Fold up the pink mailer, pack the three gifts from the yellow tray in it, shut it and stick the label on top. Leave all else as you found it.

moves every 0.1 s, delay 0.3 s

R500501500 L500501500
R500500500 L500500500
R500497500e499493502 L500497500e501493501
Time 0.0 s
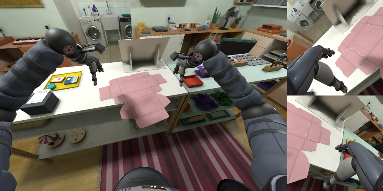C546 R550582365500600500495500600096t515488623i521606624m504606625r487607622l472604602e606576298 L440572355500600500506500400096t515512623i521394624m504394625r487393622l472396602e384563288 E497546

R500492500e499488501 L500492500e501488501
R500487499e499483501 L500487499e501483501
R500483499e499480501 L500483499e501480501
R500480499e500476502 L500480500e501476501
R500476500e499475503 L500476500e501475502
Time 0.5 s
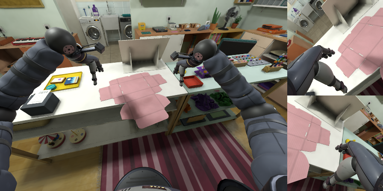C546 R550582365500600500495500600096t515488623i521606624m504606625r487607622l472604602e606576298 L440572355500600500506500400096t515512623i521394624m504394625r487393622l472396602e384563288 E497546

R500475500e498475504 L500475500e502475503
R500479500e498477502 L500479500e501478502
R500481500e499477501 L500481499e501477501
R500479500e499476502 L500479499e501475501
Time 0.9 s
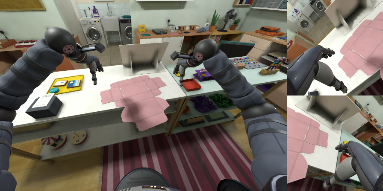C546 R550580365500600500495500600096t515488623i521606624m504606625r487607622l472604602e606574299 L440570355500600500506500400096t515512623i521394624m504394625r487393622l472396602e384561288 E497546

R500480500e499477502 L500480500e501476501
R500482500e499478501 L500482500e501478501
R500480500e499476501 L500480500e501476501
R500478500e500474502 L500478500e501475501
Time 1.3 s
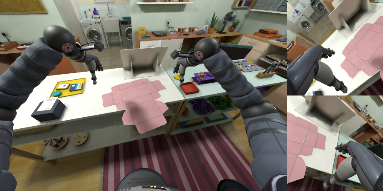C546 R550580365500600500495500600096t515488623i521606624m504606625r487607622l472604602e606574299 L440569355500600500506500400096t515512623i521394624m504394625r487393622l472396602e384561288 E497546

R500481499e500477501 L500481500e501478501
R500481499e499478501 L500481500e501478501
R500480500e499476501 L500480500e501476501
R500479500e499475501 L500479500e500475501
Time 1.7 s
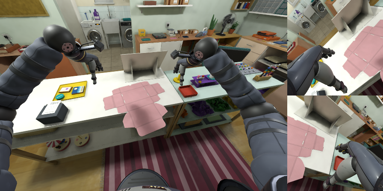C546 R550580365500600500494500600096t515488623i521606624m504606625r487607622l472604602e606574299 L440570355500600500506500400096t515512623i521394624m504394625r487393622l472396602e384561288 E497546

R500477500e499474502 L500477499e501474501
R500477500e499475502 L500477499e501474501
R500479500e500476501 L500479500e501475501
R500480500e500476501 L500480500e501476501
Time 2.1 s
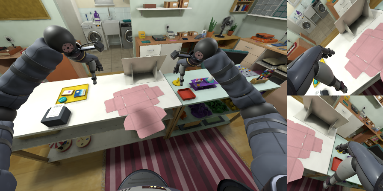C546 R550581365500600500495500600096t515488623i521606624m504606625r487607622l472604602e606576299 L440570355500600500505500400096t515512623i521394624m504394625r487393622l472396602e384563288 E497546

R500479500e500475501 L500479500e501476501
R500479500e500476501 L500479500e501476501
R501479499e499476501 L500480500e501476501
R500479499e499476501 L500480500e500475501
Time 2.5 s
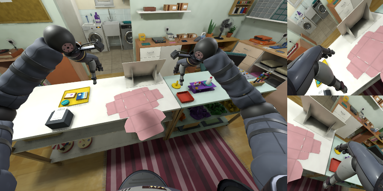C546 R550580365500600500494500600096t515488623i521606624m504606625r487607622l472604602e606574299 L440570355500600500506500400096t515512623i521394624m504394625r487393622l472396602e384561288 E497546

R500480500e500476501 L500480500e500475501
R500483500e500478501 L500481499e500478501
R500486500e500481500 L500485499e500481500
R500490500e500484500 L500490500e500484500
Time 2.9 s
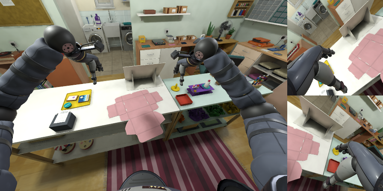C546 R550581365500600500495500600096t515488623i521606624m504606625r487607622l472604602e606575299 L440570355500600500505500400096t515512623i521394624m504394625r487393622l472396602e384561288 E497546

R500495500 L500496500
L500500500
hold
hold
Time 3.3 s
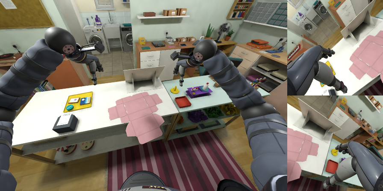C546 R550582365500600500495500600096t515488623i521606624m504606625r487607622l472604602e606576298 L440572355500600500506500400096t515512623i521394624m504394625r487393622l472396602e384563288 E497546

hold
hold
E502505
E507521
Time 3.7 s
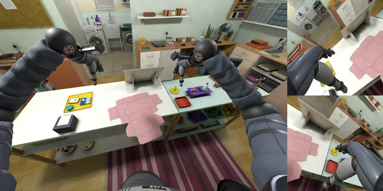C546 R550582365500600500495500600096t515488623i521606624m504606625r487607622l472604602e606576298 L440571355500600500506500400096t515512623i521394624m504394625r487393622l472396602e384563288 E497546

E512536
E513538
hold
hold
hold
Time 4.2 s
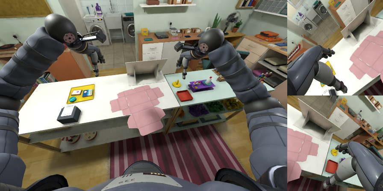C552 R555579365500600500498500600096t515488623i521606624m504606625r487607622l472604602e609574296 L445569359500600500502500400096t515512623i521394624m504394625r487393622l472396602e386560294 E499552

hold
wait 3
B503500496
B511500483
B523499464
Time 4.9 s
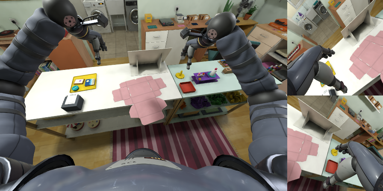C555 R557579365500600500500500600096t515488623i521606624m504606625r487607622l472604602e610573295 L447568360500600500500500400096t515512623i521394624m504394625r487393622l472396602e387560296 E500555

R503503503 B534498448
L505504507 B539498442
L505503506 B538498445
B532499453
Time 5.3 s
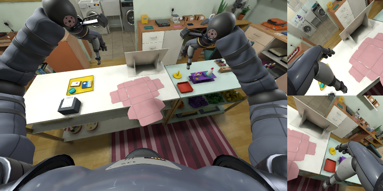C554 R557578365500600501500499600096t515488623i521606624m504606625r487607622l472604602e613573297 L447568361501600501500501400096t515512623i521394624m504394625r487393622l472396602e390560303 E500555

R499498495 B522499468
B510500488
R496497494 L495498492 B506500508
B511500528
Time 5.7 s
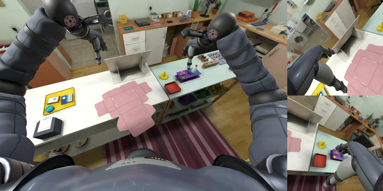C555 R557579364500600499500501600096t515488623i521606624m504606625r487607622l472604602e609573293 L447569360500600499500499400096t515512623i521394624m504394625r487393622l472396602e387559294 E500555

R496501501 B520501544
R497504507 L497505507 B527501557
R497505508 B532502564
B534502567
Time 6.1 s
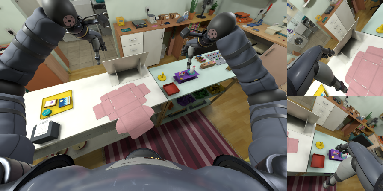C554 R557578365500600501500499600096t515488623i521606624m504606625r487607622l472604602e609573297 L446567361500600501500501400096t515512623i521394624m504394625r487393622l472396602e387560298 E500555

B533502565
B529501558
B523501547
B516501533
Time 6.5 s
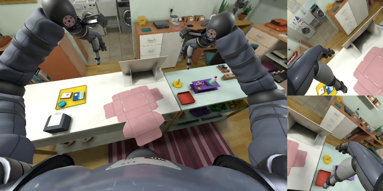C555 R556579365500600500500500600096t515488623i521606624m504606625r487607622l472604602e607573299 L446568360500600500500500400096t515512623i521394624m504394625r487393622l472396602e385559294 E500555

R503501498 L503500498 B508500516
R504500497 L504500498
B500500500
B501500502
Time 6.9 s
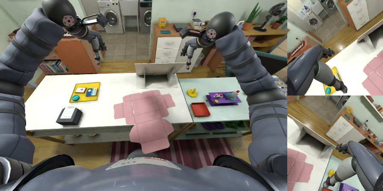C555 R557579365500600500500500600096t515488623i521606624m504606625r487607622l472604602e610573295 L446568360500600500500500400096t515512623i521394624m504394625r487393622l472396602e388560295 E500555

B503500505
B504500507
B504500509
B504500510
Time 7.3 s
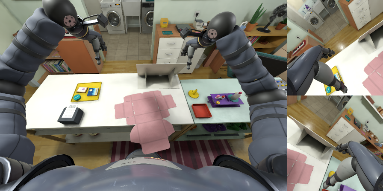C554 R557578365500600500500500600096t515488623i521606624m504606625r487607622l472604602e609573297 L447568361500600500500500400096t515512623i521394624m504394625r487393622l472396602e387560297 E500555

B505500511
B506500511
B507500513
B507500514
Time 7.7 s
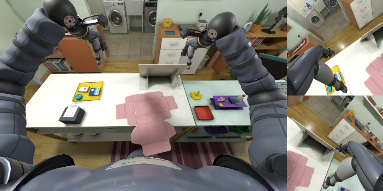C555 R557579365500600500500500600096t515488623i521606624m504606625r487607622l472604602e609573296 L447568360500600500500500400096t515512623i521394624m504394625r487393622l472396602e387560296 E500555

B507500515
B508500516
B508500517
B508500517
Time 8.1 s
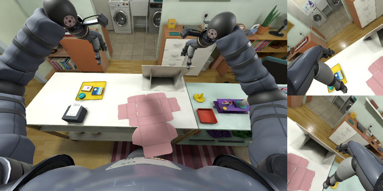C555 R557579365500600500500500600096t515488623i521606624m504606625r487607622l472604602e609573296 L447568360500600500500500400096t515512623i521394624m504394625r487393622l472396602e387560296 E500555

B508500517
B509500517
B509500518
B509500518
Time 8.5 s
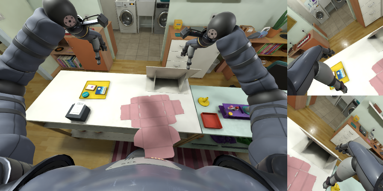C555 R557578365500600500500500600096t515488623i521606624m504606625r487607622l472604602e609573297 L447568360500600500500500400096t515512623i521394624m504394625r487393622l472396602e387560296 E500555

B509500518
B509500518
B509500517
B508500516
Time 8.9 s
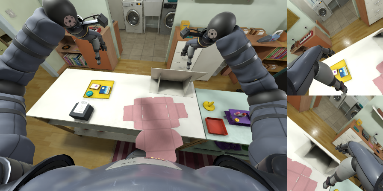C555 R557578365500600500500500600096t515488623i521606624m504606625r487607622l472604602e609573296 L447568360500600500500500400096t515512623i521394624m504394625r487393622l472396602e387560296 E500555

B508500516
B507500516
B507500514
B506500513
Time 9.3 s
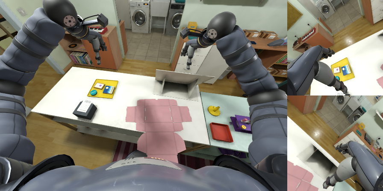C555 R557578365500600500500500600096t515488623i521606624m504606625r487607622l472604602e610573295 L447568360500600500500500400096t515512623i521394624m504394625r487393622l472396602e388560296 E500555

B506500512
B506500511
B505500509
B504500508
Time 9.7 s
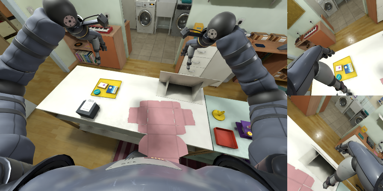C555 R557578365500600500500500600096t515488623i521606624m504606625r487607622l472604602e609573296 L447568360500600500500500400096t515512623i521394624m504394625r487393622l472396602e387560296 E500555

B503500507
B503500505
B502500504
hold
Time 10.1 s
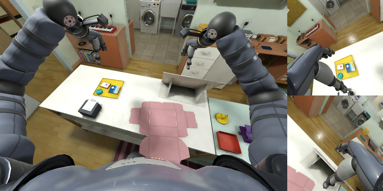C555 R557579365500600500500500600096t515488623i521606624m504606625r487607622l472604602e609573295 L447568360500600500500500400096t515512623i521394624m504394625r487393622l472396602e387560296 E500555

hold
hold
hold
hold
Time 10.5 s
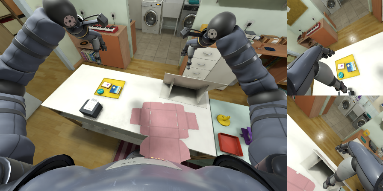C555 R557578365500600500500500600096t515488623i521606624m504606625r487607622l472604602e610573295 L447568360500600500500500400096t515512623i521394624m504394625r487393622l472396602e388560296 E500555

hold
hold
hold
hold
hold
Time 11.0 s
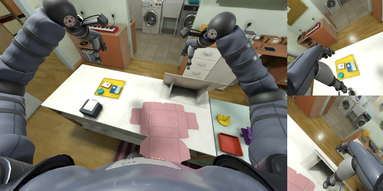C555 R557578365500600500500500600096t515488623i521606624m504606625r487607622l472604602e610573295 L447568360500600500500500400096t515512623i521394624m504394625r487393622l472396602e387560296 E500555

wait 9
R500504500 L500504500
R500510500e499507501 L500510500e501507501
R500519500e500514501 L500519500e500514501
R500526500e500520501 L500525500e500520501
R500527500e500522500 L500527500e500522500
R500523500e499520501 L500524500e501520501
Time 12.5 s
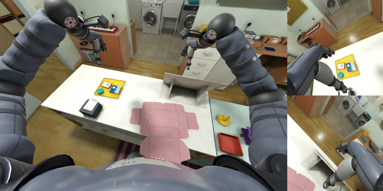C555 R557579365500600500500500600096t515488623i521606624m504606625r487607622l472604602e610575295 L447569360500600500500500400096t515512623i521394624m504394625r487393622l472396602e387561296 E500555

R500521500e499518502 L500521500e501518501
R500520499e499518502 L500519499e501517502
R500521499e499518502 L500521499e501518501
R500519500e499517502 L500520500e501517502
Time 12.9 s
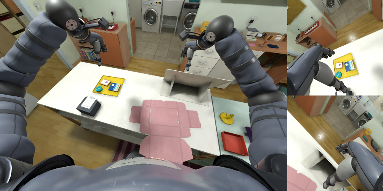C555 R557580365500600500500500600096t515488623i521606624m504606625r487607622l472604602e610575294 L447570360500600500500500400096t515512623i521394624m504394625r487393622l472396602e387562296 E500555

R500514500e498514504 L500515500e502514503
R500506500
hold
hold
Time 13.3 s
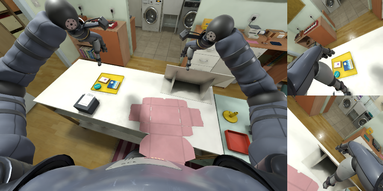C555 R557580365500600500500500600096t515488623i521606624m504606625r487607622l472604602e610574295 L447570360500600500500500400096t515512623i521394624m504394625r487393622l472396602e387560296 E500555

hold
hold
hold
Rt500496499i500505498m500502499r500501500
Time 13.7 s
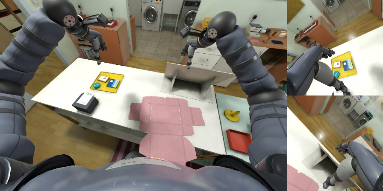C555 R557578365500600500500500600096t515488623i521606624m504606625r487607622l472604602e610573295 L447568360500600500500500400096t515512623i521394624m504394625r487393622l472396602e387560296 E500555

Rt500488495i500514493m500509495r500506497l500502498
Rt499481489i500520487m500517489r500512493l499509494
Rt501481486i500519485m500518487r500520486l499513490 L500501500
Rt500486488r500515489l497519483
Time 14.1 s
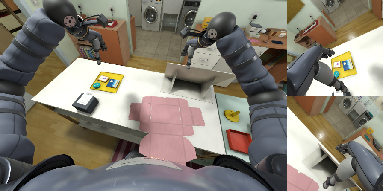C555 R557578365500600500500500600096t515486622i521608623m504607625r487607622l472604602e610573295 L447568360500600500500500400096t515512623i521394624m504394625r487393622l472396602e387560296 E500555

Rt499493493m500509492
Rt497498497r500506494
Rt498499499i500501499r500504496l500503496
R499502499500499500500t501500499 L499502499
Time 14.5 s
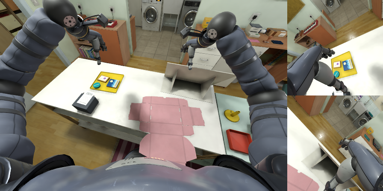C555 R557578365500600500500500600096t515465608i521628609m504626612r487626609l470620589e610573295 L447568360500600500500500400096t515512623i521394624m504394625r487393622l472396602e387560296 E500555

R494503495500494500500 L497505495500503500500
R489503490500488500500 L494510490500506500500
R482504484501481500500 L489515484500508500500
R477505480501476500500 L486518480500510500500
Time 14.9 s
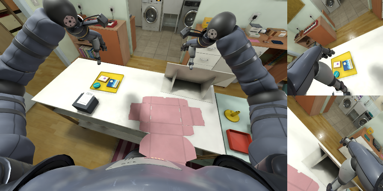C555 R557579365500600500498500600096t514464606i521630607m504630608r487631604l470624585e610573295 L446568360500600500500500400096t515512623i521394624m504394625r487393622l472396602e386560295 E500555

R475506479500474500500 L485520479500512500500
R475506479500473500500 L485520479500512500500
R474507480500473500500 L486520479500512500500
R475509480500473501500 L487520479500512500500
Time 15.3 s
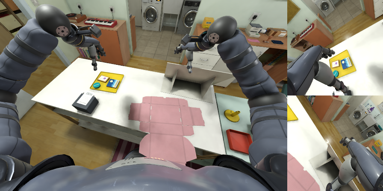C555 R548580358500600501469499595096t515464606i521630607m504630608r487631604l470624585e611576293 L442575353500600500486500401096t515512623i521394624m504394625r487393622l472396602e378564285 E500555

R475512481500474501500 L486520479499512500500
R475513483501474500500 L486520479499512499500
R476516484500473500500 L486520479500512499500
R477519486500473500500 L485520480500511500500
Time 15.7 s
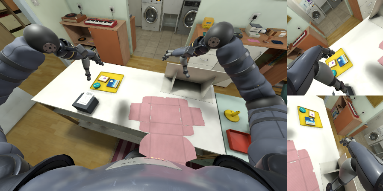C555 R538583349500600501434499575096t515464606i521630607m504630608r487631604l470624585e610579292 L436583344500600500468500405096t515512623i521394624m504394625r487393622l472396602e370564270 E500555

R477522488500474500500 L485520480500511500500
R479524489500474500500 L486520479500512500500
R480525490500473501500 L486520479500512500500
R480525491501473501500 L486520479499512500500
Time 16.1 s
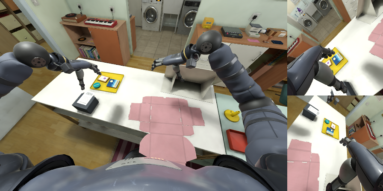C555 R527590342499600502410499543096t515464606i521630607m504630608r487631604l470624585e605583294 L430591335500600500452500412096t515512623i521394624m504394625r487393622l472396602e364560255 E500555

R480526492501474500500 L486520479499512500500
R480526493501474500500 L486520479500512500500
R480526492500473500500 L486520479500512500500
R480526492500473500500 L486520480500511500500
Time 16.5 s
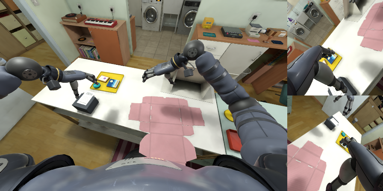C555 R518600338498600502400498504096t515464606i521630607m504630608r487631604l470624585e598588297 L424599326500600500437500422096t515512623i521394624m504394625r487393622l472396602e361552242 E500555

R480526492501474500500 L487519481500510500500
R481526492501474500500 L489516484500509500500
R481526492501473500500 L493511490500507500500
R481526493501473500500 L497506495
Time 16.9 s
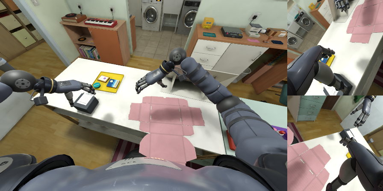C555 R509611335498600501406498465096t515464606i521630607m504630608r487631604l470624585e588592300 L418607317500600500425500434096t515512623i521394624m504394625r487393622l472396602e361544234 E500555

R481527493501473500500
R482528493500474500500
R483528494500474500500e472495510
R485529495501473500500e474487513
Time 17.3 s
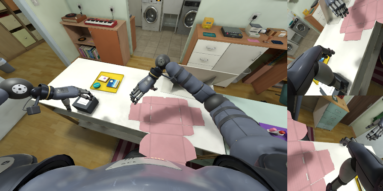C555 R501622331497600501428499431096t515464606i521630607m504630608r487631604l470624585e576594304 L415611313500600500420500440096t515512623i521394624m504394625r487393622l472396602e361542232 E500555

R487530496501473500500e474484513
R489532497501474500500e471489509
R489536498501478500500e469498503 L500501500
R489538499500482501500e470503498
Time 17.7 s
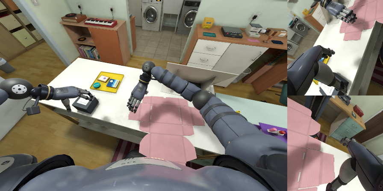C555 R494634329497600501461499408096t515464606i521630607m504630608r487631604l470624585e563590309 L415611313500600500420500440096t515512623i521394624m504394625r487393622l472396602e361542232 E500555

R492535499500489501500
R494526500
R497515500
hold
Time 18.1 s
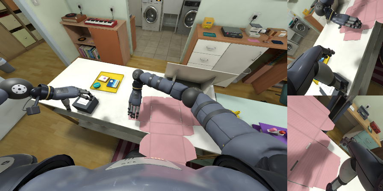C555 R489649328496600500490499400096t515464606i521630607m504630608r487631604l470624585e551591308 L415611313500600500420500440096t515512623i521394624m504394625r487393622l472396602e362542232 E500555

hold
hold
hold
hold
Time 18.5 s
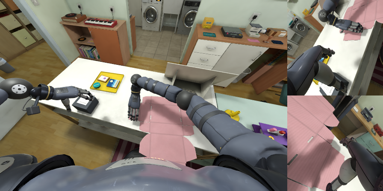C555 R488655328496600500492500400096t515464606i521630607m504630608r487631604l470624585e549592307 L415611313500600500420500440096t515512623i521394624m504394625r487393622l472396602e361542232 E500555

hold
R500502501 L500502500
hold
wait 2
R500503500
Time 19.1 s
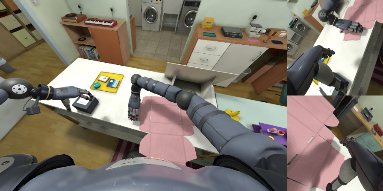C555 R488655328496600500492500400096t515464606i521630607m504630608r487631604l470624585e549592307 L415611313500600500420500440096t515512623i521394624m504394625r487393622l472396602e361542232 E500555

R500505500
R501509500500500499500
R501512500e498497501
R501513500e498496502
R502513501e498497502
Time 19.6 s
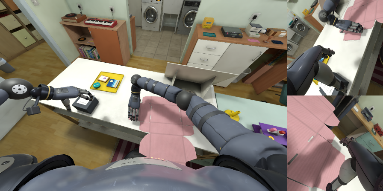C555 R488656328497600500492500400096t515464606i521630607m504630608r487631604l470624585e548593307 L415611313500600500420500440096t515512623i521394624m504394625r487393622l472396602e361542233 E500555

R502513500500500499500
R502512500
R500510500
R500507501
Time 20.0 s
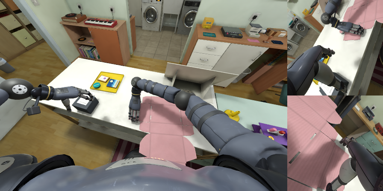C555 R489662328498600500492500400096t515464606i521630607m504630608r487631604l470624585e546592307 L415611313500600500420500440096t515512623i521394624m504394625r487393622l472396602e361542233 E500555

R500504500
R501504500m500499501
hold
Rm500499502
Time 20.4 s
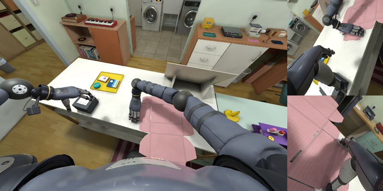C555 R489664328498600500492499400096t515464606i521630607m504631607r487631604l470624585e545593306 L415611313500600500420500440096t515512623i521394624m504394625r487393622l472396602e361542233 E500555

hold
R500504500
R500505500m500498502
R500507500
R501508500t501500501
R501509500m500497503
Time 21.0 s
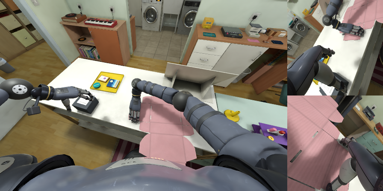C555 R489664328498600499492499400096t515464606i521630607m504631607r487631604l470624585e544593306 L415611313500600500420500440096t515512623i521394624m504394625r487393622l472396602e361542233 E500555

hold
R501510500
R501510500
Rt500501501m499496504
hold
Rt500504504i500496504m499493506r500496504l501496505
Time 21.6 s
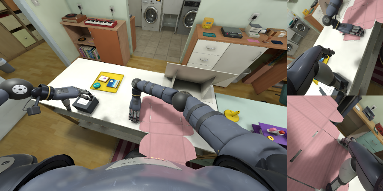C555 R489664328497600499492499400096t515463606i521630607m504632607r487631604l470624585e544593307 L415611313500600500420500440096t515512623i521394624m504394625r487393622l472396602e361542233 E500555

R501508500t500512510i500488510m500486511r500488510l502490511
R501506500i500488510m500487511r500488510
R501505500t500512509i500492506m500486510r500494504l501495505
R501504501t500512508i500490506m500490505r500495503l500498502
R501505502t500512508m500489506
R501505502
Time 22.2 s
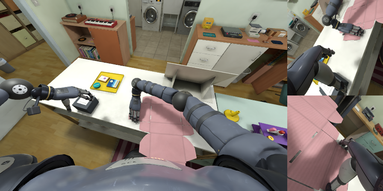C555 R489663328497600498492498400096t515466610i521624613m504629613r487621613l472615595e544593307 L415611313500600500420500440096t515512623i521394624m504394625r487393622l472396602e361542233 E500555

Rt500505504r500501500
Rt500499498i500495502m499489505r500501499
Rt500503501i500494503m500493502r500498501l500497502
Rt500506503i500493504
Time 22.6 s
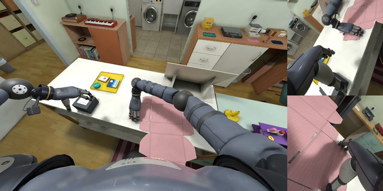C555 R489663328498600499492499400096t515469613i521622615m504627614r487619614l471614595e545593307 L415611313500600500420500440096t515512623i521394624m504394625r487393622l472396602e361542233 E500555

Rt500508505i500494503r500499500
Rt500507504r500499500
hold
Rt499504502i499492503
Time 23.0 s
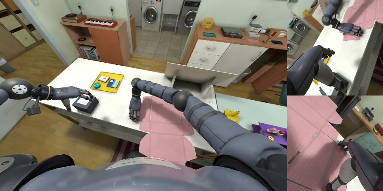C555 R489663328498600498492498400096t515469612i521621616m504626614r487619615l472611597e545593307 L415611313500600500420500440096t515512623i521394624m504394625r487393622l472396602e361542233 E500555

R501506500i499492504m500493503
R501505500
R501505501
R501504504501503499500
R501504507501506499500
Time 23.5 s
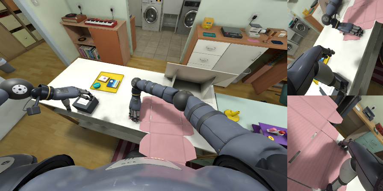C555 R489662328498600499492499400096t515472613i521622615m504626614r487620614l471611597e545593307 L415611313500600500420500440096t515512623i521394624m504394625r487393622l472396602e361542233 E500555

R501504514501511500500
R501504520501515500500t501501500i500491504m499495502r500497501
R502505523501517500500
R503505523501518499500
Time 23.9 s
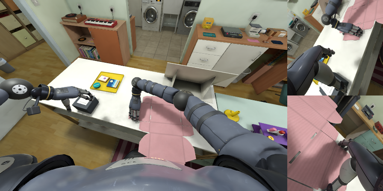C555 R489662330498600499486499401096t514472614i521622615m505624615r487620614l471611597e545592307 L415611313500600500420500440096t515512623i521394624m504394625r487393622l472396602e361542233 E500555

R505505522501519499500e506493505
R507505522501519500500e510493506
R509505522501518500500e510494505
R509505521501517499500e509497503
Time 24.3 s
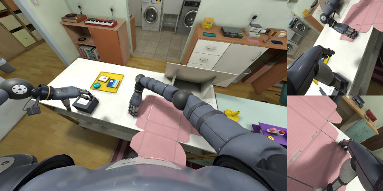C555 R490662338498600500463499407096t516474615i521622614m505623615r487619614l471611597e544590308 L415611313500600500420500440096t515512623i521394624m504394625r487393622l472396602e362542233 E500555

R508505517501515499500t501499499i499490505m499497501e509499502
R506505513500511500500e508499501
R504505507500506500500e506499501
hold
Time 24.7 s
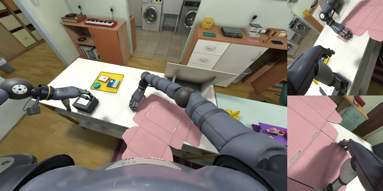C555 R492662346498600501441499419096t515473614i522622615m505623615r488619614l471611597e547589309 L415611313500600500420500440096t515512623i521394624m504394625r487393622l472396602e361542233 E500555

R502505502501501499500
hold
Rt503500500m500498501
R501505502500501499500
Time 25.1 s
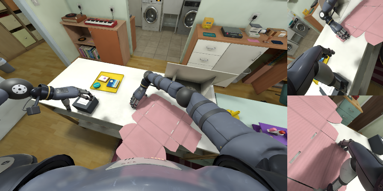C555 R493662349498600501436499423096t514472614i521621615m504623615r487618614l471611597e548589309 L415611313500600500420500440096t515512623i521394624m504394625r487393622l472396602e361542233 E500555

R503505506500504499500
R505505510501509499500
R508505515501514499500
R511505518500518499500
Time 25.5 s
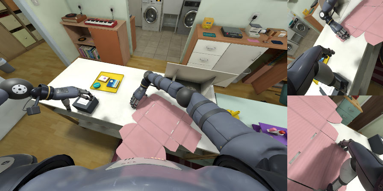C555 R493662349498600500435499424096t515472613i521621615m504623615r487618614l471611597e548589310 L415611313500600500420500440096t515512623i521394624m504394625r487393622l472396602e361542233 E500555

R512505519500520499500
R511505518500520499500
R510505515501520499500
R510505513501520500500
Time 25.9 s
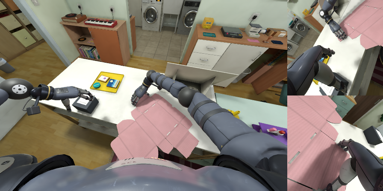C555 R497662355499600501421499439096t516472614i521621616m504622615r488618614l471611597e552589310 L415611313500600500420500440096t515512623i521394624m504394625r487393622l472396602e361542233 E500555

R512505510500520500500
R513505507500520499500t499500500r499499501
R515505502500520499500e538502493
R517505498500521499500
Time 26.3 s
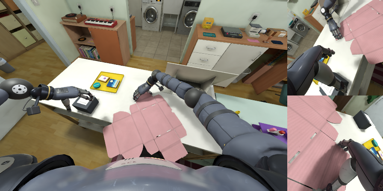C555 R500662361498600501407499464096t516473614i521621616m504622615r488618614l471611597e562591308 L415611313500600500420500440096t515512623i521394624m504394625r487393622l472396602e362542233 E500555

R520505494500521499500
R523506490500520499500
R528506487500520499500m501499500r500498501
R533505484500520499500
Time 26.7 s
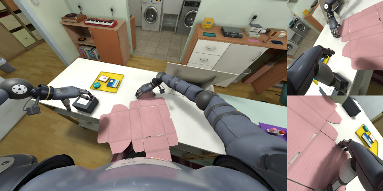C555 R505662361499600502401500489096t515472614i521620616m504622615r487618615l471611597e573592306 L415611313500600500420500440096t515512623i521394624m504394625r487393622l472396602e362542233 E500555

R538505481499520500500
R542505480499519500500t501500500m499498501 L501501500
R544505480499519499500e543488473
R545505480499520499500e540486472
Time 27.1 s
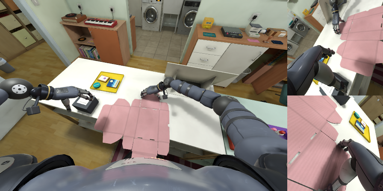C555 R518662355500600503402499521096t515472614i521620616m505621615r487617615l471611597e597592296 L415611313500600500420500440096t515512623i521394624m504394625r487393622l472396602e362542233 E500555

R544506480499520499500
R542506480499520499500
R539505481499520499500
R536505483498520500500
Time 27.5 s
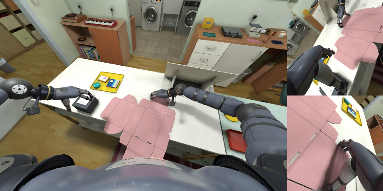C555 R536662348500600503412499548096t515471613i521620616m504621616r487617615l471611597e613588284 L415611313500600500420500440096t515512623i521394624m504394625r487393622l472396602e362542233 E500555

R530505484499519500500
R524506486499519499500
R517505489499516499500
R511505492499512499500
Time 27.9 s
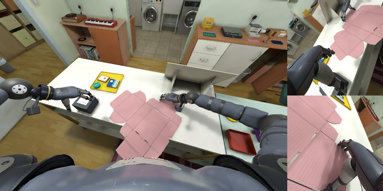C555 R551662340500600502430499571096t516471613i521620616m504621616r487617615l471611597e623586271 L415611313500600500420500440096t515512623i521394624m504394625r487393622l472396602e361542233 E500555

hold
R503505498t500501501i500493503m501498501
R502505499499501500500
hold
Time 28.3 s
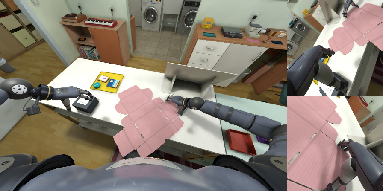C555 R557662337501600502445499583096t515471613i521620616m504621616r487617615l471611597e625586265 L415611313500600500420500440096t515512623i521394624m504394625r487393622l472396602e362542233 E500555

hold
R502506498499503499500
R503506497499505499500
R502506496499507500500
R502506495499508500500
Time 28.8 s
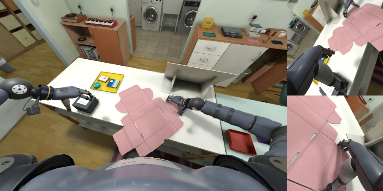C555 R557662337501600502446499584096t515471614i522619616m505620616r488617615l471611597e625587265 L415611313500600500420500440096t515512623i521394624m504394625r487393622l472396602e362542233 E500555

R500506496499509500500
R498506496499510500500
R497506497499511499500t503501500i498494503m499498501
R496506498499511499500
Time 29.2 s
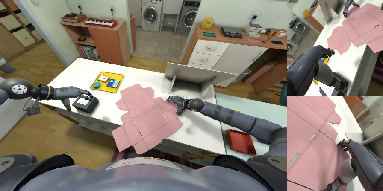C555 R557662336501600502452499588096t514472614i522620616m505621616r488617615l471611597e625588263 L415611313500600500420500440096t515512623i521394624m504394625r487393622l472396602e362542233 E500555

R495506500499510500500
R494506501499510500500
R493506502499510500500
R491506502499510500500
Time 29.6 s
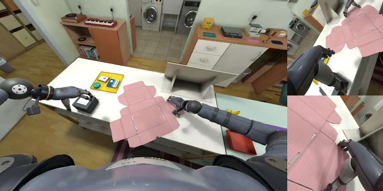C555 R555662335502600502467499594096t516472614i521620616m505621616r487617615l471611597e622593262 L415611313500600500420500440096t515512623i521394624m504394625r487393622l472396602e362542233 E500555

R490506503499510500500
R489506503499510500500
R489506504499510500500
R489506504499510500500e487510509
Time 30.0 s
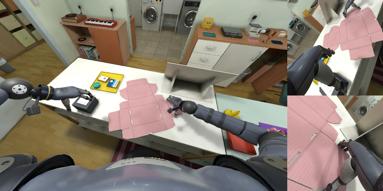C555 R552662336502600501480499598096t516472614i520620616m504620616r487617615l471611597e618598264 L415611313500600500420500440096t515512623i521394624m504394625r487393622l472396602e361542233 E500555

R491506503499508500500t499500500i501493503
R493506502499505500500
R496506501
hold
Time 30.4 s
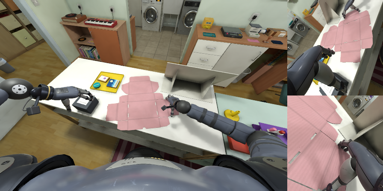C555 R548662337502600501492499600096t516472614i520620616m504620616r487617615l471611597e614602266 L415611313500600500420500440096t515512623i521394624m504394625r487393622l472396602e361542233 E500555

hold
Ri500497501
Rt501500500i499500500m499500500r500501500
Rt500498499i500502499m500502499r500502499l500502499
Rt500497498i500503498m500503498r500503498l500503498
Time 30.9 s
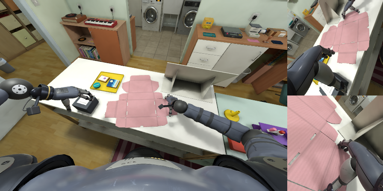C555 R546662338502600501496499600096t514471613i520620615m503620616r487617615l471611597e612604267 L415611313500600500420500440096t515512623i521394624m504394625r487393622l472396602e361542233 E500555

Rt500496496i500503497m500504496r500504497l500504497
Rt501494494i500510491m500508493r500510492l500507493
R500503500i501508493m501509493r501510492l498511488
Rt501497497r501509492
Rm501502499r501505496
hold
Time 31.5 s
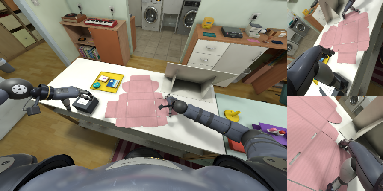C555 R546663338502600501496499600096t514465608i520627610m503627610r487624610l472616593e612604266 L415611313500600500420500440096t515512623i521394624m504394625r487393622l472396602e361542232 E500555

R500500500m500499501
R500497500
R500491500i500499500
R501483500
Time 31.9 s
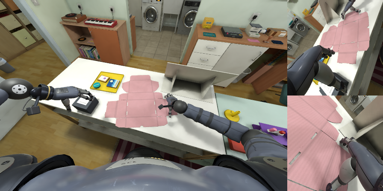C555 R546663338502600500496500600096t515464606i521630607m504631608r488631604l470623586e612604267 L415611313500600500420500440096t515512623i521394624m504394625r487393622l472396602e361542233 E500555

R501480500
R500482500
R500489500
R500496500
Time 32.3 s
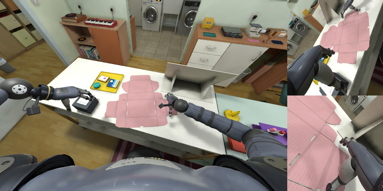C555 R546657338502600500496500600096t515464606i521629607m504631608r488631604l470623586e613602267 L415611313500600500420500440096t515512623i521394624m504394625r487393622l472396602e361542232 E500555

hold
hold
hold
Lm500501500
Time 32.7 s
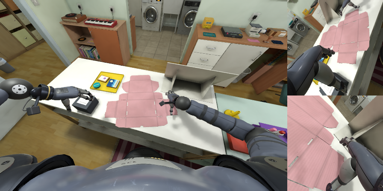C555 R546653338502600500496500600096t515464606i521629607m504631608r488631604l470623586e614601268 L415611313500600500420500440096t515512623i521394624m504394625r487393622l472396602e361542232 E500555

Li498500500m500515500r500508501l500501501
Li496500500m500547485r500538496l502520507
Li495500500m501555465r502563471l505552499
Lm502543453r502555450l507563471
Li498500500m502519463r502528451l505543452
Lr501505472l502514460
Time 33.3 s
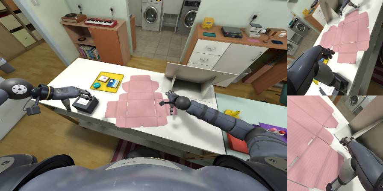C555 R546653338502600500496500600096t515464606i521629607m504631608r488631604l470623586e614601268 L415611313500600500420500440094t515512623i519394624m504413624r487406623l472400605e361542232 E500555

Ll500500484
Lr500499497l501500498
R500500500500499500500t500507506i500492507m500491507r500491508l502492509 L502503500t500492501i500508501r500500498l501500497
R500496499500495500500t500512510i500488510m500488510r500488510l502488511 L506506499500501499500t500488501i500511501
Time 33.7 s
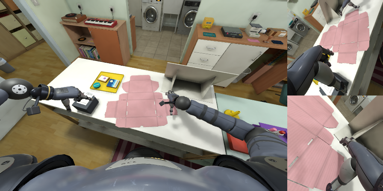C555 R546653338502600500496500600096t515464606i521629607m504631608r488631604l470623586e614601268 L415611313500600500420500440072t515512623i516395624m506457575r490460568l478461563e361542232 E500555

R498493498500490500500i500489509m500488510r500488510l501488511 L511509499500502499500t500487501i500512501
R495492495499486500500t500509506i500488508m500488508r500488509l500489508 L516512499500503499500t500489498i499513492
R491493492500484500500t501506504i500488508m500488508r500488508l500488508 L519514498t500489491i500514486
R490495490500483501500i500489507m500488506r500487506l500488507 L519515498501502500500t501487483i501512483
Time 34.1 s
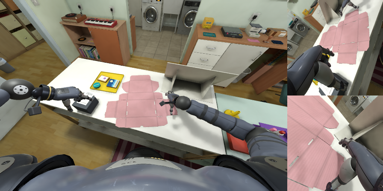C555 R546651337502600500491500600096t515471613i521621614m504622616r488622612l472612597e615599268 L417612313501600500419501441058t515503624i516404625m506457574r490460566l479461560e361543234 E500555

R489498489500483501500t500504502i500487505m500488504r500486503l500493504 L519514498501503499500t500490485i501510489
R488499489500483500500t500505502i500486502m500488501r500487501l500497502 L519514498500503499500t500490490i500503496
R488500489500483500500t500509504i500490501m500488500r500488500l501497501 L519515499500503499500t500496496i500503499
R488500489499483501500t500510505i500494500m500495500r500495500 L519515499501503499500t500497499i500503500
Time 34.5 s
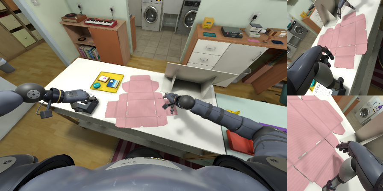C555 R542648334501600500468500595096t515479619i521608623m504607625r488607621l472598606e618595268 L425618312501600501417502444033t517487613i516421610m506457574r490460566l479461560e361549238 E500555

R488501488499483501500t500510504i500496500m500495500r500496500 L519515498501503499500t500498499i500503499
R488500489500483500500t500509502 L519514498501502499500t500491498i501509497m500500498r500500498l500499498
R488501488500483500500t500508501e502490508 L519514498501502499500t500498499i500503499m500499500r500499500l500499500
R488501489500483500500 L519514498500503499500t501493499i501508498m500500498r500500498l500500498
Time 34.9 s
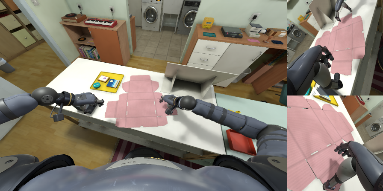C555 R536648329501600500445500583092t515489623i521595625m504596625r488595621l473595607e619593268 L433624312503600501415503448025t516481607i516426608m506457574r490460566l479461560e361556243 E500555

R488501489500483500500t500504500 L518516499500503499500t500503501i499496502m500500501r500500501l500500501
R487501488499483501500t499500500i500499500 L518516499501503499500
R488501488499483501500t500506501i500496501m500497500 L517516498501503499500t500504501
R488502489500483500500t500502499i500500501m500499500 L516517498r500500501
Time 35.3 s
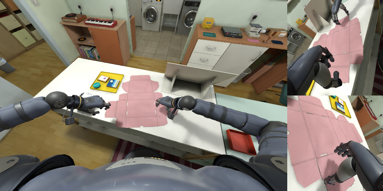C555 R531648324501600501425500566080t515498625i521592625m504593625r488593621l473594607e620590272 L441630311504600502413505451016t516475605i518433606m506457573r490460565l479461558e363563248 E500555

R488502489500483500500t500506500i500497500m500498500 L515519499501502500500
R488503488499483501500t500513500i500494500m500497500 L513521499501503499500e505512509
R488503489499483501500t500499500i500502499m500501500l500499501 L510522499500503499500
R488504489500483500500i500504500 L507522500500503499500
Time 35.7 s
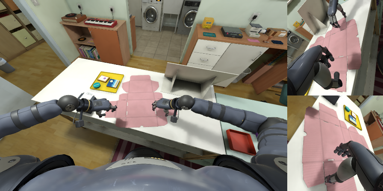C555 R526648319501600501411500545074t515502625i521591626m504591625r488593621l473594607e618589275 L449636311506600502411506454022t516478606i517428608m506457574r490460566l478461559e365571252 E500555

R490507490500483500500 L504523500501503499500
R491510492500483500500l499500500 L502524499501503499500
R494511494500484500500l500501500 L501522499
R497510497500488500500 L500517500500502500500
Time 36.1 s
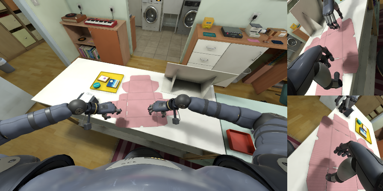C555 R521649314500600500402500521073t515504625i521592625m504592625r488593621l473594607e615589279 L453646310507600503409507459022t516479606i517428608m506457574r490460566l478461559e367577255 E500555

R500507499500493500500 L500511500
R500504500 L500505500
hold
L500501500
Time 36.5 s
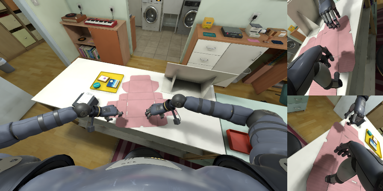C555 R519653312500600500400500500075t515502625i521592626m504592625r488593621l473594608e613590282 L453654310508600503408508462022t516479606i517428608m506457574r490460566l478461559e369580256 E500555

hold
hold
Le500506492
Le502513487
Le503515485
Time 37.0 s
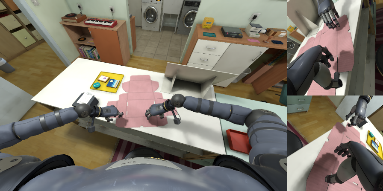C555 R519653312500600500400500499075t515502625i521592626m504592625r488593621l473593608e613590282 L453654310508600503408508462022t516479606i517428608m506457574r490460566l478461559e369580256 E500555

Le504514486
Le505515485
Le507518485
Le508519484
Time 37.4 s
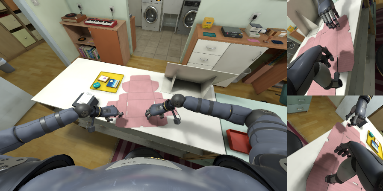C555 R519653312500600500400500499075t515502625i521592626m504592625r488593621l473593608e613590282 L453654310508600503408508462022t516479606i517428608m506457574r490460566l478461559e371587250 E500555

L500501500501500500500e510520484
Le513522483
L500501500500500500500e516524483
Le516520486
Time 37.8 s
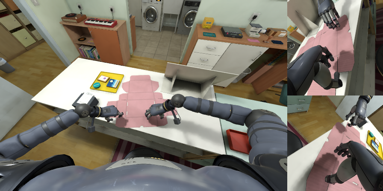C555 R519654312500600500400500499075t515502625i521592626m504592625r488593621l473593608e613590282 L453654310508600503408508462022t516479606i517428608m506457574r490460566l478461559e375596243 E500555

hold
hold
hold
hold
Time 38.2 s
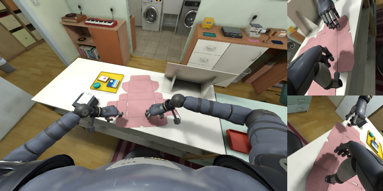C555 R519654312500600500400500499075t515502625i521592626m504592625r488593621l473593608e613590282 L453654310508600503408509462022t516479606i517428608m506457574r490460566l478461559e381604237 E500555

R500504500 L500504500
R500507500 L500507500
R500510500 L500510500
R500513500 L499512500
R499515500 L499510500
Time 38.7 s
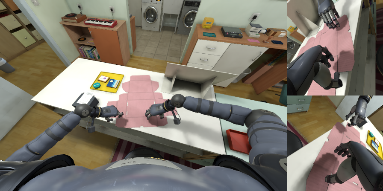C555 R519655312500600500400500499075t515502625i521592626m504592625r488593621l473593608e612590282 L453655310508600503408508462022t516479606i517428608m506457574r490460566l478461559e381605237 E500555

R499514500 L499507500
R500512500
R501514500m499502501
R502515500499499499500m499503501
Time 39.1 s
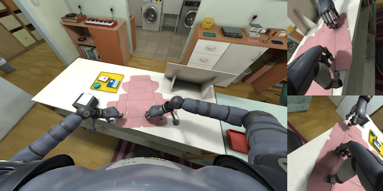C555 R518659312499600500400499499075t515501624i521592626m505591625r488593621l473593608e611592282 L453659310508600503408509462022t516479606i517428608m506457574r490460566l478461559e382606237 E500555

Ri500503500
R503515500499500499500t500503500m499504501
Rt499503500m499505501
Ri500504499
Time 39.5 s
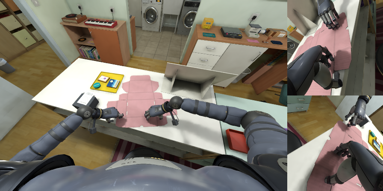C554 R518659313499600501400499499076t516499624i521590626m504590625r488593621l473593608e611593283 L453660311508600504408509462022t516479606i517428608m506457574r490460566l478461559e382606238 E500555

Rt499504501m499505501
Rm499506501 L500502503
Ri500501500 L500502504
Rt499505501i500499501m499507502
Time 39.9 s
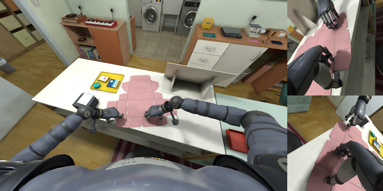C554 R518659313499600500400499499077t515500624i521592625m504591625r488593621l473593608e611593283 L453659311508600504408509462022t516479606i517428608m506457574r490460566l478461559e382606238 E500555

Ri500498501
Rm499508502
Rt499506500i500498500
Ri500498500 L500503502
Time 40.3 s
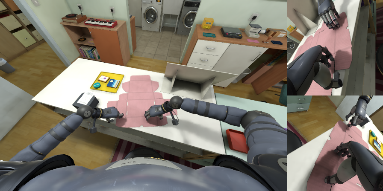C554 R518659313499600501400499499077t515500624i521594625m504590625r488593621l473593608e611593283 L453659311508600504408509462022t516479606i517428608m506457574r490460566l478461559e382606238 E500555

R502514500i500498500m499509502 L500506502
R502513500i500498500 L501510501
Rt499507501m498509502 L501513501
Rm498509502 L501512501
Ri500501500m498510502 L502509502
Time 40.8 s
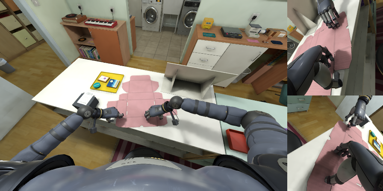C555 R518659313499600501400499499076t515500624i521592625m504591625r488593621l473593608e611592282 L453661311508600503408509462022t516479606i517428608m506457574r490460566l478461559e383607238 E500555

Rt499507501 L504506502
R501513500 L507505502
L507505502
L505505502i500498501
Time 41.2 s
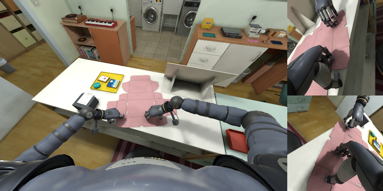C554 R518659313499600501400499499076t515501624i521592625m504591625r488593621l473593608e611592283 L454664312508600504408509462021t516479606i517428607m506457574r490460566l478461559e384608238 E500555

Rm499511501 L503504501500500498500t501501501
L502501501500500495500
L502498501499500492500
Rm499512501 L502494501500500488500
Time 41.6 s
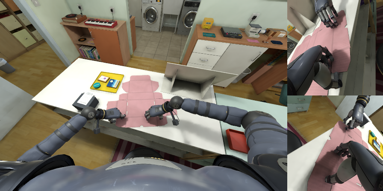C554 R518659313499600501400499499076t515501624i521592625m504591625r488593621l473593608e611592282 L455664312508600504408509462022t516479606i517427608m506457574r490460566l478461559e385609239 E500555

L502490501500500487500t502499500i500501500
L503488501500500489500
L505488501500500493500t503497499
Rm499513501 L505492501
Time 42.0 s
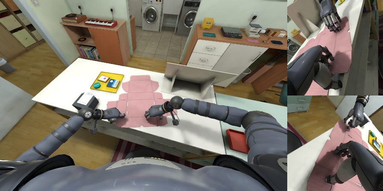C555 R518659313499600501400499499076t515501624i521592625m504591625r488593621l473593608e611592282 L456660311523597504410522462025t515481608i517427608m506457574r490460566l478461559e384607236 E500555

Rt499507501 L503496501t503496498
L499501501t503495498
Rt499507500 L495505501
Rt499507500 L490510501t503496499
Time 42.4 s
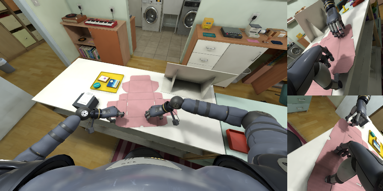C555 R518659313499600501400499499076t515501625i521592625m504591625r488593621l473593608e611592282 L457656312528596504412528462024t516481607i517428608m506457574r490460566l478461559e383607236 E500555

Rm499513500 L489514501t500500501
L492517501t499502501
Rt499504500 L497516502t498502501
Rm499508500 L502510502
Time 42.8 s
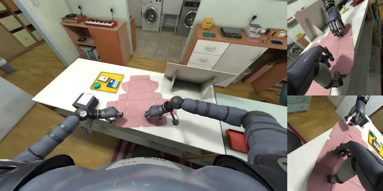C555 R518659313499600501400499499075t515504624i521592625m504594626r488593621l473593608e611592282 L454659311528596504412528462020t519477606i517428608m506457574r490460566l478461559e383606234 E500555

Rm499507501 L505506502t498501500
Rt500503501m499506501 L508506502500500499500
Rt500502501m500505501 L508504502500500496500
Rm500505501 L505501501500500491500
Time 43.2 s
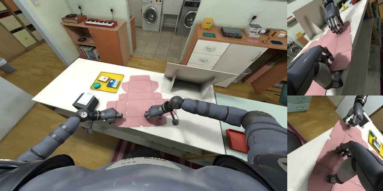C554 R518659313499600501400499499076t514504624i521592625m503597625r488593621l473593608e611593283 L454662312528596504412527462022t517479607i517428608m506457574r490460566l478461559e384608235 E500555

Rm500504501 L504495501500500487500
Rt500502500 L506488501501500486500t500498499
Rt500504500i500498500m500502500 L509483502501500488500
Rt500509500i500495500m500499500 L515480502500500492500
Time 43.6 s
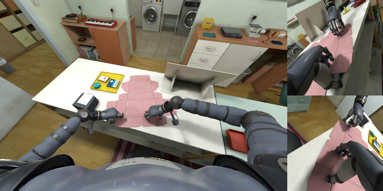C555 R518659313499600501400499499077t515502625i521592625m504595625r488593621l473593608e611592282 L456660311537593504415536462023t516480607i517428608m506457574r490460566l478461559e386609233 E500555

Rt501515500i500493500m500497500 L521480502t501497500
Rt501513501i500495501 L525484502
Rt500510501i500497501 L527489502
Rt500506501i500499501 L528493503t502499501
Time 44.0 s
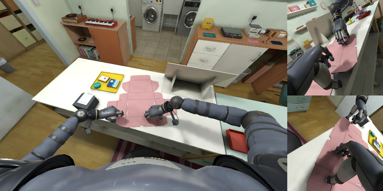C554 R518659313499600501400499499077t515500624i521591625m504593625r488593621l473593608e612593282 L460652312547588505419545462023t515479605i517428608m506457574r490460566l478461559e387610232 E500555

Rt500504500m500499500 L527496503
Rt500503501i500500499 L528500502500500500500
Rt500502500 L528506502500500502500
Ri500501500 L527512503500500505500
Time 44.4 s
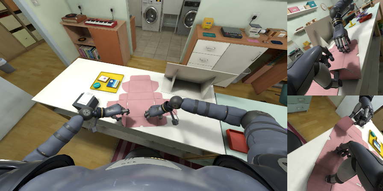C555 R518659313499600500400499499074t515502624i521590626m504593625r488593621l473593608e611593283 L472647312547588505419546462021t517478606i517428608m506457574r490460566l478461559e389612236 E500555

Rt500501500 L525517503500500508500
L522521503500500510500t500501500
L518523502499499510500
Ri500501500 L513524501499499510500
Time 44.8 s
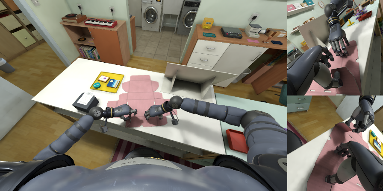C555 R518659313499600500400499499074t515502624i521590625m504593624r488593621l473593608e611593283 L483651312541591505416540463021t517478606i517428608m506457574r490460566l478461559e395617241 E500555

L508520501500500508500
L504513502500500504500
L502509501t499500501
hold
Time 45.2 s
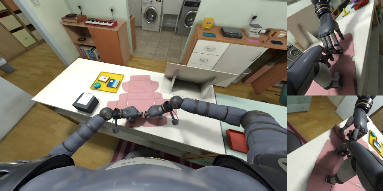C555 R518659313499600500400499499074t515502624i521590626m504593625r488593621l473593608e611593283 L489659313529596504412529462022t517479606i517428608m506457574r490460566l478461559e400620244 E500555

Rt500501500 Lt499501502
Lt499501503
hold
Lt499502503
hold
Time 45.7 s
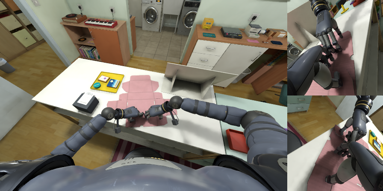C554 R518659313499600500400499499075t514502624i521590625m503592625r488593621l473593608e611593283 L489660313526596505411526461021t517478605i517428608m506457574r490460566l478461559e402621245 E500555

Lt499502503
hold
Lt499502504
L501509502
R503509501 L500504502
R503500504 L497494502499501500500
R502492515 L493479503500501501500e493496504
R499486532t500498500i500501500m500499501 L488461505500500502500t499501501
R498488544 L483456510500500502500t500500499
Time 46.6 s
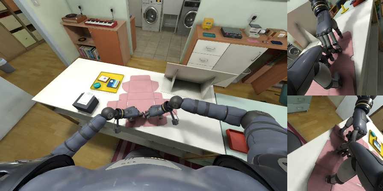C555 R518658313500600500400500499074t515503624i521591625m504593625r488593621l473593608e611592282 L488658313526597504411525462022t516479609i517428608m506457574r490460566l478461559e401621245 E500555

R497495551e480493524 L480463523500500502500t501499498
R497500555e476495525 L477475536500500503500t501499497
R498502557e473497524 L475484545499500503500
R498503555e470498523 L473491547499500503500
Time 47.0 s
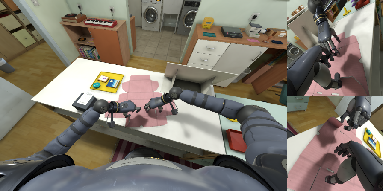C555 R517654330500600500400500499076t515501624i521592626m504592626r488593621l473593608e605590290 L481641318522597505410522462023t516480608i517428608m506457574r490460566l478461559e396616252 E500555

R498506552 L471497546500500503500
R498511542 L469503545500500503500
R499516527 L468507544500500503500
R500518514 L469512542500500504500
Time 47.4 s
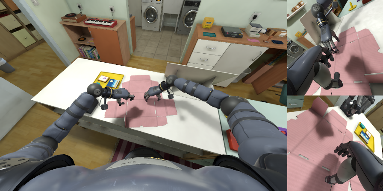C555 R516655353500600499400500499076t515501624i521592626m504592626r488593621l473593608e591590300 L469636337518598504409518461022t517479606i517428608m506457574r490460566l478461559e395611264 E500555

R501515505 L471518539501500504500
R502513500 L476528532501500503500
R503513500m499502501 L482541523500500504500
Rt501501501 L490547515
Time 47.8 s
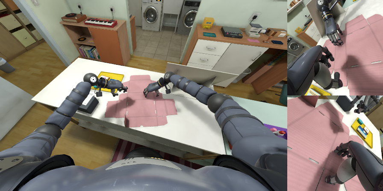C555 R515659361499600500400499499076t515501624i521592626m504591625r488593621l473593608e584592303 L458640353514599503409514462022t517479606i517428608m506457574r490460566l478461559e397608273 E500555

Rm499503501 L495540509500500503500
Rt500502501 L498527504
Rt500502500m499504501 L499513503
Rt499503500
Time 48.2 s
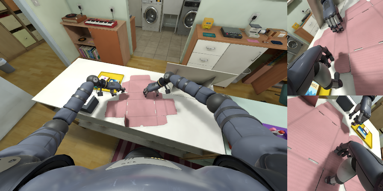C555 R515659362499600500400499499077t515500624i521592626m505591625r488593621l473593608e583592303 L450657362509600503408510462022t517479606i517428608m506457574r490460566l478461559e404609279 E500555

hold
hold
Rm499500501 L500505502
Rt499503500 L501508503
Rm499499501 L501511503
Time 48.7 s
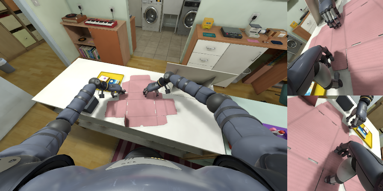C555 R515659362499600501400499499078t516500624i521592625m504594625r488593621l473593608e583592304 L450660363508600503408509462022t517479606i517428608m506457574r490460566l478461559e404609279 E500555

Rt498504500 L501512504
L503510503
Rm499498502 L504506503
L506506502i500499500
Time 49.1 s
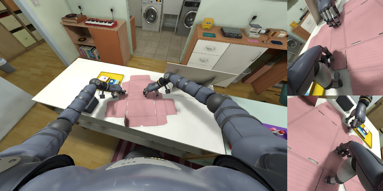C555 R515659362499600501400499499078t516500624i521592625m504594625r488593621l473593608e583592304 L450662363508600503408509462022t517479606i517428608m506457574r490460566l478461559e405610280 E500555

Rm500497502 L508506502
Rt499505501 L507506502t500499501
Rm500497501 L504505501
Rt498505501 L502502501500500497500i499499500
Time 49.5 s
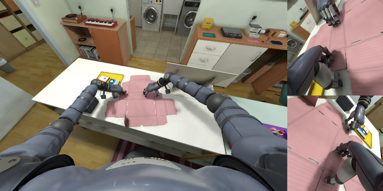C554 R515659362499600501400499499078t515500624i521592625m503594625r488593621l473593608e583592304 L452664364508600504408509462022t516479606i517428607m506457574r490460566l478461559e407610281 E500555

Rt498506501m500497501 L502499501500500493500
Rm500497501 L502495502500500488500
Rm500497501 L502491502500500486500t501499500
R504514499 L504489501500500489500t502499499
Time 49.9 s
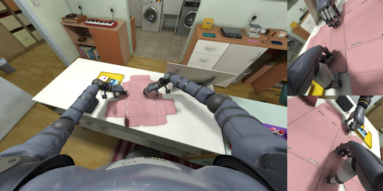C554 R515659362499600501400499499078t515500624i521592625m504593625r488593621l473593608e583592304 L453663364511599504408511462023t516479607i517427608m506457574r490460566l478461559e407611280 E500555

Rt498507500m500496501 L505489501500500493500t502498499
L506492501
Rt498508500 L505496502
L501500501t502497499
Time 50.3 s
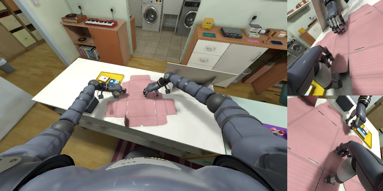C554 R515659362499600501400499499078t515500625i521592625m504593625r488593621l473593608e583592303 L454658364527596505411526462024t515480607i516427607m506457574r490460566l478461559e407612279 E500555

Rt498509501 L496504501t502497499
L491510501t502497499
Rt498509501m500495501 L489515502t499500500
L492517502
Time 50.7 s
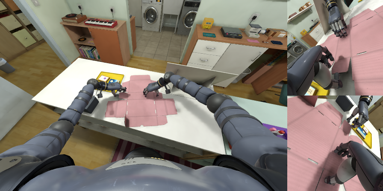C554 R515659362498600501400498499078t515500624i521592625m504593625r488593621l473593608e583592303 L454656364528596505412528462022t517479606i516427607m506457574r490460566l478461559e407611279 E500555

Rm500494500 L496517502
Rt498510500 L502512502t500501500
L506507502
Rt498510500 L508507502500500499500
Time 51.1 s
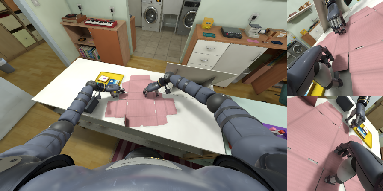C554 R515659362499600501400499499078t515500624i521592625m504594625r488593621l473593608e583592303 L451661363528596504412528462021t517478606i516427607m506457574r490460566l478461559e408612279 E500555

Rm501493501 L509506501499500497500
L507502501499500493500
Rm501493501 L504497501500500488500
Rm500493501 L505491501501500486500
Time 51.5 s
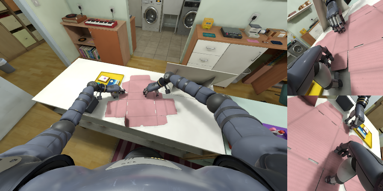C554 R515659362499600501400499499077t515501624i521592625m504594625r488593621l473593608e583592304 L452662364528596505412528462023t517479606i516427607m506457574r490460566l478461559e408612280 E500555

Rt498507501m500493501 L508485502501500487500
L514481502500500491500t501499500
L519480502
L523483502
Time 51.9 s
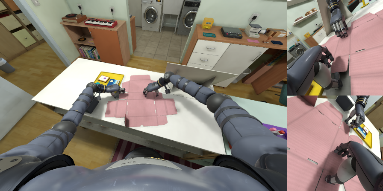C555 R515659362499600501400499499075t514502624i521592625m504592625r488593621l473593608e583592303 L454658364543590505417541462023t516480606i516427607m506457574r490460566l478461559e410613278 E500555

Rt500509501m500498501 L526487503
L529493503t501499501
Rm501499502 L531499502
Rm501500502 L532506502t500501502
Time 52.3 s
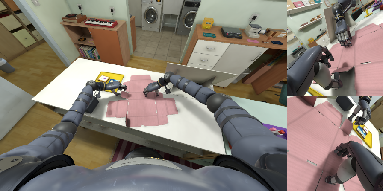C554 R515659362499600501400499499075t514501624i521592625m504589625r488593621l473593608e583592304 L461649364547588506420546462022t516479605i516427607m506457574r490460566l478461559e410614279 E500555

Rt501509501 L532511503499500501500t500503503
Rm500500501 L528511504500500504500
Rt501508500m500501501 L526514503500500506500
L523519503500500509500
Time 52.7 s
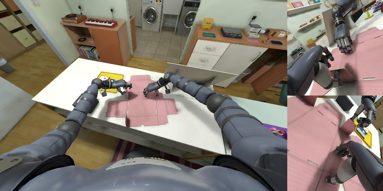C555 R515659362499600501400499499075t514501625i521592625m504590625r488593621l473593608e583592303 L473647364547588505419545462022t517478606i516427607m506457574r490460566l478461559e415615280 E500555

Rm500501501 L520523503500500511500
Rm500501501 L514525502499500510500
Rm500502501 L510523502499500508500t499500499
Rt502507501 L505517502500500505500
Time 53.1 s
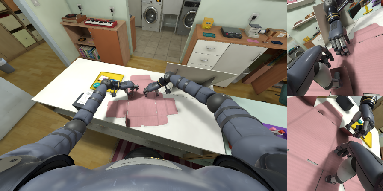C554 R515659362499600501400499499074t514502624i521592625m504591625r488593621l473593608e583592303 L483653365537593505415536462022t517479607i516427607m506457574r490460566l478461559e421615283 E500555

L502510502500500503500
Rt502506501m500502501
hold
Rm500503501 Lt499501502
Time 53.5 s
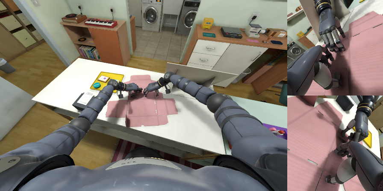C554 R516659362499600501400499499074t514502624i521592625m504591625r488593621l473593608e583592304 L486660365527596505411527462022t517478605i516427607m506457574r490460566l478461559e423615284 E500555

hold
Rt503506500m500504501
Lt499502503
Rt503505500
Rm500505501
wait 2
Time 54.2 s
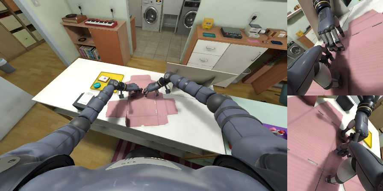C554 R516659362499600501400499499074t514502624i521592625m504591625r488593621l473593608e583592304 L486660365526596504411526462022t516479606i516427607m506457574r490460566l478461559e423615285 E500555

R501510498t504504501 L499499502498503501500
R501506498m500505501 L496488502496506503500
R500499496t504503501 L492471503494510505500
R498492492499500499500 L487460501492513507500
R493488480500500499500t500498500m500501500 L476461499492514509500t501499499
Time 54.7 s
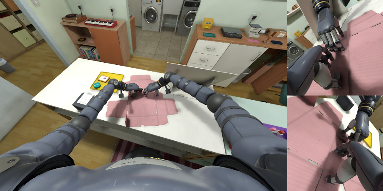C555 R516658361499600501400499499074t515504624i521592625m504592625r488593621l473593608e583592303 L485657365523597501409522465023t516480608i516427607m506457574r490460566l478461559e422613286 E500555

R489489468500500498500t498496500m500497500e521492495 L467470498492514510500
R485495459500500498500t497496499m500497499e520494493 L466481497492512508500
R483499455500500498500m500497499e516497492 L471490498493510506500t500499499
R483503453499500498500e512500492 L482497499496506504500
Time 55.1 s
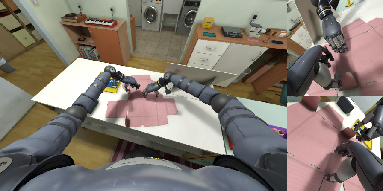C555 R514655355501600500400501499074t518505625i521592625m504596626r488593621l473593608e587591301 L477643364512599488403509480023t516480608i516427607m506457574r490460566l478461559e420605294 E500555

R484504455499500498500e509501494 L493500499
R487505465
R492506477500499499500
R496505489
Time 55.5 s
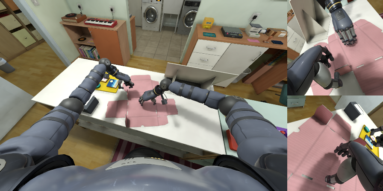C555 R507654336504600500400504499076t515502624i521592625m504592625r488593621l473593608e594590298 L467639363502598479400500491022t516479607i516427607m506457574r490460566l478461559e418597299 E500555

hold
hold
hold
hold
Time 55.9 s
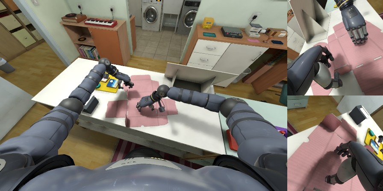C555 R504655327505600500400505498076t515502624i521592625m504592625r488593621l473593608e595592297 L467639363502598479400500491022t516478606i516427607m506457574r490460566l478461559e418597299 E500555

hold
hold
L501501499
L501501498
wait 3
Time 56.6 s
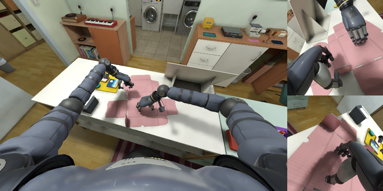C555 R504655328505600500400505498076t515502624i521592625m504592625r488593621l473593608e595592297 L467639362502598479400500491022t516478606i516427607m506457574r490460566l478461559e418597299 E500555

Lt500501501i500500502
Lt501505508i500494510m499499510
Lt501515516i501481517m499488532
Lt502526516i503473514m499460547
Lt499528509i505478507m501447540
Lt498519501i505490501m501451519
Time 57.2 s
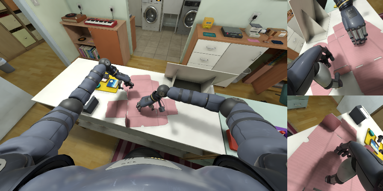C555 R504655328505600500400505498076t515502624i521592625m504592625r488593621l473593608e595592297 L467639362502598479400500491032t517484615i516419619m505456587r490460566l478461559e418597299 E500555

Lt497509498i505495499m501471503
Lm501486499
hold
Lm500498500
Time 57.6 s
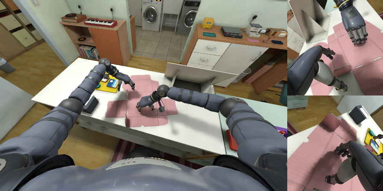C555 R504655328505600500400505498076t515502624i521592625m504592625r488593621l473593608e595592297 L467639362502598479400500491096t516511623i522397625m506399626r490460566l478461559e418597299 E500555

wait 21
R500503500 L500502500t500486502i500512501m500509500
R500505500 L500503500t500482502i500516501m500512500
R500508500 L500505500t500484501i500514501m500512500
R500510500 L500506500t500488500i500512500m500512500
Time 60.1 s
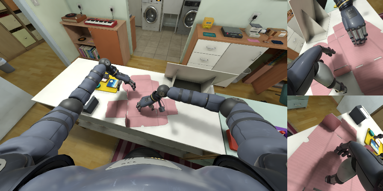C555 R504655328505600500400505498076t515502624i521592625m504592625r488593621l473593608e595592297 L467639362502598479400500491096t515512623i524395624m506394625r490460566l478461559e418597299 E500555

R500510500 L500507500t500488500i500512500m500512500
R500510499 L500506500t500486500i500511500m500512500
R501513499m500501501 L500506501t500487500i500512500m500512500
R501515500 L500507502t500490500i500511500m500512500
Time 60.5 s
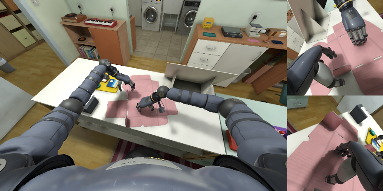C555 R504658328505600500400505498076t515502624i521592625m504592625r488593621l473593608e594593296 L467640362502598479400500491069t515494624i524412626m506408625r490460566l478461559e418598299 E500555

R501515500i500502500m500503501 L499508502t500498500i500505500m500511500
R502515499i500503500 L499508502t500498500i500504500m500505500
Ri500504500m499505501 L499507502t500501500i500501500m500500499
L499507502t501490498i499506499m500503499r500500499l500500499
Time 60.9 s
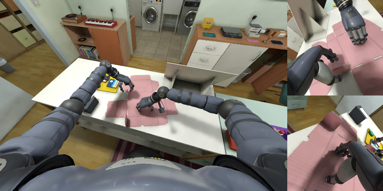C555 R503658329502600500400502498074t515502624i521590625m504590625r488593621l473593608e594594296 L467642363502598480400500491039t515479625i524427626m506423625r490460566l478461559e418598300 E500555

Ri500505500m499506501 L499507502t500498500i500501500m500502500r500499500l501500500
L499507502t501491498i499505499m500505499r500500499l501500499
Ri500505500 L499508502t500503501i500498501m500500501r500500501l500500501
Ri500505500m499506502 L499508502i500498500
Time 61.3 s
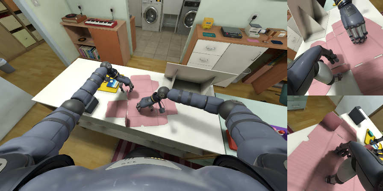C555 R503658329501600501400501498074t515502624i521590625m504590625r488593621l473593608e594594296 L467645363502598480400500491028t515474624i523432625m506429625r490460566l478461559e419599299 E500555

Ri500506500m499507502 L499506502m500499501
L499505502
Ri500506499
Rm499507501
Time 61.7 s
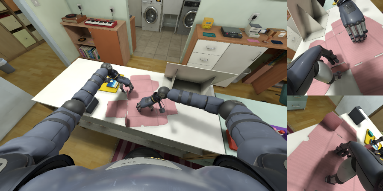C555 R503658329501600501400501498074t515502624i521591626m504591625r488593621l473593608e594594296 L467647363502598480400500491029t515475624i523432625m506431625r490460566l478461560e419599299 E500555

hold
Rm499508502
Ri500501500
Ri500499500m498509503
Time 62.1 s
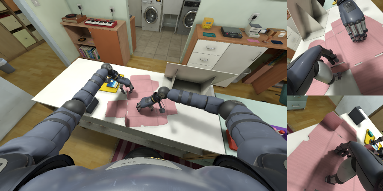C555 R503659329501600501400501498077t515502624i521596625m504591624r488593621l473593608e594594296 L467648363502598480400500491030t515475625i523431625m506431625r490460566l478461560e420599299 E500555

hold
Ri500498500m498510503 L499503503
Ri500498500
Ri500498500 L499503503
Ri500498500m499512502
hold
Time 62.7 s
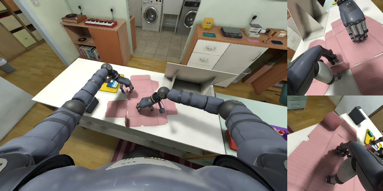C554 R503659328501600501400501498076t515502624i521595625m504590624r488593621l473593608e594594296 L467648363502598480400500491030t515475625i523431625m506431625r490460566l478461560e420599299 E500555

Rm499512502 Lt500494500i500504500m500505500
Ri500499501m499513503
Lt500494500i500504500m500505500
Lt500495500i500504500m500505500
Ri500499500m498514502 Lt500495500i500504500m500505500
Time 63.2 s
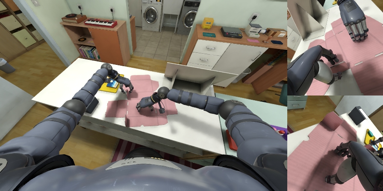C555 R503659328501600501400501498075t515502624i521593625m504591624r488593621l473593608e594594296 L467648363502598480400500491026t515473625i523433625m506433625r490460566l478461560e420599300 E500555

Lt500495500i500504500m500505500
Lt500495500i500504500m500505500
Rm498514502 Lt499495500i500504500m500505500
Rm498515502 Lt499495500i500505500m500506500
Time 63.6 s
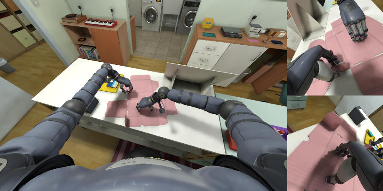C554 R503658329501600501400501498075t515502624i521592626m504591625r488593621l473593608e594594296 L467648363502598480400500491013t516467625i523438625m506439626r490460566l478461560e420599300 E500555

Lt500495500i500505500m500506500
Li500505500m500503500
Rm498515501 Lt500499499i500505500m500500499
Lt500495498i500502499m500504498
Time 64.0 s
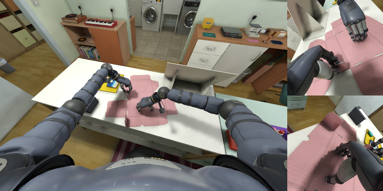C554 R503658329501600501400501498075t515502624i521592626m504591625r488593621l473593608e594594296 L467648363502598480400500491003t515461625i524443625m506445626r490460566l478461560e420599300 E500555

Rm498516501 Lt501487495i499503498m500507496r500500498l501500498
Lt502480493i498506497m499510496r500500497
Lt503477491i498508497m499511495l501500497
Rm498512502 Lt503479492r500500497
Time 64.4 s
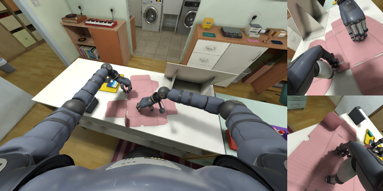C555 R503658329501600501400501498076t515502624i521592626m504594625r488593621l473593608e594594296 L467648363502598480400500491000t515461625i524446625m506446626r490460566l478461560e420599300 E500555

Rm499510502 Li498509496m499512494r500500497l501500497
Rm499508502 Lr500500497
Rm499507502 Lr500500497l500500498
Rm499505502 Lr500500497l500500498
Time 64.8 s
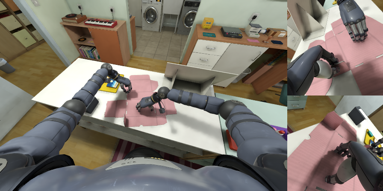C555 R503658329501600501400501498078t515502624i521592626m504597625r488593621l473593608e594594296 L466648363502598480400500491000t515459624i523446625m507446626r490460563l479461557e420599299 E500555

R502515499m499504502
Rm499502501 Lr500499497l500499498
Rm499501501
Rm499500502
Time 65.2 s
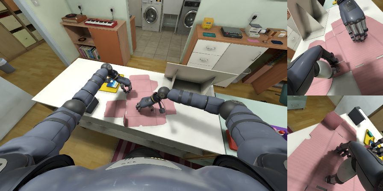C555 R503658329500600501400500498079t515502624i521592626m504598626r488593621l473593608e595594296 L467648363502598480400500491000t515459625i523446625m507447626r490460559l479460554e420599299 E500555

Rm499499502 Lr500499499l500499499
Rm499498502 L500501500501500500500
Rm499497502 L500500498505500501500
Rm499496502 L500499493512500501500r499499499l500499499e476509482
Rm499495502 L501498487520500501500
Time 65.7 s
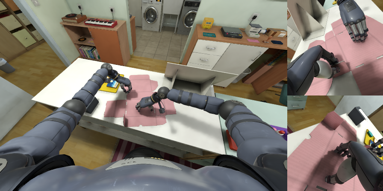C555 R503658328500600501400500498078t515502624i521592626m504598625r488593621l473593608e595594296 L467648363502598480400500491000t515459625i523446625m507447626r490459557l478459552e420599299 E500555

Rm500494502 L501499482524500502500
Ri500501500m500493503 L501501479524500502500
Rm500492502 L502503479521501501500
L502505479515501501500
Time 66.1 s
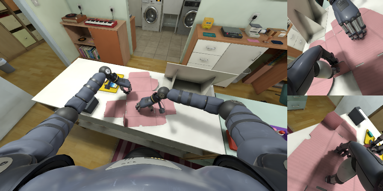C555 R503659328500600501400500498078t515502624i521592626m504597625r488593621l473593608e594594296 L467647360499600502400500491000t515459624i523446625m507447626r490458556l478458551e411603291 E500555

Rm499492502 L502507480508500501500
Rm499492502 L502509481
Rm498491502 L501512481
L501514482
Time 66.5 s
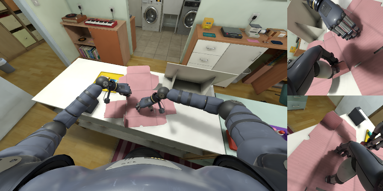C555 R502659328500600501400500497077t515502624i521592626m505596625r488593621l473593608e594594296 L467646353497595530400500491000t514459624i523446625m507447626r490458556l478458551e401609276 E500555

Rm498490502 L501517482
Rm499489502 L500520484
L500522486t506478491m499509496r500499500
Rm499489502 L500523488
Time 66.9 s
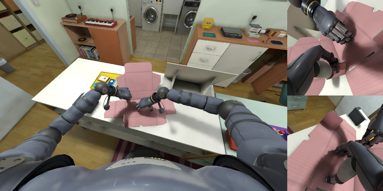C554 R502659328500600501400500497077t515502624i521592626m504595625r488593621l473593608e594594296 L468648345497594533400500491000t513460625i523446625m507448624r490458556l478458551e397611269 E500555

L499520492
R506513501m499488502 L499516496m499507498
R506509501 L499512500498500500500
R506503501m500488502
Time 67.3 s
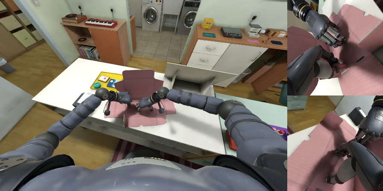C554 R502659328500600501400500497077t515502624i521593626m504594625r488593621l473593608e594594296 L468653340497595532400500491000t514460625i523446625m507449623r490457556l478458551e396612265 E500555

R506499502m500487501
R504496502
R501495502m501499499
R500497501m501508499 L499510500
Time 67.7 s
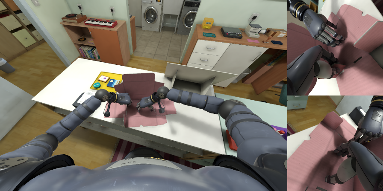C555 R503658328504600500400504498072t515502624i521593626m503585627r488593621l473593608e595593296 L468653339498594533400501491000t514460625i523446625m507449624r490457556l478458551e395612264 E500555

Rm501510499
Rm500508499
hold
hold
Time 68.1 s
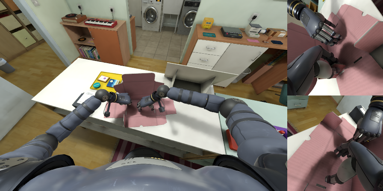C555 R504656328505600500400505498074t515502624i521593626m504589626r488593621l473593608e595592297 L468653339498594533400500491000t514460625i523446625m507449624r490457556l478458551e395612264 E500555

Lt507477491m499506499
R499503502
hold
hold
hold
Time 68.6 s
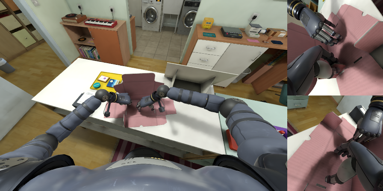C555 R504656328505600500400505498076t515502624i521593626m504592625r488593621l473593608e595592297 L468653339497594533400500491000t514460625i523446625m507449624r490457556l478458551e395612264 E500555

hold
Re500510493
Re498519487
Re496522485
Re494521486
Re493520485
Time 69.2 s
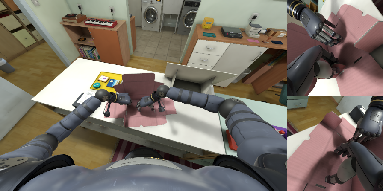C555 R504656328505600500400505498076t515502624i521593626m504592625r488593621l473593608e594597294 L468653339498594533400501491000t514460625i523446625m507449624r490457556l478458551e395612264 E500555

Re493516488
R500502501
hold
Lt507477490i498511496m499505499
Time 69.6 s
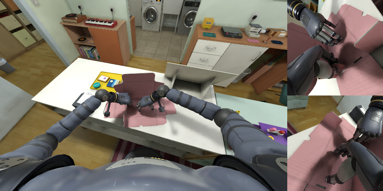C555 R504656328505600500400505498076t515502624i521593626m504592625r488593621l473593608e591604289 L468653339498594533400500491000t514460625i523445625m507449624r490457556l478458551e395612264 E500555

hold
hold
R507495502500501500500t500494500i500506500m500506500r500506500l499506497
R514487504499503501500t500486499i500514499m500515500r500511500l499512494
R519483505497508504500t500479494i500521493m500521495r500519496l499517490
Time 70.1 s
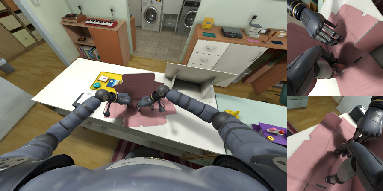C555 R504656328505600500400505498076t515502624i521593626m504592625r488593621l473593608e590606288 L468653339498594533400500491000t514460625i523445625m506448625r490457556l478458551e395612264 E500555

R522483505496514507500t500481493i500518492m500518494r500516495l500515491
R523487506494519510500t499488494i500511494m500511494r500513494
R522492506493522511500t500495497m500505497r500507496
R522497506493523511500l499505496
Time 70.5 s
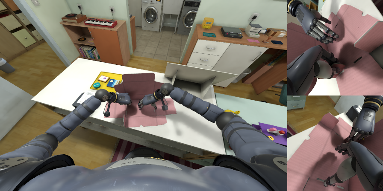C555 R510650329501600497400501506096t515485622i521609622m504609623r488608620l472605602e598604284 L468653339498595533400501491000t514460624i523445626m506448625r490457556l478458551e395612264 E500555

R522499505493523511500
R522501505493523512500
R523503505494523512500
R523504505494523511500
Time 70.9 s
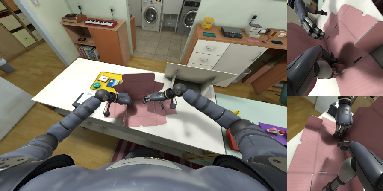C555 R519646331483598490408488538096t515477617i521617618m504617619r488617615l472613596e608603273 L468653339498595533400501491000t514460624i523445626m506448625r490457556l478458551e395612264 E500555

R523504505493523511500
R523504505493523511500 Lt508477490i498512494
R523504504493522511500
R522504504493522511500t500499500
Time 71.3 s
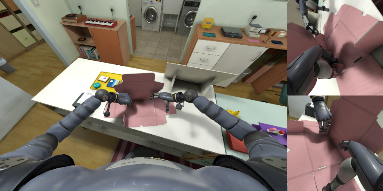C555 R527646332465593490427480565096t515477617i521617618m504617619r488617615l472615594e614603263 L468653339498595533400501491000t514460624i523445626m506448625r490457556l478458551e395612264 E500555

R522505505494523511500
R521505506494523511500
R519506508493523511500
R515509516494520510500
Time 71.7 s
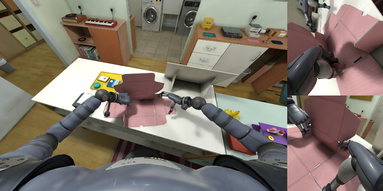C555 R536646334448585496457478588096t515477617i521617618m504617619r488617615l472615594e619601252 L468653339498595533400501491000t514460624i523445625m506448625r490457556l478458551e395612264 E500555

R509512523495517509500
R497516531497510505500
R484518534498504502500
R468515526500501500500
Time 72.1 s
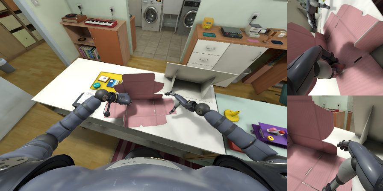C555 R544648340434575509495483598096t515476617i521617618m504617619r488617615l472615594e616607244 L468653339497594533400500491000t514460624i523445625m506448625r490457556l478458551e395612264 E500555

R457513512
R460510503
R471506500
R485504500
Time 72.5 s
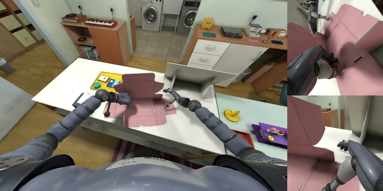C555 R534654351432572512501485599096t515476617i521617618m504617619r488617615l472615594e602618251 L468653339497595533400500491000t514460624i523445625m506448625r490457556l478458551e395612263 E500555

hold
hold
hold
hold
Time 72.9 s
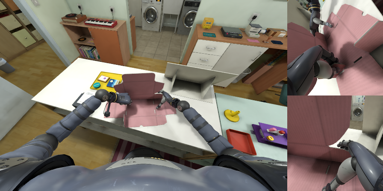C555 R524656351432573512501485599096t515476617i521617618m504617619r488617615l472615594e595622251 L468653339498594533400501491000t514459624i523445625m506448625r490457556l478458551e395612264 E500555

R499502499
R497502497
R495503495
R494503494
R494503493
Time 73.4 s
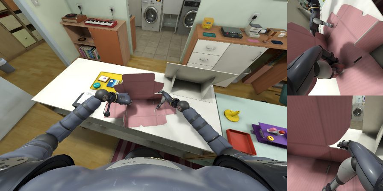C555 R524656351432573512501485599096t515476617i521617618m504617619r488617615l472615594e595622251 L468653339498594533400501491000t514459624i523445625m506448625r490457556l478458551e395612264 E500555

R494503493
R493504492 Li497513494m500504499
R492503491r500500501
R492504491
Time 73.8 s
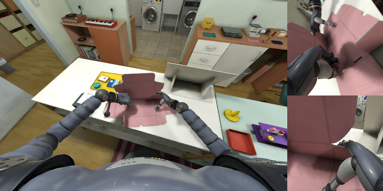C555 R522656347433573513502485599096t515476617i521617618m504617619r488618614l472615594e593623247 L468653339498594533400500491000t514459624i523445625m506448625r490457556l478458551e395612264 E500555

R492504491
R494505494503499500500
R495507496506499500500i501498501
R497508498507499500500
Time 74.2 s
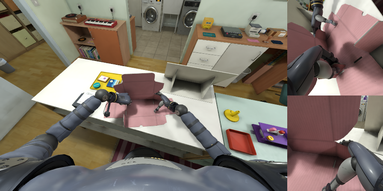C555 R520656344432573513502484599096t515476617i520618617m504617619r487618615l472615594e591625244 L468653339497594533400500491000t514460624i523445625m506448625r490457556l478458551e395612264 E500555

R498509499505499500500i502498501
R497509499503500500500t496502500
Rt494503501
Rt492503501
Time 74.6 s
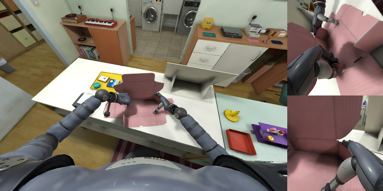C555 R519657343431571518502477597096t520475616i520617617m504617619r488618615l472615594e592624242 L468653339497594533400500491000t514460624i523445625m506448625r490457556l478458551e395612264 E500555

R497508500502500499500t491503501
Rt490504501 Lt506482493i499510496
Rt489504501 Lt502494498i500503499m500501500
Rt488504501 Lt500501500i500499500m500499500
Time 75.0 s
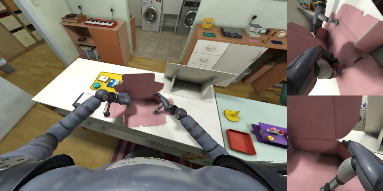C555 R519657343431570518502477597096t520475616i521617617m504617619r488618615l472615594e592624242 L468653339497594533400500491000t514460624i523446625m506448625r490457556l478458551e395612264 E500555

Lt500502500i499498500m500498500
Rt488504501 Lt501503500i500496500m500496500
Rt487504501i500498501 Lt501503500i500495500m500495500
Rt487505501 Lt501512499i500487500m500487500r500502504l501502503
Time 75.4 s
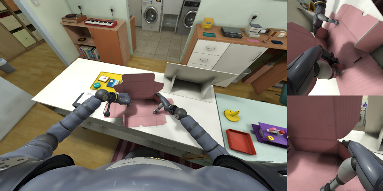C555 R519657343431570518502477597096t520476616i521617617m504617619r488618615l472615594e592624242 L468653339497595532400500491000t514462625i523445625m506448625r490457556l478458551e395612264 E500555

Rt486505501 Lt501512500m500486501r500501504l501503504
Rt486505501i500499501 Li501492501r500502507l500501504
Rt484505501 Ll500501502
Li501500500r500501505l500500502
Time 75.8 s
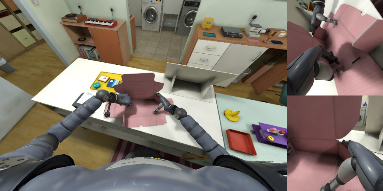C555 R518657342431570518502477597096t519476616i521616618m504617619r488618615l472615594e592624242 L468655339497595531400500491017t515469624i523436625m506438625r490458558l478459552e396612264 E500555

Lr500500502
Rt484505501 Lr500500502l500500502
Lr500500502
Rt483506501 Lr500500502l501500502
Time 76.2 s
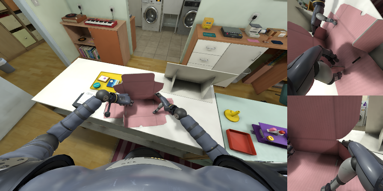C555 R518657342431570518502477597096t518476616i521617618m504617619r488618615l472615594e592625242 L468655339497595531400500491030t515476625i524431625m506431626r490460564l478460556e396612264 E500555

Rt482506501
hold
Rt481507500 L500498501501500500500l500500501
L500492500502500500500
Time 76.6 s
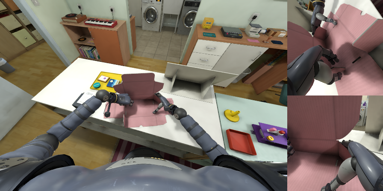C555 R518657342431570518502478597096t518476616i521617618m504617619r488618615l472615594e592625242 L468655339497595531400500491030t515476625i524431625m506431626r490460566l479460558e396612264 E500555

Rt481508500 L500483497503500500500l500501501
Rt483507501 L501477492505500501500
Rt484506501 L500481484506500501500
Ri501498501 L499488475506500501500
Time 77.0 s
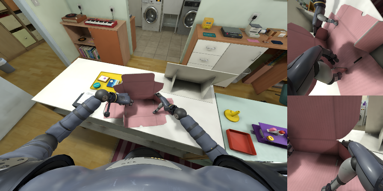C555 R518657342431570518502478598096t517477616i521617618m504617619r488618615l472615594e592625242 L468651338497594534400500491030t515476625i524431625m506431626r490460567l478461559e394611263 E500555

Rt485506501 L499495469506500500500
L500500467506500500500
Rt485506501 L500503466506500501500e489498468
Rt486505501 L499502466506499501500
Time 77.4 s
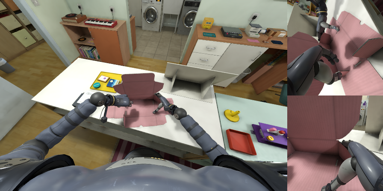C555 R518657342431570517502478598096t517477616i521617618m504617619r488618615l472615594e592625242 L468644328496590543400500491030t515476625i524431625m506431626r490460567l478461560e388609255 E500555

L499502466506499500500
Ri500498500 L500503467506500500500
L500506472505500501500
L500509480503500501500
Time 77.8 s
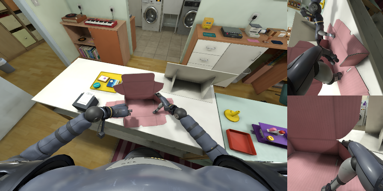C555 R518657342431570517502478597096t518477616i521617618m504617619r488618615l472615594e592625242 L468644313495586551400500490030t515476625i524431625m506431626r490460567l478461560e384607240 E500555

L499511490
L499511497501500500500
Ri500500501
L500504501
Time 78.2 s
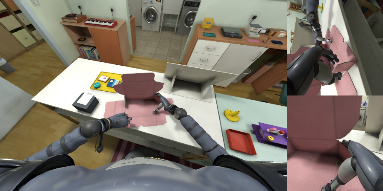C555 R518657342431570517502478597096t518477616i521616617m504617619r488618615l472615594e592625242 L467646304495583555400500490030t515476625i524431625m506431626r490460567l478461560e382606230 E500555

hold
hold
hold
hold
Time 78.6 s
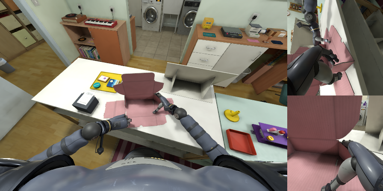C555 R518657342431570517502478597096t518477616i521617617m504617619r488618615l472615594e592625242 L467648304494583556400500490030t515476625i524431625m506431626r490460567l478461560e383606229 E500555

L501501501
Ri501498501
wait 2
Lt501483499i498508500m497509501r500504503l502502504
Lt504472494i497516495m497511500
Lt504473494i497517495m498511499r500504503l502502504
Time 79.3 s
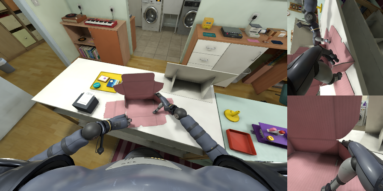C555 R518657342431570518502478597096t518476616i521617618m504617619r488618615l472615594e592625242 L468648304495583556400500490030t515476625i524431625m506431626r490460567l478461560e383606229 E500555

Rt486506502 Li498517493m500511497r500503504l501501504
Lt503482493i499516493m501510497r500503504l501501504
Lt504474486i499516492m501512495r500502504l501501504
Ri500499500 Lt505468482m501511496r500502505l502501504
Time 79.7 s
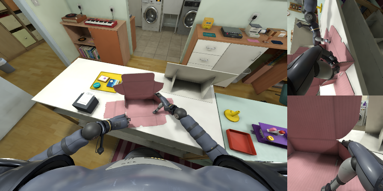C555 R518657342431570518502478597096t518476616i522617618m504617619r488618615l472615594e592625242 L468648304494583556400500490000t517456622i521443623m503441626r490464570l480464564e383606229 E500555

Rt485507501 Lr501502505l502501504
Lm501511495r500502505l501501504
Lt504471483r500502505l501501504
R500509500
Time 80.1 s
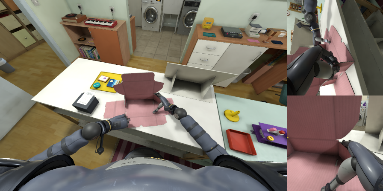C555 R518657343431570518502477597096t518476617i521616618m504617619r488618615l472615594e592625242 L468648304495583556400500490000t518455623i521444622m504442626r490467577l481465569e383606229 E500555

hold
Ri500499501 L500501502498500500500
L500500503494500499500
L499498506490499499500
L499496511483499498500
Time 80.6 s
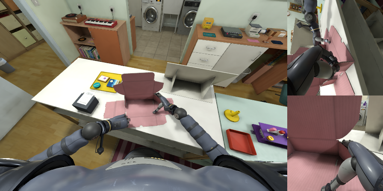C555 R518657342431570517502478597096t518477616i521617617m504617619r488618615l472615594e592625242 L468647304495583555400500491000t518455622i521443623m505442627r491469583l482467574e383606230 E500555

L499496516477499498500e503502540
Ri500499501 L498496519474499498500
Ri500499501 L498497521474499497500
L499498522474500497500
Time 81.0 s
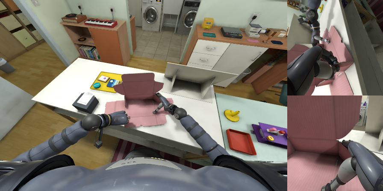C555 R518657343431570518502478597096t518477617i521617617m504617619r488618615l472615594e592625242 L467646306496592539401500490000t518455622i521443623m505442626r491469583l482467574e382605238 E500555

L499500522475500497500
Ri501497501 L498502523477499498500
Rt485505501 L498504522481499499500
Ri501497501 L499507521486499499500
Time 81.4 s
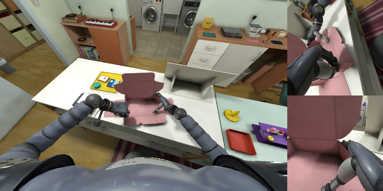C555 R518657343431570518503477597096t518477617i520618617m504617619r488618615l472615594e592625242 L467644313501600499400500490000t518455622i521443623m505442626r491469583l482467574e388607259 E500555

L499509520491500499500
L498511519494500500500
Rt485504501i502498501 L498513518495499500500
L499515518
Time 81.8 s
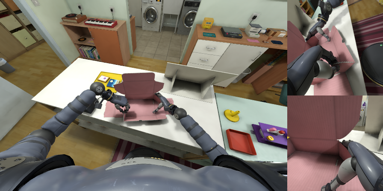C555 R518657343431570518503477597096t518477617i520617617m504617619r488618615l472615594e592625242 L466644320503598479401501490000t518454622i521443622m505441626r491469583l482467574e393608268 E500555

L499516516499499501500
Rt484504500 L498516513
L497516509
Rt483504500 L496515506
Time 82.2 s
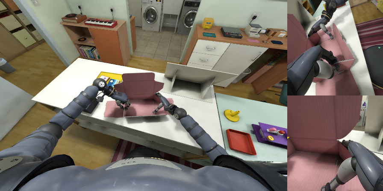C555 R518657343431570518503477597096t518477617i521616617m504617619r488618615l472615594e592625242 L466647327504596472401501490000t518453622i521442622m505440628r491469583l482467574e399608275 E500555

Ri502499501 L496514503501500501500
L497514501r500500502l501501504
Rt482504500 L497513500
Ll501500504
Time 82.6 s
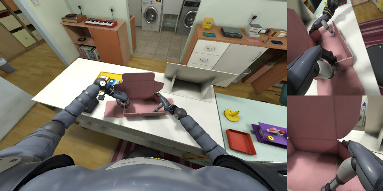C555 R518657343431570518503477597096t518477617i521616617m504617619r488618615l472615594e591625242 L465649330504596472401501490000t518453622i521442622m505440628r491469583l482467574e400608276 E500555

Rt481504500
Rt481504499 Lr501500498
Rt480504499i501498501 Lr501501497
hold
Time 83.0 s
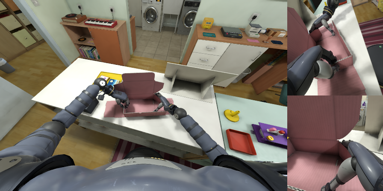C555 R518657343431570518503478597096t518477617i521617618m504617619r488618615l472615594e591625242 L464650330504596472401501490000t518453622i521442622m505440628r491469586l483467577e400608276 E500555

Rt480504499e492504493
Re483508488 Lr499500500
Rt479504499e477510486
Re474510486
Rt479504499e471509486 Lr499500500
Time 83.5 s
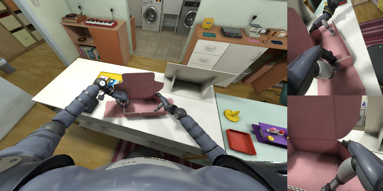C555 R518657343431570518503478597096t518477617i521617618m504617619r488618615l472615594e590626241 L464650330504596472401501489000t518453622i521442622m505440628r492470585l482467577e400608276 E500555

Re469508487 Lr499500499
Re478505491 Lr500500498
Rt478504499
Rt478504498
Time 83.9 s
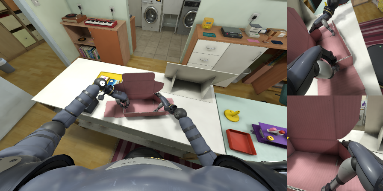C555 R518657343431570518503478597096t517477617i521617618m504617619r488618615l472615594e574631234 L464650330504596472401501489000t518453622i521442622m505440628r490469586l482467578e400608276 E500555

hold
hold
R502506500499496498500t477502497i501501499m500502498r500502498l500502499
R506503502494493498500t477501497
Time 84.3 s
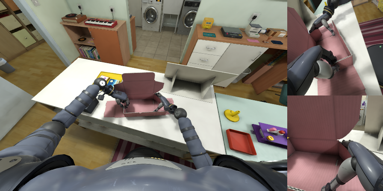C555 R518657343431570518504478597096t517477617i521617618m504617619r488618615l472615594e571632234 L464650330504596472401501489000t518453622i521442622m505440628r491469585l482467578e400608276 E500555

R510498504488490498500t480499497 Lr500500499l501500501
R514493505482488498500t487499498
R515489506479487498500t505498500i499500500 Lr501500500
R515488506477488497500t517497501
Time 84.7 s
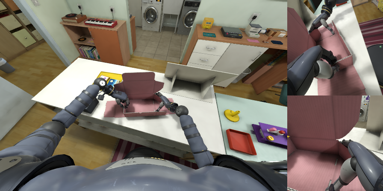C555 R521656343431572505496490599096t499478615i522618616m504619617r487620614l472616593e575631239 L464650330504596472401501490000t518453622i521442622m505440628r491469585l482467577e400608276 E500555

R514488505478489497500t518498501 Lr501501500
R514489504480490497500t512499501i499501500
R512491498487495494500
R510494491496501490500t502500500
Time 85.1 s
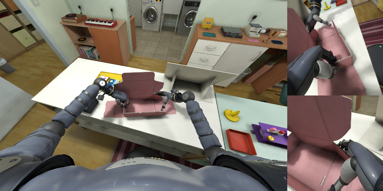C555 R527650343436570469479522595096t510475615i522618616m504619617r487620613l472616593e584625258 L464650330504596472401501490000t518453622i521442622m505440628r492470585l482468578e399608276 E500555

R508497485502505487500 Lr499499500
R507498483505506486500 Lr498498500l500498502
R505500484508506486500 Lr497497500l500498503
R504502486509505487500 Lr497497500l500498503
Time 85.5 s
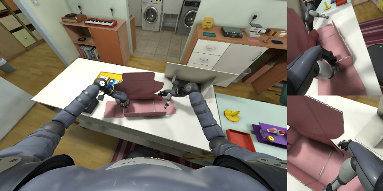C555 R532647339445574462482535592096t515475616i521619616m504619617r487620613l472616593e588622261 L464650330504596472401501490000t518453622i521442622m505440628r492470585l482468578e399608276 E500555

R501505490512503490500 Ll500499503
R499509494515501492500i500499500 Lr500500499
R497511496516499493500 L499512499
R497511497516499493500
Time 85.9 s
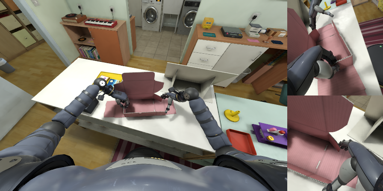C555 R535647334458588477495523597096t515475615i521620616m504619617r487620613l472616593e592623252 L464650330504596473401501490000t518453622i521442622m505440628r489467586l480466580e399608276 E500555

R497510497513499494500i500498500 Lr502503498l503501498
R498508498509499496500 Lr504504497l504501497
R499505500 Lr504505496l505501496
R499503501501500500500 Lr504504497
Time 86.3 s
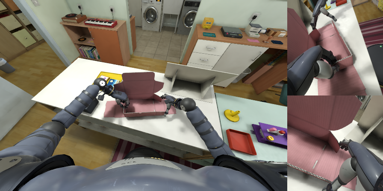C555 R534651332468595498495501600096t515475615i521619616m504619617r487620613l472616593e592625242 L464650330504596473401501490000t518453622i521442622m505440628r490468586l480467580e399608276 E500555

Lr501502499l502499501
Ri501500501 Lr498498501l499497505
hold
R500502500
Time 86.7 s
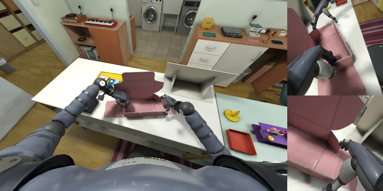C555 R534652332469595502495497600096t515475615i521618616m504619617r487620613l472616593e592625240 L464650330504596472401501490000t518453622i521442622m505440628r494473582l485469575e400608276 E500555

hold
Ri500499501 Lr498498500l499501501
Lr497497500l498501502
R499502502t500506504m500493505r500492505l500493506 Lr497496499
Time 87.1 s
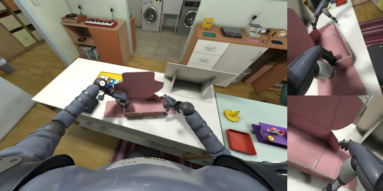C555 R534652332469595502495497600096t515475615i522619616m504619617r487620613l472616593e592625240 L464650330504596473401501490000t518453622i521442622m505440628r492471585l483467578e400608276 E500555

R499502503500500499500t500512507i499499500m500489507r500488507l500490508 Lr498496499
R498501504m500489507r500488507l500490508 Lr500498499
R497501506501500498500t500505503m500488504r500489504l501490506 Lr502501500l503499500
R496501507501500498500t501491495m500488502r500490502l501490506
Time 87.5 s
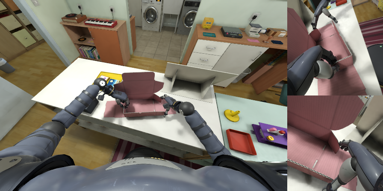C555 R534652332469595502495497600096t515480619i521619617m504614621r487614617l472611598e591625240 L464650330504596472401501490000t518453622i521442622m505440628r489467584l479468579e399608276 E500555

R496501508501500498500m500489501r500488501
R496500507501500498500t502507502i500497501m500500501r500503500l500503499
R496500507501500497500t501539509i500489505m501501501
R496500506t502556507i500481506m501497500 Lr500502501l502499500
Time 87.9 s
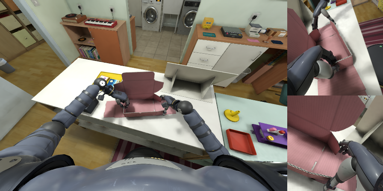C555 R533652335471596503495495600096t514478618i521618616m504599625r488600622l472599605e590626243 L464650330504596472401501490000t518453622i521442622m505440628r491468584l481468579e399608276 E500555

R495501504501500498500t503548501i500481505m501488500 Lr500503501
R495502503t501533498i500478505m500484499r500499500l499501500 Lr499504501
R495501503501500499500t501524493i500468504m500478498r500490500l500494503 Lr499503501l501498501
R494501503502500499500t502523488i500467500m500469496r500482500l500487506 Lr499502499
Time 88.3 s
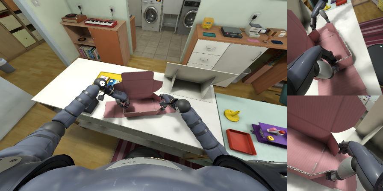C555 R531651337475597504494494600061t515523626i521603622m504595626r487606621l473602603e588626245 L464650330504596473401501490000t518453622i521442622m505440628r491469585l482468578e399608276 E500555

R494501502502500498500t503516490m500475497r500476500l500480505 Lr500499498l499498502
R492501501t500486501i500496499m500506500r500490500l500491503
R489500501500500499500t499470508i500509501m500518502 Lr501498499l500501501
R487501501500500499500t498464508i501515502m500520502 Ll500502502
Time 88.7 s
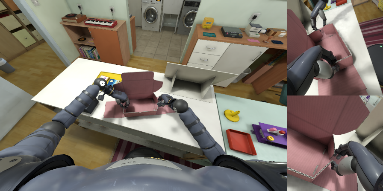C555 R529651337477597507494492600001t517550616i520569624m504564623r488588622l472590609e586627245 L464650330504596472401501490000t518453622i521442622m505440628r490472586l483466578e399608276 E500555

R487502501 Lr501498499l501503502
R488502501500500499500 Lr500497498
R490502501 Lr500496498l502500500
R493502501t502495500m500501500 Lr499497499l501498499
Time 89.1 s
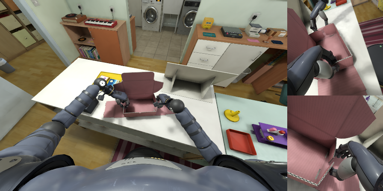C555 R525651338478597507494492599047t514519624i521579625m504583625r487586622l472588609e582628247 L464650330504596472401501490000t518453622i521442622m505440628r491470585l482468579e399608276 E500555

Ri500504500
Rt502495500m500501500
Ri500504500
Rt501495500
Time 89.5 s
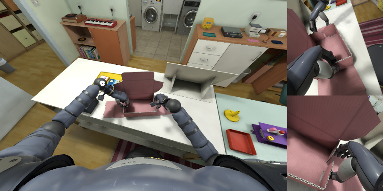C555 R522651338479597507494491599052t514515624i521580625m504584625r487586622l472588609e580629247 L464650330504596472401501490000t518453622i521442622m505440628r491467582l481468579e400608276 E500555

R497501501
R493501501 Lr500504502
R488501501500500499500m500501500 Lr500506500
R483501500 Lr500507498
R479501500 Lr500506499l502498501
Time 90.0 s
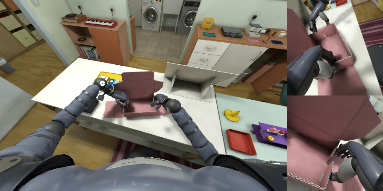C555 R522651338479597507494491599055t513513624i521582625m504584625r487586622l472588609e580629247 L464650330504596472401501490000t518453622i521442622m505440628r491467582l481468579e399608276 E500555

R478501500t502498501 Lr500500501l502498502
R480501500500500499500 Lr500497501l501498503
R485501500e492500507
R491502501e498499507
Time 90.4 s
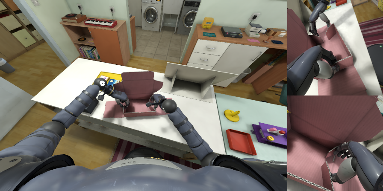C555 R514650337479598507494491599059t513511624i520584625m504585625r487586622l472588609e573630249 L464650330504596472401501490000t518453622i521442622m505440628r491474584l482467578e399608276 E500555

R496502501
hold
hold
hold
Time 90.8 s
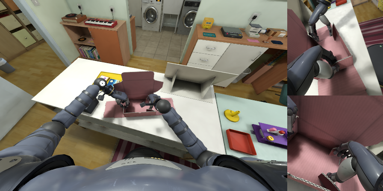C555 R509651337480598507494491599059t514510625i521584625m504585625r487586622l472588609e571630251 L464650330504596473401501490000t518453622i521442622m505440628r491471586l482466579e400608276 E500555

Rt501497500i500503500m500502501r500502500l500502500
R499502502499500500500t501489500i500511501m500510501r500510501l500508497
R499502502498500499500t501480498i500519499m500519500r500518500l501512495
R498501502t501479498i500519498m500520499r500516499l500514493
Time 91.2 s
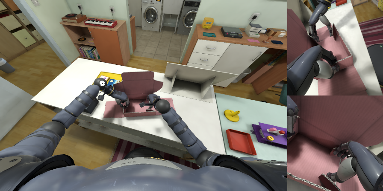C555 R509650337480598507494491599060t514510625i521584625m504585625r487586622l472589609e571630251 L464650330504596473401501490000t518453622i521442622m505440628r491471586l482466579e400608276 E500555

R498501502498500499500t500482496i500513497m500517497r500512498e501498509
R498501503t500487496m500512497r500506499e504497512
R498501503498500499500t501490496m500509497e505496512
R498501502t501489496m500510498e504497511
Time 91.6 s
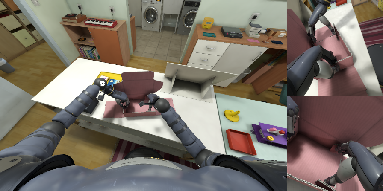C555 R508650337481598505494494600096t515490624i521605624m504605625r487605621l473602603e570630253 L464650330504596473401501490000t518453622i521442622m505440628r491471586l482466579e400608276 E500555

R498501502498500500500e502498509 Lr500499499l500501499
Rt502489496 Ll500502499
Rt503488495 Ll500503499
hold
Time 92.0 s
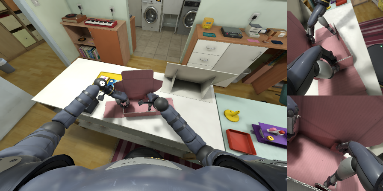C555 R508650338482598504494495600096t513489623i521607623m504608625r487608621l472604602e572629256 L464650330504596473401501490000t518453622i521442622m505440628r491470586l482467579e399608276 E500555

Rt504489495 Ll502500500
R499500500t504489495 Ll502498501
R499493499t504489495m501503499
R499484498
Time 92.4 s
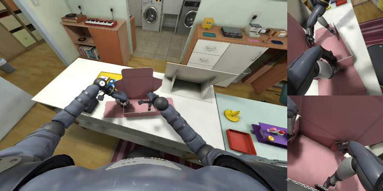C555 R508650338482598503494496600096t514487623i521607623m504610624r487608621l472604602e572629257 L464650330504596473401501490000t518453622i521442622m505440628r491470585l481470578e399608276 E500555

R500475497m501502499
R505470495t502492496m501500500
R518471493501500499500t501497498m500498500 Lr500501498
R530477492503500499500t498506503m500496501 Lr500501497
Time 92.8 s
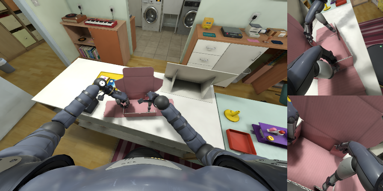C555 R508643337482598503494496600096t517482620i521607623m504612624r487608621l472604602e571629258 L464650330504596473401502490000t518453622i521442622m505440628r491469586l482468578e399608276 E500555

R533487493503500500500t499508504m499496501 Lr500501496
R528495496t498507504 Lr500501496
R516500499501500500500 Lr500501496l501499501
hold
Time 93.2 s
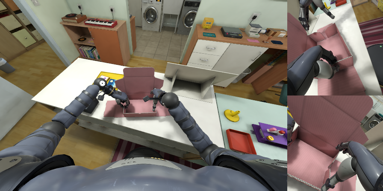C555 R518633334482598507494492600096t517483621i521607623m504609624r487608621l472604602e579627257 L464650330504596473400502490000t518453622i521442622m505440628r491469585l482468578e399608276 E500555

hold
hold
hold
hold
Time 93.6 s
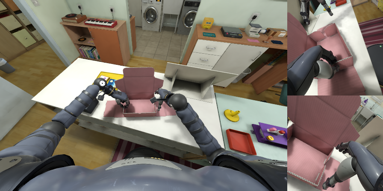C555 R523632333482598508494491599096t516486622i521607623m504608624r487608621l472604602e583627254 L464650330504596473400502490000t518453622i521442622m505440628r491470584l481468577e400608276 E500555

Rm500499500
Ri499499500m500485500r500492501
Rt500501500i497499500m501452486r500462497l501480506
Ri495499500m502440462r502436472l505449498
Rm502456454r502445451l507436471
Rm502481467r502472450l505457453
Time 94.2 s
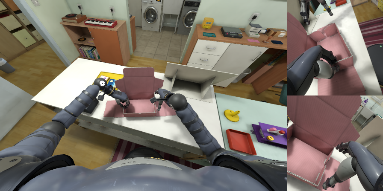C555 R522632333482598508494491599096t516486622i521607623m504605625r487607621l472604602e583627254 L464650330504596473400501490000t518453622i521442622m505440628r491470584l481468577e399608276 E500555

Rm501496487r501494471l502484462
Rm500499494l500500485
Rr501500498l501500497
Rm500500497r500500499l501500498
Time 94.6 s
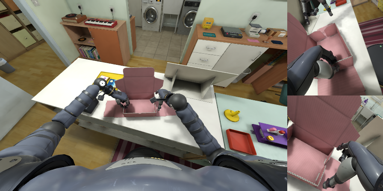C555 R522632333482598508494491599073t516487622i516606623m506544579r489541572l479538570e583627254 L464650330504596473400501490000t518453622i521442622m505440628r491470584l481468577e399608276 E500555

hold
Rr500500499
Rl500500499
hold
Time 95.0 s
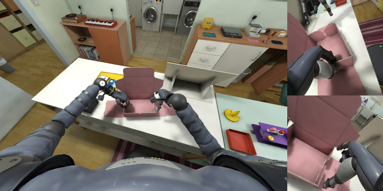C555 R522632333482598508494491599073t516487622i516606623m506544575r490540566l479538561e583627254 L464650330504596473401501490000t518453622i521442622m505440628r491470584l481468577e399608276 E500555

Rl500501499
hold
Rl500501499
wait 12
R507502502500499500500t499513502i499486502
R515503501500497500500t499517500i499481497 L497513500500500502500
R521503501500492499500t500517497i500483496 L496513501500501502500
R524503501501486498500t500513490i500486485 L495514501499502502500
R523502502502482498500t501513484i501488486 L494514502r501500502
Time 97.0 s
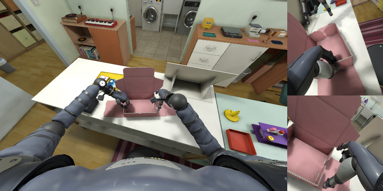C555 R524632333482598508494491599069t515489623i515603624m506544575r490540566l478539560e584626254 L464650330504596473401502490000t518453622i521442622m505440628r491470584l481468577e400608276 E500555

R521503502501481498500t501511486i501490489 L494515502499501502500r501500503
R520505503501480498500t500507496i500499499 L494515502r502499503l501498502
R520507503502479498500t500511496i501491496m500500498r500500498l501500498 Lr500500501l501499501
R520508501502479499500t500503498i500497499m500500499r499500500l501500500 Lr500500499
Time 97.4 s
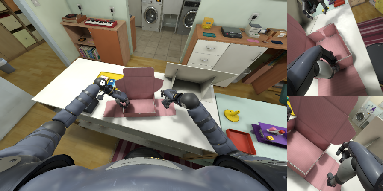C554 R533632333483598506475490596035t516511615i515579612m506544575r490540566l478539560e597621252 L463650331504596473400502493000t518453622i521442622m505441628r490470584l481468578e399608277 E500555

R519510501502480499500t500500498r500500501 Lr499500498
R517512503502480498500t500499499i500499500m500500501r500500501
R514515504501480498500t501508498i502491497m500500498r500500498l500500498
R513517504501480498500t500501500i500499500m500500501r500500499l500500499
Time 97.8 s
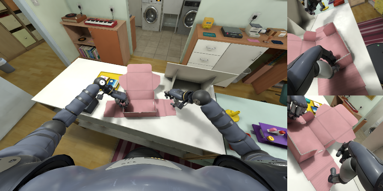C555 R543635333485599504444488582020t516522606i517571607m506544573r490540565l479539559e613608251 L462651331503596472400501493000t519453622i521442622m505442627r492469587l482467579e400608277 E500555

R511518504502480498500i499504501r500500501l500500501
R509519504502479498500t500496501l500500501
R508520504502479498500r500500501
R507521505502480498500
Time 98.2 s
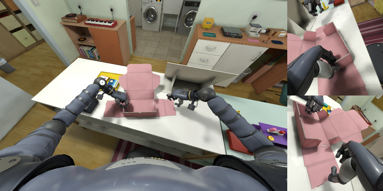C555 R549640334487599502424489564015t517525605i518566606m506544573r490540565l479539558e617604253 L462651331503596471400501493000t519453622i521442622m505442627r491469586l482467579e400608277 E500555

R506522505502480498500
R506523505502481498500
R506523505502483498500
R506522505501489499500
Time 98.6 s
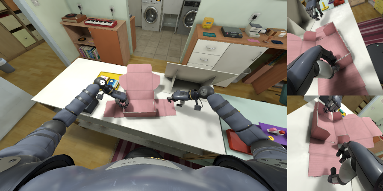C555 R553649336489599501407490535022t516521606i517573607m506544574r490540566l479539560e614604259 L462651331503596471400501493000t519453622i521442622m505442627r491469586l482467579e400608277 E500555

R505519504500495499500
R503511503 Ll501500500
hold
hold
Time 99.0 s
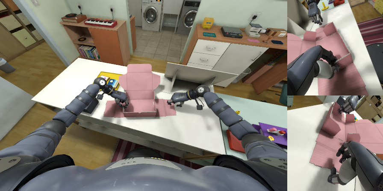C555 R556658337491600501402491515022t517521606i517573607m506544574r490540566l479539560e611606264 L462651331503596471400501493000t519453622i521442622m505442627r491469586l482467579e400608277 E500555

R499502500 Ll501501499
hold
R500504501
R499506501
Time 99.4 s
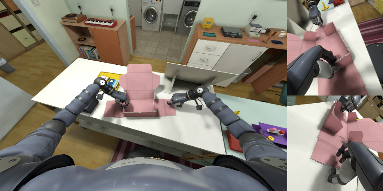C555 R556659338491600501401491514022t517521606i517573607m506544574r490540566l479539560e610606264 L462651331503596472400501493000t519453622i521442622m505442627r491469586l482467579e400608277 E500555

R498510501
R499512500
R499511500
R498507501
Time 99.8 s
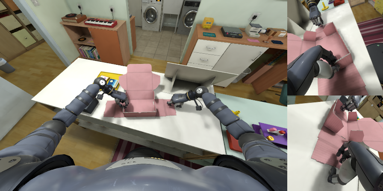C555 R556662338491600501401491514022t517521606i517573607m506544574r490540566l479539560e610607264 L462651331503596471400501493000t519453622i521442622m505442627r491469585l482468578e400608277 E500555

R496506501
R495506501
R494506500i500500501
R493506500t500499501
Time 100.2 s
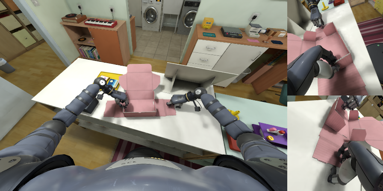C555 R556663338492600501401492514022t517522606i517572607m506544574r490540566l479539560e609608265 L462651331503596471400501493000t519453622i521442622m505442627r491469585l482468578e400608278 E500555

R494506500i500501501
R495506500t501499502
hold
hold
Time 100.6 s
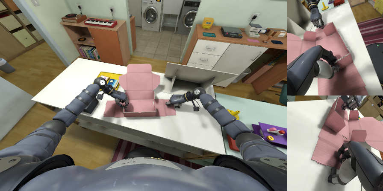C555 R554663338492600501401492514021t516521606i517571607m506544574r490540566l479539560e608608265 L462651331503596471400501493000t519453622i521442622m505442627r491469585l482468578e400608278 E500555

Ri499502502
Ri499502501
hold
R498506500i499503501
R498505500500500502500
R498503500500500503500
R498502500499500504500
R499501500499500505500i500499499
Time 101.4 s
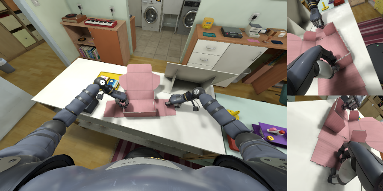C555 R553663338492600501401492514023t516521606i516573608m506544574r490540566l479539560e608608265 L462651331503596471400501493000t519453622i521442622m505442627r491469585l482468578e400608278 E500555

R499499500500500507500i500498499
R499497500500500507500t501501500
R499496501500500508500i500499500
R499495501499500508500
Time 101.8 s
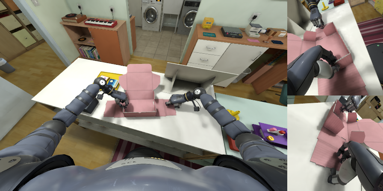C555 R553662338486599501402486514024t516520607i516574608m506544574r490540566l479539560e608609264 L462651331503596471400501493000t519453622i521442622m505442627r491469585l482468578e400608277 E500555

R498493500499500507500t501503499
R497491500500500505500t501504499
R495489500500500503500
R493488501t501505499
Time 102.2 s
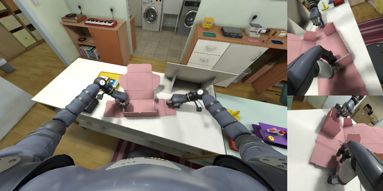C555 R553660338475597501404475514025t516519608i516573608m506544574r490540566l479539560e608609263 L462651331503596471400501493000t519453622i521442622m505442627r491469585l482468578e400608277 E500555

R492487501
R490488501t501506498
R489489500
R488490500
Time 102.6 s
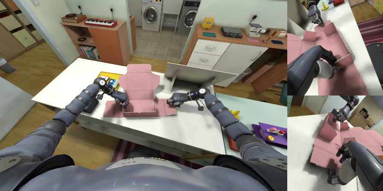C555 R552655338471596501405471514024t516519607i516573608m506544574r490540566l479539560e608609263 L462651331503596471400501493000t519453622i521442622m505442627r491469585l482468578e400608277 E500555

R488492500t502506499
hold
R496500500
R503503501
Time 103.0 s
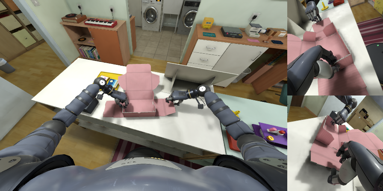C555 R548649338471596501405471514023t516520606i516573608m506544574r490540566l479539560e609608263 L462651331503596471400501494000t519453622i521442622m505441627r491469585l482468578e400608277 E500555

R511505502t499498501
R513506502t499496501
R510505501
hold
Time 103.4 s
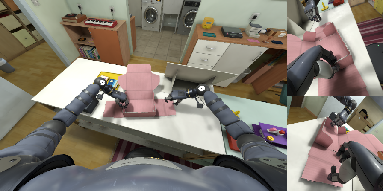C555 R548649338471596501405471514018t518525605i516573608m506544574r490540566l479539560e610608263 L462651331503596471400501494000t519453622i521442622m505441627r491469585l482468578e400608277 E500555

R501502501
hold
hold
R501506501
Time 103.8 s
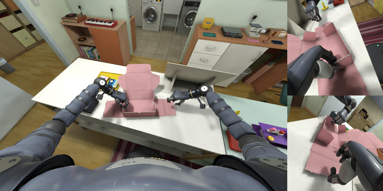C555 R551650338471596500405471514022t517522606i516573608m506544574r490540566l479539560e610607263 L462651331503596471400501494000t519453622i521442622m505441627r491469585l482468578e400608277 E500555

R502511501
R504516501
R505520501
R506522501
R505521502
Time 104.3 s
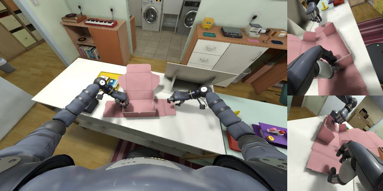C555 R552654338471596501405471514022t517522606i516573608m506544574r490540566l479539560e609608262 L462651331503596471400501494000t519453622i521442622m505441627r491469585l482468578e400608277 E500555

R503517502
R501512501500500500500
R497507501
R493507500t499499500
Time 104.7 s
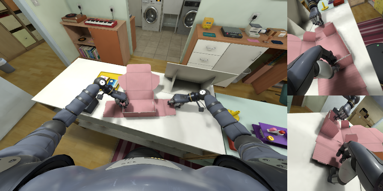C555 R554661338471596500405471514022t517522606i516573608m506544574r490540566l479539560e607610262 L462651331503596471400501494000t519453622i521442622m505441627r491469585l482468578e400608277 E500555

R492506500500500502500
R492504500499500505500
R494501500499499509500
R496496500499499512500t500501500
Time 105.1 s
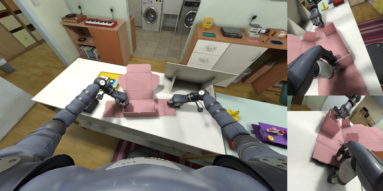C555 R553662338472596501405472514023t517520607i516573608m506544574r490540566l479539560e606610263 L462651331503596471400501493000t519453622i521442622m505442627r491469585l482468578e400608278 E500555

R496491500499500513500
R494487500500500512500
R492485501500500508500t500502500
R489485500499500504500
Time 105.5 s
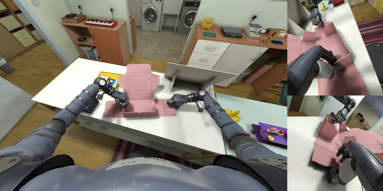C555 R551659338459591500410459515023t516520607i516573608m506544574r490540566l479539560e605612262 L462651331503596471400501494000t519453622i521442622m505442627r491469585l482468578e400608277 E500555

R488487500
R489490500500500501500t501502500
R493495500
R497499501
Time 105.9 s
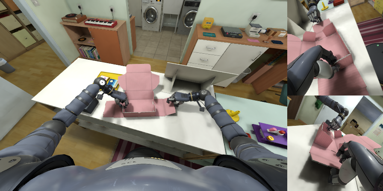C555 R548652338452588500413453515023t516520606i516573608m506544574r490540566l479539560e605612262 L462651331503596471400501494000t519453622i521442622m505442627r491469585l482468578e400608277 E500555

R505502501500500499500t501502500
R512504501500500497500e508493501
R518506501500500496500e510491501
R519506502500500497500
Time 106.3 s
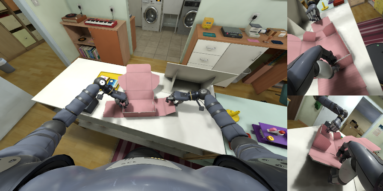C555 R548650338452588500413453514022t516521606i516573608m506544574r490540566l479539560e605612262 L462651331503596471400501494000t519453622i521442622m505442627r491469585l482468578e400608277 E500555

R516505502500500497500t500499500
R511504502
R506503501
hold
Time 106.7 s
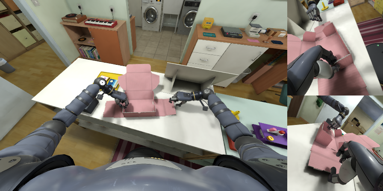C555 R555652338457590500411457514021t517522606i516573608m506544574r490540566l479539560e608610262 L462651331503596471400501494000t519453622i521442622m505442627r491469585l482468578e400608277 E500555

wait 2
Rt500499501i500501502
Rt501495508i500508510m499501511
Rt501484516i501520516m498512532
Rt501474516i505527514m499541547
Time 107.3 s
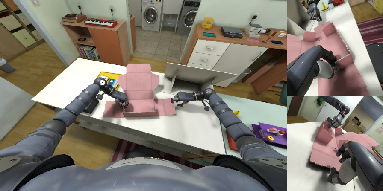C555 R557653338457590500411458514022t517521607i516573608m506544574r490540566l479539560e608609262 L462651331503596471400501494000t519453622i521442622m505442627r491469585l482468578e400608277 E500555

Rt498472508i507522506m501554539
Ri506509501m502550518
Ri503504499m502528503
Rm500512499
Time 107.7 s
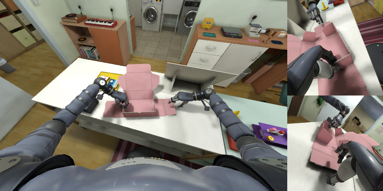C555 R557653338457590500411458514066t518501624i519599625m504566617r490540566l479539560e608609262 L462651331503596471400501494000t519453622i521442622m505442627r491469585l482468578e400608277 E500555

hold
Rm500502500
hold
hold
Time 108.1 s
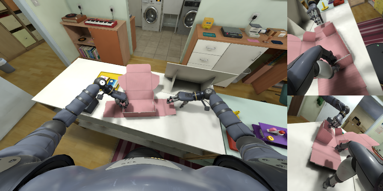C555 R557653338457590500411458514096t516488623i523605624m506606625r490540566l479539560e608609262 L462651331503596471400501494000t519453622i521442622m505442627r491469585l482468578e400608277 E500555

R498496502501500498500t499511501i500490501m500494500
R496489502502500496500t499517501i500484501m500488500
R493481503504499494500t500516501m500488500
R491476504505499493500t500513500i500488500m500488500
R488475505505499493500t500514500i500488500m500488500
R484477506505499493500t500514500i500488500m500488500
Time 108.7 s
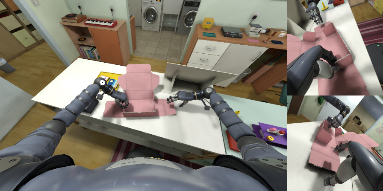C555 R556650338460592502409460514086t515497624i523596625m506601625r490540566l479539560e609608261 L462651331503596471400501494000t519453622i521442622m505442627r491469585l482468578e400608277 E500555

R479482508505498492500t500513500i500488500m500488500
R476488510506499492500t500510500i500489500m500488500
R473494511506499493500t500502500i500495500m500488500
R472499511505499493500t500502500i500496500m500495500
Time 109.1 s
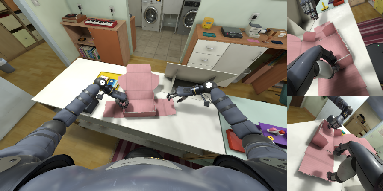C555 R551640340470595508405469509054t515514624i523580625m506585625r490540566l479539560e612605263 L462651331503596471400501493000t519453622i521442622m505442627r491469585l482468578e400608277 E500555

R471501511505499493500t500502500m500495500
R471502511506499493500t501509498i500494499m500496498r500500499l500500499
R472502511506498493500t500502500i500499500m500497500r500501500l501500500
R472502511506499492500t501509498i500495499m500495499r500500499l500500499
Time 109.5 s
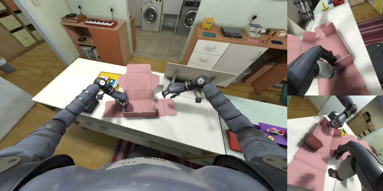C555 R539636345482597517402481505034t515522624i523570625m506572626r490540566l479539560e607606272 L462651331503596471400501494000t519453622i521442622m505442627r491469585l482468578e400608277 E500555

R471503511506499492500t499497501i500502501m500501501r500500501l500500501
R472503510505499493500
R478505509504499494500
R484508507503499496500
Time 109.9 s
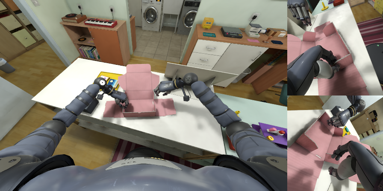C555 R529636349492597524400491502026t515527624i523567625m506568625r490540566l479539559e601606277 L462651331503596471400501494000t519453622i521442622m505442627r491469585l482468578e400608277 E500555

R492512504t500499500
R497515501
R500516500
R500515501
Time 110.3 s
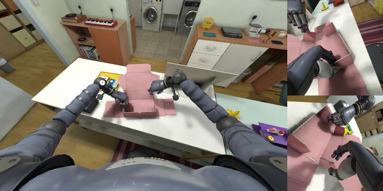C555 R519638353500595530400500500030t515525624i523569626m506570625r490540566l478539560e593608283 L462651331503596471400501494000t519453622i521442622m505442627r491469585l482468578e400608277 E500555

R500512501
R499510501
hold
R500503501
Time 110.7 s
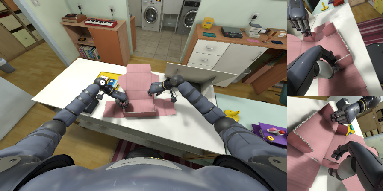C555 R519644353500595530400500500030t515524624i523569626m506570625r490540566l478539560e593609282 L462651331503596471400501494000t519453622i521442622m505442627r491469585l482468578e400608277 E500555

hold
hold
Rt500504500i500494500m500496500
Rt500505500i500493500m500495500
Ri500493499m500495500
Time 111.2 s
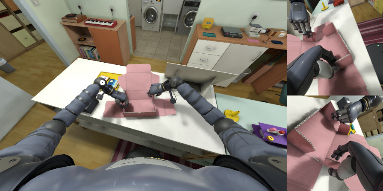C555 R519645353500595530400500500030t515524624i523569626m506570625r490540566l478539560e593610281 L462651331503596471400501493000t519453622i521442622m505442627r491469585l482468578e400608277 E500555

Rt500504500i500493499m500495500
Rt500504500i500494500m500495500
Rt500504500m500495500
Rt500504500i500495500m500495500
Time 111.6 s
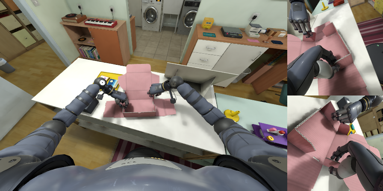C555 R519645353500595530400500500018t515529624i523561625m506564625r490540566l478539560e593610281 L462651331503596471400501493000t519453622i521442622m505442627r491469585l482468578e400608277 E500555

Rt500504500i500494500m500495500
Rt500504500i500494500m500495500
Rt500505500m500494500
Rt500505500m500494500
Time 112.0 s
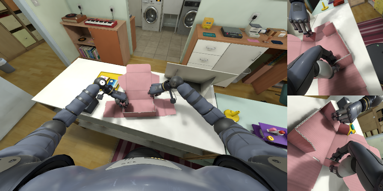C555 R519645353500595530400500500009t515533624i523555626m506558626r490540566l478539560e593610281 L462651331503596471400501493000t519453622i521442622m505442627r491469585l482468578e400608277 E500555

Rt500503499i500496499m500499499
Rt501510496i498492497m500497497r500500498l501500498
Rt502517493i497489496m499494495r500500497l501500497
Rt502520492i497489495m499492495
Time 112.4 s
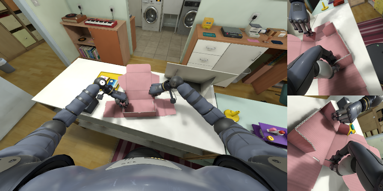C555 R519645353500595530400500500001t515537625i524551626m506553626r490540566l478539560e593609282 L462651331503596471400501493000t519453622i521442622m505442627r491469585l482468578e400608277 E500555

Ri497488495m499492496r500500497l501500497
Rm500493497r500500497
Rl501500498
Rr500500497l500500498
hold
Rr500500497l500500498
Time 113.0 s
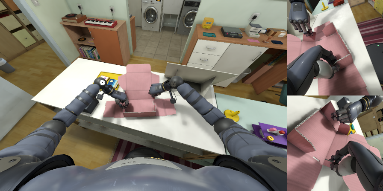C555 R519645353500595530400499500000t515538624i525550626m506552624r490540561l479539556e593610281 L462651331503596471400501494000t519453622i521442622m505442627r491469585l482468578e400608277 E500555

hold
Rr500501498l500501498
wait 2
Rt503520492m499494497r499501499l500501499 L499508499
L500505499
L501502498
R500502499i495488495r500501499l500501499 L502498497
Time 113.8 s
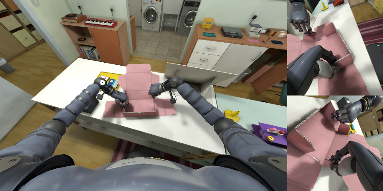C555 R519645353500595530400499500000t515538624i525550626m506552624r490541557l479541552e593610281 L462651331503596471400501493000t519453622i521442622m505442627r491469585l482468578e400608277 E500555

R500504495 L504497495
R500507491 L505497493
R501510487 L504499493l501499501
R501512485500500499500 L503501495
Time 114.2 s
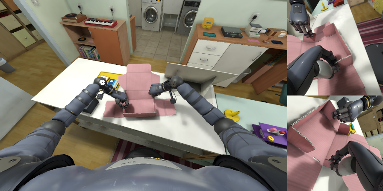C555 R519646352499595530400499500000t515538624i525550626m506551624r490542556l478542551e593610280 L463649329502596471400500494000t519454622i521442622m505442627r491469585l482468578e400607277 E500555

R501514484m500496498r500501500 L502502498
R501516484
R502518484
R502519486i496487494m500497500
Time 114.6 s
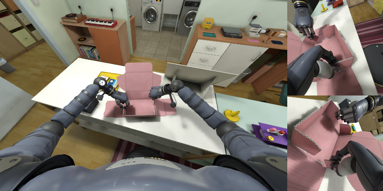C555 R519648347500595532400500500000t515538624i524550626m506551623r490542556l478542551e596611276 L465647327502596472400500494000t519454622i521443622m505442627r491469586l482468578e399608276 E500555

R501518489
R501515492
R500511494
R500508496t505520492i493487494m500498501
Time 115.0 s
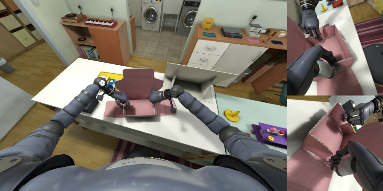C555 R519653341500595532400500500000t514538624i526549625m506551622r490543556l478542551e597613272 L465647327502596472400500494000t519454622i521443622m505442627r491469586l482468578e399608276 E500555

hold
hold
L501505503
L501508505
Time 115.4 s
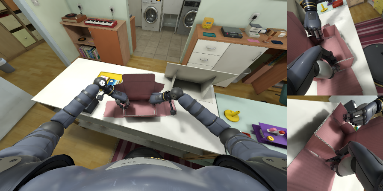C555 R519654341500595532400500501000t514538624i524550626m507551623r490543556l478542551e597613271 L465647327502596472400500494000t519454622i521443622m505442627r491469586l482468578e399608276 E500555

Rt507520492 L501511507
L501512507
L499512505
L498511503
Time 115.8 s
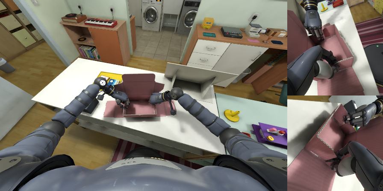C555 R519654340500595532400500500000t514538624i523550626m507551623r490543556l478542551e597613271 L465649329502596472400500494000t518454622i521443622m505441627r491469586l482468578e400608277 E500555

L497512502
Lr500501500l500499502
L498512502r499500500l500498503
L498512501500500501500r499500501l500498504
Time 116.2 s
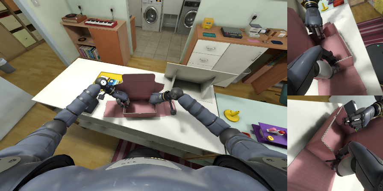C554 R519654341500595532400500500000t514538624i523550626m507551623r490543556l478542551e597613272 L464650331502596472400501494000t518454622i521443622m505441627r491469585l482468578e401608278 E500555

Rm499498501 L498512501r499499502l500497505
Lr500498502l500496506
Rt506516494i497489495m500499500
Rt502505499i499496499
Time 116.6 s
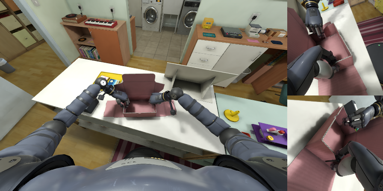C554 R519654341500595532400500500000t514538624i523550626m506551624r490543556l478542551e597613272 L464650331503596473400501494000t518454622i521442622m505441627r491470584l481468578e400608278 E500555

Rt500499500i500501500m501501500
Rt500498500i500502500m500502500
Rt501497500i500504500m500504500
Rt501497500i501508501m500505500
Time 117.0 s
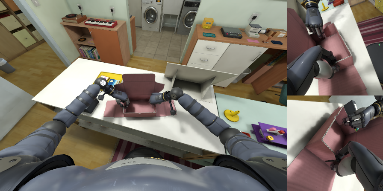C554 R519654341500595532400500500000t513537624i524551626m507551624r490543556l478542551e597613272 L464650331503596474400501494000t518454622i521442622m505441627r491469585l481467579e400608278 E500555

Rt502488500i502519500m500513501r500500503l500498504
Rt501480500i501530497m500520501r500499504l500499503
Rt501478500i500525498m500523501r500498507l501498506
Rt500487500i499517499m500517501
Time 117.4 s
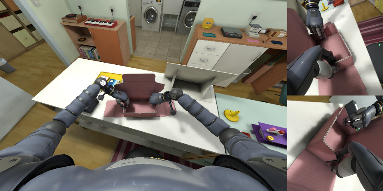C554 R519655340500595531400500500011t514532624i524556627m507558624r490543557l478542551e597613272 L464650331503597474400501494000t518454622i521442622m505441627r491469585l481467580e400608277 E500555

Ri500506501r500500503l500500503
Rr500500502l500500502
Rr500500503l500500502
hold
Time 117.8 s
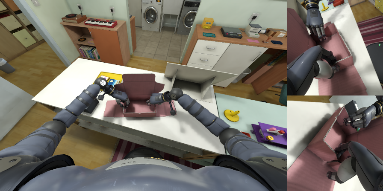C554 R519655340500595531400500500055t515512624i523582625m507581625r490541563l479540557e597613272 L464650331503597474400501494000t518454622i521442622m505441627r491469586l481467580e400608278 E500555

Rr500500503
Rr500499503
Rr499499503l501499501
hold
R500503502r500500503
R500499501
R500492500
R501478498r500501500
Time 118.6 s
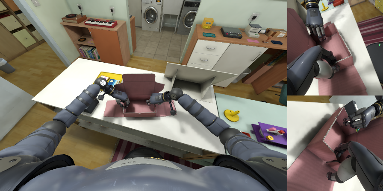C554 R519655340500595531400500500055t515512624i524582626m507582625r490539566l479539560e597613272 L464650331503597474400501494000t518454622i521442622m505441627r491469586l481467580e400608278 E500555

R504468496r500500498
R511468494498500502500
R520474494496499504500r500500498
R532486495494498508500
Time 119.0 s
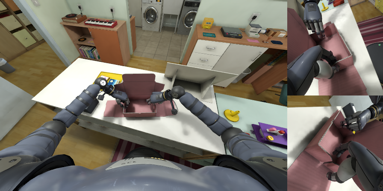C554 R520645338500595531400500500055t515512624i524582626m507582625r490540568l479539560e600611272 L464650331503597474400501494000t518454622i521442622m505441627r491469586l481467580e400608277 E500555

R540497497491497512500
R544506500489497514500
R544512503489497514500
R541518505489497514500
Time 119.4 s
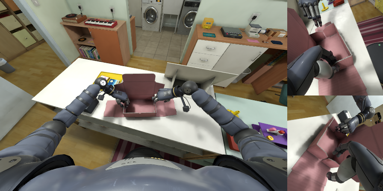C554 R532637335489597523401489498055t515512624i524582626m507582625r490540566l479539560e610605267 L464650331503597474400501494000t518454622i521442622m505441627r491469586l481467580e400608278 E500555

R538522507489497514500
R530530507491497513500
R521535506492497510500
R510532504495498506500
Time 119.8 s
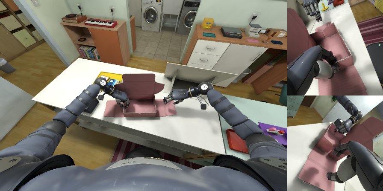C554 R548642335470595509405470497055t515512624i524582626m507582625r490540566l479539560e614603263 L464650331503597474400501494000t518454622i521442622m505441627r491469586l481467580e400608278 E500555

R504525503
R501515502499500500500
hold
R499505501
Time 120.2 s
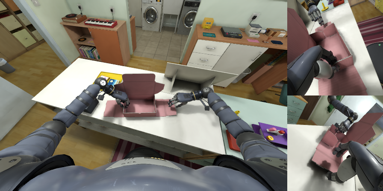C554 R555655336457590499410457497055t515512624i524582626m507582625r490540566l479539560e608608266 L464650331503597474400501494000t518454622i521442622m505441627r491469586l481467580e400608277 E500555

hold
Rt501498501
R497505501 L499512501
R494505501t501497501 L499511501
R490505500 L499509501
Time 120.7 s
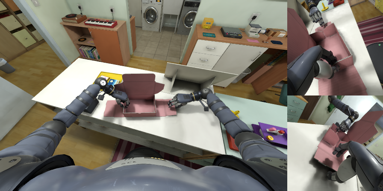C554 R555656336457590499410457497054t514513624i524582626m507582625r490540566l479539560e608608266 L464650331503597474400501494000t518454622i521442622m505441627r491469586l481467580e400608278 E500555

R487506499
R486506499499501500500t501499500 L499508501r500501498l502501498
R488506499 Lr500502497l502502496
R490507499t501502500 Lr501503495l503503495
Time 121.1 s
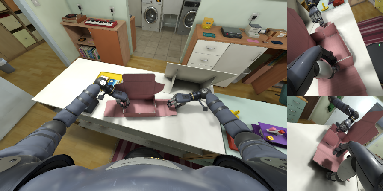C554 R552655335458591499409458497056t515511625i524582626m507582625r490540566l479539560e607609266 L464650331503596473400501494000t518454622i521442622m505441627r491468586l481466580e400608278 E500555

Rt501505500 Lr500503496
R494508499t501508500 Lr500501498l502501500
Rt501510500 Lr499499501l500498503
Rt502511500
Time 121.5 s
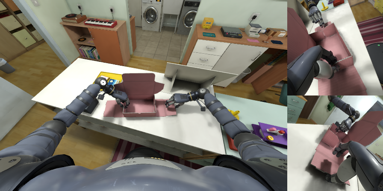C555 R550655335459591499409459498063t515505624i524582626m507582625r490540566l479539560e607609265 L464650331502596472400501494000t518454622i521443622m505441627r492471582l482469575e400608278 E500555

R495507499t502511500 Lr499497503l500496504
Rt502511500 Lr500496504l500496506
Rt502512500 Lr500496505l500495507
Ll500496507
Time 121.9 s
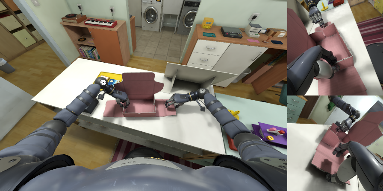C555 R550655335459591499409459498060t514507624i524582626m507582625r490540566l479539560e607609265 L464650331502596473400501494000t518454622i521443622m505441627r491470584l481468577e400608278 E500555

Lr500500501l500498504
Rt502509501 Lr500503496l501500501
hold
R495502500 Lr500503494l501502495
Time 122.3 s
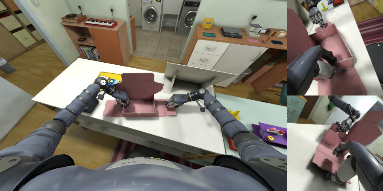C555 R549656335459591499409459498056t515512624i524582626m507582625r490540566l479539560e607609265 L464650331502596473400501494000t518454622i521443622m505440628r491466589l482465582e400608278 E500555

R495496500500500501500 Lr500503494l500503494
R494487500 Lr500501497l500503494
R492477500t501506500 Ll500502497
R488473500 Lr500498504l501500501
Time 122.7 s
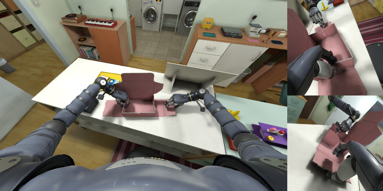C555 R549655334458591499409458498054t516513625i524582626m507582625r490540566l479539560e607609264 L464650331502596473400501494000t517454622i521443622m505440628r491470584l482468577e400608277 E500555

R483472500t501503500 Lr499498506l501498504
R479473500t500502499
R478476500t500501499
R477478501t500501499
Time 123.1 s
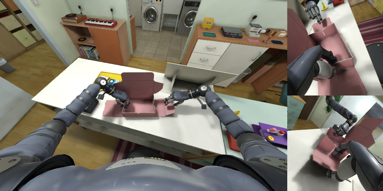C555 R546645334458591499409458498051t516516625i524582626m507582625r490540566l479539560e609608264 L464650331502596472400501494000t517454622i521443622m505440628r491470584l482469575e400608278 E500555

R475480501t500501500e499496510
R473483500t500501500
R471485501t500501500
R469488501t500501500
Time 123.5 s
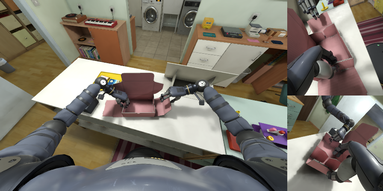C555 R535633334458591499409458498053t515514624i524582626m507582625r490540566l479539560e609606268 L464650331502596472400501494000t517454622i521443622m505440628r490469587l482468578e400608278 E500555

R468492501
R468496500t499500500
R468499501t500499500
R467503500
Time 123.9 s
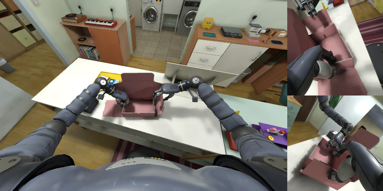C555 R522627334458591499409458498053t515514624i524582626m507582625r490540566l479539560e605607273 L464650331502596472400501494000t517454622i521443622m505440628r490469587l482468578e401608278 E500555

R468508501
R472512501t500497501
R479514501
R491509501t500496501
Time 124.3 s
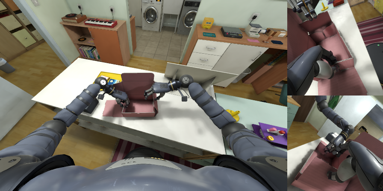C555 R510626334458591499409458498053t515514624i524582626m507582625r490540566l479539560e599609276 L464650331502596472400501494000t517454622i521443622m505440628r490469587l482468578e401608278 E500555

R508499501 Lr501501495
R526492501t500498500 Lr502501493
R541491502 Lr503501492
R550494502 Lr502500494l501499502
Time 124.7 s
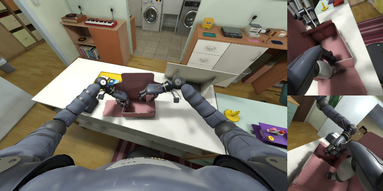C555 R504628334458591499409458498055t515512625i524582626m507582625r490540566l479539560e595611278 L464650331502596473400501494000t517454622i521443622m505440628r490469587l482468578e401608278 E500555

R554499502 Lr500500499l501498504
R555502502t500500499 Lr498500504l501497505
R554503502t500501500
R548502502
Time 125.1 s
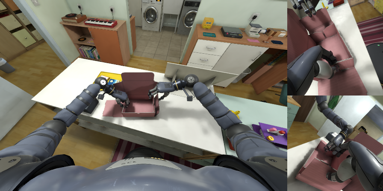C555 R524625334458591499409458498057t515510625i524582626m507582625r490540566l479539560e605606272 L464650331502596473400501494000t517454622i521443622m505440628r493469580l482468578e401608278 E500555

R537502502t500501500e517487492
R524502502
R510502502
R502502502
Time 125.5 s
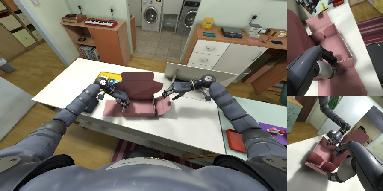C555 R542625334457590500410457498056t515511625i524582626m507582625r490540566l479539560e612603267 L464650331502596473400501494000t517454622i521443622m505440628r491469584l481467580e400608278 E500555

hold
hold
R511504501 L498509500
R522508502
R530518502 L498509500l501500497
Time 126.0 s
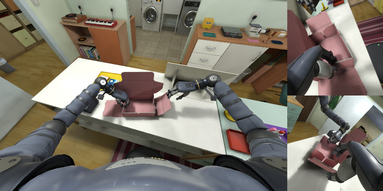C555 R547624335458591499409458498056t515512624i524582626m507582625r490540566l479539560e615600266 L464649331502596473400501494000t517454622i521443622m505440628r491469584l481467581e400608278 E500555

R530529502 L498509500l500501496
R516535501 L497509500r500500501l500502495
R497533500
R481518499 Ll501501500
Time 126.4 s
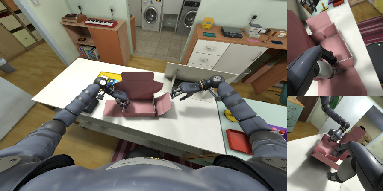C555 R557629335458591499409458498056t515512624i524582626m507582625r490540566l479539560e617600263 L464649331502596473400501494000t518454622i521443622m505440628r491469584l481467579e400608277 E500555

R472502500 Lr499499502l501499502
R468493501
R468491501
R468490500
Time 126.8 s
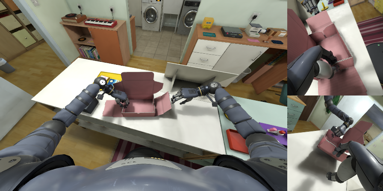C555 R554639334457590499410457498056t515512624i524582626m507582625r490540566l479539560e613604263 L463650331502596473400501494000t518454622i521443622m505440628r491470584l481469576e400608277 E500555

R467492500e494501508
R467495500m499500500
R467498501
R468501501
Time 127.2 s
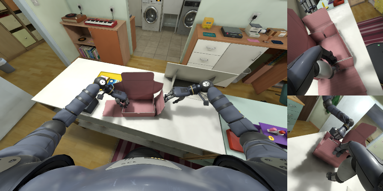C555 R540635334458591499409458498055t515512624i524582626m507582625r490540566l479539560e610606266 L463650331502596473400501494000t518454622i521443622m505440628r490469585l481468577e400608277 E500555

R469505501
R471511500m500501500
R474517500
R478522500500501499500i500502500
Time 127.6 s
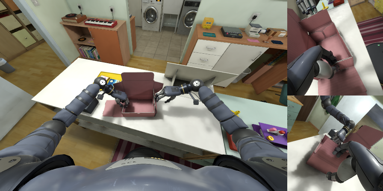C555 R526634334458591499409458498055t515512624i524582626m506581625r490540566l479539560e604609270 L463650331502596473400501494000t518454622i521443622m505440628r490469585l481468577e400608277 E500555

R482525500500500496500m501501500
R486524501500500489500
R489520501500500482500
R491516501500500476500
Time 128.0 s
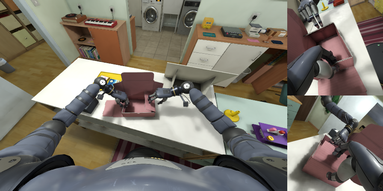C555 R516641334459591499409459499055t515512624i524581625m506581625r490540566l479539560e598613271 L463650331502596473400501494000t518454622i521443622m505440628r490469585l481468577e400608277 E500555

R493513501500500474500
R495510501501500478500
R497508501501500485500
R499505501500500492500t500501500
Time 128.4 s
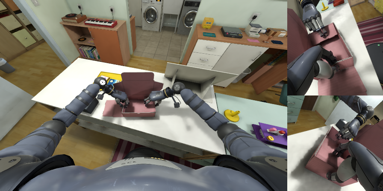C555 R513649334486599499401486498056t515511624i524582625m507582625r490540566l479539560e594610280 L463650331502596473400501494000t518454622i521443622m505440628r490469585l481468577e400608277 E500555

R500503501
hold
Rm499499501
Rt500505500m500500501
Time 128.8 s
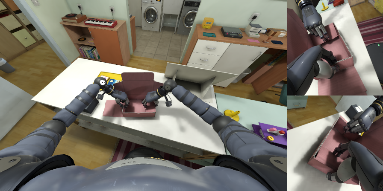C555 R512651334505600500400505498056t515511624i524582625m507583625r490540566l479539560e591608284 L463650331502596473400501494000t518454622i521443622m505440628r490469585l481468577e400608277 E500555

R501503501501500498500
R501503500502500497500t500501500i500499500m500499500
R502503500504500496500t500506500i500496500m500495499r500500499l500501499
R503504500505499495500r500500498l500501498
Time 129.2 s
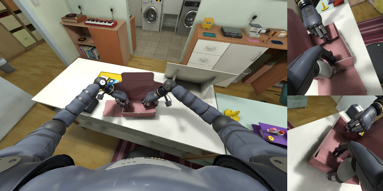C555 R512651334505600500400505498055t515512624i524582625m506583626r490540566l479539560e591608284 L463650331502596473400501494000t518454622i521443622m505440628r490469585l481468577e400608277 E500555

R503504500505499494500t500507500i500495500r500500497
R503503500505499494500t500505499i499494499m500495499l500500498
R504503500505500495500t500505499i499493499m500495499r500501498
R504504500504500495500m500495499
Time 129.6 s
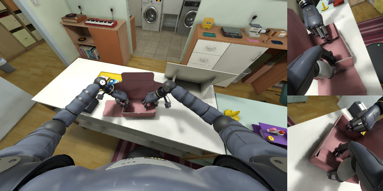C555 R514651333511599506401512498049t515517624i524581626m507581625r490540565l479539558e592608284 L463650331503596473400501494000t518454622i521443622m505440628r490469585l481468577e400608277 E500555

R504503500504499496500t500503500i500495500m500496500
R504502501504499498500t500503500i500495500m500496500
R504501501503499499500t500503500i500495500
R504501500503499500500t500503500i500494500m500496500
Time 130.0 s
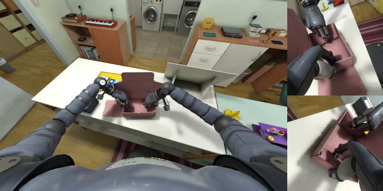C555 R515652333518598512402519499041t515521624i523578625m506577625r490541563l479539557e593608284 L463650331503596473400501494000t518454622i521443622m505440628r490469585l481468577e400608277 E500555

Rt500503500m500496500
R502501501501500500500i500493499m500496499
Rt500503499i499493499m500496499
R500502501t500503499m500496499 L500502501500500500500
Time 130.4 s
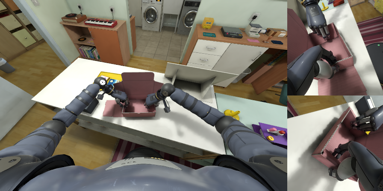C555 R517652333520596518402520498035t515525624i524576626m507574625r490541563l479539557e595607283 L463650331503596473400501494000t518454622i521442622m505440628r490469585l481468577e400608277 E500555

Rt500503499
Rt500505499 Lr501500499l501499501
Rt501507499m500498500l500500499 Lr501501498
Rt501509499i500495499m500497500r500500499 Lr502501497
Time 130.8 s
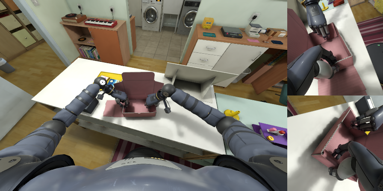C555 R517652333520596519402521498032t515525624i523573625m507571624r490541563l479539557e595607282 L463649331503596472400501494000t518454622i521442622m505441627r490469586l481468577e400608277 E500555

Rt501510498i500494499m500496500
Rt501511498i500493499m500495499r500500499l501501499 Lr500501499l501500502
R499501500t501513497i499493499m499495499r500500499 Lr499500500l501499503
Rt501514497i499493499m499495499
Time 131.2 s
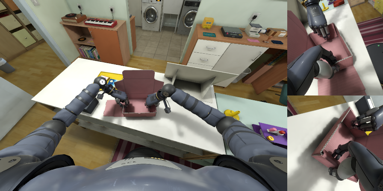C555 R517652333520596519402521498029t515526624i524571625m507570625r490541562l478539556e595607282 L463649331503596472400501494000t518454622i521442622m505441627r492470584l482467578e400608277 E500555

Rt501515496i499493499m500495499r500500499l500500499 Lr499500500l501499500
R500499499501500501500t502516495i500492498m500494498 L499507498i499511496
R500498499502500502500t502516495i500492498m500494498r500501499 L499510497500500502500l500499500
R501498499501500505500t502517495i499491498m500493498r500501499l500500499 L499510496500500502500
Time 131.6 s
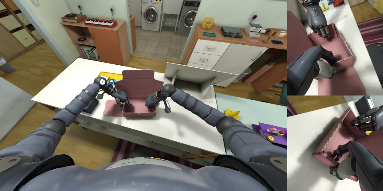C555 R517652333520596519402521498023t515529624i523568625m506566625r490541561l479540555e595607282 L463649331503596472400501494000t518454622i521443622m505441627r491469585l482467579e400608277 E500555

R502499500501499508500t502517495
R503499501501499510500t502518494i499490497m500492497r499500499 Ll500500502
R503499501500500511500t502519494i499488497m499491497
R503499501499501512500t502519493m499490496r500500499l500501499
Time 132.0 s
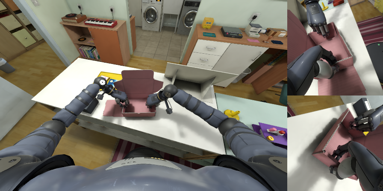C555 R518651333513597521401514498019t515532623i524567625m506565625r490542560l478540554e598607280 L463650331502596473400501494000t518454622i521442622m505440628r491470585l481467578e400608277 E500555

R503500501500500512500t502519493i498487496m499489496r500501499
R503500501500500512500t503520493i498486496m500488495
R502500500500500510500t504520493i498486496m500488495r500501499
R500500500500500507500t504519493i498487496m499487495r500500499l501500499
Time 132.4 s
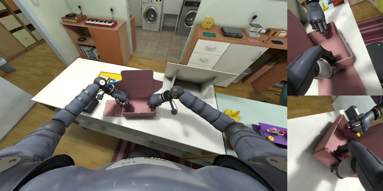C555 R518651333499598520400499499015t515535622i524566625m506565625r490542559l478541553e601608275 L463650331502596473400501494000t518454622i521442622m505440628r491470585l481468579e400608277 E500555

R499501500499500503500t504521492i498488496m499488495
R499503500498500499500t504522490i498489496m499489495r500500498
R498505501498500496500t504524490m500489495
R497507501497500494500t504525488i498489496m499488494l500501499
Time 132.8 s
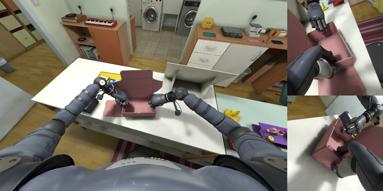C555 R519650333487597521401487498004t515539622i523558624m506558624r490543558l479541552e604608271 L463650331502596473400501494000t517454622i521442622m505440628r491470585l481468579e400608277 E500555

R497509501497500493500t505526488i498488496m499487494
R497510500497499494500
R498512500497500494500r500500499
R499515500497500495500
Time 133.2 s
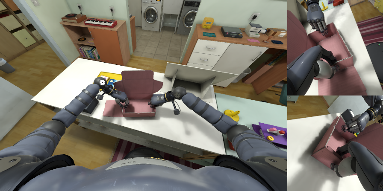C555 R519652334494598518400494499004t515539622i523558624m506558624r490543556l478542551e602608274 L463650330502596473400500494000t518454622i521442622m505440628r491470585l481468579e399608277 E500555

R499517500497500495500t504526487i498487494
R499519500497500495500 Ll502499500
R500520500
hold
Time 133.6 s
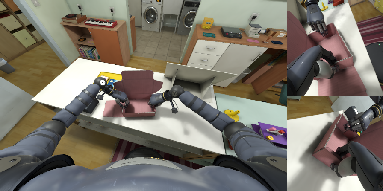C554 R518653334499599516400500499003t514539622i523557624m506557624r490543555l478542551e600608277 L463650331502596473400500494000t517453622i521442622m505440628r491470585l481468579e400608278 E500555

Ll502499500
Ll502499501
Li500509497l501499502
Rt503520492i498492497m500492496 Ll500500503
Rt501506498i499498499m500498499 L499508500r500500499l498500504
R502520500t500499500i500501500m500501500 Ll498500505
R503521500t500498500i501502500m500502500
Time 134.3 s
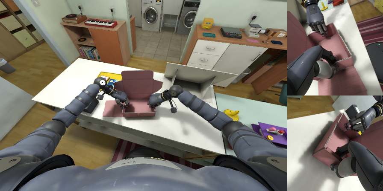C554 R518653335501599516400501499004t514538622i524556624m506557623r490543555l478542551e600608278 L463650331502596474400500494000t517453622i521442622m505440628r491470586l483467578e400608278 E500555

R504521500t500497500i501504500m500504500r500500501 Ll500499502
R505519499497500497500t500497500i500505501m500505501 Ll502498498
Rt501494501i500507501m500507502r500499505l500500503
Rt501492502i500506501m500506502r500498509l501498505
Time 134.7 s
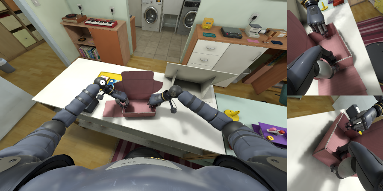C554 R518653335501599516400501498010t514534622i524558624m506559623r490543553l478542551e600608278 L463650331502596473400500494000t518453622i521441622m505440628r491469586l480468582e400608278 E500555

R506517499i500505501m500505501r500498515l501497505
R506514499t500497501m500503501r499498516l501498505
R506512499r499499516l500500503
R504511500i500501500r499501514l500500502
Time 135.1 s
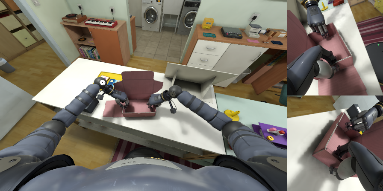C554 R518654334502599517400502498025t515526624i524566625m506566625r490541555l478540555e600608278 L463650331502596473400501494000t518453622i521441622m505440628r491469585l481466579e400608278 E500555

R503510500r500501512l500500501
Rr500502512
Rr500503512l501500501
R501513501r500504511
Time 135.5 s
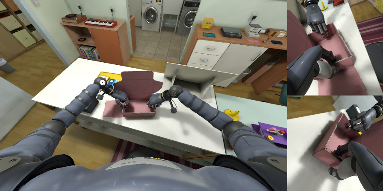C554 R518652334502599517400502498027t515526624i524567625m506568625r490539563l478540558e600608278 L463650331502596473400500494000t518453622i521441622m505440628r491469585l481466579e400608278 E500555

hold
hold
Rt500505500i500495500m500495500r499502503 L500506501t503480490i499507498m500510496l501501500
Rr499501500 L500505501t501494498i500502500m500503499l501500500
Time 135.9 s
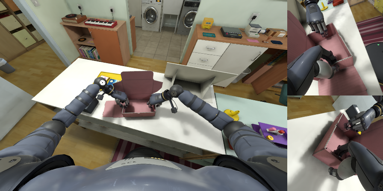C554 R519652334501599517400502499027t515526624i524568625m506568625r490539567l479539559e600607278 L463650331502596473400500494000t518453622i521441622m505440628r491469585l481466579e400608278 E500555

Rm500495500r499501500 L500502501t500501500i500499500m500499500l500499500
Rt500504500i500495500m500495500r500500501 L500500500t500502500i500498500m500498500l500499500
Rt500504500i500495500m500495500 L500499500t500503499i500497500m500497499
Ri500495500m500495500 L500499501t500505500i500495500m500495499r500500499l500500499
Rt500504500i500495500m500495500 Lt499519501i501484502m500488498r500498493l500499490
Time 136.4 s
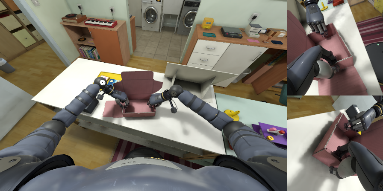C555 R518652334501599516400502499018t515530624i524563625m506563625r490540563l479539559e600608277 L463649330502596473400500494000t518455622i521441623m505439628r491470585l481467579e400608277 E500555

Rt500504500i500495500m500495500 L500501502501499500500t498528502i501475502m501482498r500494486l500498488
Rt500504500i500495500m500499499 L500496501504499498500t498525502i502479502m501485499r499493486l499496486
Rt501507497i499496498m500495497r500501503 L498490500508500497500t499516501i501489500r499495493l500498492
Rt503523491i497489495m499488494r500501501l500500498 L494482499513500495500i501499500r499496495l499497494
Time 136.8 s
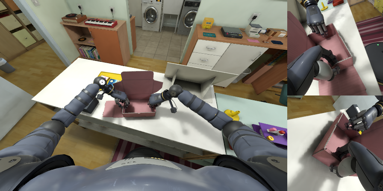C555 R518652334502599516400502498008t515534624i524557626m506557626r490540562l479539559e600607278 L463648330501596473400500494022t517466623i522429624m505430626r491469580l480466573e399607277 E500555

Rt505535481i495482491m499482490r500501499 L491478499516500493500t500503500i501504500
Rt505538479i495481491m498481489r500501498l501500497 L489482499515500493500i501505500r500498497l500498498
Ri497481491m500481489r500501498 L490489500511500495500
Rr500501498l501501498 L495496501505500497500l500500499
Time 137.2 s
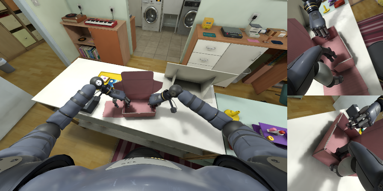C555 R518652334502599515400502498005t515536624i524556625m506556625r490540561l479539559e600608277 L462644330506599484400505493056t515487624i523414625m506418626r490462569l479463562e395607272 E500555

Rt505538479r500501498l500500498 L499500501
Ri500481491r500501498l500500498
hold
Ri501480490r499500498l500501498
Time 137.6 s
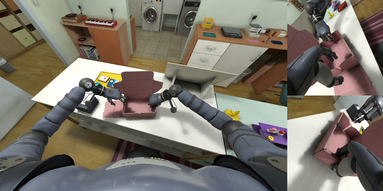C555 R519653334503599515400503498003t513537624i518555625m505555625r490543558l479540556e600608278 L459637330514599501401514495055t515488624i524418625m506418626r490460567l479461560e389605265 E500555

hold
R503508500i499481491l500501498 L499502501
R503507499 L498502501
R505505499 L493503501500500498500
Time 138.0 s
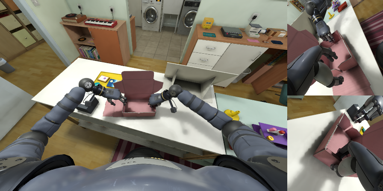C555 R519653334502599515400503498003t514537624i523555625m504555625r490543556l478540553e600607278 L459637330514599501401514495055t515488624i524419625m506418626r490460566l479461560e389605265 E500555

R509503500l500501498 L486504502500501495500
R513503500i500480490 L480505502500501494500
R516503500 L477506501501500493500
R515503500t504533482i500481491m501484491 L476507501501500493500
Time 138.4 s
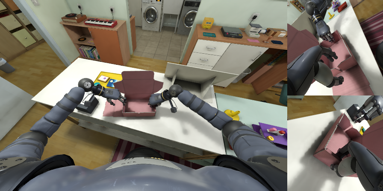C555 R519653333503599514400503498003t513537623i519555625m504555625r489543555l478541552e601607277 L456638330516599501401516495055t515488624i524419625m506418626r490460566l479461560e387605263 E500555

R513505500t504537479m500482490 L476508502500501493500
R509507500i497480491 L477509503500501493500
R505508501t506537480i503478490 L479512503500501493500
R503509500 L481516503500501493500
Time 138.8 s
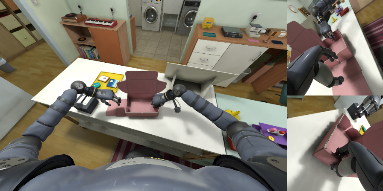C555 R525653333503599514400503498003t513537623i519556625m503555625r489543555l478542551e604606275 L447640331526597502404526496055t515488624i524419625m506418626r490460566l479461560e385604259 E500555

Rt503536480i497479489 L485519503500501493500
L490519504500500494500
L495516504500500496500
Rt501537480i495481492 L497511503500501498500
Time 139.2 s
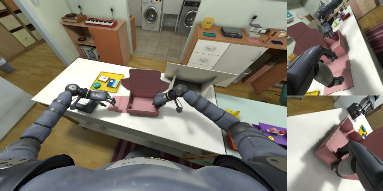C555 R526653334502599514400503499003t516537623i522556625m507555624r489543555l478542551e605605275 L439644332535594502406535497055t515488624i524419625m506418626r490460566l479461560e386605257 E500555

hold
L501502501500500500500
hold
Ri492484492m497483491
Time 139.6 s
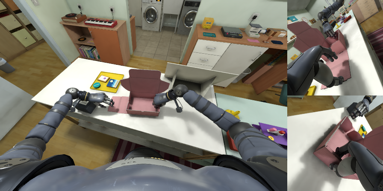C555 R526653334502599515400503499003t517537624i527555625m507554624r489543555l478542551e605605275 L436650333542591501409542498055t515488624i524419625m506418626r490460566l479461560e388608259 E500555

R502510499499499500500 L500503501
R503509499499499501500 L500504502
R503509499499500503500i495482491 L500505504500501500500
R504509500499500505500 L500507506500502500500
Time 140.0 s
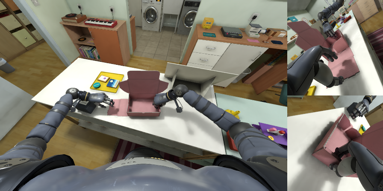C555 R526653334502599514400503499003t516537624i526555625m508555625r489543555l478542551e605605275 L436650333542591502409542498055t515488624i524419625m506418626r490460566l479461560e388608259 E500555

R505509500500499507500 L501508506
R505509500500500507500i498480490m497482490 L501508506499502500500
R505509501499500507500 L501509506
R505509501499500506500 L500509507500502500500
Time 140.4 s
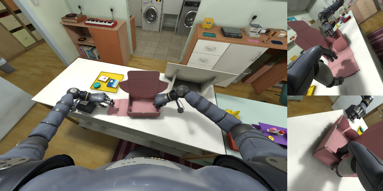C555 R527653334496599515400496498003t515537623i520555625m508555625r489543555l478542550e607606272 L436652334542591501409542500055t515488624i524419625m506418626r490460566l479461560e390608261 E500555

R504509500499500504500i495482492 L500508506
R503509500499500502500 L501506505
R503509500499500501500 L504505503500501501500
L507503501m501500499
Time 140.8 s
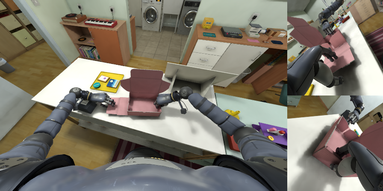C555 R528653334486598515401486498003t515537623i526555625m506555625r489543555l478542550e608606269 L436655336542591499409542502055t515488624i524419625m506418626r490460566l479461560e393609265 E500555

L511503501t499501500
L512503501
L512502501
L509502500
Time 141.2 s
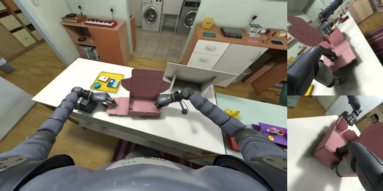C555 R528653334484597515401484499003t515537623i526555625m506555625r489543556l478542550e608606269 L438655337542591499409542503054t516487624i524419625m506418625r490460566l479461560e394609266 E500555

L506503500
hold
hold
Lt499501501m500499501
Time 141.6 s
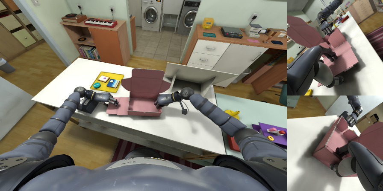C555 R528653334484597515401484499003t515537623i526555625m506555625r489543556l478542550e608606269 L442655337541591499409541503055t515488624i524419625m507418625r490460566l479461560e395610266 E500555

hold
L502499501m499499501
R501509500499499497500 L504494501m499498501
R500509500499499495500t503536480i493481491 L505485501t500500499
R499509500499500494500 L507476501t501499499m500500499
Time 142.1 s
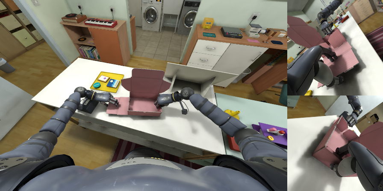C555 R528653334484597515401484499003t515537623i526555625m506555625r489543556l478542550e608606269 L443655337541591499409541503055t515488625i524419625m507419625r490460566l479461560e395610266 E500555

R499510499498500493500 L511472501
R499510498498499492500i491483492m498483491 L514472501t501498500
R498510498499499492500 L517474501t500497500e494493503
R498510498499499492500 L521476500
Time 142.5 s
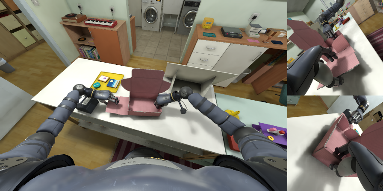C555 R527653334491598515400491499003t517536624i529553625m506554625r489543555l478542550e607606271 L446645337541591499409541503057t515490624i524419625m506418625r490460566l479461560e392609265 E500555

R499509498498499493500t502539479m497486492 L523479500t500496500
R500509498498499495500 L525481500
R500509499499499497500 L527484500
L529486500
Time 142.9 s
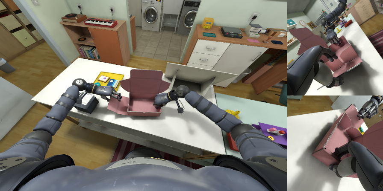C555 R527653334501599515400501499003t517535624i528553625m508553624r489543555l478542550e605605274 L454634336541591499409541503056t515489624i524419625m506418625r490460566l479461560e391607266 E500555

L531489500t500497500
Ri491483491 L531492500
L532496500
L532499500
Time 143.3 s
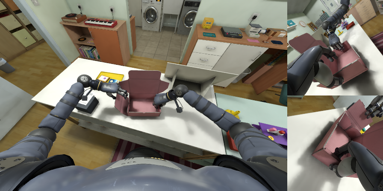C555 R526653334502599515400502499003t517535624i528553625m508553624r489543555l478542550e605605275 L466627336541591499409541503055t515488624i524419625m506418625r490460566l479461560e395608270 E500555

L532503500
L531508500
L527511500
L520512500
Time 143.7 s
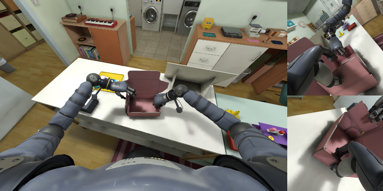C555 R526653334502599515400503499003t516536624i526554625m508554624r489543555l478542550e605605275 L480626336541591499409541503055t514488624i524419625m506418625r490460566l479461560e401611274 E500555

L507506501t502496501
L489495501t502495501
R501509499t504539479i494482491 L472489502
L459490502t501496500
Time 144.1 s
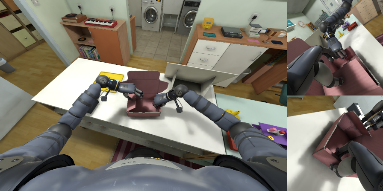C555 R526653334502599515400503499003t516536624i526554625m508554624r489543555l478542550e605605275 L487629335541591499409541503057t514490624i524419625m506418625r490460566l479461560e405613275 E500555

L451495503
Ri498480490 L448499503t500499499
L447502504t500501499
L447502504t499503499
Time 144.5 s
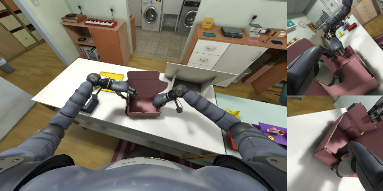C555 R526653334502599515400503498003t514536623i520554625m508554624r489543555l478542550e605605275 L472625336542591499409542503052t516486625i524419625m506418625r490460566l479461560e397609272 E500555

Ri496481491 L453502503t499503500
L465502502
L479502502
L492502501
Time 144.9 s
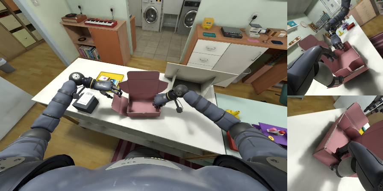C555 R526653334502599515400503499003t515536624i524554625m508554624r489543555l478542550e605605275 L450624336542591499409542503054t515487624i524419625m506418625r490460566l479461560e389604267 E500555

hold
L500501501500500500500
hold
L494502500
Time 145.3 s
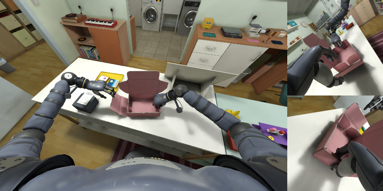C555 R526653334502599515400502499003t515536624i524554625m508554624r489543555l478542550e605605275 L444625336542591499409542503055t515488624i524419625m506418625r490460566l479461560e387603266 E500555

L484504497500499500500
L474511494500498500500e487492487
L468523491499498500500
L474532492499498500500
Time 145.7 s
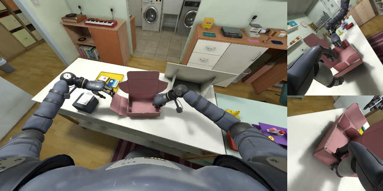C555 R526653334502599515400502499003t515536624i524554625m508554625r489543555l478542550e605605275 L442625336542591499409542503055t515488624i524419625m506418625r490460566l479461560e386603265 E500555

L491537495500498500500
L509529499500498500500
L523512501
L530498502
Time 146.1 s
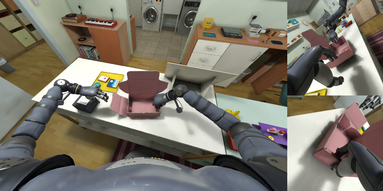C555 R526653334502599515400503499003t515536624i524554625m508554624r489543555l478542550e605605275 L431637332542591501409542500055t515488624i524419625m506418625r490460566l479461560e384603258 E500555

L533492501
L533490501m501500501
L533490501
L533492502
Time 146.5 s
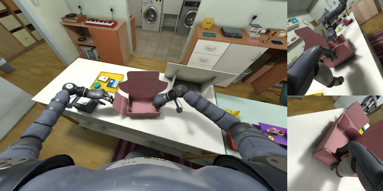C555 R526653334502599515400502499003t515536624i524554625m508554625r489543555l478542550e605605275 L442638332542591501409542499055t515488624i524419625m506418625r490460566l479461560e387606259 E500555

L533496501500500500500
L533499501m500499500
L532503501
L530508502
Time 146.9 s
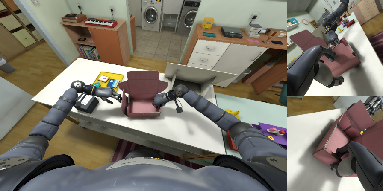C555 R526653334502599515400502499003t515536624i524554625m508554625r489543555l478542550e605605275 L457634333542591501409542499055t515488624i524419625m507419626r490460566l479461560e390608262 E500555

L528514502
L525519501m499499500
L521524501500500501500i500498501
L516525501500500507500
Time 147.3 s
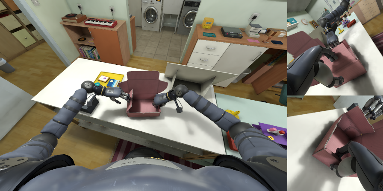C555 R526653334502599515400503499003t515536624i524554625m508554625r489543555l478542550e605605275 L469636333542591501409542499054t515488624i524420625m507419625r490460566l479461560e396612265 E500555

L512522501500500515500m500497500
L510518501500500522500
L508515501499500526500
Rt506539479i496482491m497484492 L506512502500499524500i500500499
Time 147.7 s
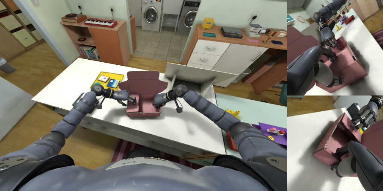C555 R526653334502599515400503499003t515536624i524554625m508554625r489543555l478542550e605605275 L476645333532595501405532499056t515488624i524418626m506418625r490460566l479461560e401614267 E500555

L504510502500499519500m500501500
L502507502500500512500i500498499
Ri500479489m501486493 Li500497500
Ri501478489 L500504501500500501500
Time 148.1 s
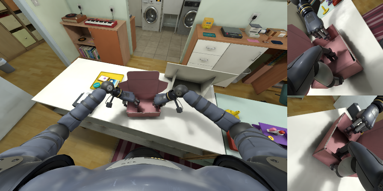C555 R526653334502599515400503498003t514536623i520554625m506555625r489543555l478542550e605605275 L478650333502600501400502498055t515489624i524420625m506417625r490460566l479461560e403612274 E500555

Lt500499500i499497501
Ri497481490m497483491 Li500499501
R502509499i496482491 L500502500500500501500i500505500
L499503500501500502500i500505500m500500501
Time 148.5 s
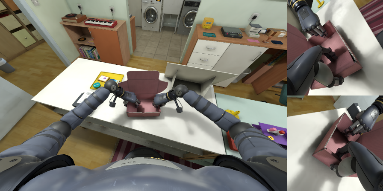C555 R526653334502599515400502498003t516536624i523554625m509554625r489543555l478542550e605605275 L478651333495600501400495498056t515489624i524418625m506418625r490460566l479461560e405611277 E500555

Ri495484493m500485493 L498503500502501503500i500499500
Ri493487494m501487494 L497504500504501504500t500492500i500502500m500503500r500499499l500500499
L497504500505501505500r500499498l500500498
Rt504539479i493485493m498484492 L497504500505500506500r500500497
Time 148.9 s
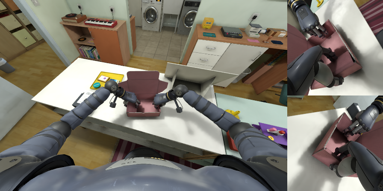C555 R526653334502599515400502499003t516536624i528553625m505554625r489543555l478542550e605605275 L477651333492600503400492498056t515488624i524418626m506417626r490460566l479461560e405611277 E500555

Rt504538479i494482491m497482490 L496503500504500506500t500494499i500505499m500505499r500500498
L496503500504501506500i499506499m500505499r500500498l501499499
Rm498483491 L496503500505501505500t501496499m500505499
Ri493484492m500485492 L496503500504501503500t501497500i500505500m500504500
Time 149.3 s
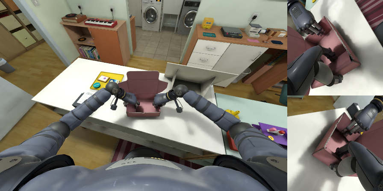C555 R526653334502599515400502499003t516537623i526555625m507555625r489543555l478542550e605605275 L476652333484598510401484498048t515482624i524418625m506419625r490460564l478461558e404611277 E500555

L497502500503501502500t500497500i500505500m500504500
Rt505538479i493483492m498483491 L497501501503500501500i500505500m500504500
Ri494482491 L497501501503500500500t500497500i500506500m500504500
L497501501503501499500m500504500
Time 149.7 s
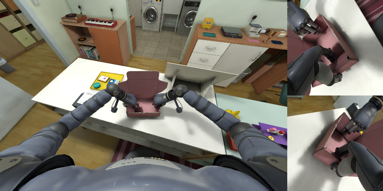C555 R526653334502599515400502499003t516537623i526555625m506555625r489543555l478542550e605605275 L474652333479596516402479499041t515477624i524421625m506423625r490460563l479460557e402610276 E500555

Ri492483492m499484492 L497501501t500497500i499506500
Li499507499m500504499
Ri495480490m498483491 Lt500497499m500504499
R500502501500500500500i498479489m495482490 L500502501i500507499m500504499
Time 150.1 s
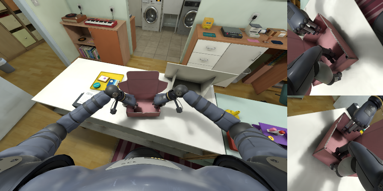C555 R526653334502599515400502498003t515537623i524555625m507555625r489543555l478542550e605605275 L473652333480596520402480498036t515475624i524423626m506425625r490460563l479460557e401610274 E500555

Lm500504500
Lt500498500
Rt506537479i497480490m498483491 Lt500496500l500500499
Lt500494499i499505499m500503499r500500499
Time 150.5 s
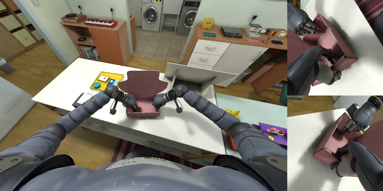C555 R526653334501599515400502498003t515537623i522555625m507555625r489543555l478542550e605605274 L473652332480596520402480498031t515473623i524427625m506428625r490460563l479460557e401610274 E500555

Rt506536480 Lt501493499i499506500m500504499
R503506499499500499500t505535482i497482492m498484492 L499499500500500496500t501492498i499507499m500505498r500499499l500500499
R505509499499500498500t505534483 L498496500501500492500t501491498i499507499m500505499
R505510498499500497500t505533484i495484493m498485493 L497497500501500490500t501489497i499508498m500506498r500499499
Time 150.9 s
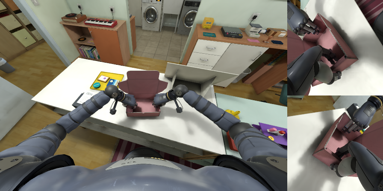C555 R526653334501599515400502498003t515537623i523555625m507555625r489543555l478542550e605605274 L473652332480596520402480498028t515472623i524428625m506430625r490460562l479460556e401610274 E500555

Ri493488494m500488494 L496499501500500489500i499509499m500506499l500500499
Rt505533483i494487494m502489495 L497500501500500488500t500492498i499509498m500507498r500500499
Rt506532484i497484493m503490496 L497500502500500488500t501491498i499510498m500508498
Rm501488495 L496500501500500488500t501489497i499510497m500509497r500500499
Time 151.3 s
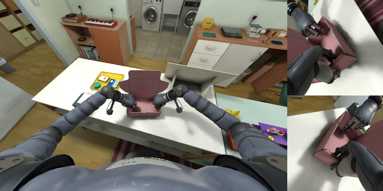C555 R527653334503599515400503498003t514537624i523555625m502555625r489543555l478542550e605605275 L473651333493598521400493498020t516466622i523430625m506432625r490458561l479460555e397610270 E500555

Rt505531485m499486494 L496500501500500489500t501488497i499511498m500509497l500499499
L497501501500500493500t501487496i499511497m499511496r499500499
L498501502500500496500t501486496i499512497m499512496
L499503502499500500500t501485495i499514496m499514495r500500499
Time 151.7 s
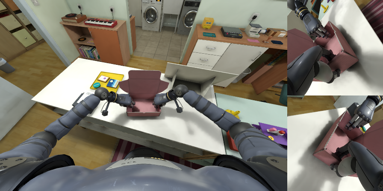C555 R527653334503599515400503498004t515537623i524556625m505556626r489543555l478542550e605605275 L472650333510597521401510499018t516465622i523432625m507433625r490458560l478460555e394610265 E500555

L500505502498500504500t502484494i498515496m500514494r500500498l501500499
L500507502497500506500t502483494m500515494
L500508501497500506500t502481493i498515495m499515493
L500509501497500506500
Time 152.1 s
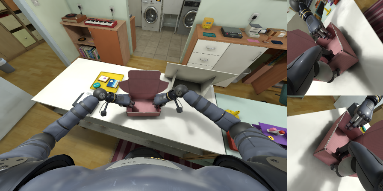C555 R527653334503599515400503498003t515537623i524556625m504556626r489543555l478542550e605605275 L472651333511597520401512499016t516464623i524433626m506433626r490458559l478459554e393610264 E500555

L500510501497500506500t502478491i498515495r500499499l500500499
L500512501498500506500t502476490
Rt505530485 L499514501498500505500
L499516501497500505500t503474488i499515495m500513495r500500499l500499499
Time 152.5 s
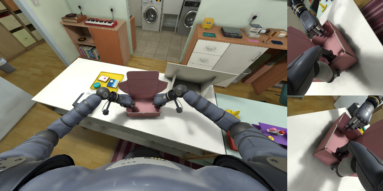C555 R526653334503599515400503498003t514537623i524556625m504556626r489543555l478542550e605605275 L472653333503599517400503499015t516465623i523435625m506436624r490458558l479459553e396610268 E500555

L499517502
L498517501t503472487i498516495m500514495
L497517501498500503500
hold
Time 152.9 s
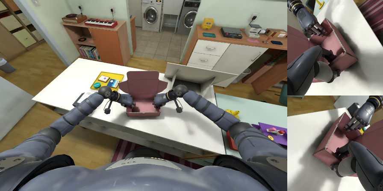C554 R526653335503599515400503498003t514537623i524556625m504556626r489543555l478542550e605605276 L472653334499599515400499499015t516466623i524436624m506437623r490458557l478458551e397610271 E500555

hold
hold
hold
hold
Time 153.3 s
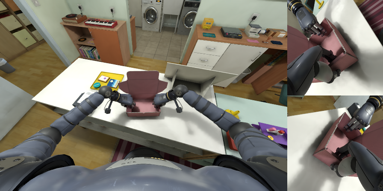C554 R526653335503599515400503498003t514537623i524556625m504556626r489543555l478542550e605605276 L472653334498599515400499499014t516466623i523437624m506437623r490458556l478458551e397610271 E500555

hold
Lt502483494i499509498m500508498
L497518501t500497499i500501500m500501500
L496519501t500501500i500499500m500499500
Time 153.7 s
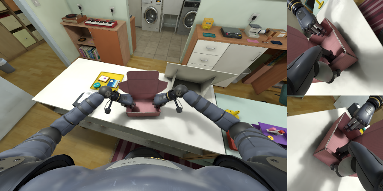C554 R526653335503599515400503498003t514537623i524556625m504556626r489543555l478542550e605605276 L472653334498599515400498499014t516466623i523437624m506437623r490457556l478458551e397610271 E500555

Rt505529486i496482492m501486493 L495519501t500502500i500497500m500497500
Li500498500
L494518501
Lm500500501
R504510499 L493516500m500502500
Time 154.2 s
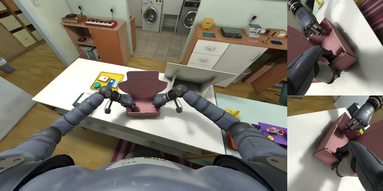C554 R526653335503599515400503498003t515537623i526555625m505556626r489543555l478542550e604606276 L472654334498599516400498499019t516469623i523435624m506436622r490457554l478458551e397610271 E500555

L494514500r500501503
L495511500
L495508500r500501504
L496506500r500501504
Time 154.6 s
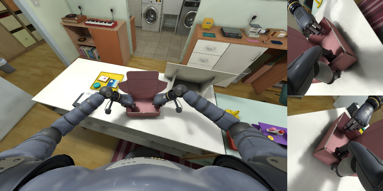C554 R526653335502599515400503499003t516537623i528555625m506556626r489543555l478542550e604606276 L472654334497599517400497499020t516469623i523434624m506436623r490457554l478458551e397610271 E500555

L496506501r500501504
Lm500503499r500501504
L497507501
hold
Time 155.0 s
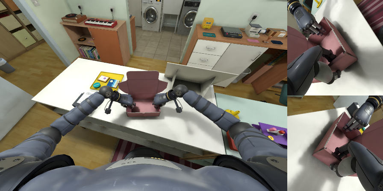C555 R526653334503599515400503499003t516537623i528555625m506556625r489543555l478542550e605605275 L472653333496599516400496499020t516469623i523433624m506435623r490457555l478458551e397610271 E500555

Lt499501502i501497501m500498502r500503512l501503508
Rt504530486i492482491m499486493 L499506501499499503500t499500502m500497502r500502511
L500504500500500507500t499499501r500502509
L504503500501501510500t500495500
L506500500502500512500t500494500
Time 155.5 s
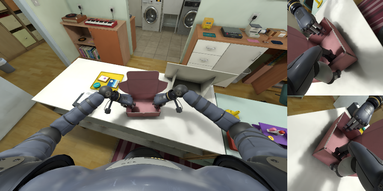C555 R526653334503599515400503499003t516537623i528555625m506556625r489543555l478542550e605605275 L472653333497599516400497499021t516469623i523433625m506434624r490458557l478459553e397610270 E500555

L506499501502500509500
L504499501502500505500t500494498i499504499m500504499
Lt502482493i499511498m500510497r500499498l500499498
L502500501500500501500t504470486i498516496m500515494r500500497l501500497
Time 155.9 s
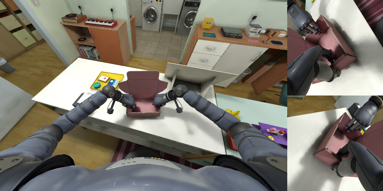C555 R527653334503599515400504498003t513537623i517555624m505555625r489543555l478542550e605605275 L473652333482596519402482498022t515467625i524430626m506431626r490460566l479461559e400609274 E500555

Lt504468484i498516495m499515493l501500497
L501501501500500498500t504468484i498515495m499515493r500500497l501499498
L501501500500500494500t504469485m499512495r500500497l500500498
L500500501500500491500i499510497r500499497l500500498
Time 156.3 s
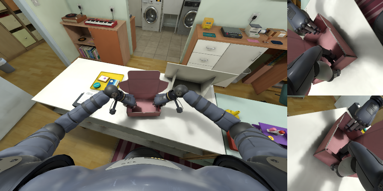C555 R527653334503599515400504498003t513537623i517555624m505555625r489543555l478542550e605605275 L473651333479596521402479498015t515464624i523435625m506435625r490460564l479461557e400609275 E500555

L499500501500500489500l500500498
L499500501500500488500r500499498l500499498
L499499501500500487500r500499498l500499498
L498499502500500486500t503473486l500499498
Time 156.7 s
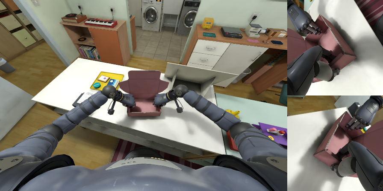C555 R527653334504599515400504498003t512536624i517555624m505555625r489543555l478542550e605605275 L472651333485597521401485498006t515461623i523440624m506441623r490459560l479460555e398609273 E500555

L498500501500499487500r500500498
Rt506531486i502481492 L498501501499499489500l500499499
L499501501499499493500l500499499
L499501502499500496500t503471486i498510496m500512495
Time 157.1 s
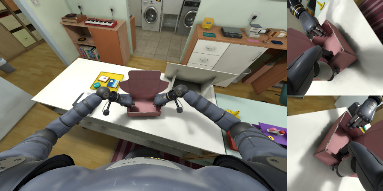C555 R527653334503599515400504498003t512536624i517555624m505555625r489543555l478542550e605605275 L472650333502598521400502499004t515460623i523440624m505441623r490456558l478459552e394609267 E500555

Ri498485493m500487494 L500503502498500500500
L500505502497499503500
L501507501497499505500
L502509501497500506500i499511496m499512493
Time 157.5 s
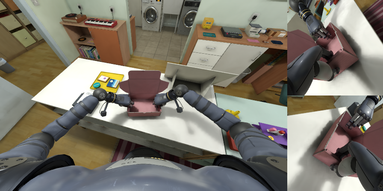C555 R527653334503599515400504499003t514536624i523554625m505555625r489543555l478542550e605605275 L472650333512597521401512499004t515459623i523440624m506440624r490456557l478458551e393609265 E500555

L502510501496500505500
L502511501496500505500
L501514501496500505500
L501517501496500504500
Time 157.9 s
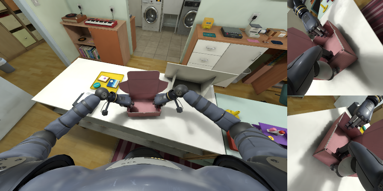C555 R527653334503599515400504499003t514536624i524554625m504555625r489543555l478542550e605605275 L472652333505598519400505499004t515459623i523440624m506440625r490457556l478458551e394609267 E500555

L500518501496499504500
L499519500
R500509500498500500500 L499519500496500502500
hold
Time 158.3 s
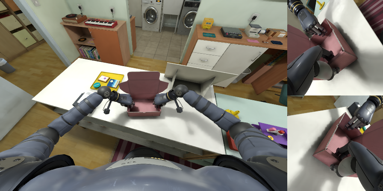C554 R527653335504599515400504499003t514536624i524554625m504555625r489543555l478542550e605605276 L472653334499598517400499499004t515459623i523440624m506440624r490457554l478458551e396609271 E500555

hold
hold
L498519500t502485494i499506498m500506497r500500501
L498520500t500501500i500501500m500501500
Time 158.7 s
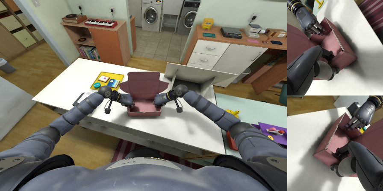C554 R527653335503599515400504499003t514536624i524554625m504555625r489543555l478542550e605605276 L472653334498599517400498499004t515459623i523440624m506440624r490457554l478458551e396609271 E500555

L497521500t500501500i500498500m500499500
L496521499t500502500i500497500m500497500
Lt500502500i500495500m500495500r500500501
L494520499t500510500i500493501m500493501r500502503l500501501
Lt501512500m500496501r500501506l501503503
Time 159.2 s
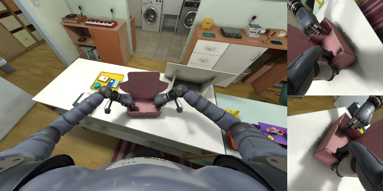C554 R527653335503599515400503499003t514536624i524555625m504555625r489543555l478542550e605605276 L472653334498599517400498499008t514462623i523439624m506440624r490457554l478458551e396609271 E500555

Lt501511501i501498501m500497501r499502513l500501504
L494517499t500505501r499502514l501501504
L495514499i501500500l501501506
L496512499t500499500r500500511
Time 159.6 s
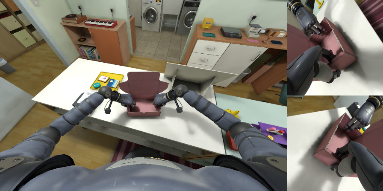C554 R527653334503599515400503499003t514536624i524555625m504555625r489543555l478542550e604605276 L472653334498598517400498499024t515472623i523432625m506433625r490458553l478460552e396609271 E500555

L497511500r500500511
Lr500499511
L499512500r500498512
L499513500r500497512
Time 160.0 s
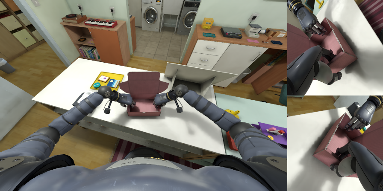C554 R527653334503599515400503499003t514536624i524554625m504555625r489543555l478542550e605605276 L472652334498599517400498498028t515475624i524432625m506433625r490460562l479461558e396609271 E500555

Lr499496511
Rt503529487m501489495 Lt500496500i500503500m500504500r499497505
Rt503527488i497486493m502490495 Li500504500r499499500
Rt502525489i497487494m502491496 Lt500496500m500504500r500499499
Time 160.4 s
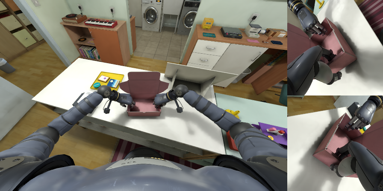C554 R527653334503599515400504499003t514536624i524554625m504555625r489543555l478542550e605605276 L471652334498599517400499498027t515474624i524432625m506433625r491461567l479461559e396609271 E500555

Rt502523491i497488495m501492497 Lt500496500i500504500m500505500
Rt501522491 Lt500496500i500504500
Ri498488495 Li500504500m501505500
Rt501521492 Lt500496500i500504500m500499500
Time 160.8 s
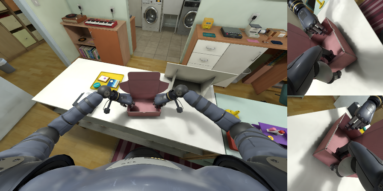C554 R527653334503599515400503499004t514536624i524555625m507555625r489543555l478542550e605605275 L472652334498599516400499498019t515470624i524436625m506437625r490460564l479461559e396609271 E500555

Ri498489495m499492496 Lt500496500i499500500m500499500
Rt501520492 Lt500496500
Rm499493497 Lt500496500
Ri498489496 Lt500496500
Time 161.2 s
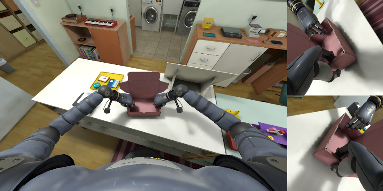C554 R527653334503599515400503499004t514536624i524555625m507555625r489543555l478542550e605605275 L472652334498599516400498498013t515467624i524439625m506439626r490460563l479461559e396609271 E500555

Rt501520493 Lt500496500
Lt500496500
Lt500497499i500502500m500503499r500500503
Lt501489495i499506498m500506497r500499501l500499498
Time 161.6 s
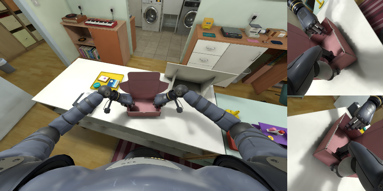C554 R527653334503599515400503499004t514536624i524555625m506555625r489543555l478542550e605605275 L472652334498599516400498498009t515462624i523438625m506438626r490460563l479461559e396609271 E500555

Lt502482492i499510497m500510496r500499498l501500497
Lt502480491r500499498l501500497
Lr500499498l501499498
Lr500499498l501499498
Lt502481492r500499498l500500498
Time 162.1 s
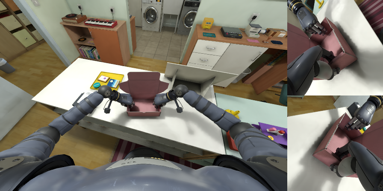C555 R527653334503599514400503499004t514536624i524555625m506555625r489543555l478542550e605605275 L472652334498599516400498498005t515460624i523441625m507441624r490458560l479461556e396609271 E500555

Lr499499498l500500498
L498510500
R502508501 L499508500r500500498l500499498
R503505501499500499500 L500506500
R504503501 L501504501
R504502501 L502502501499501501500t502481492r500500499l500499499
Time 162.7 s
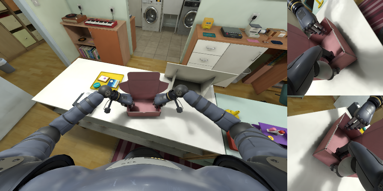C554 R527653334503599514400503499004t514536624i524555625m506555625r489543555l478542550e605605275 L472653334497599515400497499004t515460624i524441625m507441624r489456558l479460553e396609271 E500555

R504501501 L502501501
hold
Lt502483493m499507497l500499499
R500501500 Lt502481492i498509496m499508496
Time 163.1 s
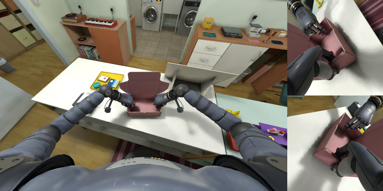C555 R528653334504599514400504499004t515536624i524555625m506556626r489543555l478542550e606605274 L473652333497599514400497499005t516460624i524440625m507440625r490456556l478459552e397609271 E500555

hold
Rt502519493
R502501499500501500500 L500502501500501500500t502482493
R503501498500502500500 L501502502500502500500
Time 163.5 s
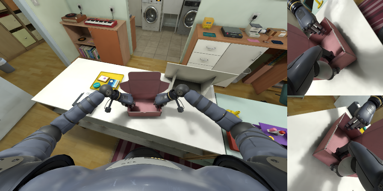C555 R528653334504599514400504499004t515536624i524555625m506556626r489543555l478542550e606605274 L473652333497599514400497499005t516459623i523440625m506440624r490456556l478458551e397609272 E500555

R505502496500504500500 L504501503500504500500
R506502494500506500500 L506501504500505500500
R509502491500507500500 L509502506500507501500
R510502489500508500500t501516494i497490496m500493497 L510502507500509501500t501486494i499508497m500507497
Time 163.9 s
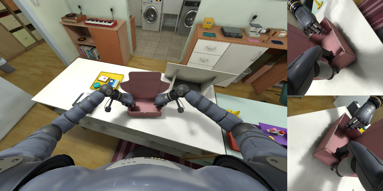C555 R529653333504599514400504502004t515536624i525556625m506556626r489543555l478542550e607604273 L473652334497599514400497503005t516459624i523440625m506440624r490456556l478458551e398609273 E500555

R511501489500510500500t501518493i497489495m500492496 L512501507500510500500t501488495i499507498m500506498
R510501489500511499500t502519493i497488495 L513501508500510500500t501486494i499509497m499507497
R510501488500510499500m499491496 L514502508500510500500t502484493i499510497m499509497
R510501488500510500500 L514502508500510500500t501486494i499509497m499508497
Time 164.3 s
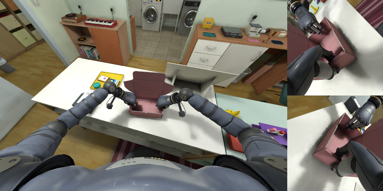C555 R533653329505599513401503515004t515536624i524556625m507556626r489543555l478542550e611604267 L478652337499599514401496515005t516459623i523439625m507439625r490456556l478458551e403609278 E500555

R509501489500510500500 L513501508500510500500t501489496i499507498m500506498
R508502490500509500500 L513501507500509500500
R507502491500508500500 L511502506500508500500t501486495i499508498m500507498
R505501493500506500500 L509502505500507500500t501488496i499507498m500506498
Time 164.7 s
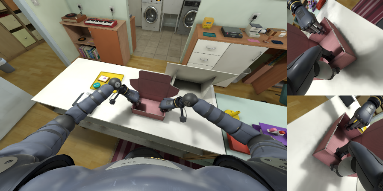C555 R537652324508599512405504530004t515537624i524556625m506556626r489543555l478542550e616602260 L484652340501599514405497530005t515459623i524440625m506440625r490456556l478458551e410608285 E500555

R503501495500504500500t501513495i498491496m500494497 L506501504500504500500t501487495
R502502497499503500500t501515495i497490496m500493497 L504502502500502500500t501485494i498509497m499507497
Rt501513495i498491496m500494497 Lt501487495i499508497
Rt501513496 Lt501488496i499507498m499506498
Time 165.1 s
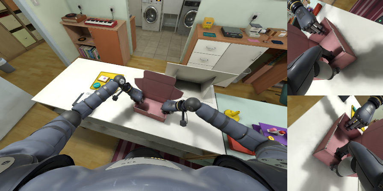C555 R539653321509599512408504539004t515536624i524556625m506556626r489543555l478542550e618602256 L488652342502599514408497539005t516460624i524440625m507440625r490456556l478458551e415607289 E500555

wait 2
Rt500507498i499495499m499497499 Lt501494498i499503499m500503499
Rt500500499i499500500m500500501 Lt500500499i500500499m500501500
Rt500499500i500501500m500502500 Lt500502500i500499500m500499500
Rt500497500i500503500m500503500 Lt500503500i500497500m500497500
R501501500t500497500i500504499m500504499 Lt500503500i500496500m500496500
Rt500492500i500509500m500509500r500499502l500499501 Lt500511500i500492500m500491500r500501502l500501501
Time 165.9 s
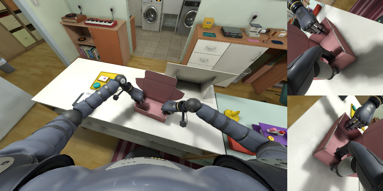C555 R540653320509599511408504540006t515535624i525556626m507556626r489543555l478542550e618602256 L489652342503599514408497540006t515460624i524439625m506439625r490456556l478458551e415607290 E500555

Rt500492500i500510500m500511500r500498506l501498505 Lt500519500i500485500m500484500r500503506l501503503
Rt500493500i500508500r500499504l501499504 Lt500526500i500478500m500478500r500502506l500501504
Ri499504500m500504499r501498504l501499506 Lt500528500i500474500m500475500r500502510l501501506
Rr501499506l501499504 Lt500528500i500473500m500474500r500501509l501501505
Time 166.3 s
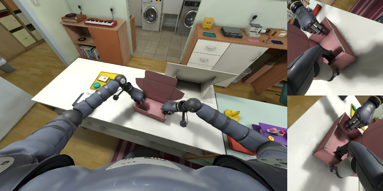C555 R540653320509599511408504540019t515530624i524563625m507563626r489542556l477541551e618602255 L489652342502599514408497539020t515468624i524433625m506432625r490457556l478459551e415607290 E500555

Rr500499507l501499504 Lt500522500i500480499m500480500r500501509l501501504
Rr500500507 Lt500515498r499500507
Lr499499506l500500501
Rr500501505l500500501 L501505500499501501500t500503499l500500501
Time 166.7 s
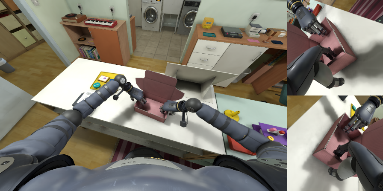C555 R540652320509599511408504540030t515525624i524569625m507570625r490540562l478539557e618602256 L489652343503599514408497539086t515502625i524399626m506401626r490461565l479461558e415607290 E500555

hold
hold
hold
Lr500498503
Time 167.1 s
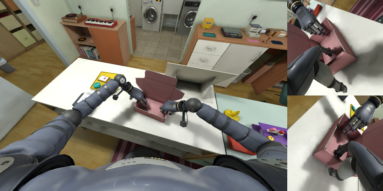C555 R540652321509599512408504540030t515524624i524569625m507570625r490540566l479539559e618601256 L488651343503599515408497540096t515512623i524394624m506394626r490461568l479461559e415607290 E500555

hold
Lr500498502
Rr499501503
Lr500499501
hold
hold
Rr500501503 Lr500499501
hold
hold
hold
R500505501
Rr500501502
hold
hold
Lr500500501
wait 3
Lr500500502
Rr501500503
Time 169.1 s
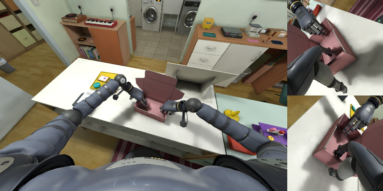C555 R540652321509599512408503540030t515524624i524569625m507570625r491540566l478539560e618601256 L489652343503599514408497540096t515512623i524394624m506394626r490460566l479461560e415607290 E500555

hold
hold
Rr500500502 Lr500500502
hold
hold
Rr499500502
hold
hold
hold
Rr500501502
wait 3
Lr500500501
hold
L500504500
R501499500 L500499500
R500491500 L500491500
R500481501500500500500 L501480501
R500473500r500500499 L500472500
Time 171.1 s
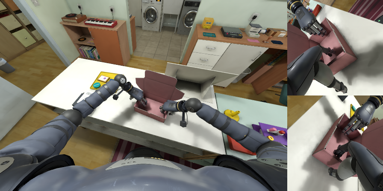C555 R540652320509599512408504540030t515524624i524569625m507570625r490540566l478539560e618601256 L488651343503599514408497540096t515512623i524394624m506394625r490460566l479461560e415607290 E500555

R500468499 L498470500499499500500r500500499
R500466498 L496469501498497500500
R505463494499502500500 L491470502495493500500
R512460488498504501500 L483472503490488501500
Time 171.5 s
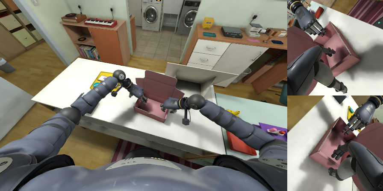C555 R540642320509599511408504540030t515524624i524569625m507570625r490541567l478539560e620599257 L488642342502599514408496540096t515512623i524394624m506394625r490460567l479461560e414604291 E500555

R521459482496509503500 L482479503490488501500
R530462479494515506500 L489488502494492500500
R531470480494516507500 L496496500497497500500
R526479484495512505500 L499500500
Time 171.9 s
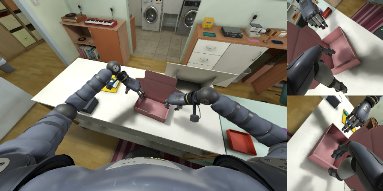C555 R545623315508599508411503546030t515524624i524569625m507570625r490541567l478539560e627588256 L482628343500600503404500526096t515512623i524394624m506394625r490460566l479461560e410599294 E500555

R516488490497508503500
R506496497
R501500500
hold
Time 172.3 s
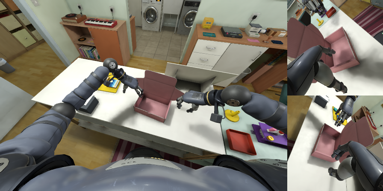C555 R555612308501600501422500562030t515524624i524569625m507570625r490541567l478539560e637564245 L481627343500600500403500524096t515512623i524394624m506394625r490460566l479461560e409599294 E500555

hold
hold
L500501499
R500501499 L500501498
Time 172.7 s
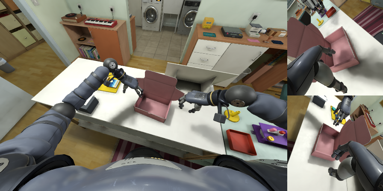C555 R556612308501600500422500563030t515524624i524569625m507570625r490541567l478539560e637563244 L481627343500600500403500524096t515512623i524394624m506394625r490460566l479461560e410599294 E500555

hold
hold
hold
hold
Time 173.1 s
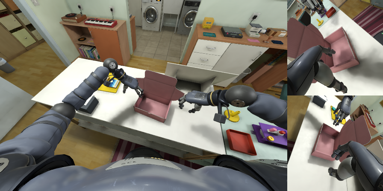C555 R556612308501600500422500562030t515524624i524569625m507570625r490541567l478539560e638562244 L481627343500600500403500524096t515512623i524394624m506394625r490460566l479461560e409599294 E500555

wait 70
L499501500
R499501500 L498501500500499500500 B500500499
B500500497
R498501501499499500500 L498501499 B500500494
R498501501 L498501499 B500500492
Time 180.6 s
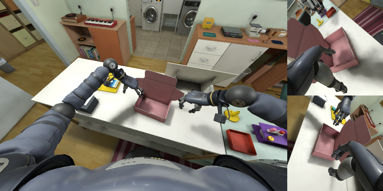C555 R556612308501600500422500562030t515524624i524569625m507570625r490541567l478539560e637563244 L481627343500600500403500524096t515512623i524394624m506394625r490460566l479461560e409599294 E500555

R497502501500499500500 L497501499500499500500 B500500491
R496502502500499500500 L494501499 B500500489
R495501503500498500500 L492501499500498500500 B500500487
R494501504500498500500 L491501499500498500500 B500500486
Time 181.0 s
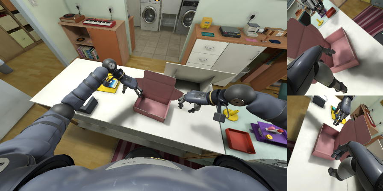C555 R555612308501600500421501562030t515524624i524569625m507570625r490541567l478539560e637566245 L480627342500600500403500523096t515512623i524394624m506394625r490460566l479461560e408599293 E500555

R492501504500498500500 L490501498500498500500 B500500484
R491501505500497500500 L488501498500497500500 B500500483
R490501506500497500500 L487501497500497500500 B500500481
R489501506500497500500 L486501497500497500500 B500500480
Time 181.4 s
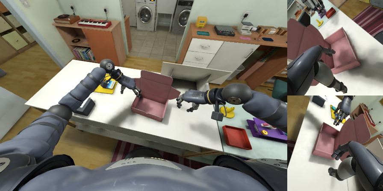C555 R553612310501600500420501560030t515524624i524569625m507570625r490541567l478539560e635573248 L477627342500600500402500520096t515512623i524394624m506394625r490460566l479461560e406599292 E500555

R488501506500496500500 L484501497500496500500 B500500479
R488501506500496500500 L483501496500496500500 B500500479
R487501506501496500500 L482501495499496500500 B500500478
R486501506500496500500 L482501495500496500500 B500500476
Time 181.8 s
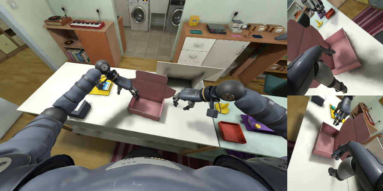C555 R548612312501600500417501556030t515524624i524569625m507570625r490541567l478539560e631581253 L471627341500600500401500515096t515512623i524394624m506394625r490460566l479461560e401599288 E500555

R485501507500496500500 L482501494500496500500 B500500476
R485501507500496500500 L482501494500495500500 B500500476
R484501506500495500500 L481501494500495500500 B500500476
R484501506500495500500 L480501493500495500500 B500500475
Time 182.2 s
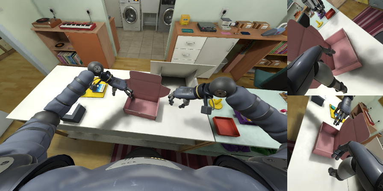C555 R542612315501600500414501550030t515524624i524569625m507570625r490541567l478539560e626587261 L463627339500600500400500509096t515512623i524394624m506394625r490460566l479461560e395598283 E500555

R484501506500495500500 L480501493500495500500 B500500476
R484501506500495500500 L481501492500495500500 B500500476
R483501505501495500500 L481502492499495500500 B500500477
R483501505501496500500 L481502492499496500500 B500500477
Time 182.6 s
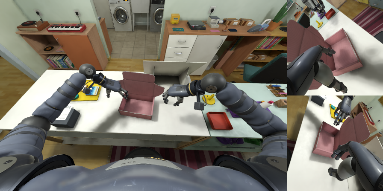C555 R536612318501600500410501544030t515524624i524569625m507570625r490541567l478539560e620592268 L455627336500600500400500502096t515512623i524394624m506394625r490460566l479461560e388597276 E500555

R484501505500496500500 L481501492500496500500 B500500478
R484501504500495500500 L482501491500496500500 B500500479
R484501503500495500500 L483501491500495501500 B500500480
R485501503500496500500 L484501492500495500500 B500500481
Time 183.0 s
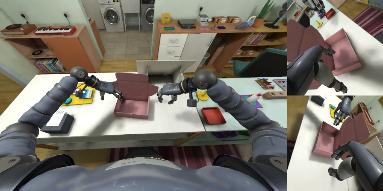C555 R528612320501600500407501538030t515524624i524569625m507570625r490541567l478539560e614595275 L447627332501600500400500495096t515512623i524394624m506394625r490460566l479461560e382594269 E500555

R486501504500496500500 L485501491500496500500 B500500482
R487501503500496500500 L486501492500497500500 B500500484
R488501502500497500500 L487501492500497500500 B500500485
R489501502500497501500 L487501493500497500500 B500500487
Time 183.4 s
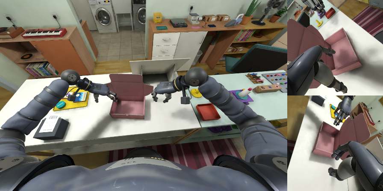C555 R522612321501600500405501531030t515524624i524569625m507570625r490541567l478539560e608597281 L439627329500600500401500488096t515512623i524394624m506394625r490460566l479461560e376591261 E500555

R489501502500497501500 L489501493500497500500 B500500489
R490501501500497500500 L490501494500497500500 B500500491
R491501501 L491501495 B500500492
R493501501500499500500 L493502495499498500500 B500500494
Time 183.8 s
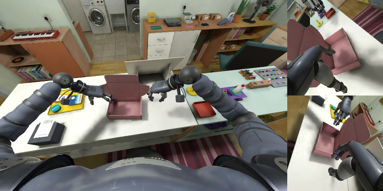C555 R516612323500600500404500526030t515524624i524569625m507570625r490541567l478539560e603598285 L434627325500600500401500483096t515512623i524394624m506394625r490460566l479461560e372587255 E500555

R495501501500499500500 L495501496500498500500 B500500496
R496501501500498500500 L495501497
R497501500 L496501497500499500500
R497501500
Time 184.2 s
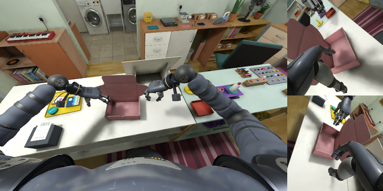C555 R513612323501600500403501524030t515524624i524569625m507570625r490541567l478539560e600598287 L430627323500600500402500480096t515512623i524394624m506394625r490460566l479461560e370584252 E500555

L498501499
R499501500
hold
hold
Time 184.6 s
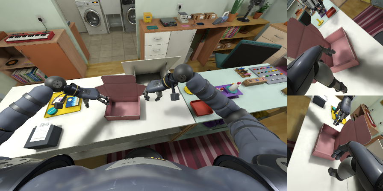C555 R511612323501600500402501522030t515524624i524569625m507570625r490541567l478539560e599598288 L429627322500600500402500479096t515512623i524394624m506394625r490460566l479461560e369583250 E500555

hold
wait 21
Le504510499
Le511523498
Le515529498
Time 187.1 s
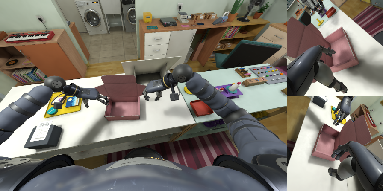C555 R511612323501600500403501522030t515524624i524569625m507570625r490541567l478539560e599598288 L429627322500600500402500479096t515512623i524394624m506394625r490460566l479461560e369583250 E500555

Le518530499
Le520531501
Le523531502
Le524529504
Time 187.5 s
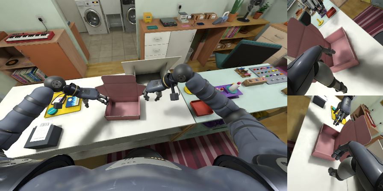C555 R511612323501600500403501522030t515524624i524569625m507570625r490541567l478539560e599598288 L429627322500600500402500479096t515512623i524394624m506394625r490460566l479461560e375595249 E500555

Le517518504
hold
hold
hold
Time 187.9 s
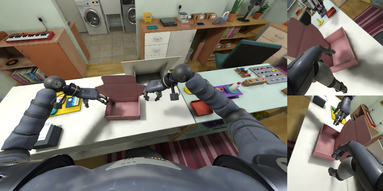C555 R511612323501600500403501522030t515524624i524569625m507570625r490541567l478539560e599598288 L429627322501600500402501479096t515512623i524394624m506394625r490460566l479461560e384606249 E500555

hold
hold
hold
hold
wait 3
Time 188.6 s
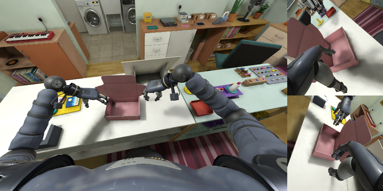C555 R511612323501600500403501522030t515524624i524569625m507570625r490541567l478539560e599598288 L429627322500600500402500479096t515512623i524394624m506394625r490460566l479461560e385607249 E500555

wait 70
L490501504500499500500
L478502508500497500500
L468503512500490500500
L463503514500483500500
L461502515500477500500
L462502514500474500500
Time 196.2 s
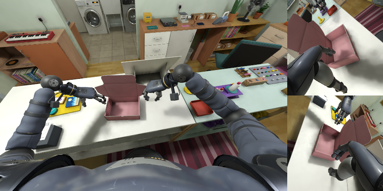C555 R511612323501600500403501522030t515524624i524569625m507570625r490541567l478539560e599598288 L420627325500600500404500472096t515512623i524394624m506394625r490460566l479461560e383605249 E500555

L464503514500472500500e499501491
L464503514500472501500e501502494
L464503514500472501500
L463502515500473501500
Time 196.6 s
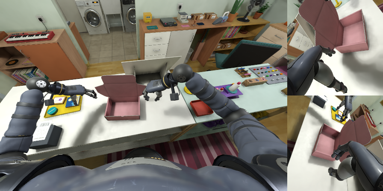C555 R511612323501600500403501522030t515524624i524569625m507570625r490541567l478539560e599598288 L404628331501600500421501439096t515512623i524394624m506394625r490460566l479461560e382604245 E500555

L464502514500473501500
L464502514501472501500
L464503514501472500500
L464503515500473500500
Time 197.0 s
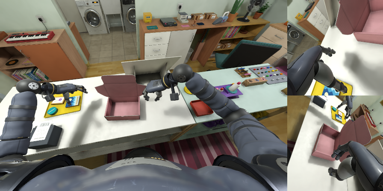C555 R511612323501600500403501522030t515524624i524569625m507570625r490541567l478539560e599598288 L388628338500600499452500412096t515512623i524394624m506394625r490460566l479461560e382605243 E500555

L464504515500473501500
L465508514500473501500
L470517512500475501500
L475525510500479501500
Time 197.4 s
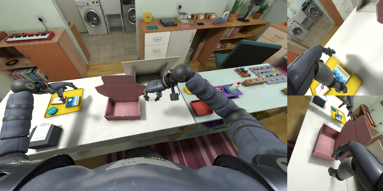C555 R511612323501600500403501522030t515524624i524569625m507570625r490541567l478539560e599598288 L374629343501600500486500401096t515512623i524394624m506394625r490460566l479461560e382605245 E500555

L485528507500487501500
L494526503500494501500
L498516501
hold
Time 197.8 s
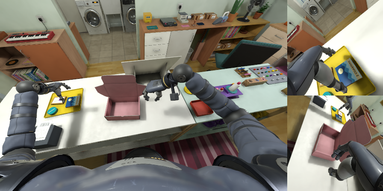C555 R511612323501600500403501522030t515524624i524569625m507570625r490541567l478539560e599598288 L361638348500600500522500402096t515512623i524394624m506394625r490460566l479461560e386608249 E500555

hold
hold
hold
hold
hold
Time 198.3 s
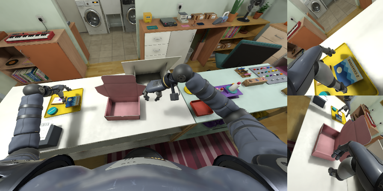C555 R511612323501600500403501522030t515524624i524569625m507570625r490541567l478539560e599598288 L361642348500600500523500403096t515512623i524394624m506394625r490460566l479461560e387609249 E500555

L501501500
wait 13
L500506500t500499501i500501501m500501500
L500512500
L501519499
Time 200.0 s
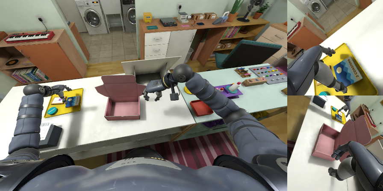C555 R511612323501600500403501522030t515524624i524569625m507570625r490541567l478539560e599598288 L361642348500600500523500403096t515512623i524394624m506394625r490460566l479461560e387609249 E500555

L501523499500501500500
L501524498
L501521499
L500518499
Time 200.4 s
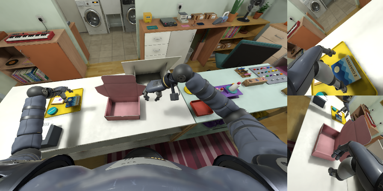C555 R511612323501600500403501522030t515524624i524569625m507570625r490541567l478539560e599598288 L361649348500600500523500403096t515511623i524397625m506395625r490460566l479461560e388610249 E500555

L500515500
L500511500
L500507501
L500504500
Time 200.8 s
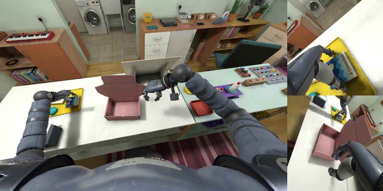C555 R511612323501600500403501522030t515524624i524569625m507570625r490541567l478539560e599598288 L361657348500600500522500403096t515511623i524397625m506395625r490460566l479461560e390612248 E500555

hold
Lm501500500
hold
Lt500495501i500503500m501504500
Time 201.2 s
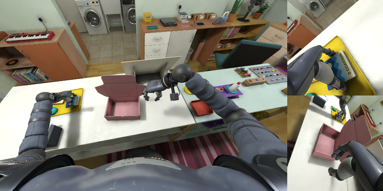C555 R511612323501600500403501522030t515524624i524569625m507570625r490541567l478539560e599598288 L361658348500600500522500403096t515511623i524397625m506394625r490460566l479461560e391613249 E500555

Li500504500m500505500
Lt500493501i500503500m500505500
Lt500499500i500496498m500505500
Lm500505500
Lm500505500
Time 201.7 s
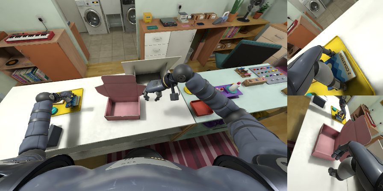C555 R511612323501600500403501522030t515524624i524569625m507570625r490541567l478539560e599598288 L361658348500600500522500403093t515508624i523401626m506399625r490460566l479461560e391613248 E500555

Lm500506501
Lm500506501
hold
L500502500t500496501m500501500
Lt500490502i500499500m500502500r500500499l500500499
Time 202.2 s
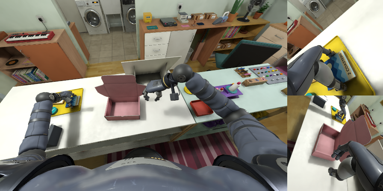C555 R511612323501600500403501522030t515524624i524569625m507570625r490541567l478539560e599598288 L361658348499600500522500403092t515509624i523400626m506404625r490460566l479461560e391613248 E500555

Lt500485503i500502501m500505500r500500497l500500497
Lt500483502i500504501m500508500l501500497
Lt500485502i500505501m500509500r500500497
Lm500510500r500500497l501499497
hold
Lm500509500r500500497
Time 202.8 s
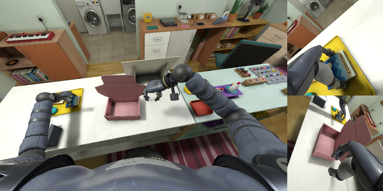C555 R511612323501600500403501522030t515524624i524569625m507570625r490541567l478539560e599598289 L361658348499600500522500403088t515504625i523401626m506403625r490460563l479461557e391613248 E500555

Lr500500497l500500498
hold
L500498501
L500494500t499487501m500510500r500499498l500499498
L499487501
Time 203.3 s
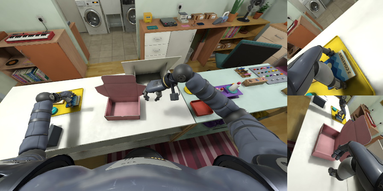C555 R511612323501600500403501522030t515524624i524569625m507570625r490541567l478539560e599598289 L361658348499600500522500403088t515504625i523401626m506403625r490460559l479460553e391613249 E500555

L500482500
L500482500t499487502r499499499l500499499
L500487500
hold
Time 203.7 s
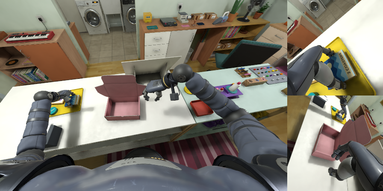C555 R511612323501600500403501522030t515524624i524569625m507570625r490541567l478539560e599598288 L362653348500600500522500403088t515504624i523401626m507403625r491459557l479459551e389611248 E500555

L500499500r500498499
hold
hold
L500488500500501500500
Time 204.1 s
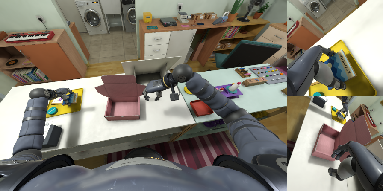C555 R511612323501600500403501522030t515524624i524569625m507570625r490541567l478539560e599598288 L361650348500600500522500403088t515505625i523401626m507403625r490458556l478458551e388611248 E500555

L501476500500504500500
L504463500501511500500e488487502
L511458498500519499500e485484502
L524463495500524500500
L536475493500527500500
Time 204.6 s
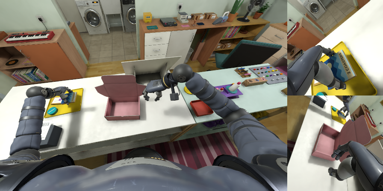C555 R511612323501600500403501522030t515524624i524569625m507570625r490541567l478539560e599598288 L362643348500600500518500402088t515505625i523401626m507403625r490457556l478458551e386608248 E500555

L545488491499528500500
L549497490499528499500
L550501490500528499500
L551502491500528499500
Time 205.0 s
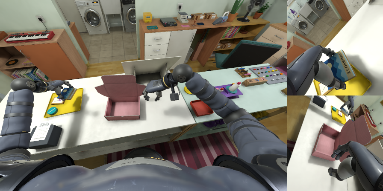C555 R511612323501600500403501522030t515524624i524569625m507570625r490541567l478539560e599598288 L373628346499600500482500402088t515505625i523401626m507403625r490457556l478458551e382604248 E500555

L551502491500528500500
L551501491500528500500
L551501490500528499500
L551501490499528499500e509504517
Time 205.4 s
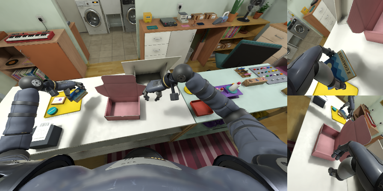C555 R511612323501600500403501522030t515524624i524569625m507570625r490541567l478539560e599598288 L395628342500600500443500418088t515505625i523401626m507403625r490457556l478458551e382604249 E500555

L551501491499528499500
L551501491500528499500
L550501491500527500500
L550500490500526500500
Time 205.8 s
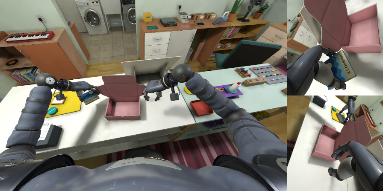C555 R511612323501600500402501522030t515524624i524569625m507570625r490541567l478539560e599598288 L417628337500600500415500448088t515505625i523401626m506403625r490457556l478458551e386606255 E500555

L552500490500522500500
L553502490500516499500t501487502
L552507491500508499500
L548515491e524516506
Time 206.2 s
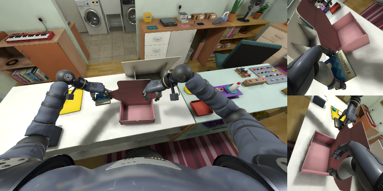C555 R511612323501600500403501522030t515524624i524569625m507570625r490541567l478539560e599598288 L436629334499600500402499481088t515505625i523401626m506403625r490457556l478458551e390608262 E500555

L536532492
L522547495
L510553499
L503550500
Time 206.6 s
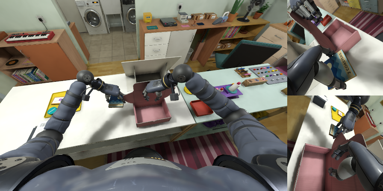C555 R511612323501600500403501522030t515524624i524569625m507570625r490541567l478539560e599598289 L460632330501600501400501497088t515505625i524401626m506403625r490457556l478458551e402615267 E500555

L500538499
L499524499t499488501i500504501
L499513500
L500508500
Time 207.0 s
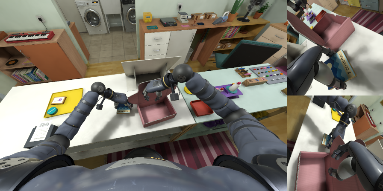C555 R511612323501600500403501522030t515524624i524569625m507570625r490541567l478539560e599598288 L464651329500600500400500496088t516505625i523401626m506403625r490457556l478458551e405618263 E500555

hold
hold
hold
L500501500
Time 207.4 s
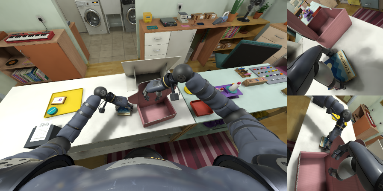C555 R511612323501600500403501522030t515524624i524569625m507570625r490541567l478539560e599598288 L464658329500600500400500496088t515505624i523401626m506403625r490457556l478458551e406619261 E500555

Lt499491502i500503501m500507501
Lt500497500i500501500m500502500
Lt500501500i500499500m500499500
Lt500502500i500498500m500498500
Lt500502500i500496499m500496500
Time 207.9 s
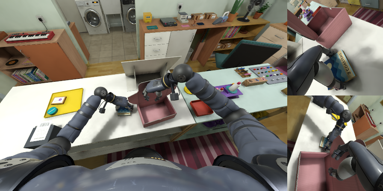C555 R511612323501600500403501522030t515524624i524569625m507570625r490541567l478539560e599598288 L464658329500600500400500496089t515505624i523401626m507403625r490457556l478458551e406619261 E500555

Lt500503500m500495500
Lt500503499i500496499m500493500r500502504l500502504
Li500497499m500495500r500501504l500501503
Lr500502507l501502506
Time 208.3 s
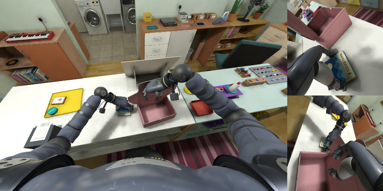C555 R511612323501600500403501522030t515524624i524569625m507570625r490541567l478539560e599598288 L464658329500600500400500496096t515509624i523398626m507400625r490457556l478458551e406619261 E500555

hold
Lr500500504l500500503
Lr500500502l500500502
Lr500500502l500500502
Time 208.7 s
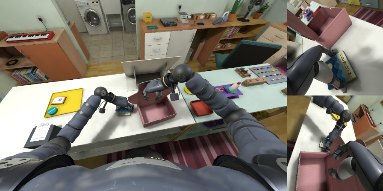C555 R511612323501600500403501522030t515524624i524569625m507570625r490541567l478539560e599598288 L464658329500600500400500496096t515512623i523397625m507395625r490459562l479461556e406619261 E500555

L500497500
L500490500r500500502
L500478500
L499468500
L499462500
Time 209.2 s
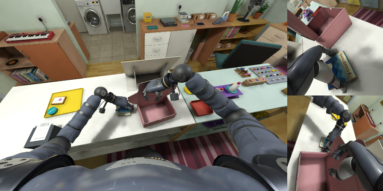C555 R511612323501600500403501522030t515524624i524569625m507570625r490541567l478539560e599598288 L464658329500600500400500496096t515512623i523397625m507395625r490459565l478461559e405619261 E500555

L500462499e498493513
L501469499
L501479500
L500489500
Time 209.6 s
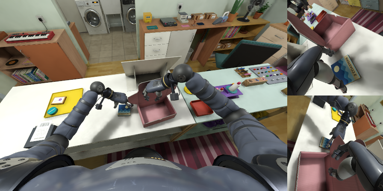C555 R511612323501600500403501522030t515524624i524569625m507570625r490541567l478539560e599598288 L464645329500600500400500496096t515512623i523397625m507395625r490459566l478461559e403617264 E500555

hold
hold
hold
R511504501500497500500 L500507500
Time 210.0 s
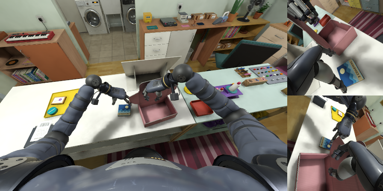C555 R511612323501600500403501522030t515524624i524569625m507570625r490541567l478539560e599598288 L464634329500600500400500496096t515512623i523397625m507395625r490459566l478461559e403615268 E500555

R523509503500493500500 L500513501
R537513504500489500500 L500520501
R547516505500486500500 L500525501500501500500
R551518506500484500500 L500527500
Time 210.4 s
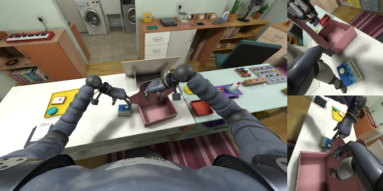C555 R516613324501600500402501517030t515524624i524569625m507570625r490541567l478539560e603597286 L464637329500600500400500496096t515512623i523397625m507395625r490459566l478461559e403615267 E500555

R551520506500484500500 L499528500
R547524507500484500500 L499527501
R540530507500484500500 L499525501500501500500
R526536508500485500500 L499521501
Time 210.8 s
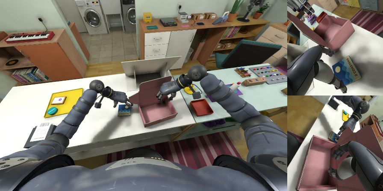C555 R534619326501600500400501498030t515524624i524569625m507570625r490541567l478539560e611594279 L464646329500600500400500497096t515512623i523397625m507395625r490459566l478461559e403617265 E500555

R513538506500487500500 L499518500
R504527504500491500500 L500514500
R501513502 L500509500
R500505501500499499500 L500505500
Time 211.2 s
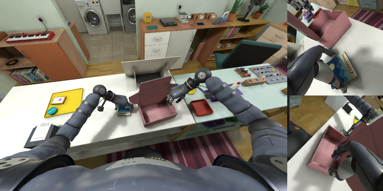C555 R549635329500600500403500474030t515524624i524569625m507570625r490541567l478539560e614595274 L463657329500600500400500498096t515512623i523397625m507395625r490459566l478461559e405619262 E500555

hold
hold
hold
hold
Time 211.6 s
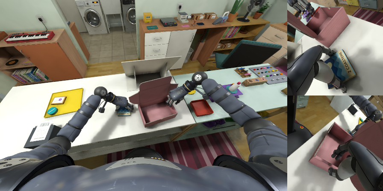C555 R549638330500600500404500470030t515524624i524569625m507570625r490541567l478539560e613596275 L464659329500600500400500498096t515512623i523396625m507395625r490459566l478461559e405619262 E500555

hold
R500500500
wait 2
Lm499500500
hold
Lt500493502i500503501m500504500
Lt500492502i500504501m500505500
Li500504500
Lt501501500i500498499m500505500
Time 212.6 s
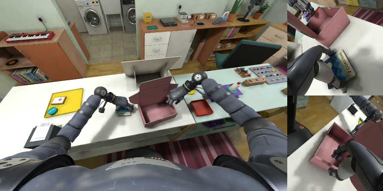C555 R549638330500600500404500470030t515524624i524569625m507570625r490541567l478539560e613596275 L464659329500600500400500498096t515512623i523396625m506395625r490459566l478461559e405619262 E500555

Lm500505500
Lm500505500
Lt500496501i500505501m500502500r500500499
Lt500489503i500509502m500504501r500500497l501500498
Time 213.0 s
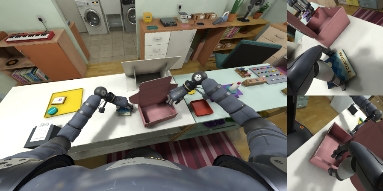C555 R549638330500600500404500470030t515524624i524569625m507570625r490541567l478539560e613596275 L464659329500600500400500498094t515507624i523398625m506400625r490459566l478461559e405619262 E500555

Lt500485503i500510502m500506501
Lm500507500r500500497l501500497
Lt500487502i500507501m500508500r500500497
Ll500500498
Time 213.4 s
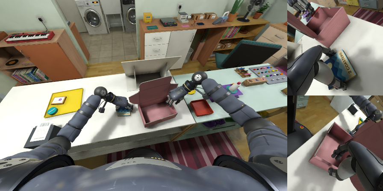C555 R549638330500600500404500470030t515524624i524569625m507570625r490541567l478539560e613596275 L464659329500600500400500498089t515505625i523401626m506402625r490459565l479461558e405619262 E500555

Lr500500497l500500498
Lr500500497l500500498
L500501500
L500498500r500499497l500499498
R500502500 L499493500
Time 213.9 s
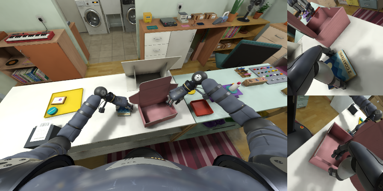C555 R549638330500600500404500470030t515524624i524569625m507570625r490541567l478539560e613596275 L464659329500600500400500498088t515505625i524402626m506402625r490460560l479460554e405619262 E500555

R500506500 L498486498
R500510500 L495481495t501487502r499499498l500499499
R500512500 L491476490e489495495
R500513500 L487474486500499500500e486494491
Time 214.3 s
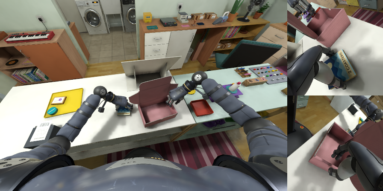C555 R549639330500600500404500470030t515524624i524569625m507570625r490541567l478539560e613596275 L463656329500600500400500498088t515505625i524402626m506402625r490459557l479460552e405618262 E500555

R500514499 L485474483e483493490
R500514499 L485474482
R500513500 L486473482
R500511501 L487473483500499500500
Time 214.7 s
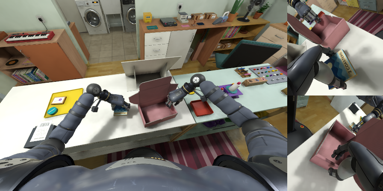C555 R549643330500600500404500470030t515524624i524569625m507570625r490541567l478539560e612597275 L459646324500600500400500497088t516505625i524402626m506402625r490458556l478459552e401617260 E500555

R500507500 L490478487
L493485490
L496493495
hold
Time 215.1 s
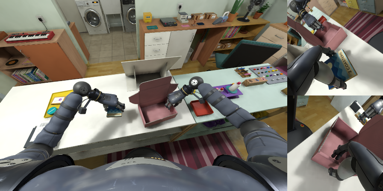C555 R549648330500600500404500470030t515524624i524569625m507570625r490541567l478539560e611599274 L453633316500600501400500496088t516505625i524402626m506402625r490458556l478459552e392612254 E500555

hold
Rt500503500i500496500m500497500
Rt500504500i500495500m500496500
Ri500495500m500496500
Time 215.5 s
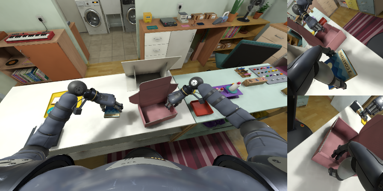C555 R549648330500600500404500470030t515524624i524569625m507570625r490541567l478539560e612599274 L452631315500600500400500496088t516505625i524402626m506402625r490458556l478459552e391611254 E500555

Rt500504500i500495500m500496500
Ri500495500m500496500
Rt500503500i500495500m500496500
Rt500503500i500495500m500496500
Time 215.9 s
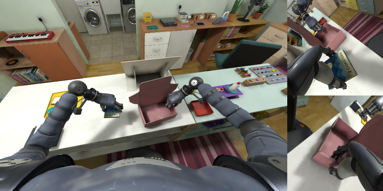C555 R549648330500600500404500470021t515528624i524564625m507565625r490541567l478539560e612599274 L452631315500600500400500496088t516505625i524402626m506402625r490458556l478459552e391611254 E500555

Rt500503500i500495500m500496500
Rt500504500i500495500m500496500
Rt500504500i500494500m500495500
Rt500504500m500495500 Lt499488502i499507501r500499500l500499499
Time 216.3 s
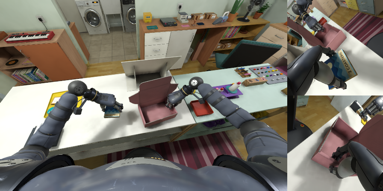C555 R549648330500600500404500470012t515532624i524558626m507560625r490541567l478539560e612599274 L452631315500600500400500496088t516505625i524402626m506402625r490458556l478459552e391611254 E500555

Rt500499500i500499499m500495500
R500502500t500503499i499496498m499499499r500500499
Rt500509497i499494498m499498498r500500498l500500499
Rt501516496i498492498m499497498r500500497l501500497
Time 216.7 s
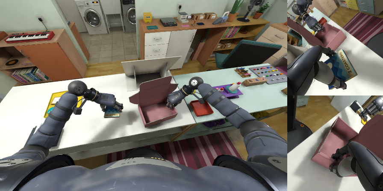C555 R549648330500600500404500471007t515533625i524555626m507556626r490541567l478539560e612599274 L452631315500600500400500496088t515505625i523402626m506403626r490457556l478458551e391611254 E500555

Rt501517495m500495498r500500497
Ri498492497r500500497l501501497
Rt502514495i498491496r500500497l501500497
Rr500500497
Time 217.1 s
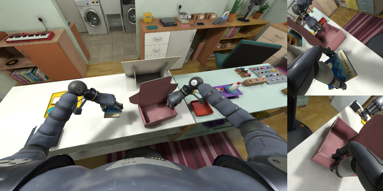C555 R549648330500600500404500471005t515535624i524554626m506555625r490540564l479539557e611599274 L452631315500600500400500496088t515505625i523402626m506403626r490457556l478458551e391611254 E500555

Rr500500497l500500498
hold
Ri498491497r500501497l500500498
hold
Rr500501498l500501498 Lt501487502
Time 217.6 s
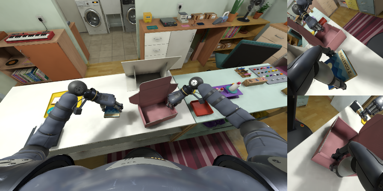C555 R549648330500600500404500471005t515534624i524554626m507555625r490540560l479540554e612599274 L452631315500600500400500496088t515505625i523402626m506403626r490457556l478458551e391611254 E500555

hold
R499501500t501515495r499501498
R497501500
R493501499500501500500l500501499
R490501499501503500500
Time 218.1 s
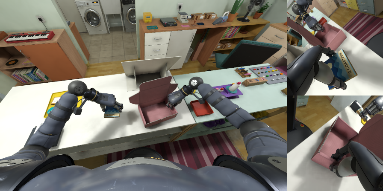C555 R549648330500600500404500471005t515534624i524554626m507555625r490541557l478541552e611599274 L452631315500600500400500496088t516505625i523402626m506403626r490457556l478458551e391611254 E500555

R486501499501504500500
R483501498500505500500
R480501498500505500500
R477501498500505500500
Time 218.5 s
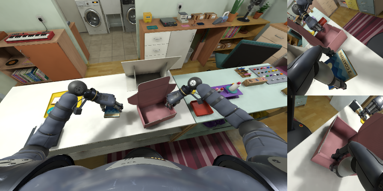C555 R547648330500600500404500473005t515534624i524553626m507555625r490542556l478541551e611600274 L452631315500600500400500496088t516505625i523402626m506403626r490457556l478458551e391611254 E500555

R474501498500506500500
R472501498500507500500
R470501498500507500500
R469501498500506500500t503515495m499494497r500501500
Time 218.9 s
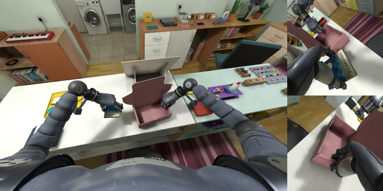C555 R537648329500600500402500481005t514534624i524553626m507556625r490542556l478542551e607603275 L452631315500600500400500496088t516505625i523402626m506403626r490457556l478458551e391611254 E500555

R468501498500506500500
R468501498501506501500
R468501498501505500500
R469501498500504500500
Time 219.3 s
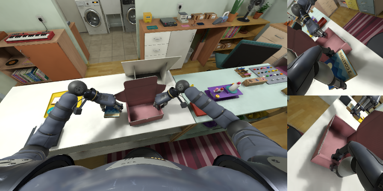C555 R524648328501600500400500490005t514534624i524553626m506556625r490542556l478542551e600607278 L452631315500600500400500496088t516505625i523402626m506403626r490457556l478458551e391611254 E500555

R470501498500503500500
R472501499500502500500
R475501499
R478501499500501500500
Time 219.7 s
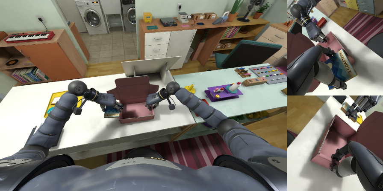C555 R512648327500600500400500497005t515534624i524553626m506555625r490543556l478542551e595609280 L452631315500600500400500496088t516505625i523402626m506403626r490457556l478458551e391611254 E500555

R481501500
R483501500
R487501500
R491501499
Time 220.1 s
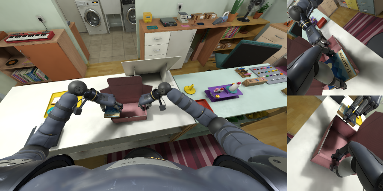C555 R500648327501600500400501499005t515534624i524553626m506555625r490543556l478542551e585612284 L452631315500600500400500496088t516505625i523402626m506403626r490457556l478458551e391611254 E500555

R495501500
R498501500 Lt499488502i500507501
hold
hold
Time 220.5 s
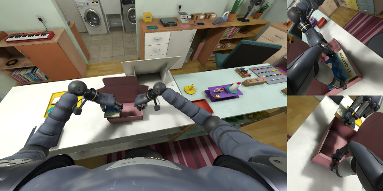C555 R495648326501600500400501499005t515534624i524553626m506555625r490543556l478542551e582612285 L452631315500600500400500496088t516505625i523402626m506403626r490457556l478458551e391611254 E500555

R500501500500501500500
R500501500500502500500
R500501500500503500500
R500501500500504500500t504515495
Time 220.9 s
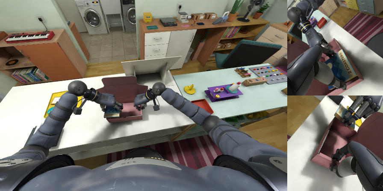C555 R494648326500600500400500500005t515534624i524553626m506555625r490543556l478542551e582612285 L452631315500600500400500496088t515505625i523403626m506403626r490457556l478458551e391611254 E500555

R500501500500504500500
R500501500500503500500
hold
Lt501488502
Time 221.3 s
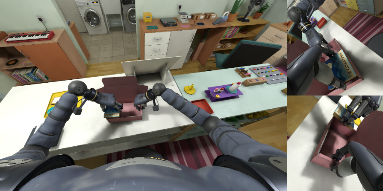C555 R494648326500600500400500504005t515534624i524553626m506556625r490543556l478542551e582613284 L452631315500600500400500496088t515505625i523403626m506403626r490457556l478458551e391611254 E500555

hold
hold
Rt502508498i499496499m500497499
Rt499500500i500499500m500499500
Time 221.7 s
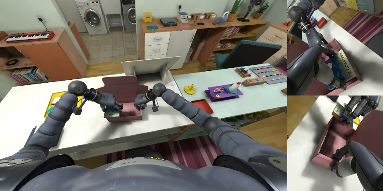C555 R494648327500600500400500506005t515534624i524553626m506556625r490543556l478542551e582613284 L452631315500600500400500496088t515506625i523403626m506403626r490457556l478458551e391611254 E500555

Rt500498500i500501500m500502500
Rt500497500i500503500m500503500
Rt501497500i500505500m500504500
Rt501493500i500512500m500508500r500499502l500499501
Rt500492500i499514500m500510500r500497503l501497503
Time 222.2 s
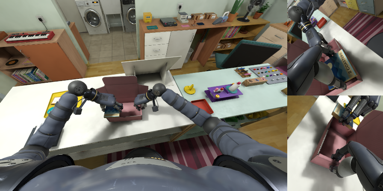C555 R494648327500600500400500506008t514532625i525554626m506557625r490543556l478542551e582613284 L452631315500600500400500496088t515505625i523403626m506403626r490457556l478458551e391611254 E500555

Rt500495500i499511499r500498506l501498505
Rm500505500r500499504
Rr500500503
Rr500500502l500501503
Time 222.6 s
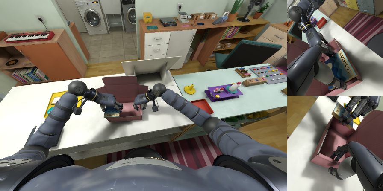C555 R494648327500600500400501506026t515525625i524567626m506566625r490541558l478539553e582613284 L452631315500600500400500496088t515505625i523403626m506403626r490457556l478458551e391611254 E500555

Rr500500502
Rr500500502
Rr500500502l500500501
Rr500500502
Rr500500502l500499501
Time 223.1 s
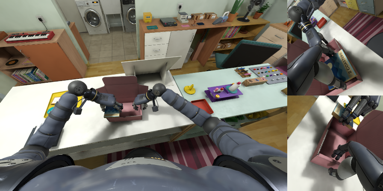C555 R494648327500600500400500506030t515524625i524570625m506569625r490540565l478540558e582613284 L452631315500600500400500496088t515505625i523403626m506403626r490457556l478458551e391611254 E500555

R500499500
R501494500 L501500500
R502483499l501500501 L506500504
R504471499501501500500 L514501510500499500500
R508464499 L521503516
R514463499500502500500 L527506519500499500500
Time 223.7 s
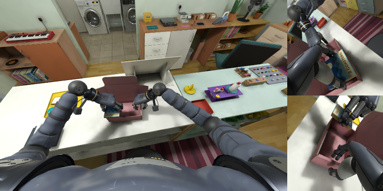C555 R494644326500600500400500506030t515524625i524570625m506569625r490540566l478539559e583612285 L453631316500600500400500496088t516505625i523403626m506403626r490457556l478458551e392612255 E500555

R520464499499503500500 L527512519500499500500
R525467498499504500500 L523520516500498500500
R528469498500505500500 L515529511
R529471497500505500500 L508535506501499500500e512509495
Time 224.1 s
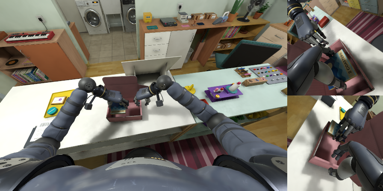C555 R500628326500600500400500509030t515524625i524570625m506569625r490540566l479539560e588607287 L463634323500600500400500494088t516505625i523403626m506403626r490457556l478458551e399615263 E500555

R526475498500504500500 L503537502501499500500
R520481499 L501535500500499500500
R512488499499501500500 L499529500500499500500
R505496500 L499520500
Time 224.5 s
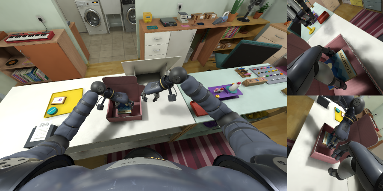C555 R511616325500600501401500516030t515524625i524570625m506569625r490540566l479539560e595603287 L467646327500600500400500493088t516505625i523403626m506403626r490457556l478458551e404618263 E500555

R501500500 L500513500
L500508500
L500505499
hold
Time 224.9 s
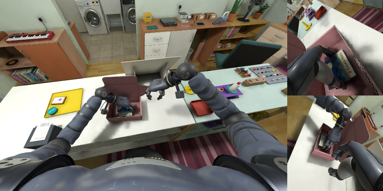C555 R515612325500600500402500517030t515524625i524570625m506569625r490540566l479539560e599600286 L467657327500600500400500491088t516505625i523403626m506403626r490457556l478458551e406620260 E500555

L500501500
hold
hold
Lt501494501i500503501m500503500
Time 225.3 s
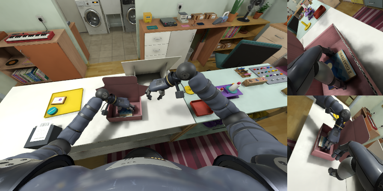C555 R515612325500600500401500517030t515524625i524570625m506569625r490540566l479539560e599600286 L467658327500600500400500491088t516505625i523403626m506403626r490457556l478458551e406620259 E500555

Lt500499500i500500501m500500501
Lt500501500i500499500m500498500
Lt500503500i500498500m500497500
Lt500503499i500497499m500496499
Lt500503499i500494499m500493500r500501502l500501501
Li500495499m500494500r500501504l501503503
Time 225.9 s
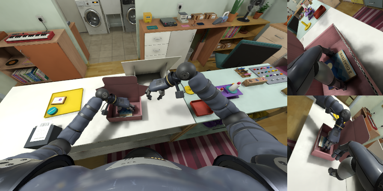C555 R515612325500600500401500517030t515524625i524570625m506569625r490540566l479539560e599600286 L467658327500600500400500491092t516508624i524401626m506401626r490457556l478458551e406620259 E500555

Lt499502499l501503504
Li500499500r500501506l500501504
Ll500500503
Lt500501500r500501505
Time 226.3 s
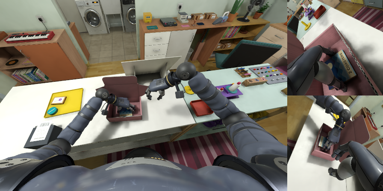C555 R515612325500600500401500517030t515524625i524570625m506569625r490540566l479539560e599600286 L467658327500600500400500491096t516510624i524395624m506395626r490458559l478460553e406620259 E500555

Lr500501503l501500502
Lr500500502
Lr500500501l500500502
Ll500500502
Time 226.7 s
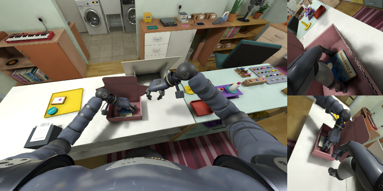C555 R515612325500600500401500517030t515524625i524570625m506569625r490540566l479539560e599600286 L467658327500600500400500491096t515512623i524394624m506394626r490460565l478460557e406620259 E500555

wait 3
L500499500
L500495500
L500485500
L500473500
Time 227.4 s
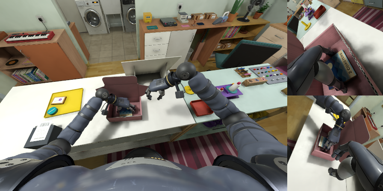C555 R515612325500600500401500517030t515524625i524570625m506569625r490540566l479539560e599600286 L467658327500600500400500491096t515512623i524394624m506394626r490460566l478460559e406620259 E500555

L500465500
L500461499
L500465499
L500474500
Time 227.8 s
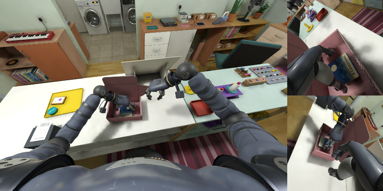C555 R515612325500600500401500517030t515524625i524570625m506569625r490540566l479539560e599600286 L467647327500600500400500491096t515512623i524394624m506394626r490460566l478460559e404618262 E500555

L500484500e502498508
hold
hold
hold
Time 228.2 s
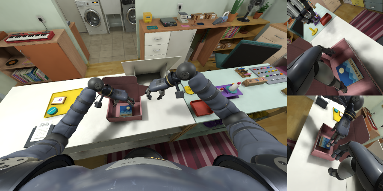C555 R515612325500600500401500517030t515524625i524570625m506569625r490540566l479539560e599600286 L467635326500600500400500491096t515512623i524394624m506394626r490460566l478460559e403616266 E500555

hold
L490497496
L478493491
L463493489
L451495488
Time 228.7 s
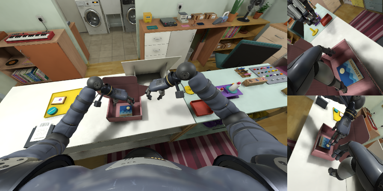C555 R515612325500600500401500517030t515524625i524570625m506569625r490540566l479539560e599600286 L467634326500600500400500492096t515512623i524394624m506394626r490460566l478460559e402616265 E500555

L445497490
L444499493e473483477
L444500496500499500500
L444501498500496500500
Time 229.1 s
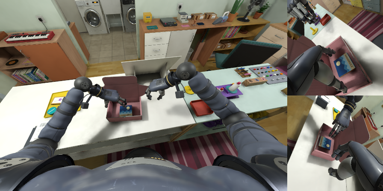C555 R515612325500600500401500517030t515524625i524570625m506569625r490540566l479539560e599600286 L450631321500600500400500491096t515512623i524394624m506394626r490460566l478460559e390610256 E500555

L444501502499488501500
L445502506499481501500
L446502510500476501500e491492482
L447502513500473500500
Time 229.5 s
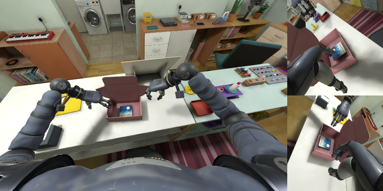C555 R515612325500600500401500517030t515524625i524570625m506569625r490540566l479539560e599600286 L425631320501600500401501487096t515512623i524394624m506394626r490460566l478460559e381603246 E500555

L448502517500472500500
L448502520500472501500
L449502522500472501500
L450502524500472501500
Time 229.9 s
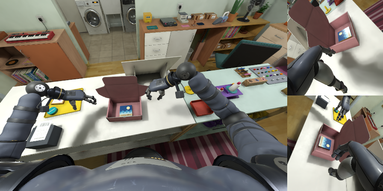C555 R515612325500600500401500517030t515524625i524570625m506569625r490540566l479539560e599600286 L402631324501600500412501452096t515512623i524394624m506394626r490460566l478460559e378601239 E500555

L450502524500472501500
L450502524500472501500
L450502524500472501500
L450503524501472501500
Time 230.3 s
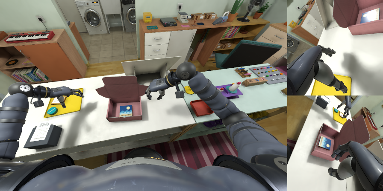C555 R515612325500600500401500517030t515524625i524570625m506569625r490540566l479539560e599600286 L380631334501600500439500420096t515512623i524394624m506394626r490460566l478460559e377599242 E500555

L449506522501472501500
L449510520500473501500
L450515517500477501500
L452519514500483501500
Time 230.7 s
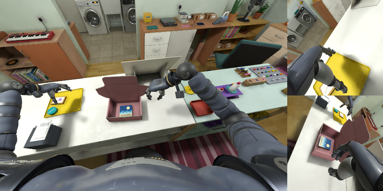C555 R515612325500600500401500517030t515524625i524570625m506569625r490540566l479539560e599600286 L358632343501600500477500403096t515512623i524394624m506394626r490460566l478460559e377597249 E500555

L461520509500491501500
L473517505501497501500
L487511503
L497504501500500501500
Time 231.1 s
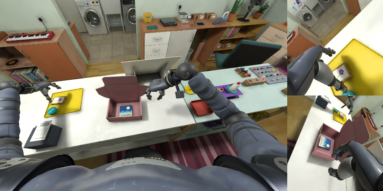C555 R515612325500600500401500517030t515524625i524570625m506569625r490540566l479539560e599600286 L336639349501600499507499400096t515512623i524394624m506394626r490460566l478460559e378594260 E500555

hold
hold
L500504500t500496501i500507501m500504500
L500508500t500489501i500513501m500512500
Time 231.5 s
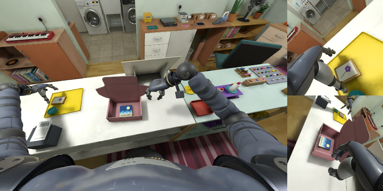C555 R515612325500600500401500517030t515524625i524570625m506569625r490540566l479539560e599600286 L331642350500600500508500400096t515512623i524394624m506394626r490460566l478460559e378593263 E500555

L501512500i500509501
L501515500t500494500i500504500m500504500
L501517500t500498500m500499500
L502517500t500495501i500504500m500502500r500500499
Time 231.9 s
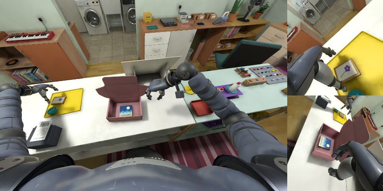C555 R515612325500600500401500517030t515524625i524570625m506569625r490540566l479539560e599600286 L332644350500600500508500400087t515505624i524404626m506402626r490460566l478460559e379594264 E500555

L502517500500499500500t500497500i500502500r500501500
L500517499t500496500i500501500m500501500r500500499
L500516499t500491500i500503500m500503500r500500498l501500499
L500514500t500501500i500499500m500501500r500499500l501501500
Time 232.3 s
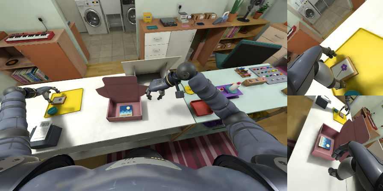C555 R515612325500600500401500517030t515524625i524570625m506569625r490540566l479539560e599600286 L332651350500600500508500400078t515499625i524408626m506405626r490460566l478460559e381595265 E500555

L500512501i500499500r500500501
L500508501
L500504501
hold
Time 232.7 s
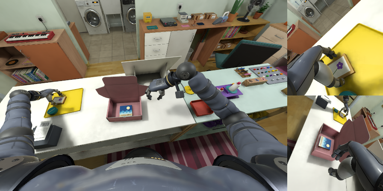C555 R515612325500600500401500517030t515524625i524570625m506569625r490540566l479539560e599600286 L332657350500600500509500400072t515495625i524409626m506407626r490460565l479461559e382596267 E500555

hold
Lt500496500i500504500m500505500
hold
Lt500496500
Lt500496500i500504500m500505500
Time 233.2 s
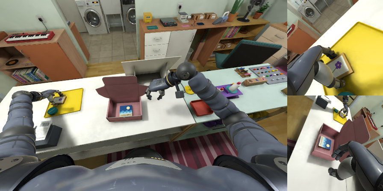C555 R515612325500600500401500517030t515524625i524570625m506569625r490540566l479539560e599600286 L332658350500600500509500400076t515498625i524408626m506407625r490460566l479461559e382596267 E500555

Lt500496500i500504500m500505500
Lt499500500i500504500m500505500
Lt500498500i500500499m500501500
Lt500491500i500502500m500503500r500500498l500499499
Lt501484499i500504500m500505499r500500497l500500497
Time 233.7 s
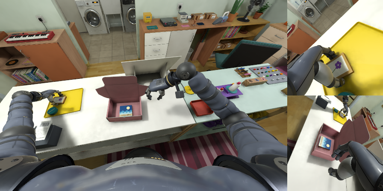C555 R515612325500600500401500517030t515524625i524570625m506569625r490540566l479539560e599600286 L332658350500600500509500400067t515494625i524413626m506413625r490460566l479461559e382596267 E500555

L499502500i500506500m500506499l501500497
Lt501485499i499508500m500509499r500500497l501500497
Li499509500r500500497
Ll500500498
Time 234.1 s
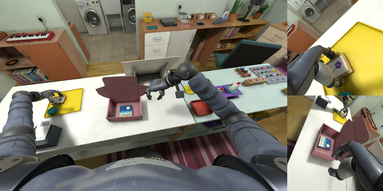C555 R515612325500600500401500517030t515524625i524570625m506569625r490540566l479539560e599600286 L332658350500600500509500400065t515492624i524413625m506413625r490460563l479461557e382596267 E500555

Lr500500497l500500498
hold
Lt500485499r500499497l500499498
L500500500
L500497500
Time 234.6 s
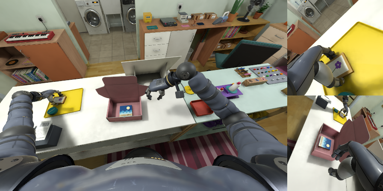C555 R515612325500600500401500517030t515524625i524570625m506569625r490540566l479539560e599600286 L332658350500600500509500400064t516492624i524413625m506413625r490460559l479461554e382596267 E500555

L499491500r500499499l500499499
L499483500
L500481500
L500485500r499499499l500499499
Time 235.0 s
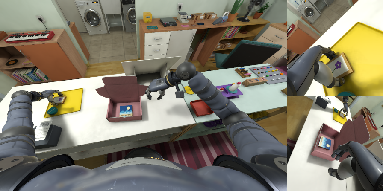C555 R515612325500600500401500517030t515524625i524570625m506569625r490540566l479539560e599600286 L333657350500600500509500400064t515492624i523413625m506413625r490459558l479460552e382596267 E500555

L500491501
hold
hold
hold
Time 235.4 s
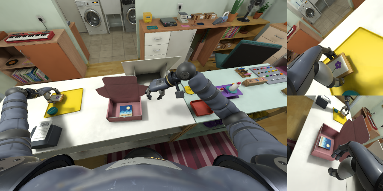C555 R515612325500600500401500517030t515524625i524570625m506569625r490540566l479539560e599600286 L332650350500600500509500400064t515492624i523413625m506413625r490458556l478458551e380595264 E500555

hold
L504490499500501500500
L510479497500503500500
L519470493500509500500
L528467490500517500500
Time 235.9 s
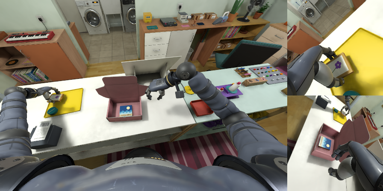C555 R515612325500600500401500517030t515524625i524570625m506569625r490540566l479539560e599600286 L333648350500600500508500400064t515492624i523413625m506413625r490458556l478458551e380595263 E500555

L535471487500523500500
L541480484500527499500
L544490481500528499500
L546496480500528499500
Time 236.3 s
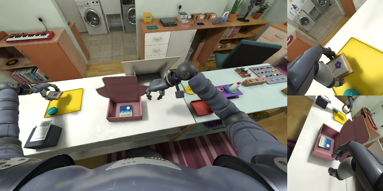C555 R515612325500600500401500517030t515524625i524570625m506569625r490540566l479539560e599600286 L344635346499600500486500401064t515492624i523413625m506413625r490458556l478458551e376595254 E500555

L547499480500528499500
L547500479499528499500
L547501479499528499500
L547501480500528499500
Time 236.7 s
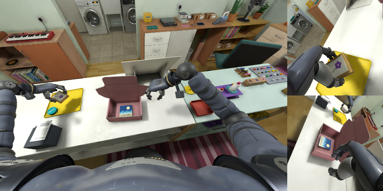C555 R515612325500600500401500517030t515524625i524570625m506569625r490540566l479539560e599600286 L363631338499600501448500415064t515492624i523413625m506413625r490458556l478458551e376597247 E500555

L547501480500528499500
L547500479500528499500
L547500479499528499500
L548501481499528499500
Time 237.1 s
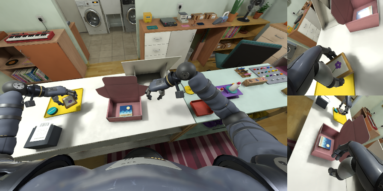C555 R515612325500600500401500517030t515524625i524570625m506569625r490540566l479539560e599600286 L383631329499600500418500443064t515492624i523413625m506413625r490458556l478458551e377598243 E500555

L549501484500525499500
L551501487500521499500
L553500492500513499500
L554500497500506500500
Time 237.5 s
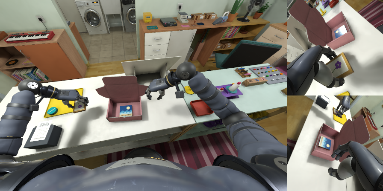C555 R515612325500600500401500517030t515524625i524570625m506569625r490540566l479539560e599600286 L404631321500600500402500479064t515492624i523413625m506413625r490458556l478458551e378600243 E500555

L555501501
L556501504e520517519
L556501506
L556501506
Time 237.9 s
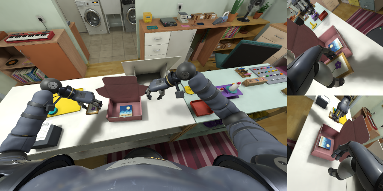C555 R515612325500600500401500517030t515524625i524570625m506569625r490540566l479539560e599600286 L424631319499600500400499492064t515492624i523414625m506413625r490458556l478458551e381603247 E500555

L555503506
L553507507
L546519508
L536531508
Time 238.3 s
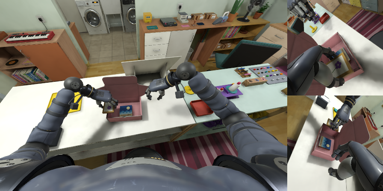C555 R515612325500600500401500517030t515524625i524570625m506569625r490540566l479539560e599600286 L448631321499600500400499491064t515492624i523414625m506413625r490458556l478458551e390610256 E500555

L522541508e521514499
L509544507
L502536504
L500523502
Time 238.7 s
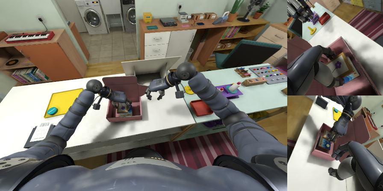C555 R515612325500600500401500517030t515524625i524570625m506569625r490540566l479539560e599600286 L467643325499600500400499491064t515492624i523414625m506413625r490458556l478458551e404618262 E500555

L500514500
L500508500
L499504500
hold
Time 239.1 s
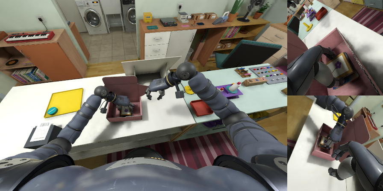C555 R515612325500600500401500517030t515524625i524570625m506569625r490540566l479539560e599600286 L468654327500600500400500491064t515492624i523414625m506413625r490458556l478458551e406620260 E500555

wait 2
Lt500492500i500504500m500504500
Lt500501500i500501500m500501500
L500502500t500502500i500498500m500498500
Lt500502500i500497500m500497500
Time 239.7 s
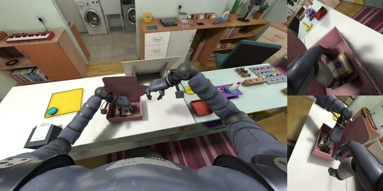C555 R515612325500600500401500517030t515524625i524570625m506569625r490540566l479539560e599600286 L467655327500600500400500491064t515493624i524414625m506413625r490458556l478458551e406620260 E500555

Lt500503500i500496500m500496500
Lt500505500i500496500m500494500r500501502l500501501
Lt500504500m500494500l500500503
Lt500502500m500494501r500501506l500501503
Lm500495501r500501504l501502506
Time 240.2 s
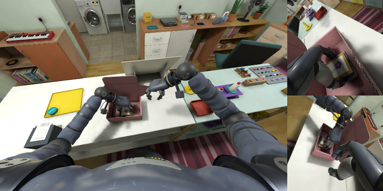C555 R515612325500600500401500517030t515524625i524570625m506569625r490540566l479539560e599600286 L467655327500600500400500491072t515497624i524409625m506411625r490458557l478458551e406620260 E500555

Lm500500501
Lm500502500r500500502l500500503
Lr500500502l500500502
L500500500m500502499r500500502
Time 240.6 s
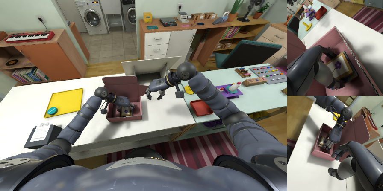C555 R515612325500600500401500517030t515524625i524570625m506569625r490540566l479539560e599600286 L467655327500600500400500491078t515499624i524408625m506405626r490460562l478460556e406620260 E500555

L500497500r500500502
L500489500m500501500r500500502l501500501
L500478500r500500502
L500469500
L500465500
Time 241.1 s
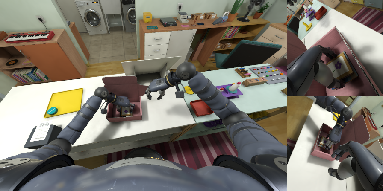C555 R515612325500600500401500517030t515524625i524570625m506569625r490540566l479539560e599600286 L467654327500600500400500491077t515499624i524408625m506408625r490460564l478461559e406620260 E500555

L500469499
L500476499
L500486500
L500495500
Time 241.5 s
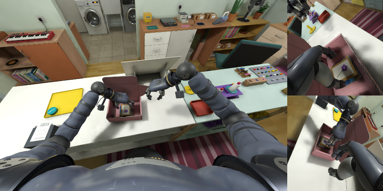C555 R515612325500600500401500517030t515524625i524570625m506569625r490540566l479539560e599600286 L467640327500600500400500491077t515499624i524408625m506408625r490460566l479461560e404617265 E500555

hold
hold
L491498496
L479494492e487496491
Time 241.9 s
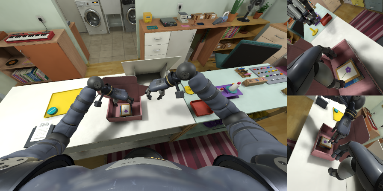C555 R515612325500600500401500517030t515524625i524570625m506569625r490540566l479539560e599600286 L467634326500600500400500491077t515499624i524408625m506408625r490460566l479461560e404616266 E500555

L465493489e479492484
L454494488e472488479
L448496490
L447499492
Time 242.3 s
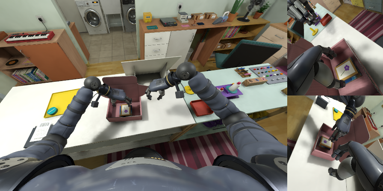C555 R515612325500600500401500517030t515524625i524570625m506569625r490540566l479539560e599600286 L461632324500600500400500491077t515499624i524408625m506408625r490460566l479461560e398615262 E500555

L447501495500499500500
L447501496500498500500
L446501497499493500500e482486479
L446502498499489500500e486488478
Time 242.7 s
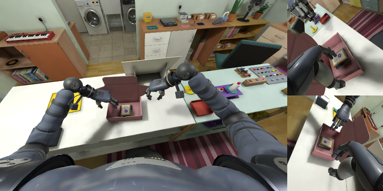C555 R515612325500600500401500517030t515524625i524570625m506569625r490540566l479539560e599600286 L439631320500600500400500491077t515499624i524408625m506408625r490460566l479461560e386608251 E500555

L446502500500486501500e488488479
L446502502500484501500
L447502503500483501500
L447502504500483500500
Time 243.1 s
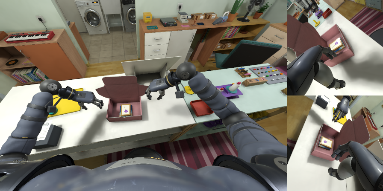C555 R515612325500600500401500517030t515524625i524570625m506569625r490540566l479539560e599600286 L416631319501600500402501479077t515499624i524408625m506408625r490460566l479461560e380603241 E500555

L447502505500483501500
L447502506500483501500
L447502507500483501500
L447502507500483501500
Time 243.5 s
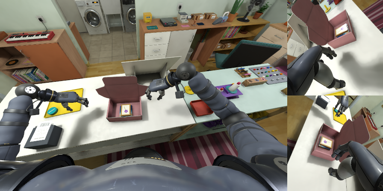C555 R515612325500600500401500517030t515524625i524570625m506569625r490540566l479539560e599600286 L393631320501600500411501455077t515499624i524408625m506408625r490460566l479461560e377600236 E500555

L447503507500483501500
L447504506500483500500
L447506506500483500500
L447510506500483501500
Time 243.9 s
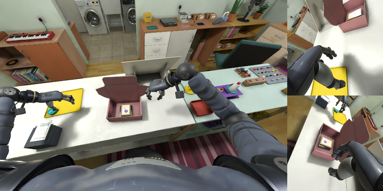C555 R515612325500600500401500517030t515524625i524570625m506569625r490540566l479539560e599600286 L369632323500600500425500434077t515499624i524408625m506408625r490460566l479461560e375596237 E500555

L449516506500486501500
L453520505500490501500
L463519504500495501500
L474516503
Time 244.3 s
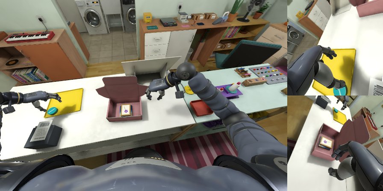C555 R515612325500600500401500517030t515524625i524570625m506569625r490540566l479539560e599600286 L347635325501600500444501417077t515499624i524408625m506408625r490460566l479461560e373593244 E500555

L487509502
hold
L500501500
hold
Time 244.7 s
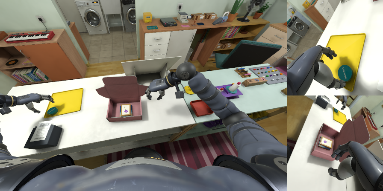C555 R515612325500600500401500517030t515524625i524570625m506569625r490540566l479539560e599600286 L332642327501600500450501414077t515499624i524408625m506408625r490460566l479461560e373589254 E500555

L500502500t500496500i500503500m500503500
L500506501500500501500t500495500i500502500m500502500
L501511501t500497500i500502500m500503500
L501518500501500502500t500495500i500503500m500503500
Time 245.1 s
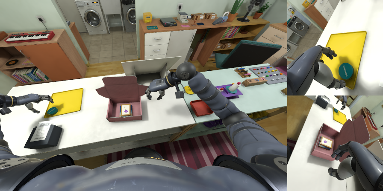C555 R515612325500600500401500517030t515524625i524570625m506569625r490540566l479539560e599600286 L332642327500600500449500414077t515499624i524408625m506408625r490460566l479461560e373589254 E500555

L501523500502500503500t499500500i500501500m500501500
L501524500502500503500t500501500
L500521500t500502500
L500518500
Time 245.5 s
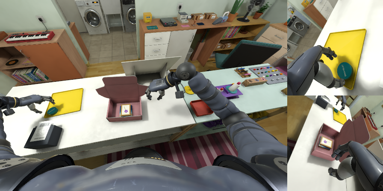C555 R515612325500600500401500517030t515524625i524570625m506569625r490540566l479539560e599600286 L332646327498600501449500414069t515495624i524411625m506411625r490460566l479461560e374591254 E500555

L500514500
L500511500
L500508500
hold
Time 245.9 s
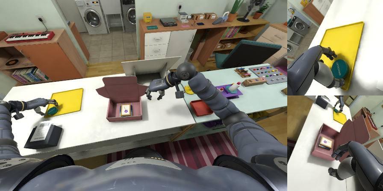C555 R515612325500600500401500517030t515524625i524570625m506569625r490540566l479539560e599600286 L333656327496600502449500414070t515495624i524411625m506411625r490460566l479461560e376594256 E500555

hold
hold
hold
hold
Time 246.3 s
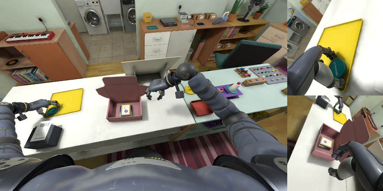C555 R515612325500600500401500517030t515524625i524570625m506569625r490540566l479539560e599600286 L333658327496600503449500414070t515495624i524411625m506411625r490460566l479461560e377594257 E500555

L498501501
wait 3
Lt500495500i500505500m500505500
hold
Lt500495500i500505500m500505500
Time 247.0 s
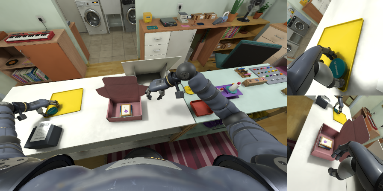C555 R515612325500600500401500517030t515524625i524570625m506569625r490540566l479539560e599600286 L332658327496600502449500414070t515495624i524411625m506411625r490460566l479461560e377594257 E500555

Lt500495500i500505500m500505500
Li500505500m500505500
Lt500496500i500505500m500505500
Lt500501500i500501500m500501500
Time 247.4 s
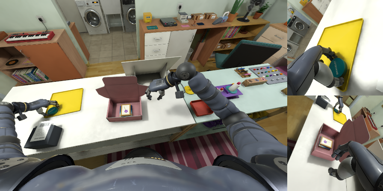C555 R515612325500600500401500517030t515524625i524570625m506569625r490540566l479539560e599600286 L332658327496600503449500414059t515490624i524417625m506417625r490460566l479461560e377594257 E500555

Lt500494500i500502500m500502499r500500499l500500499
Lt501488499i500504500m500504499r500500497l500500497
Lt501483498i499506499m500506498
Lt501485499r500500497
Lt500485498i499509499m500508498r500500497l501499498
Lm500508499l501499498
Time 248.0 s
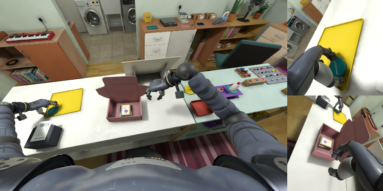C555 R515612325500600500401500517030t515524625i524570625m506569625r490540566l479539560e599600286 L332658327496600503449500414055t515489624i524419625m506420625r490460565l479461559e377594257 E500555

Lr500500497l501499498
Lr500499497l500500498
hold
L499499500r500499497l500500498
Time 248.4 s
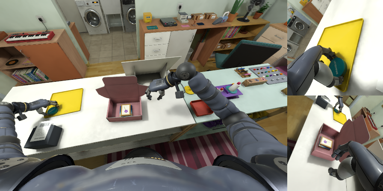C555 R515612325500600500401500517030t515524625i524570625m506569625r490540566l479539560e599600286 L332658327496600502449500414054t515488624i524419625m506420625r490460561l479460555e377594257 E500555

L500496500
L500491500
L500485500t502485499r500499499l500499498
L499482500
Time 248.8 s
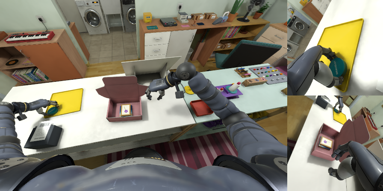C555 R515612325500600500401500517030t515524625i524570625m506569625r490540566l479539560e599600286 L332658327496600502449500414054t515488624i524419625m506420625r490459558l479460553e376594257 E500555

L499485500
L500491500t501484498r499499499
hold
hold
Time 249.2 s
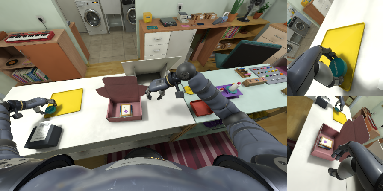C555 R515612325500600500401500517030t515524625i524570625m506569625r490540566l479539560e599600286 L332652327496600503449500414054t515488624i524419625m506420625r490458556l478459551e375593254 E500555

hold
L504491499
L510480498500501500500
L520470495500505500500
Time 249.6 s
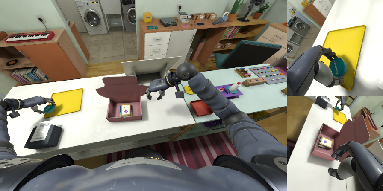C555 R515612325500600500401500517030t515524625i524570625m506569625r490540566l479539560e599600286 L332649327496600502449500414053t516488624i524419625m506420625r490458556l478458551e375593253 E500555

L531466494500510500500
L540471494500513500500
L547481494500515500500
L552491493500516499500
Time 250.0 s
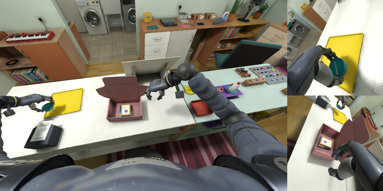C555 R515612325500600500401500517030t515524625i524570625m506569625r490540566l479539560e599600286 L339640326496600503445500416053t516488624i524419625m506420625r490458556l478458551e374593247 E500555

L553496493500516499500e503506486
L554500493500515499500e503506489
L554501494500515499500
L554501494500516499500
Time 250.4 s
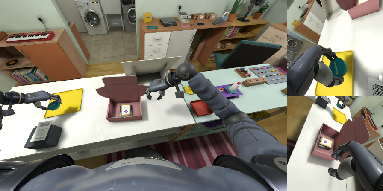C555 R515612325500600500401500517030t515524625i524570625m506569625r490540566l479539560e599600286 L359632323496600504428500431053t516488624i524419625m506420625r490458556l478458551e374595238 E500555

L554500494500516499500
L554500494500516499500t499485498r500499500
L554500494500515500500
L554500496500514500500
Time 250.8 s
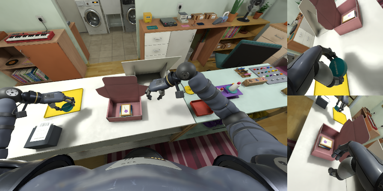C555 R515612325500600500401500517030t515524625i524570625m506569625r490540566l479539560e599600286 L385631320497600505412500452053t516488624i524419625m506420625r490458556l478458551e377599233 E500555

L554500498500512499500
L554501500500508499500
L553501502t502484499
L553500504500501499500
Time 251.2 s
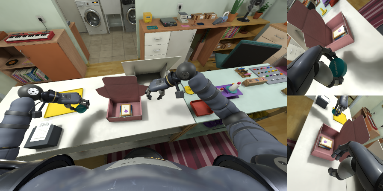C555 R515612325500600500401500517030t515524625i524570625m506569625r490540566l479539560e599600286 L406631318498600505405499469053t514488624i524420625m506420625r490457556l478458551e378600235 E500555

L554500506e516515523
L554501507e520517525
L554501506e522516526
L554502506e524516527
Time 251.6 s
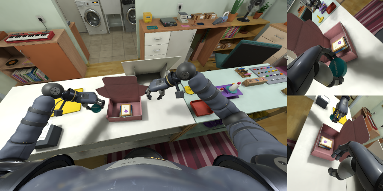C555 R515612325500600500401500517030t515524625i524570625m506569625r490540566l479539560e599600286 L432631320498600505403500474053t515488625i524419625m506420625r490457556l478458551e384607244 E500555

L552505507e527516526
L547514508e529515521
L539525509
L525535508
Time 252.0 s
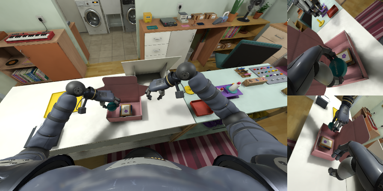C555 R515612325500600500401500517030t515524625i524570625m506569625r490540566l479539560e599600286 L455631323498600505403500474053t515488625i524419625m506420625r490457556l478458551e394614255 E500555

L512539507
L503533505
L501522502
L500513501
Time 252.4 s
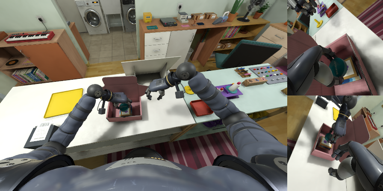C555 R515612325500600500401500517030t515524625i524570625m506569625r490540566l479539560e599600286 L467645327498600505403500474053t515488625i524419625m506420625r490457556l478458551e403619257 E500555

L500507500
hold
L499502500
hold
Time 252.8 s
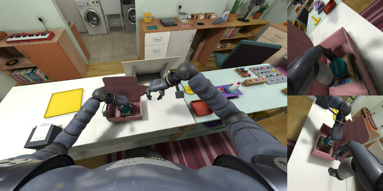C555 R515612325500600500401500517030t515524625i524570625m506569625r490540566l479539560e599600286 L467651327499600505403500474053t515488625i524419625m506420625r490457556l478458551e404620256 E500555

hold
Lt501488499i499506500m500505500
Lt500496500i500502500m500502500
Lt500501500i500499500m500499500
Lt500502500i500498500m500498500
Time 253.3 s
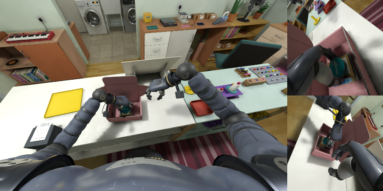C555 R515612325500600500401500517030t515524625i524570625m506569625r490540566l479539560e599600286 L467651327499600505403500474054t515488625i524419625m506420625r490457556l478458551e404620255 E500555

Lt500503500i500497500m500497500
Lt500504500i500496500m500496500
Lt500508500i500492500m500491500r500502503l500501504
Lm500491500r500501503l500501503
Lt500504500r500502507l501502506
Lm500498500r500500504l500500503
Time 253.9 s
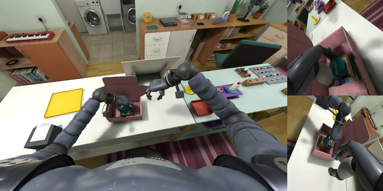C555 R515612325500600500401500517030t515524625i524570625m506569625r490540566l479539560e599600286 L467651327499600505403500474062t515492625i524415625m506416626r490457556l478458551e404620255 E500555

Lr500501503l500500503
Lr500500502l500500502
Lr500500502
L500500500r500500502
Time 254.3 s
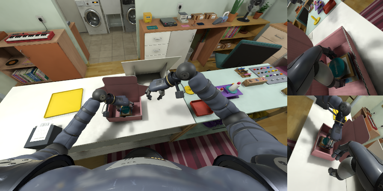C555 R515612325500600500401500517030t515524625i524570625m506569625r490540566l479539560e599600286 L467652327499600505403500474074t515498625i524409625m506408626r490459562l478460557e404620255 E500555

L500497500r500500502l501500501
L500489499
L500480499r500501501l501500501
L500472499r500501501
L500469499l500501501e499496513
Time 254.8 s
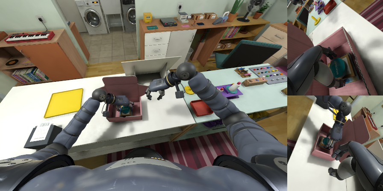C555 R515612325500600500401500517030t515524625i524570625m506569625r490540566l479539560e599600286 L467649327499600505403500474074t515498625i524409625m506408626r490459565l479460559e404620256 E500555

L501475499
L501483499
L500491499
hold
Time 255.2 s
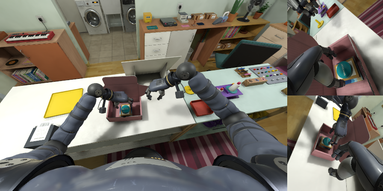C555 R515612325500600500401500517030t515524625i524570625m506569625r490540566l479539560e599600286 L467637327499600505403500474074t515498625i524409625m506408626r490460566l478461560e403618260 E500555

hold
hold
hold
hold
L501502500
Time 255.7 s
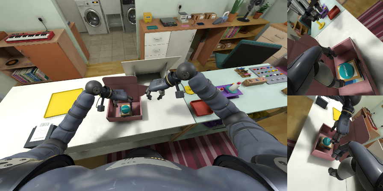C555 R515612325500600500401500517030t515524625i524570625m506569625r490540566l479539560e599600286 L467634326499600505403500474074t515498625i524409625m506408626r490460566l478461560e403618261 E500555

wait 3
R495492502500502500500 L499500495499494499500t500494500i500505500m500508500
R490482504499504501500 L497499490498488498500t500491500m500510500
R486474506498511503500 L494498484496481497500i500505500m500505500
R484470506496518505500 L492497479495476496500t500498500i500505500m500504500
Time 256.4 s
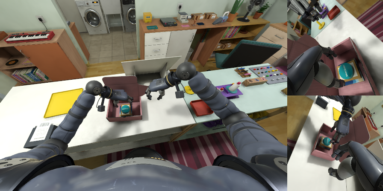C555 R515611325500600500402500518030t515524625i524570625m506569625r490540566l479539560e598600287 L467634326499600505404500473074t515498625i524409625m506408626r490460566l478461560e403618260 E500555

R485469506494523506500 L492497477495474495500t500498500e501507465
R485471507494525507500 L493498477495473495500t500497499m500504499l501500499
R485473508494526508500 L493499478495473495500t501483498i499508500m500509498r500499498l501499498
R485474509493526508500 L493502478495474495500t500498500i500503500m500502500r500499500l501500500
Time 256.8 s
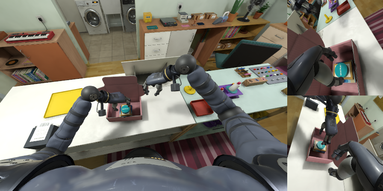C555 R509599327494600496407496537030t515524625i524570625m506569625r490540566l479539560e593597294 L465633319504600499416503446059t515490625i524416625m506417626r490460566l478461560e402621247 E500555

R482477511493526507500 L494508480495474495500t500503500i500499500m500497500l500500501
R480481515494526507500 L495515484495474496500r500500501
R479487519494526507500 L498524489496477496500m500497500
R478494521493526507500 L500530493497482497500
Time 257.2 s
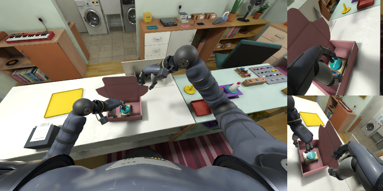C555 R501587331480598491428492569030t515524625i524570625m506569625r490540566l479539560e585595300 L462633309513599495444503417045t515482624i523422625m506423625r490459565l479461559e406623229 E500555

R477500523493526508500 L501531496498490499500e518502477
R477505523494525507500e475497508 L501527498499497500500
R478515520495522506500e487493507 L500521499
R481524516496518505500e496492506 L500515500500500500500
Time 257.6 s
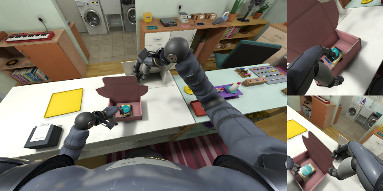C555 R491582339467594491461495592030t515524625i524570625m506569625r490540566l479539560e573594304 L462643305520598495472501404055t515488624i524418625m506418625r490459566l479461560e415625215 E500555

R487528511498511503500e499500501 L500509500
R492526506e499506497 L500508499
R496517502500501501500
hold
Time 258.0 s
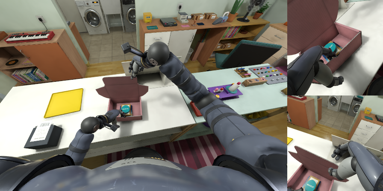C555 R482589347457590496490500600030t515524625i524570625m506569625r490540566l479539560e570593306 L462650305520598496474501404055t515488624i524418625m506418625r490459564l479461560e416624212 E500555

Lr500500503
hold
Rt500505500i500497500m500496500 Lr500501504
Rt500506500i500496500m500495500
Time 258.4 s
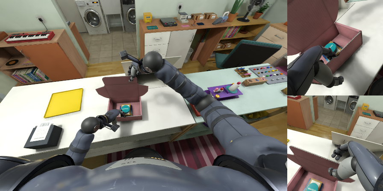C555 R481594348456590497492500600030t515524625i524570625m506569625r490540566l479539560e570595305 L462650305519598496474501404055t515488624i524418625m506418625r490459564l479461560e416624212 E500555

Ri500496500
Rt500505500i500496500m500495500 Lr500500504
Rt500504500i500496500m500495500
Rt500505500i500496500m500495500
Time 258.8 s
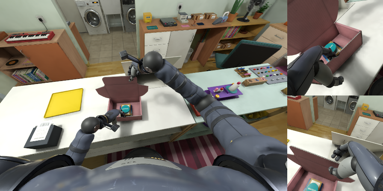C555 R481594348456590497492500600023t515529625i524567625m506566625r490540566l479539560e570595305 L462650305519598496474501404055t515488624i524418625m506418625r490460565l479461560e416624212 E500555

Rt500505500i500496500m500495500
Rt500505500i500496500m500495500 Lr500499504
Rt500505500i500496500m500495500
Rt500505500i500495500m500495500
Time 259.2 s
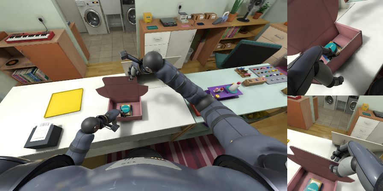C555 R481594348456590497492500600011t515535625i524562625m506559625r490540566l479539560e570595305 L462649305519598496474501404055t515488624i524418625m506418625r490461565l479461560e416624212 E500555

Rt500505500i500495500m500495500
Rt500501500i500495500m500499500
Ri500495500
Rt500505498i500499499m500497498 Lr499499504
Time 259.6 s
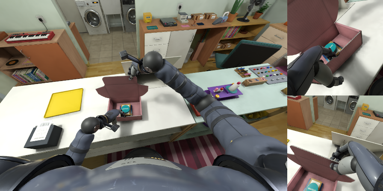C555 R481594348456590497492500600001t515539625i524556625m506554626r490540566l479539560e570595305 L462649305519598496474502404055t515488624i524418625m506418625r490460566l479461560e416624212 E500555

Rt501513496i499497498m499494497r500500498l500500498
Rt502519493i498495497m499491496r500500497
Rt502520492i498493497m499490495l501500497
Rt502518493i498492497r500500497 Lr500499504
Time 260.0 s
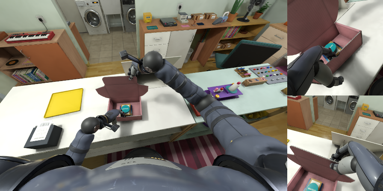C555 R481594348456590497492500600000t515539625i524554625m507554625r490540566l479539560e570595305 L462649305519598496474502403055t515488624i524418625m506418625r490460566l479461560e416624212 E500555

R500502500502500500500r500500497l501501497
R500502496509500500500
R500503492515500501500r500500497l500500498
R501504488520500502500l500500498 Lr500499504
R501506487523500502500r500501497l500500498
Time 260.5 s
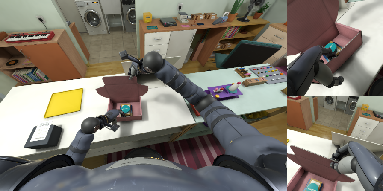C555 R481594348456590499492497600000t515541624i523554625m506554625r490540562l479540556e571596304 L462649305519598496474502403055t515488624i524418625m506418625r490460566l479461560e416624212 E500555

R501508486525500502500
R501510487525500502500m499491496r500501498l500501498e515517479
R501513487525500502500e514517477
R500516488524501501500t500516494i498489496r500501498e513518475
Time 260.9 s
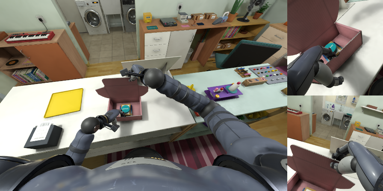C555 R481595344454584527492466594000t515541624i523555625m506553625r490541559l479540553e577604297 L462649305519598497474502403055t515488624i524418625m506418625r490460566l479461560e416624212 E500555

R500520489523501501500
R500524491522500501500t499513495i498487495m499489495l500501499 Lr500500503
R500528494521500501500t500515494i498489496m499489495r499501499
R499531497519500500500e506514476 L501509500
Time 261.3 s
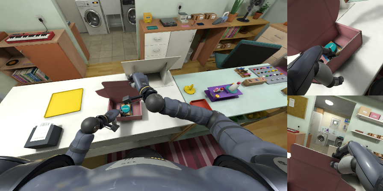C555 R482596339451567556495434575000t516543624i524558626m506554626r490542557l478541552e583611286 L462650305519598497474502403055t515488624i524418625m506418625r490460567l479461560e415624213 E500555

R499530500515500500500e504509484 Lr500500502
R499522502511500500500e502504491
R499514503505500500500t502517493i498493497r500501500
R499508503
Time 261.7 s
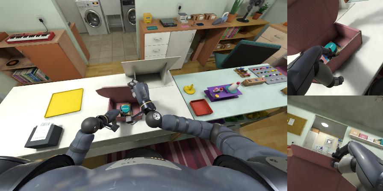C554 R482601335450547573496415553000t516544624i524557626m506556627r490542556l478542551e586617277 L462650306519598497474502403055t515488624i524418625m506418625r490460566l479461560e415624213 E500555

hold
hold
Re501495508
Re503487520
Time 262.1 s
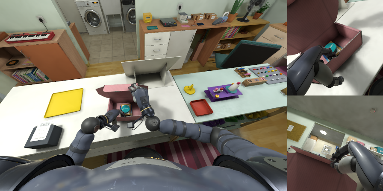C555 R482605335450539577497410543000t515542624i523555625m506556627r490543556l478542551e587618274 L462650305519598497474502403055t515488624i524418625m506418625r490460566l479461560e416624213 E500555

Re504480529
Ri499494498e503476532
Re501475531
Re499474530
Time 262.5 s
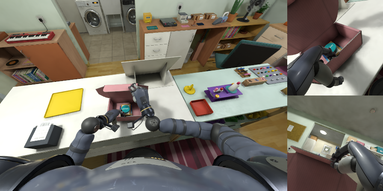C555 R482605335450538577497410543000t515542624i523555625m506556627r490543556l478542551e587615277 L462650305519598497474502403055t515488624i524418625m506418625r490460566l479461560e416624213 E500555

Re497473529
Rt504518492i499495498e495472529
Re494477523
hold
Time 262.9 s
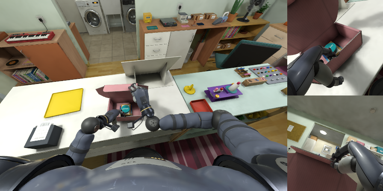C555 R482605335449538577497410543000t515542624i524555625m506556627r490543556l478542551e588606290 L462650305519598497474502403055t515488624i524418625m506418625r490460566l479461560e416624213 E500555

hold
hold
hold
Rt502509496i500497499m500493497
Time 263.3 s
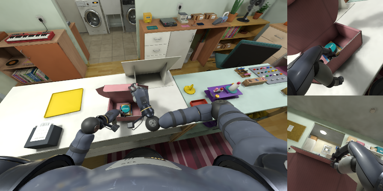C555 R482605335450539577497410543000t515542624i524555625m506556627r490543556l478542551e586597298 L462650305519598497474502403055t515488624i524418625m506418625r490460566l479461560e416624213 E500555

Rt500501500i500500501m500499500
Rt500499500i500502500m500501500
Rt500497500i500503500m499503500
Rt500496500i500504500m500503500
Rt500491500i500508500m500506499r500499502l500499501
Rt500483500i500517499m500514498r500497504l501497503
Rt500477500i499524498m500522497r500499505l500499504
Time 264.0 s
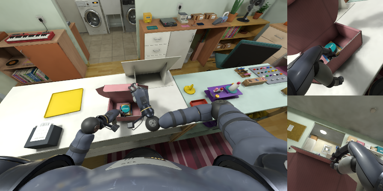C555 R482605335450539577497410543004t515540624i524559625m506560627r490543556l478542551e586597298 L462649305519598497474502403055t515488624i524418625m506418625r490460566l479461560e416624213 E500555

Rt500479500i499528497m500524497r500499503l500499503 Lr500500504
Ri498522497m500518497r500501504l501499506
Ri499512499m500505500
Ri500495502m500495502r500501503
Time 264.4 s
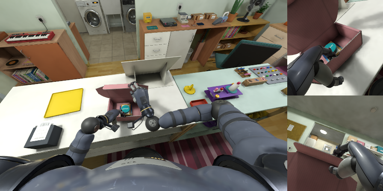C555 R482606335450539577496410544043t515521624i524580625m506579625r490541560l478540554e586597298 L462649305519598497474502403055t515488624i524418625m506418625r490460565l479461560e416624212 E500555

Ri501487503m500492502r500500502
Ri501487502m500492501
Ri501491501m500494501r500499501
Ri500494500m500496500r500499501 Lr500499503
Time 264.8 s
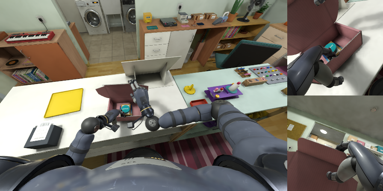C555 R482606335450539577496410544063t515512624i523592624m506588625r490542564l479539559e586597298 L462649305519598497474502403055t515488624i524418625m506418625r490460566l479461560e416624212 E500555

R502499498i500495500m500497500
R506492491i500495500r500499501
R515484486496498500500m501500500e519487500 Lr500499504
R525480485490494500500i500499500m500502500e535475497
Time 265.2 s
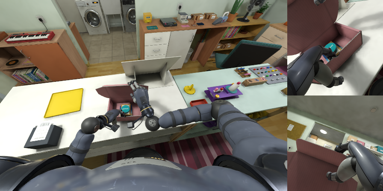C555 R482606335450539577497410544055t515512624i524583625m506581625r490541565l479539559e586597298 L462649305519598497474502403055t515488624i524418625m506418625r490460566l479461560e416624212 E500555

R534484490484490500500i500502500e551463490
R540493499479487500500i500503500e562451481
R542502507477486500500e562445472 L501505500
R541509514476486501500e555446466 L501500501
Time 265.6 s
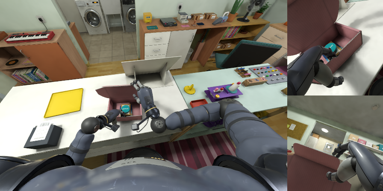C555 R490599329446547569493415552053t515512624i524579625m507581625r490540566l479539559e600588295 L462649305519598497474502404055t515488624i524418625m506418625r491460566l479461560e416624212 E500555

R538514520475486501500 L506494503r499500503
R534519525475485500500 L514488505
R527522529476485500500 L522488505r500500499
R519526532476486501500 L528495504r500500498
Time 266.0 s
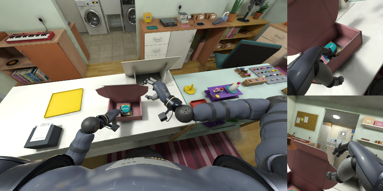C555 R507601331434565538481437575055t515512624i524581625m506582625r490540566l479539559e623568282 L462649305519598495474500403055t515488624i524418625m506418625r490459569l479461560e416625214 E500555

R511528535476486501500 L531500503
R506530537476485500500 L531503502r500500498
R502530538477486500500e462488544 L526506500e508503511
R498530539479487500500e455502543 L518511498e497500507
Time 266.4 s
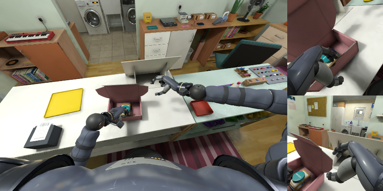C555 R517610342430571498464467587055t515512624i524582625m506582625r490540566l479539559e622558286 L472645307520598495474500404055t515488624i524418625m506418625r490460568l479461560e424629220 E500555

R488529537484490499500e450511540 L510514497
R475524535491494499500 L504515497
R470517528496498500500 L500513498
R471510519 L499511498
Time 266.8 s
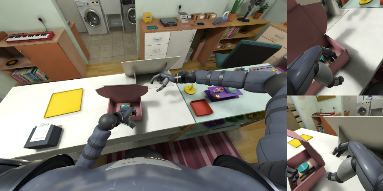C555 R517622357433564461446495584055t515512624i524582625m506582625r490540566l479539559e603558304 L482648306520598495474500404055t515488624i524418625m506418625r490460567l479461560e426630221 E500555

R480506511 L499511498
R491503506 L499511498
hold
hold
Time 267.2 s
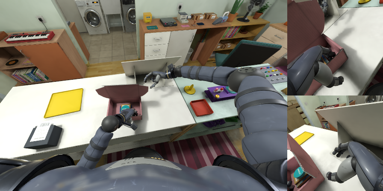C555 R505628367435561455443500582055t515512624i524582625m506582625r490540566l479539559e587564312 L483650307520598496474502404055t515488624i524418625m506418625r490459564l479461560e426630221 E500555

Lr500500504
hold
Lr500500505
R500502502
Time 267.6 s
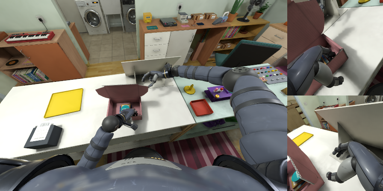C555 R504628368435561455443500582055t515512624i524582625m506582625r490540566l479539559e587564312 L483650307519598497473502404055t515488624i524418625m506418625r490460563l479461560e426630221 E500555

Lr500500506
hold
R499502501 Lr500500506
Lr500500507
hold
R498502498
R496501493501500500500
R494500488503500500500 Lr499499506
R494500485504500500500
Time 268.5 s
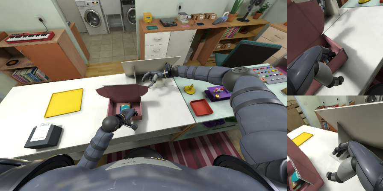C555 R504628368435561455443500582055t515512624i524582625m506582625r490540566l479539559e587565312 L483650307519598497474502404055t515488624i524418625m506418625r490461565l479461560e426630221 E500555

R495500482505501500500
R497501481506502500500
R498501480507502501500
R498502479507503501500
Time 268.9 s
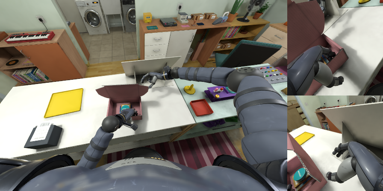C555 R502628362435563458443496582055t515512624i524582625m506582625r490540566l479539559e593563310 L483650307519598497474502404055t515488624i524418625m506418625r490461566l479461560e426630221 E500555

R496503480505504501500
R493504480503505501500
R489505482499506501500
R485505485496507501500t502498500
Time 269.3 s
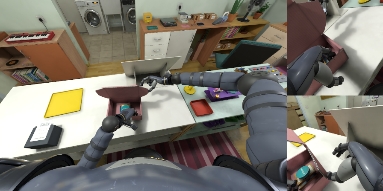C555 R501628355433566467447488584054t514513624i524582625m506582625r490540566l479539559e599564306 L483650307519598497474502404055t515488624i524418625m506418625r490461566l479461560e426630221 E500555

R482504489494508501500t503498501 Lr500499506
R481503493493508501500
R484503497494507501500t504499501
R488502499496505500500
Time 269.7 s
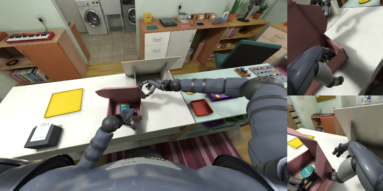C555 R497628347429565474456488589055t513512624i524582625m506582625r490540566l479539559e602567303 L483650307519598497474502404055t515488624i524418625m506418625r490460566l479461560e426630221 E500555

R493502500t504500500 Lr500498505
R496502501499501500500
R498502501
Rt503501500
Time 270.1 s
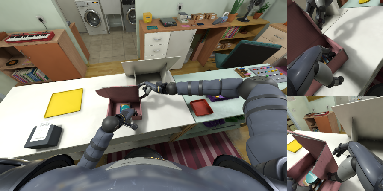C555 R491629345427563476463494593056t514511625i524582625m506582625r490540566l479539559e600567305 L483650307519598497474502404055t515488624i524418625m506418625r490460566l479461560e426630221 E500555

Rt502503500i500496500m500496500
R498502501499502500500t501511500i500488500m500488500
R497502502499504500500t500511500i500488500m500488500 Lr500499505
R495502503499506501500t500511500i500488500m500488500
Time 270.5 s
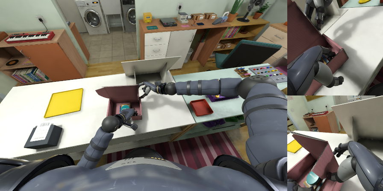C555 R491629345426563476464494593055t515512625i524581625m506582625r490540566l479539559e600567305 L483650307519598497474502404055t515488624i524418625m506418625r490460566l479461560e426630221 E500555

R494502503499507501500t500511500i500490500m500488500 Lr500500505
R493502503499508500500t500512500i500501500m500490500
R492502503499508500500t500503499i500500499m500499500
R492502502499508500500t501512497i499494498m500498498r500500499l500501499
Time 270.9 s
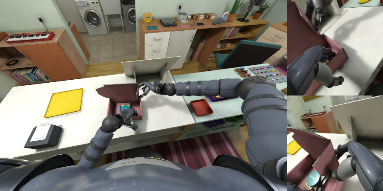C555 R489629346424562480470495595036t515518625i524569626m506568625r490540566l479539559e600569305 L483650307519598497474502404055t515488624i524418625m506418625r490460566l479461560e426630221 E500555

R494502502499507500500t502521494i498488497m500494496r500500497l500500498
R495502503499506500500t502521494i499489497m500492496l501500497
R496502503499505501500t502520495i499489498m500490497r500500497l501500497 Lr500500505
R497501503499504501500t501515495i499490497m500491497r500500497
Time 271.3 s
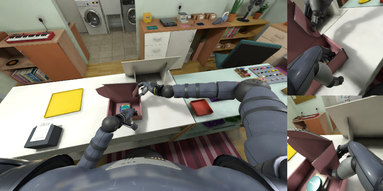C555 R487628347423562488481496598027t515523625i524565625m506563625r490540566l479539559e598572304 L483650307519598497474502404055t515488624i524418625m506418625r490460566l479461560e426630221 E500555

R497501502499504500500t500510497i499494499m500494499r500500497l500500498
R497501502499504500500r500500497l500500498
R498502503499503500500t499509498i500497500m499497500r500500497l500501498
R497502503t500511497i500496500m499496500l500501498
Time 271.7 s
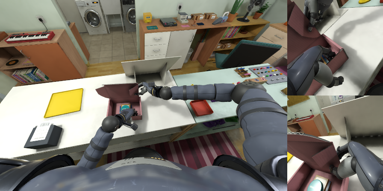C555 R486629348421561492488497599008t516534623i523557623m506556622r490540562l479539556e598574304 L483650307519598497474502404055t515488624i524418625m506418625r490460566l479461560e426630221 E500555

Rt500514495i500496499m500496499r500501498l500501498
R498501502499500500500t501515494i499495498m500495498r500501498l500501498
R498501503
Rt501517494i499493498m500493498r500501499l500501499
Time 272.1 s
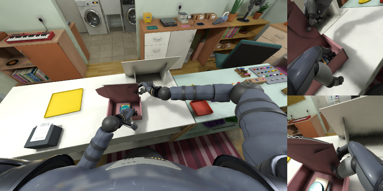C555 R485629348421561495492498600003t515536622i523553623m505553622r490540559l479540553e597575304 L483650307519598497474502404055t515488624i524418625m506418625r490460566l479461560e426630221 E500555

R498501502t500516494l500501499
Rt500515495r499501499e498489505 Lr499499505
Rt500512496i499495499m499497500r499501499
Rt499508498i500498500m499499501r499501499
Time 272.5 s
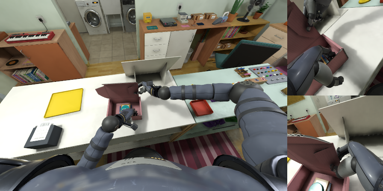C555 R485629349421561494492499600002t515536622i523553623m506552622r490541557l478541551e596575305 L483650307519598497474502404055t515488624i524418625m506418625r490460566l479461560e426630221 E500555

Rt499505499i500500501m500501502r500501499
Rt499503499
Rt500501500m500500499
Rt500500499i500500499r500499500
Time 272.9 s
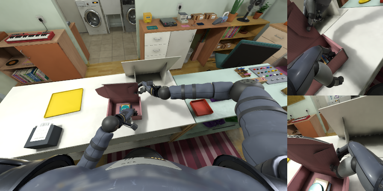C555 R485628349421561495492499600003t515535623i523553624m506553624r490542556l478542551e596573306 L483650307519598497474502404055t515488624i524418625m506418625r490460566l479461560e426630221 E500555

Rt501498500i500502499m500501499
Rt501498500i500503500m500503500
Rt501497500i500504500m500504500 Lr500499505
Rt501488500i500515501m500516501r500498503l501498502
Rt501476500i501523501m500524501r500499506l501498505
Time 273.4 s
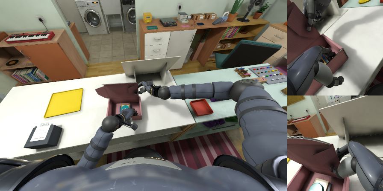C555 R485628349421561494492499600006t514532623i523553624m506554623r490542556l478542551e596573306 L483650307519598497474502404055t515488624i524418625m506418625r490460566l479461560e426630221 E500555

Rt502473499i501522501m500522501r500499505l500499504
Rt502478499m500513501l499501504
Rt501486499i500506500r500501504l500499504
R499502501499500500500t501493500r500500504l501499504
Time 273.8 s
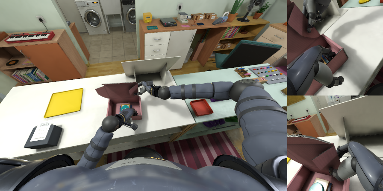C555 R485628349421561494492499600032t514521624i523568625m506568624r490540559l479540553e596573306 L483650307519598497474502404055t515488624i524418625m506418625r490460566l479461560e426630221 E500555

Rt502498500m500501500r500501503
Rt501503501r500500502
Rt501505501 Lr500499504
Rt501507501
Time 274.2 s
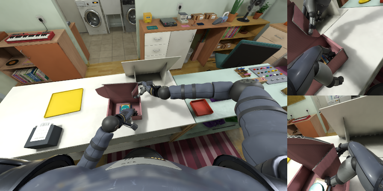C555 R485628349421561494492500600068t515498623i524581625m506581625r490540565l478539559e596572306 L483650307519598497474502404055t515488624i524418625m506418625r490460566l479461560e426630221 E500555

R500502502t500508500
Rt500508500
Rt499508500
Rt499507500
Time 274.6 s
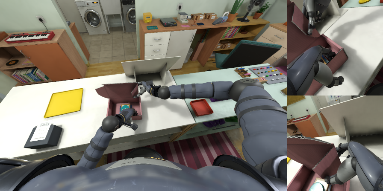C555 R485628349421561494492500600064t516503624i524581625m506582625r490540566l479539559e596572306 L483650307519598497474502404055t515488624i524418625m506418625r490460565l479461560e426630221 E500555

Rt498506500
Rt498505500
Rt498505500
R501502501
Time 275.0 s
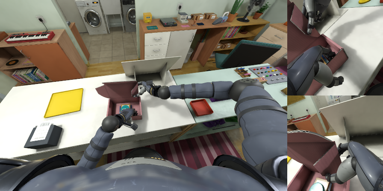C555 R485628349421561494492500600058t516508624i524581625m506582625r490540566l479539559e596572306 L483650307519598497474502404055t515488624i524418625m506418625r490460565l479461560e426630221 E500555

R503502501t499504501
R508501500 Lr500500505
R513500500t500502501
R518499500t500501500
R519498499t500499500
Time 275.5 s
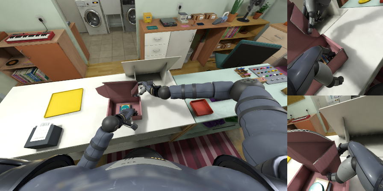C555 R486628349421561494492500600055t515512624i524581625m506582625r490540566l479539559e597572305 L483650307519598497474502404055t515488624i524418625m506418625r490460565l479461560e426630221 E500555

R520498499t500498500 L499510498
R520499499t501499500 L499507498
R519499498 L499498499
R519499497 L499488501
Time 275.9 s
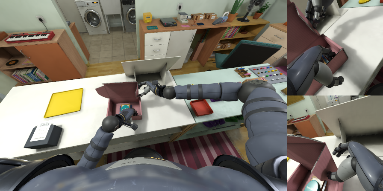C555 R494627348421561494492500600054t514513625i524582625m506582625r490540566l479539559e604570301 L483650307519598497474502404055t515488624i524418625m506418625r490460566l479461560e426630221 E500555

R520500492 L499477503r500500501
R521501483 L496472502r500499497
R522503469 L484474501
R521505457500499499500e526499470 L470479502r500500498
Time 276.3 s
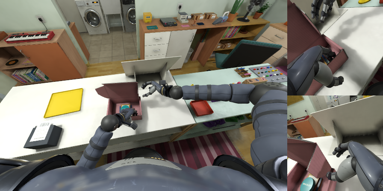C555 R501626347421561494492500600055t515512625i524582625m506582625r490540566l479539559e609569297 L483647306519598495474500404055t515488624i524418625m506418625r490460570l479461560e427630222 E500555

R512505450501498496500e520495477 L456485501r500500498
R500503449502496492500 L448488502499500499500
R484502451503494487500 L444491503498501495500r500500499
R471501455504492484500 L443492504497503491500
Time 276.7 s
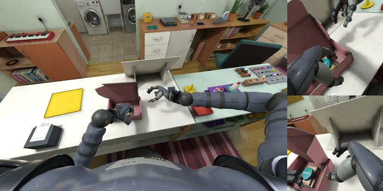C555 R511627332422563494492500600055t515512625i524582625m506582625r490540566l479539559e621569284 L473635307520598495474500404055t515488624i524418625m506418625r490459567l479461560e419629227 E500555

R461502461504491482500e459494547 L443494506495504488500e468482494
R455503469504490482500e441494556 L443496509494504486500e475485500
R449504482504490482500e426491557 L444498512494503485500e478488507
R445505493504491482500e415487550 L445500514494503485500e479489515
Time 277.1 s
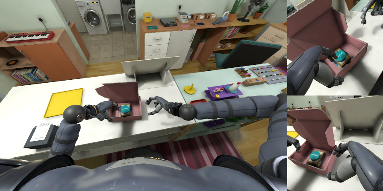C555 R504627312436577491482497598055t515512625i524582625m506582625r490540566l479539559e612568295 L450630308528595491471499404055t515488624i524418625m506418625r490460566l479461560e404622223 E500555

R442504499505492482500e411482539 L447501520495504485500e480490526
R441504501505492483500e413481527 L452501528495504485500
R442507500504492485500e418486514 L462501538494504485500
R446512500503494489500 L473502547494503486500
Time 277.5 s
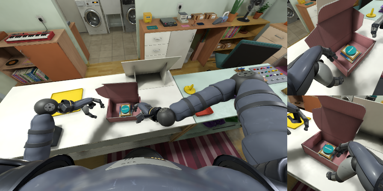C555 R483629305461591489468498595055t515512625i524582625m506582625r490540566l479539559e578564315 L427629313548586481466498406055t515488624i524418625m506418625r490460566l479461560e396617229 E500555

R459525499501497494500e456524495 L484502553495503486500
R473536498e481549488 L492502555495503487500
R488538497e498555484 L503501555496502492500
R497533497501500501500e504541486 L512501552498501496500
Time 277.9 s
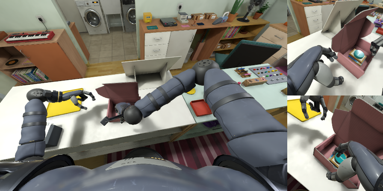C555 R460633305481598491459500591055t515512625i524582625m506582625r490540566l479539559e550566317 L413628330564571471460499408055t515488624i524418625m506418625r490460566l479461560e392612253 E500555

R501525499e505525490 L522503544
R501518499e505517493 L529505535
R500512499e504513495 L525504523
R500510499e504510496 L515502512
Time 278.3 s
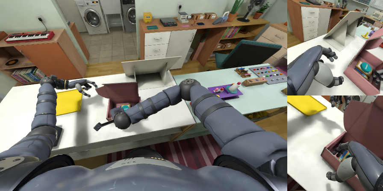C555 R455648304482598491458500591055t515512625i524582625m506582625r490540566l479539559e549584311 L415628353571561465456500410055t515488624i524418625m506418625r490460566l479461560e397605277 E500555

R500510499e503507497 L505502504
hold
R501509498
R501509498r500500504
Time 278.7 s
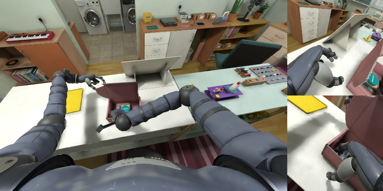C555 R454650305481598493458499591055t515512625i524582625m506582625r490541563l479539559e549588310 L423628362571562466457500410055t515488624i524418625m506418625r490460566l479461560e401604282 E500555

Rr500500505
hold
L499502501
Rr499500506 L499502502
hold
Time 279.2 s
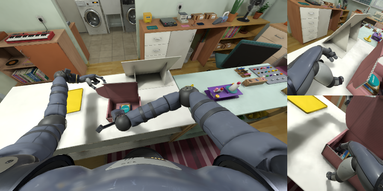C555 R454650305482598493458499591055t515512625i524582625m506582625r490540563l479539559e549588310 L423628362571562466457500410055t515488624i524418625m506418625r490460566l479461560e401605282 E500555

Rr499500507
Rr500500507 L499502501
Rr500501508
Rr500501508 L501502499
Rr500501508 L504502496499500500500
Rr500501508 L506502491
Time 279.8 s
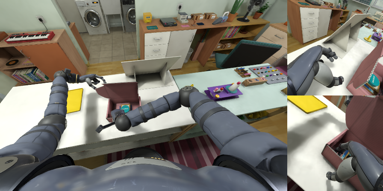C555 R454650305482598493458499591055t515512625i524582625m506582625r490540564l479539559e549588310 L423628362571562466457500410055t515488624i524418625m506418625r490460566l479461560e401604283 E500555

L508502486499499499500
L507502482502498499500
L505501479505498500500
L505501478507497501500
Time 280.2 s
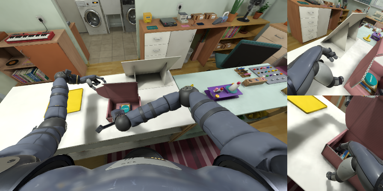C555 R454650305482598493459498591055t515512625i524582625m506582625r490539565l479539559e549588310 L425628359571562466457499410055t515488624i524418625m506418625r490460566l479461560e401606280 E500555

Rr500502507 L506501478507496500500
L509502480504494499500
L513503483499493499500
L517504487496493498500t503503501
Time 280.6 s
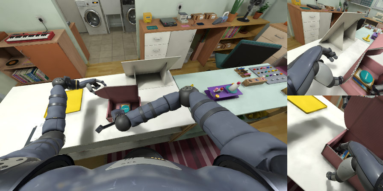C555 R454650305482598494459498591055t515512625i524582625m506582625r490539566l479539559e549588310 L429628348572565476462508408054t514487624i524418625m506418625r490460566l479461560e400616263 E500555

L520503491494492498500
L519502496493492499500t504502501
L516502500494493499500t505501500
Rr499501506 L510502502496495499500t505501500
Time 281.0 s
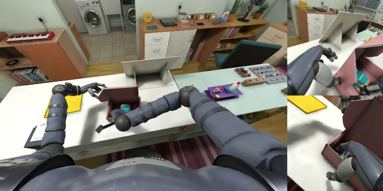C555 R455650305482598494459498591055t515512625i524582625m506582625r491540566l479539559e549588310 L436628342575563481472505404055t512488624i524418625m506418625r490460566l479461560e403620253 E500555

Lt505500500
Lt505500500
L500502501t505500500
Lt505500500
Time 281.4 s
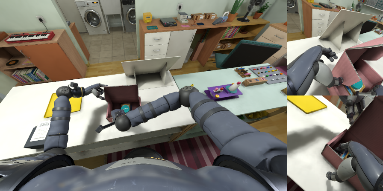C555 R454650305482598494459498591055t515512625i524582625m506582625r490540566l479539559e549588310 L440628342577562483479499402056t514489624i524418625m506418625r490460566l479461560e404622251 E500555

Rr499501505
hold
hold
Rr500501505 L501502501500498500500t501492500i500508500m500508500
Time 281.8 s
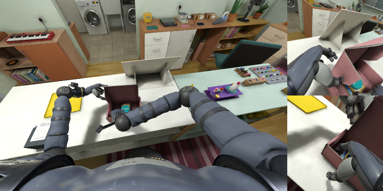C555 R455650305482598494459498591055t515512625i524582625m506582625r490540566l479539559e549588310 L440628342577561483479499402056t515489624i524418625m506418625r490460566l479461560e405622251 E500555

L502502501499496500500t500488500i500512500m500512500
L503502501499493500500t500488500i500512500m500512500
L504502502499491500500t500489500i500513500m500512500
Rr500501505 L505503502499491500500t500502500i500512500m500512500
L504503502500491500500t501499499i500500499m500499499l500500499
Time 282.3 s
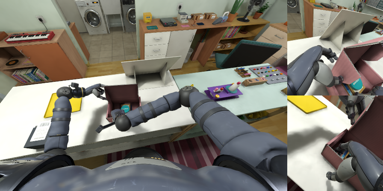C555 R455650305482598494459498591055t515512625i524582625m506582625r490540566l479539559e549588310 L441628342578561486483499401041t515483624i524427626m506427625r490460566l479461560e405623249 E500555

L504503501500492500500t501494498i499498499m500497499r500500498l500500498
Rr500501505 L504503501500493500500t502487498i500498499m500499499r500500497
L503502502500493500500t501490499i500504500m500504500l500499498
L502502503500494500500m500504500r500500498
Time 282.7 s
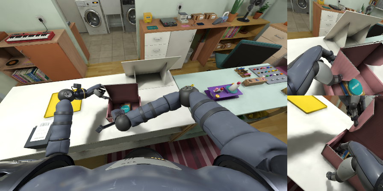C555 R455650305482598494459498591055t515512625i524582625m506582625r490540565l479539559e549588310 L443628343579561496496498400031t514481624i524436625m506435625r490460566l479461560e408625245 E500555

Rr500501505 L502502503500495500500l501499499
L502503503500496500500t501494499i499504499m500503499r500500499l501500499
L502503503501496500500t501492498r500499498l500500498
Lt501491498i500503499m500503499
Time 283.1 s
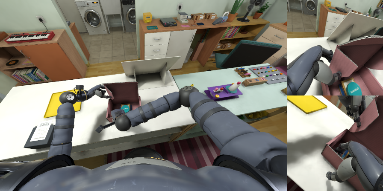C555 R455650305482598494459498591055t515512625i524582625m506582625r490540565l479539559e549588310 L444628343579562503505498400023t515474624i524436625m506436624r490460563l478460557e411626242 E500555

L501502502t501490498i500503499m500503499
Rr500501506 L501502503t501490498i500504499m500503499r500500499
L501502503t500490498i499505499m500504499r500500499l501500499
L501502502501500500500t500489497i499505499m500504499r500500498
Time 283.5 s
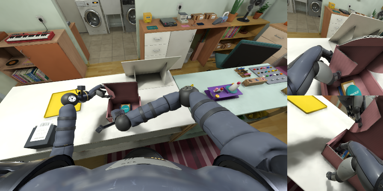C555 R454650305482598494459498591055t515512625i524582625m506582625r490540565l479539559e549588310 L444628344579561507509499400018t515471623i523438624m506438624r490459561l478460556e412627241 E500555

L501502502t500488497i500505499m500505499l500499499
Lt500487496i500505499m500505499l500499499
Lt500486496i500506499m500505499r499499499l500499499
Lt499486495i499506499m500505499r499499499l500500499
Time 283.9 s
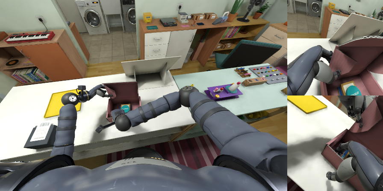C555 R455650305482598494459498591055t515512625i524582625m506582625r490540565l479539559e549588310 L445628344579561508510500400011t516468623i523442624m506442623r490459560l479460554e412627241 E500555

Lt499487495i499506499m500505499r500499498l500500499
Lt499488496r500499498l500500498
Lt500490497i500504499
Lt500496499i500501500m500501500r500500501l500500501
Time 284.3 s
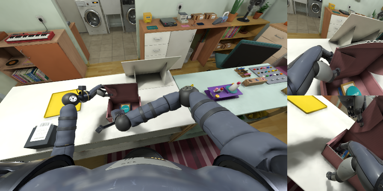C555 R454650305482598494459498591055t515512625i524582625m506582625r490540565l479539559e549588310 L445628345579561508510500400003t516463622i523446624m506445623r490458558l478459553e413627241 E500555

Rr499500506 Lt500501500i500499500m500499500
Lt500502500i500497500m500497500
Lt500503500i500496500m500496500
Lt500503499i500495500m500495500
Lt500513500i501483501m500485501r500502503l501501502
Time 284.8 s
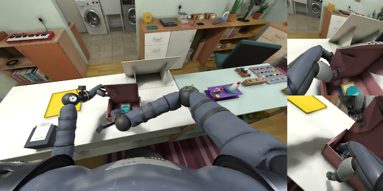C555 R454650305482598494459498591055t515512625i524582625m506582625r490540566l479539559e549588310 L445628345579561508509500400007t516466623i523445624m506445623r490458559l478459553e412627241 E500555

Lt500525500i501477501m500478502r500502504l501501504
Lt501527500m500481502r500500504l500500503
Lt501522499m500489501r500499503l500500503
Rr500501505 Lt501513499r500500502
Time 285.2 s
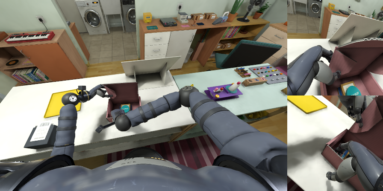C555 R454650305482598494459498591055t515512625i524582625m506582625r490540566l479539559e549588310 L445628345579561507509500400034t515478623i524429625m506430624r490459561l478460555e412627241 E500555

Li500499500m500498500r500501503
Lt501501501r500501501
Rr500501505 Lt500498501r500501501l500501501
Lt500495501r500500501
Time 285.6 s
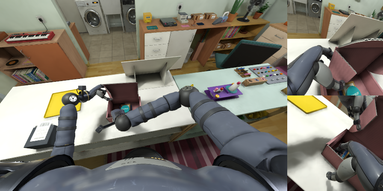C555 R454650305482598494459498591055t515512625i524582625m506582625r490540566l479539559e549588310 L445628345578562507509500400066t515500623i524419625m506419625r490459565l478460558e412627241 E500555

Lt500494501
Rr500501505 Lt500493501l501500501
Lt500493500
Lt500492500
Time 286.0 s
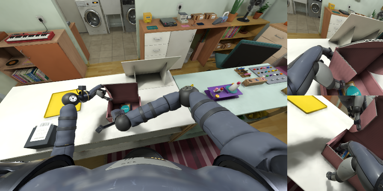C555 R454650305482598494459498591055t515512625i524582625m506582625r490540566l479539559e549588310 L445628345579561507509500400064t515497624i524419625m506418625r490460566l478461559e412627241 E500555

Lt500493500
Lt499494500
Lt499494500
hold
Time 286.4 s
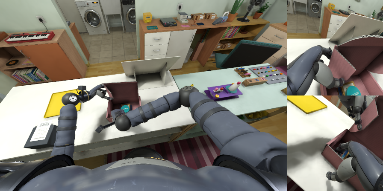C555 R454650305482598494458498591055t515512625i524582625m506582625r490540566l479539559e549588310 L445628344579561507509500400058t516492624i524419625m506418625r490460566l479461560e412627241 E500555

L498502501
L496502500
L489500499t499497500e498499499
L482499497t499498500
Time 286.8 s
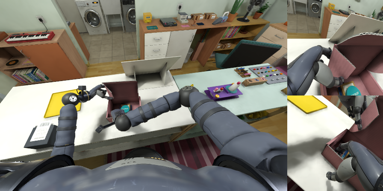C555 R454650305482598494458498591055t515512625i524582625m506582625r490540566l479539559e549588310 L445628344579561507509500400055t516488624i524419625m506418625r490460566l479461560e412627241 E500555

L478498495
L476498494t500501500
L475498494
R500509499 L475498495
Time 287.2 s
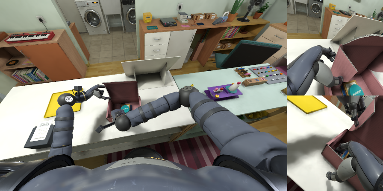C555 R454650305482598494458498591055t515512625i524582625m506582625r490540565l479539559e549588310 L440628343578562508509500400053t515487624i524419625m506418625r490460566l479461560e411627240 E500555

R500502499r500500506 L473499495
R501492499 L469499496
R501479500 L463500502
R503466501499501501500r500500498e504479510 L461501510500502501500
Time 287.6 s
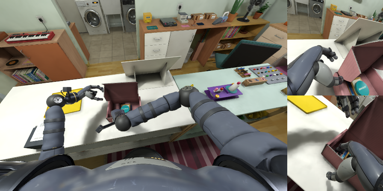C555 R455649304482598493459499591055t515512625i524582625m506582625r490540568l479539559e549588310 L428626340579561508509500400054t515487624i524419625m506418625r490460566l479461560e405624237 E500555

R508457501499503500500r500500496e504474511 L473503522502509503500
R512451502500505500500r500500498e506472511 L490504532503516504500
R513449504500506500500r500500498e506472510 L505506535504521506500
R514448506500506499500r500500498e504471509 L515508532505524507500
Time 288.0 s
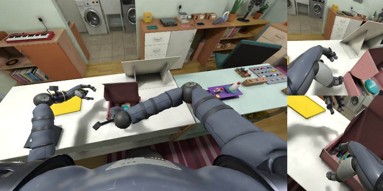C555 R456636304481598492461500592055t515512625i524582625m506582625r490540569l479539559e552581313 L414626344578563504504501400054t515487624i524419625m506418625r490460566l479461560e398619244 E500555

R514448506500505499500e506468509 L522510526505526507500
R513448506500505499500 L527511519506526507500
R513448509500506499500 L531513513506526507500
R512450512500506499500 L533514508505526507500
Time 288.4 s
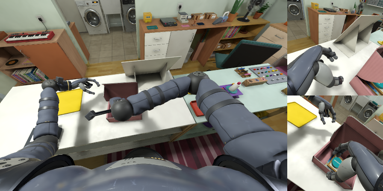C555 R462613306481598494468500595055t515512625i524582625m506582625r490540567l479539559e554570317 L419629356570569482468506405054t515487624i524419625m506418625r490460566l479461560e397611268 E500555

R509459522500505499500 L534515506505525507500
R506470534500505499500e508478502 L534515504506525507500
R501484546500506499500e507485501 L534515503506526507500
R497496553500506500500e504491501 L534515501505526507500e524487528
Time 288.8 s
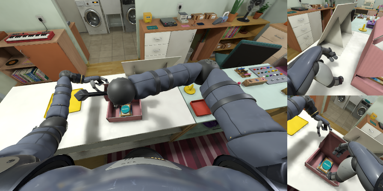C555 R467593311482598496476500597055t515512625i524582625m506582625r490540566l479539559e556561318 L430634359554577465438508422054t515487624i524419625m506418625r490460566l479461560e402606281 E500555

R496503555500506500500e499496500 L534515499505526507500
R496505554501505500500e496497500 L534516496505525506500e525493520
R495504545501504500500 L535515494505523506500
R496504534501504500500 L535518490504520505500
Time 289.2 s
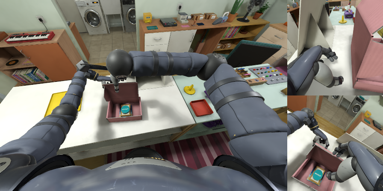C555 R466588334483598496485501599055t515512625i524582625m506582625r490540566l479539559e558556319 L445641359526585454410505457054t515487624i524419625m506418625r490460566l479461560e415599296 E500555

R498502519 L531514491503512503500
R499503506 L524512493501505501500
L513508496
L505504499
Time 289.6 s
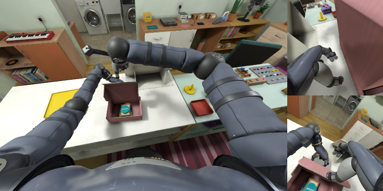C555 R465588349483598498490500600055t515512625i524582625m506582625r490540566l479539559e556555319 L459647356507589455401500484054t515487624i524419625m506418625r490460566l479461560e424599300 E500555

R500501500
hold
hold
hold
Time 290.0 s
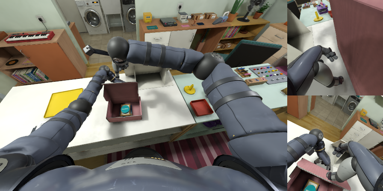C555 R465588349483598498490500600055t515512625i524582625m506582625r490540566l479539559e556555319 L463649355507589455401500485054t515487624i524419625m506418625r490460566l479461560e426600300 E500555

R500501499
R500501498
hold
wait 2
R500506501 L500501498
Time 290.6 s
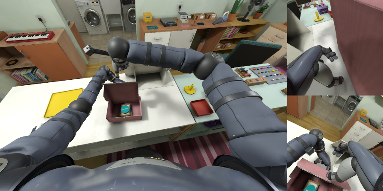C555 R465588349483598498490500600055t515512625i524582625m506582625r490540566l479539559e556555319 L463649355507589455401500485054t515487624i524419625m506418625r490460566l479461560e426600300 E500555

R500511501 L500501495
R501516499 L500501493
R501518495 L501501491
R501516488 L502501492
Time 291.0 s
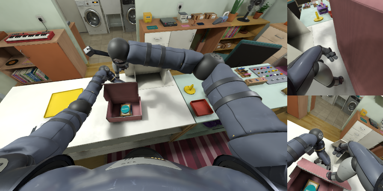C555 R465590349483598498490500600055t515512625i524582625m506582625r490540566l479539559e556556319 L463649354507589455401500485054t515487624i524419625m506418625r490460566l479461560e425601299 E500555

R502512482 L501501494
R502511479e502500500
R502512478t499499499
R502512479
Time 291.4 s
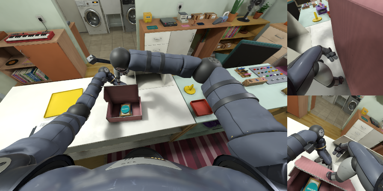C555 R465596345482598499490500600055t515512625i524582625m506582625r490540566l479539559e557560319 L463649351507589455401500485054t515487624i524419625m506418625r490460566l479461560e424604295 E500555

R502513479
R502513480
R502514480
R502516481
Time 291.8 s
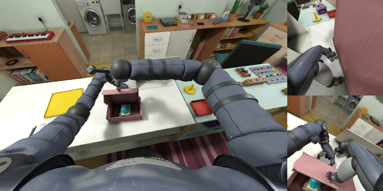C555 R466600337482598499490500600054t515513624i524582625m506582625r490540566l479539559e558561318 L463649351507589455401500485054t515487624i524419625m506418625r490460566l479461560e424605295 E500555

R502517481t499498500
R502518483t499498501
R501519485e498504499
R501521487t498498501e498507498
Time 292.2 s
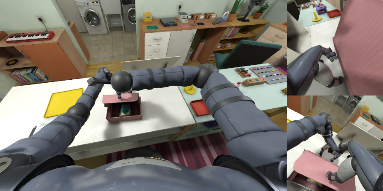C555 R467607327482598498490500600054t516512624i524582625m506582625r490540566l479539559e558567318 L463649351507589455401500485054t515487624i524419625m506418625r490460566l479461560e424605295 E500555

R501521488502500500500e498509498
R501522489509501500500t499501500e495509498
R501522491516500501500e492508498
R501522494519500502500t499504499e491509497
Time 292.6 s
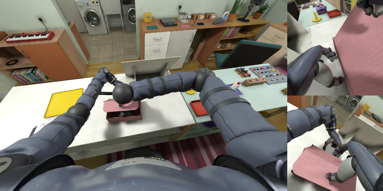C555 R467615321482598499490499600058t515509625i524582625m506582625r490540566l479539559e557571317 L463649351507589455401500485054t515487624i524419625m506418625r490460566l479461560e424605295 E500555

R500523498519500502500e490509497
R500523505513500501500t500506500
R500522511507500501500t500508500 Li501499500
R500518512502500500500t500509500 Li501500501
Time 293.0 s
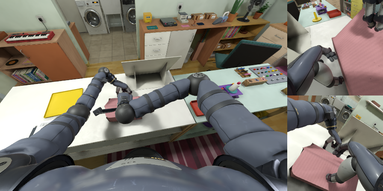C555 R468623319480595523491475596060t514507624i524582625m506582625r490540566l479539559e553576315 L463649351507589455401500485054t515487624i523419625m506418625r490460566l479461560e424605295 E500555

R500513511499501500500t499511500
R500507508t499511500 L500502499500501500500i502500501
Rt499511500
Rt499510500
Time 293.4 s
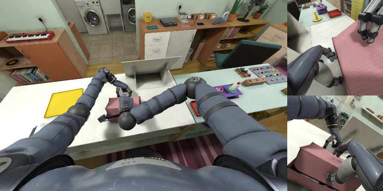C555 R467630322480594527491471595059t515508624i524582625m506582625r490540566l479539559e554579314 L463649351507589455401500484055t515488624i523418625m506418625r490460566l479461560e424604295 E500555

Rt499510500
Li502500500
hold
Rt499508499 Li503500500
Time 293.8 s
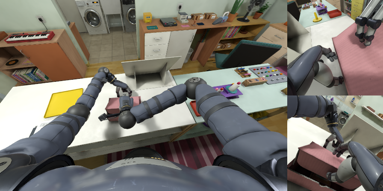C555 R467631323480594526491471595056t515511624i524582625m506582625r490540566l479539559e554579314 L463649351507589455401500485055t515488624i523418626m506418625r490460566l479461560e424604295 E500555

hold
hold
hold
Rt499506500
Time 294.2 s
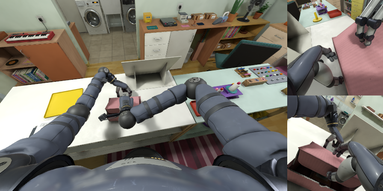C555 R467631323480594527491471595054t515513624i524582625m506582625r490540566l479539559e554579314 L463649351507589455401500485055t515488624i523418626m506418625r490460566l479461560e424604295 E500555

Rt499505500
R500503503502500500500 L501502499i502500499
R500506502504501500500t499504500 L501502500500502500500
R500510500506501500500 L501502501
R500512497509501500500e490505498 L501502501i502501500
R501513494507501500500t499504500e491505498
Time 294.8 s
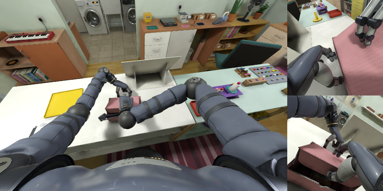C555 R467631323479594528491470595053t515513624i524582625m506582625r490540566l479539559e553580314 L463649351507589455401500485055t515488624i524418625m506418625r490460566l479461560e424604296 E500555

R501512492502501500500e495506497 L500501500
R501511493493501499500t499503500e502504498
R501512495483501498500e509501500
R501512498478500498500t500502500e513497502 Li500501501
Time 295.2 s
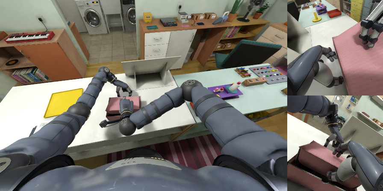C555 R467634321480591536492462592053t515514624i524582625m506582625r490540566l479539559e550582313 L463649352507589456401500486055t515488624i525418625m506418625r490460566l479461560e424604296 E500555

R500512499480500499500m500497500e511497502 L501502500499501500500
R500509500487500500500
R500506499494500500500t500499500m500496500
Rt501497500 Li499500500
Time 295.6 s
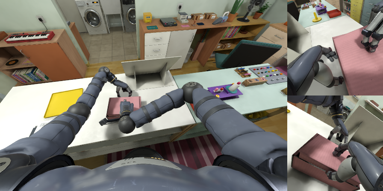C555 R468640317482597514492484598054t514514624i524582625m507584625r490540566l479539559e554584312 L463649352506589455401500486055t515488624i525418625m506418625r490460566l479461560e425603297 E500555

Rm499497500
hold
R500503500m499496500
Rt500499500
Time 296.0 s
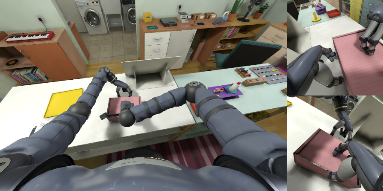C555 R468641317482598506492492599054t515514624i524582625m507583625r490540566l479539559e555584312 L463649352506589455401500487054t515488624i524419626m506418625r490460566l479461560e425603297 E500555

L500501500
R501501499 L500500500
R503492500501496498500 L499497503501500500500
R507481502503491497500m500497501 L497491506502499500500
R520472505505485495500m500501500 L491478505506497500500
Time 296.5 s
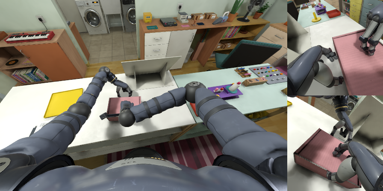C555 R468641317482598506492492599055t515512624i524582625m506582625r490540566l479539559e555584312 L463649352506589455401500487054t515488624i524419626m506418625r490460566l479461560e425603297 E500555

R533470506507481494500m500502500e540459510 L483467501510495500500
R542474507507480493500e550457505 L472463492513493500500
R542481506507481494500m500502500e552462498 L464465484514491500500
R530490504505487496500 L457472478515491500500
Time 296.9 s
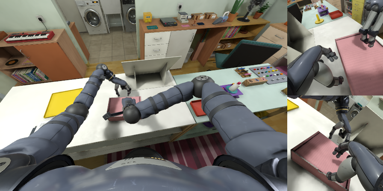C555 R476630318487599510471487595054t515512624i524582625m506580625r490540566l479539559e565573315 L459640354508593463402501483054t515488624i524419626m506418625r490460566l479461560e419604294 E500555

R516496502502493498500 L456479475515491500500
R505499501 L462486478512493500500
R501500501500500499500 L473492484509495500500
L486497492
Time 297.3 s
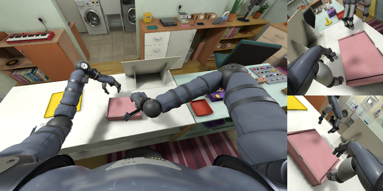C555 R489625321491598515452482586055t515512624i524582625m506582625r490540566l479539559e581562314 L442627346510598486405506471054t515488624i524419626m506418625r490460566l479461560e401609277 E500555

R500502501 L496500498501499500500
hold
hold
hold
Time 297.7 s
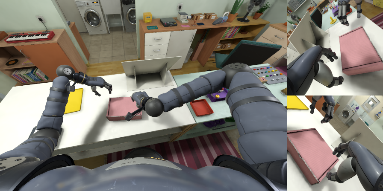C555 R490624321492598515452483586055t515512624i524582625m506582625r490540566l479539559e582562314 L435624342511599495406509467054t515488624i524419626m506418625r490460566l479461560e396610268 E500555

hold
hold
L501501499
hold
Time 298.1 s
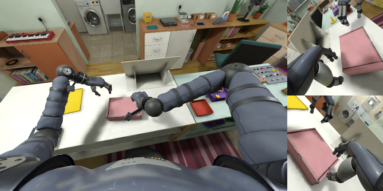C555 R490624321492598515452483586055t515512624i524582625m506582625r490540566l479539559e582562314 L435624342511599495406509466054t515488624i524419626m506418625r490460566l479461560e396610268 E500555

hold
hold
Re503502499
Re506513496
R500502500e508522493
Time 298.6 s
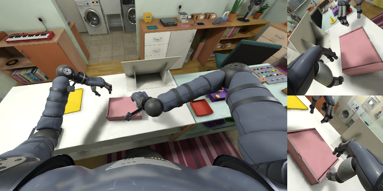C555 R490624321492598515452483586055t515512624i524582625m506582625r490540566l479539559e581562314 L435624342511599495406509467054t515488624i524419626m506418625r490460566l479461560e396610268 E500555

Re508524492
hold
Re503505498
hold
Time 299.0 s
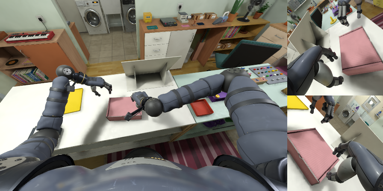C555 R490625321492599515452483586055t515512624i524582625m506582625r490540566l479539559e584571312 L435624342511599495406509467054t515488624i524419626m506418625r490460566l479461560e396610268 E500555

R500501500
hold
hold
R503500500500497500500t500509500i500492500m500492500 L497501499500495500500t500491500i500508499m500508500
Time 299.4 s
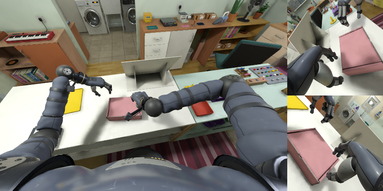C555 R490625321492599515452483586055t515512624i524582625m506582625r490540566l479539559e584573311 L435625342511599495406509467054t515488624i524419626m506418625r490460566l479461560e396610268 E500555

R506498501499494499500t500512500i500488500m500488500 L493501497500489501500t500488500i500512499m500512500
R510496501499491498500t500512500i500488500m500488500 L488500494500482502500t500493500i500507500m500508500
R512494502499488498500t500511500i500488500m500488500 L485499492499476502500t501490498i499505499m500504499r500500499l500500499
R513495502498486498500t500510500i500489500m500488500 L483499491499474502500t500499500i500502500m500502500r500500499l500500499
R514494502498486498500t500509500i500495500m500495500 L483500492500474502500t501493499i499505499m500504499
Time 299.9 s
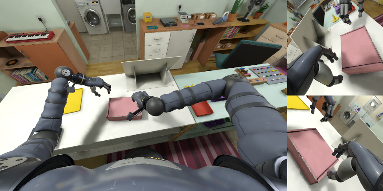C555 R491624321492599514447484583038t515520624i524573625m506573625r490540566l479539559e589570310 L433625341511599496410508456037t515479624i524427625m506427625r490460566l479461560e394611263 E500555

R514494503498487498500t500504500i500495500m500495500 L483501493500473501500t502479494i499512498m499512497r500500497l500500498
R513494503498487498500i500499500m500499500e518473493 L483500493500473501500t500496500i500501500m500502500r500500501l500500501e502507478
R513494502498486498500t500507498i499495499m500494498r500500499 L483500492500474501500t501487497i500506499m500507499r500500499l500500499
R514494502498486498500t500502500i500499500m500499500r500501500 L483501492500474501500t499513504i501493502m501494503r500500502l500500502
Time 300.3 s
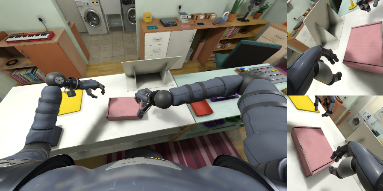C555 R497621322493599510431488571016t515532625i524562625m506562625r490540566l479539559e598562307 L426624338509600499434505425027t515473623i523432625m506431624r490460565l479461559e392613251 E500555

R514494502498487498500t500507498i499496499m500496499r500500499 L483501492501474501500m500495501
R513494502498487497500t500498501i500501501m500502501r499500500 L483501492501474500500
R513495503498487497500i500501500 L483502492502473500500i500498500m500498500
R513495503498486498500 L482502493503473501500t500502500
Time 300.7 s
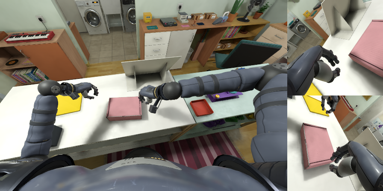C555 R503618323494600506417492556008t515535624i523559625m506559625r490540566l479539559e605552303 L418624335508600503468505405017t516467623i523434625m506435625r490460565l478461559e394616242 E500555

R514494503498486498500 L482502492503474502500
R513494502499487498500e503475494 L483502492504475502500e519511491
R512494502499488498500r501500500e503482494 L483503491505475502500
R511495501498489498500 L482504491505474503500
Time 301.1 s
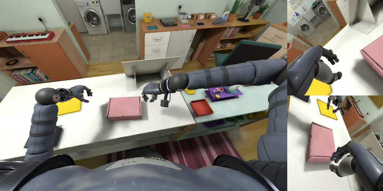C555 R509615324497600502408496538011t515534625i523559625m506560625r490540566l479539559e608542301 L411624332505599509507509401030t515475625i524431625m506431625r490460566l478461560e400621234 E500555

R507498501499493498500 L482504490506474504500
R503500500500496499500 L483504491507475505500
L483505490507476507500
L483505490507476508500
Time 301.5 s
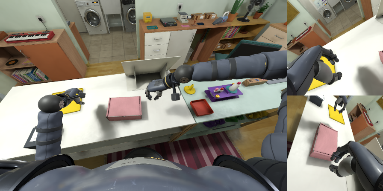C555 R514612325499600500403499522011t515534625i523560625m506560625r490540566l479539559e609537299 L402624328497598517544517412030t515475625i524431625m506431625r490460566l478461560e410626230 E500555

L483505489507476509500
R500501500 L482506489507476510500e522505497
L483506489506477512500e508501497
L483506489506478513500e501499499
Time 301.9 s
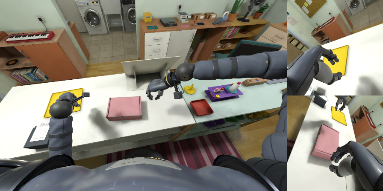C555 R514612325500600501402500520011t515534625i523560625m506560625r491540566l479539559e609538299 L395625324483596523567529432030t515475625i524430625m506431625r490460566l478461560e419629226 E500555

L482507488505478514500e495499501
L482507487505478515500e496500505
L482506488504478517500e502502509
L482507488503479517500
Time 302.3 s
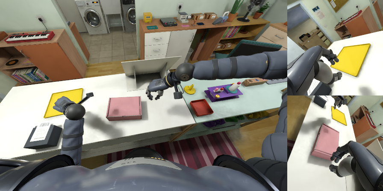C555 R514612325500600501402500520011t515534625i523560625m506560625r491540566l479539559e609538299 L386627319456587522580549465030t515475625i524430625m506431625r490460566l478461560e424630224 E500555

L483507488501480517500
L482508487500480517500
L481508487499480518500
L482508487498481517500
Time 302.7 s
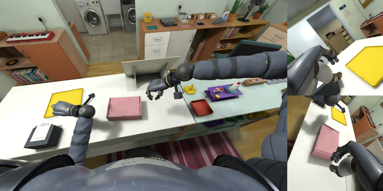C555 R514612325500600501402500520011t515534625i523560625m506560625r491540566l479539559e609538299 L377630313432573508572569492030t515475625i524430625m506431625r490460566l478461560e426631228 E500555

L486506490498485514500
L490505493498489510500
L494503496499494505500
L498501498
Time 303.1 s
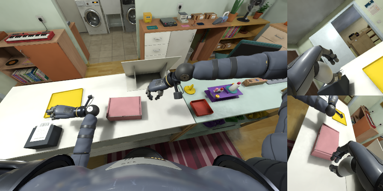C555 R514612325500600501402500520011t515534625i523560625m506560625r491540566l479539559e609538299 L369632306416553485552585509030t515475625i524430625m506431625r490460566l478461560e427631235 E500555

hold
hold
L498506500
L495512499
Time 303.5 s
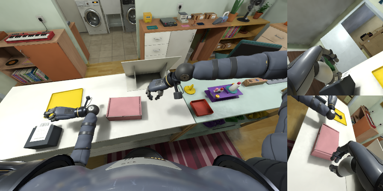C555 R514612325500600500402500520011t515534625i523560625m506560625r491540566l479539559e609538299 L367632304414547478545588512030t515475625i524430625m506431625r490460566l478461560e426631237 E500555

L492519498
L490523497
L489522496
L488517497
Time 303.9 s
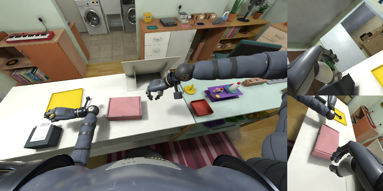C555 R514612325500600500402500520011t515534625i523560625m506560625r491540566l479539559e609538299 L366635304414547479546588512030t515475625i524430625m506431625r490460566l478461560e426631237 E500555

L488511497
L489505497
L489502497
L489501497
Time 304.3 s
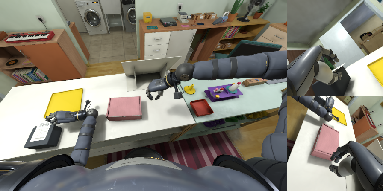C555 R514612325500600500402500520011t515534625i523560625m506560625r491540566l479539559e609538299 L361643303414547478545588512030t515475625i524430625m506431625r490460566l478461560e425631237 E500555

L488501497
L489501498
L491501498
L494501498
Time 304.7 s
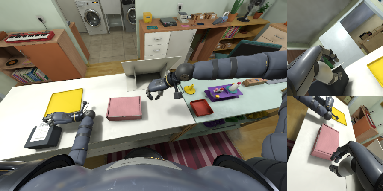C555 R514612325500600500402500520011t515534625i523560625m506560625r491540566l479539559e609538299 L356643301414547478546588512030t515475625i524430625m506431625r490460566l478461560e423630236 E500555

hold
hold
hold
hold
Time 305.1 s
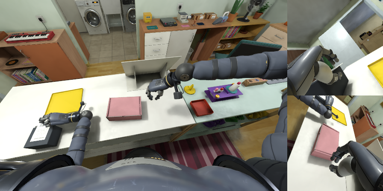C555 R514612325500600500402500520011t515534625i523560625m506560625r491540566l479539559e609538299 L353643301414547478546588512030t515475625i524430625m506431625r490460566l478461560e421630235 E500555

hold
L500501501
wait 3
Lt500494500i500505500m500505500
hold
Li500505500m500505500
Lt500495500i500505500m500505500
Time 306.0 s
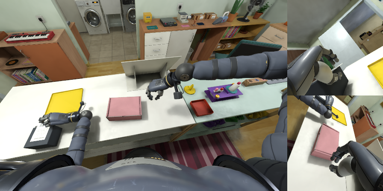C555 R514612325500600500402500520011t515534625i523560625m506560625r491540566l479539559e609538299 L353643301414547478546588512030t515475625i524431625m506431625r490460566l478461560e421630236 E500555

Lt500496500i500505500m500505500
Lt500496500i500505500m500505500
Lt500495500i500505500m500505500
Lt500495500i500505500m500505500
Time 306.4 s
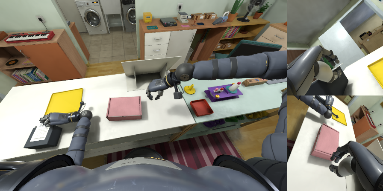C555 R514612325500600500402500520011t515534625i523560625m506560625r491540566l479539559e609538299 L353643301414547479546588512016t515468625i524437625m506438625r490460566l478461560e421630236 E500555

Lt500495500i500505500m500505500
Lt500495500i500506500m500505500
Lt500495500i500506500m500501500
Lt500498499i499502499m500501499
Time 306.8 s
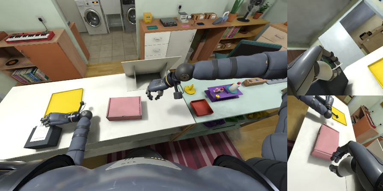C555 R514612325500600500402500520011t515534625i523560625m506560625r491540566l479539559e609538299 L353643301414547479546588512006t515464625i524443626m506443625r490460566l478461560e421630236 E500555

Lt500494497i499503498m499503498r500500498l501500498
Lt500492496i498503497m499505497r500500497l501500497
Lt501491497i499505498
Lt501491497i499505498m500505498r500500497l501500497
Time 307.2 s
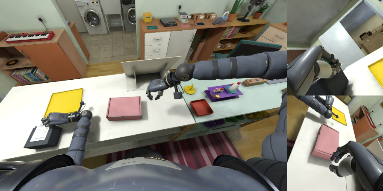C555 R514612325500600501402500520011t515534625i523560625m506560625r491540566l479539559e609538299 L353643301414547479545588512000t515460625i524446626m507445626r490460566l478461560e421630236 E500555

Lr500500497
Ll500500498
Lm500506497r500500497l500500498
Ll500500498
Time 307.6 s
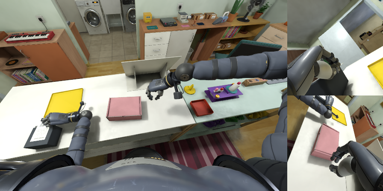C555 R514612325500600500402500520011t515534625i523560625m506560625r491540566l479539559e609538299 L353643301414547478546588512000t515458624i524446625m506445625r490460563l479461556e421630236 E500555

Lr500500497l500499498
Ll500499498
Lr500499498l500499498
L500500500
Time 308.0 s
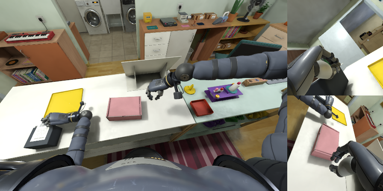C555 R514612325500600501402500520011t515534625i523560625m506560625r491540566l479539559e609538299 L353643301414547478545588512000t515458624i524446625m507445625r491460559l479461554e421630236 E500555

L501496499
L501490498r499499499l500499499e494498495
L501485496
L501483494
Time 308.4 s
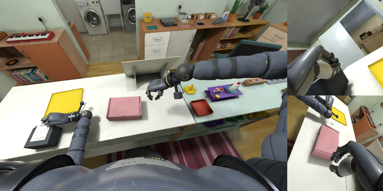C555 R514612325500600500402500520011t515534625i523560625m506560625r491540566l479539559e609538299 L353643301414547478546588512000t515458624i524446625m507446625r491459557l479459552e421630236 E500555

L502482493r500498499
L502482492
L502482491
L501483491
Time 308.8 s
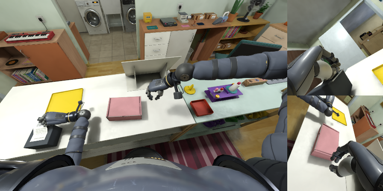C555 R514612325500600501402500520011t515534625i523560625m506560625r491540566l479539559e609538299 L353636299415547479546588512000t515458624i524446625m507446625r490458556l478458551e419629232 E500555

L501483491
L501484490
L501484489
L501484490
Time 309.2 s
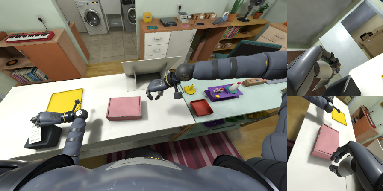C555 R514612325500600500402500520011t515534625i523560625m506560625r491540566l479539559e609538299 L354628295415547479546588511000t515458624i524446625m507446625r490457556l478458551e419629227 E500555

L501483492
L501482494
L501483496
L501487498e493498500
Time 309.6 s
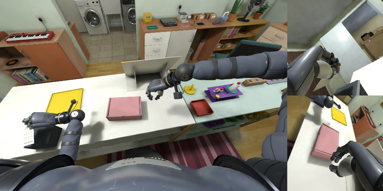C555 R514612325500600500402500520011t515534625i523560625m506560625r491540566l479539559e609538299 L354621291414547479546588512000t515458624i524446625m507446625r490457556l478458551e418628223 E500555

L500493499
hold
hold
L500501500
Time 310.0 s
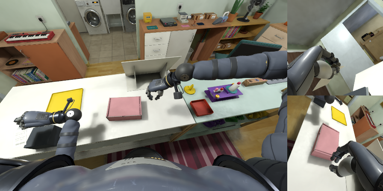C555 R514612325500600500402500520011t515534625i523560625m506560625r491540566l479539559e609538299 L355614289414547479546588512000t515458624i524446625m507446625r490457556l478458551e416627223 E500555

hold
L500500502500503500500
L500499506500508499500
L499497512500515498500
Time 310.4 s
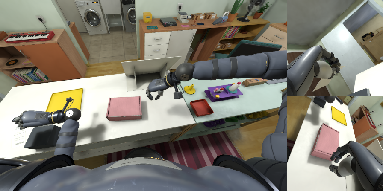C555 R514612325500600500402500520011t515534625i523560625m506560625r491540566l479539559e609538299 L355613289414547478546588512000t515458624i524446625m507446625r490457556l478458551e416627223 E500555

L499495516500522498500
L501493519500526497500
L503492520500527497500e477479472
L505491520500527497500e474476472
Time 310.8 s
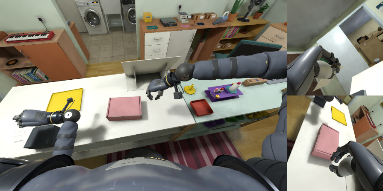C555 R514612325500600500402500520011t515534625i523560625m506560625r491540566l479539559e609538299 L354612293413549492548587504000t515458624i524446625m507446625r490457556l478458551e413624216 E500555

L508491520499527496500e474474473
L510491520499527497500e474471475
L513491519499528497500e473467477
L516491518499528497500e474466480
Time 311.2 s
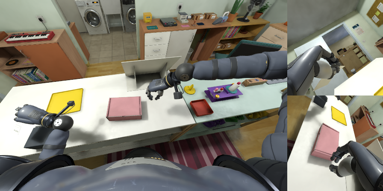C555 R514612325500600500402500520011t515534625i523560625m506560625r491540566l479539559e609538299 L356608303419553526550585483000t515458624i524446625m507446625r490457556l478458551e403615205 E500555

L519490518498527498500e475466484
L521491518498527498500e477465487
L524491517498527498500e479466490
L527492516498527498500e481469494
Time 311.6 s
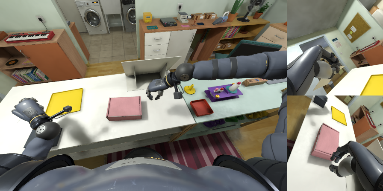C555 R514612325500600500402500520011t515534625i523560625m506560625r491540566l479539559e609538299 L363604313438557555542582462000t515458624i524446625m507447625r490457556l478458551e392601196 E500555

L530493515499527499500e482472497
L532494514499527500500
L534496513499527500500
L537497512499528499500
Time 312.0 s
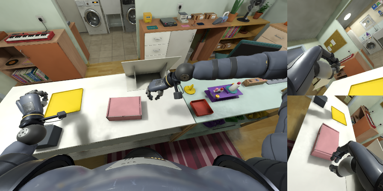C555 R514612325500600500402500520011t515534625i523560625m506560625r491540566l479539559e609538299 L375600321466560572526580445000t515458624i524446625m507447625r490457556l478458551e385589193 E500555

L540498510500528499500
L541499508500527500500
L543502507501527500500
L544504506501528499500
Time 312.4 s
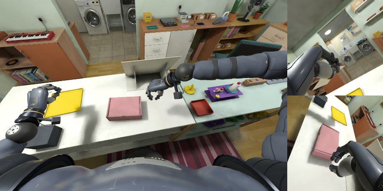C555 R514612325500600500402500520011t515534625i523560625m506560625r491540566l479539559e609538299 L389598326493561579505579439000t515458624i524446625m507447625r490457556l478458551e381585195 E500555

L545505505501528499500
L545507503502527499500e495513528
L545509502503527499500
L546511501502527498500
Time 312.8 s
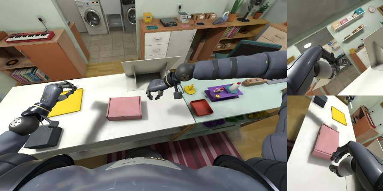C555 R514612325500600501402500520011t515534625i523560625m506560625r491540566l479539559e609538299 L409598329525561575481580443000t515458624i524446625m507447625r490457556l478458551e378588202 E500555

L546513500502527497500
L546515498502527497500
L546517498503527496500e506518543
L545518497503527496500e512522544
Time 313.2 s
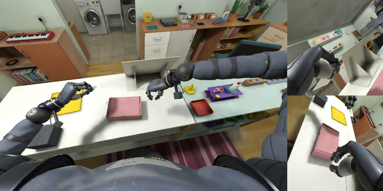C555 R514612325500600501402500520011t515534625i523560625m506560625r491540566l479539559e609538299 L432601330558557558460582459000t515458624i524446625m507447625r490457556l478458551e377596219 E500555

L545520496502527495500e517523545
L540519496501524496500e519519541
L531515496501519497500
L519509497500512498500
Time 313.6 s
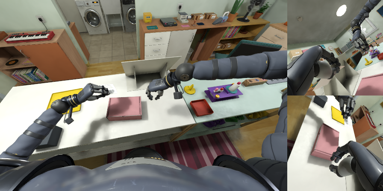C555 R514612325500600501402500520011t515534625i523560625m506560625r491540566l479539559e609538299 L453608328579551533453586481000t515458624i524446625m507447625r490457556l478458551e382605237 E500555

L508504498
hold
hold
hold
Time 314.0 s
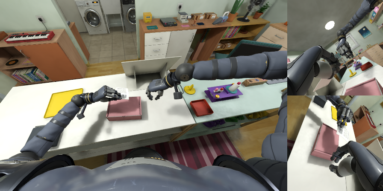C555 R514612325500600500402500520011t515534625i523560625m506560625r491540566l479539559e609538298 L465613325587547513454588493000t515458624i524446625m507447625r490457556l478458551e387610247 E500555

R490506505 L500507497500501499500
R479511511499500499500 L500513493499502499500
R466516517 L500521489498503499500
R456519522500500498500e454504529 L500527488498504498500
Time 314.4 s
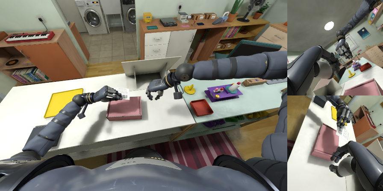C555 R514612325500600501402500520011t515534625i523560625m506560625r491540566l479539559e608538300 L465614325587547513453588493000t515458624i524446625m507447625r490457556l478458551e388610247 E500555

R452522522e448506528 L500531491498504498500
R452523521500500499500 L500530494498504498500
R452525516500500499500 L500525497498503499500
R453527510500500499500 L500520499
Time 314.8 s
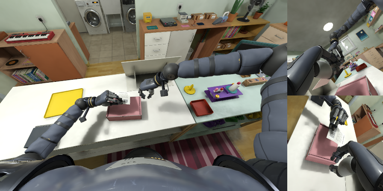C555 R501618332502600499402502520011t515534625i523560625m506560625r491540566l479539559e595540309 L465621321589545508455589493000t515458624i524446625m507447625r490457556l478458551e389612245 E500555

R459526504501500499500e455513510 L500516499
R467522499501501499500 L500514499
R481515498 L500512499
R494510499 L501509499500500500500
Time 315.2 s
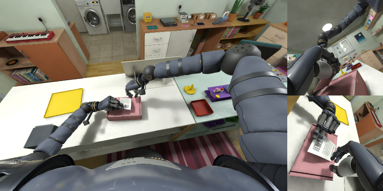C555 R478630338504600498402505520011t515534625i523560625m506560625r491540566l479539559e568550318 L465632319590544503456590492000t515458624i524446625m507447625r490457556l478458551e393615246 E500555

R501509501 L501506500
R501512500 L501503500
R500513500
R499512500
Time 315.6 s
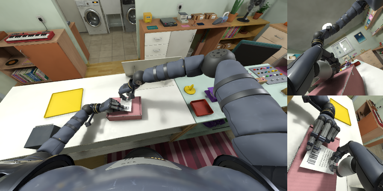C555 R471635338505600499402506521011t515534625i523560625m506560625r491540566l479539559e563552319 L465636319590544503457590492000t515458624i524446625m507447625r490457556l478458551e395616247 E500555

R500510500
R501508500
hold
Rm501501501
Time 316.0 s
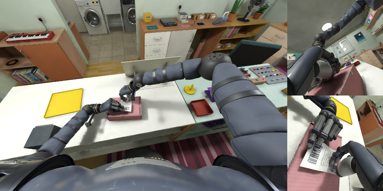C555 R471640338505600499402505521011t515534625i523559625m506560625r491540566l479539559e562556319 L465637319590544503457590493000t515458624i524446625m507447625r490457556l478458551e395616247 E500555

Ri501502501
Rm501502501
Lt501494498i499503499m499504499
R502506499 Lt500498500i500501500m500501500
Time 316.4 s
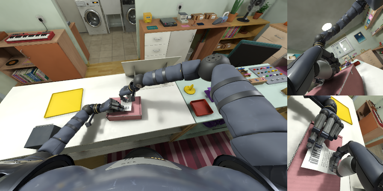C555 R471640339504600500402504521010t515534625i523558625m506559625r491540566l479539559e561556319 L465637319590544503456590492000t515458624i524446625m507447624r490457556l478458551e395616247 E500555

Ri500503502m500503502 Lt500501500i500499500m500499500
Lt500502500i500498500m500497500
Lt500503500i500496500m500496500
Ri501504501m500503501 Lt500505500i500495500m500495500
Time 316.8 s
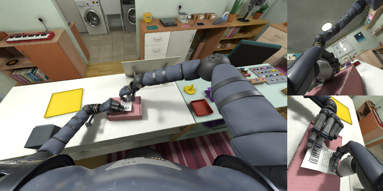C555 R471640339504600500402504521010t515534625i524558625m507559625r491540566l479539559e562556319 L465637319590544503456590493000t515459624i524446625m507447625r490457556l478458551e395616247 E500555

Ri501505501 Lt500509500i500493500m500493500r500502504l500501504
Rm500503501 Lt500510500l500501503
Ri501505501 Lt500509500r500502507l501502506
Lt500507500r500500504l500500503
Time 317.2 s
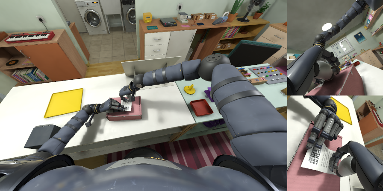C555 R471640339504600500402504521010t515534625i523558626m506559625r491540566l479539559e561556319 L465637319590544503456590493006t515462624i524442625m507442625r490457556l478458551e395616247 E500555

Lr500500504l500500503
Lt499502500r500500502l500500502
Lr500500502
Ri501505500 Lt499499500r500500502
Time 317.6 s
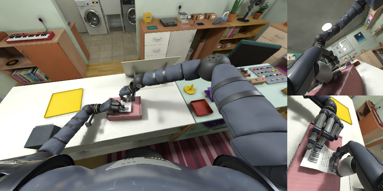C555 R471640339504600500402504521011t515534625i523559625m506560625r491540566l479539559e561556319 L465637319590544503457590493020t515472624i524437625m507438625r490459563l478460556e395616247 E500555

Lt500498500l501500501
Lr500501501
R501506500i501503501 Lt500497501
Ll500501501
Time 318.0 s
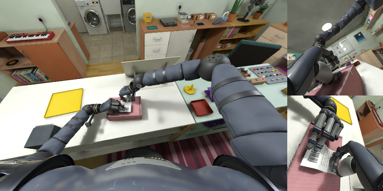C555 R471640339504600500402504521011t515534625i524560625m506560625r491540566l479539559e561556319 L465637319590544503456590493021t515473624i524437625m507438625r490459565l478460558e395616247 E500555

Rm500503502 L500501498
Ri501502501 L501501495t500498500
Ri501502502 L501501491501500501500t500498500
L502501488501500502500
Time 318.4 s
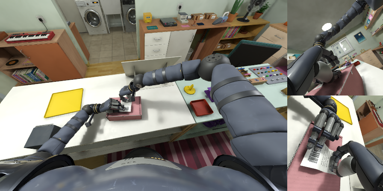C555 R471640339504600500402504521012t515534625i524561625m506559625r491540566l479539559e561556319 L465637319590544503456590493018t515470625i524437625m507438625r490460566l479461559e395616246 E500555

L502501486
Ri500503501 L500500485500501502500t506497499
Rm500503502 L491497486500499503500t508496499
Ri499503501 L481494491500496505500t509496499
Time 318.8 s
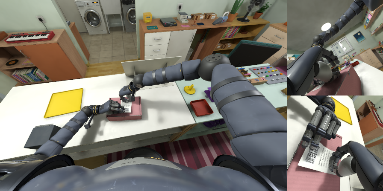C555 R470640338504600499402504521011t515534625i525559626m506560625r491540566l479539559e561556319 L465637315589546504455589493019t509471625i524437625m507438625r490460566l479461560e393615242 E500555

L467494503500494508500t509496499e478480487
L458497516500492511500t507497499e479479495
Rm500502501 L457501524500492511500t504499500
Ri500503500 L462505526500492510500
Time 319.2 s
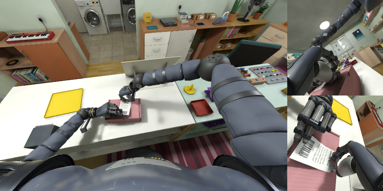C555 R470640338504600499402504520011t515534625i524560626m506560626r491540566l479539559e561556319 L462635310587550506451587493017t513469624i524437625m507438625r490460566l479461560e388611238 E500555

L475508519500495506500t500501500
R503506501 L488511510500497503500t498501500
R503504501i501502500 L497512504
R503504502 L500509502t497501501
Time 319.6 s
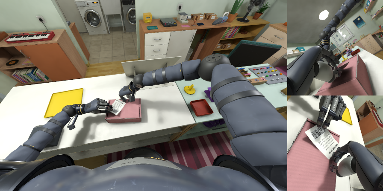C555 R471640338504600500402504521011t515534625i523560626m506560626r491540566l479539559e561556319 L444635319577562516439578486015t520467624i524437625m507438625r490460566l479461560e381604238 E500555

R502504505m500502501 L500506501t497502501
R502504506499500499500i500498500
R501504502m500502501 Lt497506501
R501504496 Lt497508501
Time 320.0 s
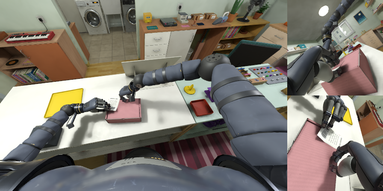C555 R471640339504600500402504520013t515534625i524562626m506561626r491540566l479539559e561556319 L441639321575564518438577485012t518465623i524437625m507438625r490460566l479461560e382605239 E500555

R502504489i499498500 Lt496509502
R502504484e508501499 Lt496510502
R502505483m500501501 Lt495511502
R502505483 Lt495512502
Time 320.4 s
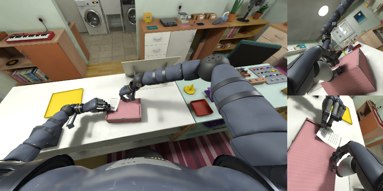C555 R471640338505600499402505520012t515534625i524560626m506560625r491540566l479539559e562556319 L441639321575564518438577485012t517464623i524437625m507438625r490460566l479461560e381605239 E500555

R502505483m501501501 L500504501t495512502
R501505483i501500500 Lt495513502
R501504483
R502504483i501501500 Lt494514502
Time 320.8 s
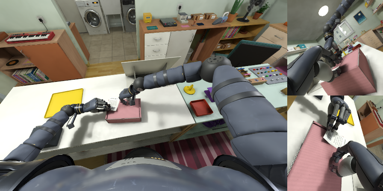C555 R471641332505600500402505520011t515534625i523559626m506560625r491540566l479539559e563558319 L441639321575564518438577485013t516465623i524437625m507438625r490460566l479461560e381605239 E500555

R502504483m500502501 Lt494515502
R501504483
R502502485e504497500 Lt494516502
R503497488i500501500e505493500 L499502502
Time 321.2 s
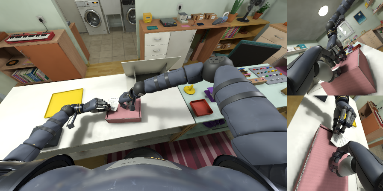C555 R472641325505600500402505520011t515534625i524559625m507560625r491540566l479539559e565558319 L441639321575564518438577485013t516466624i524437625m507438625r490460566l479461560e381605239 E500555

R505489493e508487500 L499494502t494517502
R506482497e510481500 L500486501t496516502
R505486499m500499499 L500484500
R503493500 L500484499t500502500
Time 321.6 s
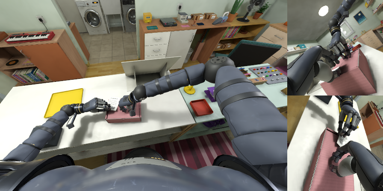C555 R473640318505600499402505520012t515534625i524560625m507561626r491540566l479539559e567557318 L441638321575564518438577485018t513470624i524437625m507438625r490460566l479461560e381604239 E500555

L500491499t502497500
Lt503494500
R500501500 Lt503492500
Lt503492499
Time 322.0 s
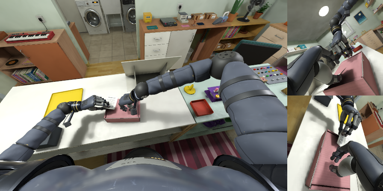C555 R475634318505600499402505520012t515534625i524560625m507560625r491540566l479539559e569553318 L441631321574564518438577485030t510482626i524437625m507438625r490460566l479461560e378601238 E500555

Lt503492499
Lt502493499
hold
Lt501497499
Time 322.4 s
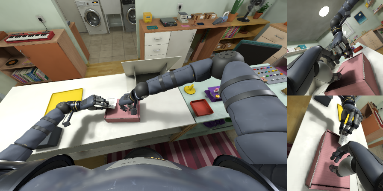C555 R475634318505600499402505520012t515534625i524560625m507560625r491540566l479539559e569553318 L441631321575564518438577485022t514474625i524437625m507438625r490460566l479461560e378601237 E500555

Lt501498499
hold
hold
Lt500501500
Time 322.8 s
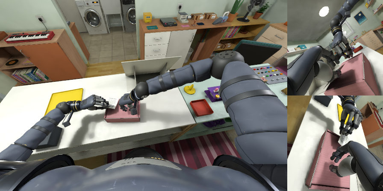C555 R475634318505600499402505520012t515534625i524560625m507560625r491540566l479539559e569553318 L441631321575564518438577485016t515468625i524437625m507438625r490460566l479461560e378601237 E500555

hold
L500502500
L500504501t499501500
L500506501t499501501
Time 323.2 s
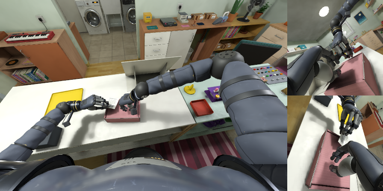C555 R475634318505600499402505520012t515534625i524560625m507560625r491540566l479539559e569553318 L441631321575564518438577485015t516467624i524437625m507438625r490460566l479461560e378601237 E500555

L500508501t499501501
L500509501t499501501
L500510502
L500509502
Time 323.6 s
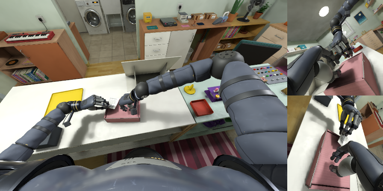C555 R475634318505600499402505520012t515534625i524560625m507560625r491540566l479539559e569553318 L441632321575564518438577485017t515469624i524437625m507438625r490460566l479461560e379602238 E500555

L500507501
L500505501
Lt500500499
hold
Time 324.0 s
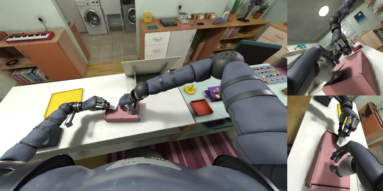C555 R475634318505600499402505520012t515534625i524560625m507560625r491540566l479539559e569553318 L441636322575564518438577485017t514470625i524437625m507438625r490460566l479461560e380603239 E500555

Lt501500499
hold
hold
hold
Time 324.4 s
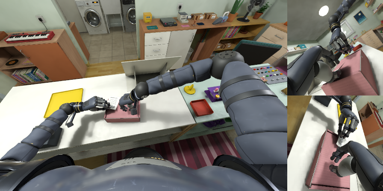C555 R475634318505600499402505520012t515534625i524560625m507560625r491540566l479539559e569553318 L441636322575564518438577485017t515469624i524437625m507438625r490460566l479461560e381604239 E500555

L499502500500501499500t500501500i500505500m500504500
L499502500501501497500
L498503500501502496500i500505500m500504500
L498504499501502495500i500505500m500504500
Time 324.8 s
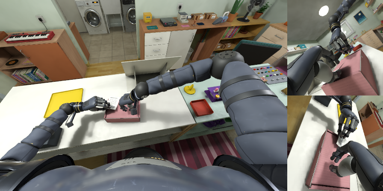C555 R475634318505600499402505520012t515534625i524560625m507560625r491540566l479539559e569553318 L441636322575564518438577485017t515469624i524437625m507438625r490460566l479461560e381604239 E500555

L497504500501502494500i500505500m500504500
L497504500501502493500i500505500m500504500
L497504500502503494500i500505500m500505501
L498505499501502494500m500505501
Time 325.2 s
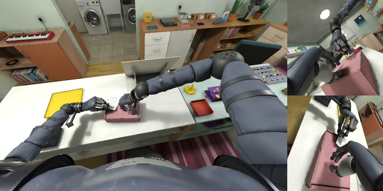C555 R475634318505600499402505520012t515534625i524560625m507560625r491540566l479539559e569553318 L440637322579559517443581488012t515470624i524444626m507443625r490460566l479461560e383606241 E500555

L498504500501502495500t500497500i499501499m499500499l500500499
L498504500501502497500t500493499i499502498m499501498r500500498l501499498
L499503500500501498500t501491498i499503498m499501497r500500497l501500497
Lt500496499i500501499m500501499r500500497l501499497
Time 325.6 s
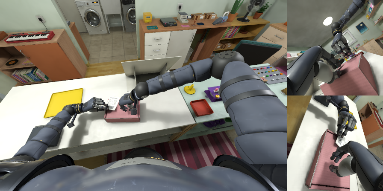C555 R475634318505600499402505520012t515534625i524560625m507560625r491540566l479539559e569553318 L439638322585550515450586491005t515468623i524449626m507449626r490460566l479461560e386609244 E500555

Lt500500501i500501500r500500497
Lt500501500r500500497l500500498
Lt500499500i499502500m500501500r500500497l500500498
Lt500497499m500502500l500500498
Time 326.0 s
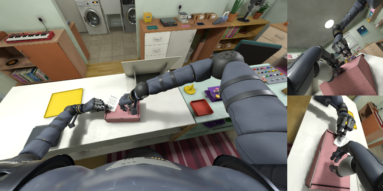C555 R475634318505600499402505520012t515534625i524560625m507560625r491540566l479539559e569553318 L439638321587548514453588492000t515463623i523450624m506449623r490460563l479461556e387610244 E500555

R501501501 Lr500499498l500499498
R508498506 Li500502499
R517494512 Lt501496499i500503499r500499498l500499499
R529489519500501500500 L500499500m500502500l500499499
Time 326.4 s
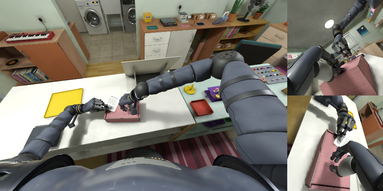C555 R475634318505600499402505520012t515534625i524560625m507560625r491540566l479539559e569553318 L439638321586548514452588492000t515464623i523451625m506450624r490460560l479460554e387610244 E500555

R536486523500502500500 L501497499t501495499r499499498l500499498
R531488520e528481491 L502494498m500502499
R521492513e516486494 L502492498t500494499i499503499m500502499
R509497507 L501491498i499504499r500499499
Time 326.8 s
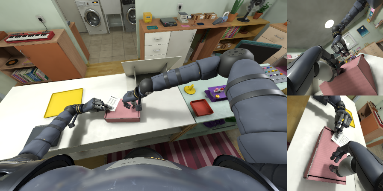C555 R484630324505600499402505521012t515534625i524560625m507560625r491540566l479539559e580548316 L439638321586548514452588492000t515463623i523452625m506450624r490459558l478459552e387610244 E500555

R502500502 L500491498e495496493
L501492497i499505499m500503499r500498499
L502491498
L502493498t501494498r500499500
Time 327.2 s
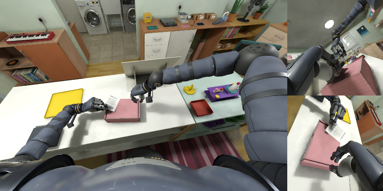C555 R492628329505600499403505522012t515534625i524560625m507560625r491540566l479539559e584546314 L440635321586548514452588492000t515463624i524451625m506451624r490458556l478458551e385609242 E500555

L501495499t502493498m499503499
hold
hold
L500501500
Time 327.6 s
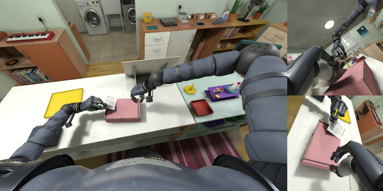C555 R492627329505600499403505522012t515534625i524560625m507560625r491540566l479539559e584545314 L440630320586548514452587492000t514463624i523454624m506452624r490457556l478458551e384607240 E500555

Lt502493498i499503499
L500500500
L501496500501500500500
L503490500502500500500
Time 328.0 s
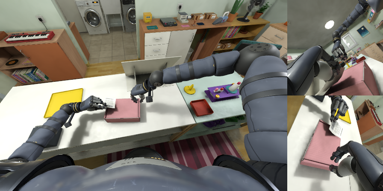C555 R492627329505600499403505522012t515534625i524560625m507560625r491540566l479539559e584545314 L440630320586548514452588492000t514462624i523454624m506453624r490457556l478458551e384607240 E500555

L505484499503500500500
L509480499503500500500
L514481499503500500500
L519485499504500500500
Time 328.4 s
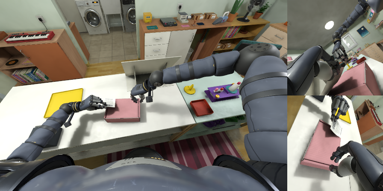C555 R492627329505600499403505522012t515534625i524560625m507560625r491540566l479539559e584545314 L441626320586548515452588494000t515462624i523454624m506453624r490457556l478458551e382606239 E500555

L523491498504500500500
L525496497504500500500
L526499497504500500500
L526501497504500500500
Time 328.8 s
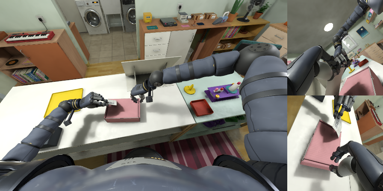C555 R492627329505600499403505522012t515534625i524560625m507560625r491540566l479539559e584545314 L448618319586548517452588498000t515462624i523454624m506453624r490457556l478458551e382605238 E500555

L521501497503500500500
L514501498502500500500
L507501499
R500501500
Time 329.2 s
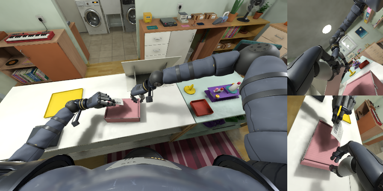C555 R492627329505600499403505522012t515534625i524560625m507560625r491540566l479539559e584545314 L459618318586547520452588503000t515462624i523454624m506453624r490457556l478458551e385608238 E500555

Lm500501500
hold
L500502500
L501504500501501500500m500502499
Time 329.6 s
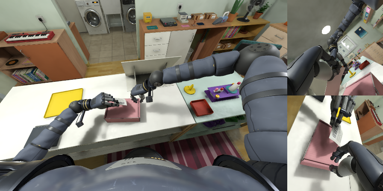C555 R492627329505600499403505522012t515534625i524560625m507560625r491540566l479539559e584545314 L461618318586546521452588504000t515462624i523454624m506453624r490457556l478458551e385609238 E500555

L503508499503502499500
L505512498504502498500t503493498
L506516497504503497500
L506517496505504497500e513511503
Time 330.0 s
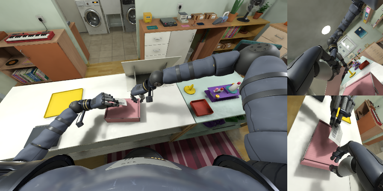C555 R492627329505600499403505522012t515534625i524560625m507560625r491540566l479539559e584545314 L462618318586546520452588506000t515462624i523454624m506453624r490457556l478458551e386610239 E500555

L504516496504503497500t502493498
L501515496503502499500t501494498
L498514496501501500500
L496512496
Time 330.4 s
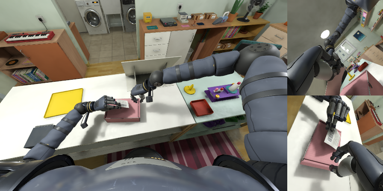C555 R492627329505600499403505522012t515534625i524560625m507560625r491540566l479539559e584545314 L464624316589541519456589513000t515462624i523454624m506453624r490457556l478458551e390613240 E500555

L495512495
L496512496
L496512497
L497512497500500501500
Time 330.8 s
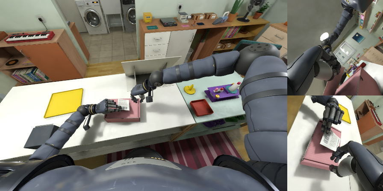C555 R492627329505600499403505522012t515534625i524560625m507560625r491540566l479539559e584545314 L463630314590540519457589516000t515462624i523454624m506453624r490457556l478458551e393615239 E500555

L497511498
L498509499500500501500
L498506499500500501500m500503499
L499504499
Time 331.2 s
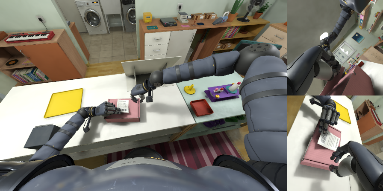C555 R492627329505600499403505522012t515534625i524560625m507560625r491540566l479539559e584545314 L462634313590540519457589516000t515462624i523454624m506453624r490457556l478458551e393616238 E500555

hold
Lt501493498
hold
R499501501
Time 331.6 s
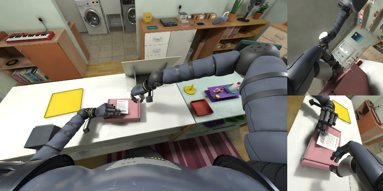C555 R492627329505600499403505522012t515534625i524560625m507560625r491540566l479539559e584545314 L461636312589541519456588516000t515462624i523454624m506453624r490457556l478458551e393616238 E500555

R492502502
R483502504 Lt501492498
R472503508
R464504510500501500500e466501509 Li499504498m500503498
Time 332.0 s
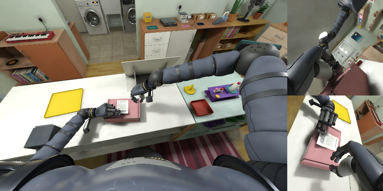C555 R491627330505600499403505522012t515534625i524560625m507560625r491540566l479539559e583545315 L461636312589541519456588516000t515462624i523454624m506453624r490457556l478458551e393616238 E500555

R461508508e463503508 Lt501491497m500504498
R461512506e464507506
R466516503
R473519501 Lt500495498i499502499m499503498
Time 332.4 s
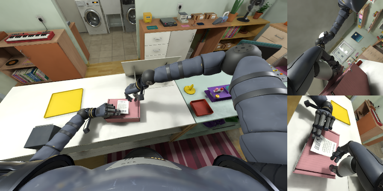C555 R478628333505600498403506523012t515534625i524560625m507560625r491540566l479539559e569548318 L461636312589541519456588516000t515462624i524454624m506453624r490457556l478458551e393616238 E500555

R484519499 Lt500497499r500501501l500500501
R493516499 Lm499503499r500501502l501501502
R499513500 Lr500501502
R500512500 Lt501496499m500502499
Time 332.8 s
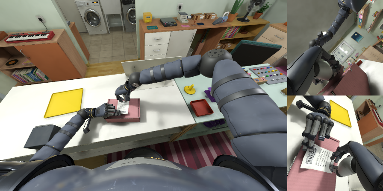C555 R465635334506600498403506523012t515534625i524560625m507560625r491540566l479539559e557554319 L461636312589541519456588516000t515462624i524454624m506453624r490457556l478458551e393616238 E500555

R500510500
R500508500 Lt501495499
hold
Lm499503498
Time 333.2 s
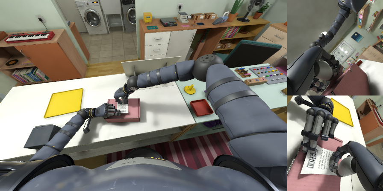C555 R464640334505600499403505523011t515534625i524560625m507560625r491540566l479539559e556558319 L461636312589541519456588516000t515462624i524454624m506454624r490458558l479459553e393616238 E500555

hold
Ri500502501m500502501 Lt500495498
Lt500496499m500502499
Rm500502502 Lt500499500i500501500m500501500
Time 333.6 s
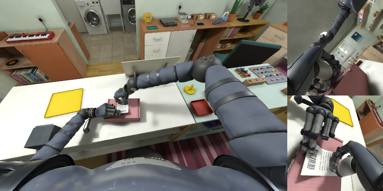C555 R463640334505600499403505523010t515534625i524558625m506559624r491540566l479539559e556558319 L461636313589541519456588516000t515462624i524454624m506453624r490458558l479459553e393616239 E500555

R502506500i500503502 L500500501t500501500i500499500m500499500
Rm500503502 L500499501t500502500i500498500m500498500
L500499500t500504500i501496500m500496500
Ri501505501 L500499500t500505500i501495500m500495500
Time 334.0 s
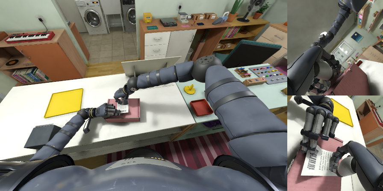C555 R463640334504600499403505523010t515534625i523558625m506559625r491540566l479539559e556558319 L461636313589541519456588516000t515462624i525453625m506453625r490458558l479459553e393616239 E500555

L499499501t500514500i501485501m500483501r500500502l500501502
L499499501t500524499i500478501m500480500l500501504
Ri501505501m500504502 L499499501t500527499i501480501m500478501r500503504
L499499500t500523498i499485500m500486500r500502504l500500503
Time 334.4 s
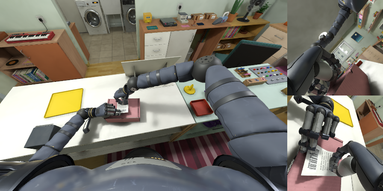C555 R463640334504600499403504523010t515534625i523558626m506559625r491540566l479539559e556558319 L461635312589541519456588516003t515466624i525449624m506449624r490458558l479459553e392615238 E500555

Rm500503501 L499499501t499518498i498492500r500501505
L498500501i498496500l500500502
Ri501501500 L498500501t497508499m500499500
L497500501t497506500
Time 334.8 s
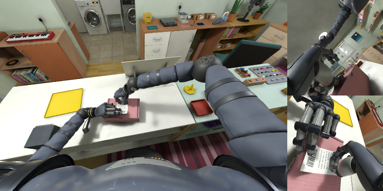C555 R463640334504600499403504523013t515534625i524561626m506561626r491540566l479539559e556558319 L461634312589541519456588516049t518490623i525426625m506425625r490460563l478460557e392615238 E500555

Rm500501501 L498500501t497503500l501500501
Ri501500500 Lt498500500
Ri500500501m501501501 Lt499498500
L500501501t500495501
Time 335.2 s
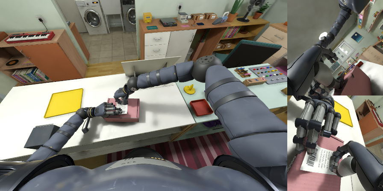C555 R463640334504600499403504523012t515534625i524561625m506561625r491540566l479539559e556558319 L461633312589541519456588516057t515495623i524424625m506424625r490460566l478461559e391614238 E500555

Lt501491502
Ri499500500 Lt501490501
Rm500501501 L500501500t501492501
hold
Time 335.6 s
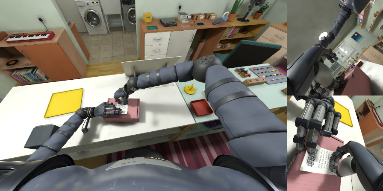C555 R463640334504600499403504523012t515534625i524561626m507560625r491540566l479539559e556558319 L461633312589541519456588516054t514493623i524424625m506424625r490460566l479461559e391614238 E500555

hold
Rm500501501 L500501500
Ri501499500 L500501499
L500501497
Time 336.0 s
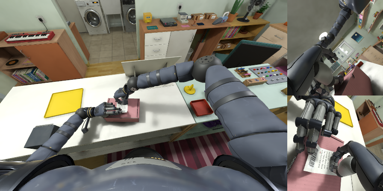C555 R463640334504600499403504523012t515534625i523560626m507560625r491540566l479539559e556558319 L461632312589541519456588516045t515484624i524424625m506424625r490460566l479461559e391614238 E500555

Ri501499499 L500501495
L500501494
L500500495
Rm499501501 L501500495
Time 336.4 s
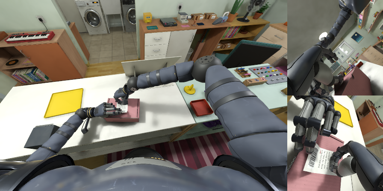C555 R463640334504600499403504523011t515534625i524560626m507560625r491540566l479539559e556558319 L461632311589541519456588516045t515483625i524424625m506424625r490460566l479461559e391614236 E500555

Ri499501501 L501501495
L500501496
Rm500502501 L500501497
hold
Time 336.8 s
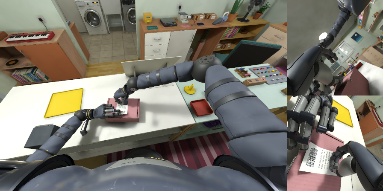C555 R463640334504600499403504523011t515534625i524559625m506560625r491540566l479539559e556558319 L461632308589541519456588516045t515483625i524424625m506424625r490460566l479461559e390613234 E500555

hold
hold
Rm501501501
L499501501
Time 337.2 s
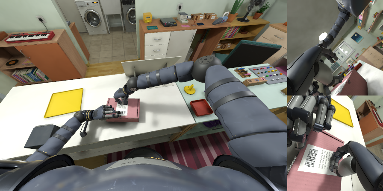C555 R463640334504600499403504523011t515534625i524560625m506560625r491540566l479539559e556558319 L461632307589541519456588516045t515483625i524424625m506424625r490460566l479461559e390613233 E500555

Ri500501500 L491497503497499503500
L481494506494499507500
L470496514490498510500e478479506
L464500523488497513500e479478513
L465505529487497513500
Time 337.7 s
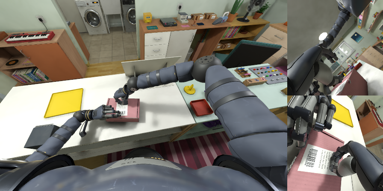C555 R463640334504600499403504523011t515534625i524560625m506560625r491540566l479539559e556558319 L458631307588544518453587513045t515483625i524424625m506424625r490460566l479461559e386609233 E500555

L470509530488497512500
L481511521492498508500
R503505500i501501501m500501502 L491511510497499504500
R503504500 L498511503499500502500
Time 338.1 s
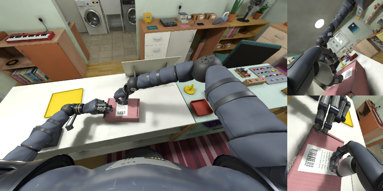C555 R463640334504600499403504523011t515534625i523560625m507560625r491540566l479539559e556558319 L444632317578562512438579496045t515483625i524424625m506424625r490460566l479461559e379602241 E500555

R503503501 L500510501
R502503504500502499500m500501501
R501503506500503499500 L501505501
R500503507499503500500i499499500 Lt499505500
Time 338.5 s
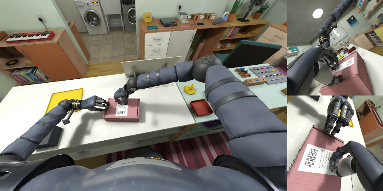C555 R463640334505600499403505523012t515534625i524560626m507560626r491540566l479539559e556558319 L440635321574567509434574492043t515482624i524424625m506424625r490460566l479461559e380602244 E500555

R500503506499503500500i499500500 Lt499506500
R501503504i499500499 L501504500t499507500
R501503503 Lt499508501
Rm500503501 Lt499509501
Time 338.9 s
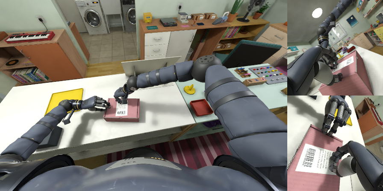C555 R463640336504600499404505526011t515534625i524560626m506559626r491540566l479539559e555558319 L439636321573567509433574492040t516479624i524424625m506424625r490460566l479461559e380602244 E500555

Lt499510501
R501503501 Lt499510501
R501503500 Lt499511501
R501503499e498494501 L500505501t498512501
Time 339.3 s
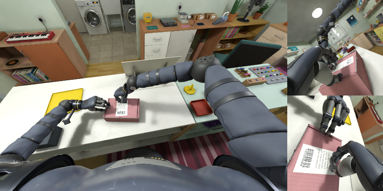C555 R463640336505600499404505527011t515534625i523560625m506559625r491540566l479539559e555558319 L439636321573567509433574492041t515479624i524424625m506424625r490460566l479461559e379602244 E500555

R501503494m500503501 L500506500
R501503489 Lt498513501
R501503486 L501506500t498514501
R502504485 Lt498515501
R502504484 Lt498516500
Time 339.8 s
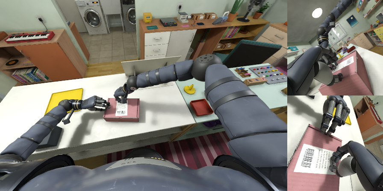C555 R463640335505600499404505527011t515534625i523560625m506560625r491540566l479539559e555556319 L439636321573567509433574492041t516479624i524424625m506424625r490460566l479461559e379602244 E500555

R502504484 Lt498517500
R501504484
R501504483 Lt497518500
R501504483
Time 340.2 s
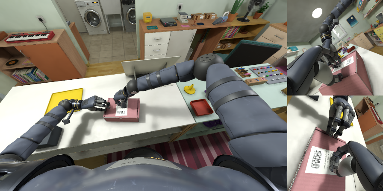C555 R464640328505600499404505527012t515534625i523560625m506561625r491540566l479539559e556556319 L439636321573567509433574492041t516480624i524424625m506424625r490460566l479461559e379602244 E500555

R501504484 Lt497519500
R501504484m500501501e501498500
R502503484 Lt497520500
R502500485 L500506501
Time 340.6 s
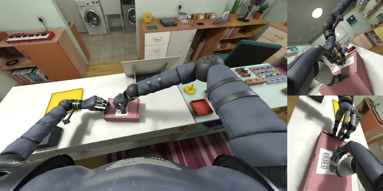C555 R464640322505600499404505527012t515534625i523560625m506560625r491540566l479539559e558558319 L439635321573567509433574492042t515480624i524424625m506424625r490460566l479461559e379602244 E500555

R503496488 L500504501t497520500
R505488494 L500496500t497520500
R506483498m500499499 L500488500t497520499
R505487499 L500485500t498515499
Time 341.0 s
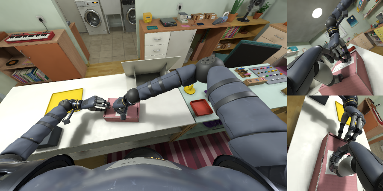C555 R465640315505600499404505527012t515534625i523560625m506561626r491540566l479539559e558559319 L439636321574567509433574492043t515481624i524424625m506424625r490460566l479461559e379602244 E500555

R502493499 L499486500t500503499
R501498499 L500491500t502487501
Lt502484500
Lt502486500
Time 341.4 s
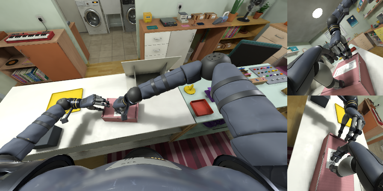C555 R467634313505600498404505527011t515534625i523560625m506560625r491540566l479539559e562554319 L440630320573567509433574491063t512501624i524424625m506424625r490460566l479461559e377599242 E500555

hold
R501501500t500496499i500504500m500504500 L499501499t500504500i500493500m500493500
R507498500t500487499i500513500m500513500 L495498499t500514500i500485500m500485500
R515495501501501500500t500479500i500520500m500520500 L489495498
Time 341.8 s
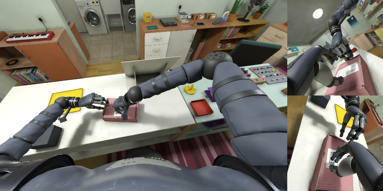C555 R467634313505600498404505527011t515534625i523560625m506560625r491540566l479539559e562554319 L440628320574567509433574492047t515485624i524424625m506424625r490460566l479461559e377598242 E500555

R525491502501501501500i500518500m500517500 L482492497500499501500
R532488503e533480494 L476489496
R536486503500500501500 L474487496500500501500
R536486502500500501500 L473487496500500502500
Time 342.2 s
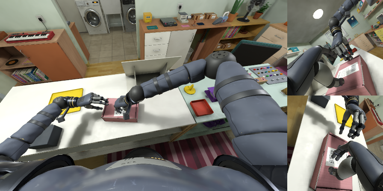C555 R472632313505600499404505528041t515519624i523575625m506575625r491540566l479539559e569552318 L436627320574567509433574491072t515497624i524410625m506410625r490460566l479461559e375596241 E500555

R536486502500500501500t500499500 L473487496
R536486502 L473487496499500501500
R536486503500500501500e535477482 L473487496499500501500
R536487503e534477480 L474487496500499501500e493483495
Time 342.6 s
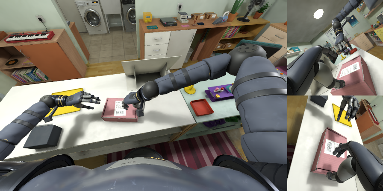C555 R487625315503600500404503528055t515512624i523582625m506581625r491540566l479539559e585545314 L425620318572569510432573491075t515499624i524409625m506409625r490460566l479461559e370588239 E500555

R536487503500501501500e533478477 L475489496500499501500e494485495
R534487502 L479491496500500501500
R527489502 L486494498
R519493502500500500500 L494498499500500501500
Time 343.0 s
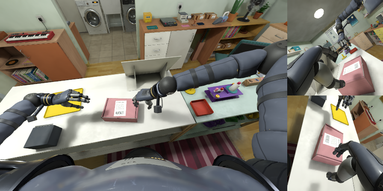C555 R502619316501600500404501528055t515512624i523582625m506581625r491540566l479539559e600537305 L413615316571570511431572490075t515499624i524409625m506409625r490460566l479461559e367582237 E500555

R510498501 L498501500
hold
L499501501
hold
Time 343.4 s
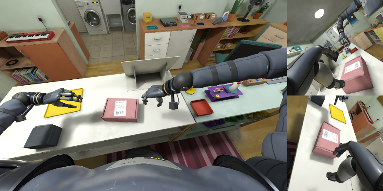C555 R513614317500600500404500529055t515512624i523582625m506581625r491540566l479539559e608534299 L408612315570571511430571490075t515499624i524409625m506409625r490460566l479461559e366579236 E500555

hold
hold
hold
hold
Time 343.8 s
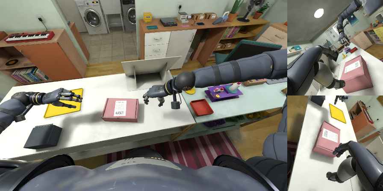C555 R513614317500600500404500529055t515512624i523582625m506581625r491540566l479539559e608533299 L408612315570571511430571490075t515499624i524409625m506409625r490460566l479461559e366579237 E500555

hold
hold
hold
hold
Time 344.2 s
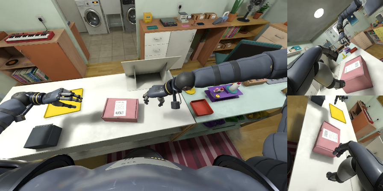C555 R513614317500600500404500529055t515512624i523582625m506581625r491540566l479539559e608533299 L408612315570571511430571490075t515499624i524409625m506409625r490460566l479461559e366579237 E500555

hold
hold
hold
hold
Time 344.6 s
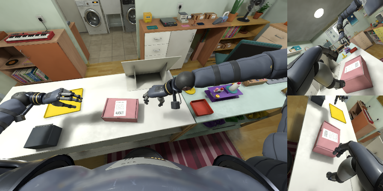C555 R513614317500600500404500529055t515512624i523582625m506581625r491540566l479539559e608533299 L408612315570571511430571490075t515499624i524409625m506409625r490460566l479461559e366579237 E500555

done
